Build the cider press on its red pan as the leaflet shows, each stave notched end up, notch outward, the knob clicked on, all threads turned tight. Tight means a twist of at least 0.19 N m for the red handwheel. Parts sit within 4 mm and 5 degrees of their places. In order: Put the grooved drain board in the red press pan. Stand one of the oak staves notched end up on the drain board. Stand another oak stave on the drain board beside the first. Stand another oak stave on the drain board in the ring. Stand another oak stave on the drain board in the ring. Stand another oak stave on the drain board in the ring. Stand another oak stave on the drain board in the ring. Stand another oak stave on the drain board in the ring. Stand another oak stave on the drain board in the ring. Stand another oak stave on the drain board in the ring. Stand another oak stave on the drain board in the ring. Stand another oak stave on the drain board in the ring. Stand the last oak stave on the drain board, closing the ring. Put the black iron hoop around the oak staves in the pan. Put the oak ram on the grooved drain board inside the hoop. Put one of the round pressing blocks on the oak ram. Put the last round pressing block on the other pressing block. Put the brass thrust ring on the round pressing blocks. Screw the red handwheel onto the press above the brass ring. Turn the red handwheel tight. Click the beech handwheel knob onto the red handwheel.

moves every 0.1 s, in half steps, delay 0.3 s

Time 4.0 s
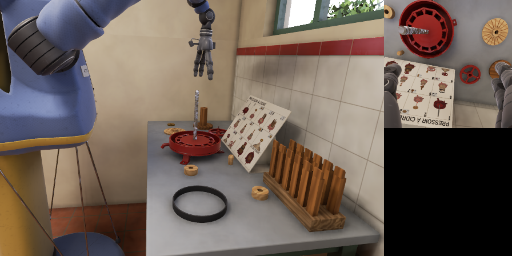C516 R516519564499600500471500596152t500408677i515590678m485590678e505410456

R497498502
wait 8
R497500502
R493506507
R487518516t500504500i500496500m500496500
R479534529501498497500t500512500i500488500m500488500
R472550541503496493500
R463568552508492487500t500510499i500490499m500490499e513532540
R457580558512488482500t500508499i500490499m500490499e513534544
R452588562516482477500t500507500i500489500m500489500e514538546
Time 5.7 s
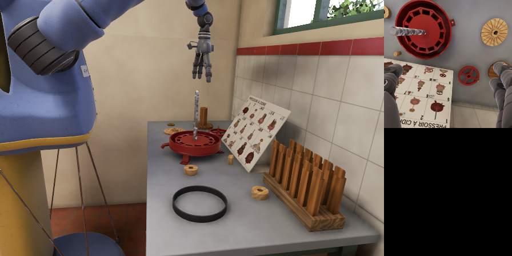C516 R513525568500600500470500595143t500416677i515582679m485582679e507414462

R452590564521478474500t500506500i500488500m500488500e514542549
R450594565522478473500t500506500i500488500m500488500e513546551
R450592565525478473500t500507500i500488500m500488500e510550556
R449594567526478475500t500508500i500488500m500488500e510558561
R450592565527478476500t500509500i500488500m500488500e510564564
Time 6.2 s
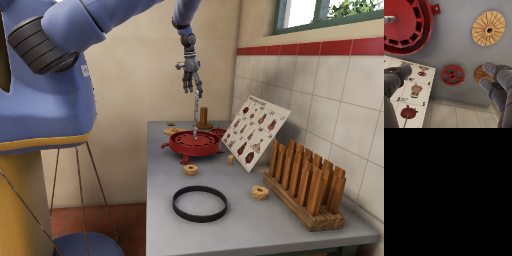C516 R502548585518597514456495590114t500428677i515565678m485565678e509423477

R451590567527478476500t500509500i500488496m500488496e509572566
R451590567526478478500t500509500i500488491m500488491e507580568
R454582563522482483500t500509500i500487484m500487484e504580563
R458572555518488488500t500509500i500492489m500492489e501574558
R464558546513492491500t500511494i500496493m500496493e498564550
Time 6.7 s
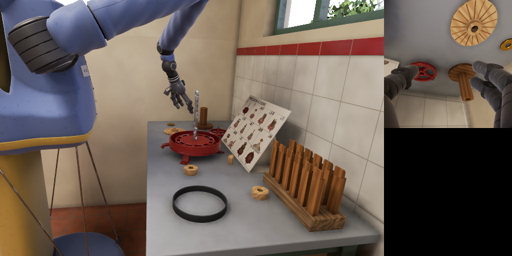C516 R490573604533585541437488577083t500441677i515546676m485546676e510440496

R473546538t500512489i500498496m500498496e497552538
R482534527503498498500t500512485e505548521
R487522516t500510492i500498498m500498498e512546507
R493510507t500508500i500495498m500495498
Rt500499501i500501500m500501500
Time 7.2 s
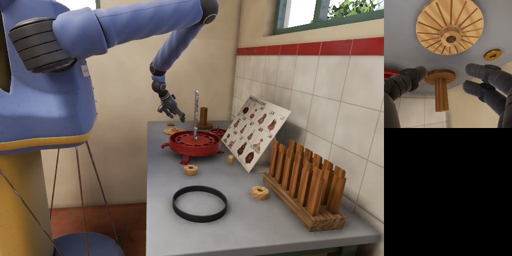C516 R481590617536577552430485570054t500458669i515534661m485534661e508456510

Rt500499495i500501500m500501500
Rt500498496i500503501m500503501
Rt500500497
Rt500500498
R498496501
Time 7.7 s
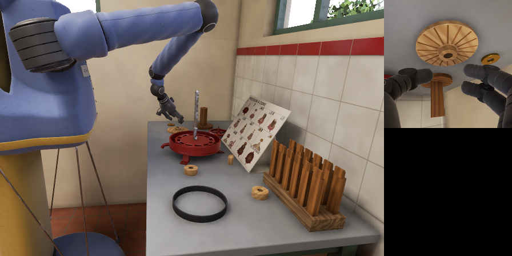C516 R479593619536577553430485569046t500464661i515533660m485533660e509459510

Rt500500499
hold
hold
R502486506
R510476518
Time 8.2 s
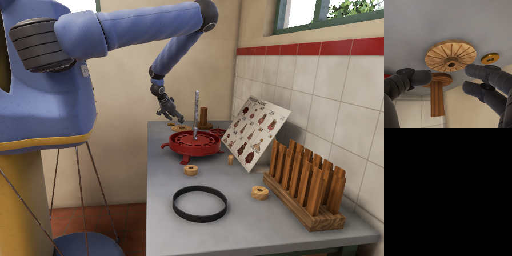C516 R480592619536577553430485569047t500464659i515534660m485534660e509459510

R522476539500498500500
R531484556e499506503
R536496563503498501500e496514512
R532508558e501526512
R522516539e514550500
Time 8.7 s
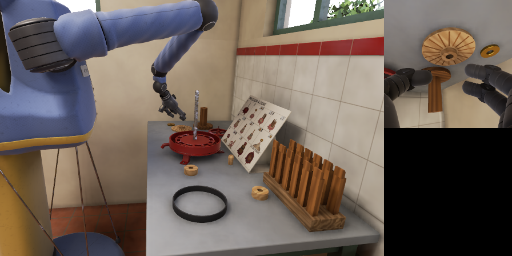C516 R484589627536577553429485569047t500464659i515534660m485534660e508458510

R511518519e523566491
R505512507e518546490
Re508520494
hold
hold
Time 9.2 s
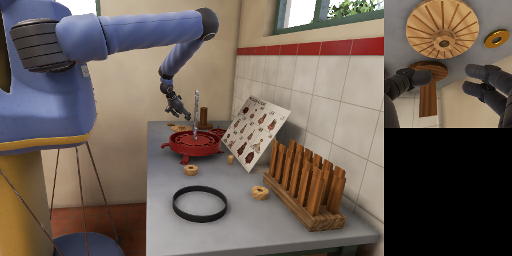C516 R490592636535577554429484568047t500464659i515534660m485534660e511468511

hold
hold
R497530499498498501500
R498558501e502544511
R498560501e502548511
R498544501e511554495
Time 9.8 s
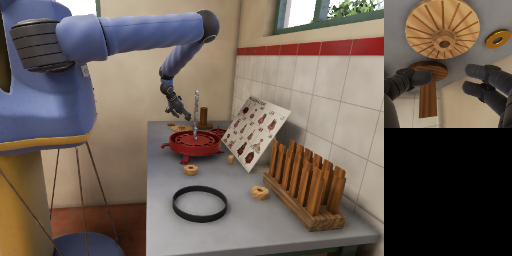C516 R490593637535576554428484568047t500464659i515534660m485534660e511470511

R499530498e515556490
R498520497e514550488
R497510499e507528493
R500506500e503514498
R500502500e503510501
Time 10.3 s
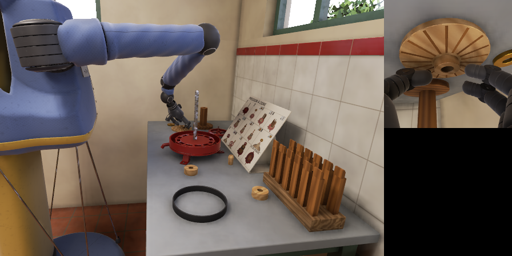C516 R490606637534577554428484568047t500464659i515534660m485534660e513483511

hold
hold
Rt500503500i500496500m500496500
Rt500511500i500488500m500488500
Rm500488500
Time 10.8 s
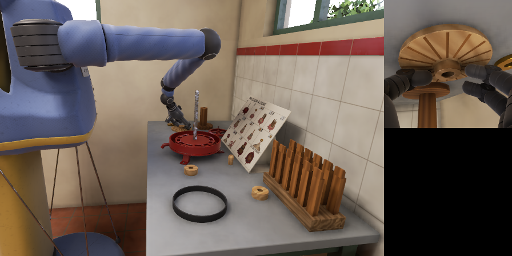C516 R490607637534577554428484568047t500465658i515534660m485534660e513485511

Rt500505500i500489500m500495500
Rt500497500i500495501m500496500
Rt500499499i500499500m500499500
Rt500503498i500498499m500497499
Rt500507497i500496499m500496498
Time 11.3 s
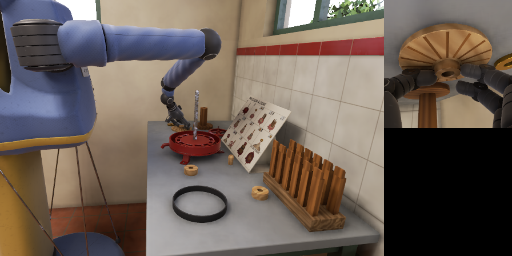C516 R489607637534577554428484568032t500470659i515526660m485523660e514485510

Rt500507497i500495498m500495497
Rt500507498i500493499m500495498
Rt500507498
hold
Ri500492498m500498500
Rt500507497
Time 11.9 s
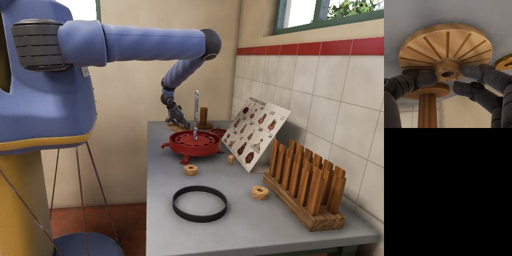C516 R490607637534577554428484568026t500473658i515526659m485517657e514485510

hold
R497500499
R497488499
R498472494i500491498m500499500
R500452476499498498500t500506499m500500501
R503436454t500503499i500492498m500501501e518448459
R504422434499496498500t500504499e525434437
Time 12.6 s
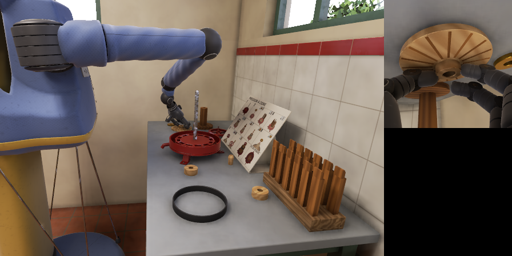C516 R490605636534577554428484568024t500474658i515527660m485515657e514483509

R507410418499492498500i500491497e532428413
R510406411500486500500t500505498e535426391
R510402408500482500500m500499500e534424375
R511400406498480501500e530430363
R509400407498480501500e524436358
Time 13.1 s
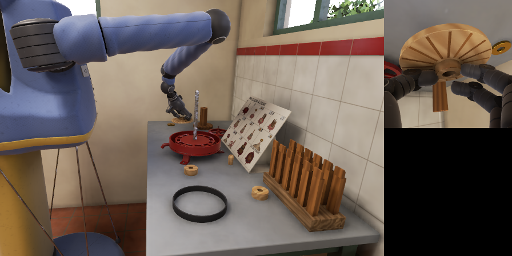C516 R491584618531576557423485563025t500474659i515527661m485516658e521465490

R510400408498480501500e514438354
R511400410498480501500e507444350
R514400411498478501500e500452345
R514400411498478501500t500504498m500501500e492458343
R514402411498480501500e484464346
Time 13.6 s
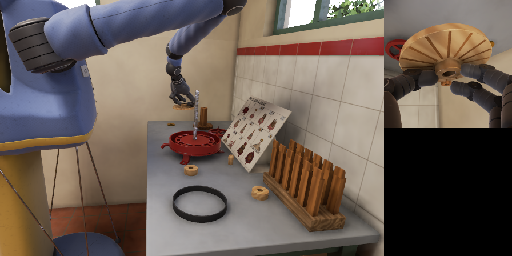C516 R495558592520576561413485548024t500474659i515527661m485515658e526447453

R517404408498480501500t500504499e476470344
R521408403498480501500e470478339
R526420400498480501500e465494342
R529446398498484501500e466512351
R532476401498488501500e467526367
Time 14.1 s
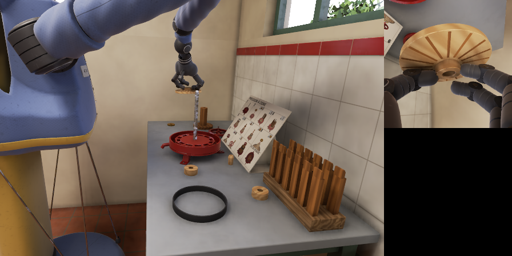C516 R499532567509577564406485531025t500473659i515526661m485516658e521436412

R526498414e472530391
R519510432498496501500e479532415
R511510452e484526438
R505506468e488518457
R500502486e493508476
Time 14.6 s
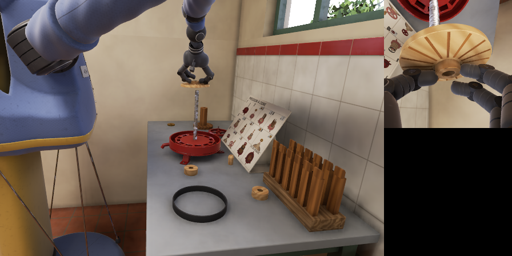C516 R507527542502577564404485522025t500473659i515526661m485516658e513441380

Re498506489
R498498501
hold
hold
R496500501501500502500
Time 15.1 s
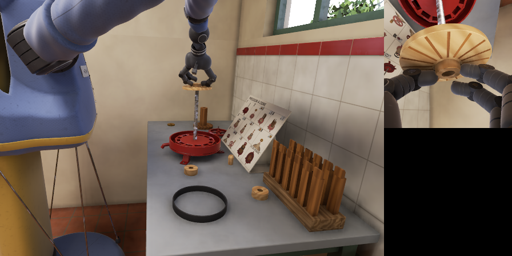C516 R508528537502577564403485521025t500473659i515526661m485516658e511443376

R497502502502500503500
R498506501502500503500
R498508501
R497510502
R497510502
R496508501
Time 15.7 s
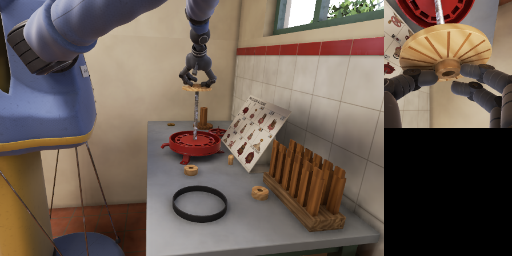C516 R508529537500576565404482521025t500473659i515526661m485516658e512446375

R496508501
R497508502e501504497
hold
hold
hold
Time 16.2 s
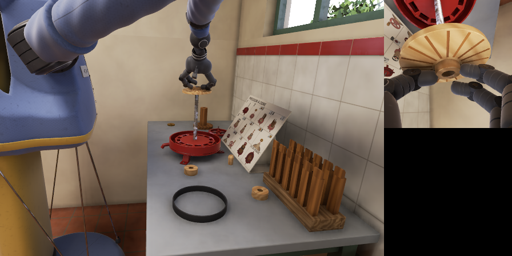C516 R508532537500576565404483521025t500473659i515526661m485516658e512447375

R497528499
R498558501
R498570501e517544503
R498572501e517542503
R497578499e518552505
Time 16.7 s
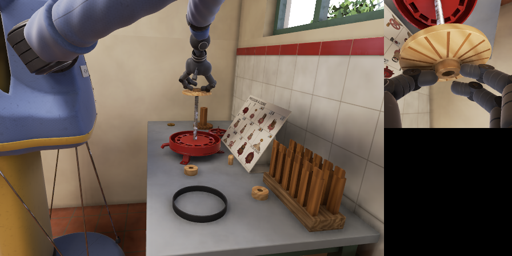C516 R508537537500576565404483521025t500473659i515526661m485516658e514451376

R497584499e518558502
R497590499e518562505
R498588501e517562508
R498586501e516562509
R497580499e512558504
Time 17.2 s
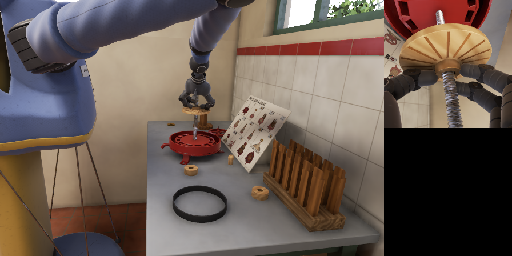C516 R508559538500576565404482521025t500473659i515526661m485516658e520464379

R497572499
R496560501
R496548501
R498536501
R498522501e502514499
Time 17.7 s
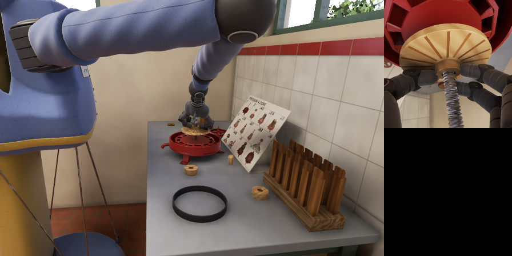C516 R508582537500576565404482521025t500473659i515526661m485516658e523478381

R497512499
R498504501
hold
hold
R498498501i500491496
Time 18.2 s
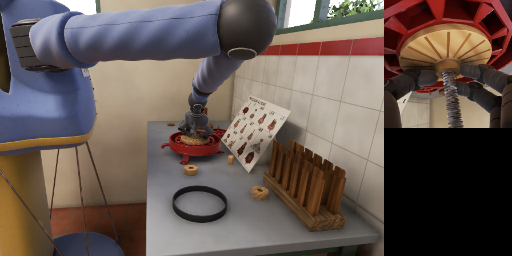C516 R508589538500576565404482521025t500473659i515526660m485516658e524482382

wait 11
Rt500504499i500493497
Rt500501500i500497499
Rt500499500i500501500m500501500
Rt500498500i500502500m500502500
Rt500497500i500503500m500504500
Rt500496500i500504500m500505500
Rt500495499i500506500m500512501
Rt500498499
Ri500500499m500508501
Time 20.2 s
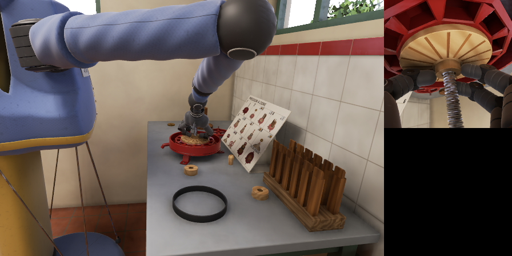C516 R508589538500576565404482521031t500470660i515528660m485518658e524482382

Rt500501500m500504501
Ri500497500
hold
R498496501
R498488501
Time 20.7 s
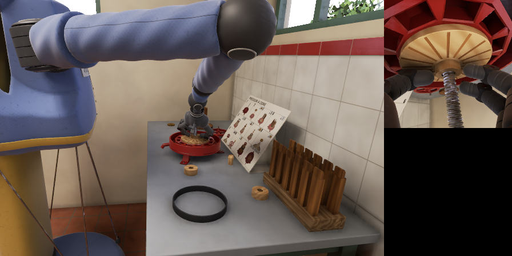C516 R508589538500576565404482521040t500468659i515531660m485530660e524482382

R497476499
R497452495
R496432491e484458477
R498434487e483456478
R497450488
R500472493
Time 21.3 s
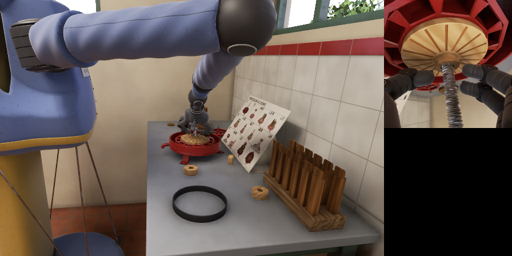C516 R508582537501576565404482521040t500468659i515530660m485530660e522476379

R499490498
hold
hold
hold
hold
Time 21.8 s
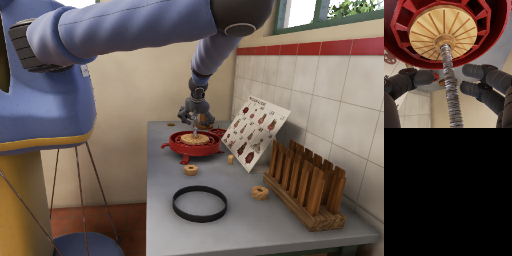C516 R508573534500576565404482521040t500468659i515530660m485530660e520472377

R497498502
hold
R497498502
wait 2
Ri500501500
Rt500491506i500510506m500510506
Rt500465512i500536513m500537513
Rt500437507i500567508m500567508
Rt500431495i500573495m500573495
Rt500447486i500549489m500549489
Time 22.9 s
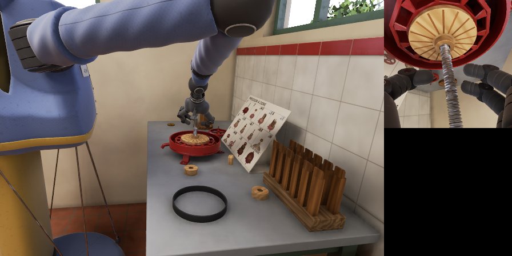C516 R508574534500576565404482521063t500457666i515542668m485542667e520472377

Ri500524489m500523490
Rt500489493i500510494m500510494
Rt500496497i500506496
R498496501t500504504i500497501m500497501
R504496495t500512510i500488508m500488508
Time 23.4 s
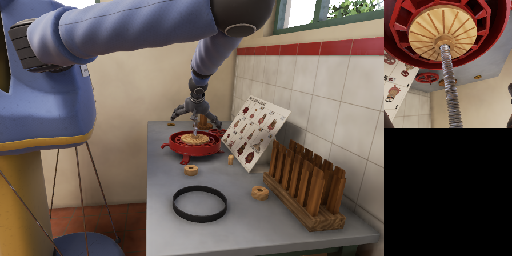C516 R508574534500576565404482521152t500383658i515616662m485615662e520472377

R511494485t500512510i500488508m500488508
R522492473t500512510i500489508m500489508
R532490459497498499500t500510508i500488508m500487509
R542486445493496500500t500511507i500487508m500487508e470484453
R551482436490494500500t500514507i500487507m500487507e467474452
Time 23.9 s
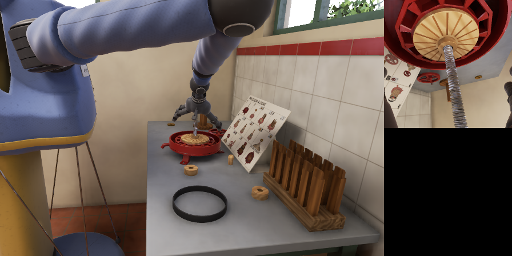C516 R511573531500576565404483521152t500394667i515606669m485605669e518472372

R557476427486490500500t500512505i500488505m500487504e468472457
R562472421479488502500t500508502i500489502m500489502e474462472
R564470420476486500500t500504501i500488501m500488501e480454489
R564468420473484499500t500503500i500488500m500489500e487450502
R564466420473484499500t500507500i500489500m500489500e490446510
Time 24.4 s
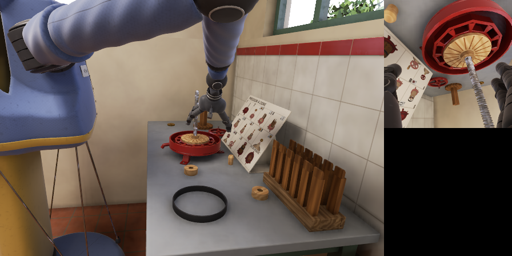C516 R525568512496582557403484515152t500411677i515587678m485585678e510465361

R566466423472484498500t500510500i500489500m500490500e496444522
R569468427471484496500t500510500i500489500m500489500e501444530
R574466428472484495500t500509500i500489500m500489500e504444541
R577470433472484495500t500508500i500489500m500489500e509444552
R581474437472484495500t500508500i500489500m500489500e518462558
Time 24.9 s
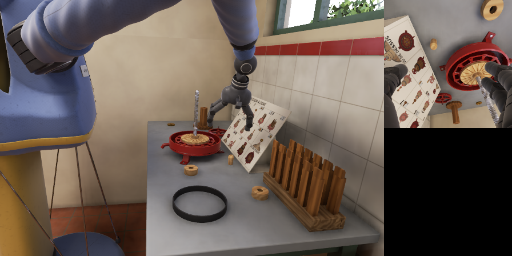C516 R544560490490593536401488504124t500422677i515569678m485569679e507452363

R588480445471482493500t500509500i500488500m500489500e528480563
R593488451473484492500t500509500i500488500m500489500
R596494459476486493500t500510500i500488500m500489500
R593500466478488493500t500510500i500488500m500488500
R586504473483490492500t500510500i500488500m500488500
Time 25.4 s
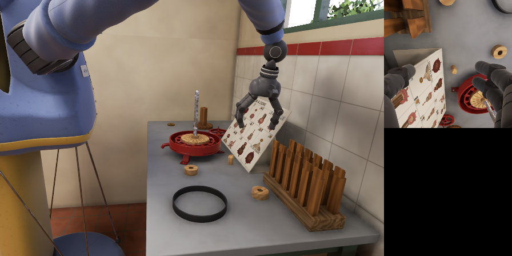C516 R568555473491599513401492490093t500436677i515551678m485552678e511442376

R577508479487494492500t500509500i500488500m500488500
R562510484491496494500t500510500i500488500m500487500e521504551
R549510491t500511500i500487500m500487500e519506545
R535508495t500512500i500494500m500494500
R522506497t500513499i500495499m500495499
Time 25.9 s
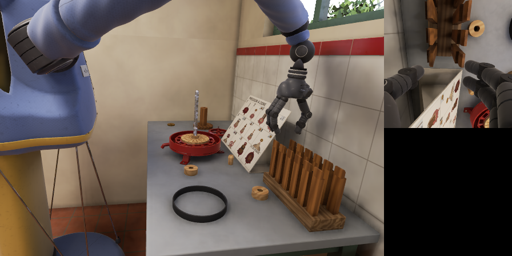C516 R590558465494600501402494483061t500450677i515534678m485534679e517440392

R511502498t500513499
Ri500499500m500499500
Rt500502499i500496499m500496499
Rt500502500i500499500m500499500
Rt500502500
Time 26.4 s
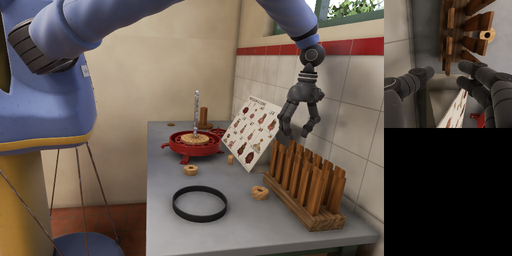C516 R596559464495600500402495483034t500469677i515526678m485526678e519441396

Rt500507498i500497499m500497499
R498500501t500502500i500501500m500500501
R498520504498500501500t500502500i500499500m500499500
R498542508498498501500t500505499i500496499m500496499
R500552507t500499501i500501501m500500499
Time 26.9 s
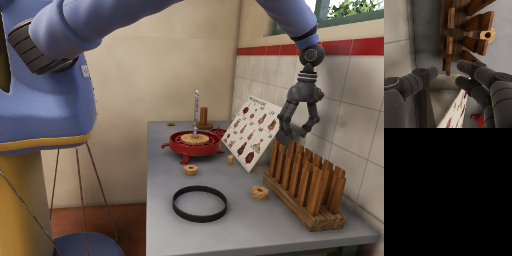C516 R596560464495600500402495483027t500474675i515523677m485523677e519441396

R501548504t500503500i500498500m500498500
R497536502t500498501i500503501m500503501
R496522501
R496512501
R498508501
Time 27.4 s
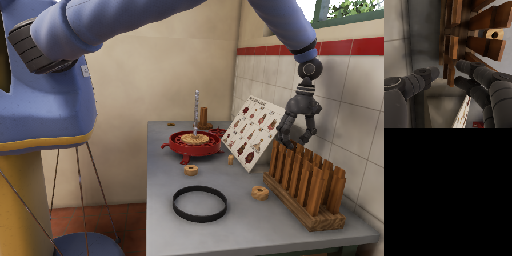C516 R597572465494600499402494482024t500475676i515522677m485522677e522448398

hold
hold
Rt500502500i500497500m500497500
Rt500504500i500496500m500496500
Ri500496500m500496500
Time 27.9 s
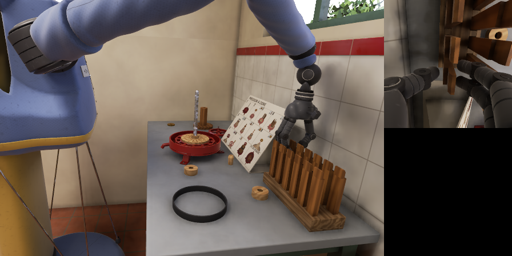C516 R597575465495600499402494482027t500474676i515524678m485524678e523450398

Rt500504500i500496500m500496500
Rt500504500i500496500m500496500
Rt500504500i500496500m500496500
Rt500504500i500496500m500495500
Rt500499500i500496500m500495500
Rt500502499i500498499m500498499
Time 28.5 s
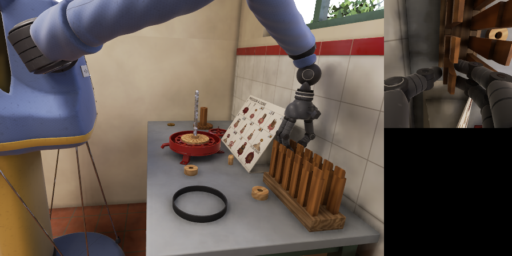C516 R597575465495600499402494482015t500480676i515518678m485518678e523450398

Rt500509496i500494497m500495497
Rt500516494i500491496m500491496
Rt500517493i500490496m500490496
Rt500515494i500489496m500489496
hold
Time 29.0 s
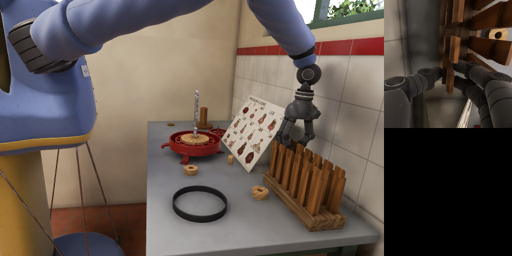C516 R597575465495600499402494482012t500481676i515516677m485515677e523450398

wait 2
R497482502
R497462502
R498438501e491470508
R494420502
R485404513500498500500
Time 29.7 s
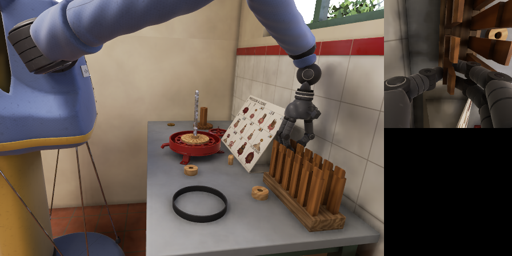C516 R597573465495600499402495482011t500482676i515516677m485515677e522448397

R472398526498494501500
R454398546498488501500
R440406565498480501500e479442526
R430424579498472501500e483448536
R423438594498466501500e489456544
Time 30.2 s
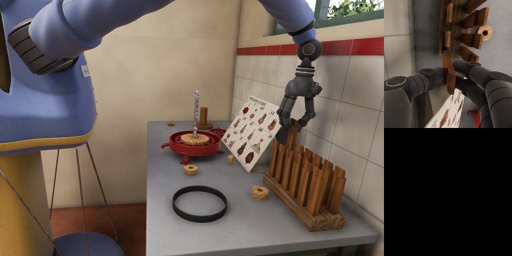C516 R593549469495600499402495479011t500482676i515516677m485515677e516434398

R422458602498464501500e493466551
R419472609501462502500e498474557
R419488609501462502500e503484561
R420498610501462502500e505488567
R420508613501462502500e508494572
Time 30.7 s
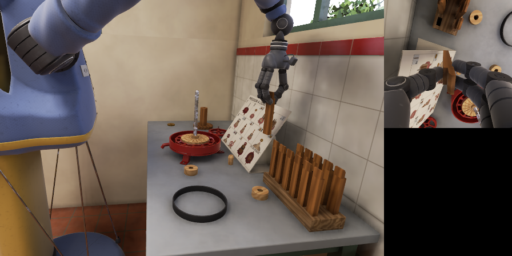C516 R573533492497600497413495452011t500482676i515516677m485515677e512421410

R419516611501462502500e509498576
R419522609501462502500
R417528605500462500500
R415532602500464500500
R411536597501466502500e505512579
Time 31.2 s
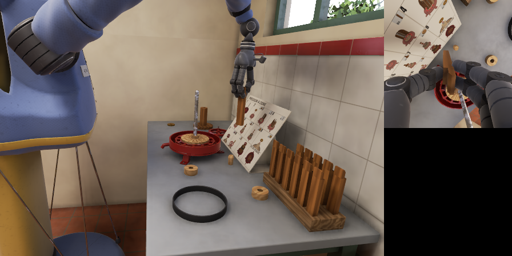C516 R552535522497600495436495424011t500482676i515516677m485515677e513418430

R410534588503474501500e504512570
R410532574503480501500e505516560
R417528552503488501500e504518545
R426526534501494502500
R451530517
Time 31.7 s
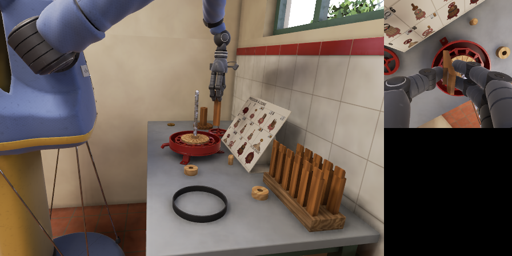C516 R528545547499600494461494408011t500482676i515516677m485515677e513420452

R475538505
R490538500
R496530501
R498516501
hold
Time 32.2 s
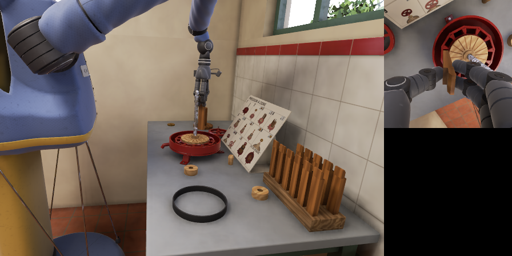C516 R515554554499600494465494406011t500482676i515516677m485515677e515425457

R496496501
hold
R498498501
R497502502
R497504502501498497500
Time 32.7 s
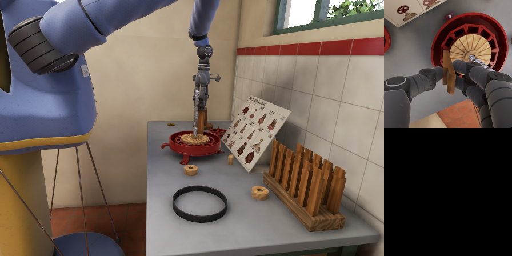C516 R514557554498600495465495406011t500482676i515516677m485515677e516427457

R497506502
R497506502500500500500
R497508502
R498508501
R498506501
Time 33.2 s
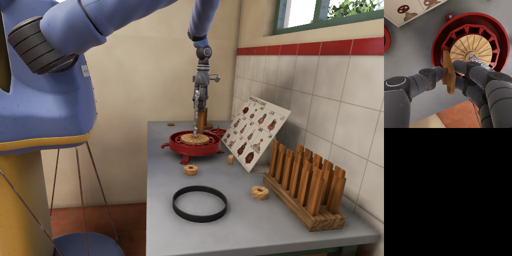C516 R514559554499600495466495406011t500482676i515516677m485515677e517428458

R498506501
R497508502
R497508502
R498508501
R498508501
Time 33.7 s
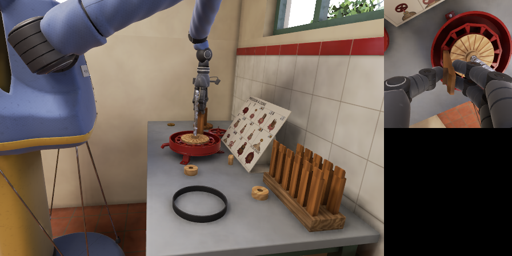C516 R514562554499600495466495406011t500482676i515516677m485515677e517429458

R496508501
R496508501
R498508501
R498508501e502504506
hold
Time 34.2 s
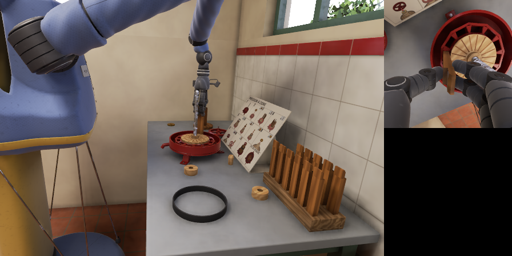C516 R514565554499600495466495406011t500482676i515516677m485515677e518431459

hold
hold
R498498501
hold
hold
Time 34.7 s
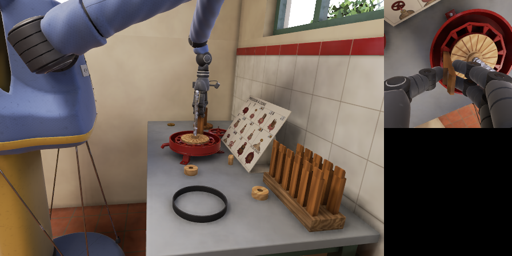C516 R514566554499600495466495406010t500482676i515516677m485515677e518431460

hold
Rt500512495i500491496m500490496
Rt500505498i500496499m500496499
Rt500499500i500501500m500501500
Rt500498500i500502500m500502500
Rt500497500i500503500m500503500
Rt500496500i500504500m500504500
Rt500494500i500506500m500506500
Rt500496500
Rm500504500
hold
Rt500499501
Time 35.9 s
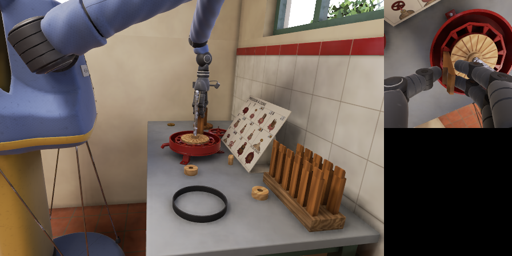C516 R514566554499600495466495406023t500476676i515522678m485521678e518431460

R498488501i500501501
R498476501
R497458502
R497442502
R507444500
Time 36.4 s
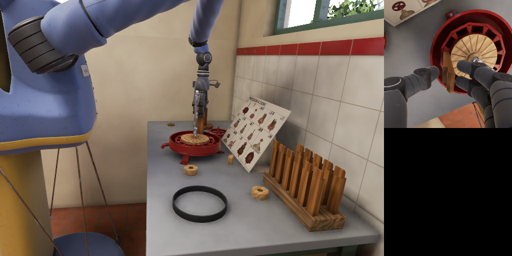C516 R515564554499600495466495406028t500474677i515525678m485524678e518430459

R523458499
R545478488500504500500
R568492475500508500500e504502478
R581498452500516500500
R584500431499524498500
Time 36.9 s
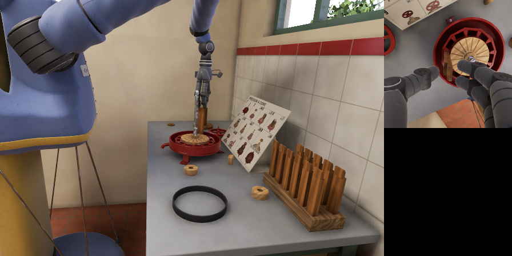C516 R520552553499600495465495407028t500474677i515525678m485524678e515424455

R579500410499532498500
R572498400500540500500e512516412
R565498393500542500500e508516405
R558498390499542498500e506518406
R554500388499544498500e502520404
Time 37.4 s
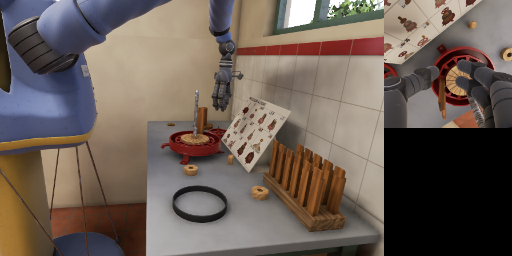C516 R542553532497600496442495419028t500474677i515525678m485524678e518427436

R553500389499544498500e497520407
R551502387499542498500e495522411
R550502386500542500500e492522414
R550506386498542501500e490524417
R553508389497538499500e491528426
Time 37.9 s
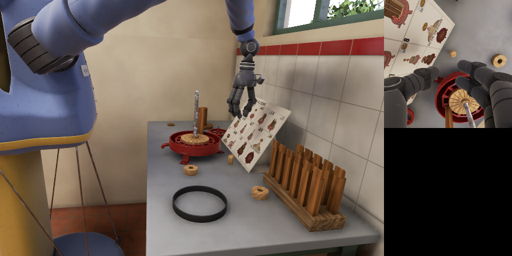C516 R558553502496600498415495448028t500474677i515525678m485524678e518431409

R552510399499532498500e492526438
R548512407499524498500e492522450
R541512426499514498500
R537510441497508499500
R528510459
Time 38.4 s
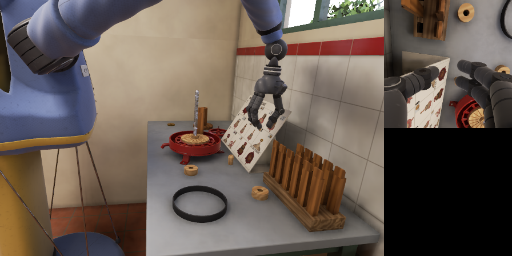C516 R573557473495600499402495479028t500474677i515525678m485524678e514437389

R517508476
R508502487
R501498497
hold
hold
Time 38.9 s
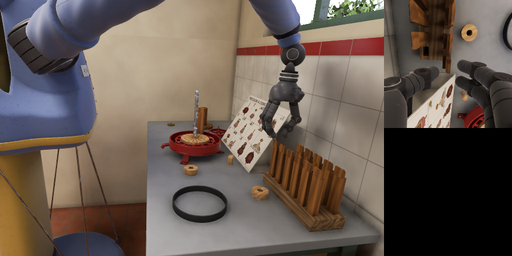C516 R580560462495600499402495482028t500474677i515525678m485524678e514440385

hold
hold
R497520502502502499500
R498544504
R498554501e516532506
R498546501e515526507
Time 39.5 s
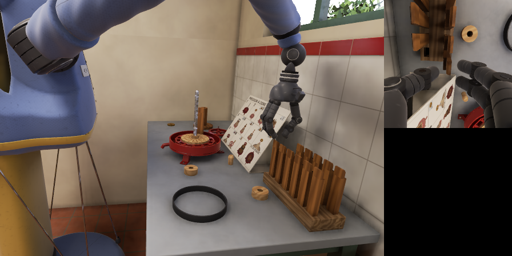C516 R580560462495600499402495482028t500474677i515525678m485524678e515441385

R497532502e509520503
R496522501
R497512502
R498506501
hold
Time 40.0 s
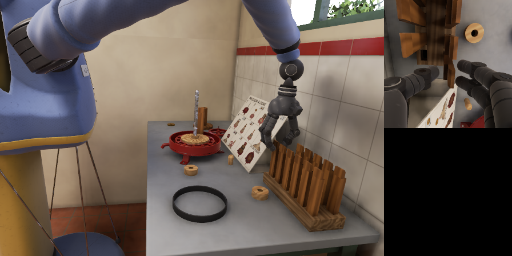C516 R580573462495600499402495483028t500474677i515525678m485524678e517447385

hold
Rt500505500i500495500m500497501
Rt500506500i500494500m500496501
Rt500506500i500494500m500495500
Rt500506500i500494500m500494500
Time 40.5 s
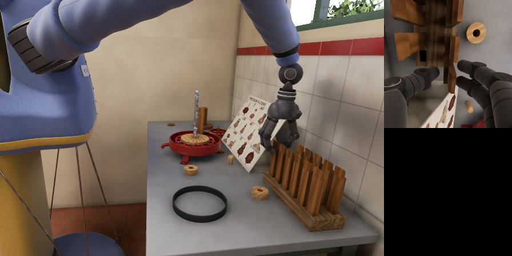C516 R581575462495600499402495483027t500475677i515524679m485524678e517447385

Rt500506500i500494500m500494500
Rt500506500i500494500m500494500
Rt500503499i500497499m500497499
Rt500509496i500492497m500493497
Rt500515492i500488494m500489494
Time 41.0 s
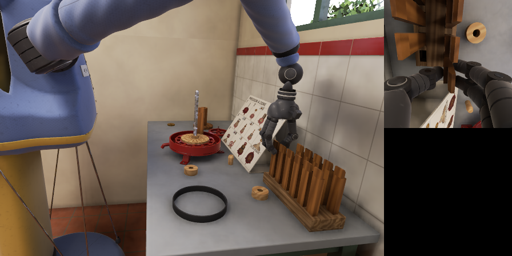C516 R581574462495600499402495483012t500482678i515517679m485517679e517447385

Rt500517492i500486494m500487495
Rt500518492m500487495
Rt500517493
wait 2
R497484502
R497468502
R498448501
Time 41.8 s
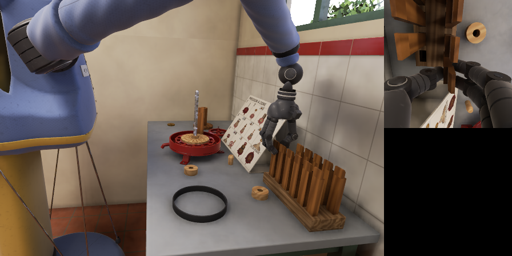C516 R581575462495600499402495483010t500483676i515516678m485517678e517447385

R497438502
R489444512
R479456526
R465468548498498501500e503482525
R451474570498494501500e506480537
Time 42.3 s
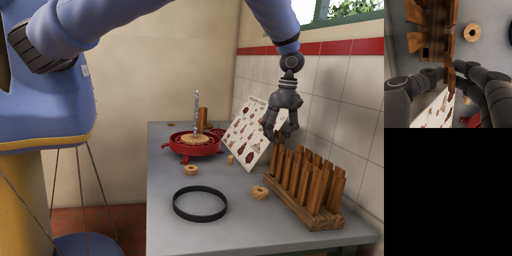C516 R580563463496600500402496483010t500483676i515516678m485517678e515442384

R440476589500488500500e510482546
R433478601500482500500e513484554
R435482607501478502500e515486565
R439486609501478502500e515488572
R440486614501476502500e515488579
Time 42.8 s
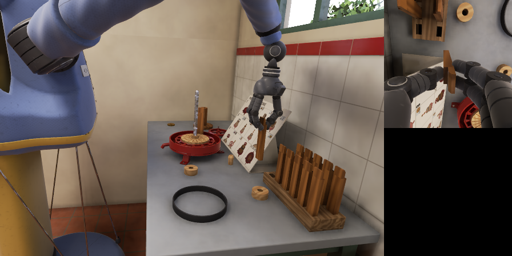C516 R566556483496600498403496474010t500483676i515516678m485517678e516436395

R441486613500476500500
R441486613500476500500
R441486613501476502500e509492588
R435484610501476502500e504488587
R429482602500478500500e499488580
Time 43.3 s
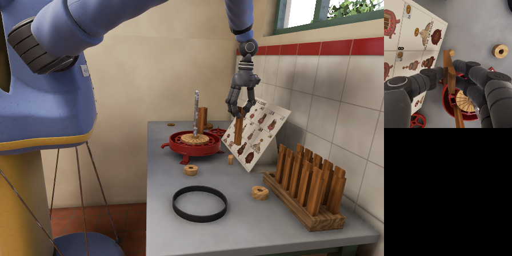C516 R551553513496600497411495454010t500483676i515516678m485517678e519431417

R425484592502482499500e498490572
R424486581503486501500e497494563
R433490565501492502500e497498553
R446500552501496502500
R465518534
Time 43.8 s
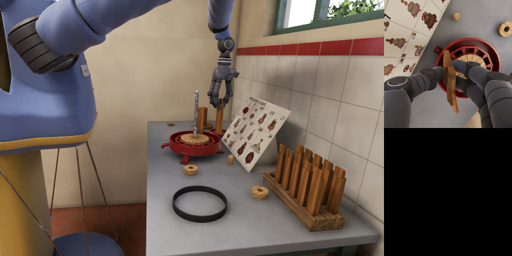C516 R532549539497600497422495438010t500483676i515516678m485517678e518426440

R481534515
R492536506
R498526501
R498512501
hold
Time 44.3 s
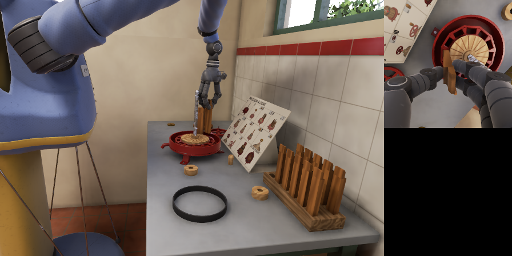C516 R524555547496600497423495437010t500483676i515516678m485517678e520430447

hold
hold
R497498502
R496502505500504500500
R495504506500506500500
R496506505499506498500
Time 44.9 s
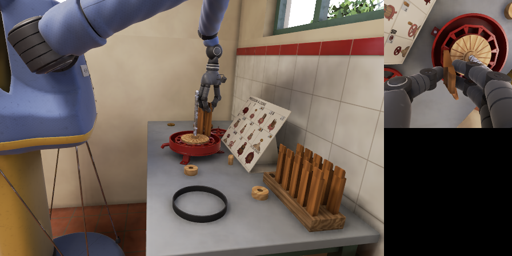C516 R524557547496600497423495437010t500483676i515516678m485517678e520432447

R497508502
R497508502
R498508501
R498508501
R497508502
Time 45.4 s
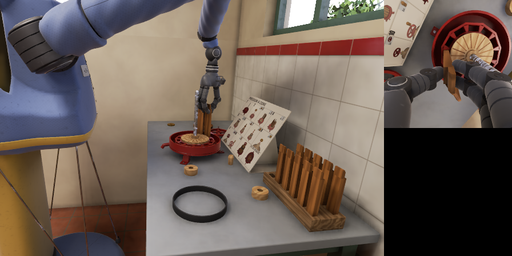C516 R523560548496600497421495439010t500483676i515516678m485517678e521433449

R497508502
R497508499
R497508499
R498508501502500499500e503506501
R498508501
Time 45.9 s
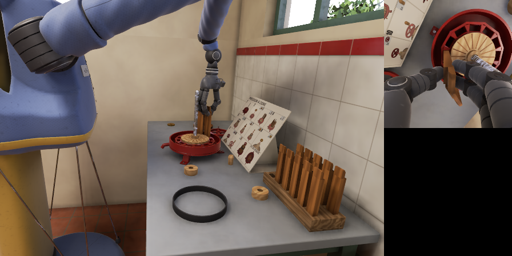C516 R523563548496600497421495439010t500483676i515516678m485517678e522435449

R498506501
R498508501
R498508501
hold
R497504499
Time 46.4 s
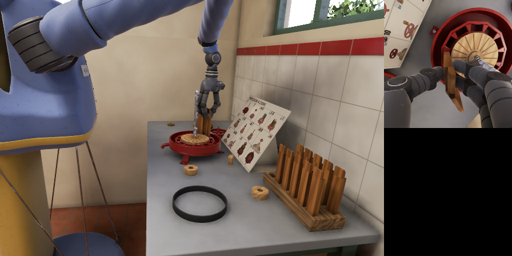C516 R523565548497600497421496439010t500483676i515516678m485517678e522437449

hold
hold
R498498501
hold
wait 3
R498498501
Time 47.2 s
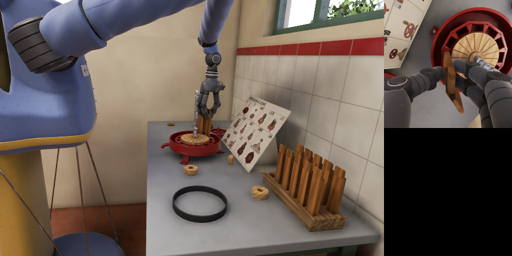C516 R523565548497600497421496439010t500483676i515515678m485517678e522437449

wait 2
Rt500514494i500488495m500489496
Rt500506498i500495499m500495499
Rt500499500i500501500m500501500
Rt500498500i500502500m500502500
Rt500497500i500503500m500503500
Rt500497500i500504500m500504500
Rt500493500i500507500m500507500
Rm500504500
Rt500496500
hold
R497496502
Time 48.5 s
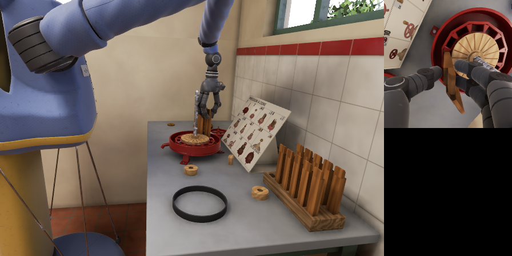C516 R523566548497600497421496439024t500476677i515522678m485523678e523437449

R496488501
R497478499
R497460499
R498442501
R507444493
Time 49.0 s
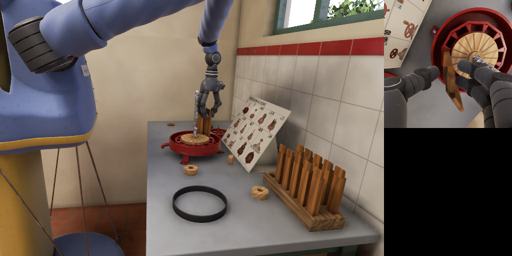C516 R523563548497600498421496439028t500474677i515525679m485524678e522435449

R519458482
R540478463498502501500
R561488444498504501500e500496454
R576492426500508500500e500500440
R583492416500512500500e501506431
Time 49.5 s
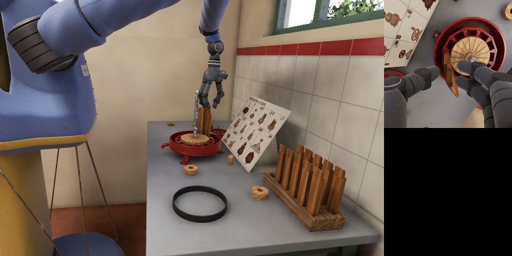C516 R528552543497600497420496440028t500474677i515525679m485524678e520430442

R586496410500516500500e503510430
R584498406499518498500
R582500403499518498500
R578500401499520498500
R573500397497520499500e494512438
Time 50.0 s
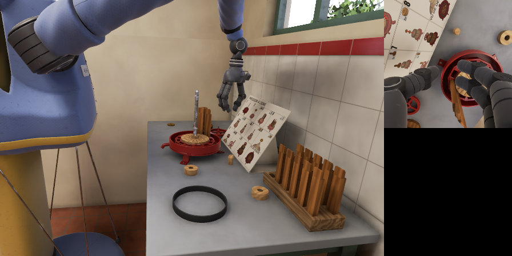C516 R551551520495600498414495450028t500474677i515525679m485524678e520430423

R569500395497520499500e492510442
R566502394499518498500e494516441
R566504392499518498500e494518441
R565508390499518498500e496520447
R565512393499518498500e497524453
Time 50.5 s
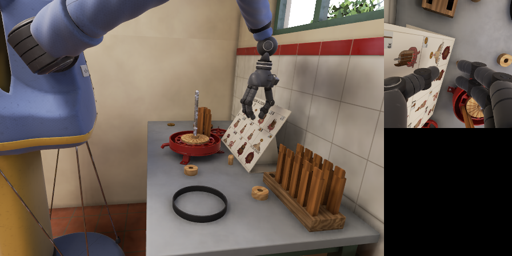C516 R572552492495600499406495467028t500474677i515525679m485524678e518434405

R562514402499516498500e501524466
R558514412497512499500
R551514429
R543512446498502497500
R530510462
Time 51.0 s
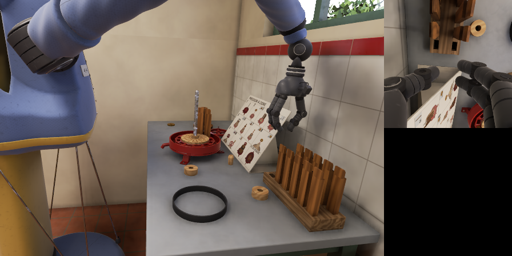C516 R590556463494600500402494481028t500474677i515525679m485524678e517439392

R519506475
R509502489
hold
hold
hold
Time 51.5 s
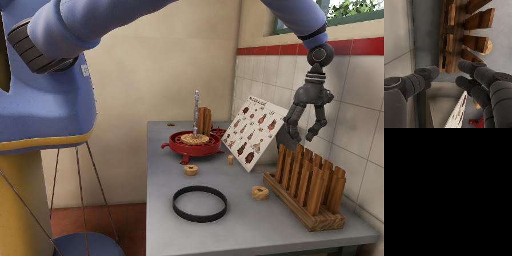C516 R599560453495600499402495482028t500474677i515525679m485524678e517442391

hold
R498522501500502500500
R498546501
R498554501
R498546501e512528507
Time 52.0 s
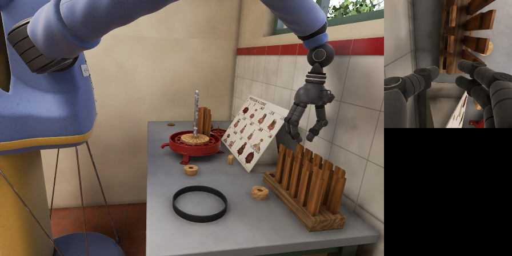C516 R599561453495600499402495483028t500474677i515525679m485524678e518443391

R496532501
R496520501
R498510501
R498508501e509524499
Re508522497
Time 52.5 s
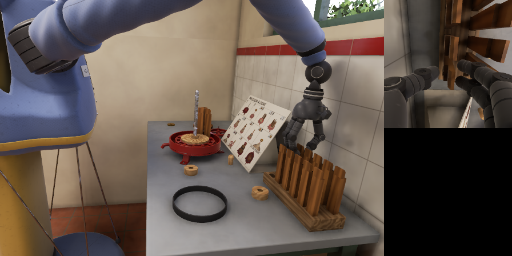C516 R599573453495600499402495483028t500474677i515525679m485524678e520449391

hold
hold
Rt500505500i500495500m500495500
Ri500494500
Rt500505500i500494500m500495500
Rt500505500i500494500m500495500
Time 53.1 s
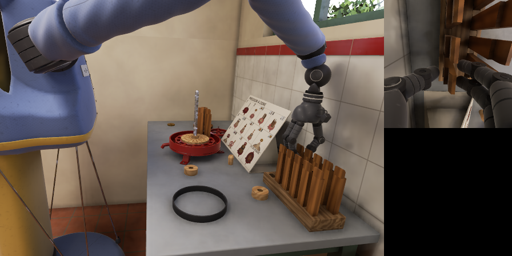C516 R599575453495600499402495483028t500474677i515525679m485524678e521451390

Rt500505500i500494500m500495500
Rt500505500i500494500m500495500
Rt500503499i500497499m500498499
Rt500509496i500493497m500493497
Rt500515493i500488494m500489495
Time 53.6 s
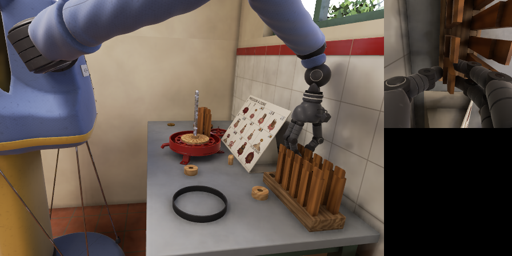C516 R599575453495600499402495483013t500481677i515517679m485517679e521451390

Rt500517492i500487494m500487495
Rt500517493i500486495m500487495
hold
hold
hold
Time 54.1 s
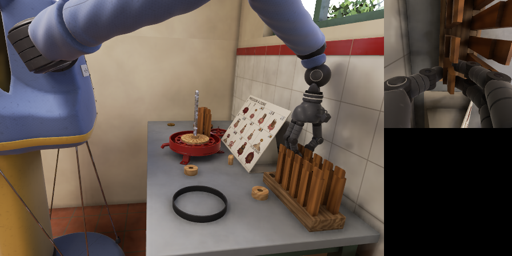C516 R599575453495600499402495483010t500483676i515515678m485516678e521451390

R497482502
R497466502
R498446501
R495436503
R486440515
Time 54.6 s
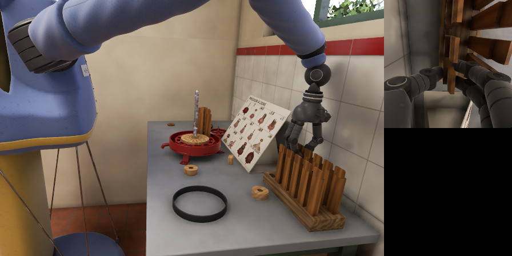C516 R599573453495600499402495483010t500483676i515515678m485516678e520449390

R471454529
R453464549
R435468568e497482514
R419472580e497480517
R407472588e499484516
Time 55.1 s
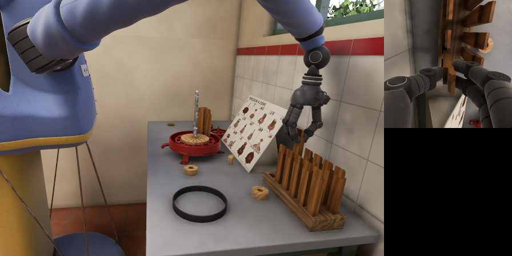C516 R595559458496600499402495483010t500483676i515515678m485516678e517443390

R402478587e500490514
R400484588e505492521
R406488593e510496532
R413490600e513494547
R419490604502502503500e515496558
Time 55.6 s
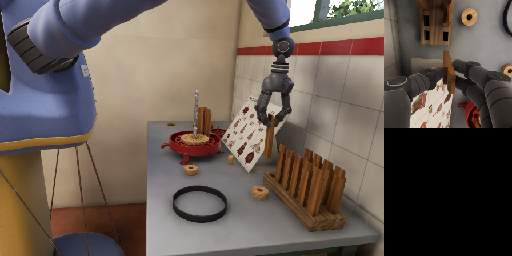C516 R571553480496600498402496483010t500483676i515515679m485516678e516437394

R421488607e515496565
R421488607e515498572
R422490606e514498578
R427490606e514498580
R432492600e511500577
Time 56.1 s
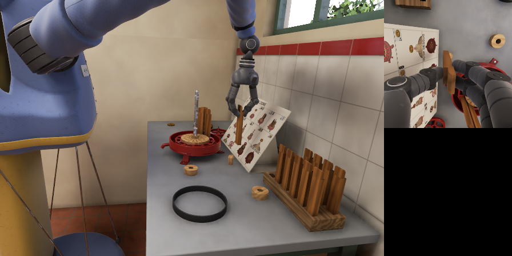C516 R549550507496600499401495484010t500483676i515515679m485516678e519434410

R439496585
R451502567
R467518544
R483532524
R494534509
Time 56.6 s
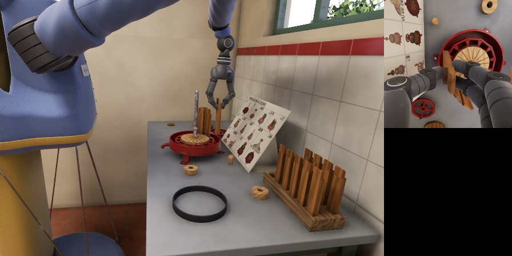C516 R531549533495600499401495484010t500483676i515515679m485516678e521433431

R497528502
R496514501
hold
hold
hold
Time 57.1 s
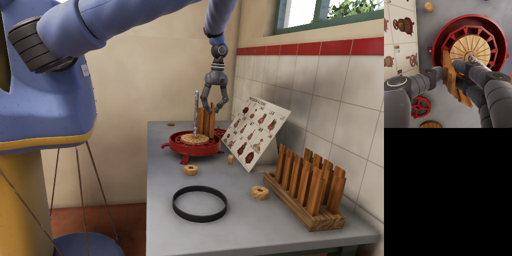C516 R528557537495600499401495484010t500483676i515515679m485516678e524438434

hold
R499500506
R500504510497502499500
R498506508
R496506505
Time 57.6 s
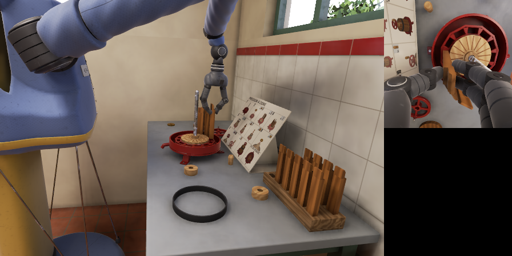C516 R527557538495600499401495484010t500483676i515515679m485516678e524438434

R497508499e501504502
R497508499
R497508502
R497508502
R498508501
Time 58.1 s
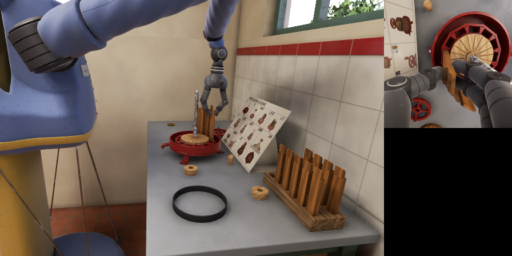C516 R528560538495600498401495485010t500483676i515515679m485516678e524439437

R498506501
R498508501
R498508501
R498508501
R497506502500500500500
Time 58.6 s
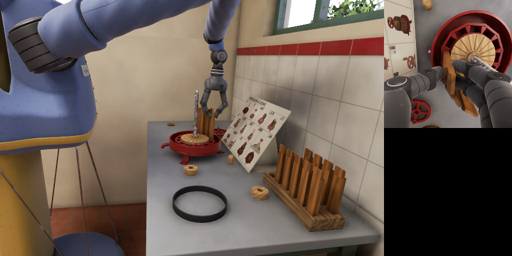C516 R528563538495600498401495485010t500483676i515515679m485516678e525441437

R497508502
R498508501
R497506499
hold
hold
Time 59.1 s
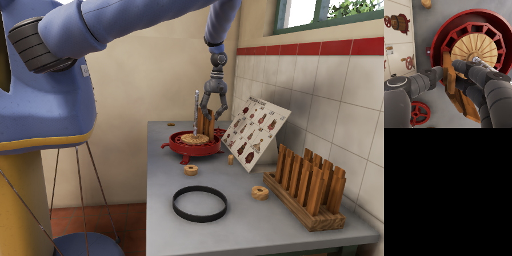C516 R528566539494600498401494485010t500483676i515515678m485516678e526442438

hold
R498498501
hold
hold
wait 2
R498498501
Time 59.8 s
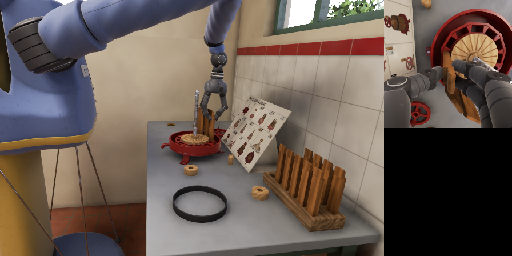C516 R528565539494600498401494485010t500483676i515515679m485516678e526443437

Ri500486494
hold
Rt500511496i500490496m500491497
Rt500503499i500497499m500497499
Rt500499500i500501500m500501500
Rt500498500i500502500m500502500
Rt500497500i500503500m500503500
Rt500496500i500505500m500504500
Rt500493500i500508500m500507500
Rt500495500i500506500m500505500
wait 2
R497494502
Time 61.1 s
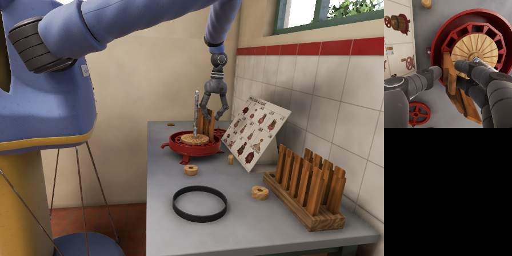C516 R528566539495600498401494485025t500475677i515523679m485523678e526443437

R496486501
R497474499
R498454501
R499440498
R504446488e485468486
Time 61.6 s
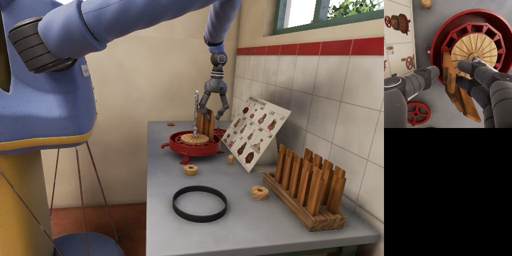C516 R528564538495600498401494485028t500474677i515525679m485524678e525441437

R514462471e478456479
R528476449e478458461
R541482426e485476440
R551488407e490494422
R558492397e490504415
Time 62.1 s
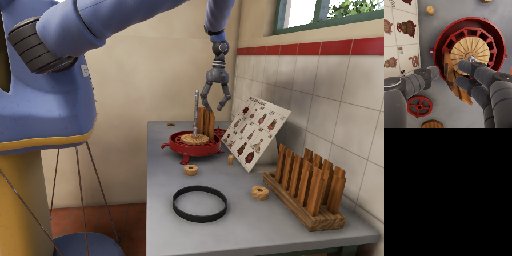C516 R530552534495600498401495485028t500474677i515525679m485524678e520430430

R561494395500498500500e488506416
R561496395e487506421
R563500394e488510426
R566504394e487514431
R567508396e489516442
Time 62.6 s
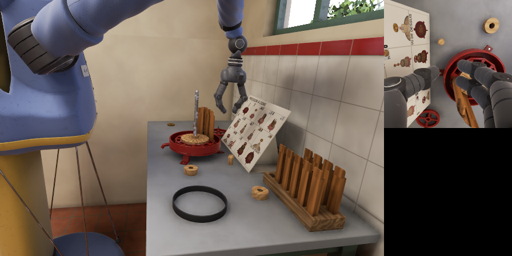C516 R546550507494600499402494484028t500474677i515525679m485524678e516430407

R568514398499498498500
R567516399e497534442
R565518400
R559516406
R550514417
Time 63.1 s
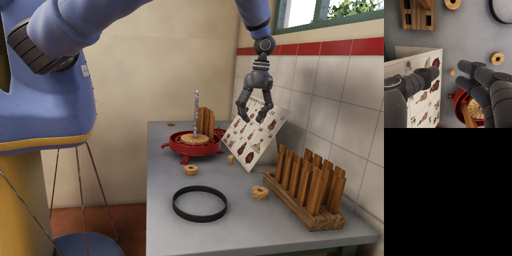C516 R565553478494600499402494483028t500474677i515525679m485524678e513435389

R540512431
R532510447
R521508464e500508493
R511506478e501504497
R503500491
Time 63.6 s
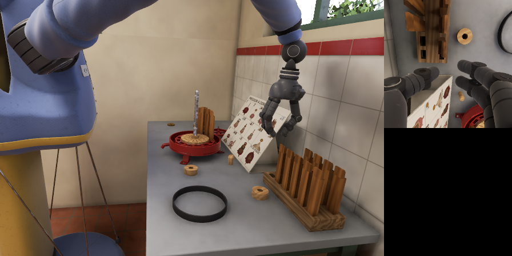C516 R580558455494600500402494483028t500474677i515525679m485524678e512440379

hold
hold
R498500501
R497522502
R497544502
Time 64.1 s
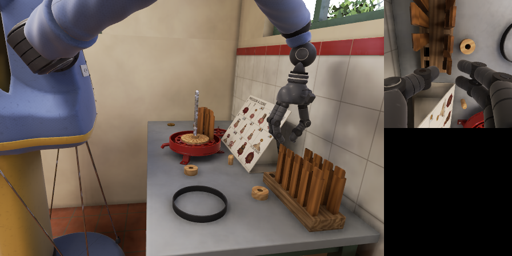C516 R583559450494600499402494483028t500474677i515525679m485524678e511440378

R498552501
R498546501501500497500
R496534501
R496520501
R496512501
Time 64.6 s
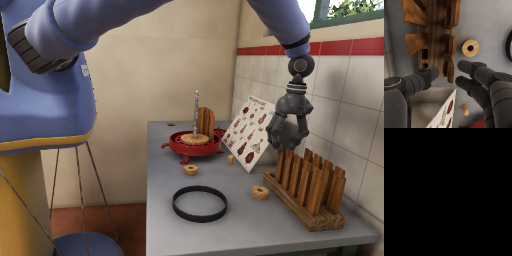C516 R583570451495600499402495483028t500474677i515525679m485524678e514446378

R498508501
hold
hold
Rt500505500i500494500m500496500
Rm500495500
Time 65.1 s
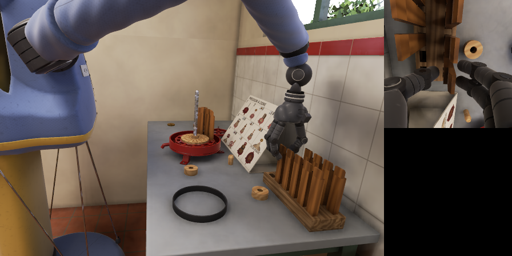C516 R583575450495600499402495483028t500474677i515525679m485524678e515449378

Rt500506500i500494500m500495500
Rt500505500i500493499m500495500
Rt500505500i500494500m500495500
Rt500505500i500494500m500495500
Rt500502499i500499499m500499499
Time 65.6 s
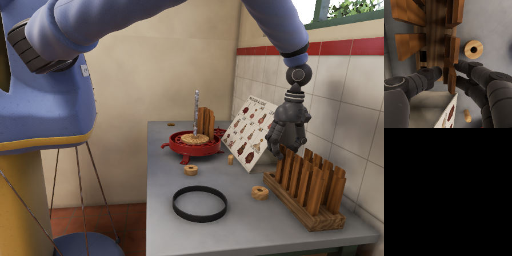C516 R583575450495600499402495483016t500480677i515518679m485519678e515449378

Rt500507497i500494497m500495498
Rt500513494i500490495m500490496
Rt500517492i500487494m500487495
R497496502i500487495
Rt500516493
hold
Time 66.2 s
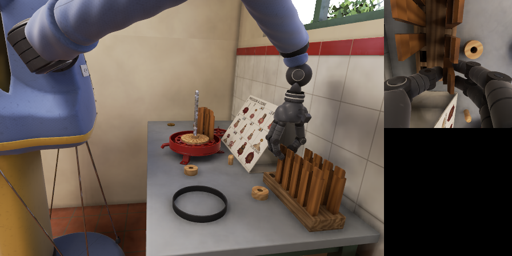C516 R583575450495600499402495483011t500482676i515516678m485517678e515449378

hold
R498482501e499492506
R498466501
R497446502
R495436503
R486442515
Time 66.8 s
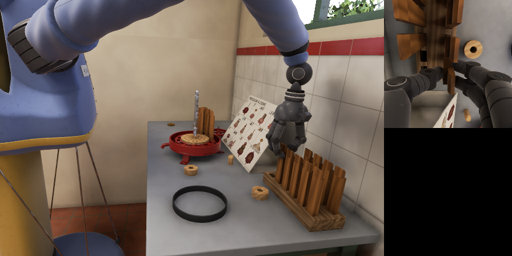C516 R583571450496600499402495483010t500483676i515515678m485516678e514446378

R475458531
R460470554498504501500e503484522
R444474577500510500500e508484529
R431474593500516500500e510488532
R425474600501522502500e513494537
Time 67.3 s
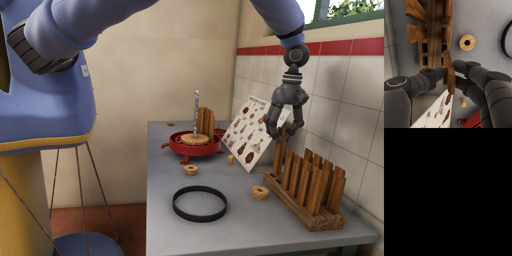C516 R578559457496600499401496484010t500483676i515515678m485516678e512440379

R421478605501524502500e517496542
R422480606501526502500e518496548
R422482606501528502500e519498552
R421482607501528502500e520498557
R421482607501526502500e518498562
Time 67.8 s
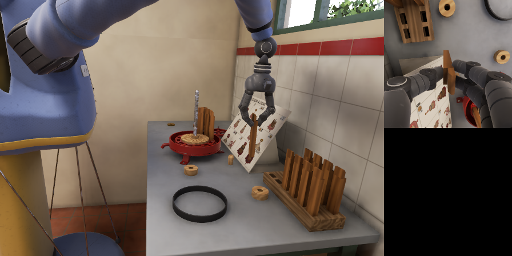C516 R558553484496600500400496504010t500483676i515515678m485516678e514436390

R421484607501526502500e518498565
R423488604501522502500e517500568
R430490596503518501500e516502566
R440494582501512502500e513504559
R452500564501506502500e512506550
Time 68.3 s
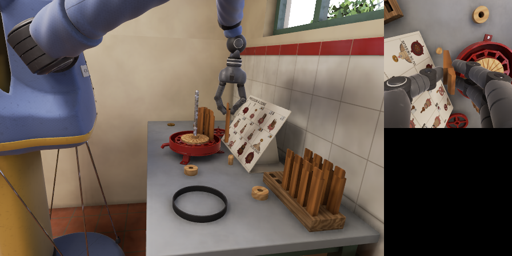C516 R537550512496600500404496528010t500483676i515515678m485516678e519433409

R466516543e513516533
R481530522e514524517
R491536508e512524507
R497528502
R497514502
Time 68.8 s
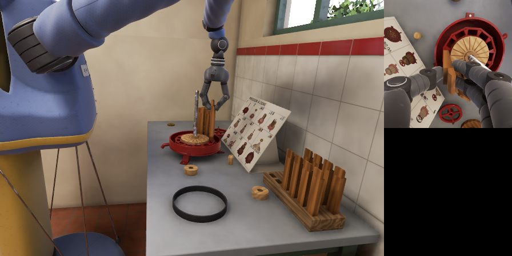C516 R526553527496600501406496534010t500483676i515515678m485516678e522435422

hold
R498496501
hold
hold
hold
R498500504500504500500
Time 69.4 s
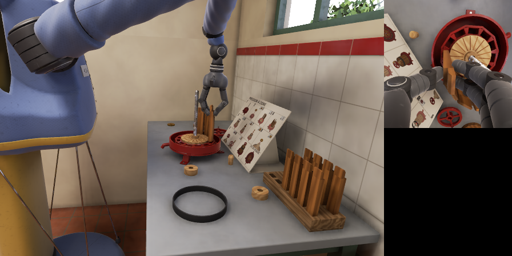C516 R526557527495600501406495534010t500483676i515515678m485516678e523437423

R499502506500508500500
R501506504500508500500
R499506503
R498508501
R498508501
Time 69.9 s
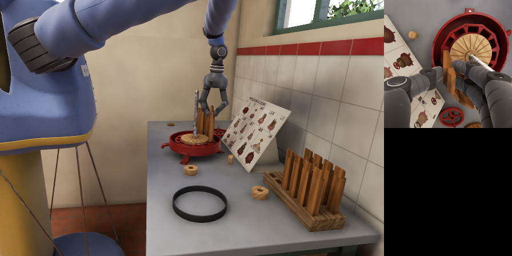C516 R526558528495600502408495538010t500483676i515515678m485516678e523439423

R497508502
R497506502
R498508501
R498508501
R497508502
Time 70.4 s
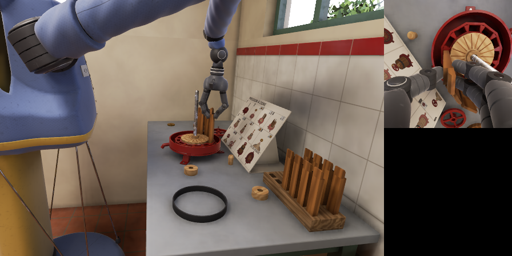C516 R526561528495600502408495538010t500483676i515515678m485516678e524440423

R497508502
R498508501
R498506501
R498506501
R496508501
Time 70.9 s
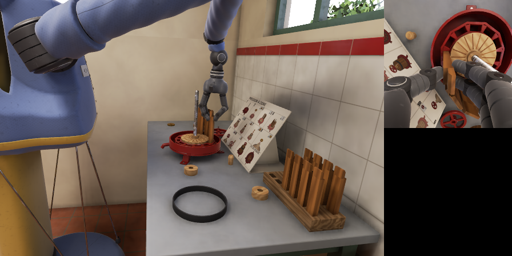C516 R526564528495600502408495538010t500483676i515515678m485516678e525443424

R496506501
hold
R498504501
hold
hold
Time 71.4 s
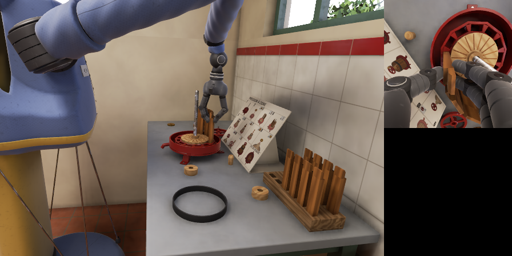C516 R526566528495600502408495538010t500483676i515515678m485516678e525444424

R498498501
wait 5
Rt500508497i500492497m500493497
Rt500501500i500499500m500499500
Rt500499500i500501500m500501500
Rt500498500i500503500m500503500
Rt500497500i500504500m500504500
Rt500494500i500507500m500506500
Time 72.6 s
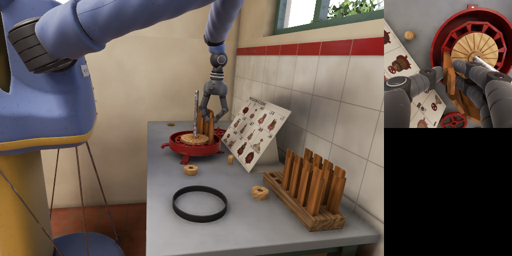C516 R527565528495600502408495538014t500481677i515517678m485518678e525444424

Rt500494500
hold
hold
Rm500501500
R496490501
R496476501
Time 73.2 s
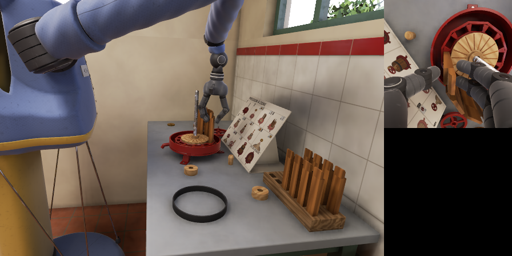C516 R527566528495600502408495538027t500474676i515524678m485524678e525444424

R498460501
R498442501
R504440495
R515452480
R533468460500498500500e487484460
R554480437500494500500e487490446
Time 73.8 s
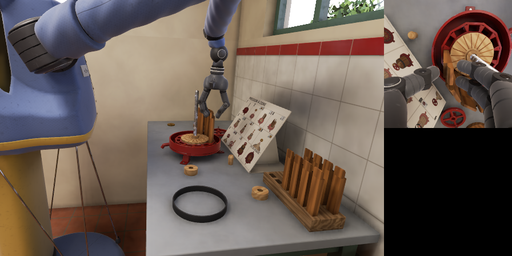C516 R527556528495600502408495538028t500474676i515524678m485525678e523438421

R571486420500490500500e488498436
R581490409500484500500e486504434
R583494405499478498500e486504437
R584496404499476498500e486504444
R586498402499476498500e487504453
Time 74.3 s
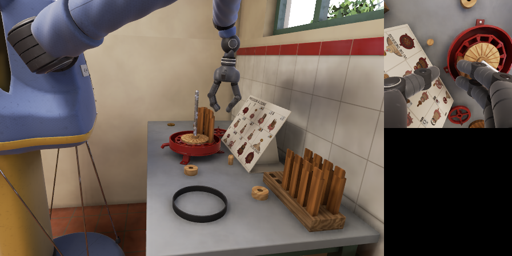C516 R541550512495600502406494532028t500474676i515524678m485525678e519435406

R588504401499476498500e489508459
R586508402498476497500e494512466
R583512402498476497500e495512472
R582514400499476498500e496510476
R582516400499476498500
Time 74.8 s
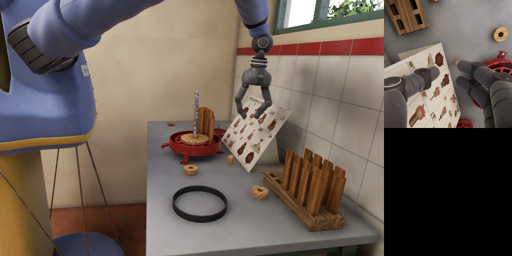C516 R565550485494600502401494510028t500474676i515524678m485525678e515437392

R580516401498478497500
R572518407498482497500
R565514417498488497500e506514498
R553512432498492497500
R538508452
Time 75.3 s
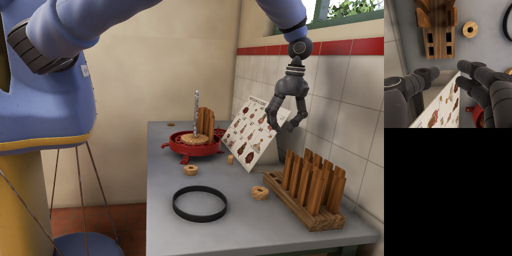C516 R588555457494600501401494488028t500474676i515524678m485525678e514440385

R525508469
R513504484
R504502495
hold
R497496502
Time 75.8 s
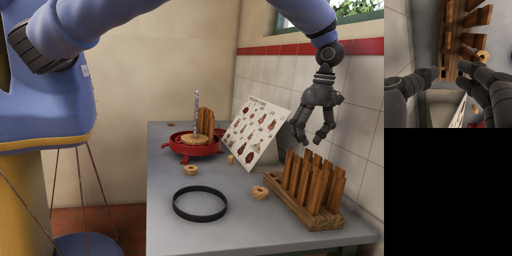C516 R600559442495600500402495483028t500474676i515524678m485525678e515442385

hold
hold
R498522501498498501500
R497546502
R498554504
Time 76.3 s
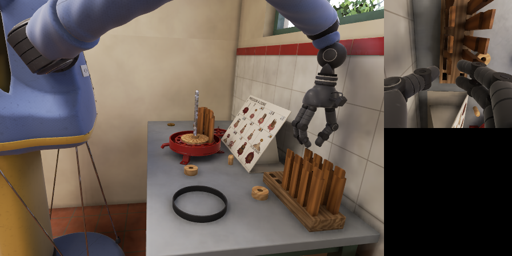C516 R601560442495600500401495484028t500474676i515524678m485525678e515442385

R498544501
R497532499
R496520501
R497512502e509528499
R498506501e509532496
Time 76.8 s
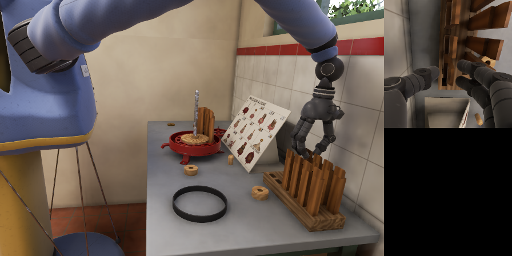C516 R601571442494600499402494483028t500474676i515524678m485525678e518449385

hold
hold
hold
R497496502t500505500i500495500m500495500
hold
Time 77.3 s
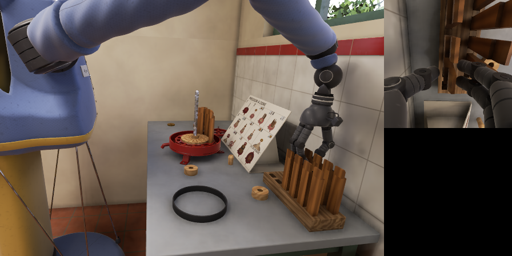C516 R601575442495600499402494483028t500474676i515524678m485525678e519453384

Ri500495500m500495500
Rt500505500i500495500m500495500
Rt500505500i500495500m500495500
Ri500495500m500495500
Rt500501500i500499500m500499500
Rt500506497i500495498m500495498
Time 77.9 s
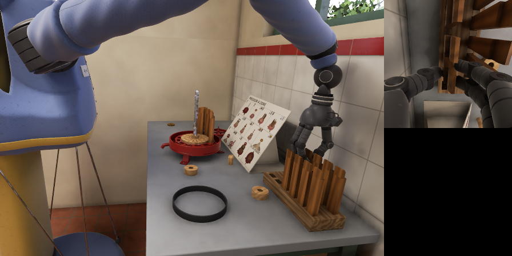C516 R601575442495600499402495483015t500481676i515518678m485518678e519453384

Rt500513495i500491496m500491496
Rt500517493i500487495m500488495
Rt500516493
Rt500516493i500487495m500487495
hold
hold
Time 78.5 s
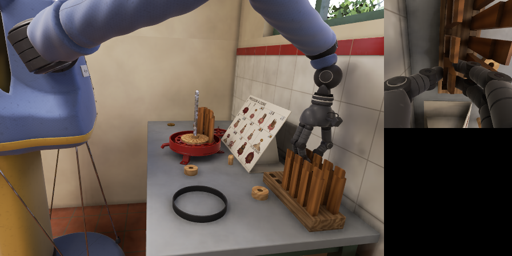C516 R601575442495600499402495483010t500483676i515516678m485516678e519453384

hold
R497482499
R497464499
R497446502
R495436506
R487440516
R471456529500502500500
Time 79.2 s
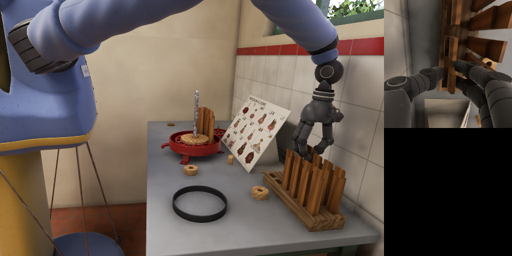C516 R601569442495600499402495483010t500483676i515516678m485516678e518450383

R453466552500508500500
R434476570498514501500e498488508
R419482584499524503500e501494509
R409486594501534502500e503502505
R405488594501542502500e503502505
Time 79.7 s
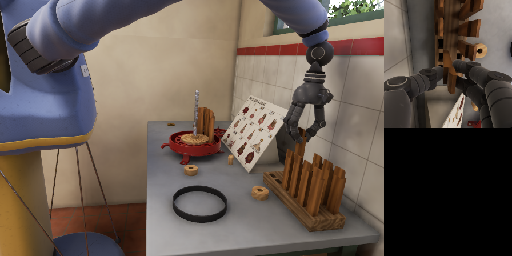C516 R591558452495600499401495489010t500483676i515516678m485516678e515444383

R401488592501546502500e500482517
R398486592501548502500e499478520
R398482592501548502500e505490521
R400482590501546502500e510500522
R400482590502546503500e512502528
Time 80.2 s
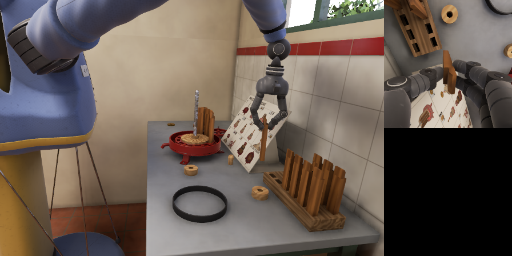C516 R565555477496600501404496527010t500483676i515516678m485516678e514440386

R399484593502546503500e509488538
R402484591501544502500e503468551
R404482590501538502500e505472557
R411486583501530502500e510488554
R423492572502518503500e511498548
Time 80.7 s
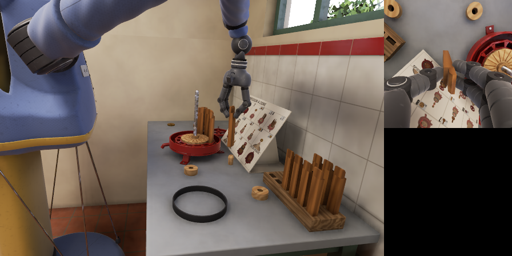C516 R539551501496600503424496565010t500483676i515516678m485516678e516434397

R439500559502510503500e513504540
R460518537e515514529
R477534520
R490536510
R497528502502500499500
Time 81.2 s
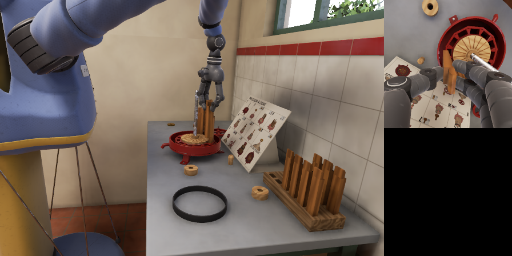C516 R520551518496600503436495577010t500483676i515516678m485516678e519432411

R498514501
hold
R497496502
hold
R498498501
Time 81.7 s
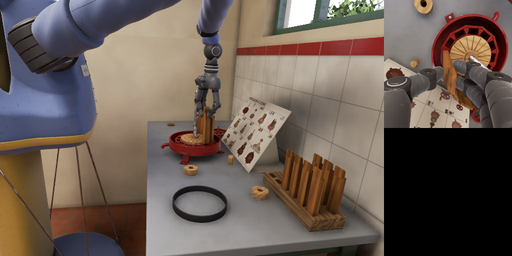C516 R520557519496600504436494577010t500483676i515516678m485516678e521436412

R501500502
R503504505499502503500
R503506505
R501508502500502500500
R498508501
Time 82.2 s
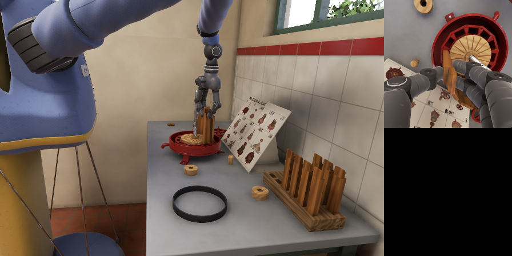C516 R520558519495600504436494577010t500483676i515516678m485516678e521437413

R496506501
R497508502
R497508502
R498508501
R498508501
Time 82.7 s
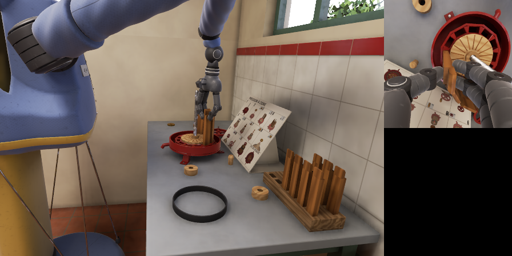C516 R520561519495600504437494577010t500483676i515516678m485516678e522439413

R498508501
R497508502
R497506502
R497506499
R497508499e500504500
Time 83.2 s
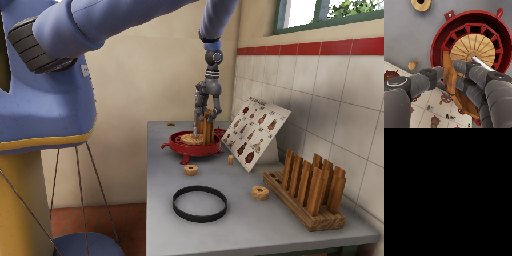C516 R520564520495600504437494577010t500483676i515516678m485516678e523441414

R498508501
R497504502
hold
hold
R498498501
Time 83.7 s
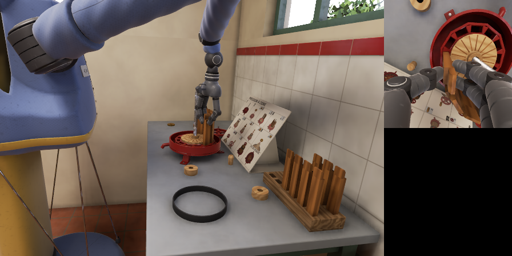C516 R520566520495600504437494577010t500483676i515516678m485516678e523441414

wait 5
Rt500508497i500493498m500493498
Rt500501500i500499500m500499500
Rt500499500i500501500m500501500
Rt500498500i500503500m500503500
R497500499t500497500i500504500m500504500
Rt500493500i500507500m500507500
hold
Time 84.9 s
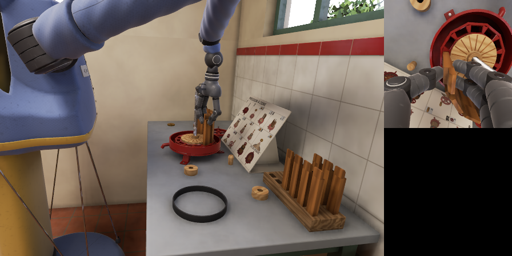C516 R520565520495600504437494577014t500481676i515518678m485518678e523441414

hold
hold
hold
R498490501
R498476501
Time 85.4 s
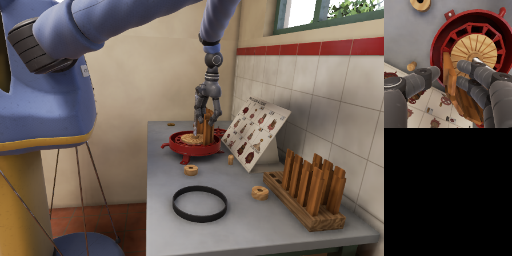C516 R520566519495600504437494577028t500474676i515525678m485525678e523441414

R497460502
R497444502
R501444494
R510454483e484476477
R522468465500496500500e484484465
R539478444500490500500e484494448
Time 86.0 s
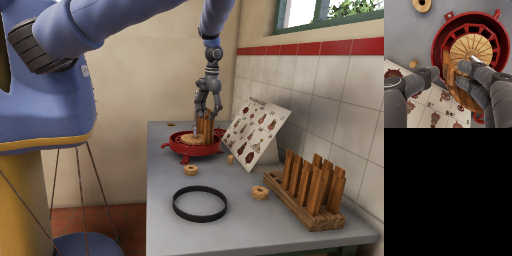C516 R520556519496600505437494577028t500474676i515525678m485525678e520436411

R552486423498482501500e484502434
R563490408499470498500e480504429
R570492404499462498500e476502429
R572494403499456498500e477502438
R573498404499452498500e479502449
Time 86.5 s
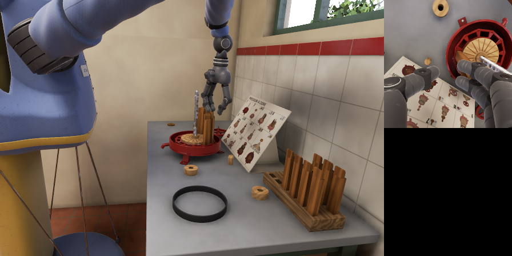C516 R531550504495600504429493570028t500474676i515525678m485525678e515433395

R577500406499452498500e482502456
R580506404498450497500e486506466
R582510408498450497500e490506475
R581514409498452497500e495508482
R579520410498454497500e498510487
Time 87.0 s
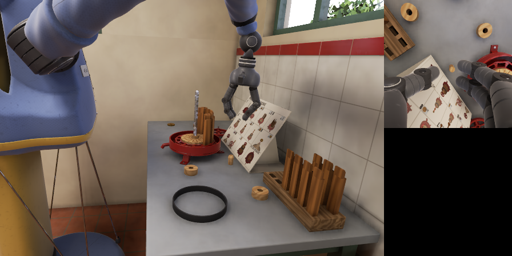C516 R552550478494600503406493534028t500474676i515525678m485525678e509434381

R572522414498458497500e499512488
R565520417498468497500e500512490
R554514429498480497500
R543512442498488497500
R531510457499494498500
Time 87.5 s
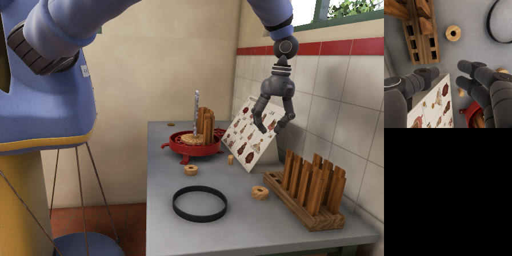C516 R574556453494600500401494491028t500474676i515525678m485525678e507436375

R521508471
R511504485
R503500493
hold
R497496502499498498500
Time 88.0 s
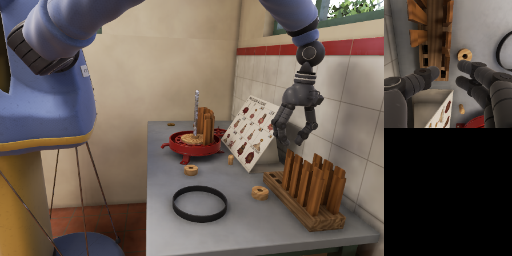C516 R584559439494600500402494483028t500474676i515525678m485525678e508438373

hold
hold
R499522503e514534495
R499546503e522554493
R498556501
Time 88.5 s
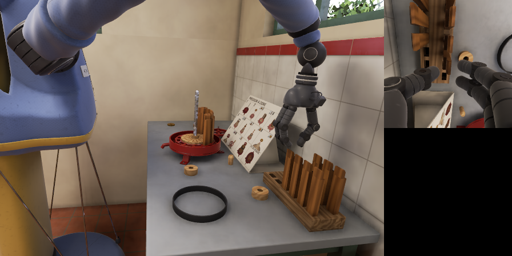C516 R584559439495600499402495482028t500474676i515525678m485525678e508438373

R497546502
R495532503
R497520502
R498512501
R498508501
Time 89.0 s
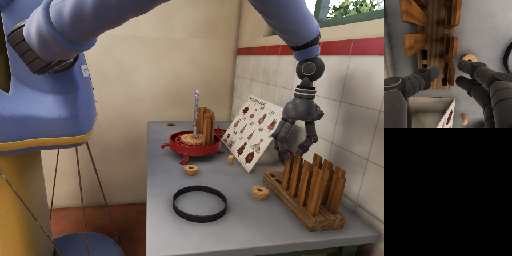C516 R585572439494600499402494483028t500474676i515525678m485525678e511448372

hold
R496498501
Rt500504500i500495500m500495500
Rt500505500i500494500
R498496501i500494500m500494500
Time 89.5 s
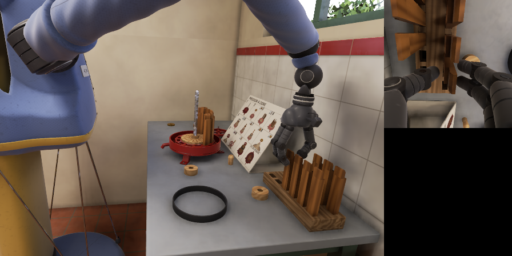C516 R585575439495600499402495483028t500474676i515525678m485525678e512449372

Rt500505500i500494500m500494500
Rt500505500i500494500m500494500
Rt500505500i500494500m500494500
Rt500501500i500498499m500499499
Rt500506497i500494497m500495497
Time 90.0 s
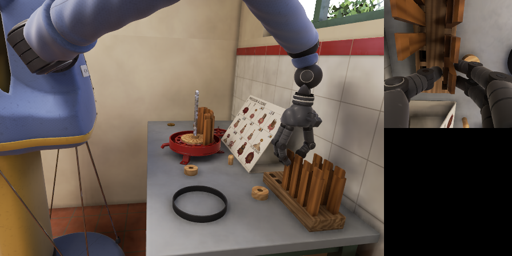C516 R585575439495600499402495483015t500480676i515518679m485518678e512449372

Rt500513494i500490495m500490495
Rt500517493i500487495m500487495
Rt500516493
hold
hold
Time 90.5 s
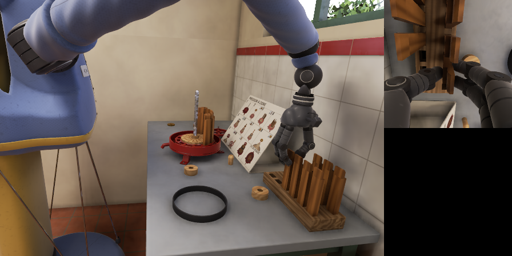C516 R585575439495600499402495483011t500482676i515515678m485516678e512449372

hold
R498482501
R498466501
R497446502
R495436503e492472506
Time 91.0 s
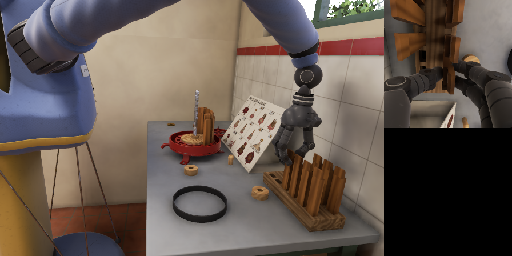C516 R585575439495600499402495483010t500482676i515515678m485516678e511449372

R486444515498502501500
R473458528498504501500
R455470548500510500500
R439474566500520500500
R422476580500536500500e501494509
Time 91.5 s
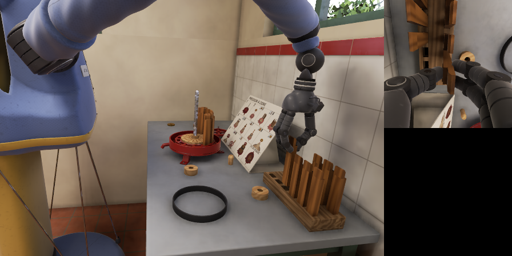C516 R583562441495600499402495483010t500482676i515515678m485516678e509442372

R413476589500552500500e504496509
R407478588501562502500e507502510
R409484584501564502500e508506509
R409486579501566502500e510508510
R409486576501566502500e511508512
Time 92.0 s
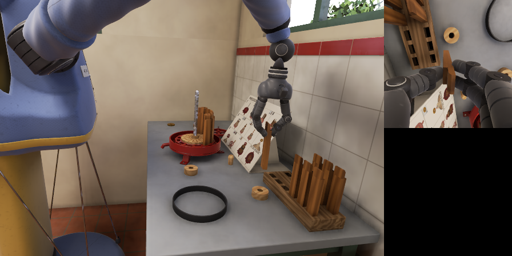C516 R564555461496600500401496516010t500483676i515515678m485516678e508440374

R405488574502564503500e510506515
R405490570502562503500e511502519
R406490569501562502500e514502524
R409488576503564501500e518500536
R414486583503562501500e521496551
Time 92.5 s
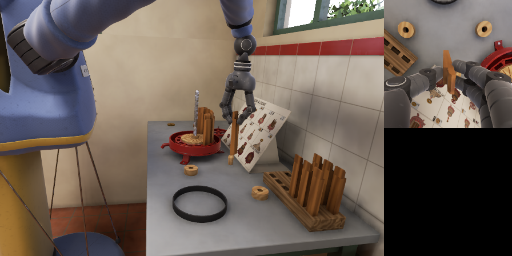C516 R539552481497600503428496569010t500483676i515515678m485516678e511439379

R426486590502552503500e523492569
R436488594502540503500e524492578
R449494585501526502500e522496575
R461502568501512502500e519502560
R476520543e518514536
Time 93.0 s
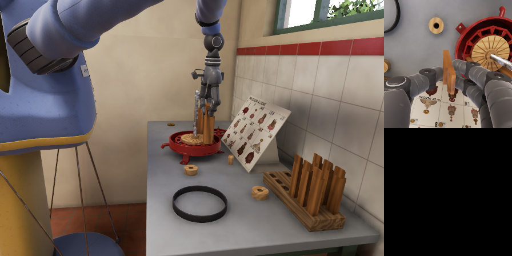C516 R517549502499600504474496597010t500483676i515515678m485516678e516436397

R487534521503502501500
R493536507
R497524502
R497510502
R497502502
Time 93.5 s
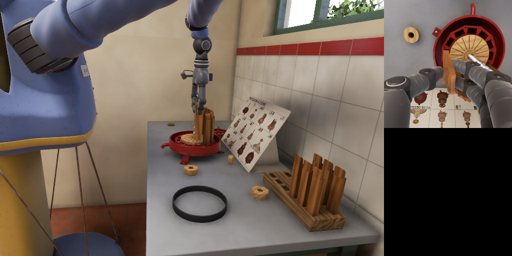C516 R510555515499600505484495599010t500483676i515515678m485516678e521439408

hold
hold
R500498500
R503500501
R506504501500502500500
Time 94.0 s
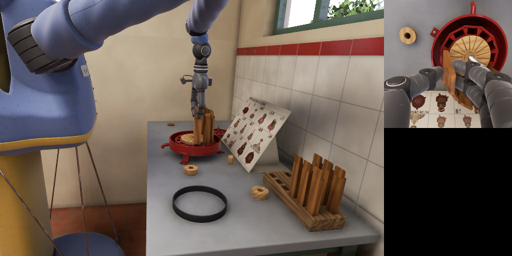C516 R510557515499600505484495598010t500483676i515515678m485516678e521440408

R504506502
R500506500499502498500
R498506501
R497508502
R497508502
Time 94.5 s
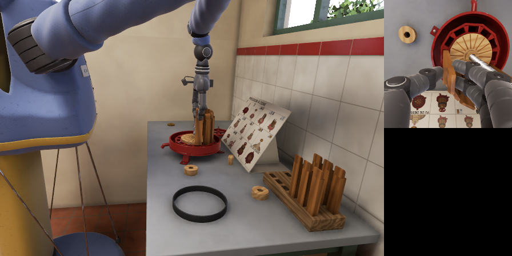C516 R511559515499600505485495599010t500483676i515515678m485516678e522441408

R497508499
R497508499
R498508501
R498508501
R498508501
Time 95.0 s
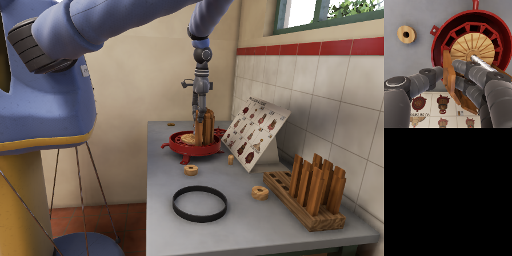C516 R511562515499600505485495599010t500483676i515515678m485516678e523443409

R496508501
R496508501e502504499
R498508501
R498506501
R497506502
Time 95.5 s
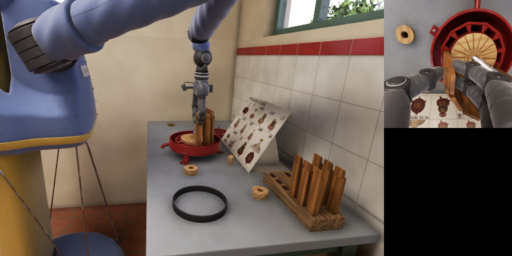C516 R511565515499600505485495599010t500483676i515515678m485516678e524445409

hold
R498498501
hold
hold
hold
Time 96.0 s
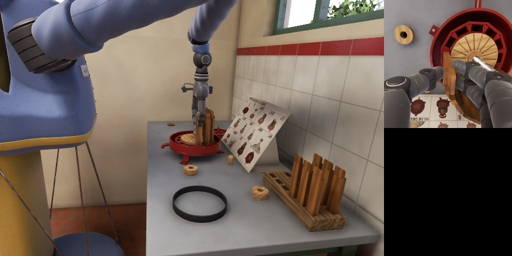C516 R511566515499600505485495599010t500483676i515515678m485516678e524445409

hold
hold
Rt500512495i500490496m500490497
Rt500505499i500496499m500496499
Rt500499500i500501500m500501500
Rt500498500i500502500m500502500
Rt500497500i500503500m500503500
Rt500496500i500504500m500504500
Rt500494500i500507500m500506500
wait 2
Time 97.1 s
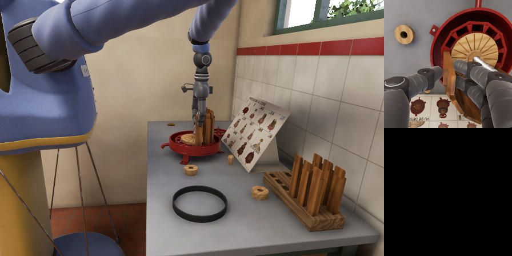C516 R511566515499600505485495599018t500479676i515519678m485519678e524445409

hold
R498496501m500501500
R497484502
R497468502
R497450499
R499440498
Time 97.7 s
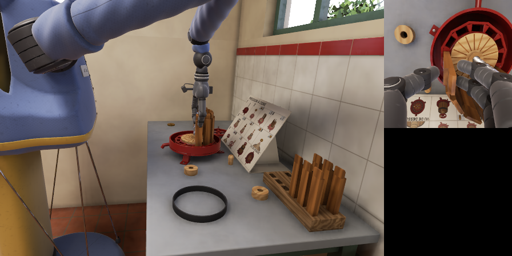C516 R511565515499600505485495599028t500474676i515525678m485524678e524444409

R509446492e483472478
R524456479500498500500
R547470456498490501500e481490448
R566478438498484501500e469472441
R583482424500472500500e463470436
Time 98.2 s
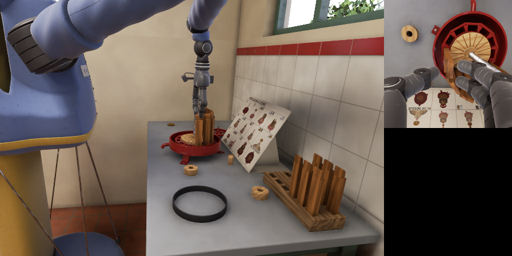C516 R513553514499600505485495599028t500474676i515525678m485525678e519437404

R592482418499458498500e469486434
R593490417499448498500e478502443
R594494418499442498500e483504454
R593498420499440498500e486504466
R590502419499438498500e490504475
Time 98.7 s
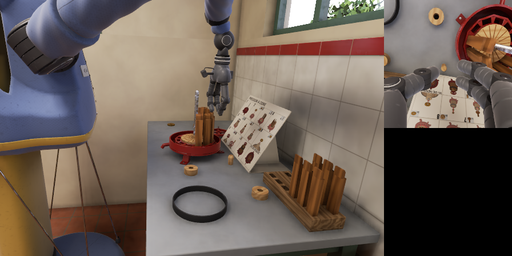C516 R534548495497600505459494591028t500474676i515525678m485525678e511433387

R590506419498440497500e493504483
R587510421498442497500e501514487
R588514420498440497500e505520489
R589518417498438497500e507516495
R590520412498438497500e508508504
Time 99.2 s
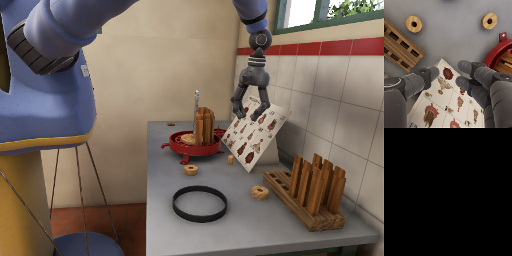C516 R560549472495600504416494555028t500474676i515525678m485525678e508434379

R590520412498440497500e509504513
R585518415498448497500
R581516420498460497500e518524512
R571514430498474497500e520528511
R555514443498486497500
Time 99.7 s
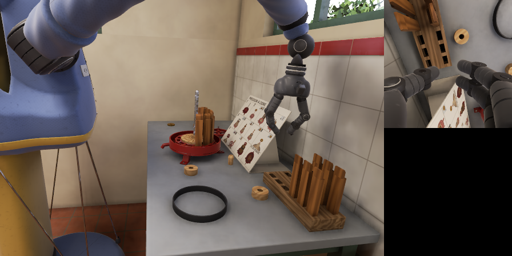C516 R585555448494600501400494501028t500474676i515525678m485525678e510436379

R541510460498492497500
R526506475e517534503
R513504487e515536497
R504504495e510522500
Re506508505
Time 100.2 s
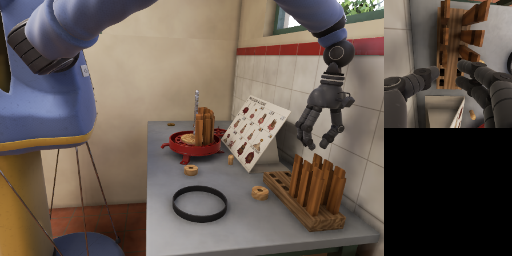C516 R602559432494600500402494482028t500474676i515525678m485525678e513442381

hold
R497496502
hold
R498500501
R496520501
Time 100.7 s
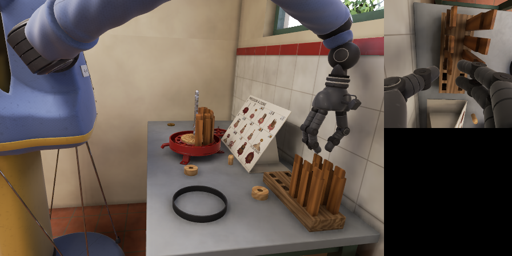C516 R603560431495600499402495482028t500474676i515525678m485525678e513443380

R496544501
R496554501
R498546501500500500500
R497532502
R497520502
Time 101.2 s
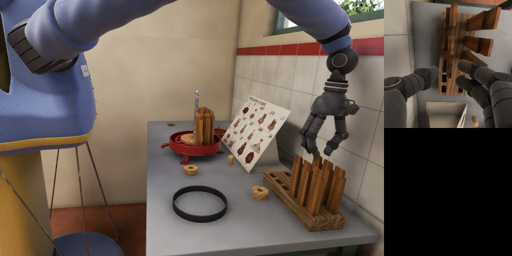C516 R603567431495600499402495482028t500474676i515525678m485525678e515448379

R496512501
R497508499e509526499
hold
hold
R497496502
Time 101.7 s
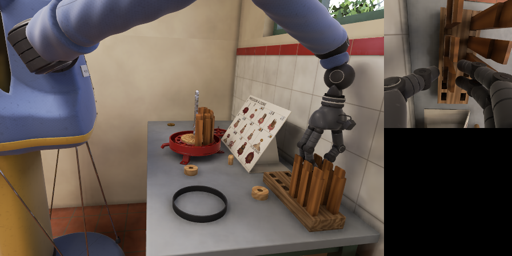C516 R603574431495600499402495482028t500474676i515525678m485525678e516453379

Rt500504500i500494500m500495500
hold
Rt500504501m500495500
Rt500504501i500494500m500495500
Rt500505500i500494500m500495500
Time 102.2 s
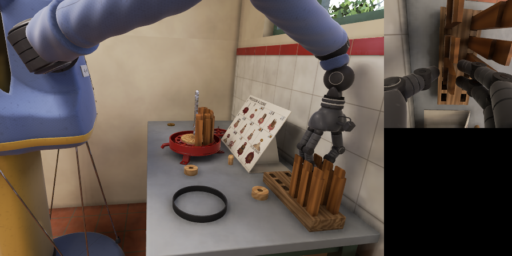C516 R603575431495600499402495482024t500476676i515522678m485523678e516453378

Rt500506500i500494500m500495500
Rt500501500i500499500m500495500
Rt500506497i500495498m500496498
Rt500513494i500490495m500491496
Rt500518492i500486494m500488495
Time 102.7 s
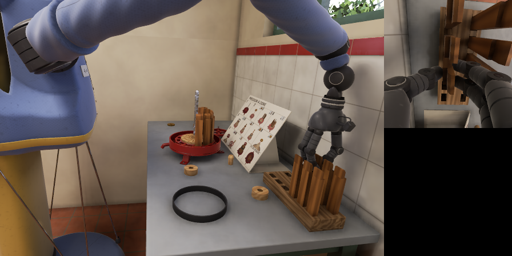C516 R603575431495600499402495482013t500481677i515516679m485517679e516453378

Ri500487495
Rm500488495
hold
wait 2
R498482501
R498464501
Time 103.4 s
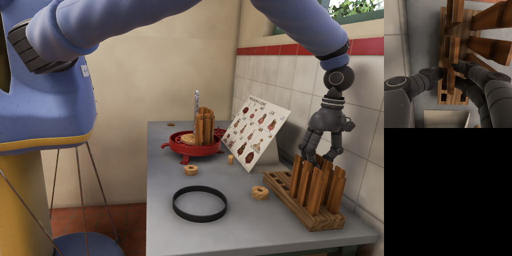C516 R603575431495600499402495482010t500482676i515515678m485515678e516453378

R497444502
R495436503
R484444516500502500500
R471458532498504501500
R451468553498510501500e496484505
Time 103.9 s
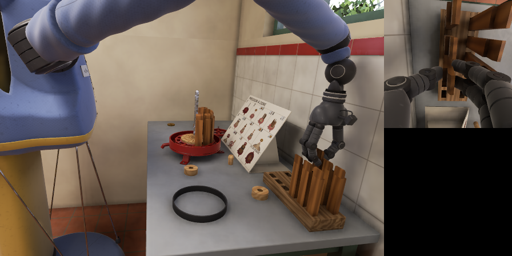C516 R603567431495600499402495482010t500482676i515515678m485515678e515449378

R432474571500518500500e493488497
R414478580501532502500e492498488
R404482583501546502500e495506486
R402486579501556502500e497508485
R404488573501562502500e497512485
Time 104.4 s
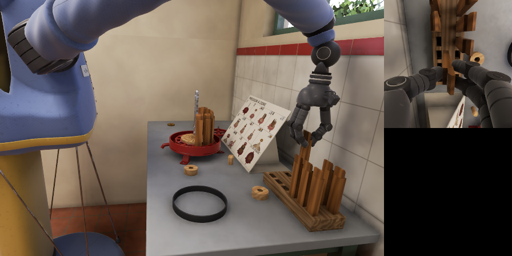C516 R591558443496600499400495494010t500482676i515515678m485515678e512444376

R405490567501566502500e498514487
R403492564502566503500e499514488
R402494562502564503500e500514490
R400496559502564503500e503514493
R400494556501564502500e503510498
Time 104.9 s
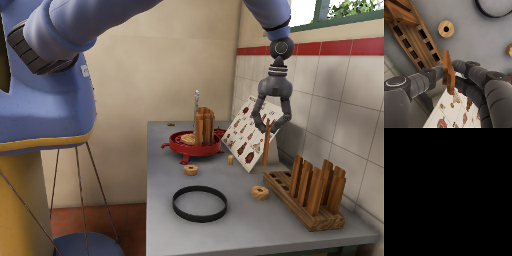C516 R565555463496600502412496547010t500482676i515515678m485515678e510445372

R401494553501564502500e504506502
R401496553502562503500
R399494554502562503500
R401494553501562502500
R400494556501562502500e515494533
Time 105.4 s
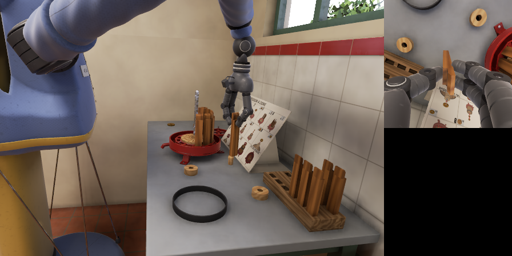C516 R538554478498600504454496589010t500482676i515515678m485515678e511446373

R399492564502560503500e517486546
R400488573502558503500e518474565
R414486583501548502500e511446587
R431484591501536502500e510444600
R457484590501522502500e513470590
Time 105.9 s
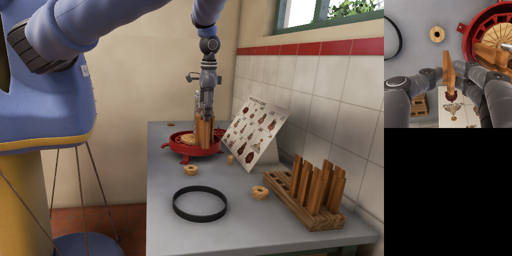C516 R512552493501600505510495599010t500482676i515515678m485515678e515441387

R480492577501512502500e517494571
R493514551e517512546
R499532527e519524524
R498536511e517530508
R498526504e512524499
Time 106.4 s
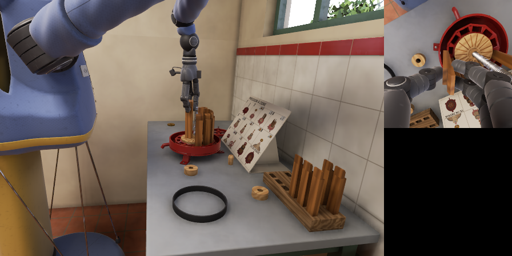C516 R499550514502600504534495594010t500482676i515515678m485515678e519432411

R497514502e507516495
Re503508493
R497498502
hold
R498498501500502500500
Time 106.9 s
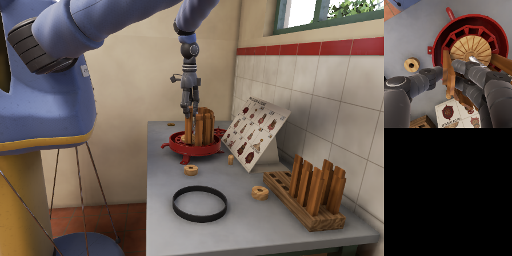C516 R499557517502600505534495594010t500482676i515515678m485515678e521437413

R502500499
R504504499501504502500
R504506499501506502500
R502506499
R498508501
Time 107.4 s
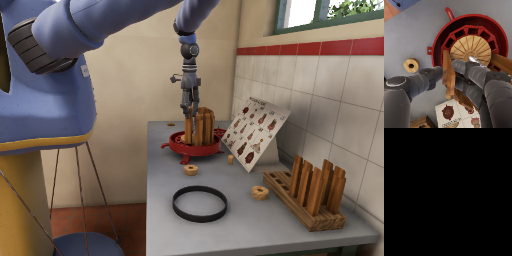C516 R500558516502600505535495593010t500482676i515515678m485515678e521438412

R497508502
R497508502
R496508501
R496508501
R498508501
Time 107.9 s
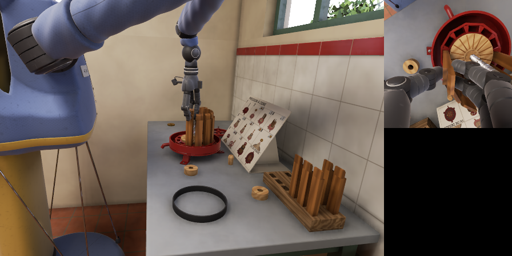C516 R501561516501600505537495593010t500482676i515515678m485515678e522440412

R498508501
R497508502
R497508502e503504501
R498508501
R498506501
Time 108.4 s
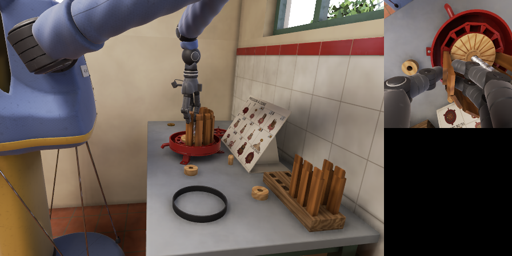C516 R501564516501600505537495593010t500482676i515515678m485515678e523442413

R497508499
R498506501
hold
hold
R498498501
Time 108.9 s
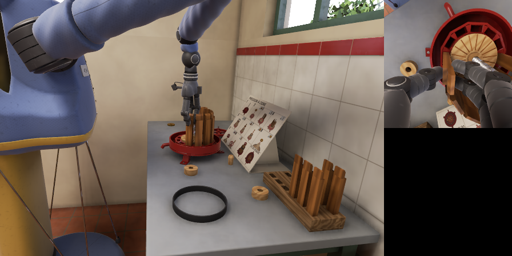C516 R501566516501600505537495593010t500482676i515515678m485515678e524443413

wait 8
Rt500508497i500493497m500494498
Rt500501500i500499500m500499500
Rt500498500i500501500m500501500
Rt500497500i500503500m500503500
Rt500497500i500504500m500504500
Rt500494500i500509500m500507500
Rt500495500i500507500
Rt500497500
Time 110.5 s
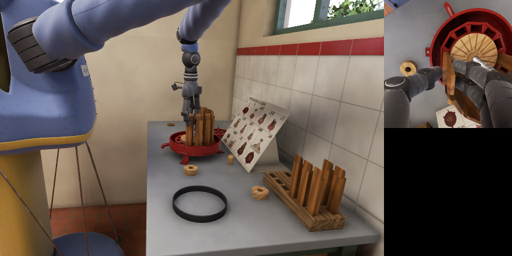C516 R501566516501600505537495593016t500479676i515517678m485518678e524443414

Rm500502500
hold
R497490502
R496480501
R497464499
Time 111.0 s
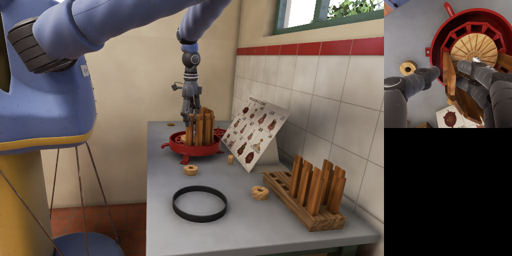C516 R501566516501600505537495593028t500474677i515525678m485524678e524443414

R497446499
R502440496
R511450485e482474466
R531464464500502500500e478484447
R551472443500508500500
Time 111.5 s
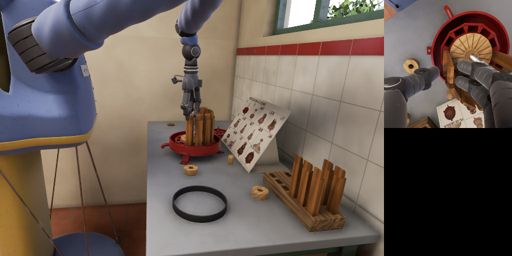C516 R501555516501600506537494593028t500474677i515525678m485524678e521437410

R567480425500516500500
R578484413499524498500e473516404
R582492408499530498500e471518408
R583496409499536498500e473524414
R587502407497540499500e468506428
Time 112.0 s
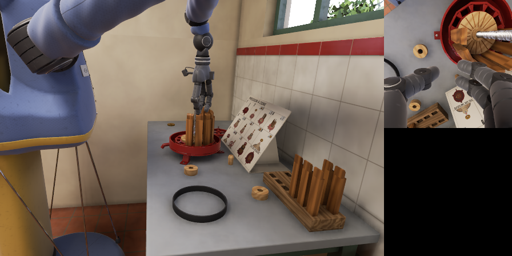C516 R517549499502600506548494588028t500474677i515525678m485524678e514437389

R588506406497542499500e464496437
R588508409498542497500e472512442
R589514407498542497500e480526446
R589518407499542498500e484532452
R589516410499540498500e488530462
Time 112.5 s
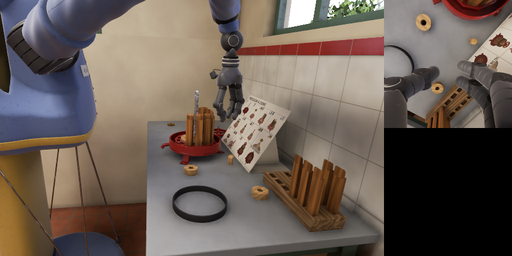C516 R541550473503600505576495565028t500474677i515525678m485524678e506439369

R589516410498540497500e491528470
R592516411498540497500e495530475
R587516414498534497500e498526482
R580514419498526497500e499520488
R571510430498518497500
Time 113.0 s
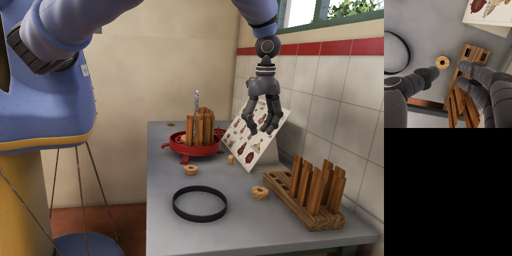C516 R566555448504600503595495532028t500474677i515525678m485524678e502447358

R557506444498510497500
R542506459498506497500
R530504472
R517502486
hold
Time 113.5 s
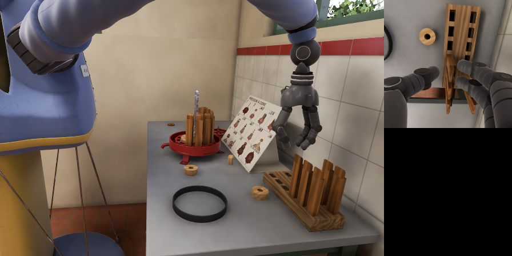C516 R584559430505600502598495517028t500474677i515525678m485524678e502451356

R498496501
hold
hold
R497522502498500501500e509510506
R495546503e513518508
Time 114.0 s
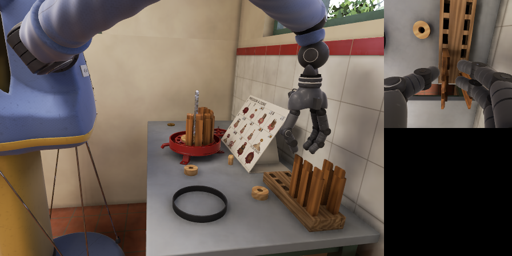C516 R586560428506600501598494517028t500474677i515525678m485524678e502452356

R497552502e513524505
R497546502e510526500
R497532502e507520500
R496522501
R498512501
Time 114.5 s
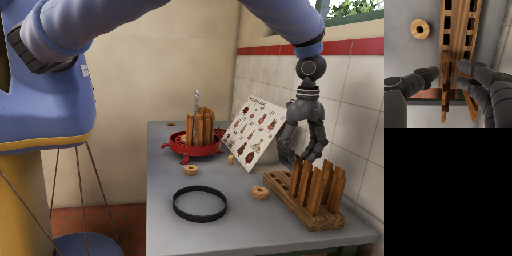C516 R586570428505600501598495517028t500474677i515525678m485524678e504455357

R498506501
R498502501
hold
Rt500505500i500494500m500495500
hold
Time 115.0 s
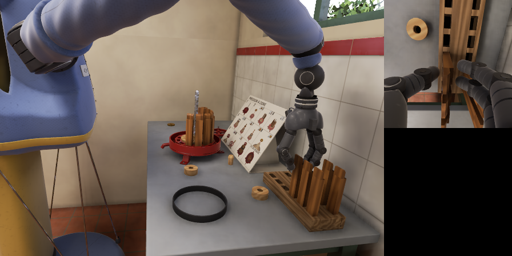C516 R586575428505600501598495517028t500474677i515525678m485524678e505457357

Rt500505500m500495500
Rt500505500i500494500m500495500
Rt500505500i500494500m500495500
Rt500505500i500494500m500495500
Rt500501499i500498499m500499499
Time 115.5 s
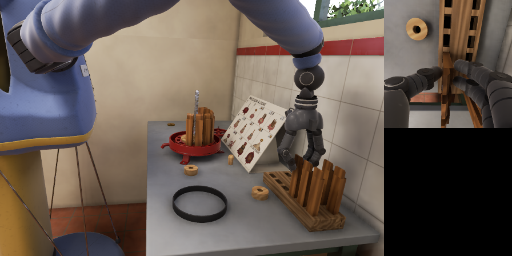C516 R586575428505600501598495517016t500480677i515519678m485519678e505457357

Rt500507497i500495497m500495498
Rt500513494i500490495m500491496
Rt500517493i500487495m500488496
Rm500488495
hold
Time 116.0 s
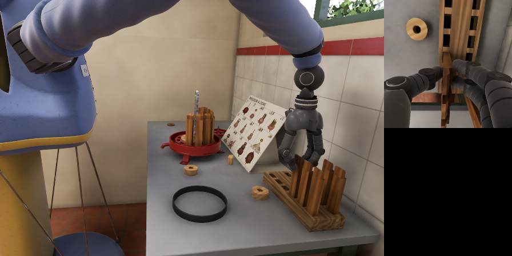C516 R586575428505600501598495517011t500482676i515516678m485517678e505458357

hold
hold
R497482502
R497466502
R497448502
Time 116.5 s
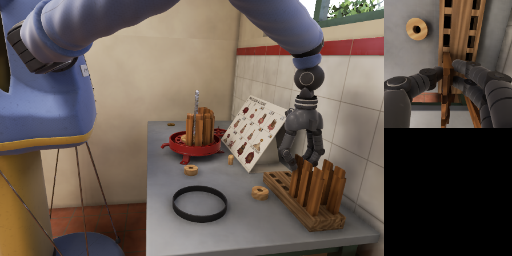C516 R586575428505600501598495517010t500483676i515516678m485516678e505457357

R495436503500498500500e492474503
R486440512
R475452524500496500500
R458466541498488501500
R443472551498478501500
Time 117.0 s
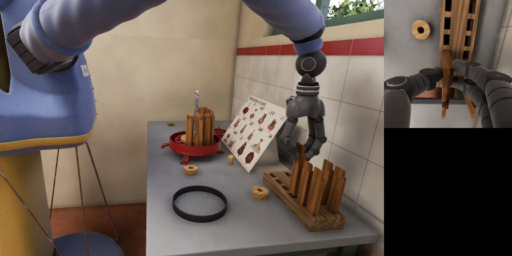C516 R585562429505600501598495518010t500483676i515516678m485516677e503452356

R435476557500466500500e496484505
R432478556501456502500e496482505
R432480556499442503500e499486506
R432484556499430503500e500486507
R429486556499420503500e498484508
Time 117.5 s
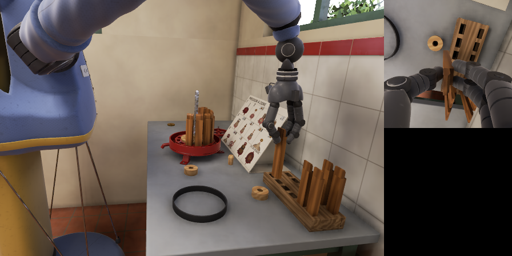C516 R570556442505600502591495542010t500483676i515516678m485516677e501447357

R428486554499414503500e500482510
R427488552498412501500e501484512
R427490552498412501500e503482515
R426492551499412503500e504480519
R426492551499410503500e505480521
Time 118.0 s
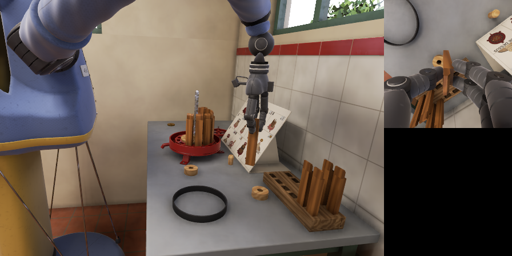C516 R551552456503600503537496593010t500483676i515516678m485516677e501441360

R426494551499410503500e507482524
R426494551500412500500e509482528
R426494551500412500500e510480532
R426494551498412501500e512478538
R425496554498412501500e513480544
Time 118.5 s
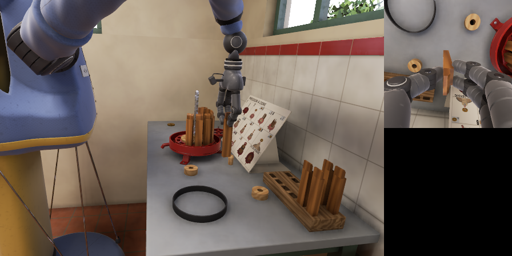C516 R531551470500600503455497589010t500483676i515516678m485516677e502434367

R426496555500412500500e514478549
R430496557501412502500e513478551
R431494559501412502500e513478559
R434494562500416500500e515478565
R437494565500420500500e516478569
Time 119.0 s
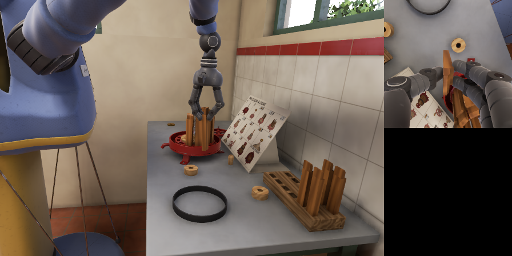C516 R512551484498600501403498526010t500483676i515516678m485516677e505426382

R443494568500426500500e515482572
R445494572501436502500e513484576
R450494575501450502500e513484579
R455494577500462500500e511486580
R463496574500474500500e510492575
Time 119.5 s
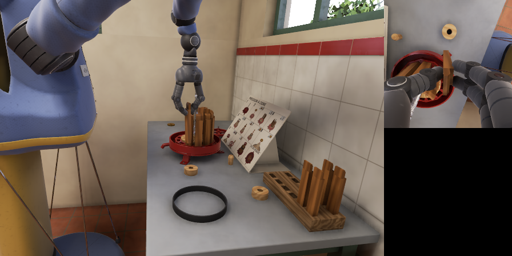C516 R495550502499600499411498455010t500483676i515516678m485516677e509419404

R471502564501484502500e511500563
R482518544
R490534521
R497536507
R498526501502500499500
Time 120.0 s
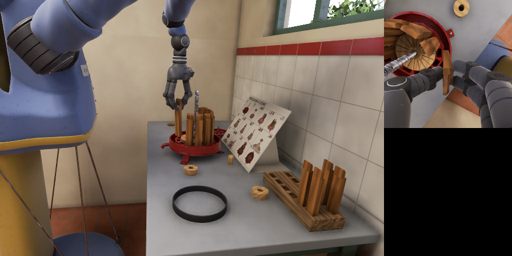C516 R487551519498600498423498436010t500483676i515516678m485516677e512416425

R497512502
hold
hold
R498498501
hold
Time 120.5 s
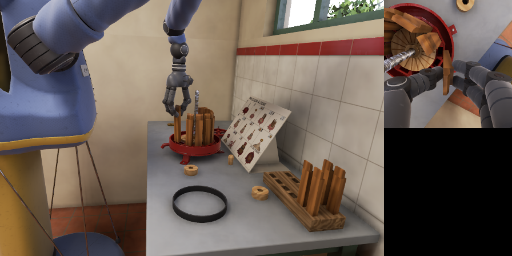C516 R486558520499600499423498436010t500483676i515516678m485516677e515421428

hold
R498498501
hold
R498498501
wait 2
R498498501
R502498503
R507498503500502500500
R508500504
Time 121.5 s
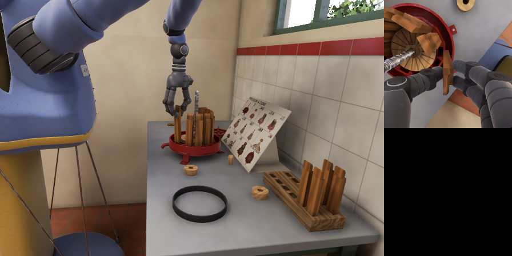C516 R487558520499600499423498436010t500483676i515516678m485516677e515421428

R508500504
R508498504498502501500
R508498504
R508500504
R508500504499502498500e499500503
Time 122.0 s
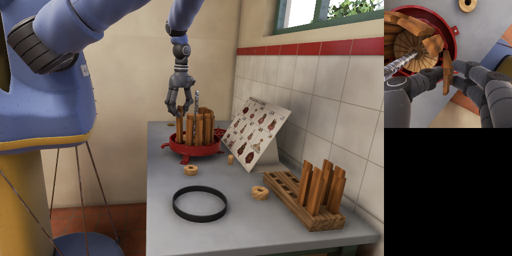C516 R489558521498600499422498437010t500483676i515516678m485516677e515422428

R508500504e499500503
R502502503e503506501
R499506503e506510498
R499508503502500499500e506510498
R499508503e505508497
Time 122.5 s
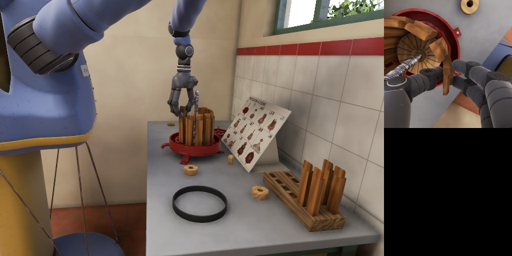C516 R492559521498600498421497438010t500483676i515516678m485516677e515422429

R498508501502500496500
R499508503502500496500
R498508501
R498508501503500498500
R498508501
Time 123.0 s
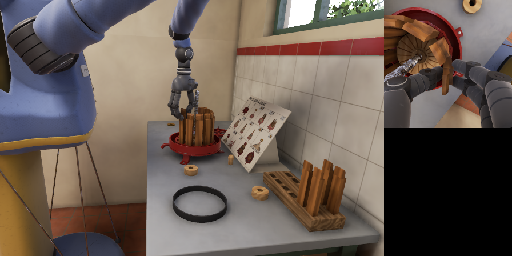C516 R492562522500600500421499438010t500483676i515515678m485516677e516424429

R497508502
R497508502499500498500
R498508501
R498508501
R498508501
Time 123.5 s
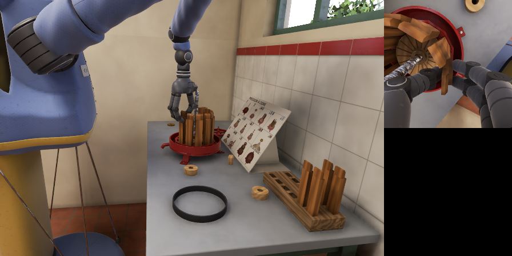C516 R492565522500600501421501438010t500483676i515515678m485516677e517426430

hold
R498498501
hold
Ri500489496m500490497
hold
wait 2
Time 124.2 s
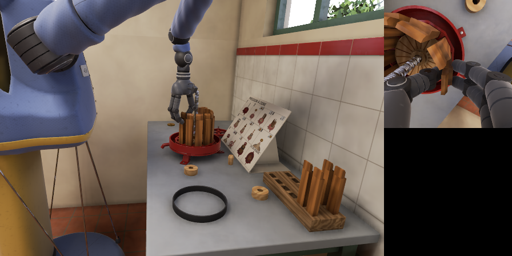C516 R492566522501600500421501438010t500483676i515515678m485516677e518427430

hold
Rt500508497i500495498m500495498
Rt500499500i500500501m500500501
Rt500498500i500502500m500502500
Rt500497500i500503500m500503500
Rt500497499i500504499m500504499
Rt500494500i500507500m500506500
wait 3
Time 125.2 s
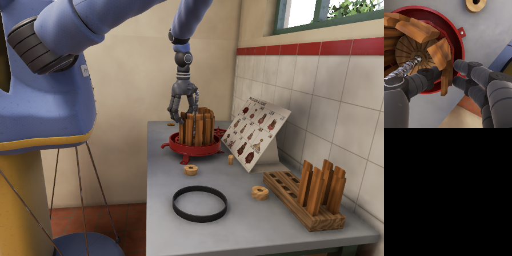C516 R493566522501600501421501438020t500477676i515520678m485521677e518427430

Rt500498500m500501500
R497488502
R497474502t500497500
R498456501
R498440501
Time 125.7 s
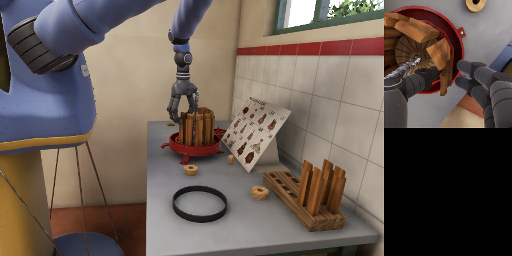C516 R492565522501600501421501438027t500475676i515524678m485524678e518426430

R507438495
R520450486e481476462
R543464471498502501500e484486445
R565472453t500501500e488496426
R582478436498504501500e490508415
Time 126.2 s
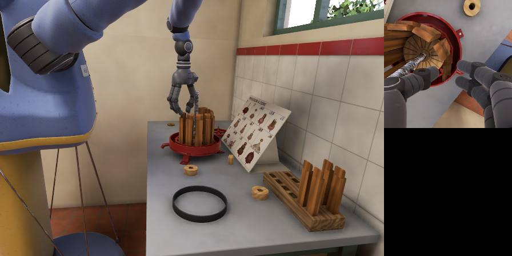C516 R494552520501600501421502438029t500473676i515524678m485524678e513419423

R593482424498508501500e488512411
R596490420498512501500e488516416
R596492417497514499500e487518421
R596496417497516499500e488520429
R593498417497516499500e489522437
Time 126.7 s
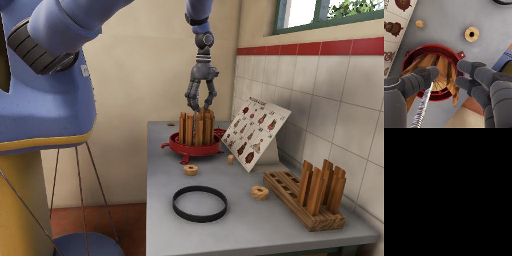C516 R518547502499600501418499443028t500474676i515524678m485524678e509420401

R594502411497516499500e489522442
R591506414497516499500e492522450
R590508412497516499500e494524456
R592508411497516499500e496526462
R592510411497516499500e497524468
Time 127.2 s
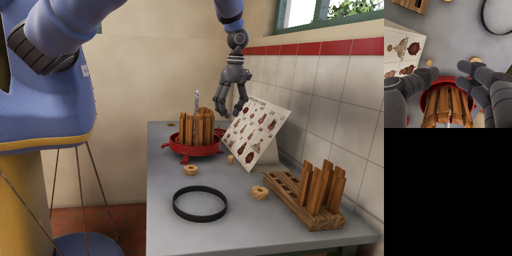C516 R544548479497600500410497456028t500474676i515524678m485524678e506426383

R590512409497516499500e502524474
R589512410497516499500e504524481
R589514410496516498500e507526488
R589514410496516498500e511526495
R589514410497514499500e514524503
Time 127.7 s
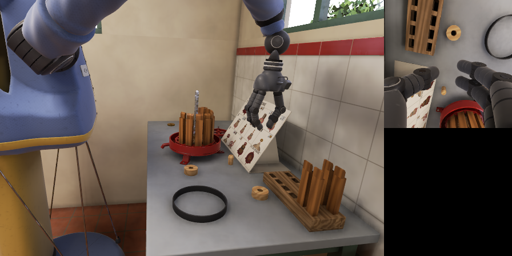C516 R570552454495600500405495470028t500474676i515524678m485524678e505432374

R585514415499510498500e518524509
R580514421498508497500e521530510
R569510434e525544505
R555512446497502499500e524546507
R540510463499502498500e522530514
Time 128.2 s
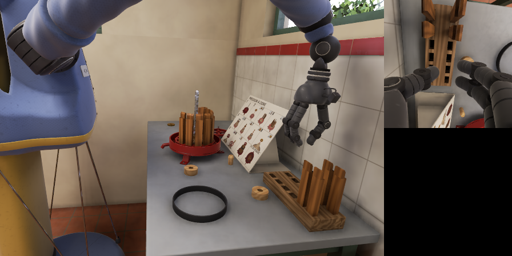C516 R594556429494600500402494481028t500474676i515524678m485524678e508438374

R526508478
R512504489
hold
hold
R498496501
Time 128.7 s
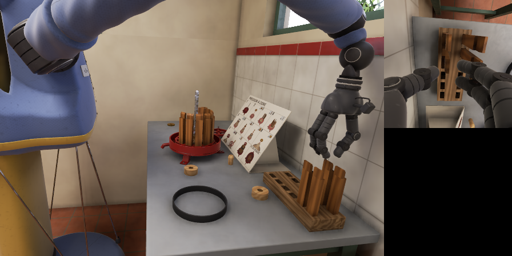C516 R604560419494600500402494482028t500474676i515524678m485524678e511444375

R498496501
hold
R497494502
hold
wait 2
R498520501
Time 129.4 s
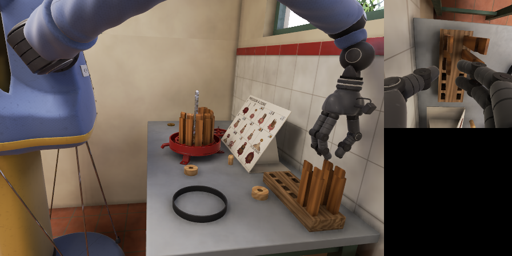C516 R605560419495600499402495482028t500474676i515524678m485524678e511444375

R499546503
R498554501497500499500
R498548501
R497534502e511540495
R496520501e509540492
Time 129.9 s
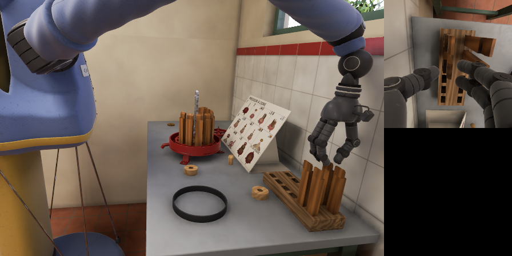C516 R605568419495600499402494483028t500474676i515524678m485524678e513448376

R496510501
R497506502
hold
R498498501
Rt500504500i500496500m500497500
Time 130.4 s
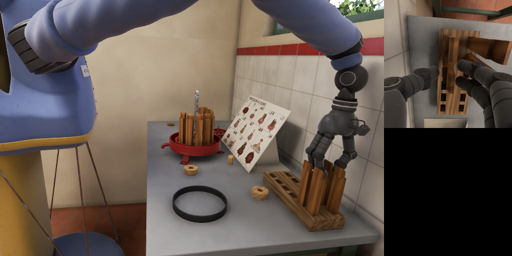C516 R605575419495600498402495483028t500474676i515524678m485524678e515454374

Ri500495500m500496500
Rt500505500i500495500
Rt500504500i500495500m500496500
Rt500504500i500495500m500496500
Rt500504500i500495500m500496500
Rt500504500i500495500m500496500
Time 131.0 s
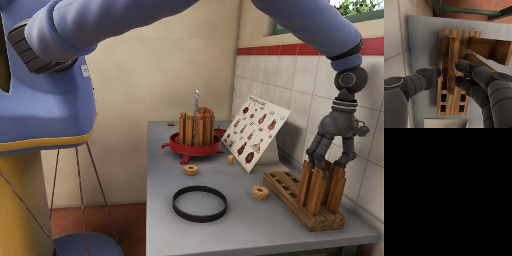C516 R605575419495600498402495482019t500478676i515520678m485521678e515455374

Rt500499500i500499500m500499500
Rt500506498i500495498m500497499
Rt500512495i500491496m500492497
Rt500517493i500488495m500489496
Ri500488495
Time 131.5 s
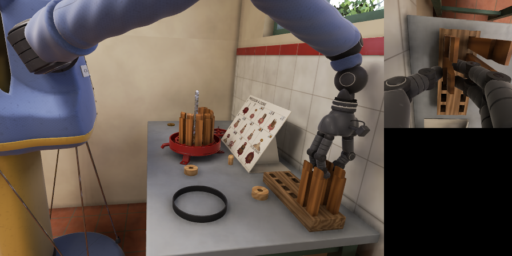C516 R605575419495600498402495482013t500480677i515516679m485517678e515455374

Rt500516493i500487495m500488495
hold
hold
R497482502
R497464502
R498442501
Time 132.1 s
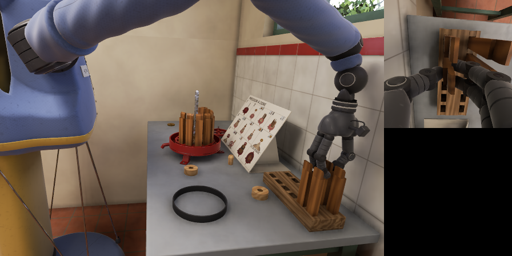C516 R605575419495600498402495482010t500483676i515515678m485516677e515455374

R497426499
R497416502
R495412503
R492416506e494464516
R485422513501498502500e493464515
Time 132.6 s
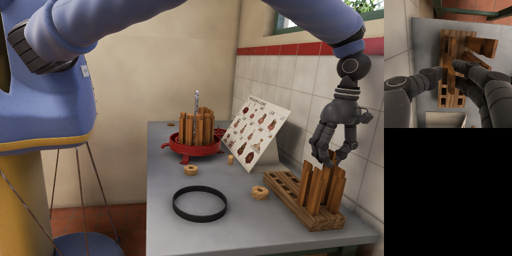C516 R605562419495600498402495482010t500483676i515515678m485516677e512448373

R464424532501494502500
R444426553498486501500e481450511
R429434566498476501500e475436517
R422438577498466501500e474442515
R417444581498454501500e479454512
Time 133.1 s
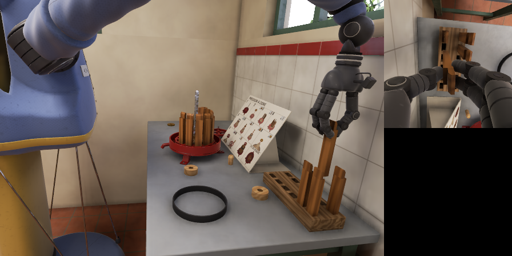C516 R599541424495600499402495479010t500483676i515515678m485516677e506435374

R415450585501442502500e482460512
R412456587502432503500e482460517
R410460591499426503500e484460523
R411460593499422503500e486460529
R411464593499420503500e486462529
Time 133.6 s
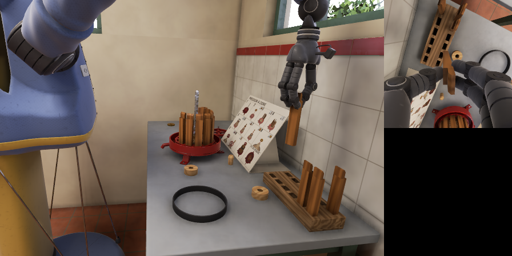C516 R578526445497600496419496441010t500483676i515515678m485516677e499420376

R409470594501420502500e488464532
R409474594501420502500e489464534
R410478595501420502500e493468539
R411480597501420502500e493470543
R408486596499420503500e496472547
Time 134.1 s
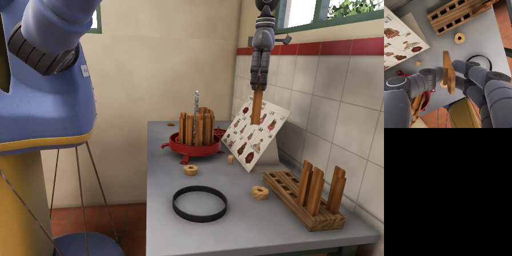C516 R554517469501600494480494402010t500483676i515515678m485516677e494408385

R410490598501420504500e497474548
R410494598502420503500e499476552
R410498598501420502500e512492550
R410506598501420502500e518498555
R412516599502420503500e514496563
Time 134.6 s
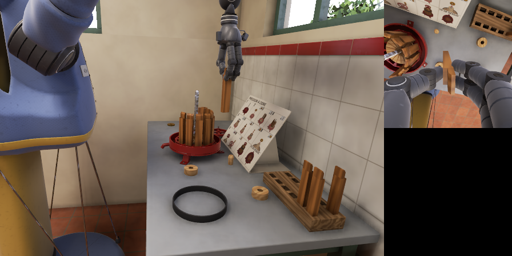C516 R530513495504600495552494415010t500483676i515515678m485516677e491398400

R410524598502422503500e511494570
R412534594501426502500e515500575
R417552588501434502500e523510579
R424568576502444503500e529522577
R437586553504458502500e538534566
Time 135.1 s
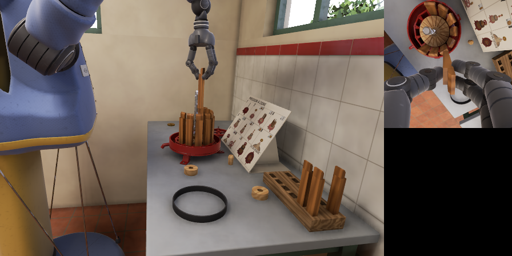C516 R507518520506600498596494472010t500483676i515515678m485516677e493395420

R449596532503470501500e544546554
R465592509503480501500e544550536
R477584494501488502500e540548519
R489568491e536542510
R494558495e531538510
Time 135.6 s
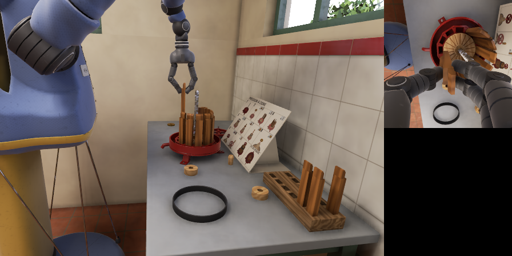C516 R490540534506600500599494513010t500483676i515515678m485516677e502403439

R496542501e524530510
R496530501e518524509
R497514502e513514501
Re505506497
hold
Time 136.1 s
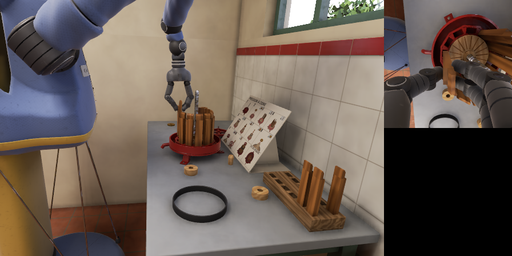C516 R488556533505600501599495517010t500483676i515515678m485516677e508411444

R497498499
hold
hold
hold
R497500502
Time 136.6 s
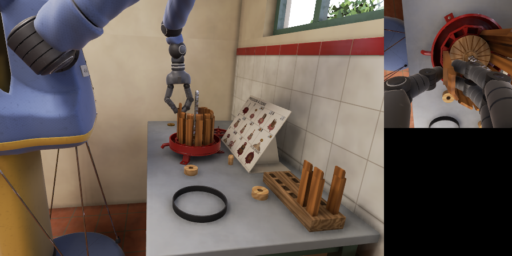C516 R488557533505600501599495517010t500483676i515515678m485516677e508412444

hold
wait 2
R497498499502500499500
R497502495504504499500
R495504493504508499500
R497506495
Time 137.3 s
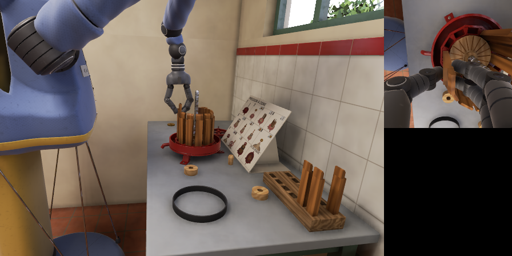C516 R488558533505600501598495516010t500483676i515515678m485516677e509412443

R497508499500502500500
R497508502
R497508502
R498508501
R498508501
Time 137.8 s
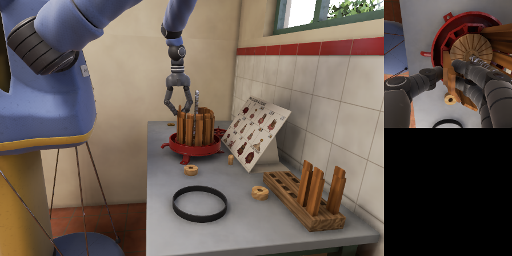C516 R488560532505600503599495513010t500483676i515515678m485516677e510414442

R498508501
R496508501
R496508501
R498508501
R498508501
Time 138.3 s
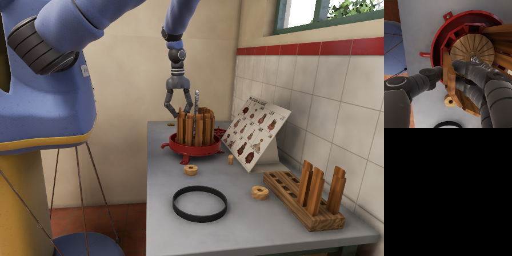C516 R488563531505600503599495513010t500483676i515515678m485516677e512416443

R498508501
R498508501e503504505
R498508501
hold
R498498501
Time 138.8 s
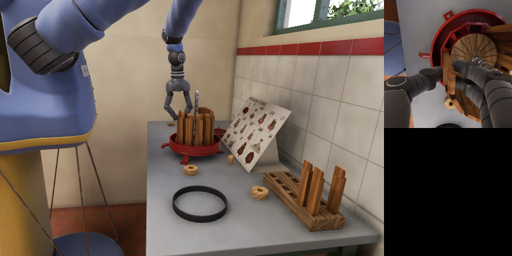C516 R488566532505600503599494513010t500483676i515515678m485516677e513418444

R498498501
hold
hold
hold
hold
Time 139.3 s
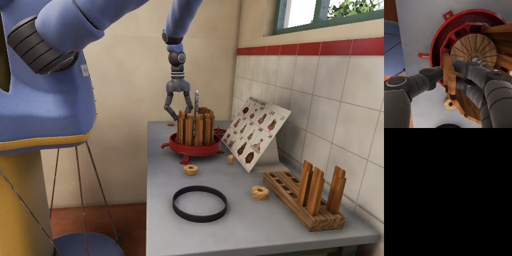C516 R488566532505600503599494513010t500483676i515515678m485516677e512417445

Rt500513495i500488495m500489496
R496498501t500506498i500494498m500495499
Rt500499500i500501500m500501500
Rt500498500i500502500m500502500
R498500501t500498500i500503500m500503500
Rt500497500i500504500m500504500
Rt500494500i500507500m500506500
Rt500495500m500504500
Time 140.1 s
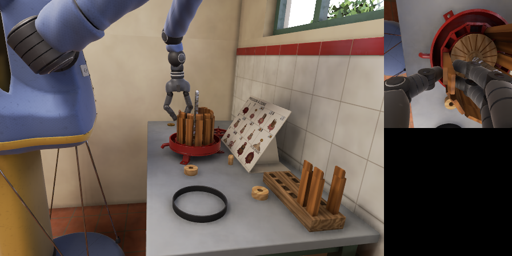C516 R488566532505600503599494513015t500480676i515517678m485519677e512417445

hold
Rm500501500
Rt500499500
R498488501
R498474501
R496454501
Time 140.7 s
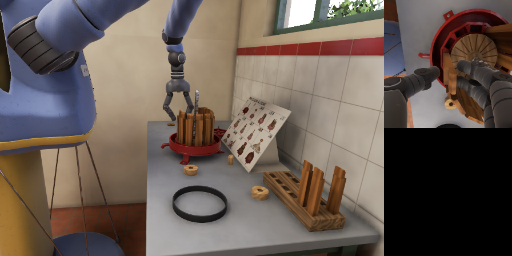C516 R488566532505600503599494513027t500475676i515524678m485524678e512418445

R496440501
R498440489
R497452475500502500500e480472456
R508466451500508500500
R519474424498516501500
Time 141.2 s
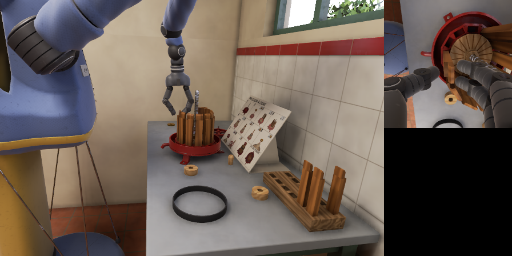C516 R488555531505600503599494513027t500474676i515524678m485524678e508411438

R539480408498530501500e490502393
R557482406500544500500e486506391
R571486408499558498500e489514399
R579490414497572499500e492520411
R584494421497582499500e494524424
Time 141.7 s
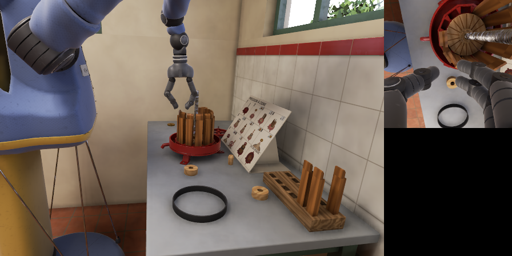C516 R494548513505600503600495495028t500474676i515524678m485524678e504408413

R588494423497590499500e496526430
R590496422497592499500e496528437
R592500422497592499500e498530443
R592502422497592499500e501532448
R591502424497592499500e502534453
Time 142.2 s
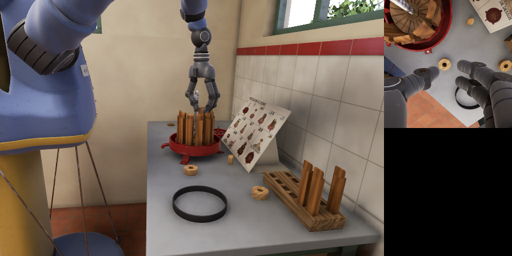C516 R517546490505600498571495430028t500474676i515524678m485524678e502415391

R590506422497592499500e503536454
R587508421499590498500e503538459
R588510420498592497500e505540461
R586512417496592498500e505542465
R585512415499592498500e505544465
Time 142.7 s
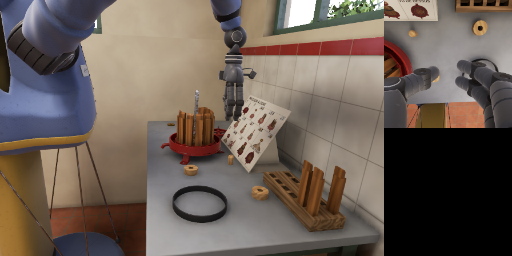C516 R542548468499600495493495400028t500474676i515524678m485524678e502424377

R584514414499592498500e505544465
R581516413499584498500e507542471
R578518413499574498500e506540477
R574520413498558497500
R568520415498544497500
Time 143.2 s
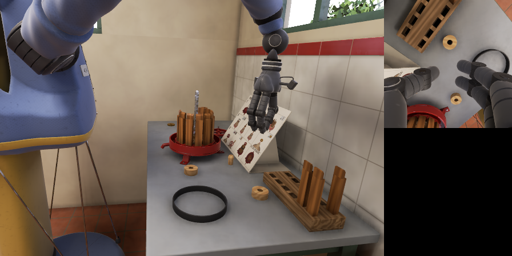C516 R566552445495600497420494441028t500474676i515524678m485524678e502435367

R557518424499530498500
R546514440499516498500
R531510457496508498500e508510504
R519508470e506506505
R510502486e505506504
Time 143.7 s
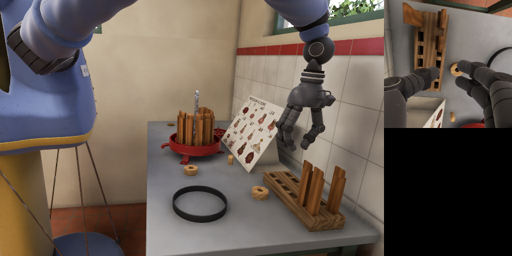C516 R584558423493600500402494480028t500474676i515524678m485524678e503443362

hold
hold
R498496501
hold
R498504501
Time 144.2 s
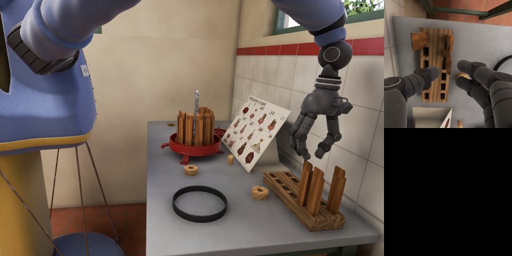C516 R588560417494600499402494482028t500474676i515524678m485524678e503443362

R498526501502500499500
R497546499502502499500
R497552499
R497544502e513540494
R497530502e509536492
R497520502e507532493
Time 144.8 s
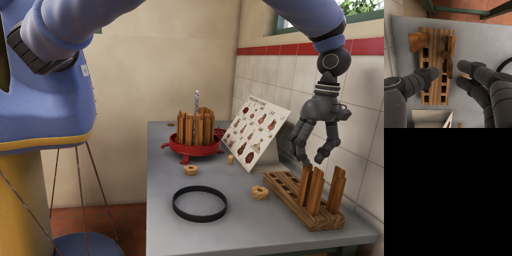C516 R589567416494600499402494483028t500474676i515524678m485524678e505448361

R497510502
R498504501
hold
hold
Rt500504501i500495500m500496501
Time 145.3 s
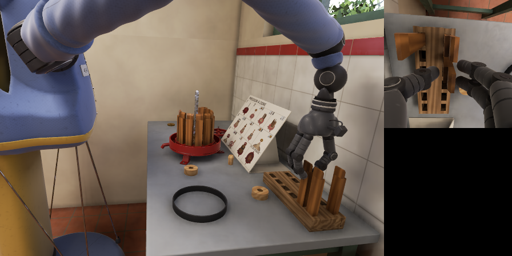C516 R589575417495600499402495483028t500474676i515524678m485524678e506454360

hold
Rt500505500i500495500m500496500
Rt500506500i500494500m500494500
Rt500506500i500495500m500494500
Rt500506500i500494500m500495500
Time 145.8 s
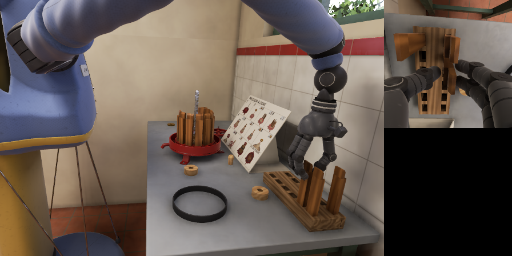C516 R589575417495600499402495483020t500478677i515520678m485521678e506454360

Rt500502499i500498499m500498499
Rt500508496i500494497m500494497
Rt500514493i500489495m500489495
Rt500518492i500487495m500487495
Rt500516493
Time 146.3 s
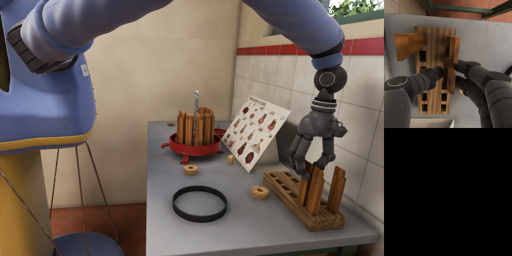C516 R589575417495600499402495483012t500482677i515516678m485517678e506454360

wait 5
R497494499
hold
hold
R497482502
R497466502
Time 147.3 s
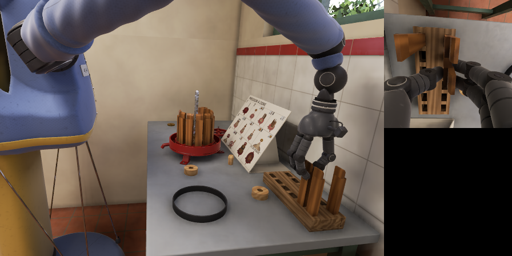C516 R589575416495600499402495483010t500483676i515516678m485516678e506454360

R497446502
R495436503
R485440510
R470452523500498500500
R449456539500494500500e488478496
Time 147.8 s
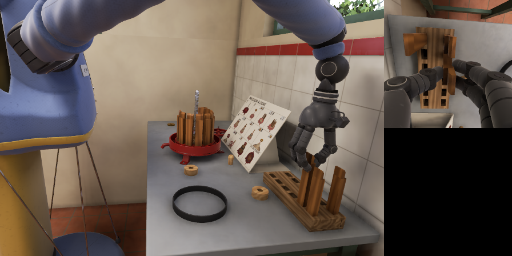C516 R588565417495600499402495483010t500483676i515516678m485516678e504450359

R431456555500488500500e485474496
R417452566498480501500e486474497
R408450575498472501500e489474502
R407450580501462502500e491470508
R407450583501452502500e494466516
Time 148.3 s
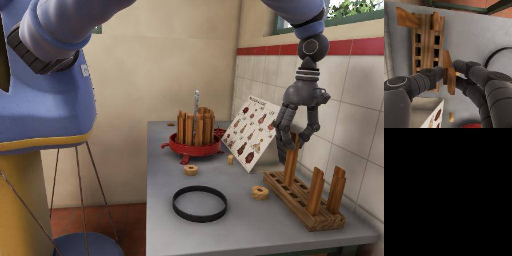C516 R573553428496600499404496474010t500483676i515516678m485516678e499443356

R408450585499444503500e497464524
R407452588499438503500e500462532
R411454590499434503500e503458537
R412454591501432504500e505456543
R413454593501434504500e504456548
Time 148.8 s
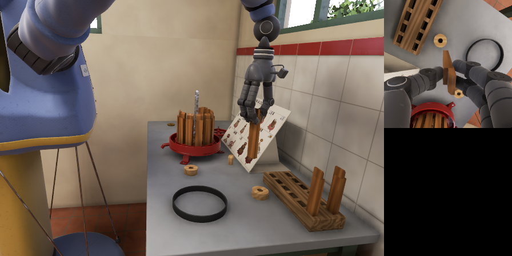C516 R549540450498600496425496434010t500483676i515516678m485516678e497432361

R415456595501434502500e504456555
R417456598501434502500e505454560
R417458602501432502500e502448571
R423460604501432502500e486426582
R425460607499434503500e485428588
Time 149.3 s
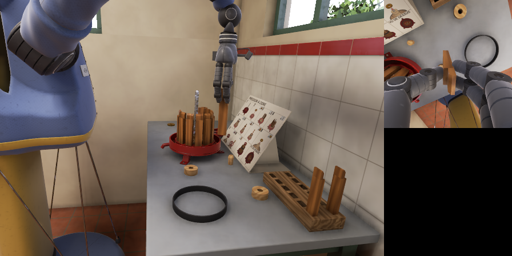C516 R526529474500600495478495403010t500483676i515516678m485516678e497418377

R429464609499434503500e494448587
R433468611502432503500e498462586
R440472614502434503500e499468590
R446478619501434502500e500472599
R452490625501436502500e506480608
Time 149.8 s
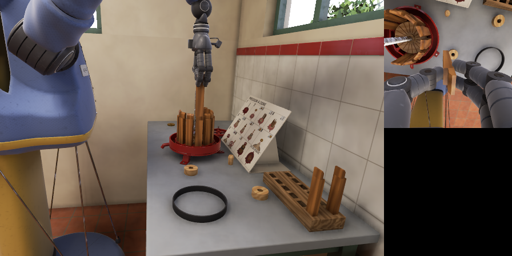C516 R506519503503600495540494409010t500483676i515516678m485516678e494400402

R460504626501440502500e520502607
R476528611503450501500e532524597
R486550592503458501500
R485574563503468501500
R480594538503474501500
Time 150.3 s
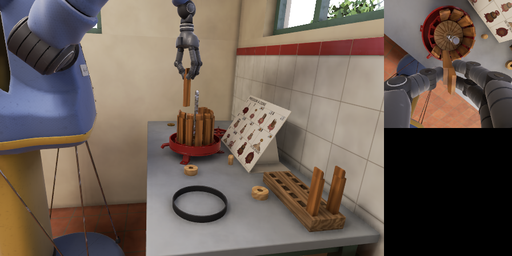C516 R495520534505600496583494444010t500483676i515516678m485516678e496397433

R474602515503482501500e540552541
R472600502502488499500
R479588497502494499500
R489572498
R496550501
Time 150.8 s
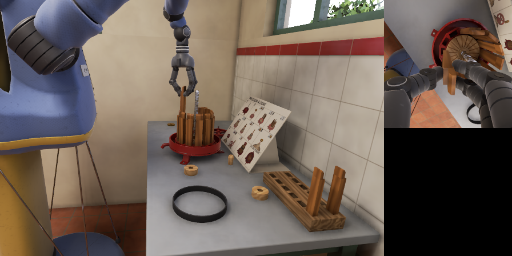C516 R490544543505600498593495464010t500483676i515516678m485516678e505408449

R497532502
R497514502
hold
hold
R497498499
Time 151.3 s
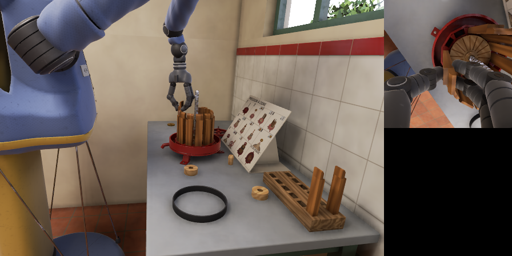C516 R489557543505600498593495465010t500483676i515516678m485516678e510416454

R496502498
R495504496501502497500
R495506496
R496506498e503502501
R498508501e504504502
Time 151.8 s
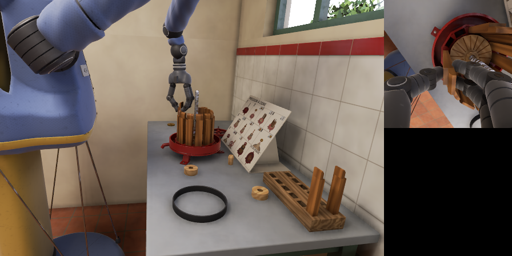C516 R489558542505600498593494464010t500483676i515516678m485516678e511416453

R498508501e504508502
R498510501e506510501
R498508501
R498508501
R496508501
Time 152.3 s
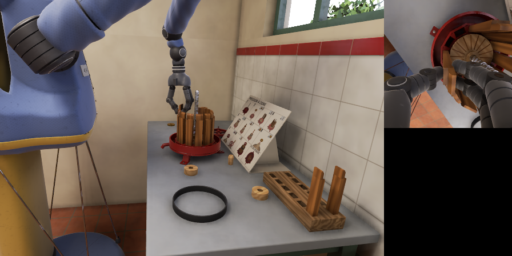C516 R489561542506600499593494464010t500483676i515516678m485516678e511417455

R496508501
R498508501
R498508501
R497508502
R497508502
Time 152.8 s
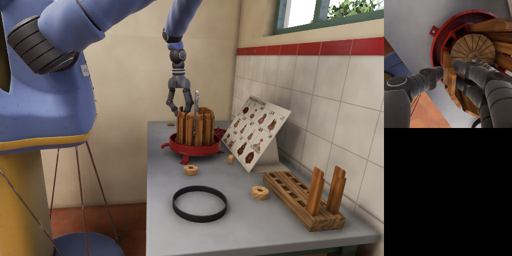C516 R489564542506600499593494464010t500483676i515516678m485516678e512419456

R498508501
R498506501
hold
hold
R498498501
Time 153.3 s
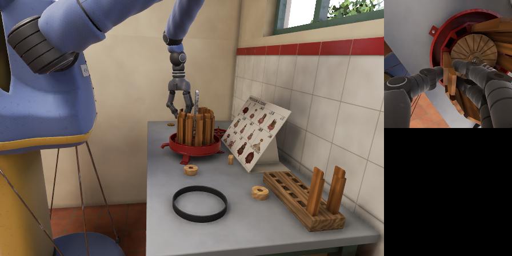C516 R489566542506600499593494464010t500483676i515516678m485516678e513421457

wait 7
Rt500511496i500490496m500491497
Rt500504499i500496499m500497499
Rt500499500i500501500m500501500
Rt500498500i500502500m500502500
Rt500497500i500503500m500503500
Rt500496500i500504500m500504500
Rt500494500i500507500m500506500
hold
hold
Ri500501500
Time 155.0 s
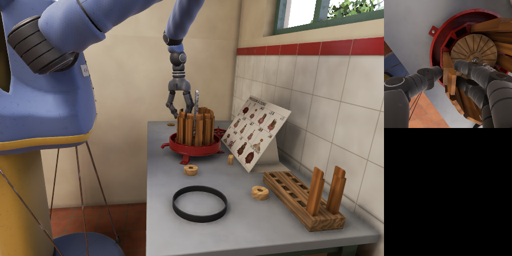C516 R489566542506600499593494464021t500477677i515521678m485521678e513421456

R498496501
R497486502
R496472501
R496452501
R496438498
R488442486
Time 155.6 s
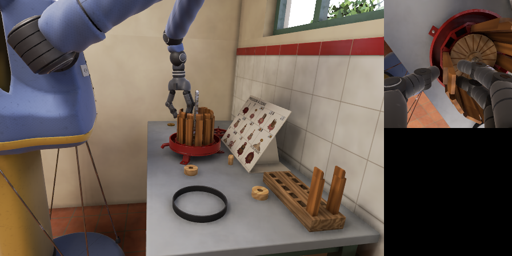C516 R489564542506600499593494464027t500474677i515525678m485524678e512419455

R482454471500502500500
R490466439500508500500e489476430
R506472413500514500500e492484404
R534480397498524501500e499498385
R560486393498534501500e500510376
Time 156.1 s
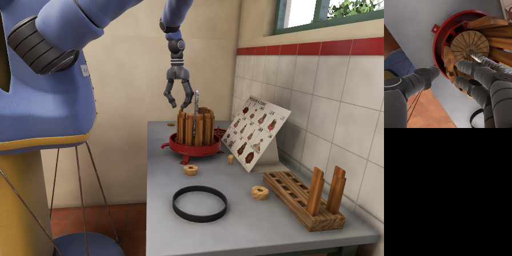C516 R487551537506600499593494463028t500474677i515525678m485524678e508410443

R578492398498546501500e500518379
R586494402498556501500e498524387
R591496406498564501500e496528399
R594498411497568499500e495530411
R598500413497570499500e496532420
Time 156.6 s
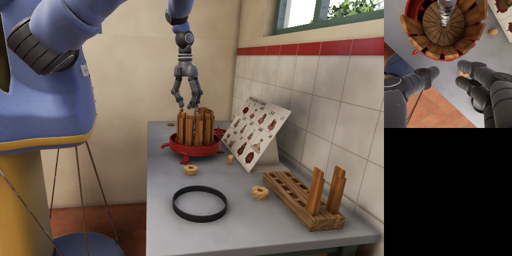C516 R501547509505600498576495435028t500474677i515524678m485524678e507413410

R601502414499572498500e495534426
R599504415499572498500e496536435
R599504415497572499500e498536443
R602504416496572498500e498534451
R602504416498570497500e500534457
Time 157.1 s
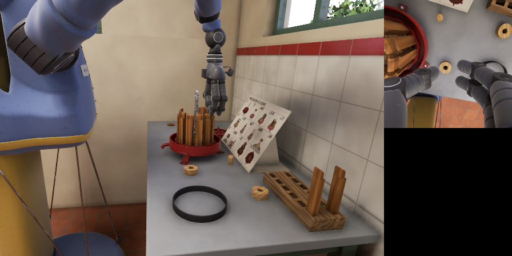C516 R528547484501600496521496402028t500474677i515524678m485524678e505422387

R601506414498572497500e502536460
R603508413499572498500e503536466
R600510412499572498500
R598508413498570497500
R598510409498570497500
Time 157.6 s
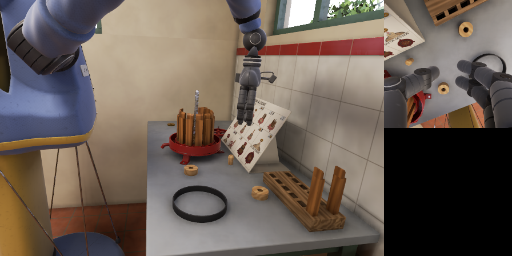C516 R556549461497600496455495411028t500474677i515524678m485524678e504431374

R597514407498568497500e513536491
R594514407498560497500e514530500
R589514407498550497500e517532503
R583514409498538497500e519532506
R575514415498526497500e518528509
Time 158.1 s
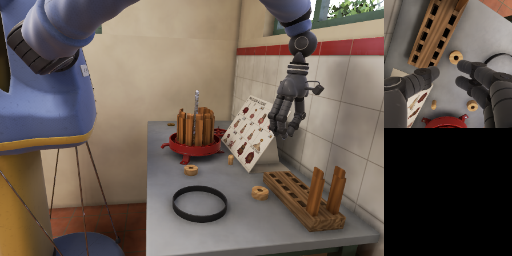C516 R583553436495600498411494455028t500474677i515524678m485524678e506440370

R560512425498516497500
R544510441499508498500
R529508458499504498500
R518506473
R507502488
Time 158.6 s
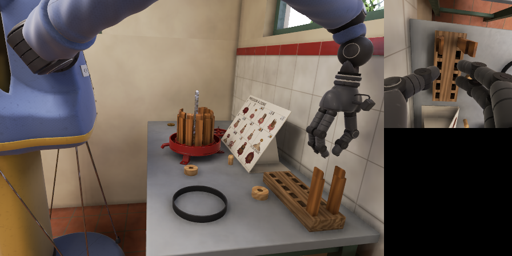C516 R603558413494600500402494481028t500474677i515524678m485524678e510446371

hold
hold
R498522501499500498500
R498546501498502497500
R498554501
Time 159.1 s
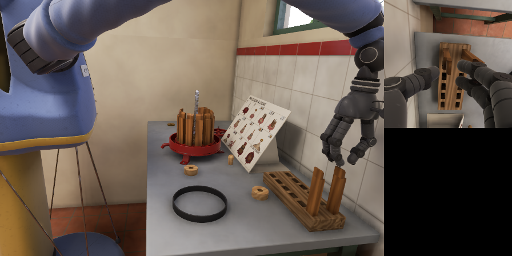C516 R607560408494600500402494482028t500474677i515524678m485524678e510447371

R497546502500500500500
R497532502
R497520502
R496512501e507508507
R497506502e506506508
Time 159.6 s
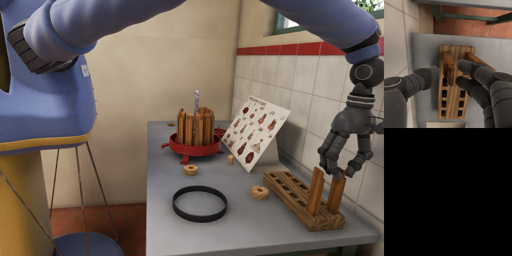C516 R607572408495600499402495483028t500474677i515524678m485524678e513454370

hold
R497498499
Rt500505500i500495500m500495500
hold
Rt500505500i500495500m500495500
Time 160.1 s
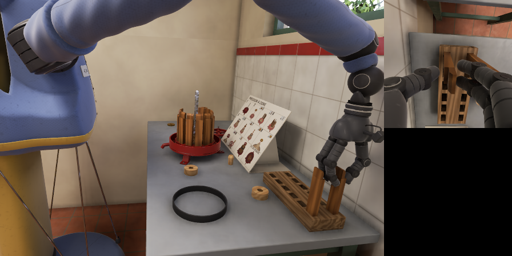C516 R607575408495600499402495483028t500474677i515524678m485524678e513454371

Rt500505500i500495500m500495500
Rt500505500i500495500m500495500
Rt500505500i500495500m500495500
Rt500501500i500499500m500499500
Rt500507497i500495498m500495498
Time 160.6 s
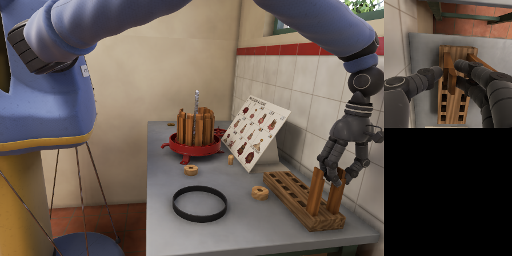C516 R607575408495600499402495483015t500481677i515518678m485518678e513454370

Rt500513494i500490496m500491496
Rt500517492i500487494m500487494
Rm500488495
R497496502t500516493i500487495m500487495
hold
hold
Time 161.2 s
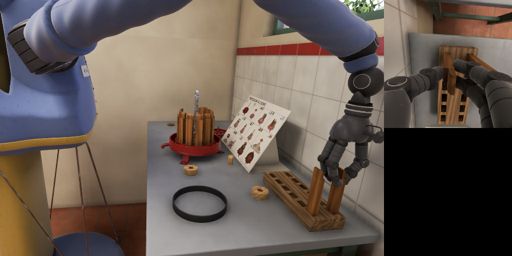C516 R607575408495600499402495483010t500483676i515516678m485516678e513454370

hold
R498482501
R498464501
R497440502
R497424502
R497412502
R497408502
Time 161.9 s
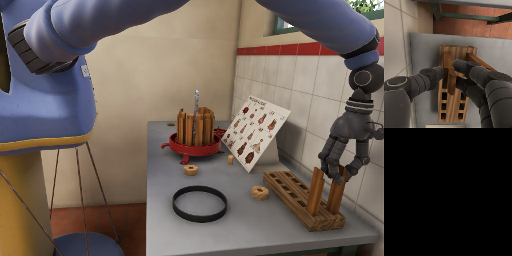C516 R607570408495600499402495483010t500483676i515516678m485516678e511451370

R494408509e496458522
R490406524498498501500
R477408552498494501500
R468414577498488501500
R461422595500482500500e498456540
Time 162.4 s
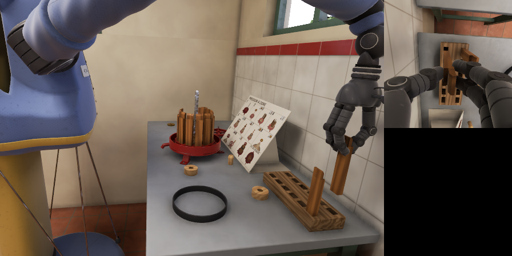C516 R606547409496600499402496483010t500483676i515516678m485516678e508439372

R457430607500478500500e491438554
R453440612498472501500e493438561
R452444618501466502500e499452559
R452452615501460502500e501464555
R451458613501456502500e501466555
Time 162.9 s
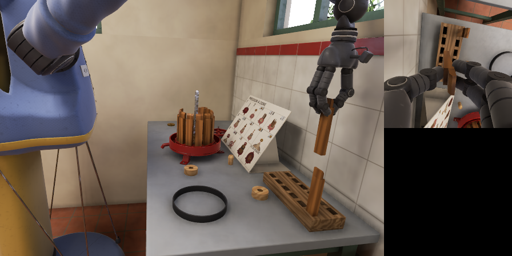C516 R597526432497600497405496468010t500483676i515516678m485516678e504423383

R450462614501454502500e501468558
R446464617501454502500
R446466617500454500500
R443468619500452500500
R439474617501452502500e498474562
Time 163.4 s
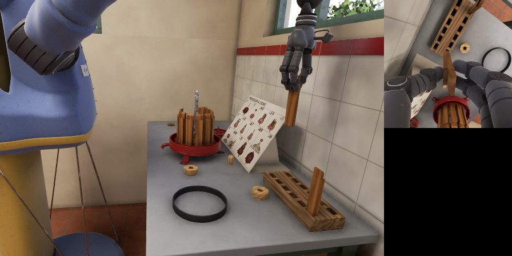C516 R584515464497600496425495433010t500483676i515516678m485516678e502412398

R437478613501454502500e496474561
R433482611501454502500e495478559
R429486609501454502500e495482557
R422492609503454501500e494484555
R419496604503454501500
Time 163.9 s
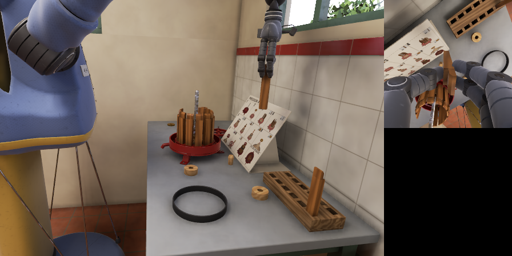C516 R568508495499600494462495408010t500483676i515516678m485516678e500403415

R412502599501454502500
R406508593501454502500
R402518587503454501500
R398526577503454501500e498494540
R395534569501454502500e507506539
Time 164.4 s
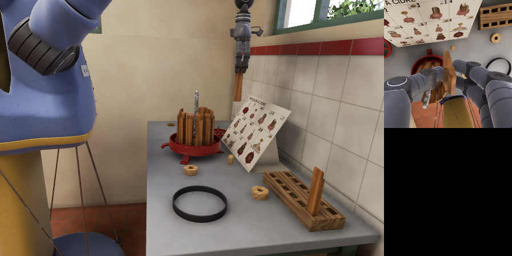C516 R546508523501600494505494400010t500483676i515516678m485516678e498398431

R393542563501458502500e518520536
R395556555501462502500
R397566548501468502500
R406580540501474502500
R418592532503480501500
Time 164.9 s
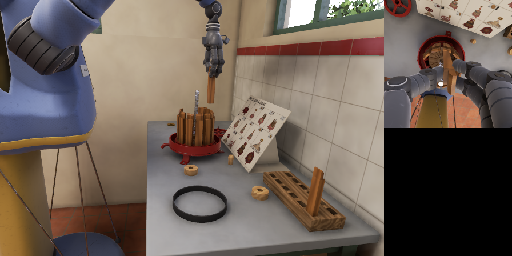C516 R518518542503600495546494411010t500483676i515516678m485516678e498399443

R439598520503486501500
R459598514501492502500e536552538
R478588507e531548532
R491572504
R496548501
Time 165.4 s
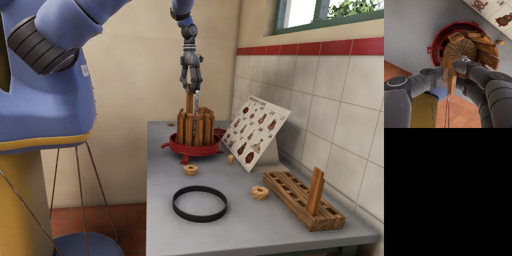C516 R497542551504600496563495423010t500483676i515516678m485516678e506410456

R497530499
R497514499
hold
hold
hold
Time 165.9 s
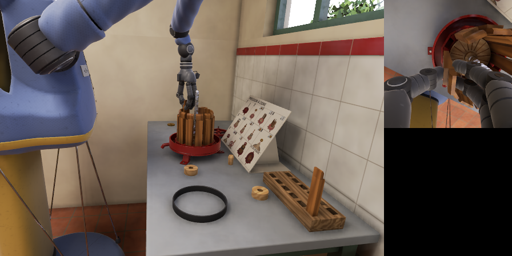C516 R496557551503600496563495423010t500483676i515516678m485516678e510417460

R496502501502498499500
R490504500
R490506500
R496506501499500498500
R498508501
R498508501
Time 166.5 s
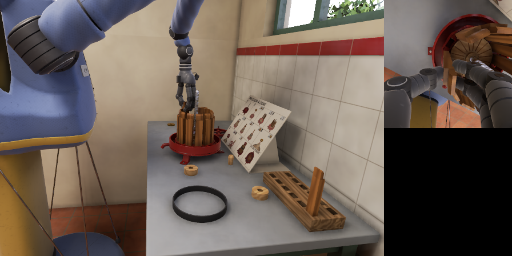C516 R495558551504600498564496423010t500483676i515516678m485516678e511418460

R496508501
R497508502
R498508501
R498508501
R497508502
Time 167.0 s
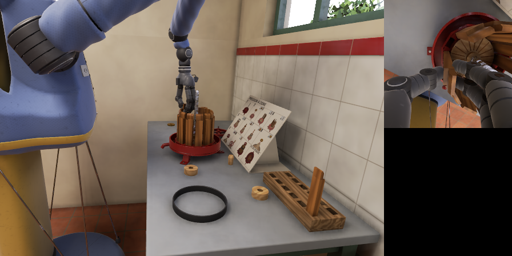C516 R495561551504600497564495423010t500483676i515516678m485516678e511420461

R497508502
R498508501
R498508501
R497508499
R496508501
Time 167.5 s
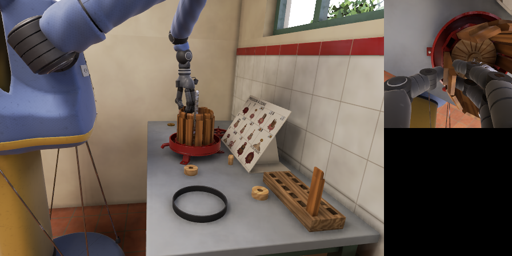C516 R495564551504600497564495423010t500483676i515516678m485516678e512422462

R497506502
hold
hold
R498498501
hold
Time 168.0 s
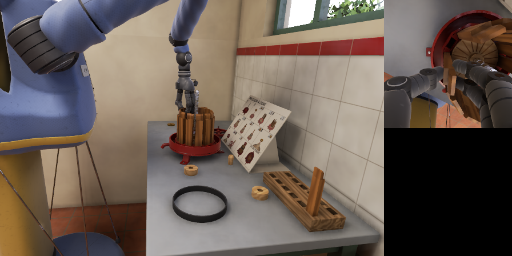C516 R495566551505600497564495423010t500483676i515516678m485516678e513423463

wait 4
Rt500509497i500492498m500493498
Rt500501500i500499500m500499500
Rt500499500i500501500m500501500
Rt500498500i500503500m500503500
R497500499t500497499i500504499m500504499
Rt500493500i500506500m500506500
hold
hold
Rm500502500
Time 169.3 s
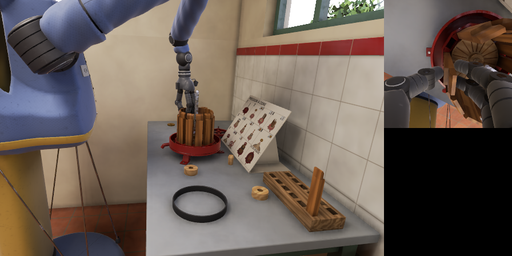C516 R495566551504600497564495423020t500479676i515521678m485521678e513423463

Ri500501500
R498492501
R498478501
R497462502
R497446502
R493438500
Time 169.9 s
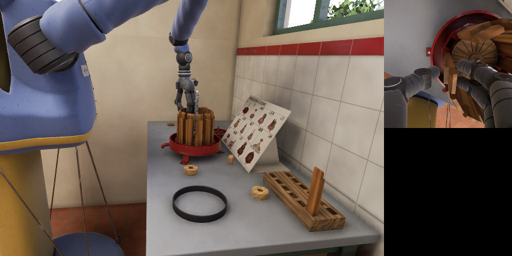C516 R495564551505600497564495423027t500474677i515524678m485524678e512422462

R482444495
R472454483500502500500
R466460465500506500500e486472461
R474466440498508501500e491474441
R498472416498514501500e500486415
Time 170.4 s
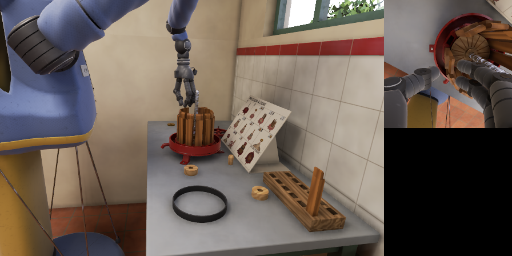C516 R492550549505600497563495423027t500474677i515524678m485524678e508413456

R524482401498522501500e507500393
R548490392498530501500e506510382
R560496393498538501500e505516383
R570498397498546501500e503520384
R574502399498552501500e500524391
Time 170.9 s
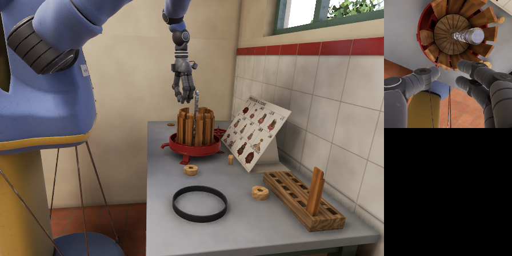C516 R494544526504600497549495413027t500474677i515524678m485524678e507410431

R577504399497554499500e498528395
R577504399497554499500e494532400
R579506403499554498500e492532406
R580506404499556498500e489532413
R582506403497556499500e489534420
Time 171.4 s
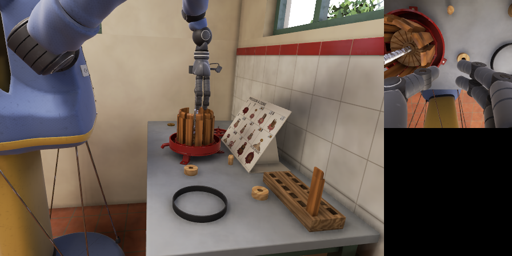C516 R515545497501600496504496400027t500474677i515524678m485524678e507417400

R580508404497554499500e489536427
R581510406497554499500e490536432
R583512405498554497500e489536437
R582512403498554497500e489538442
R582510403499556498500e489536449
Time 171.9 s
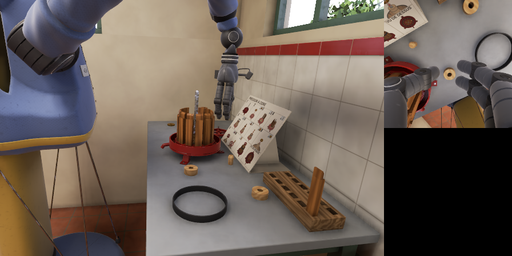C516 R538548471497600496454495411027t500474677i515524678m485524678e503426378

R582512403499556498500
R580512404497554499500
R580512404496550498500e497532471
R582514403498546497500e497528475
R579514403498540497500e501528480
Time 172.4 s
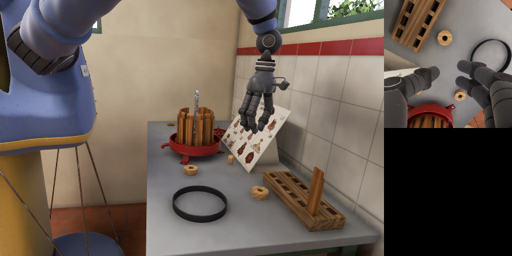C516 R560552444495600498416494446027t500474677i515524678m485524678e500436363

R574514406499532498500e504528485
R567514413499524498500e507524493
R559514423498516497500
R548510436498508497500
R535506452
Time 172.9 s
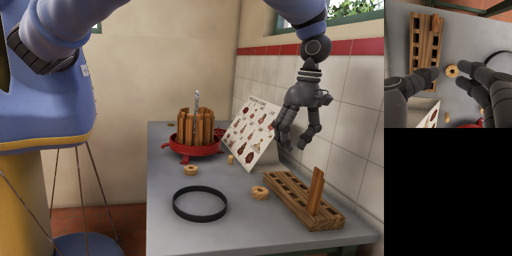C516 R581557418494600500403494478027t500474677i515524678m485524678e500442358

R523504467
R514502481
R504500492
R500498500499502498500
R497496502
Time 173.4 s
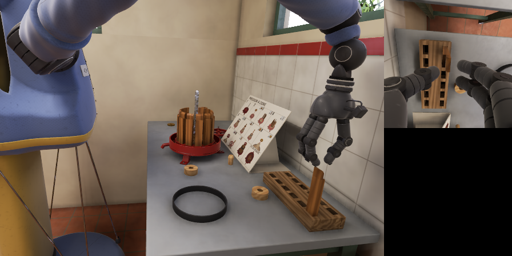C516 R590560406494600500402494482027t500474677i515524678m485524678e501446357

hold
R497506502
R498530504
R498546501499502498500e515522507
R498548501
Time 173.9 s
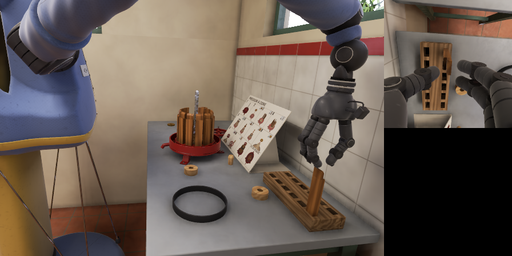C516 R591561405495600499402495483027t500474677i515524678m485524678e501446357

R497540502
R496528501500500500500e511530498
R497516502e509530496
R497510502e507528495
R497504499e505522497
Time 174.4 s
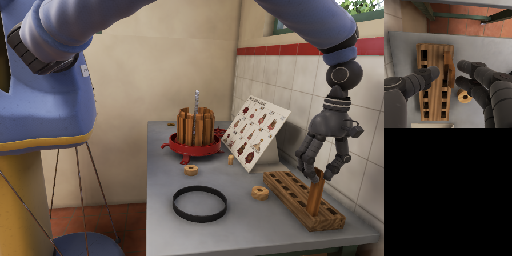C516 R591573405495600499402495484027t500474677i515524678m485524678e503452357

Re504514499
hold
hold
Rt500505500i500495500m500496500
hold
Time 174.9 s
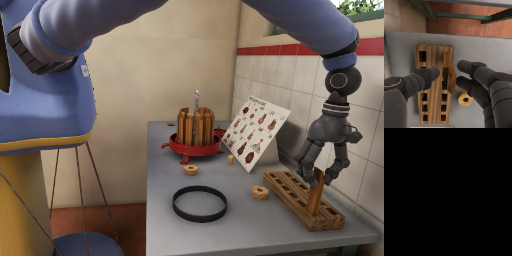C516 R591575405495600499402495483027t500474677i515524678m485524678e503455355

Rt500505500i500495500m500496500
Rt500505500i500495500m500496500
Rt500505500i500495500m500496500
Rt500505500i500495500m500496500
Rt500500499i500499500m500495500
Rt500506498i500495498m500496499
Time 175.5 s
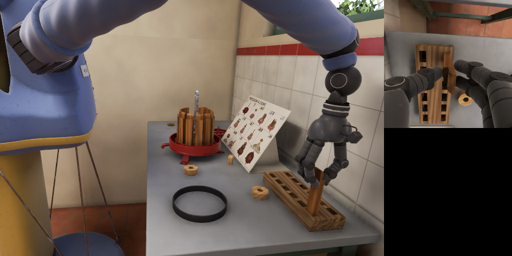C516 R591575405495600499402495483015t500481677i515518678m485519678e503455355

Rt500512495i500491496m500493497
Rt500518492i500487494m500490495
Rm500489495
Ri500487495m500488495
Rm500488496
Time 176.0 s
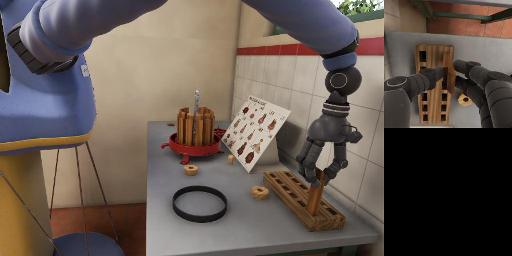C516 R591575405495600499402495483011t500483676i515516678m485517678e503455355

Rt500516494
hold
R497490502
R497476502
R498458501
R498440501
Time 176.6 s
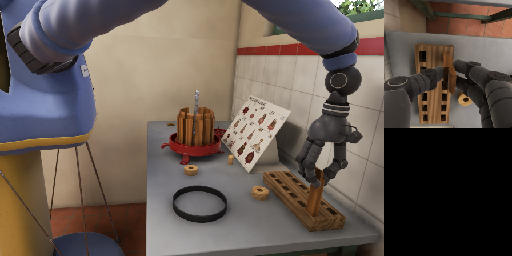C516 R591574405495600499402495483010t500484676i515516678m485517678e503455355

R495436511
R491448530
R484464555498498501500
R477474583498494501500e519484535
R471478607500490500500e523480545
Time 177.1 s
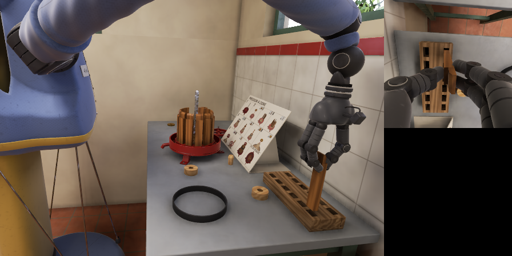C516 R590561408495600499401495483010t500484676i515516678m485517678e501450356

R466480620500484500500e526480552
R464482624500478500500e530482557
R463484630501472502500e531484563
R461486631501468502500e532484568
R458488630501464502500e530484572
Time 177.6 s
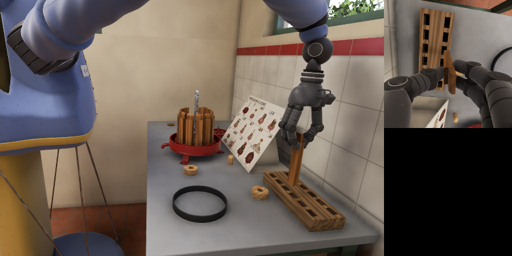C516 R582556436496600497404495471010t500484676i515516678m485517678e507443368

R459488628503462501500e527482576
R458490626502460499500e527484578
R456490627500460500500e526484584
R454490628501460502500e524486588
R453490629503460501500e522490589
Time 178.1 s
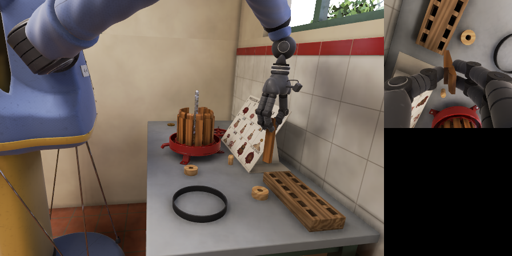C516 R572554471497600496420495441010t500484676i515516678m485517678e514437389

R453490626503460501500e519488591
R450490626500460500500e514486595
R448490625500460500500e512490599
R445492622501460502500e507492595
R444492623503460501500e503490597
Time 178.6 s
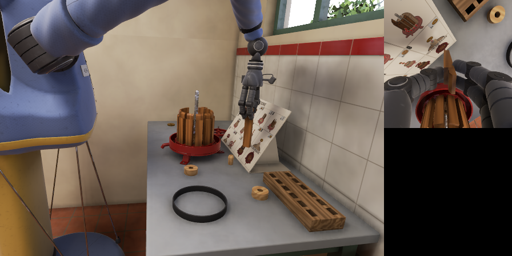C516 R559552506498600495447494415010t500484676i515516678m485517678e519431415

R441492620502460499500e499490598
R436492619502460499500e494492598
R429492616501462502500e490494599
R426490611501464502500e486494597
R420490606502468499500e483494589
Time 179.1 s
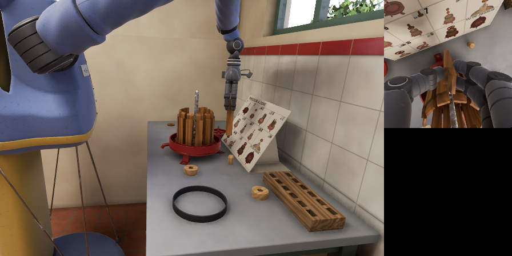C516 R544551539500600495483495402010t500484676i515516678m485517678e518427443

R409490594502472499500e482494580
R403490571500478500500e484494562
R403492539501486502500e488492532
R410496506501490502500
R426500473
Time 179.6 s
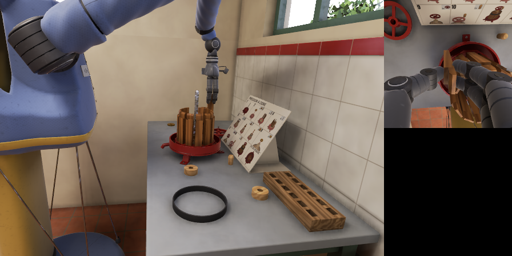C516 R521549565502600494512494401010t500484676i515516678m485517678e513424466

R445510462501498502500
R470528470
R487538485
R495536496
R496524501
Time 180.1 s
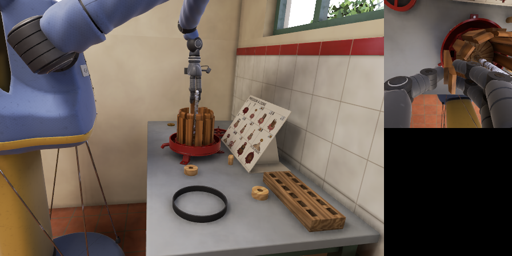C516 R504551560502600495517495402010t500484676i515516678m485517678e513424464

R496510501
hold
hold
hold
hold
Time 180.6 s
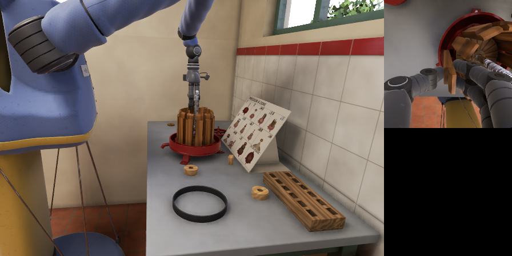C516 R503557560501600495517495402010t500484676i515516678m485517678e515427464

R499500503
hold
R498498501
hold
hold
hold
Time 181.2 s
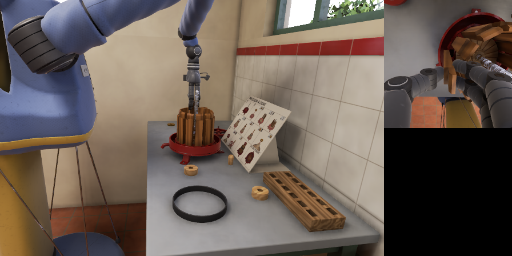C516 R503558560501600495517495402010t500484676i515516678m485517678e515427464

R498498497
R499500491500502500500m500487495
R500500490
R500500490500502500500
R498500489500504500500
R498500489
R499498491500504500500
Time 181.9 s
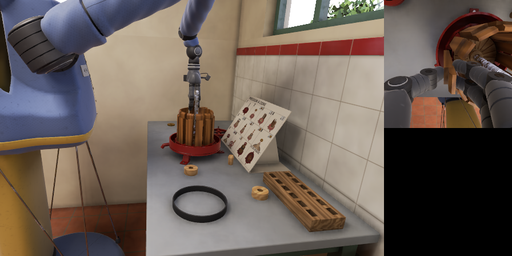C516 R504558557501600495515495401010t500484676i515516678m485517678e516428462

R500500493
R499506498
R498508501
R497508502
R496508501
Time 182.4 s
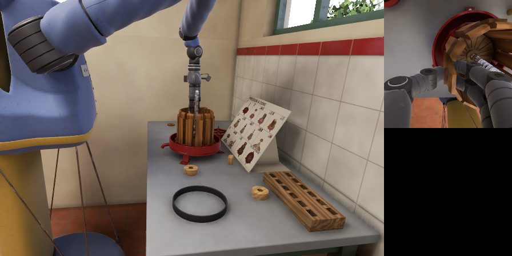C516 R504559555500600496513496401010t500484676i515516678m485517678e517429460

R497508499
R498508501
R498508501e502504503
R497508502
R497508502
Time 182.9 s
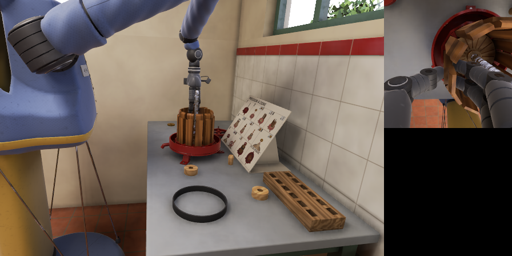C516 R504562555500600495513495401010t500484676i515516678m485517678e518431460

R498508501
R498508501502500499500
R498508501
R498508501
R498506501
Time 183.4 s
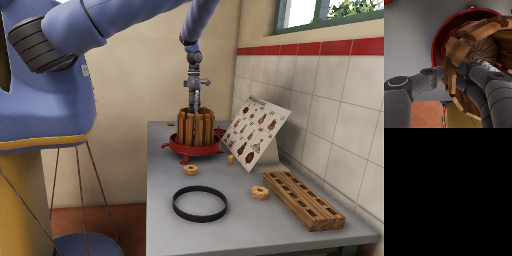C516 R504565555501600496513496401010t500484676i515516678m485517678e518432461

hold
hold
R498498501
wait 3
Rt500514494i500489496m500488495
Rt500506497i500495498m500495498
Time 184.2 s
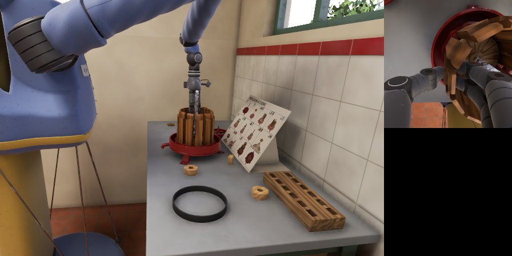C516 R504566555501600496513496401013t500482676i515517678m485518678e519432461

Rt500499500i500501500m500501500
Rt500498500i500502500m500502500
Rt500497500i500503500m500503500
Rt500497500i500504500m500504500
Rt500493500i500506500m500506500
Rm500504500
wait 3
R497490502
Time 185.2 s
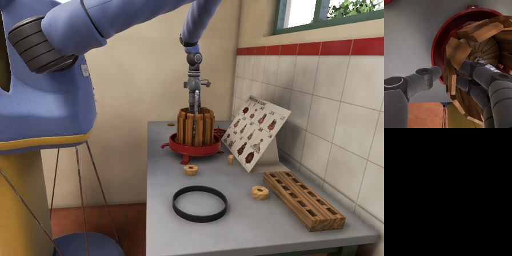C516 R504566555501600496513496401026t500475677i515524678m485524678e519432461

R496478501
R496458501
R498440501t500498500i500502500m500502500
R511442505t500490500i500510500m500510500
R528456512t500482500i500518500m500518500
R559474515t500476500i500524500m500524500
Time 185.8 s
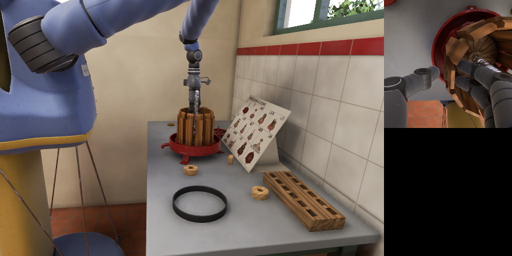C516 R504559555501600496513496401028t500474677i515524678m485524678e517428459

R587484511t500473500i500527500m500527500e498498504
R602492486t500473500i500528500m500528500
R602494457t500472500i500528500m500527500
R588500423t500473500i500525500m500525500
R570504397t500477499i500527497m500527498
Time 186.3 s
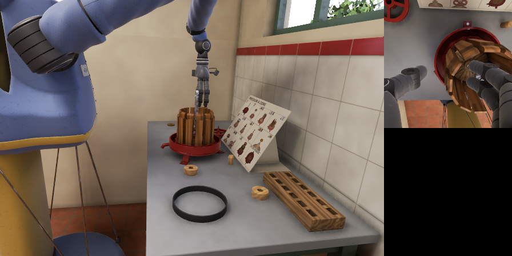C516 R520551557500600496513496401086t500445677i515553679m485553678e515425457

R547510381t500477494i500526492m500528492e507502393
R526512375502500499500t500480491i500523490m500523490e501502385
R510516372t500484492e498508380
R500520372t500491495e495514382
R490524371500500500500t500495497e491518380
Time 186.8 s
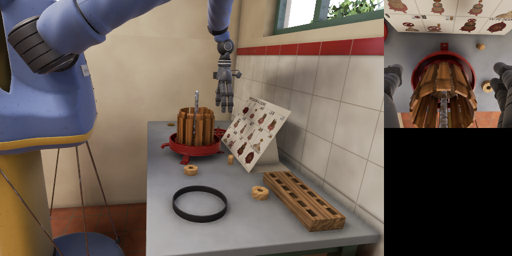C516 R540553532500600497513497401152t500405674i515595675m485596675e518426431

R482526374t500499498e485520382
R475528374e479524381
R471530377500500500500t500501500e474528384
R465534378e470532382
R462536381e465536386
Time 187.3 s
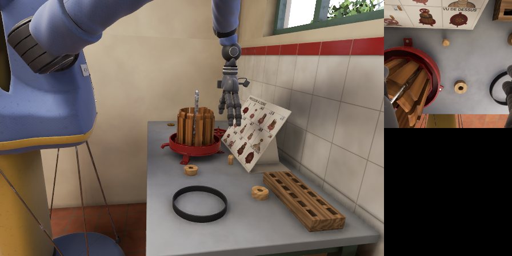C516 R539560496501600499513499401152t500393667i515605669m485606669e514430397

R458538381e460540385
R455540385500500500500e454546386
R452544387e449548390
R449546387
R448546395
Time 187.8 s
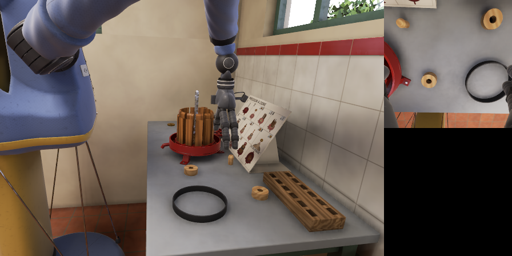C516 R529570462501600500513500401152t500393667i515605669m485606668e503440364

R448546407
R454542422e446576414
R463536438e452584426
R472528456e461580439
R481520472e473554460
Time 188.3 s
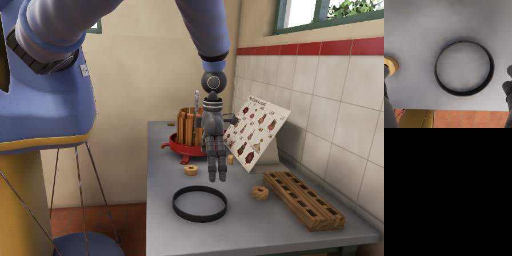C516 R516583434501600501513500401152t500393667i515605669m485606668e487457336

R488510486
hold
hold
R499532506501500502500
R500566507
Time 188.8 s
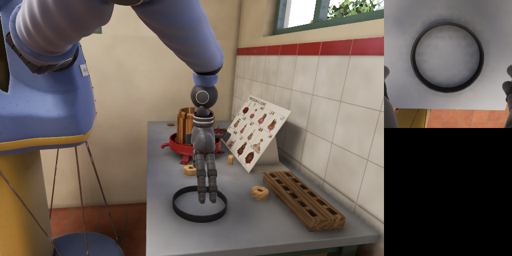C516 R511590424501600500513500401152t500393667i515605669m485606668e481469328

R501566504
R498548501e506542498
R497532502e498542489
R496520501e495532493
R498510501e495526496
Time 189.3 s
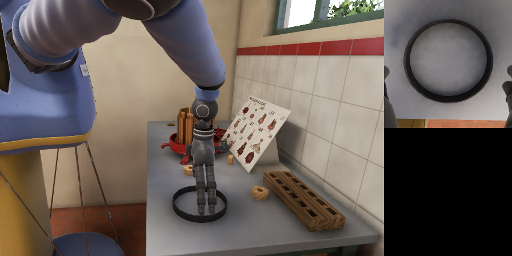C516 R511602425500600500513500401152t500393667i515605669m485606668e485475330

R498506501e494524495
Re494516495
hold
R498498501
Rt500503502i500495503m500495503
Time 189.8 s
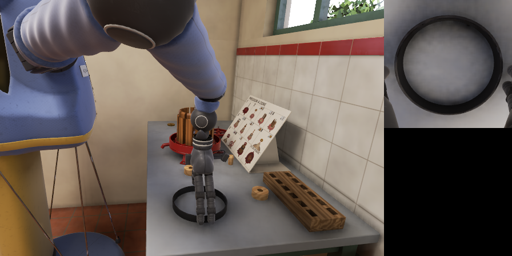C516 R511607425500600500513500401152t500393667i515605669m485606668e485480329

Rt500511507i500487508m500487508
Rt500510507m500488508
Rt500509507i500489507m500489507
Rt500509504i500502499m500502499
Rt500505502i500495502m500495502
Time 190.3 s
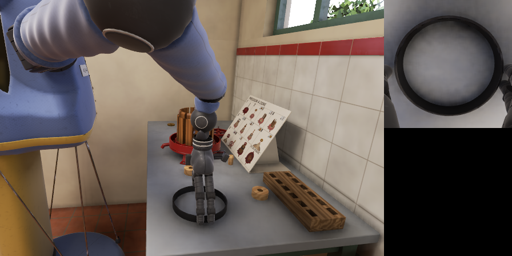C516 R511607425500600500513500401152t500401672i515597674m485597674e485481329

Rt500512504i500487504m500487504
Rt500518506i500478507m500479507
Ri500480507
Rt500521508m500482507
hold
hold
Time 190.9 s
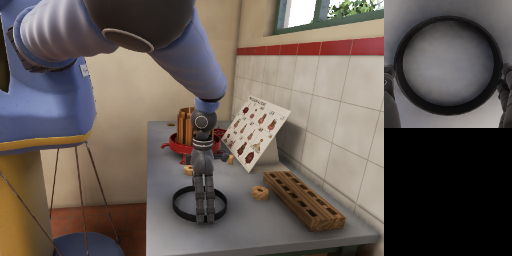C516 R511607425500600500513500401152t500403673i515594675m485594675e485481329

hold
R498486504
R497470507
R495454525
R494440548
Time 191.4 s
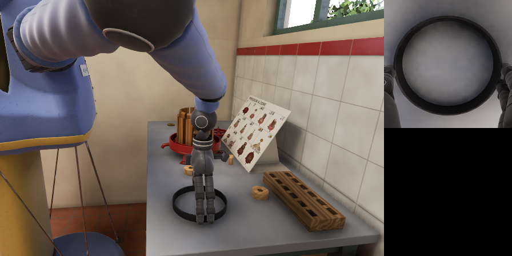C516 R511607425500600500513500401152t500403674i515594675m485594676e485480329

R492428571498500501500
R494416584e552444559
R492408591e551434567
R492402591e545432569
R494400587e536432567
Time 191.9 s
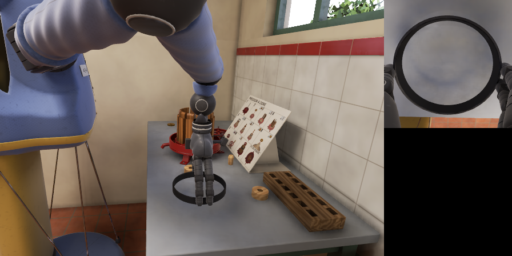C516 R510592437500600500513500401152t500403674i515594676m485594676e494471339

R494398587e530430565
R494396584e521430563
R495394585t500523508m500484506e518432562
R497396587e515430568
R498398589e511430570
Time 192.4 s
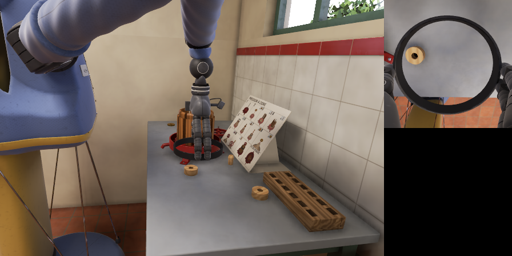C516 R508567460500600500513500401152t500403674i515594676m485594676e504450359

R497404592e510436571
R499408598e510440578
R499416605e511444587
R496426612e508442594
R495440617e493426604
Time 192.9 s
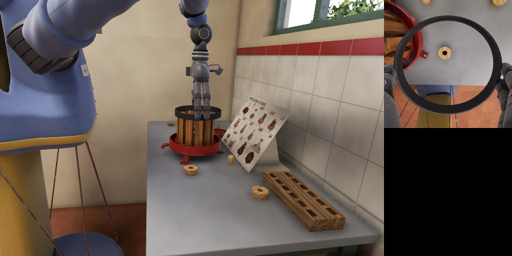C516 R508540484500600499513499401152t500403674i515594675m485595676e508431381

R496452619e481416610
R496466619e481432607
R498480610e496464600
R498496593e509492581
R498508574e516508562
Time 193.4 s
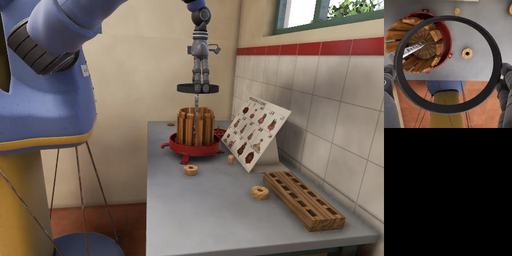C516 R508524515500600499513499401152t500403674i515594675m485595676e505410413

R497526546e518520541
R497544521e522528521
R497566507e530540511
R497580502e534548511
R497578502502500499500e532548512
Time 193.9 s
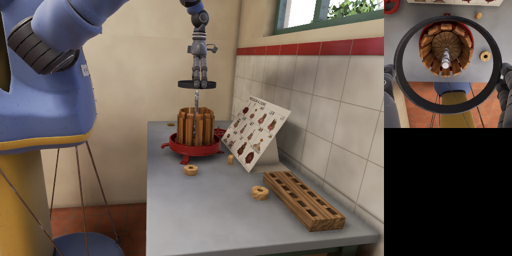C516 R508528535499600499513499401152t500403674i515594675m485595676e509411430

R497566502e527542508
R497546499e521532505
R497528499e513522501
R497510502
R496500501
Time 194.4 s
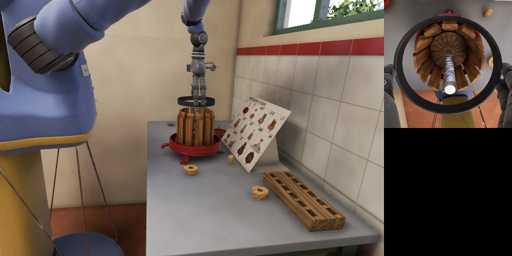C516 R507548535500600500513500401152t500403674i515594675m485595676e516422434

hold
R498496501
hold
R498498501i500481507
R499502498
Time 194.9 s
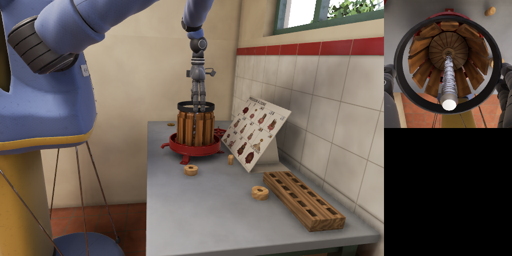C516 R507551535500600500513500401152t500403674i515594675m485595676e516423434

R499504498
R498506501
R497508502
R497508502
R498506501
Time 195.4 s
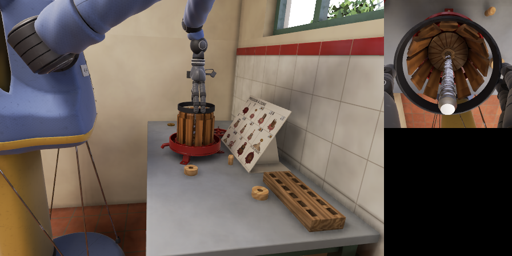C516 R508552535500600500513500401152t500403674i515594676m485595676e517424434

R498506501
R497504499
R496500501
hold
hold
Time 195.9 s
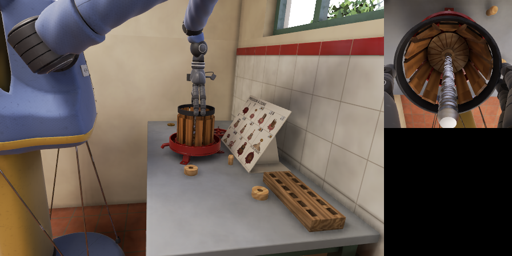C516 R508556535500600500513500401152t500403674i515594676m485595676e518426435

R498506501
R498516501
R498516501
R497510502
R497502502
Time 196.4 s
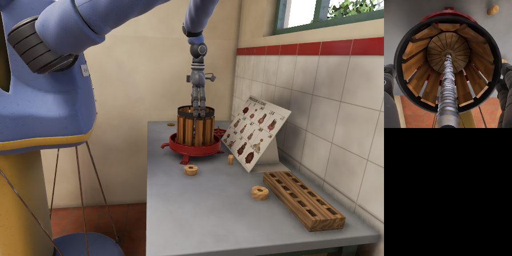C516 R508558535500600500513500401152t500403674i515594676m485595676e519428436

hold
hold
R498496501
hold
hold
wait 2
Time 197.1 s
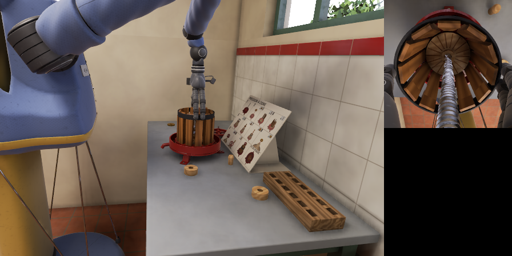C516 R508559535500600500513500401152t500402674i515596675m485596675e519429436

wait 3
Rt500515506i500487505m500489504
Rt500504502i500496502m500497502
Rt500499499i500501499m500501499
Rt500498499i500502499m500502499
Rt500497498i500503498m500503498
Rt500495497i500504497m500504497
Rt500495496i500506495m500505496
Rt500497497i500504497m500504497
Rt500499499i500502499
hold
hold
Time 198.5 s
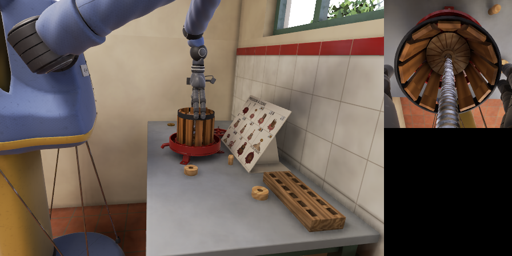C516 R508559535500600500513500401152t500397670i515601671m485601672e519429436

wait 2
R497496502
R496490501
R496482501
R498474501
R498468501
R499466503
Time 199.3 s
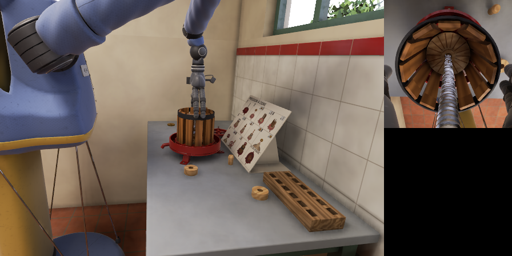C516 R508558535500600500513500401152t500396669i515602671m485602671e519428436

R503468505
R510474510500502500500t500504503i500496503m500496503
R518480516t500511507i500489507m500489507
R526484521500504500500t500511507i500489507m500489507
R531486525500504500500t500511505i500488505m500488505
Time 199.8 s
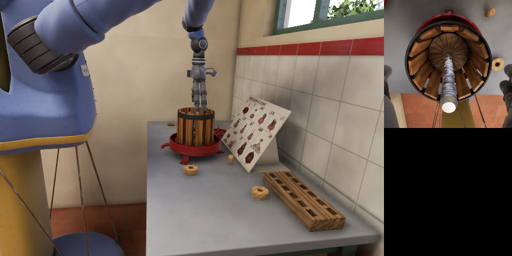C516 R509550536500600500512500401152t500397670i515601671m485602671e517424434

R535486530500506500500t500509502i500487502m500487502e499498523
R535488530500506500500i500488500m500488500
R536490528499506498500t500504500i500489500m500489500
R533494523499506498500t500506500i500489500m500489500
R526494521t500510500i500489500m500488500
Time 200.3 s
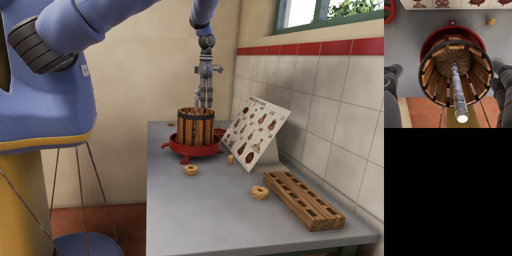C516 R518546543499600500508500400146t500413677i515581679m485582678e516423439

R520494518502502499500t500510500i500489500m500489500
R516494513t500509500i500489500m500489500
R511494509t500508499i500489500m500488500
R506496508t500508499i500489500m500488500
R502498506t500508500i500489500m500488500
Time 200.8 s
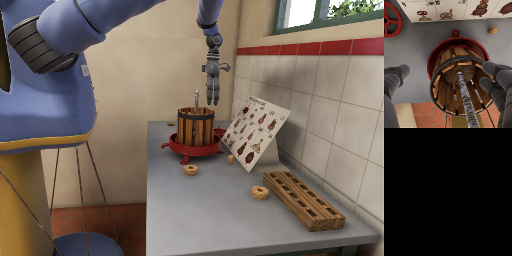C516 R526545548499600500505500400117t500426677i515565678m485565678e516424444

Rt500509500i500489500m500488500
Rt500510500i500488500m500489500
Rt500510500i500495500m500495500
Rt500510500i500495500m500496500
Rt500510500i500497500
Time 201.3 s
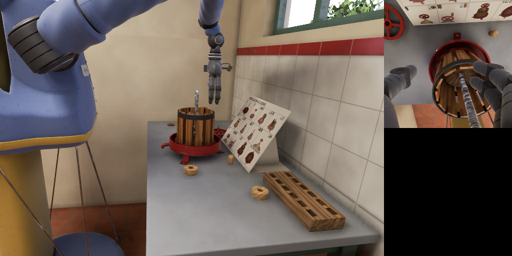C516 R527545549500600500505500400086t500439677i515548678m485547678e517424445

Rt500511500
Rt500503499i500495499m500495499
Rt500501500i500499500m500499500
Rt500503500i500498500m500498500 B500504501
Rt500511499i500494499m500494499 B500513502
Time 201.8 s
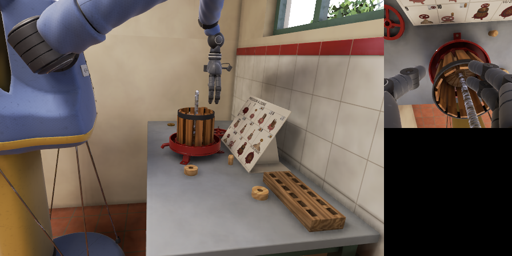C516 R527545549500600500505500400067t500453677i515543678m485543678e516424445

Rt500503500i500501500m500501500 B500525504
B500537507
B500547509
B500554510
R499496498 B499560511
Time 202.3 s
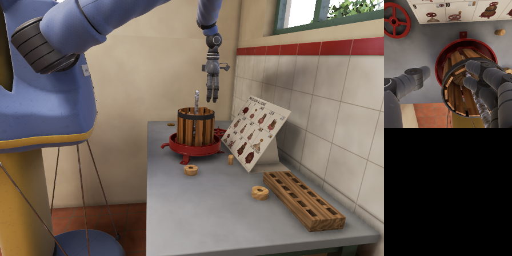C516 R523545561499600501506501400060t500458676i515541678m485541678e514424457

B499563511
B500562511
B500560511
B500555510
B500547509
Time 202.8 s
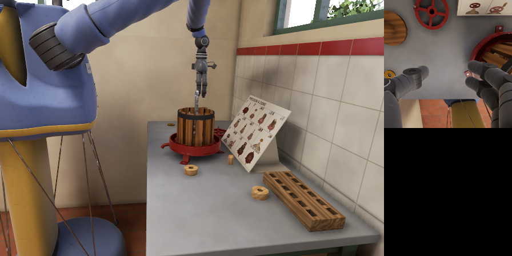C516 R510545598500600500510500401063t500456677i515542678m485542678e505424493

B500536507
B500524504
B500512502
hold
hold
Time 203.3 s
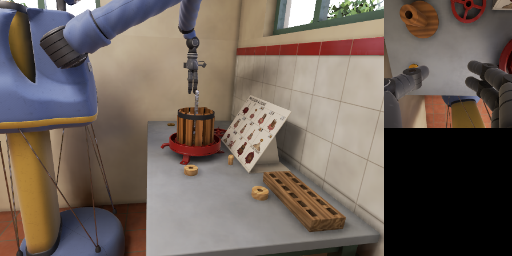C516 R500545624500600500513500401063t500456677i515542678m485542678e498424519

hold
hold
hold
hold
hold
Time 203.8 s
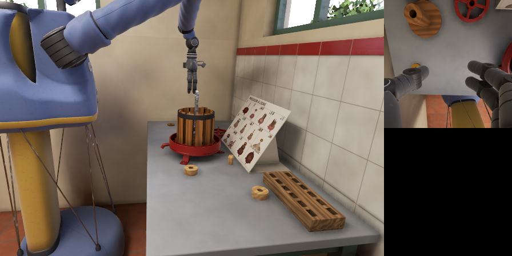C516 R500545625500600501513501401063t500456677i515542678m485542678e498424520

R504504509
R514514520
R524528535
R533538545
R545550559
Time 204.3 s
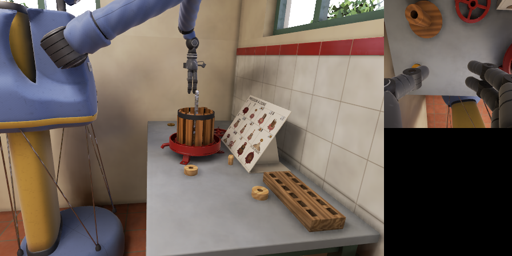C516 R502546626500600500513500401063t500456677i515542678m485542678e498425522

R553558568
R552560566
R546556560501500497500
R539546551
R531536542
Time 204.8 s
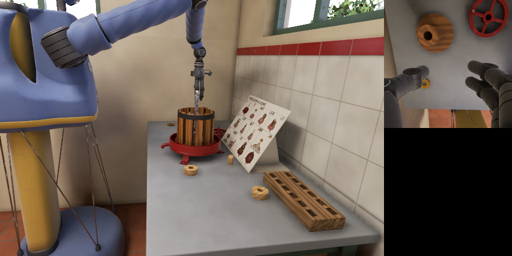C516 R514561642498600500513500401063t500456677i515542678m485542678e500437540

R522526529
R514518520e496516527
R507506510
hold
hold
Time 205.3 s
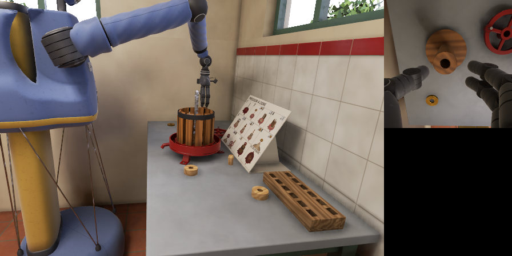C516 R523571652499600500513500401063t500456677i515542678m485542678e499445551

hold
R501518504
R501536509
R501538509
R501528504
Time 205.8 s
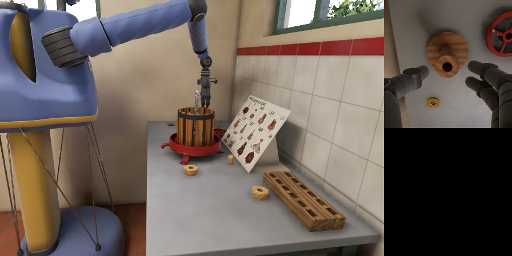C516 R523572653500600500513500401063t500456677i515542678m485542678e500446552

R496516501
R494510499
R496506501
R498504501
hold
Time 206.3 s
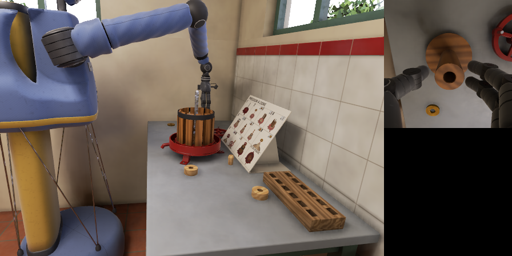C516 R524580654500600500513500401063t500456677i515542678m485542678e501451554

hold
Rt500504500i500496500m500496500
Rt500512500i500488500m500488500
Rt500512500i500488500m500488500
Rt500512500i500488500m500488500
Rt500504499i500497499m500497499
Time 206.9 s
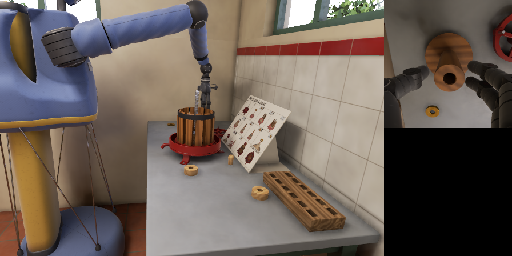C516 R524581654500600500513500401060t500458677i515541678m485541678e501451554

Rt500509497i500494498m500493498
Rt500516494i500489496m500487496
Rt500520493i500486496m500484495
Rt500521493i500485496m500482495
hold
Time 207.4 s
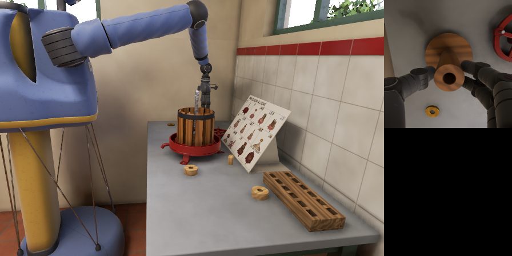C516 R524581654500600500513500401038t500470676i515530677m485532678e501451554

Rt500522492i500483495m500480494
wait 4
R497494502
hold
hold
hold
R496482498
R495468493
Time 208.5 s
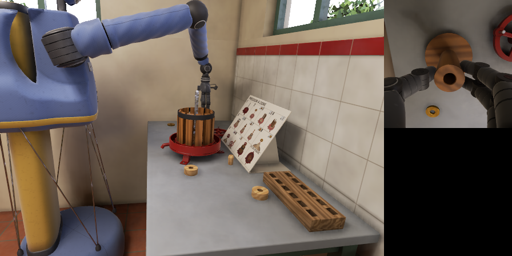C516 R524581654500600500513500401036t500471676i515528677m485531677e501451554

R492454474
R491444451
R488430426
R484422409
R482416403
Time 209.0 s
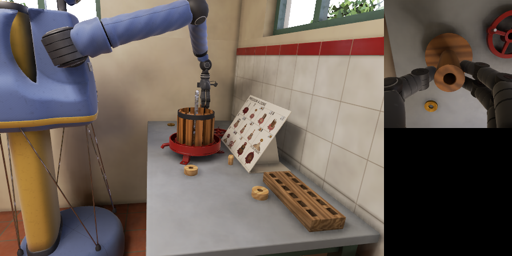C516 R523572648500600500513500401036t500471676i515528677m485531677e501445547

R481414401e494442402
R481414401e487442403
R483410400e483444400
R482410403e479448403
R482408403
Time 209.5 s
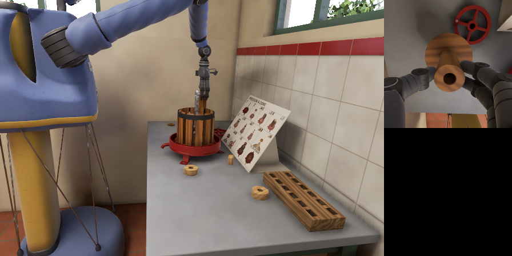C516 R519551622501600501513501401036t500471676i515528677m485531677e501428518

R483408405
R483406405
R483406405
R485408406e456460411
R485410404e451462410
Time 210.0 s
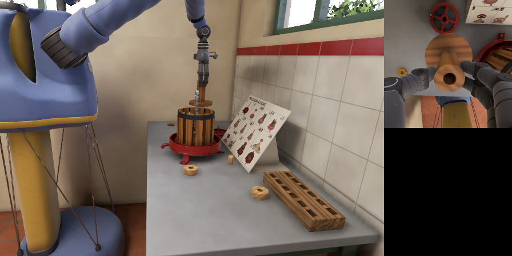C516 R515527595501600501513501401036t500471676i515528677m485531677e493415489

R486414401e451468410
R485420394e450478406
R485430389e452486405
R488452390e456500407
R488472394e459506412
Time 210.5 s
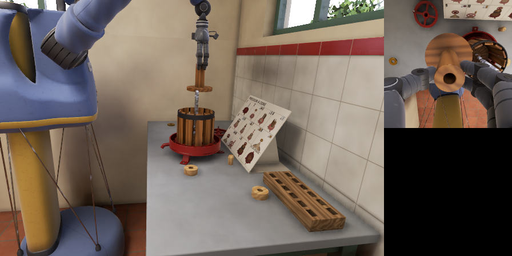C516 R511504567501600501513501401036t500471676i515528677m485531677e480406461

R491490412e454494432
R491500431e448478453
R492504450e454476468
R493504468497500499500e474490479
R495500486e492500488
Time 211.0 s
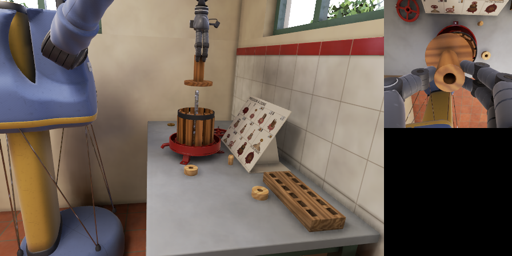C516 R509499541500600501513501401036t500471676i515528677m485531677e466404440

Re499502496
R498496501
hold
R496496501
R494500499
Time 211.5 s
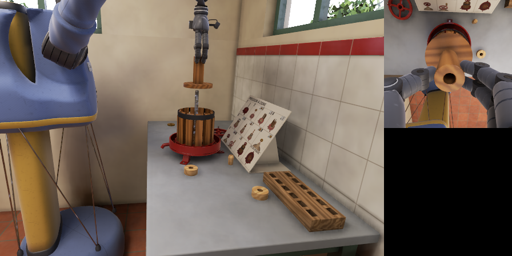C516 R509500537500600500513500401036t500471676i515528677m485531677e463402437

R493504497
R493504497
R493504497499500498500
R494506499
R496506501
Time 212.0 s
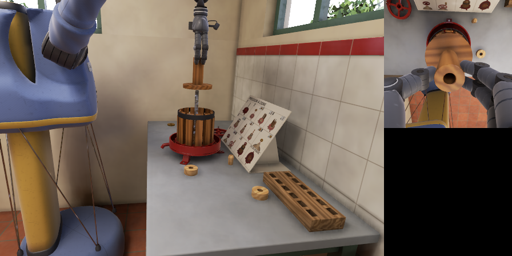C516 R508501536500600500513500401036t500471676i515528677m485531677e463403436

R497506502
R497508502
R497508502
R496506501
R496506501
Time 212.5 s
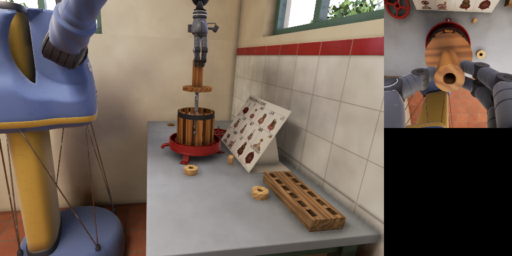C516 R508504536501600500513499401036t500471676i515528677m485531677e464404436

R498502501
R498498501
hold
hold
R497522502e509512499
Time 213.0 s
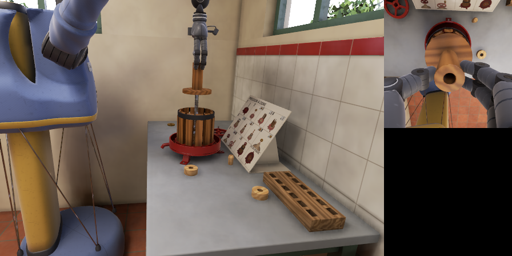C516 R508507536501600500513500401036t500471676i515528677m485531677e465405436

R497550502e521522498
R498562501e527530496
R498560501e525532495
R496566501e528536495
R496572501e532538497
R496576501e532538500
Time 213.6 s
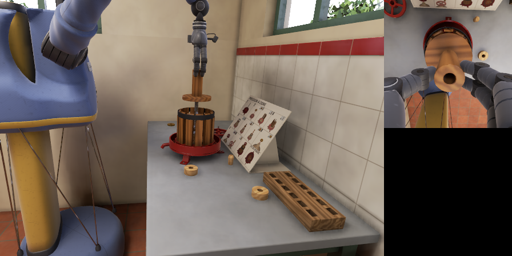C516 R508518536500600499513499401036t500471676i515528677m485531677e470410436

R496578501e533544499
R497574502e542566491
R497570499e542570491
R497562499
R497550502
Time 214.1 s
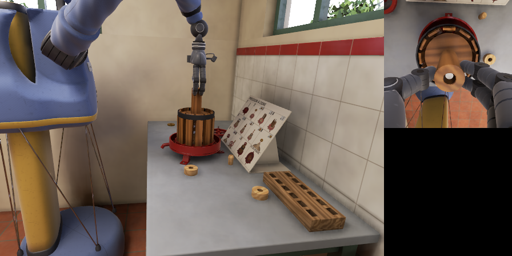C516 R508539536500600499513499401036t500471676i515528677m485531677e479421437

R497538502
R497530502
R497518499
R497510499
hold
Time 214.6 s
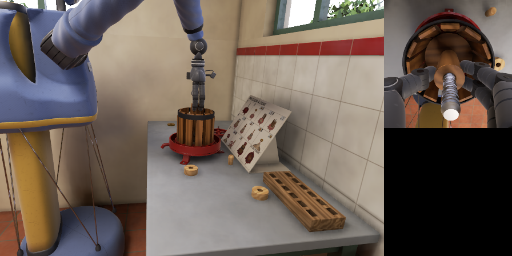C516 R508555536500600499513499401036t500471676i515528677m485531677e486431437

hold
R498500501t500517495i500488497m500485496
R498498501t500506498i500496499m500495499
R498486501t500499500i500501500m500501500
R498470501e491488497
R501454502t500499500i500501500m500501500e484480494
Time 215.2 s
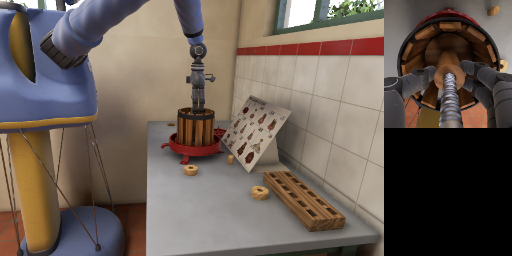C516 R508558536501600500513500401037t500471676i515529677m485531677e486432437

R507448500500500500500t500498500i500502500m500502500e483482492
R530458491t500491500i500508500m500508500e489492491
R557472480t500485500i500515500m500514500e495502489
R581486462t500487500i500514500m500511500e497512485
R593498444e497518478
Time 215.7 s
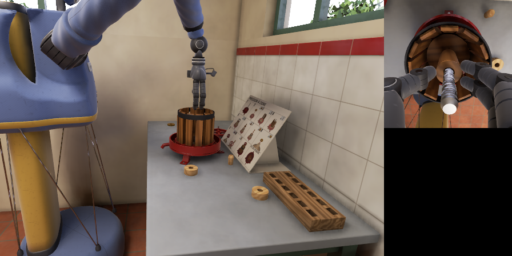C516 R510548535501600500513500401042t500467676i515531677m485534678e483427436

R586512424t500496500e494528466
R573526409e491538455
R561538398499500498500m500501500e488544447
R551546395e488554443
R542554394e488578433
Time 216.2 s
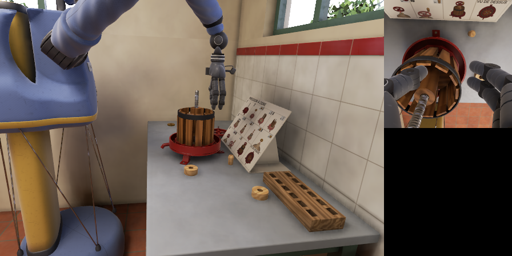C516 R532549521499600500513500401070t500453676i515546677m485546678e481433428

R534558394
R530562392
R527560394e480576443
R527564394e480578446
R529566393e481562458
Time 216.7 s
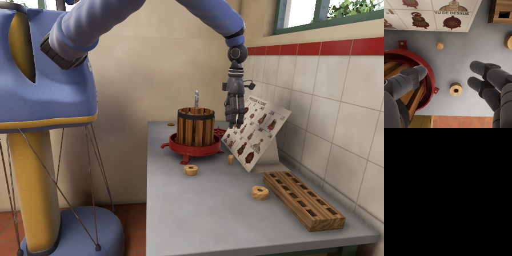C516 R546563492499600501513501401071t500452676i515546677m485546678e476449411

R531564396e484546470
R532564401e488544475
R531562406e491556477
R530556416e495554482
R527546433e500548490
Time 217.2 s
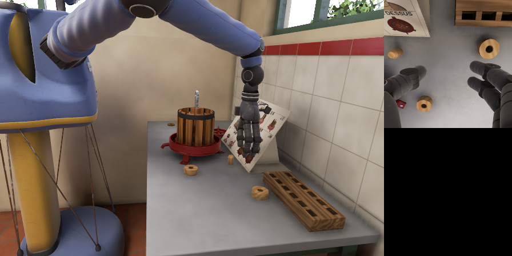C516 R555581463499600501513501401071t500452676i515546677m485546678e471465400

R524536450e505538497
R515526465
R510516479
R503506491
R499498498
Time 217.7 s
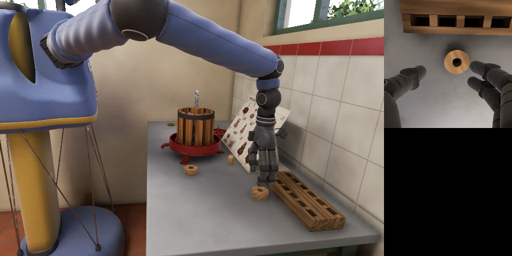C516 R563595444499600500513500401071t500452676i515546677m485546678e471475397

hold
hold
hold
hold
hold
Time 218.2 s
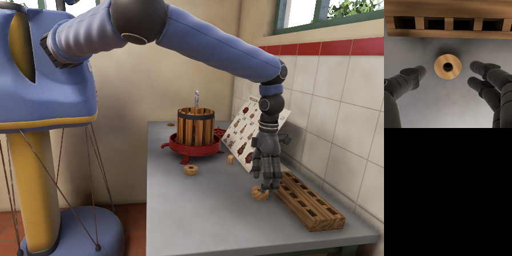C516 R564597442500600500513500401071t500452676i515546677m485546678e470476397

R499496503
hold
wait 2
R495516503e508516504
R495534503e511530505
R496538501e512528507
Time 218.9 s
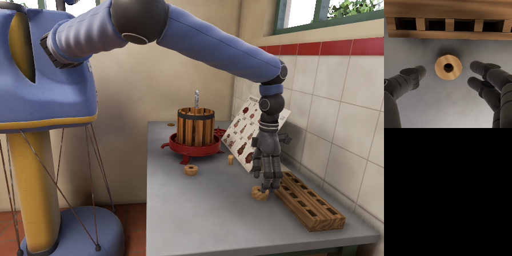C516 R564597442500600500513500401071t500452676i515546677m485546678e471476397

R498526501
R497514502
R497508502
R498504501
R498502501
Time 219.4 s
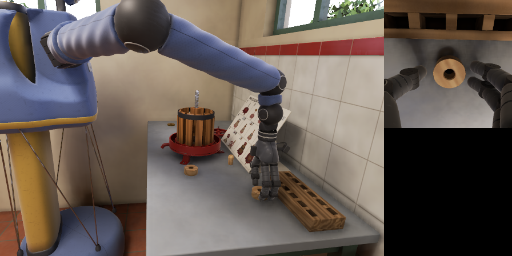C516 R564605442500600500513500401071t500452676i515546677m485546678e472480398

hold
hold
Rt500504500i500496500m500496500
Rt500512500i500488500m500488500
hold
Rt500511500i500489500m500489500
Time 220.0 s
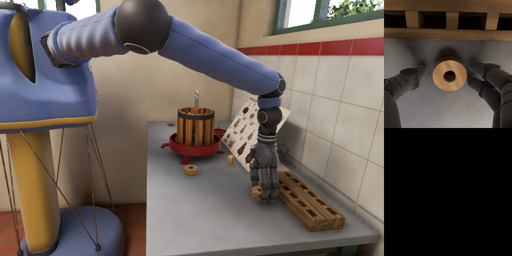C516 R564607442500600500513500401071t500452676i515546677m485546678e472481398

Rt500504500i500497500m500497500
Rt500510498i500493499m500492499
Rt500517495i500488497m500487497
Rt500519494i500486496m500485496
Rt500520495i500485497m500484496
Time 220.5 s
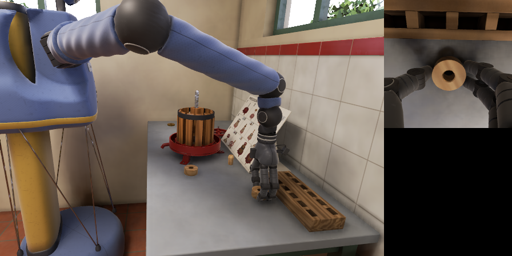C516 R564607442500600500513500401049t500464676i515535678m485535678e472481398

Rt500519495i500485497
hold
Rt500518495
hold
R498494501t500517496i500487497m500485497
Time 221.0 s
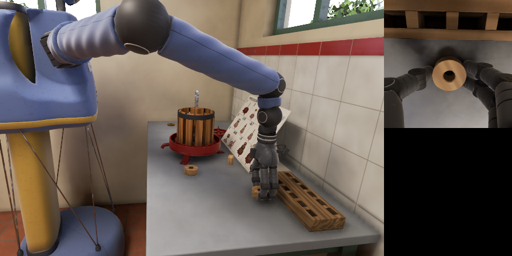C516 R564607442500600500513500401046t500465676i515534678m485535678e472481398

R497482502
R493468507
R481454525t500516495m500486496
R467444547i500488497
R456428567
R448420579t500515496m500487497e499478503
R443414587t500516496m500486497e502472506
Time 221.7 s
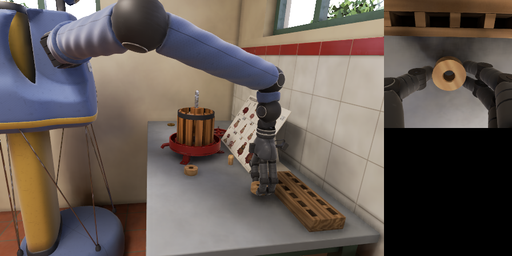C516 R561600446501600500513500401046t500465676i515534678m485534678e470479396

R443410590i500487497e503468508
R442408588
R443406587501500504500e512462518
R445408583e511442524
R447410582e510428529
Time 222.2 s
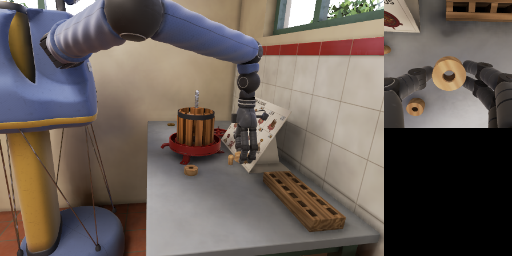C516 R547578468502600500513499401046t500465676i515534678m485534678e468472396

R449410581e510426532
R448406584e510426536
R446404588e508422540
R446406590e509424545
R445412593e512430550
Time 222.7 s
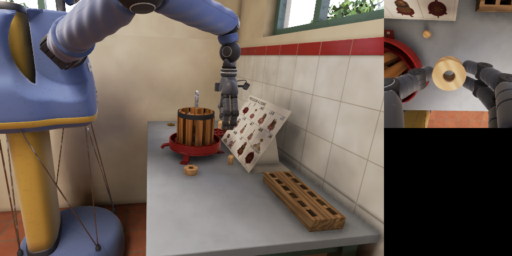C516 R533554490501600500513500401046t500465676i515534678m485534678e471453404

R444418599e514434553
R446432602e505412564
R448448601e492394573
R453468590e498422564
R460486576e510464546
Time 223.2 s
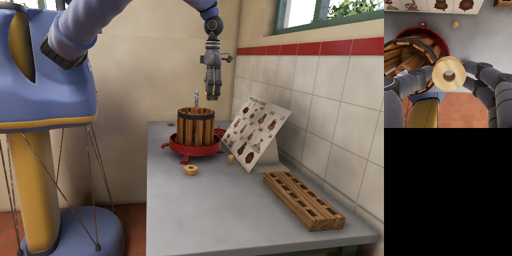C516 R519531514501600499513499401046t500465676i515534678m485534678e473431420

R474498554e515490529
R483504536e514500517
R487504521503500501500e508504504
hold
hold
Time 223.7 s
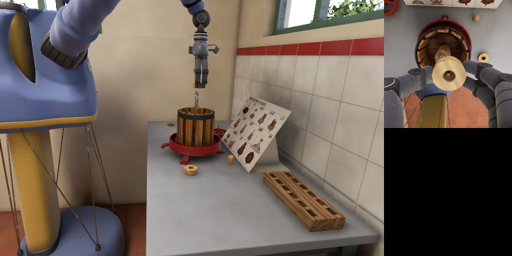C516 R509526534500600499513499401046t500465676i515534678m485534678e475418434

hold
hold
R498500504
R498506504
R498508504
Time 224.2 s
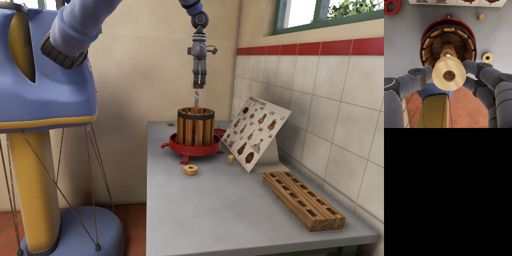C516 R508527536500600500513500401046t500465676i515534678m485534678e475418434

R497508502
R497508502
R498508501
R498508501
R496508501
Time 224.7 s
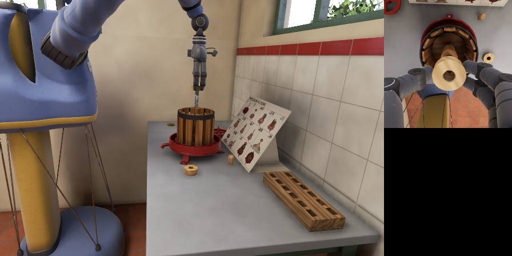C516 R508529536500600500513500401046t500465676i515534678m485534678e476419434

R497508502
R497504502
R497500502
hold
hold
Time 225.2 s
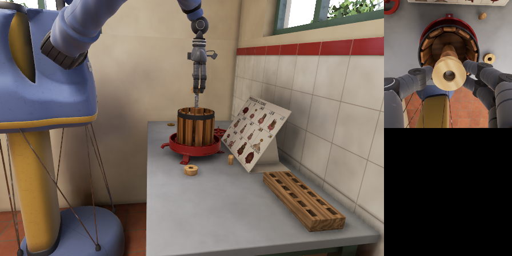C516 R508532536500600500513500401046t500465676i515534678m485535678e477420434

R498524501
R498550501e519526499
R498564501e523532501
R497562502e522532500
R497548502
R497530502
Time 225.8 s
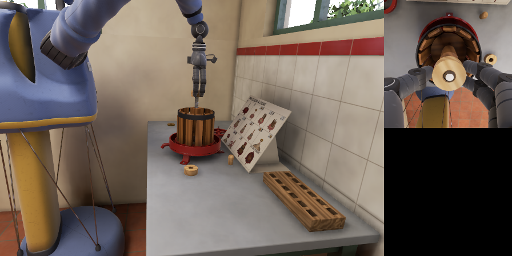C516 R508540536500600500513500401046t500465676i515534678m485535678e481424436

R497512502
hold
hold
Rt500508499i500494499m500493499
Rt500499500i500499500m500499500
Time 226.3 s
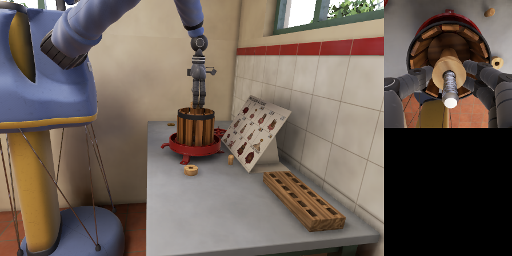C516 R508549536500600500513500401046t500465676i515534678m485535678e484428436

Rt500499500i500501500m500501500
Rt500497500i500503500m500503500
Rt500497500i500504500m500504500
Rt500494500i500506500m500506500
hold
Rt500496500m500503500
Ri500502500
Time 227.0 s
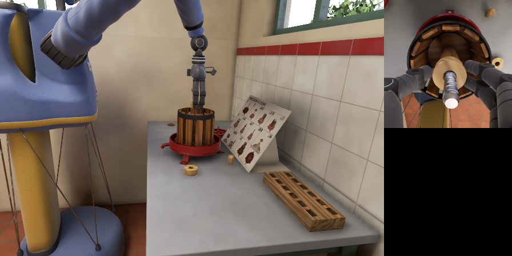C516 R508550536500600500513500401056t500461676i515539678m485540678e484428436

hold
R491496497t500495500i500505500m500504500
R479496490
R463492474
R452486451500498500500e465512439
R453486423500496500500e450522413
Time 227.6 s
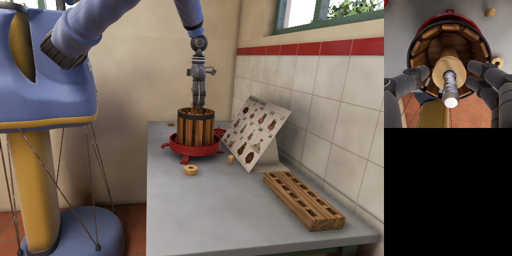C516 R507549535500600500513500401066t500455676i515544678m485544678e483428434

R462490398500494500500e437544390
R475504386498494501500e437564386
R492520389498494501500e443576399
R505542397497492502500e453584413
R513562406496492501500e462588427
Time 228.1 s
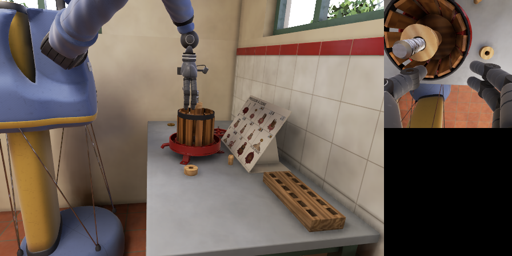C516 R497547515501600501516501401071t500452676i515546678m485546678e468438410

R517582418497492499500e469588441
R518600434497490499500e482578459
R514612449497490499500e492570474
R511614466497492499500e503556486
R509604477498494497500e507546493
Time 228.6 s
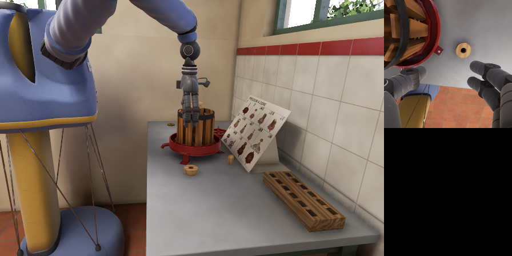C516 R500564490499600502524502403071t500452676i515546678m485546678e459460391

R510586486e509530499
R509564492e508528502
R507542495e504538495
R505524497e498538489
R502508499
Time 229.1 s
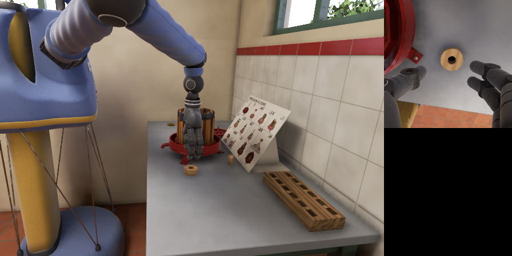C516 R503592482499600500529501404071t500452676i515546678m485546678e462469391

hold
R498496501500498500500
R498498501
hold
R496508501
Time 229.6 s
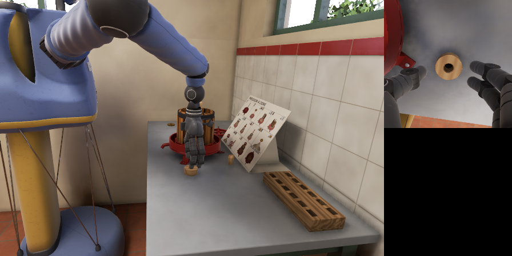C516 R504597482500600500529500404071t500452676i515546678m485546678e462473390

R494528502499500498500e501528494
R494536502e501536494
R496532501e499530496
R498520501e498522494
R498514501e498518494
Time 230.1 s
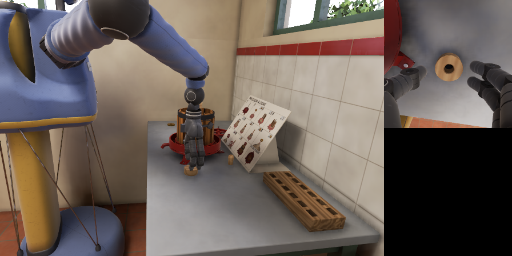C516 R503601482500600500530500405071t500452676i515546678m485546678e463477391

R498508501e497518495
R498504501
R498500501
hold
Rt500508500i500492500m500491500
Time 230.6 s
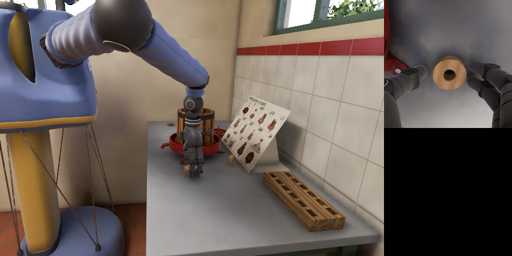C516 R503606482500600500530500405071t500452676i515546678m485546678e463481390

Rt500512500i500488500m500488500
Rt500512500i500488500m500488500
Rt500502500i500498500m500498500
Rt500508498i500494499m500493498
Rt500515496i500489498m500488497
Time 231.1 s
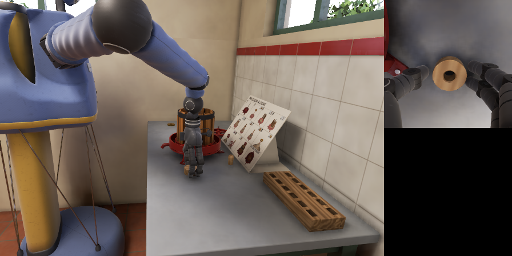C516 R503607482500600500530500405054t500461677i515538678m485538678e464481390

Rt500520494i500484496m500484496
Rt500518495
Rt500519495m500484496
Rt500518495i500486497
hold
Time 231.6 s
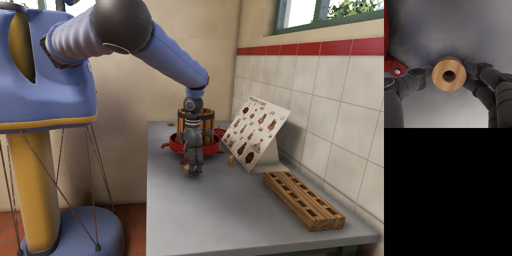C516 R503607482500600500530500405046t500465676i515534678m485534678e464481390

Rm500485497
hold
R498490501t500517496i500487497m500486497e492514491
R498476501
R496454505t500516496
R492430513i500488497
R489410520m500487497
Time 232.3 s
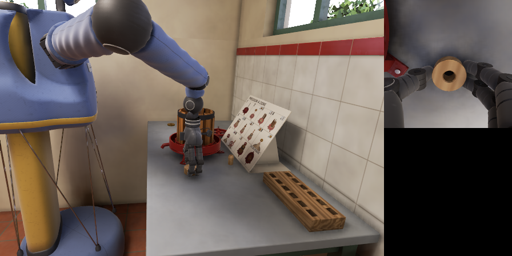C516 R503606482500600500530500405046t500466676i515534678m485534678e463483390

R490390528500500500500e498470501
R494388533e507460510
R495402532t500515496e511456517
R496416529e511454517
R499412534e512434525
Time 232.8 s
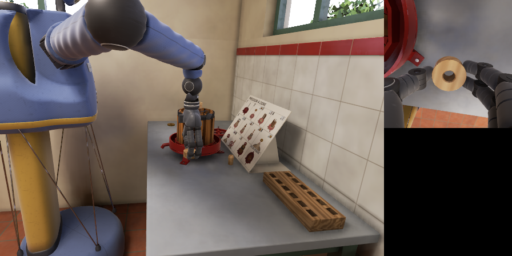C516 R502583486501600501530500405046t500466676i515534678m485534678e462476390

R502400542e514420531
R503390551e513414537
R503386561e516412545
R506388569e518410555
R509392581e524410566
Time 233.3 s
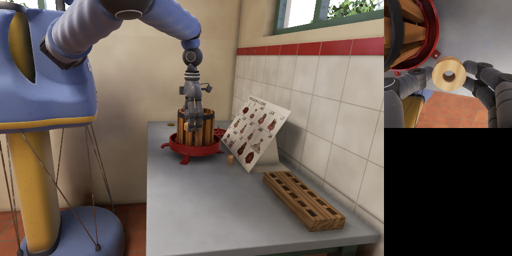C516 R502558496501600500530500405046t500465676i515534678m485534678e465456398

R512406589e524412574
R514426595e524416581
R514446595e520422583
R510472583e521448570
R507492568e524476554
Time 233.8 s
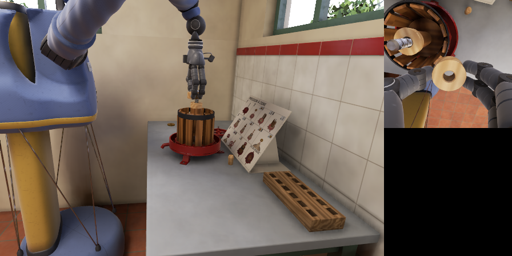C516 R505531517501600500530499405046t500465676i515534678m485534678e471430418

R506504547e523494533
R503504529
R499502513
hold
hold
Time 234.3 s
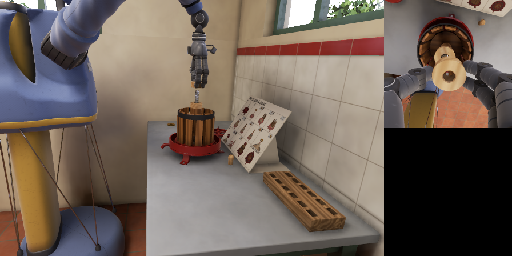C516 R508526535500600499530499405046t500465676i515534678m485534678e477421433

R497496502
R497498502
R497502502
R496506501
R496508501
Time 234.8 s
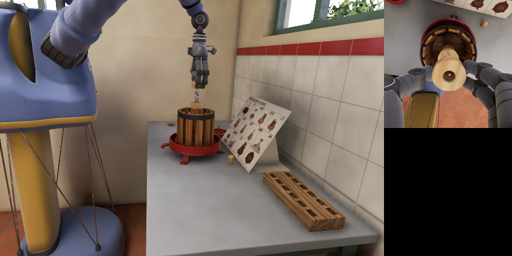C516 R508527536500600500530500405046t500465676i515534678m485534678e477421433

R497510502
R498508501
R498508501
R497508502
R497508502
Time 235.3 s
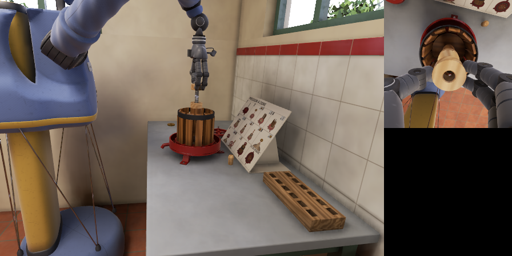C516 R508529536500600500530500405046t500465676i515534678m485534678e478423433

R497506502
hold
hold
hold
R497514502
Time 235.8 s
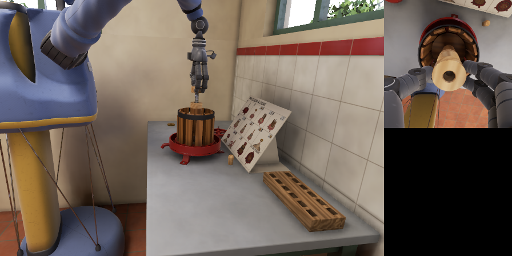C516 R508532536500600500530500405046t500465676i515534678m485534678e479424434

R497532502
R498542501e511520498
R497540499
R496530501
R496518501
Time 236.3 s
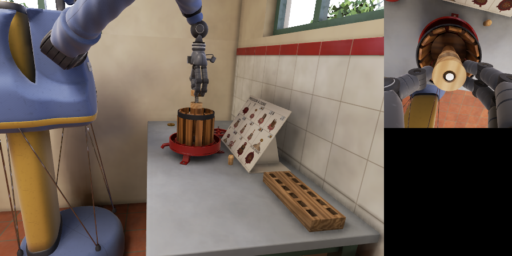C516 R508538536500600500530500405046t500465676i515534678m485534678e481426434

R497508502
hold
hold
hold
Rt500511498i500492499m500491498
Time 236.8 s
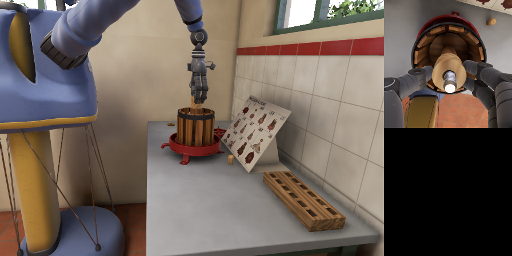C516 R508544536500600500530500405046t500465676i515534678m485534678e483429434

Rt500498503i500504502m500504502
Rt500469507i500526505m500526505
Rt500450502i500547502m500547502
R497498499t500451497i500547498m500547498
Rt500470494i500531495m500531495
Ri500515496m500515496
Rt500497499
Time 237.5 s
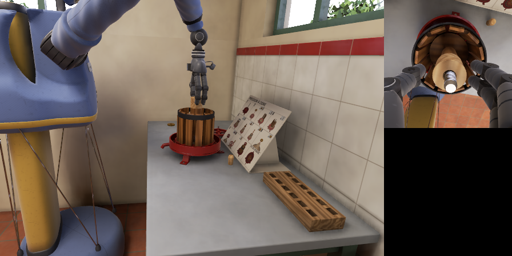C516 R508544536500600500530500405116t500428682i515567683m485567683e483429434

Rt500498499m500503499
R497488502
R495474503i500501500
R489456512
R476438526e488468511
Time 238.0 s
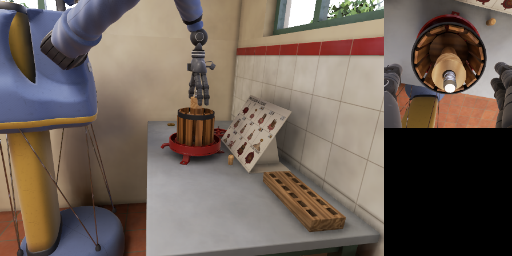C516 R508543536500600500530500405152t500409677i515590678m485590678e482428434

R463432549t500509500i500491500m500491500e490454531
R451434577t500512500i500488500m500488500e500450556
R448454601t500511500i500489500m500488500e514456580
R452482615t500509500i500489500m500489500e526468598
R463514622t500507500i500489500m500489500e540486611
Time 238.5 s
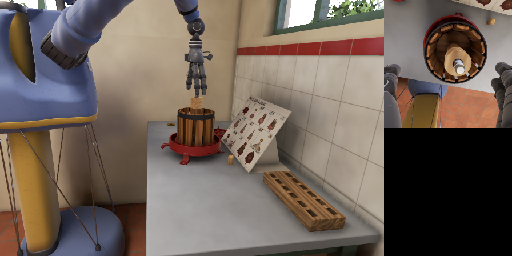C516 R502530544501600500530500405149t500413677i515585679m485585678e480418442

R475538623t500506500i500489500m500489500e547502618
R486558618t500506500i500489500m500489500e550518619
R491572615t500507500i500489500m500488500e551534618
R494580608t500508500i500489500m500488500e548544613
R493584604t500508500i500489500m500488500e544550610
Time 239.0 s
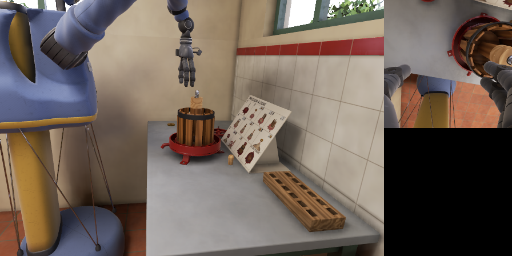C516 R492531575500600499530499405118t500427677i515568678m485567678e490413475

R492588602t500508500i500488500m500488499e540556611
R491590601t500509500i500488497m500488494e535560612
R487590598t500509499i500488491m500488488e528564609
R482590597t500510499i500488485m500494492e523566608
R474592597t500509500i500496493m500496493e517570610
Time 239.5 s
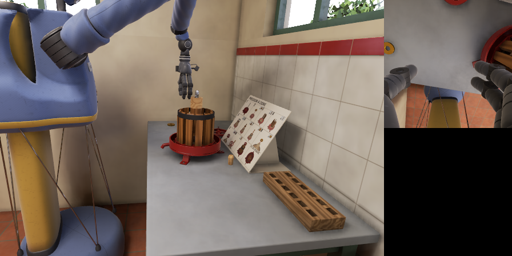C516 R490554604500600498530499405089t500438677i515551678m485549678e500425509

R472590597t500512493i500497493m500497494e510570610
R464590597t500512488
R459586596t500511488i500500499m500501500
R456582591t500506499i500496498m500497498
R457578585t500497503i500499499m500500499
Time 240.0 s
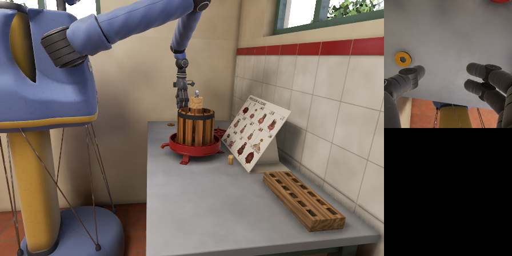C516 R484579631500600499530499405059t500455673i515537665m485537664e502442540

R459568574t500500498
R463556559t500502496i500499500m500499500
R472542541t500507496i500496499m500495499e483536550
R483530524t500500496i500501500m500501500
R490518514m500502500
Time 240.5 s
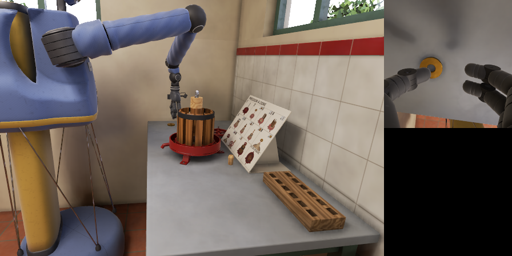C516 R473599653500600499530499405052t500461666i515535662m485536662e498459565

R495508503
hold
hold
hold
hold
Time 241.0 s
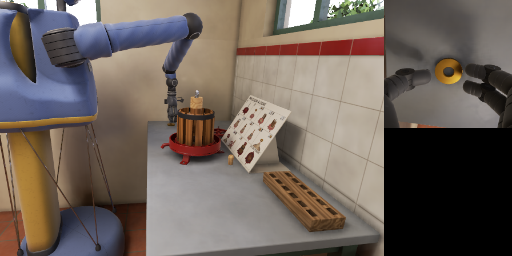C516 R469606658500600500530500405051t500463661i515536662m485536662e496462569

hold
R499500498
hold
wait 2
R497500499
R497506499
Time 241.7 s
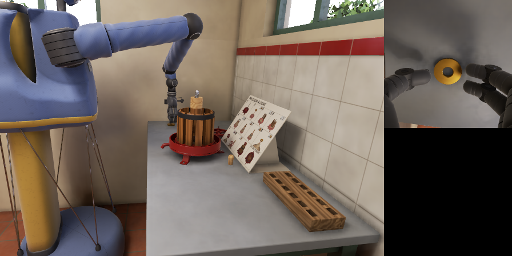C516 R469606658500600500530500405051t500462661i515536662m485536662e496462569

R497510499
R496510501
R496508501
R496508501497500499500
R497508499
R498510501500500500500
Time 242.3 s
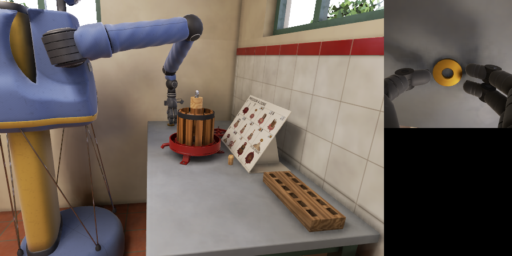C516 R469608658500600500530500405051t500462661i515536662m485536662e497464570

R498510501
R498508501
R498508501
R498498501
Rt500500501
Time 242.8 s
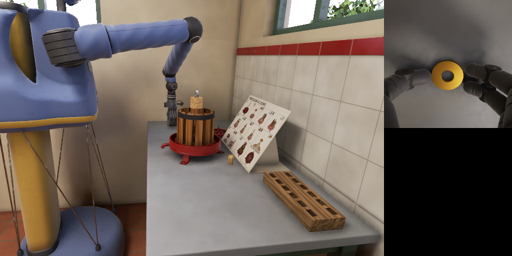C516 R469611658500600499530499405051t500462660i515536662m485536662e497466571

hold
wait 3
R498504501t500506498i500495498m500495498
R498510501
R497510499i500495498m500495498
Rt500497501i500499500m500501500
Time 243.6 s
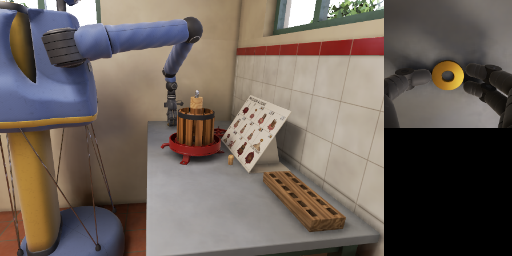C516 R469611658500600499530499405051t500463661i515536662m485536662e497467571

Rt500503499i500495498m500495498
Rt500510497i500490497m500490497
Rt500516495i500487495m500486495
Ri500488496m500488496
Rt500516494i500486496m500486496
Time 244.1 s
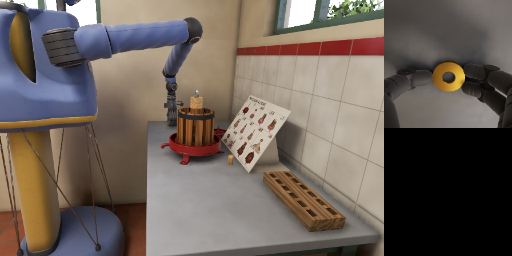C516 R469612658500600499530499405043t500466658i515531659m485531659e497467571

R497498499
R499488498
R500480493
R503470483
R510460462
R517450440t500517492
R524440418
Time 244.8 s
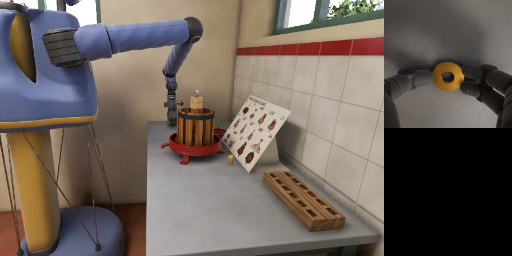C516 R469610657500600499530499405041t500466659i515529660m485530660e497464569

R530430402e526442400
R531426396e522438390
R531424396e515440388
R531422396e510442384
R533418395e504442381
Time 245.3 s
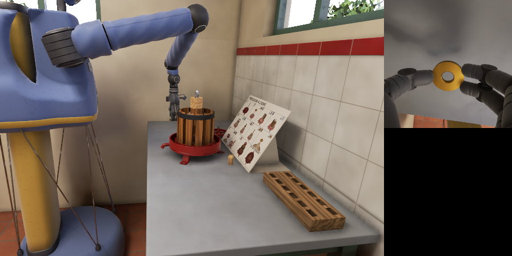C516 R476594636501600500530500405041t500466659i515529660m485530660e504450544

R532418398e496444381
R530418399e489446381
R531416396e483448376
R530416399e477452378
R530416402e471456379
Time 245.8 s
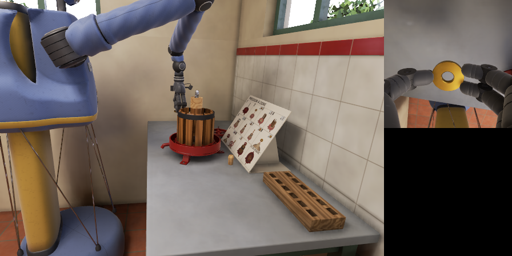C516 R485573608500600500530500405041t500466659i515529660m485530660e504433511

R532414401e465460381
R530416399e459466380
R531416396e456472382
R532420394e453478385
R532428394e450486389
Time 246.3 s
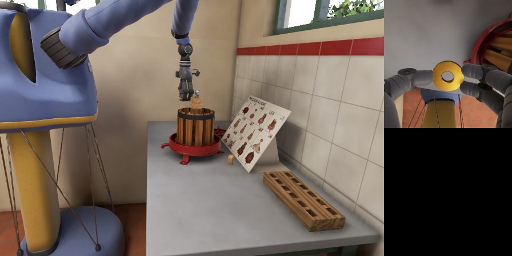C516 R494551580500600500530500405041t500466659i515529660m485530660e495421476

R530444395e453498396
R529456400e457506406
R527474411e467512423
R520490426
R514498449
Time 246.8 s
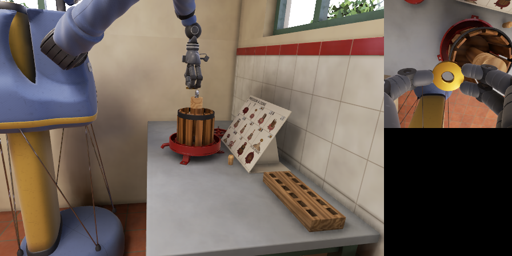C516 R503533551500600500530500405041t500466659i515529660m485530660e482419445

R509502467
R503500486
hold
hold
hold
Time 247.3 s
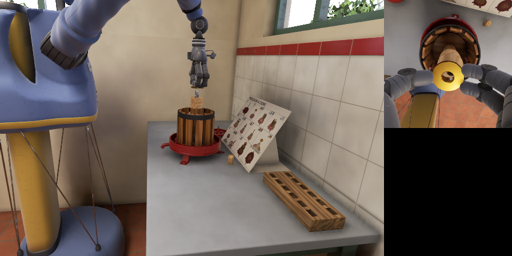C516 R508532536500600500530500405041t500466659i515529660m485530660e478422434

R497496499499500498500
R499498498500500500500
R500500500504500502500
R498504501
R498508501
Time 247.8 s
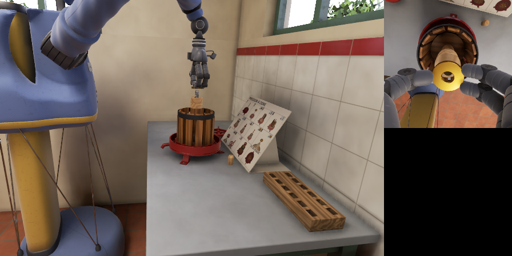C516 R508532535500600499530499405041t500466659i515529660m485530660e478422434

R497508502
R497508502
R497508502
R498508501
R498506501
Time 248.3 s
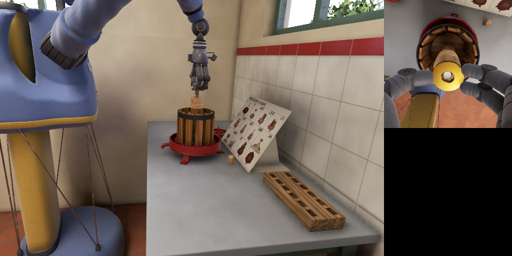C516 R508534535499600501530501405041t500466659i515529660m485530660e479424433

R497504502
hold
hold
hold
hold
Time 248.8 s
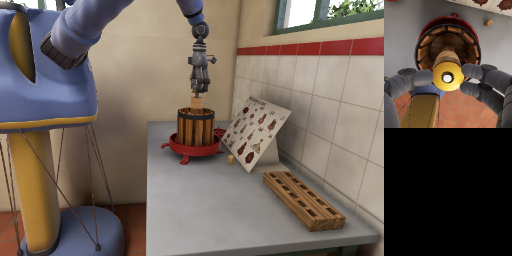C516 R508537535499600501530501405041t500466659i515529660m485530660e480426433

R498510501e503508493
R498522501e507514495
R497524499e508516494
R497516499e505512494
R496508501e503508493
Re501506494
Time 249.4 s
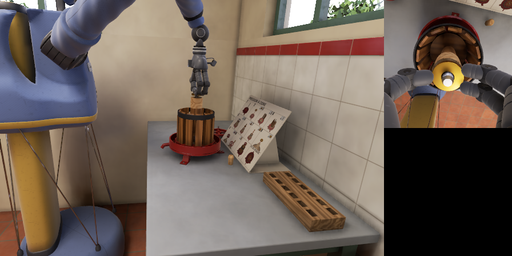C516 R508541535499600501530501405041t500466659i515529660m485530660e481427433

R497500502500500500500
hold
R498496501
hold
hold
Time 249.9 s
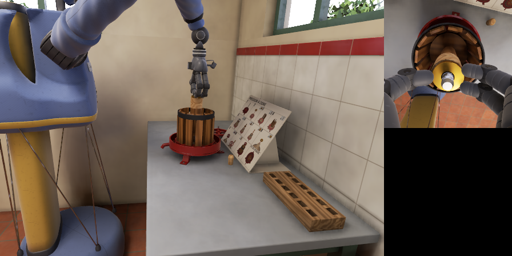C516 R508542535499600501530502405041t500467659i515529660m485530660e481428433

hold
R496498501t500515493i500490496m500489496
Rt500506497i500496498m500495498
Rt500499500i500501500m500501500
Rt500498500i500502500m500502500
Rt500496500i500503500m500503500
Rt500495501i500505500m500504501
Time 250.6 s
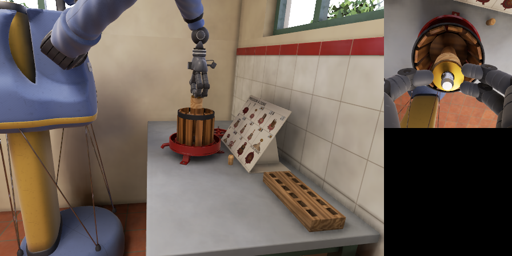C516 R508542535499600501530501405041t500466659i515530660m485531660e481428433

Rt500496502i500505502m500504502
Rt500499502
R498496501
R498486501
R498476501t500500501i500502503m500502503
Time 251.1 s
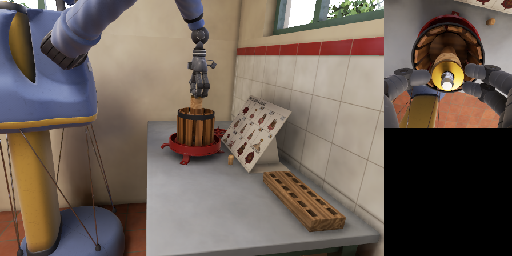C516 R508542535499600501530501405052t500461661i515535662m485535662e481428433

R508474512t500495510i500511516m500511516
R523480523t500482515i500514514m500514514
R541500542500496500500t500477513i500521510m500522510
R556520561500492500500t500474506i500524503m500524503e538498566
R561538579499486498500t500474501i500529501m500529501e549502590
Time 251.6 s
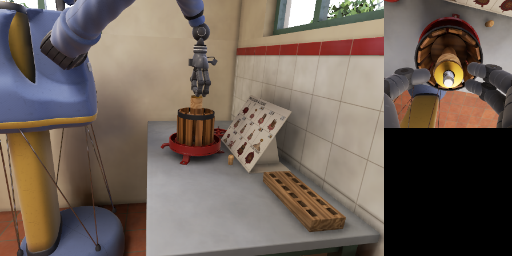C516 R511538537499600501530501405069t500455670i515546675m485546675e481426435

R562546594501478497500t500478499i500519500m500519500e554510601
R556552603501472497500t500486499i500514499m500514499e554518608
R546554607501470497500t500493500m500506500e550522611
R536556609501468497500i500504500e545526612
R528556609502468496500m500501500e540528611
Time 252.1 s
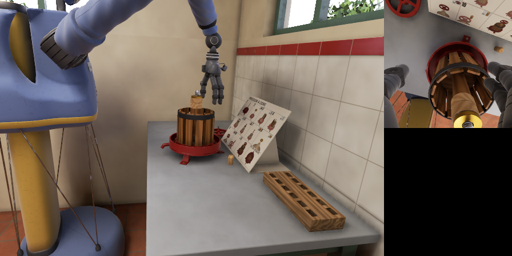C516 R527548559498600500545501411138t500418676i515579678m485579678e494426462

R523560612502468496500t500501500
R519562613502468496500t500501500
R515564611502468496500
R515568606502470496500
R520572593502474496500
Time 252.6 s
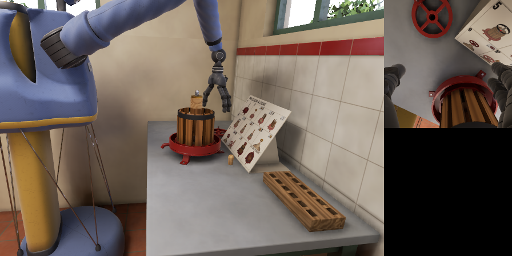C516 R536565589499600499570500428144t500416677i515583678m485582678e504433495

R529574575501480497500
R534566542502488499500e512550560
R534558518503494498500
R524542503
R513530498502498496500
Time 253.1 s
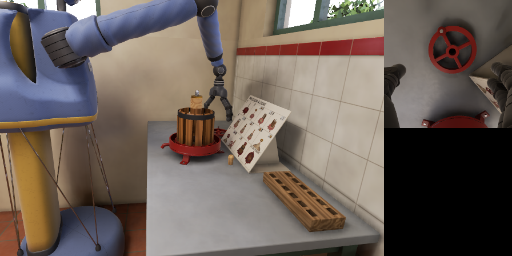C516 R543585611499600499583500445144t500416677i515583678m485583678e508446520

R504516499
hold
hold
hold
hold
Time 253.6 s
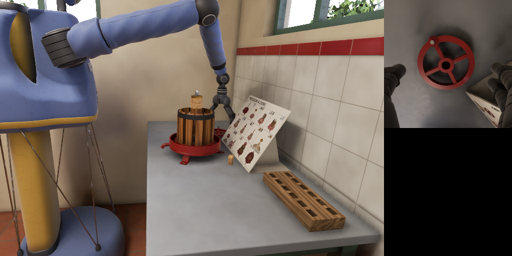C516 R547593612501600500584500446144t500416677i515583678m485583678e510451522

hold
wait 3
R494524499498500501500
R492550498
R493554500
R496538501500500500500
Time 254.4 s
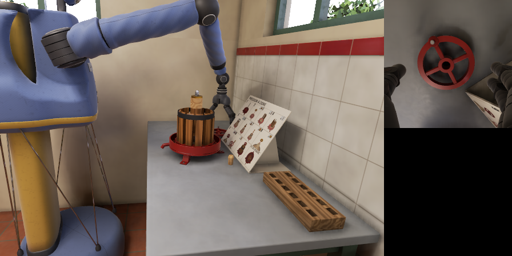C516 R546594611501600500584500446144t500416677i515583678m485583678e510452522

R496524501
R498514501
R498508501
R498504501
R498502501
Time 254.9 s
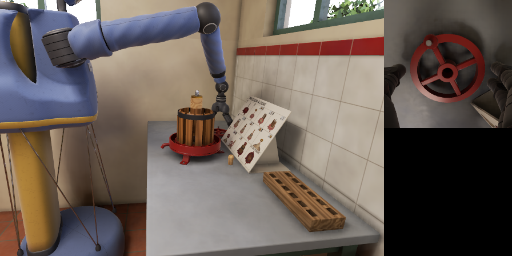C516 R546605611500600500584500446144t500416677i515583678m485583678e512459524

hold
Rt500508500i500492500m500491500
Rt500512500i500488500m500488500
Ri500488500m500488500
Rt500507500i500489500m500490500
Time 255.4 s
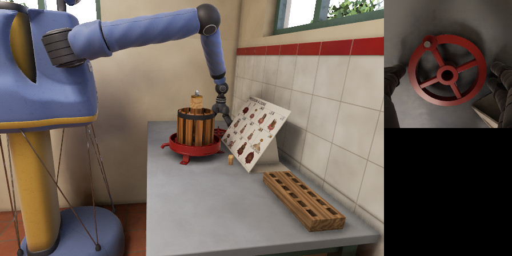C516 R546606611500600500584500446140t500418677i515581678m485580678e512460525

Rt500493500i500495500m500499500
Rt500498501i500498501m500497501
Rt500511502i500491501m500490501
Rt500524502i500482501m500481501
Rt500525502i500480501m500479501
Rt500526501i500476500m500475500
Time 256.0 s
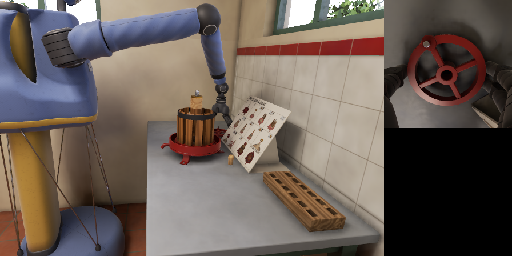C516 R546606611500600500584500446124t500423677i515569678m485570678e512460524

Rt500527501
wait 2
R496480501
R496462501500502500500
R487436499500506500500
R477414494500514500500
R464400483500530500500
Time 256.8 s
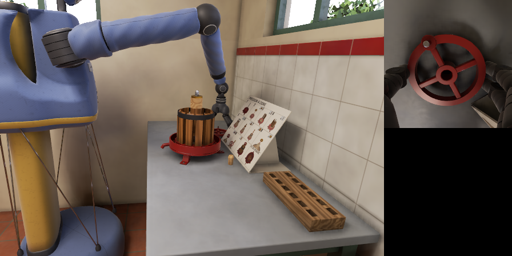C516 R545605611500600500584500446118t500427678i515567678m485567678e512458524

R462400473500544500500
R462400465501562502500e492460442
R467402459499576503500e492466438
R471402454499586503500t500526500i500478500m500477500e493474432
R471404450499592503500e490478429
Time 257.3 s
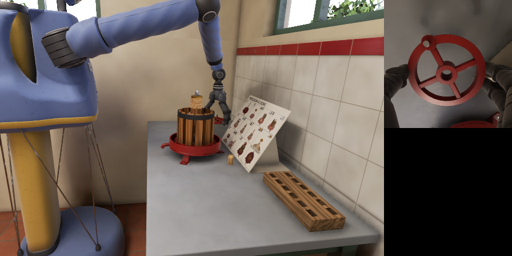C516 R538582607501600500566500425118t500426678i515567678m485567678e509445510

R471406447499594503500e488478429
R473406443498594501500t500526501i500479500m500479500e486480427
R473408439498594501500t500525501i500480500e484480426
R472414437498594501500t500524502i500481501m500480501e481480426
R471418433499596503500t500523502m500481501e479484423
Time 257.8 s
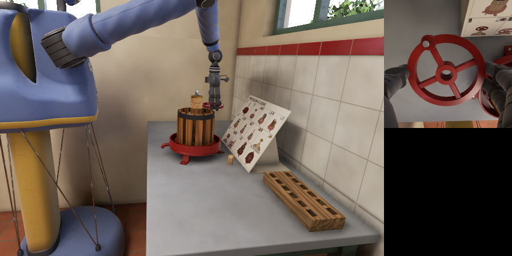C516 R531557593500600501488501401118t500426677i515566678m485567678e506437489

R470420428499594503500t500522502i500482501e477486421
R469426422498594501500e475490418
R466432419498592501500e471490418
R463442414499588503500e469496415
R462450412499582503500e465496413
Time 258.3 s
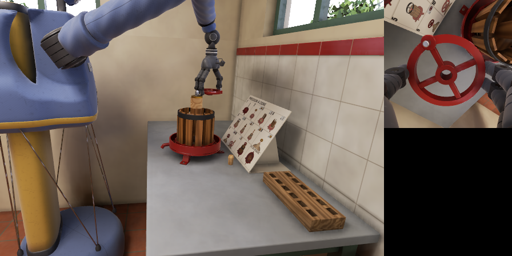C516 R524536574500600501415501447118t500426677i515566678m485567678e499432466

R462464412498568501500e451476417
R460476413498552501500e436458425
R463486421498536501500e432454433
R465498432498522501500e440460444
R473506450498510501500e454470461
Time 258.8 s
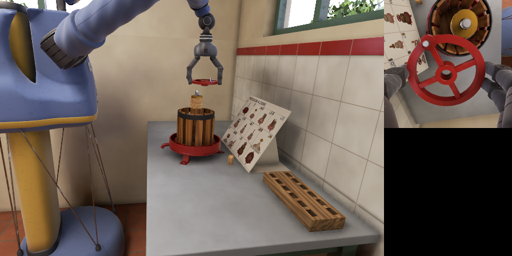C516 R515524550501600501402501519118t500426677i515566678m485567678e486427442

R481508469498504501500e474488476
R490504485e491500487
Re498504494
hold
hold
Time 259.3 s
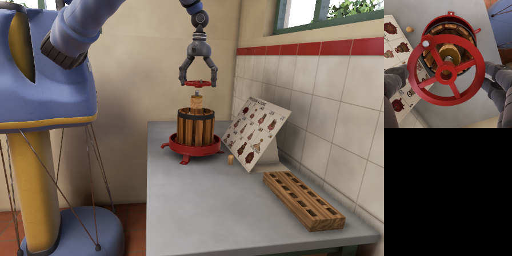C516 R508526536500600501406500534118t500426677i515566678m485567678e476420433

hold
hold
Rt500524501i500482500
R497494502
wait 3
R494496502
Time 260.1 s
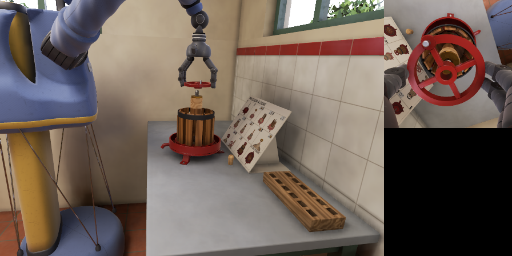C516 R508526535500600500406500534118t500426677i515567678m485567678e476420433

R491500501
R492504503500502500500
R497504502
R498504501
R497504499
R496506501
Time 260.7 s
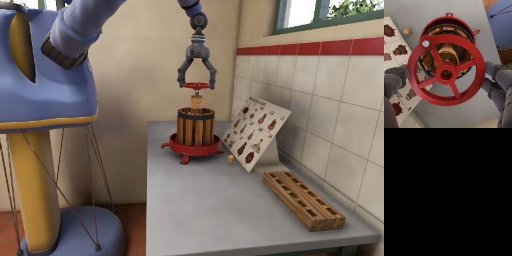C516 R507528536500600500406500535118t500426677i515567678m485567678e476421433

R497504502
R497504502t500523502i500483500m500482500
R497502502t500523502e502504499
R497502502t500522502m500483501e502502499
R497494502500500500500i500484501m500484501e502508496
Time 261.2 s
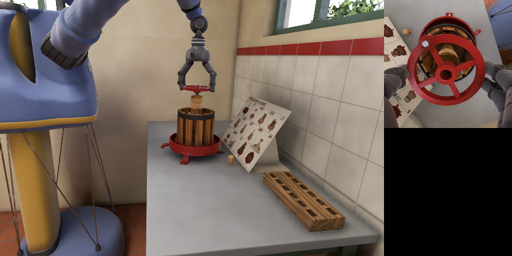C516 R507531535499600501406499535118t500426677i515566678m485567678e478423432

Rt500521502i500485501e501508494
hold
R497494502499500498500
hold
hold
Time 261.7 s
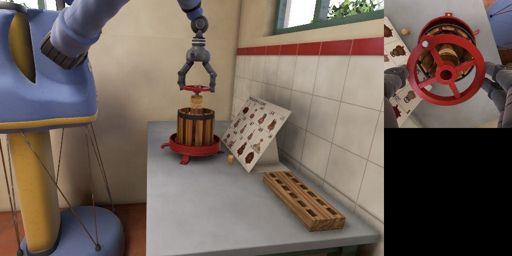C516 R507531535499600501406499535119t500425677i515566678m485567678e478423432

R495496503499514498500
R496496505499530498500
R498496504499556498500
R498496504501580497500e504512495
R498496504501592497500
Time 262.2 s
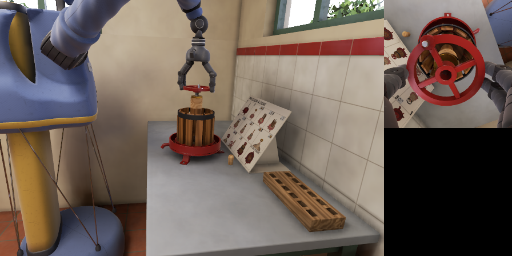C516 R507531536499600500410499545119t500425677i515566678m485566678e478423433

R499496503500596500500m500485501e506510498
R499496503500594500500
R499496503499594498500e504508499
R501496502499596498500
R501496502500594500500e503510498
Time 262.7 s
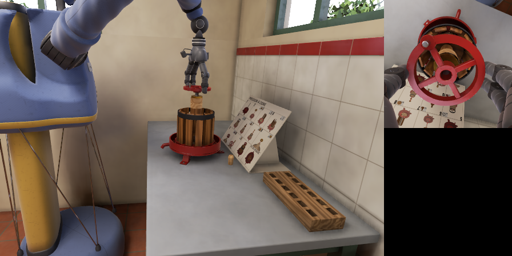C516 R507531536500600501474499597119t500425677i515566678m485567678e479425432

R500498500500592500500e492484503
R500498500500592500500e489478505
R498496501500572500500
R498496501500546500500t500522502m500484501
R498496501500526500500
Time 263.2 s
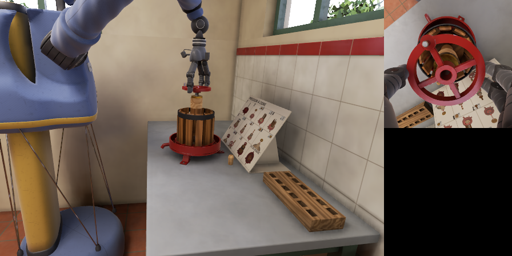C516 R508531536500600500560500580119t500425677i515566678m485567678e479423433

Re499500498
hold
hold
R498500501t500515502i500490501m500489501
Rt500503500i500498500m500497500
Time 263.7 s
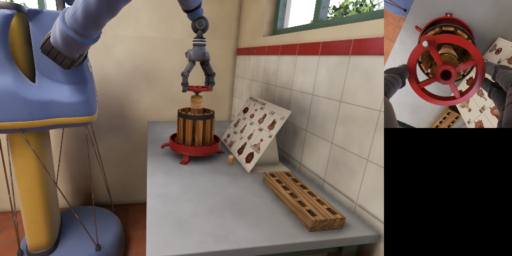C516 R508531536500600500577500564119t500425677i515566678m485567678e479423433

Rt500499500i500501500m500501500
Rt500498500i500502500m500502500
Rt500497500i500504500m500504500
Rt500496500i500507500m500506500
Rt500493500i500514500m500513500
hold
Rm500508500
Rt500500501
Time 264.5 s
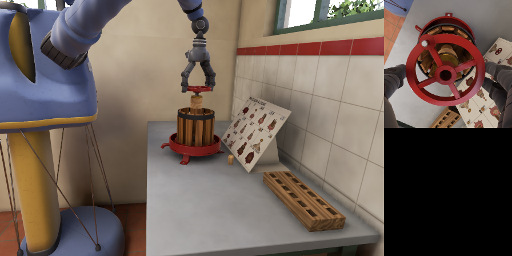C516 R509532536500600500577500564130t500419676i515573678m485572678e479424433

hold
Rt500501500
R496494501
R496480501
R498468501
R505466504
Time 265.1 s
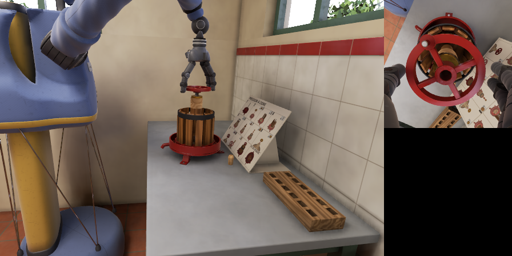C516 R508532536500600500577500564144t500416677i515583678m485583678e479424433

R515468507
R528476510e502488518
R542484512e507490524
R552490515
R553498514
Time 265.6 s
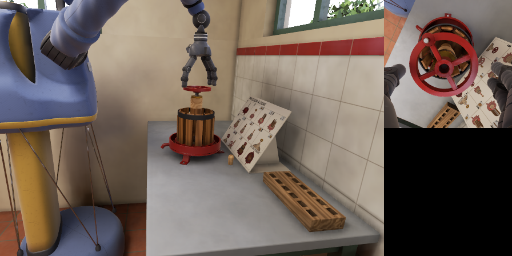C516 R511524537500600500577500564144t500416676i515583678m485583678e477420435

R548504513499500498500
R537512511
R523520509e513510513
R508526504e511512505
R497526499
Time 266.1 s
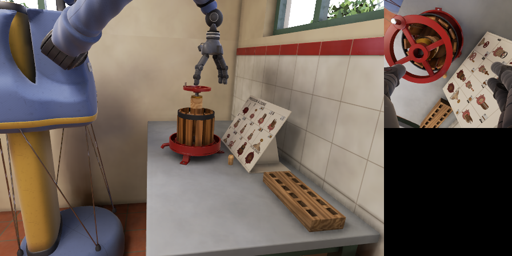C516 R525524540499600500577501564144t500416676i515583678m485583678e482420443

R494522499
R496510501
R495500503
hold
hold
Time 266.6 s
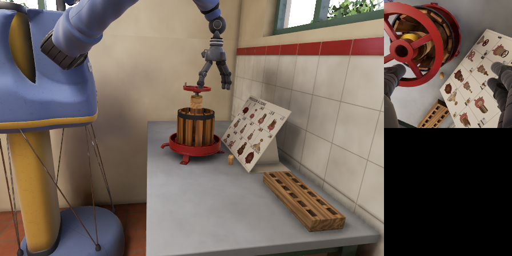C516 R527531540500600500577500564144t500416676i515583678m485583678e484423443

R489498498
R478498496
R467496501
R458496509
R454498524e500494507
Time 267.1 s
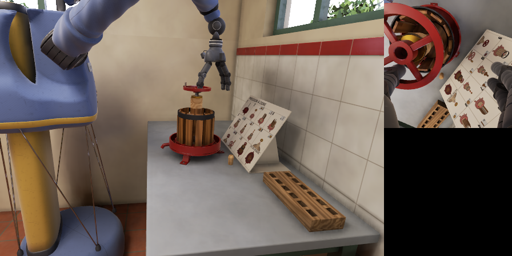C516 R526532540500600500577500564144t500416676i515583678m485583678e483423442

R456498542t500498500e507490524
R475498559e518492544
R497500570t500499500e525494558
R528500563e525498558
R550500545e523504547
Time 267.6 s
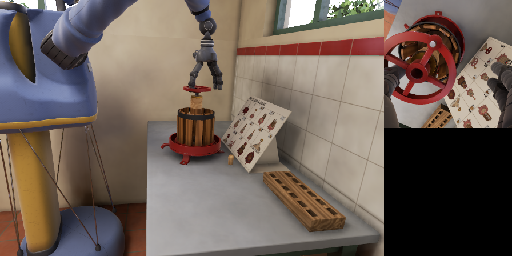C516 R516532546501600499576500565145t500415676i515583678m485583678e485420447

R563498515t500502501e516510523
R565498485t500503501e509512499
R551498453e500514471
R529498436t500503501e491516451
R496498430e482514438
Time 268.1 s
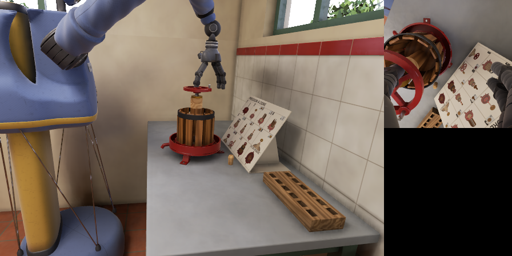C516 R527532557499600499577501564147t500414676i515583678m485583678e489420458

R467498438e475512435
R441496460t500498499e477508448
R428498486t500497499e485506467
R430498519t500496498e498498497
R442498547t500496499e510492525
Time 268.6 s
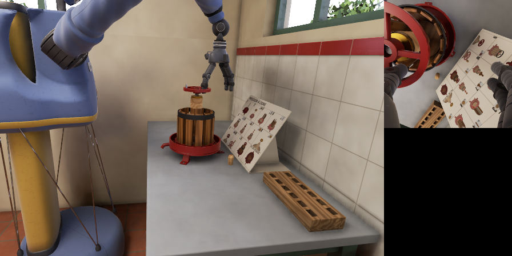C516 R529533541500600500577500564141t500419678i515583678m485583678e484423443

R470500566t500497499e519490550
R499500573e526494562
R528498563t500501500e526498560
R552498544e524504546
R565498514t500503501e516510523
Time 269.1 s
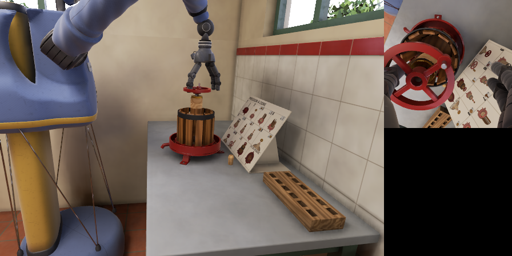C516 R515533550501600499576500565147t500413676i515583678m485583678e486420451

R565498485t500504501e509514499
R550498456e498514472
R528498435t500503501e488514450
R493498430e480514436
R465498439t500500501e478512435
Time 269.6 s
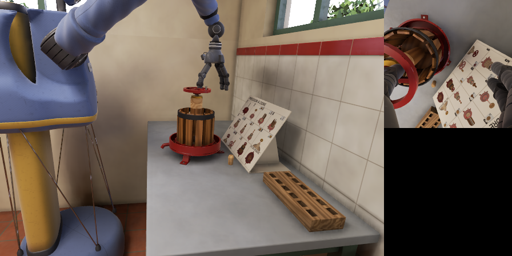C516 R531533555499600499577501564145t500416676i515583678m485583678e489421456

R441498460t500498499e479508449
R429498488t500497499e486504469
R430498521e496498498
R443498548t500496499e510494525
R470498566e521492549
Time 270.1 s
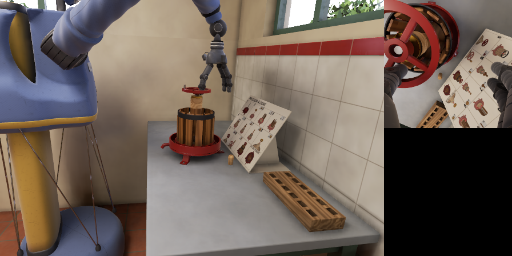C516 R525534540501600500577499564141t500419678i515583678m485583678e483423441

R500498570e526492562
R530500562t500501500e526498560
R552500544e523504547
R565498514t500504501e516510523
R565498485t500504501e508514497
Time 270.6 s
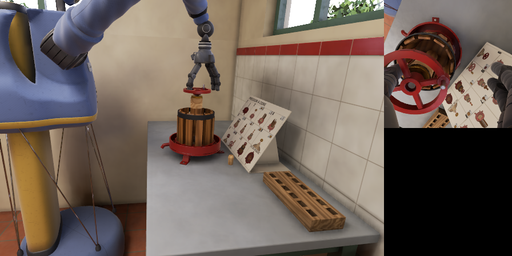C516 R517534554500600499576500565147t500413676i515583678m485583678e487420455

R549498455t500503501e497514471
R528498435t500502501e488514450
R494496431e482514438
R463498438t500499500e478512435
R440498461e479508449
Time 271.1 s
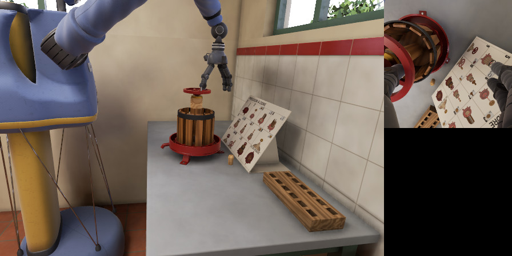C516 R533534551499600500577501564143t500417677i515583678m485583678e488422453

R429498488t500497499e486504469
R430500521t500496499e497498499
R443498548e509492528
R470498566e521490551
R501498572e527494561
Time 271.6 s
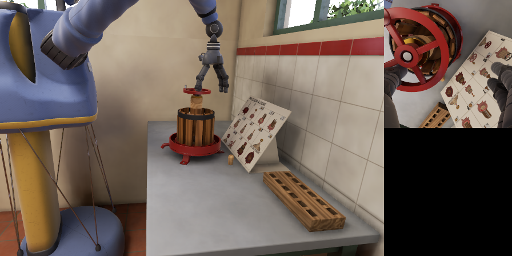C516 R521535541501600500577499564143t500417677i515583678m485583678e483422442

R525500561t500501500e526500555
R541498542e521504541
R547498519t500503501e513506523
R543498502
R535498491t500503501
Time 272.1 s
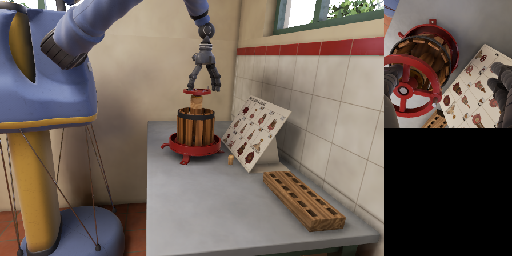C516 R519535556500600499577501564147t500414676i515583678m485583678e489420457

R527496486
R519498485t500502500
R514498485
R511498485
R509498484
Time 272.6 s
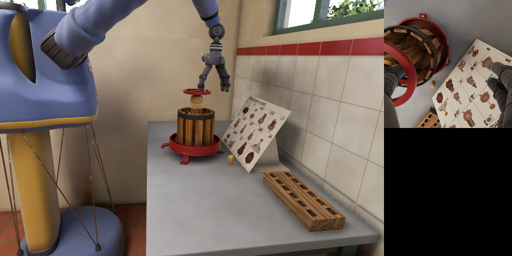C516 R529535556500600500577500564144t500416677i515583678m485583678e490421458

R505498487
R502498489t500499500
Rt500497500
R500498493t500496499
Rt500495499
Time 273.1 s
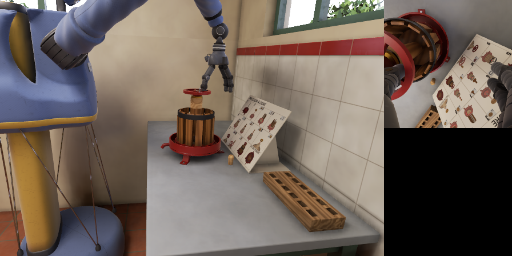C516 R532535553500600500578500562141t500419677i515583678m485583678e489422456

hold
R499498496t500494498
R493498505t500493498
R486498515e502494513
R481494518t500493498
R482488517
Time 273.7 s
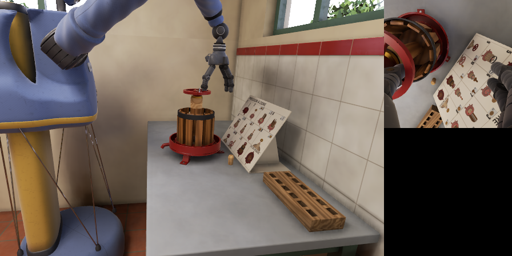C516 R532535553500600500579500562142t500419677i515583678m485583678e489422456

R488480511t500501500
R493472505t500503501
R497466502
R498462501t500502501
R501454497e487482499
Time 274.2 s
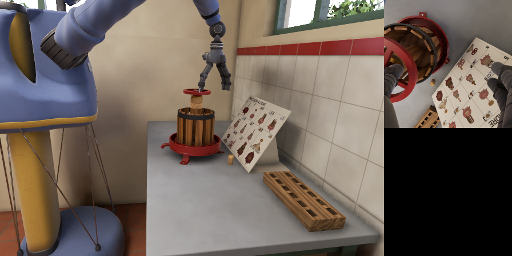C516 R529532556500600500577500564146t500414676i515583678m485583678e488419458

R504450492t500504500i500496500m500496500e483478497
R524458474500496500500t500512500i500488500m500488500e487488487
R543476453500492500500i500488500e491502477
R554502434500486500500t500509500i500488500m500489500e496516466
R555528424499478498500t500505500i500488500m500489500e499526460
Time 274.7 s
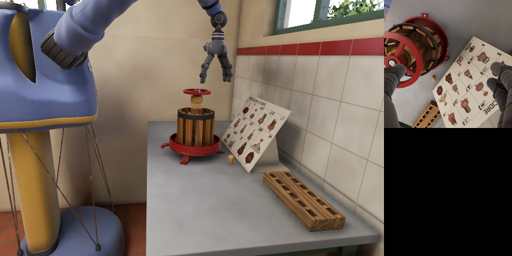C516 R532521553500600500576500565135t500420677i515578678m485578678e484414456

R546556422501466497500t500504500i500488500m500488500e504538453
R533578424501460497500t500505500i500488500m500489500e507546449
R520598430501456497500t500507500i500488500m500488500e509554450
R510608437501454497500t500509500i500488500m500488500e512558453
R502614446501454497500t500509499i500488495m500488497e511560456
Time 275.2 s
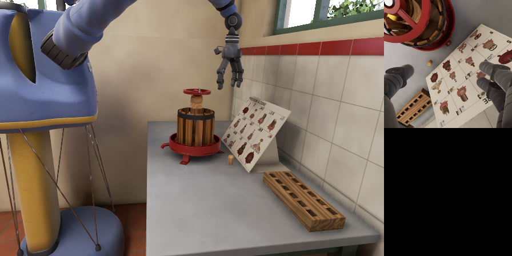C516 R546532533500600501557499582105t500431677i515559678m485560678e484422444

R497618449502454496500t500509500i500488490m500488492e511562459
R494620453503454498500t500509500i500487483m500488486e510562462
R496616455502456499500t500509500i500488487m500488485
R495608457502464499500t500511494i500490492m500489490e514588457
R496598462502472499500t500512489i500497498m500497495e513610448
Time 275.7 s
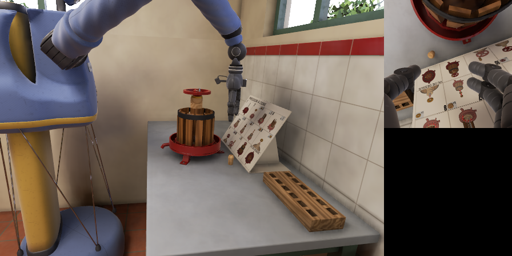C516 R548564518500600503516497599072t500445677i515538668m485540670e487437433

R500582464501482497500t500512485i500497499m500498499e509606453
R502566472501490497500t500513487m500497500e505594461
R504546481t500510492m500497500e502578472
R501530484t500503502i500497499m500497499e500560478
R501512494t500494504i500499500m500499500
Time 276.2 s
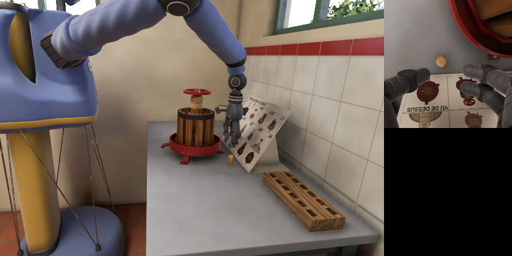C516 R548590508500600504492496600044t500464662i515530660m485531660e490461422

R497502499t500498499
Rt500502496
R498496501500498500500
R498496501t500502499
R498496501500500500500t500503500
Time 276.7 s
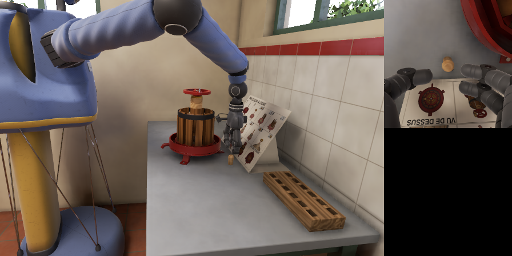C516 R548594506500600504492496600040t500466660i515528660m485528660e489469420

R498500501t500502500
R496518501
R493538500e506536498
R493542500e507544500
R496534501e506536501
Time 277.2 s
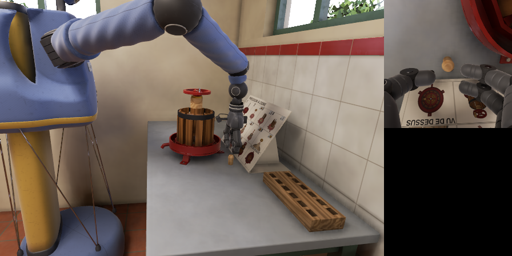C516 R548596506500600504491496600036t500470659i515528660m485528660e490469420

R498520501e503524498
R498510501e503514501
R497506499
R497504499
R498500501
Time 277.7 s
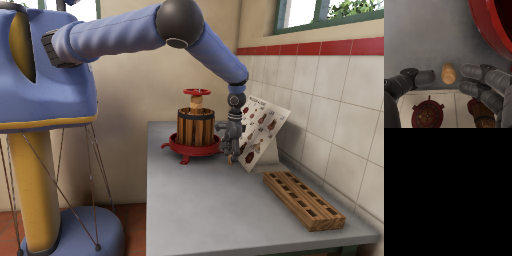C516 R548605505500600504491496600036t500470659i515528660m485528660e491476420

hold
hold
Rt500503500i500497500m500496500
Rt500505500i500495500m500495500
Rm500495500
Rt500504500i500495500m500495500
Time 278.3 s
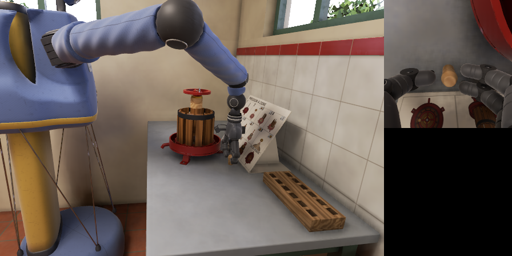C516 R548606505500600504491496600036t500470659i515528660m485528660e491477420

Ri500495500m500495500
Rt500503500i500495500m500495500
Rt500503500i500495500m500495500
Rt500504500i500495500m500495500
Rt500504500i500495500m500495500
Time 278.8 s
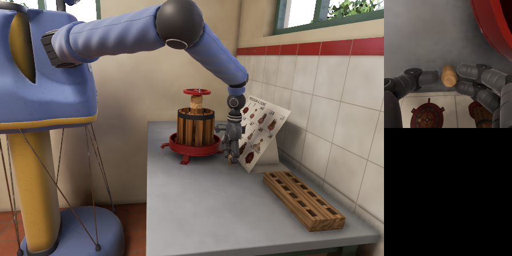C516 R548606505500600504491496600023t500476659i515521660m485521660e491477420

Rt500499499i500495500m500500499
Rt500504497i500497498m500496497
Rt500511494i500493496m500491495
Rt500513493i500492495m500490495
Rt500510495i500494496m500491496
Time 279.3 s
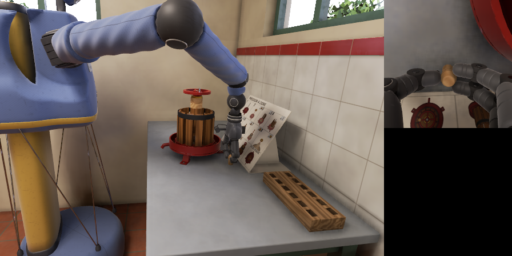C516 R548606505500600504491496600016t500477659i515515660m485517660e491477420

Rt500510495i500492496m500489495
Rt500510496
hold
hold
R498482501
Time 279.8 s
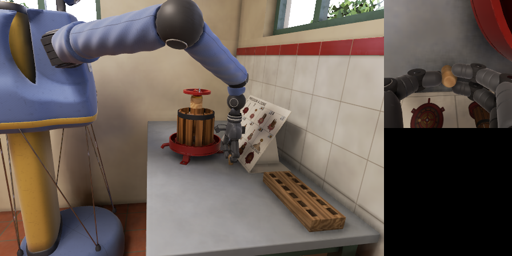C516 R548606505500600504491496600013t500480657i515515659m485517660e491477420

R497466502
R491444501
R486424500
R479400502m500488494e482466484
R474384501t500512495i500490495m500487494e478454486
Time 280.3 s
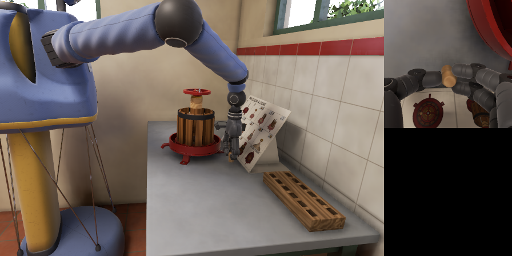C516 R547600505500600505491495600013t500480657i515515659m485517660e489475418

R472376498t500513494i500489494m500486493e475458481
R469374497t500514493i500488493m500485492e475464481
R470372499e478458489
R468374500e479454495
R468386503e480446499
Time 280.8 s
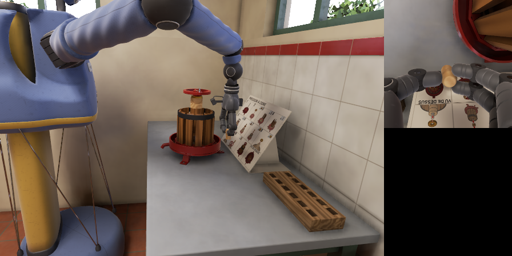C516 R541569505501600505491495600012t500481658i515515659m485517660e482464412

R468404507e479434505
R465408512e475424510
R451400521e472420512
R439400532e470422513
R430418543e470420520
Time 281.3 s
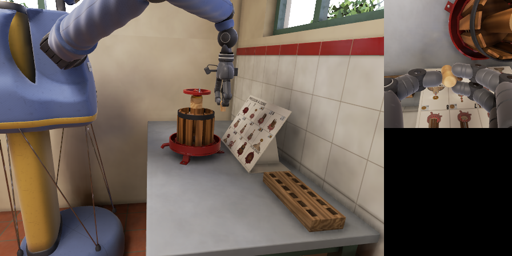C516 R533541506501600505491495600012t500481658i515515659m485517660e475448410

R427442550e477432523
R436468548e491460518
R448486541
R463496530
R473498521
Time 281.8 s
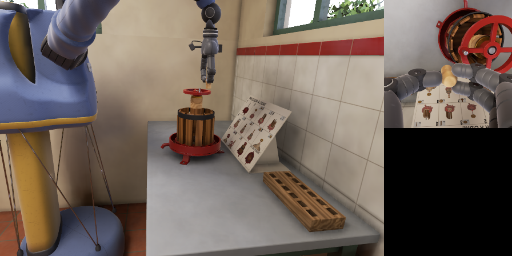C516 R515522516501600504491496600012t500481657i515515659m485517660e468429415

R485498510t500513494
Rt500509496i500491495m500487493
Rt500508497m500488494
hold
R497498502501502502500
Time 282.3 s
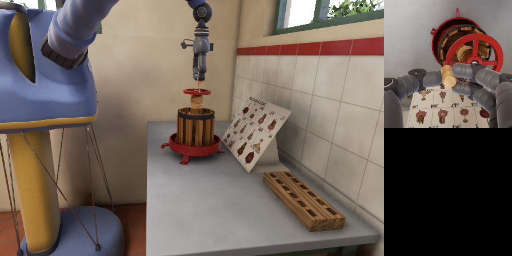C516 R510522520500600504491496600012t500481658i515514659m485517660e468428417

R495500503504502502500
R495502503507500500500
R497504502
R497506502
R498508504
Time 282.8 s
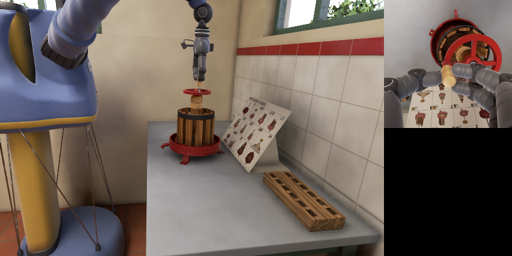C516 R510523521499600507492493599013t500480658i515514659m485516660e468430415

R497510502
R496508501
R498508501t500509496m500488493
R498508501
R497508502
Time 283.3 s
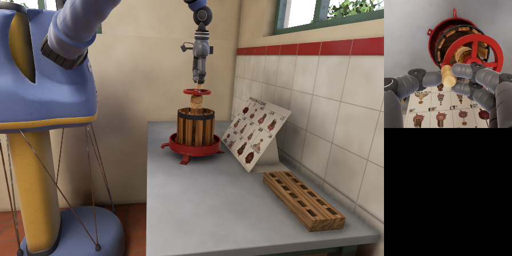C516 R510526521499600508492492599013t500480658i515514659m485516660e469432414

R497506502e501504497
R497506502e499504496
R496508501t500510496i500491495m500487493e502510496
R497510499t500512495i500490494m500486492e502512496
R498514501t500513495i500489494m500485492e502510496
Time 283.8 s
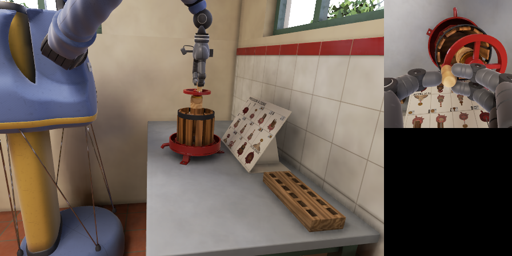C516 R510528521499600508492492599012t500480658i515514659m485516660e469432414

R497516499
R497518499t500515493i500489495m500486494
R498498501
hold
R497500502
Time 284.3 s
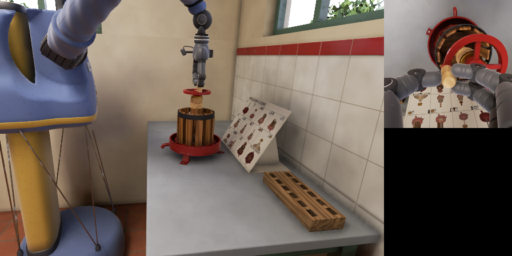C516 R510529521500600508492492599012t500480657i515514658m485516659e469432414

hold
hold
hold
R497496502
R497492502
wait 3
R497496502t500508496i500494497m500492496
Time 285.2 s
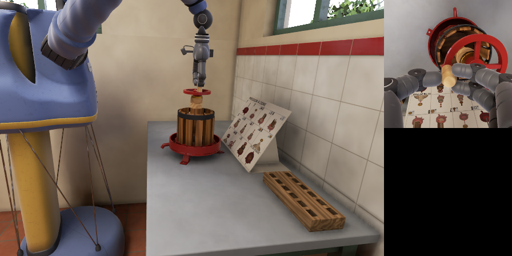C516 R510528521499600508492492599012t500480658i515514660m485516661e469432414

Rt500500499i500499500m500499500
R497486502t500499500i500502500m500501500
R497474502i500501500
R496458501t500499500i500502500m500502500
R496448501t500497500i500504500m500504500e487480502
R489444505496500501500t500489501i500513500m500512499e483460511
R482442505493500500500t500486501i500517500m500515499e476438526
R480444506490500500500t500490500e474436530
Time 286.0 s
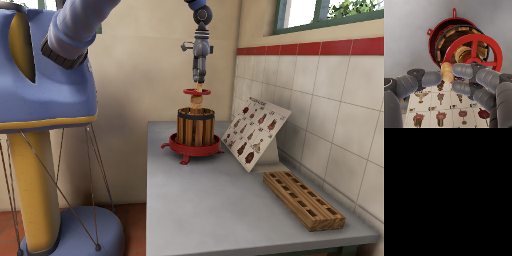C516 R510522521499600508492492599016t500479658i515516660m485518661e467429414

R477448506490500500500t500495500e483450528
R482460505493500500500
R489472502496500501500
R493486500
hold
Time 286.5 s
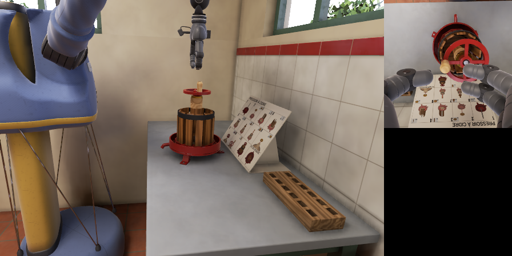C516 R505507522500600501492499600045t500465659i515533660m485533660e462414421

R497496502
hold
hold
hold
hold
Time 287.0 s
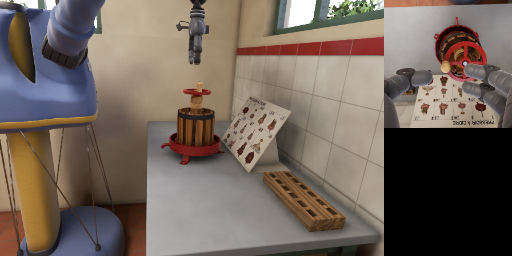C516 R505505522499600500492500600046t500465659i515533660m485533660e461413422

hold
hold
hold
hold
hold
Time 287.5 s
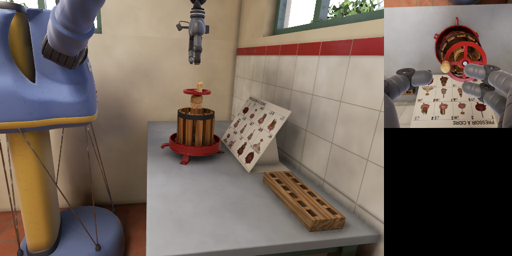C516 R505505522499600500492500600046t500465659i515533660m485533660e461413422

hold
hold
hold
hold
hold
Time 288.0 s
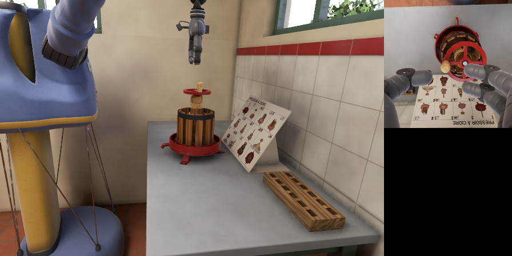C516 R505505522499600500492500600046t500465659i515533660m485533660e461413422

done
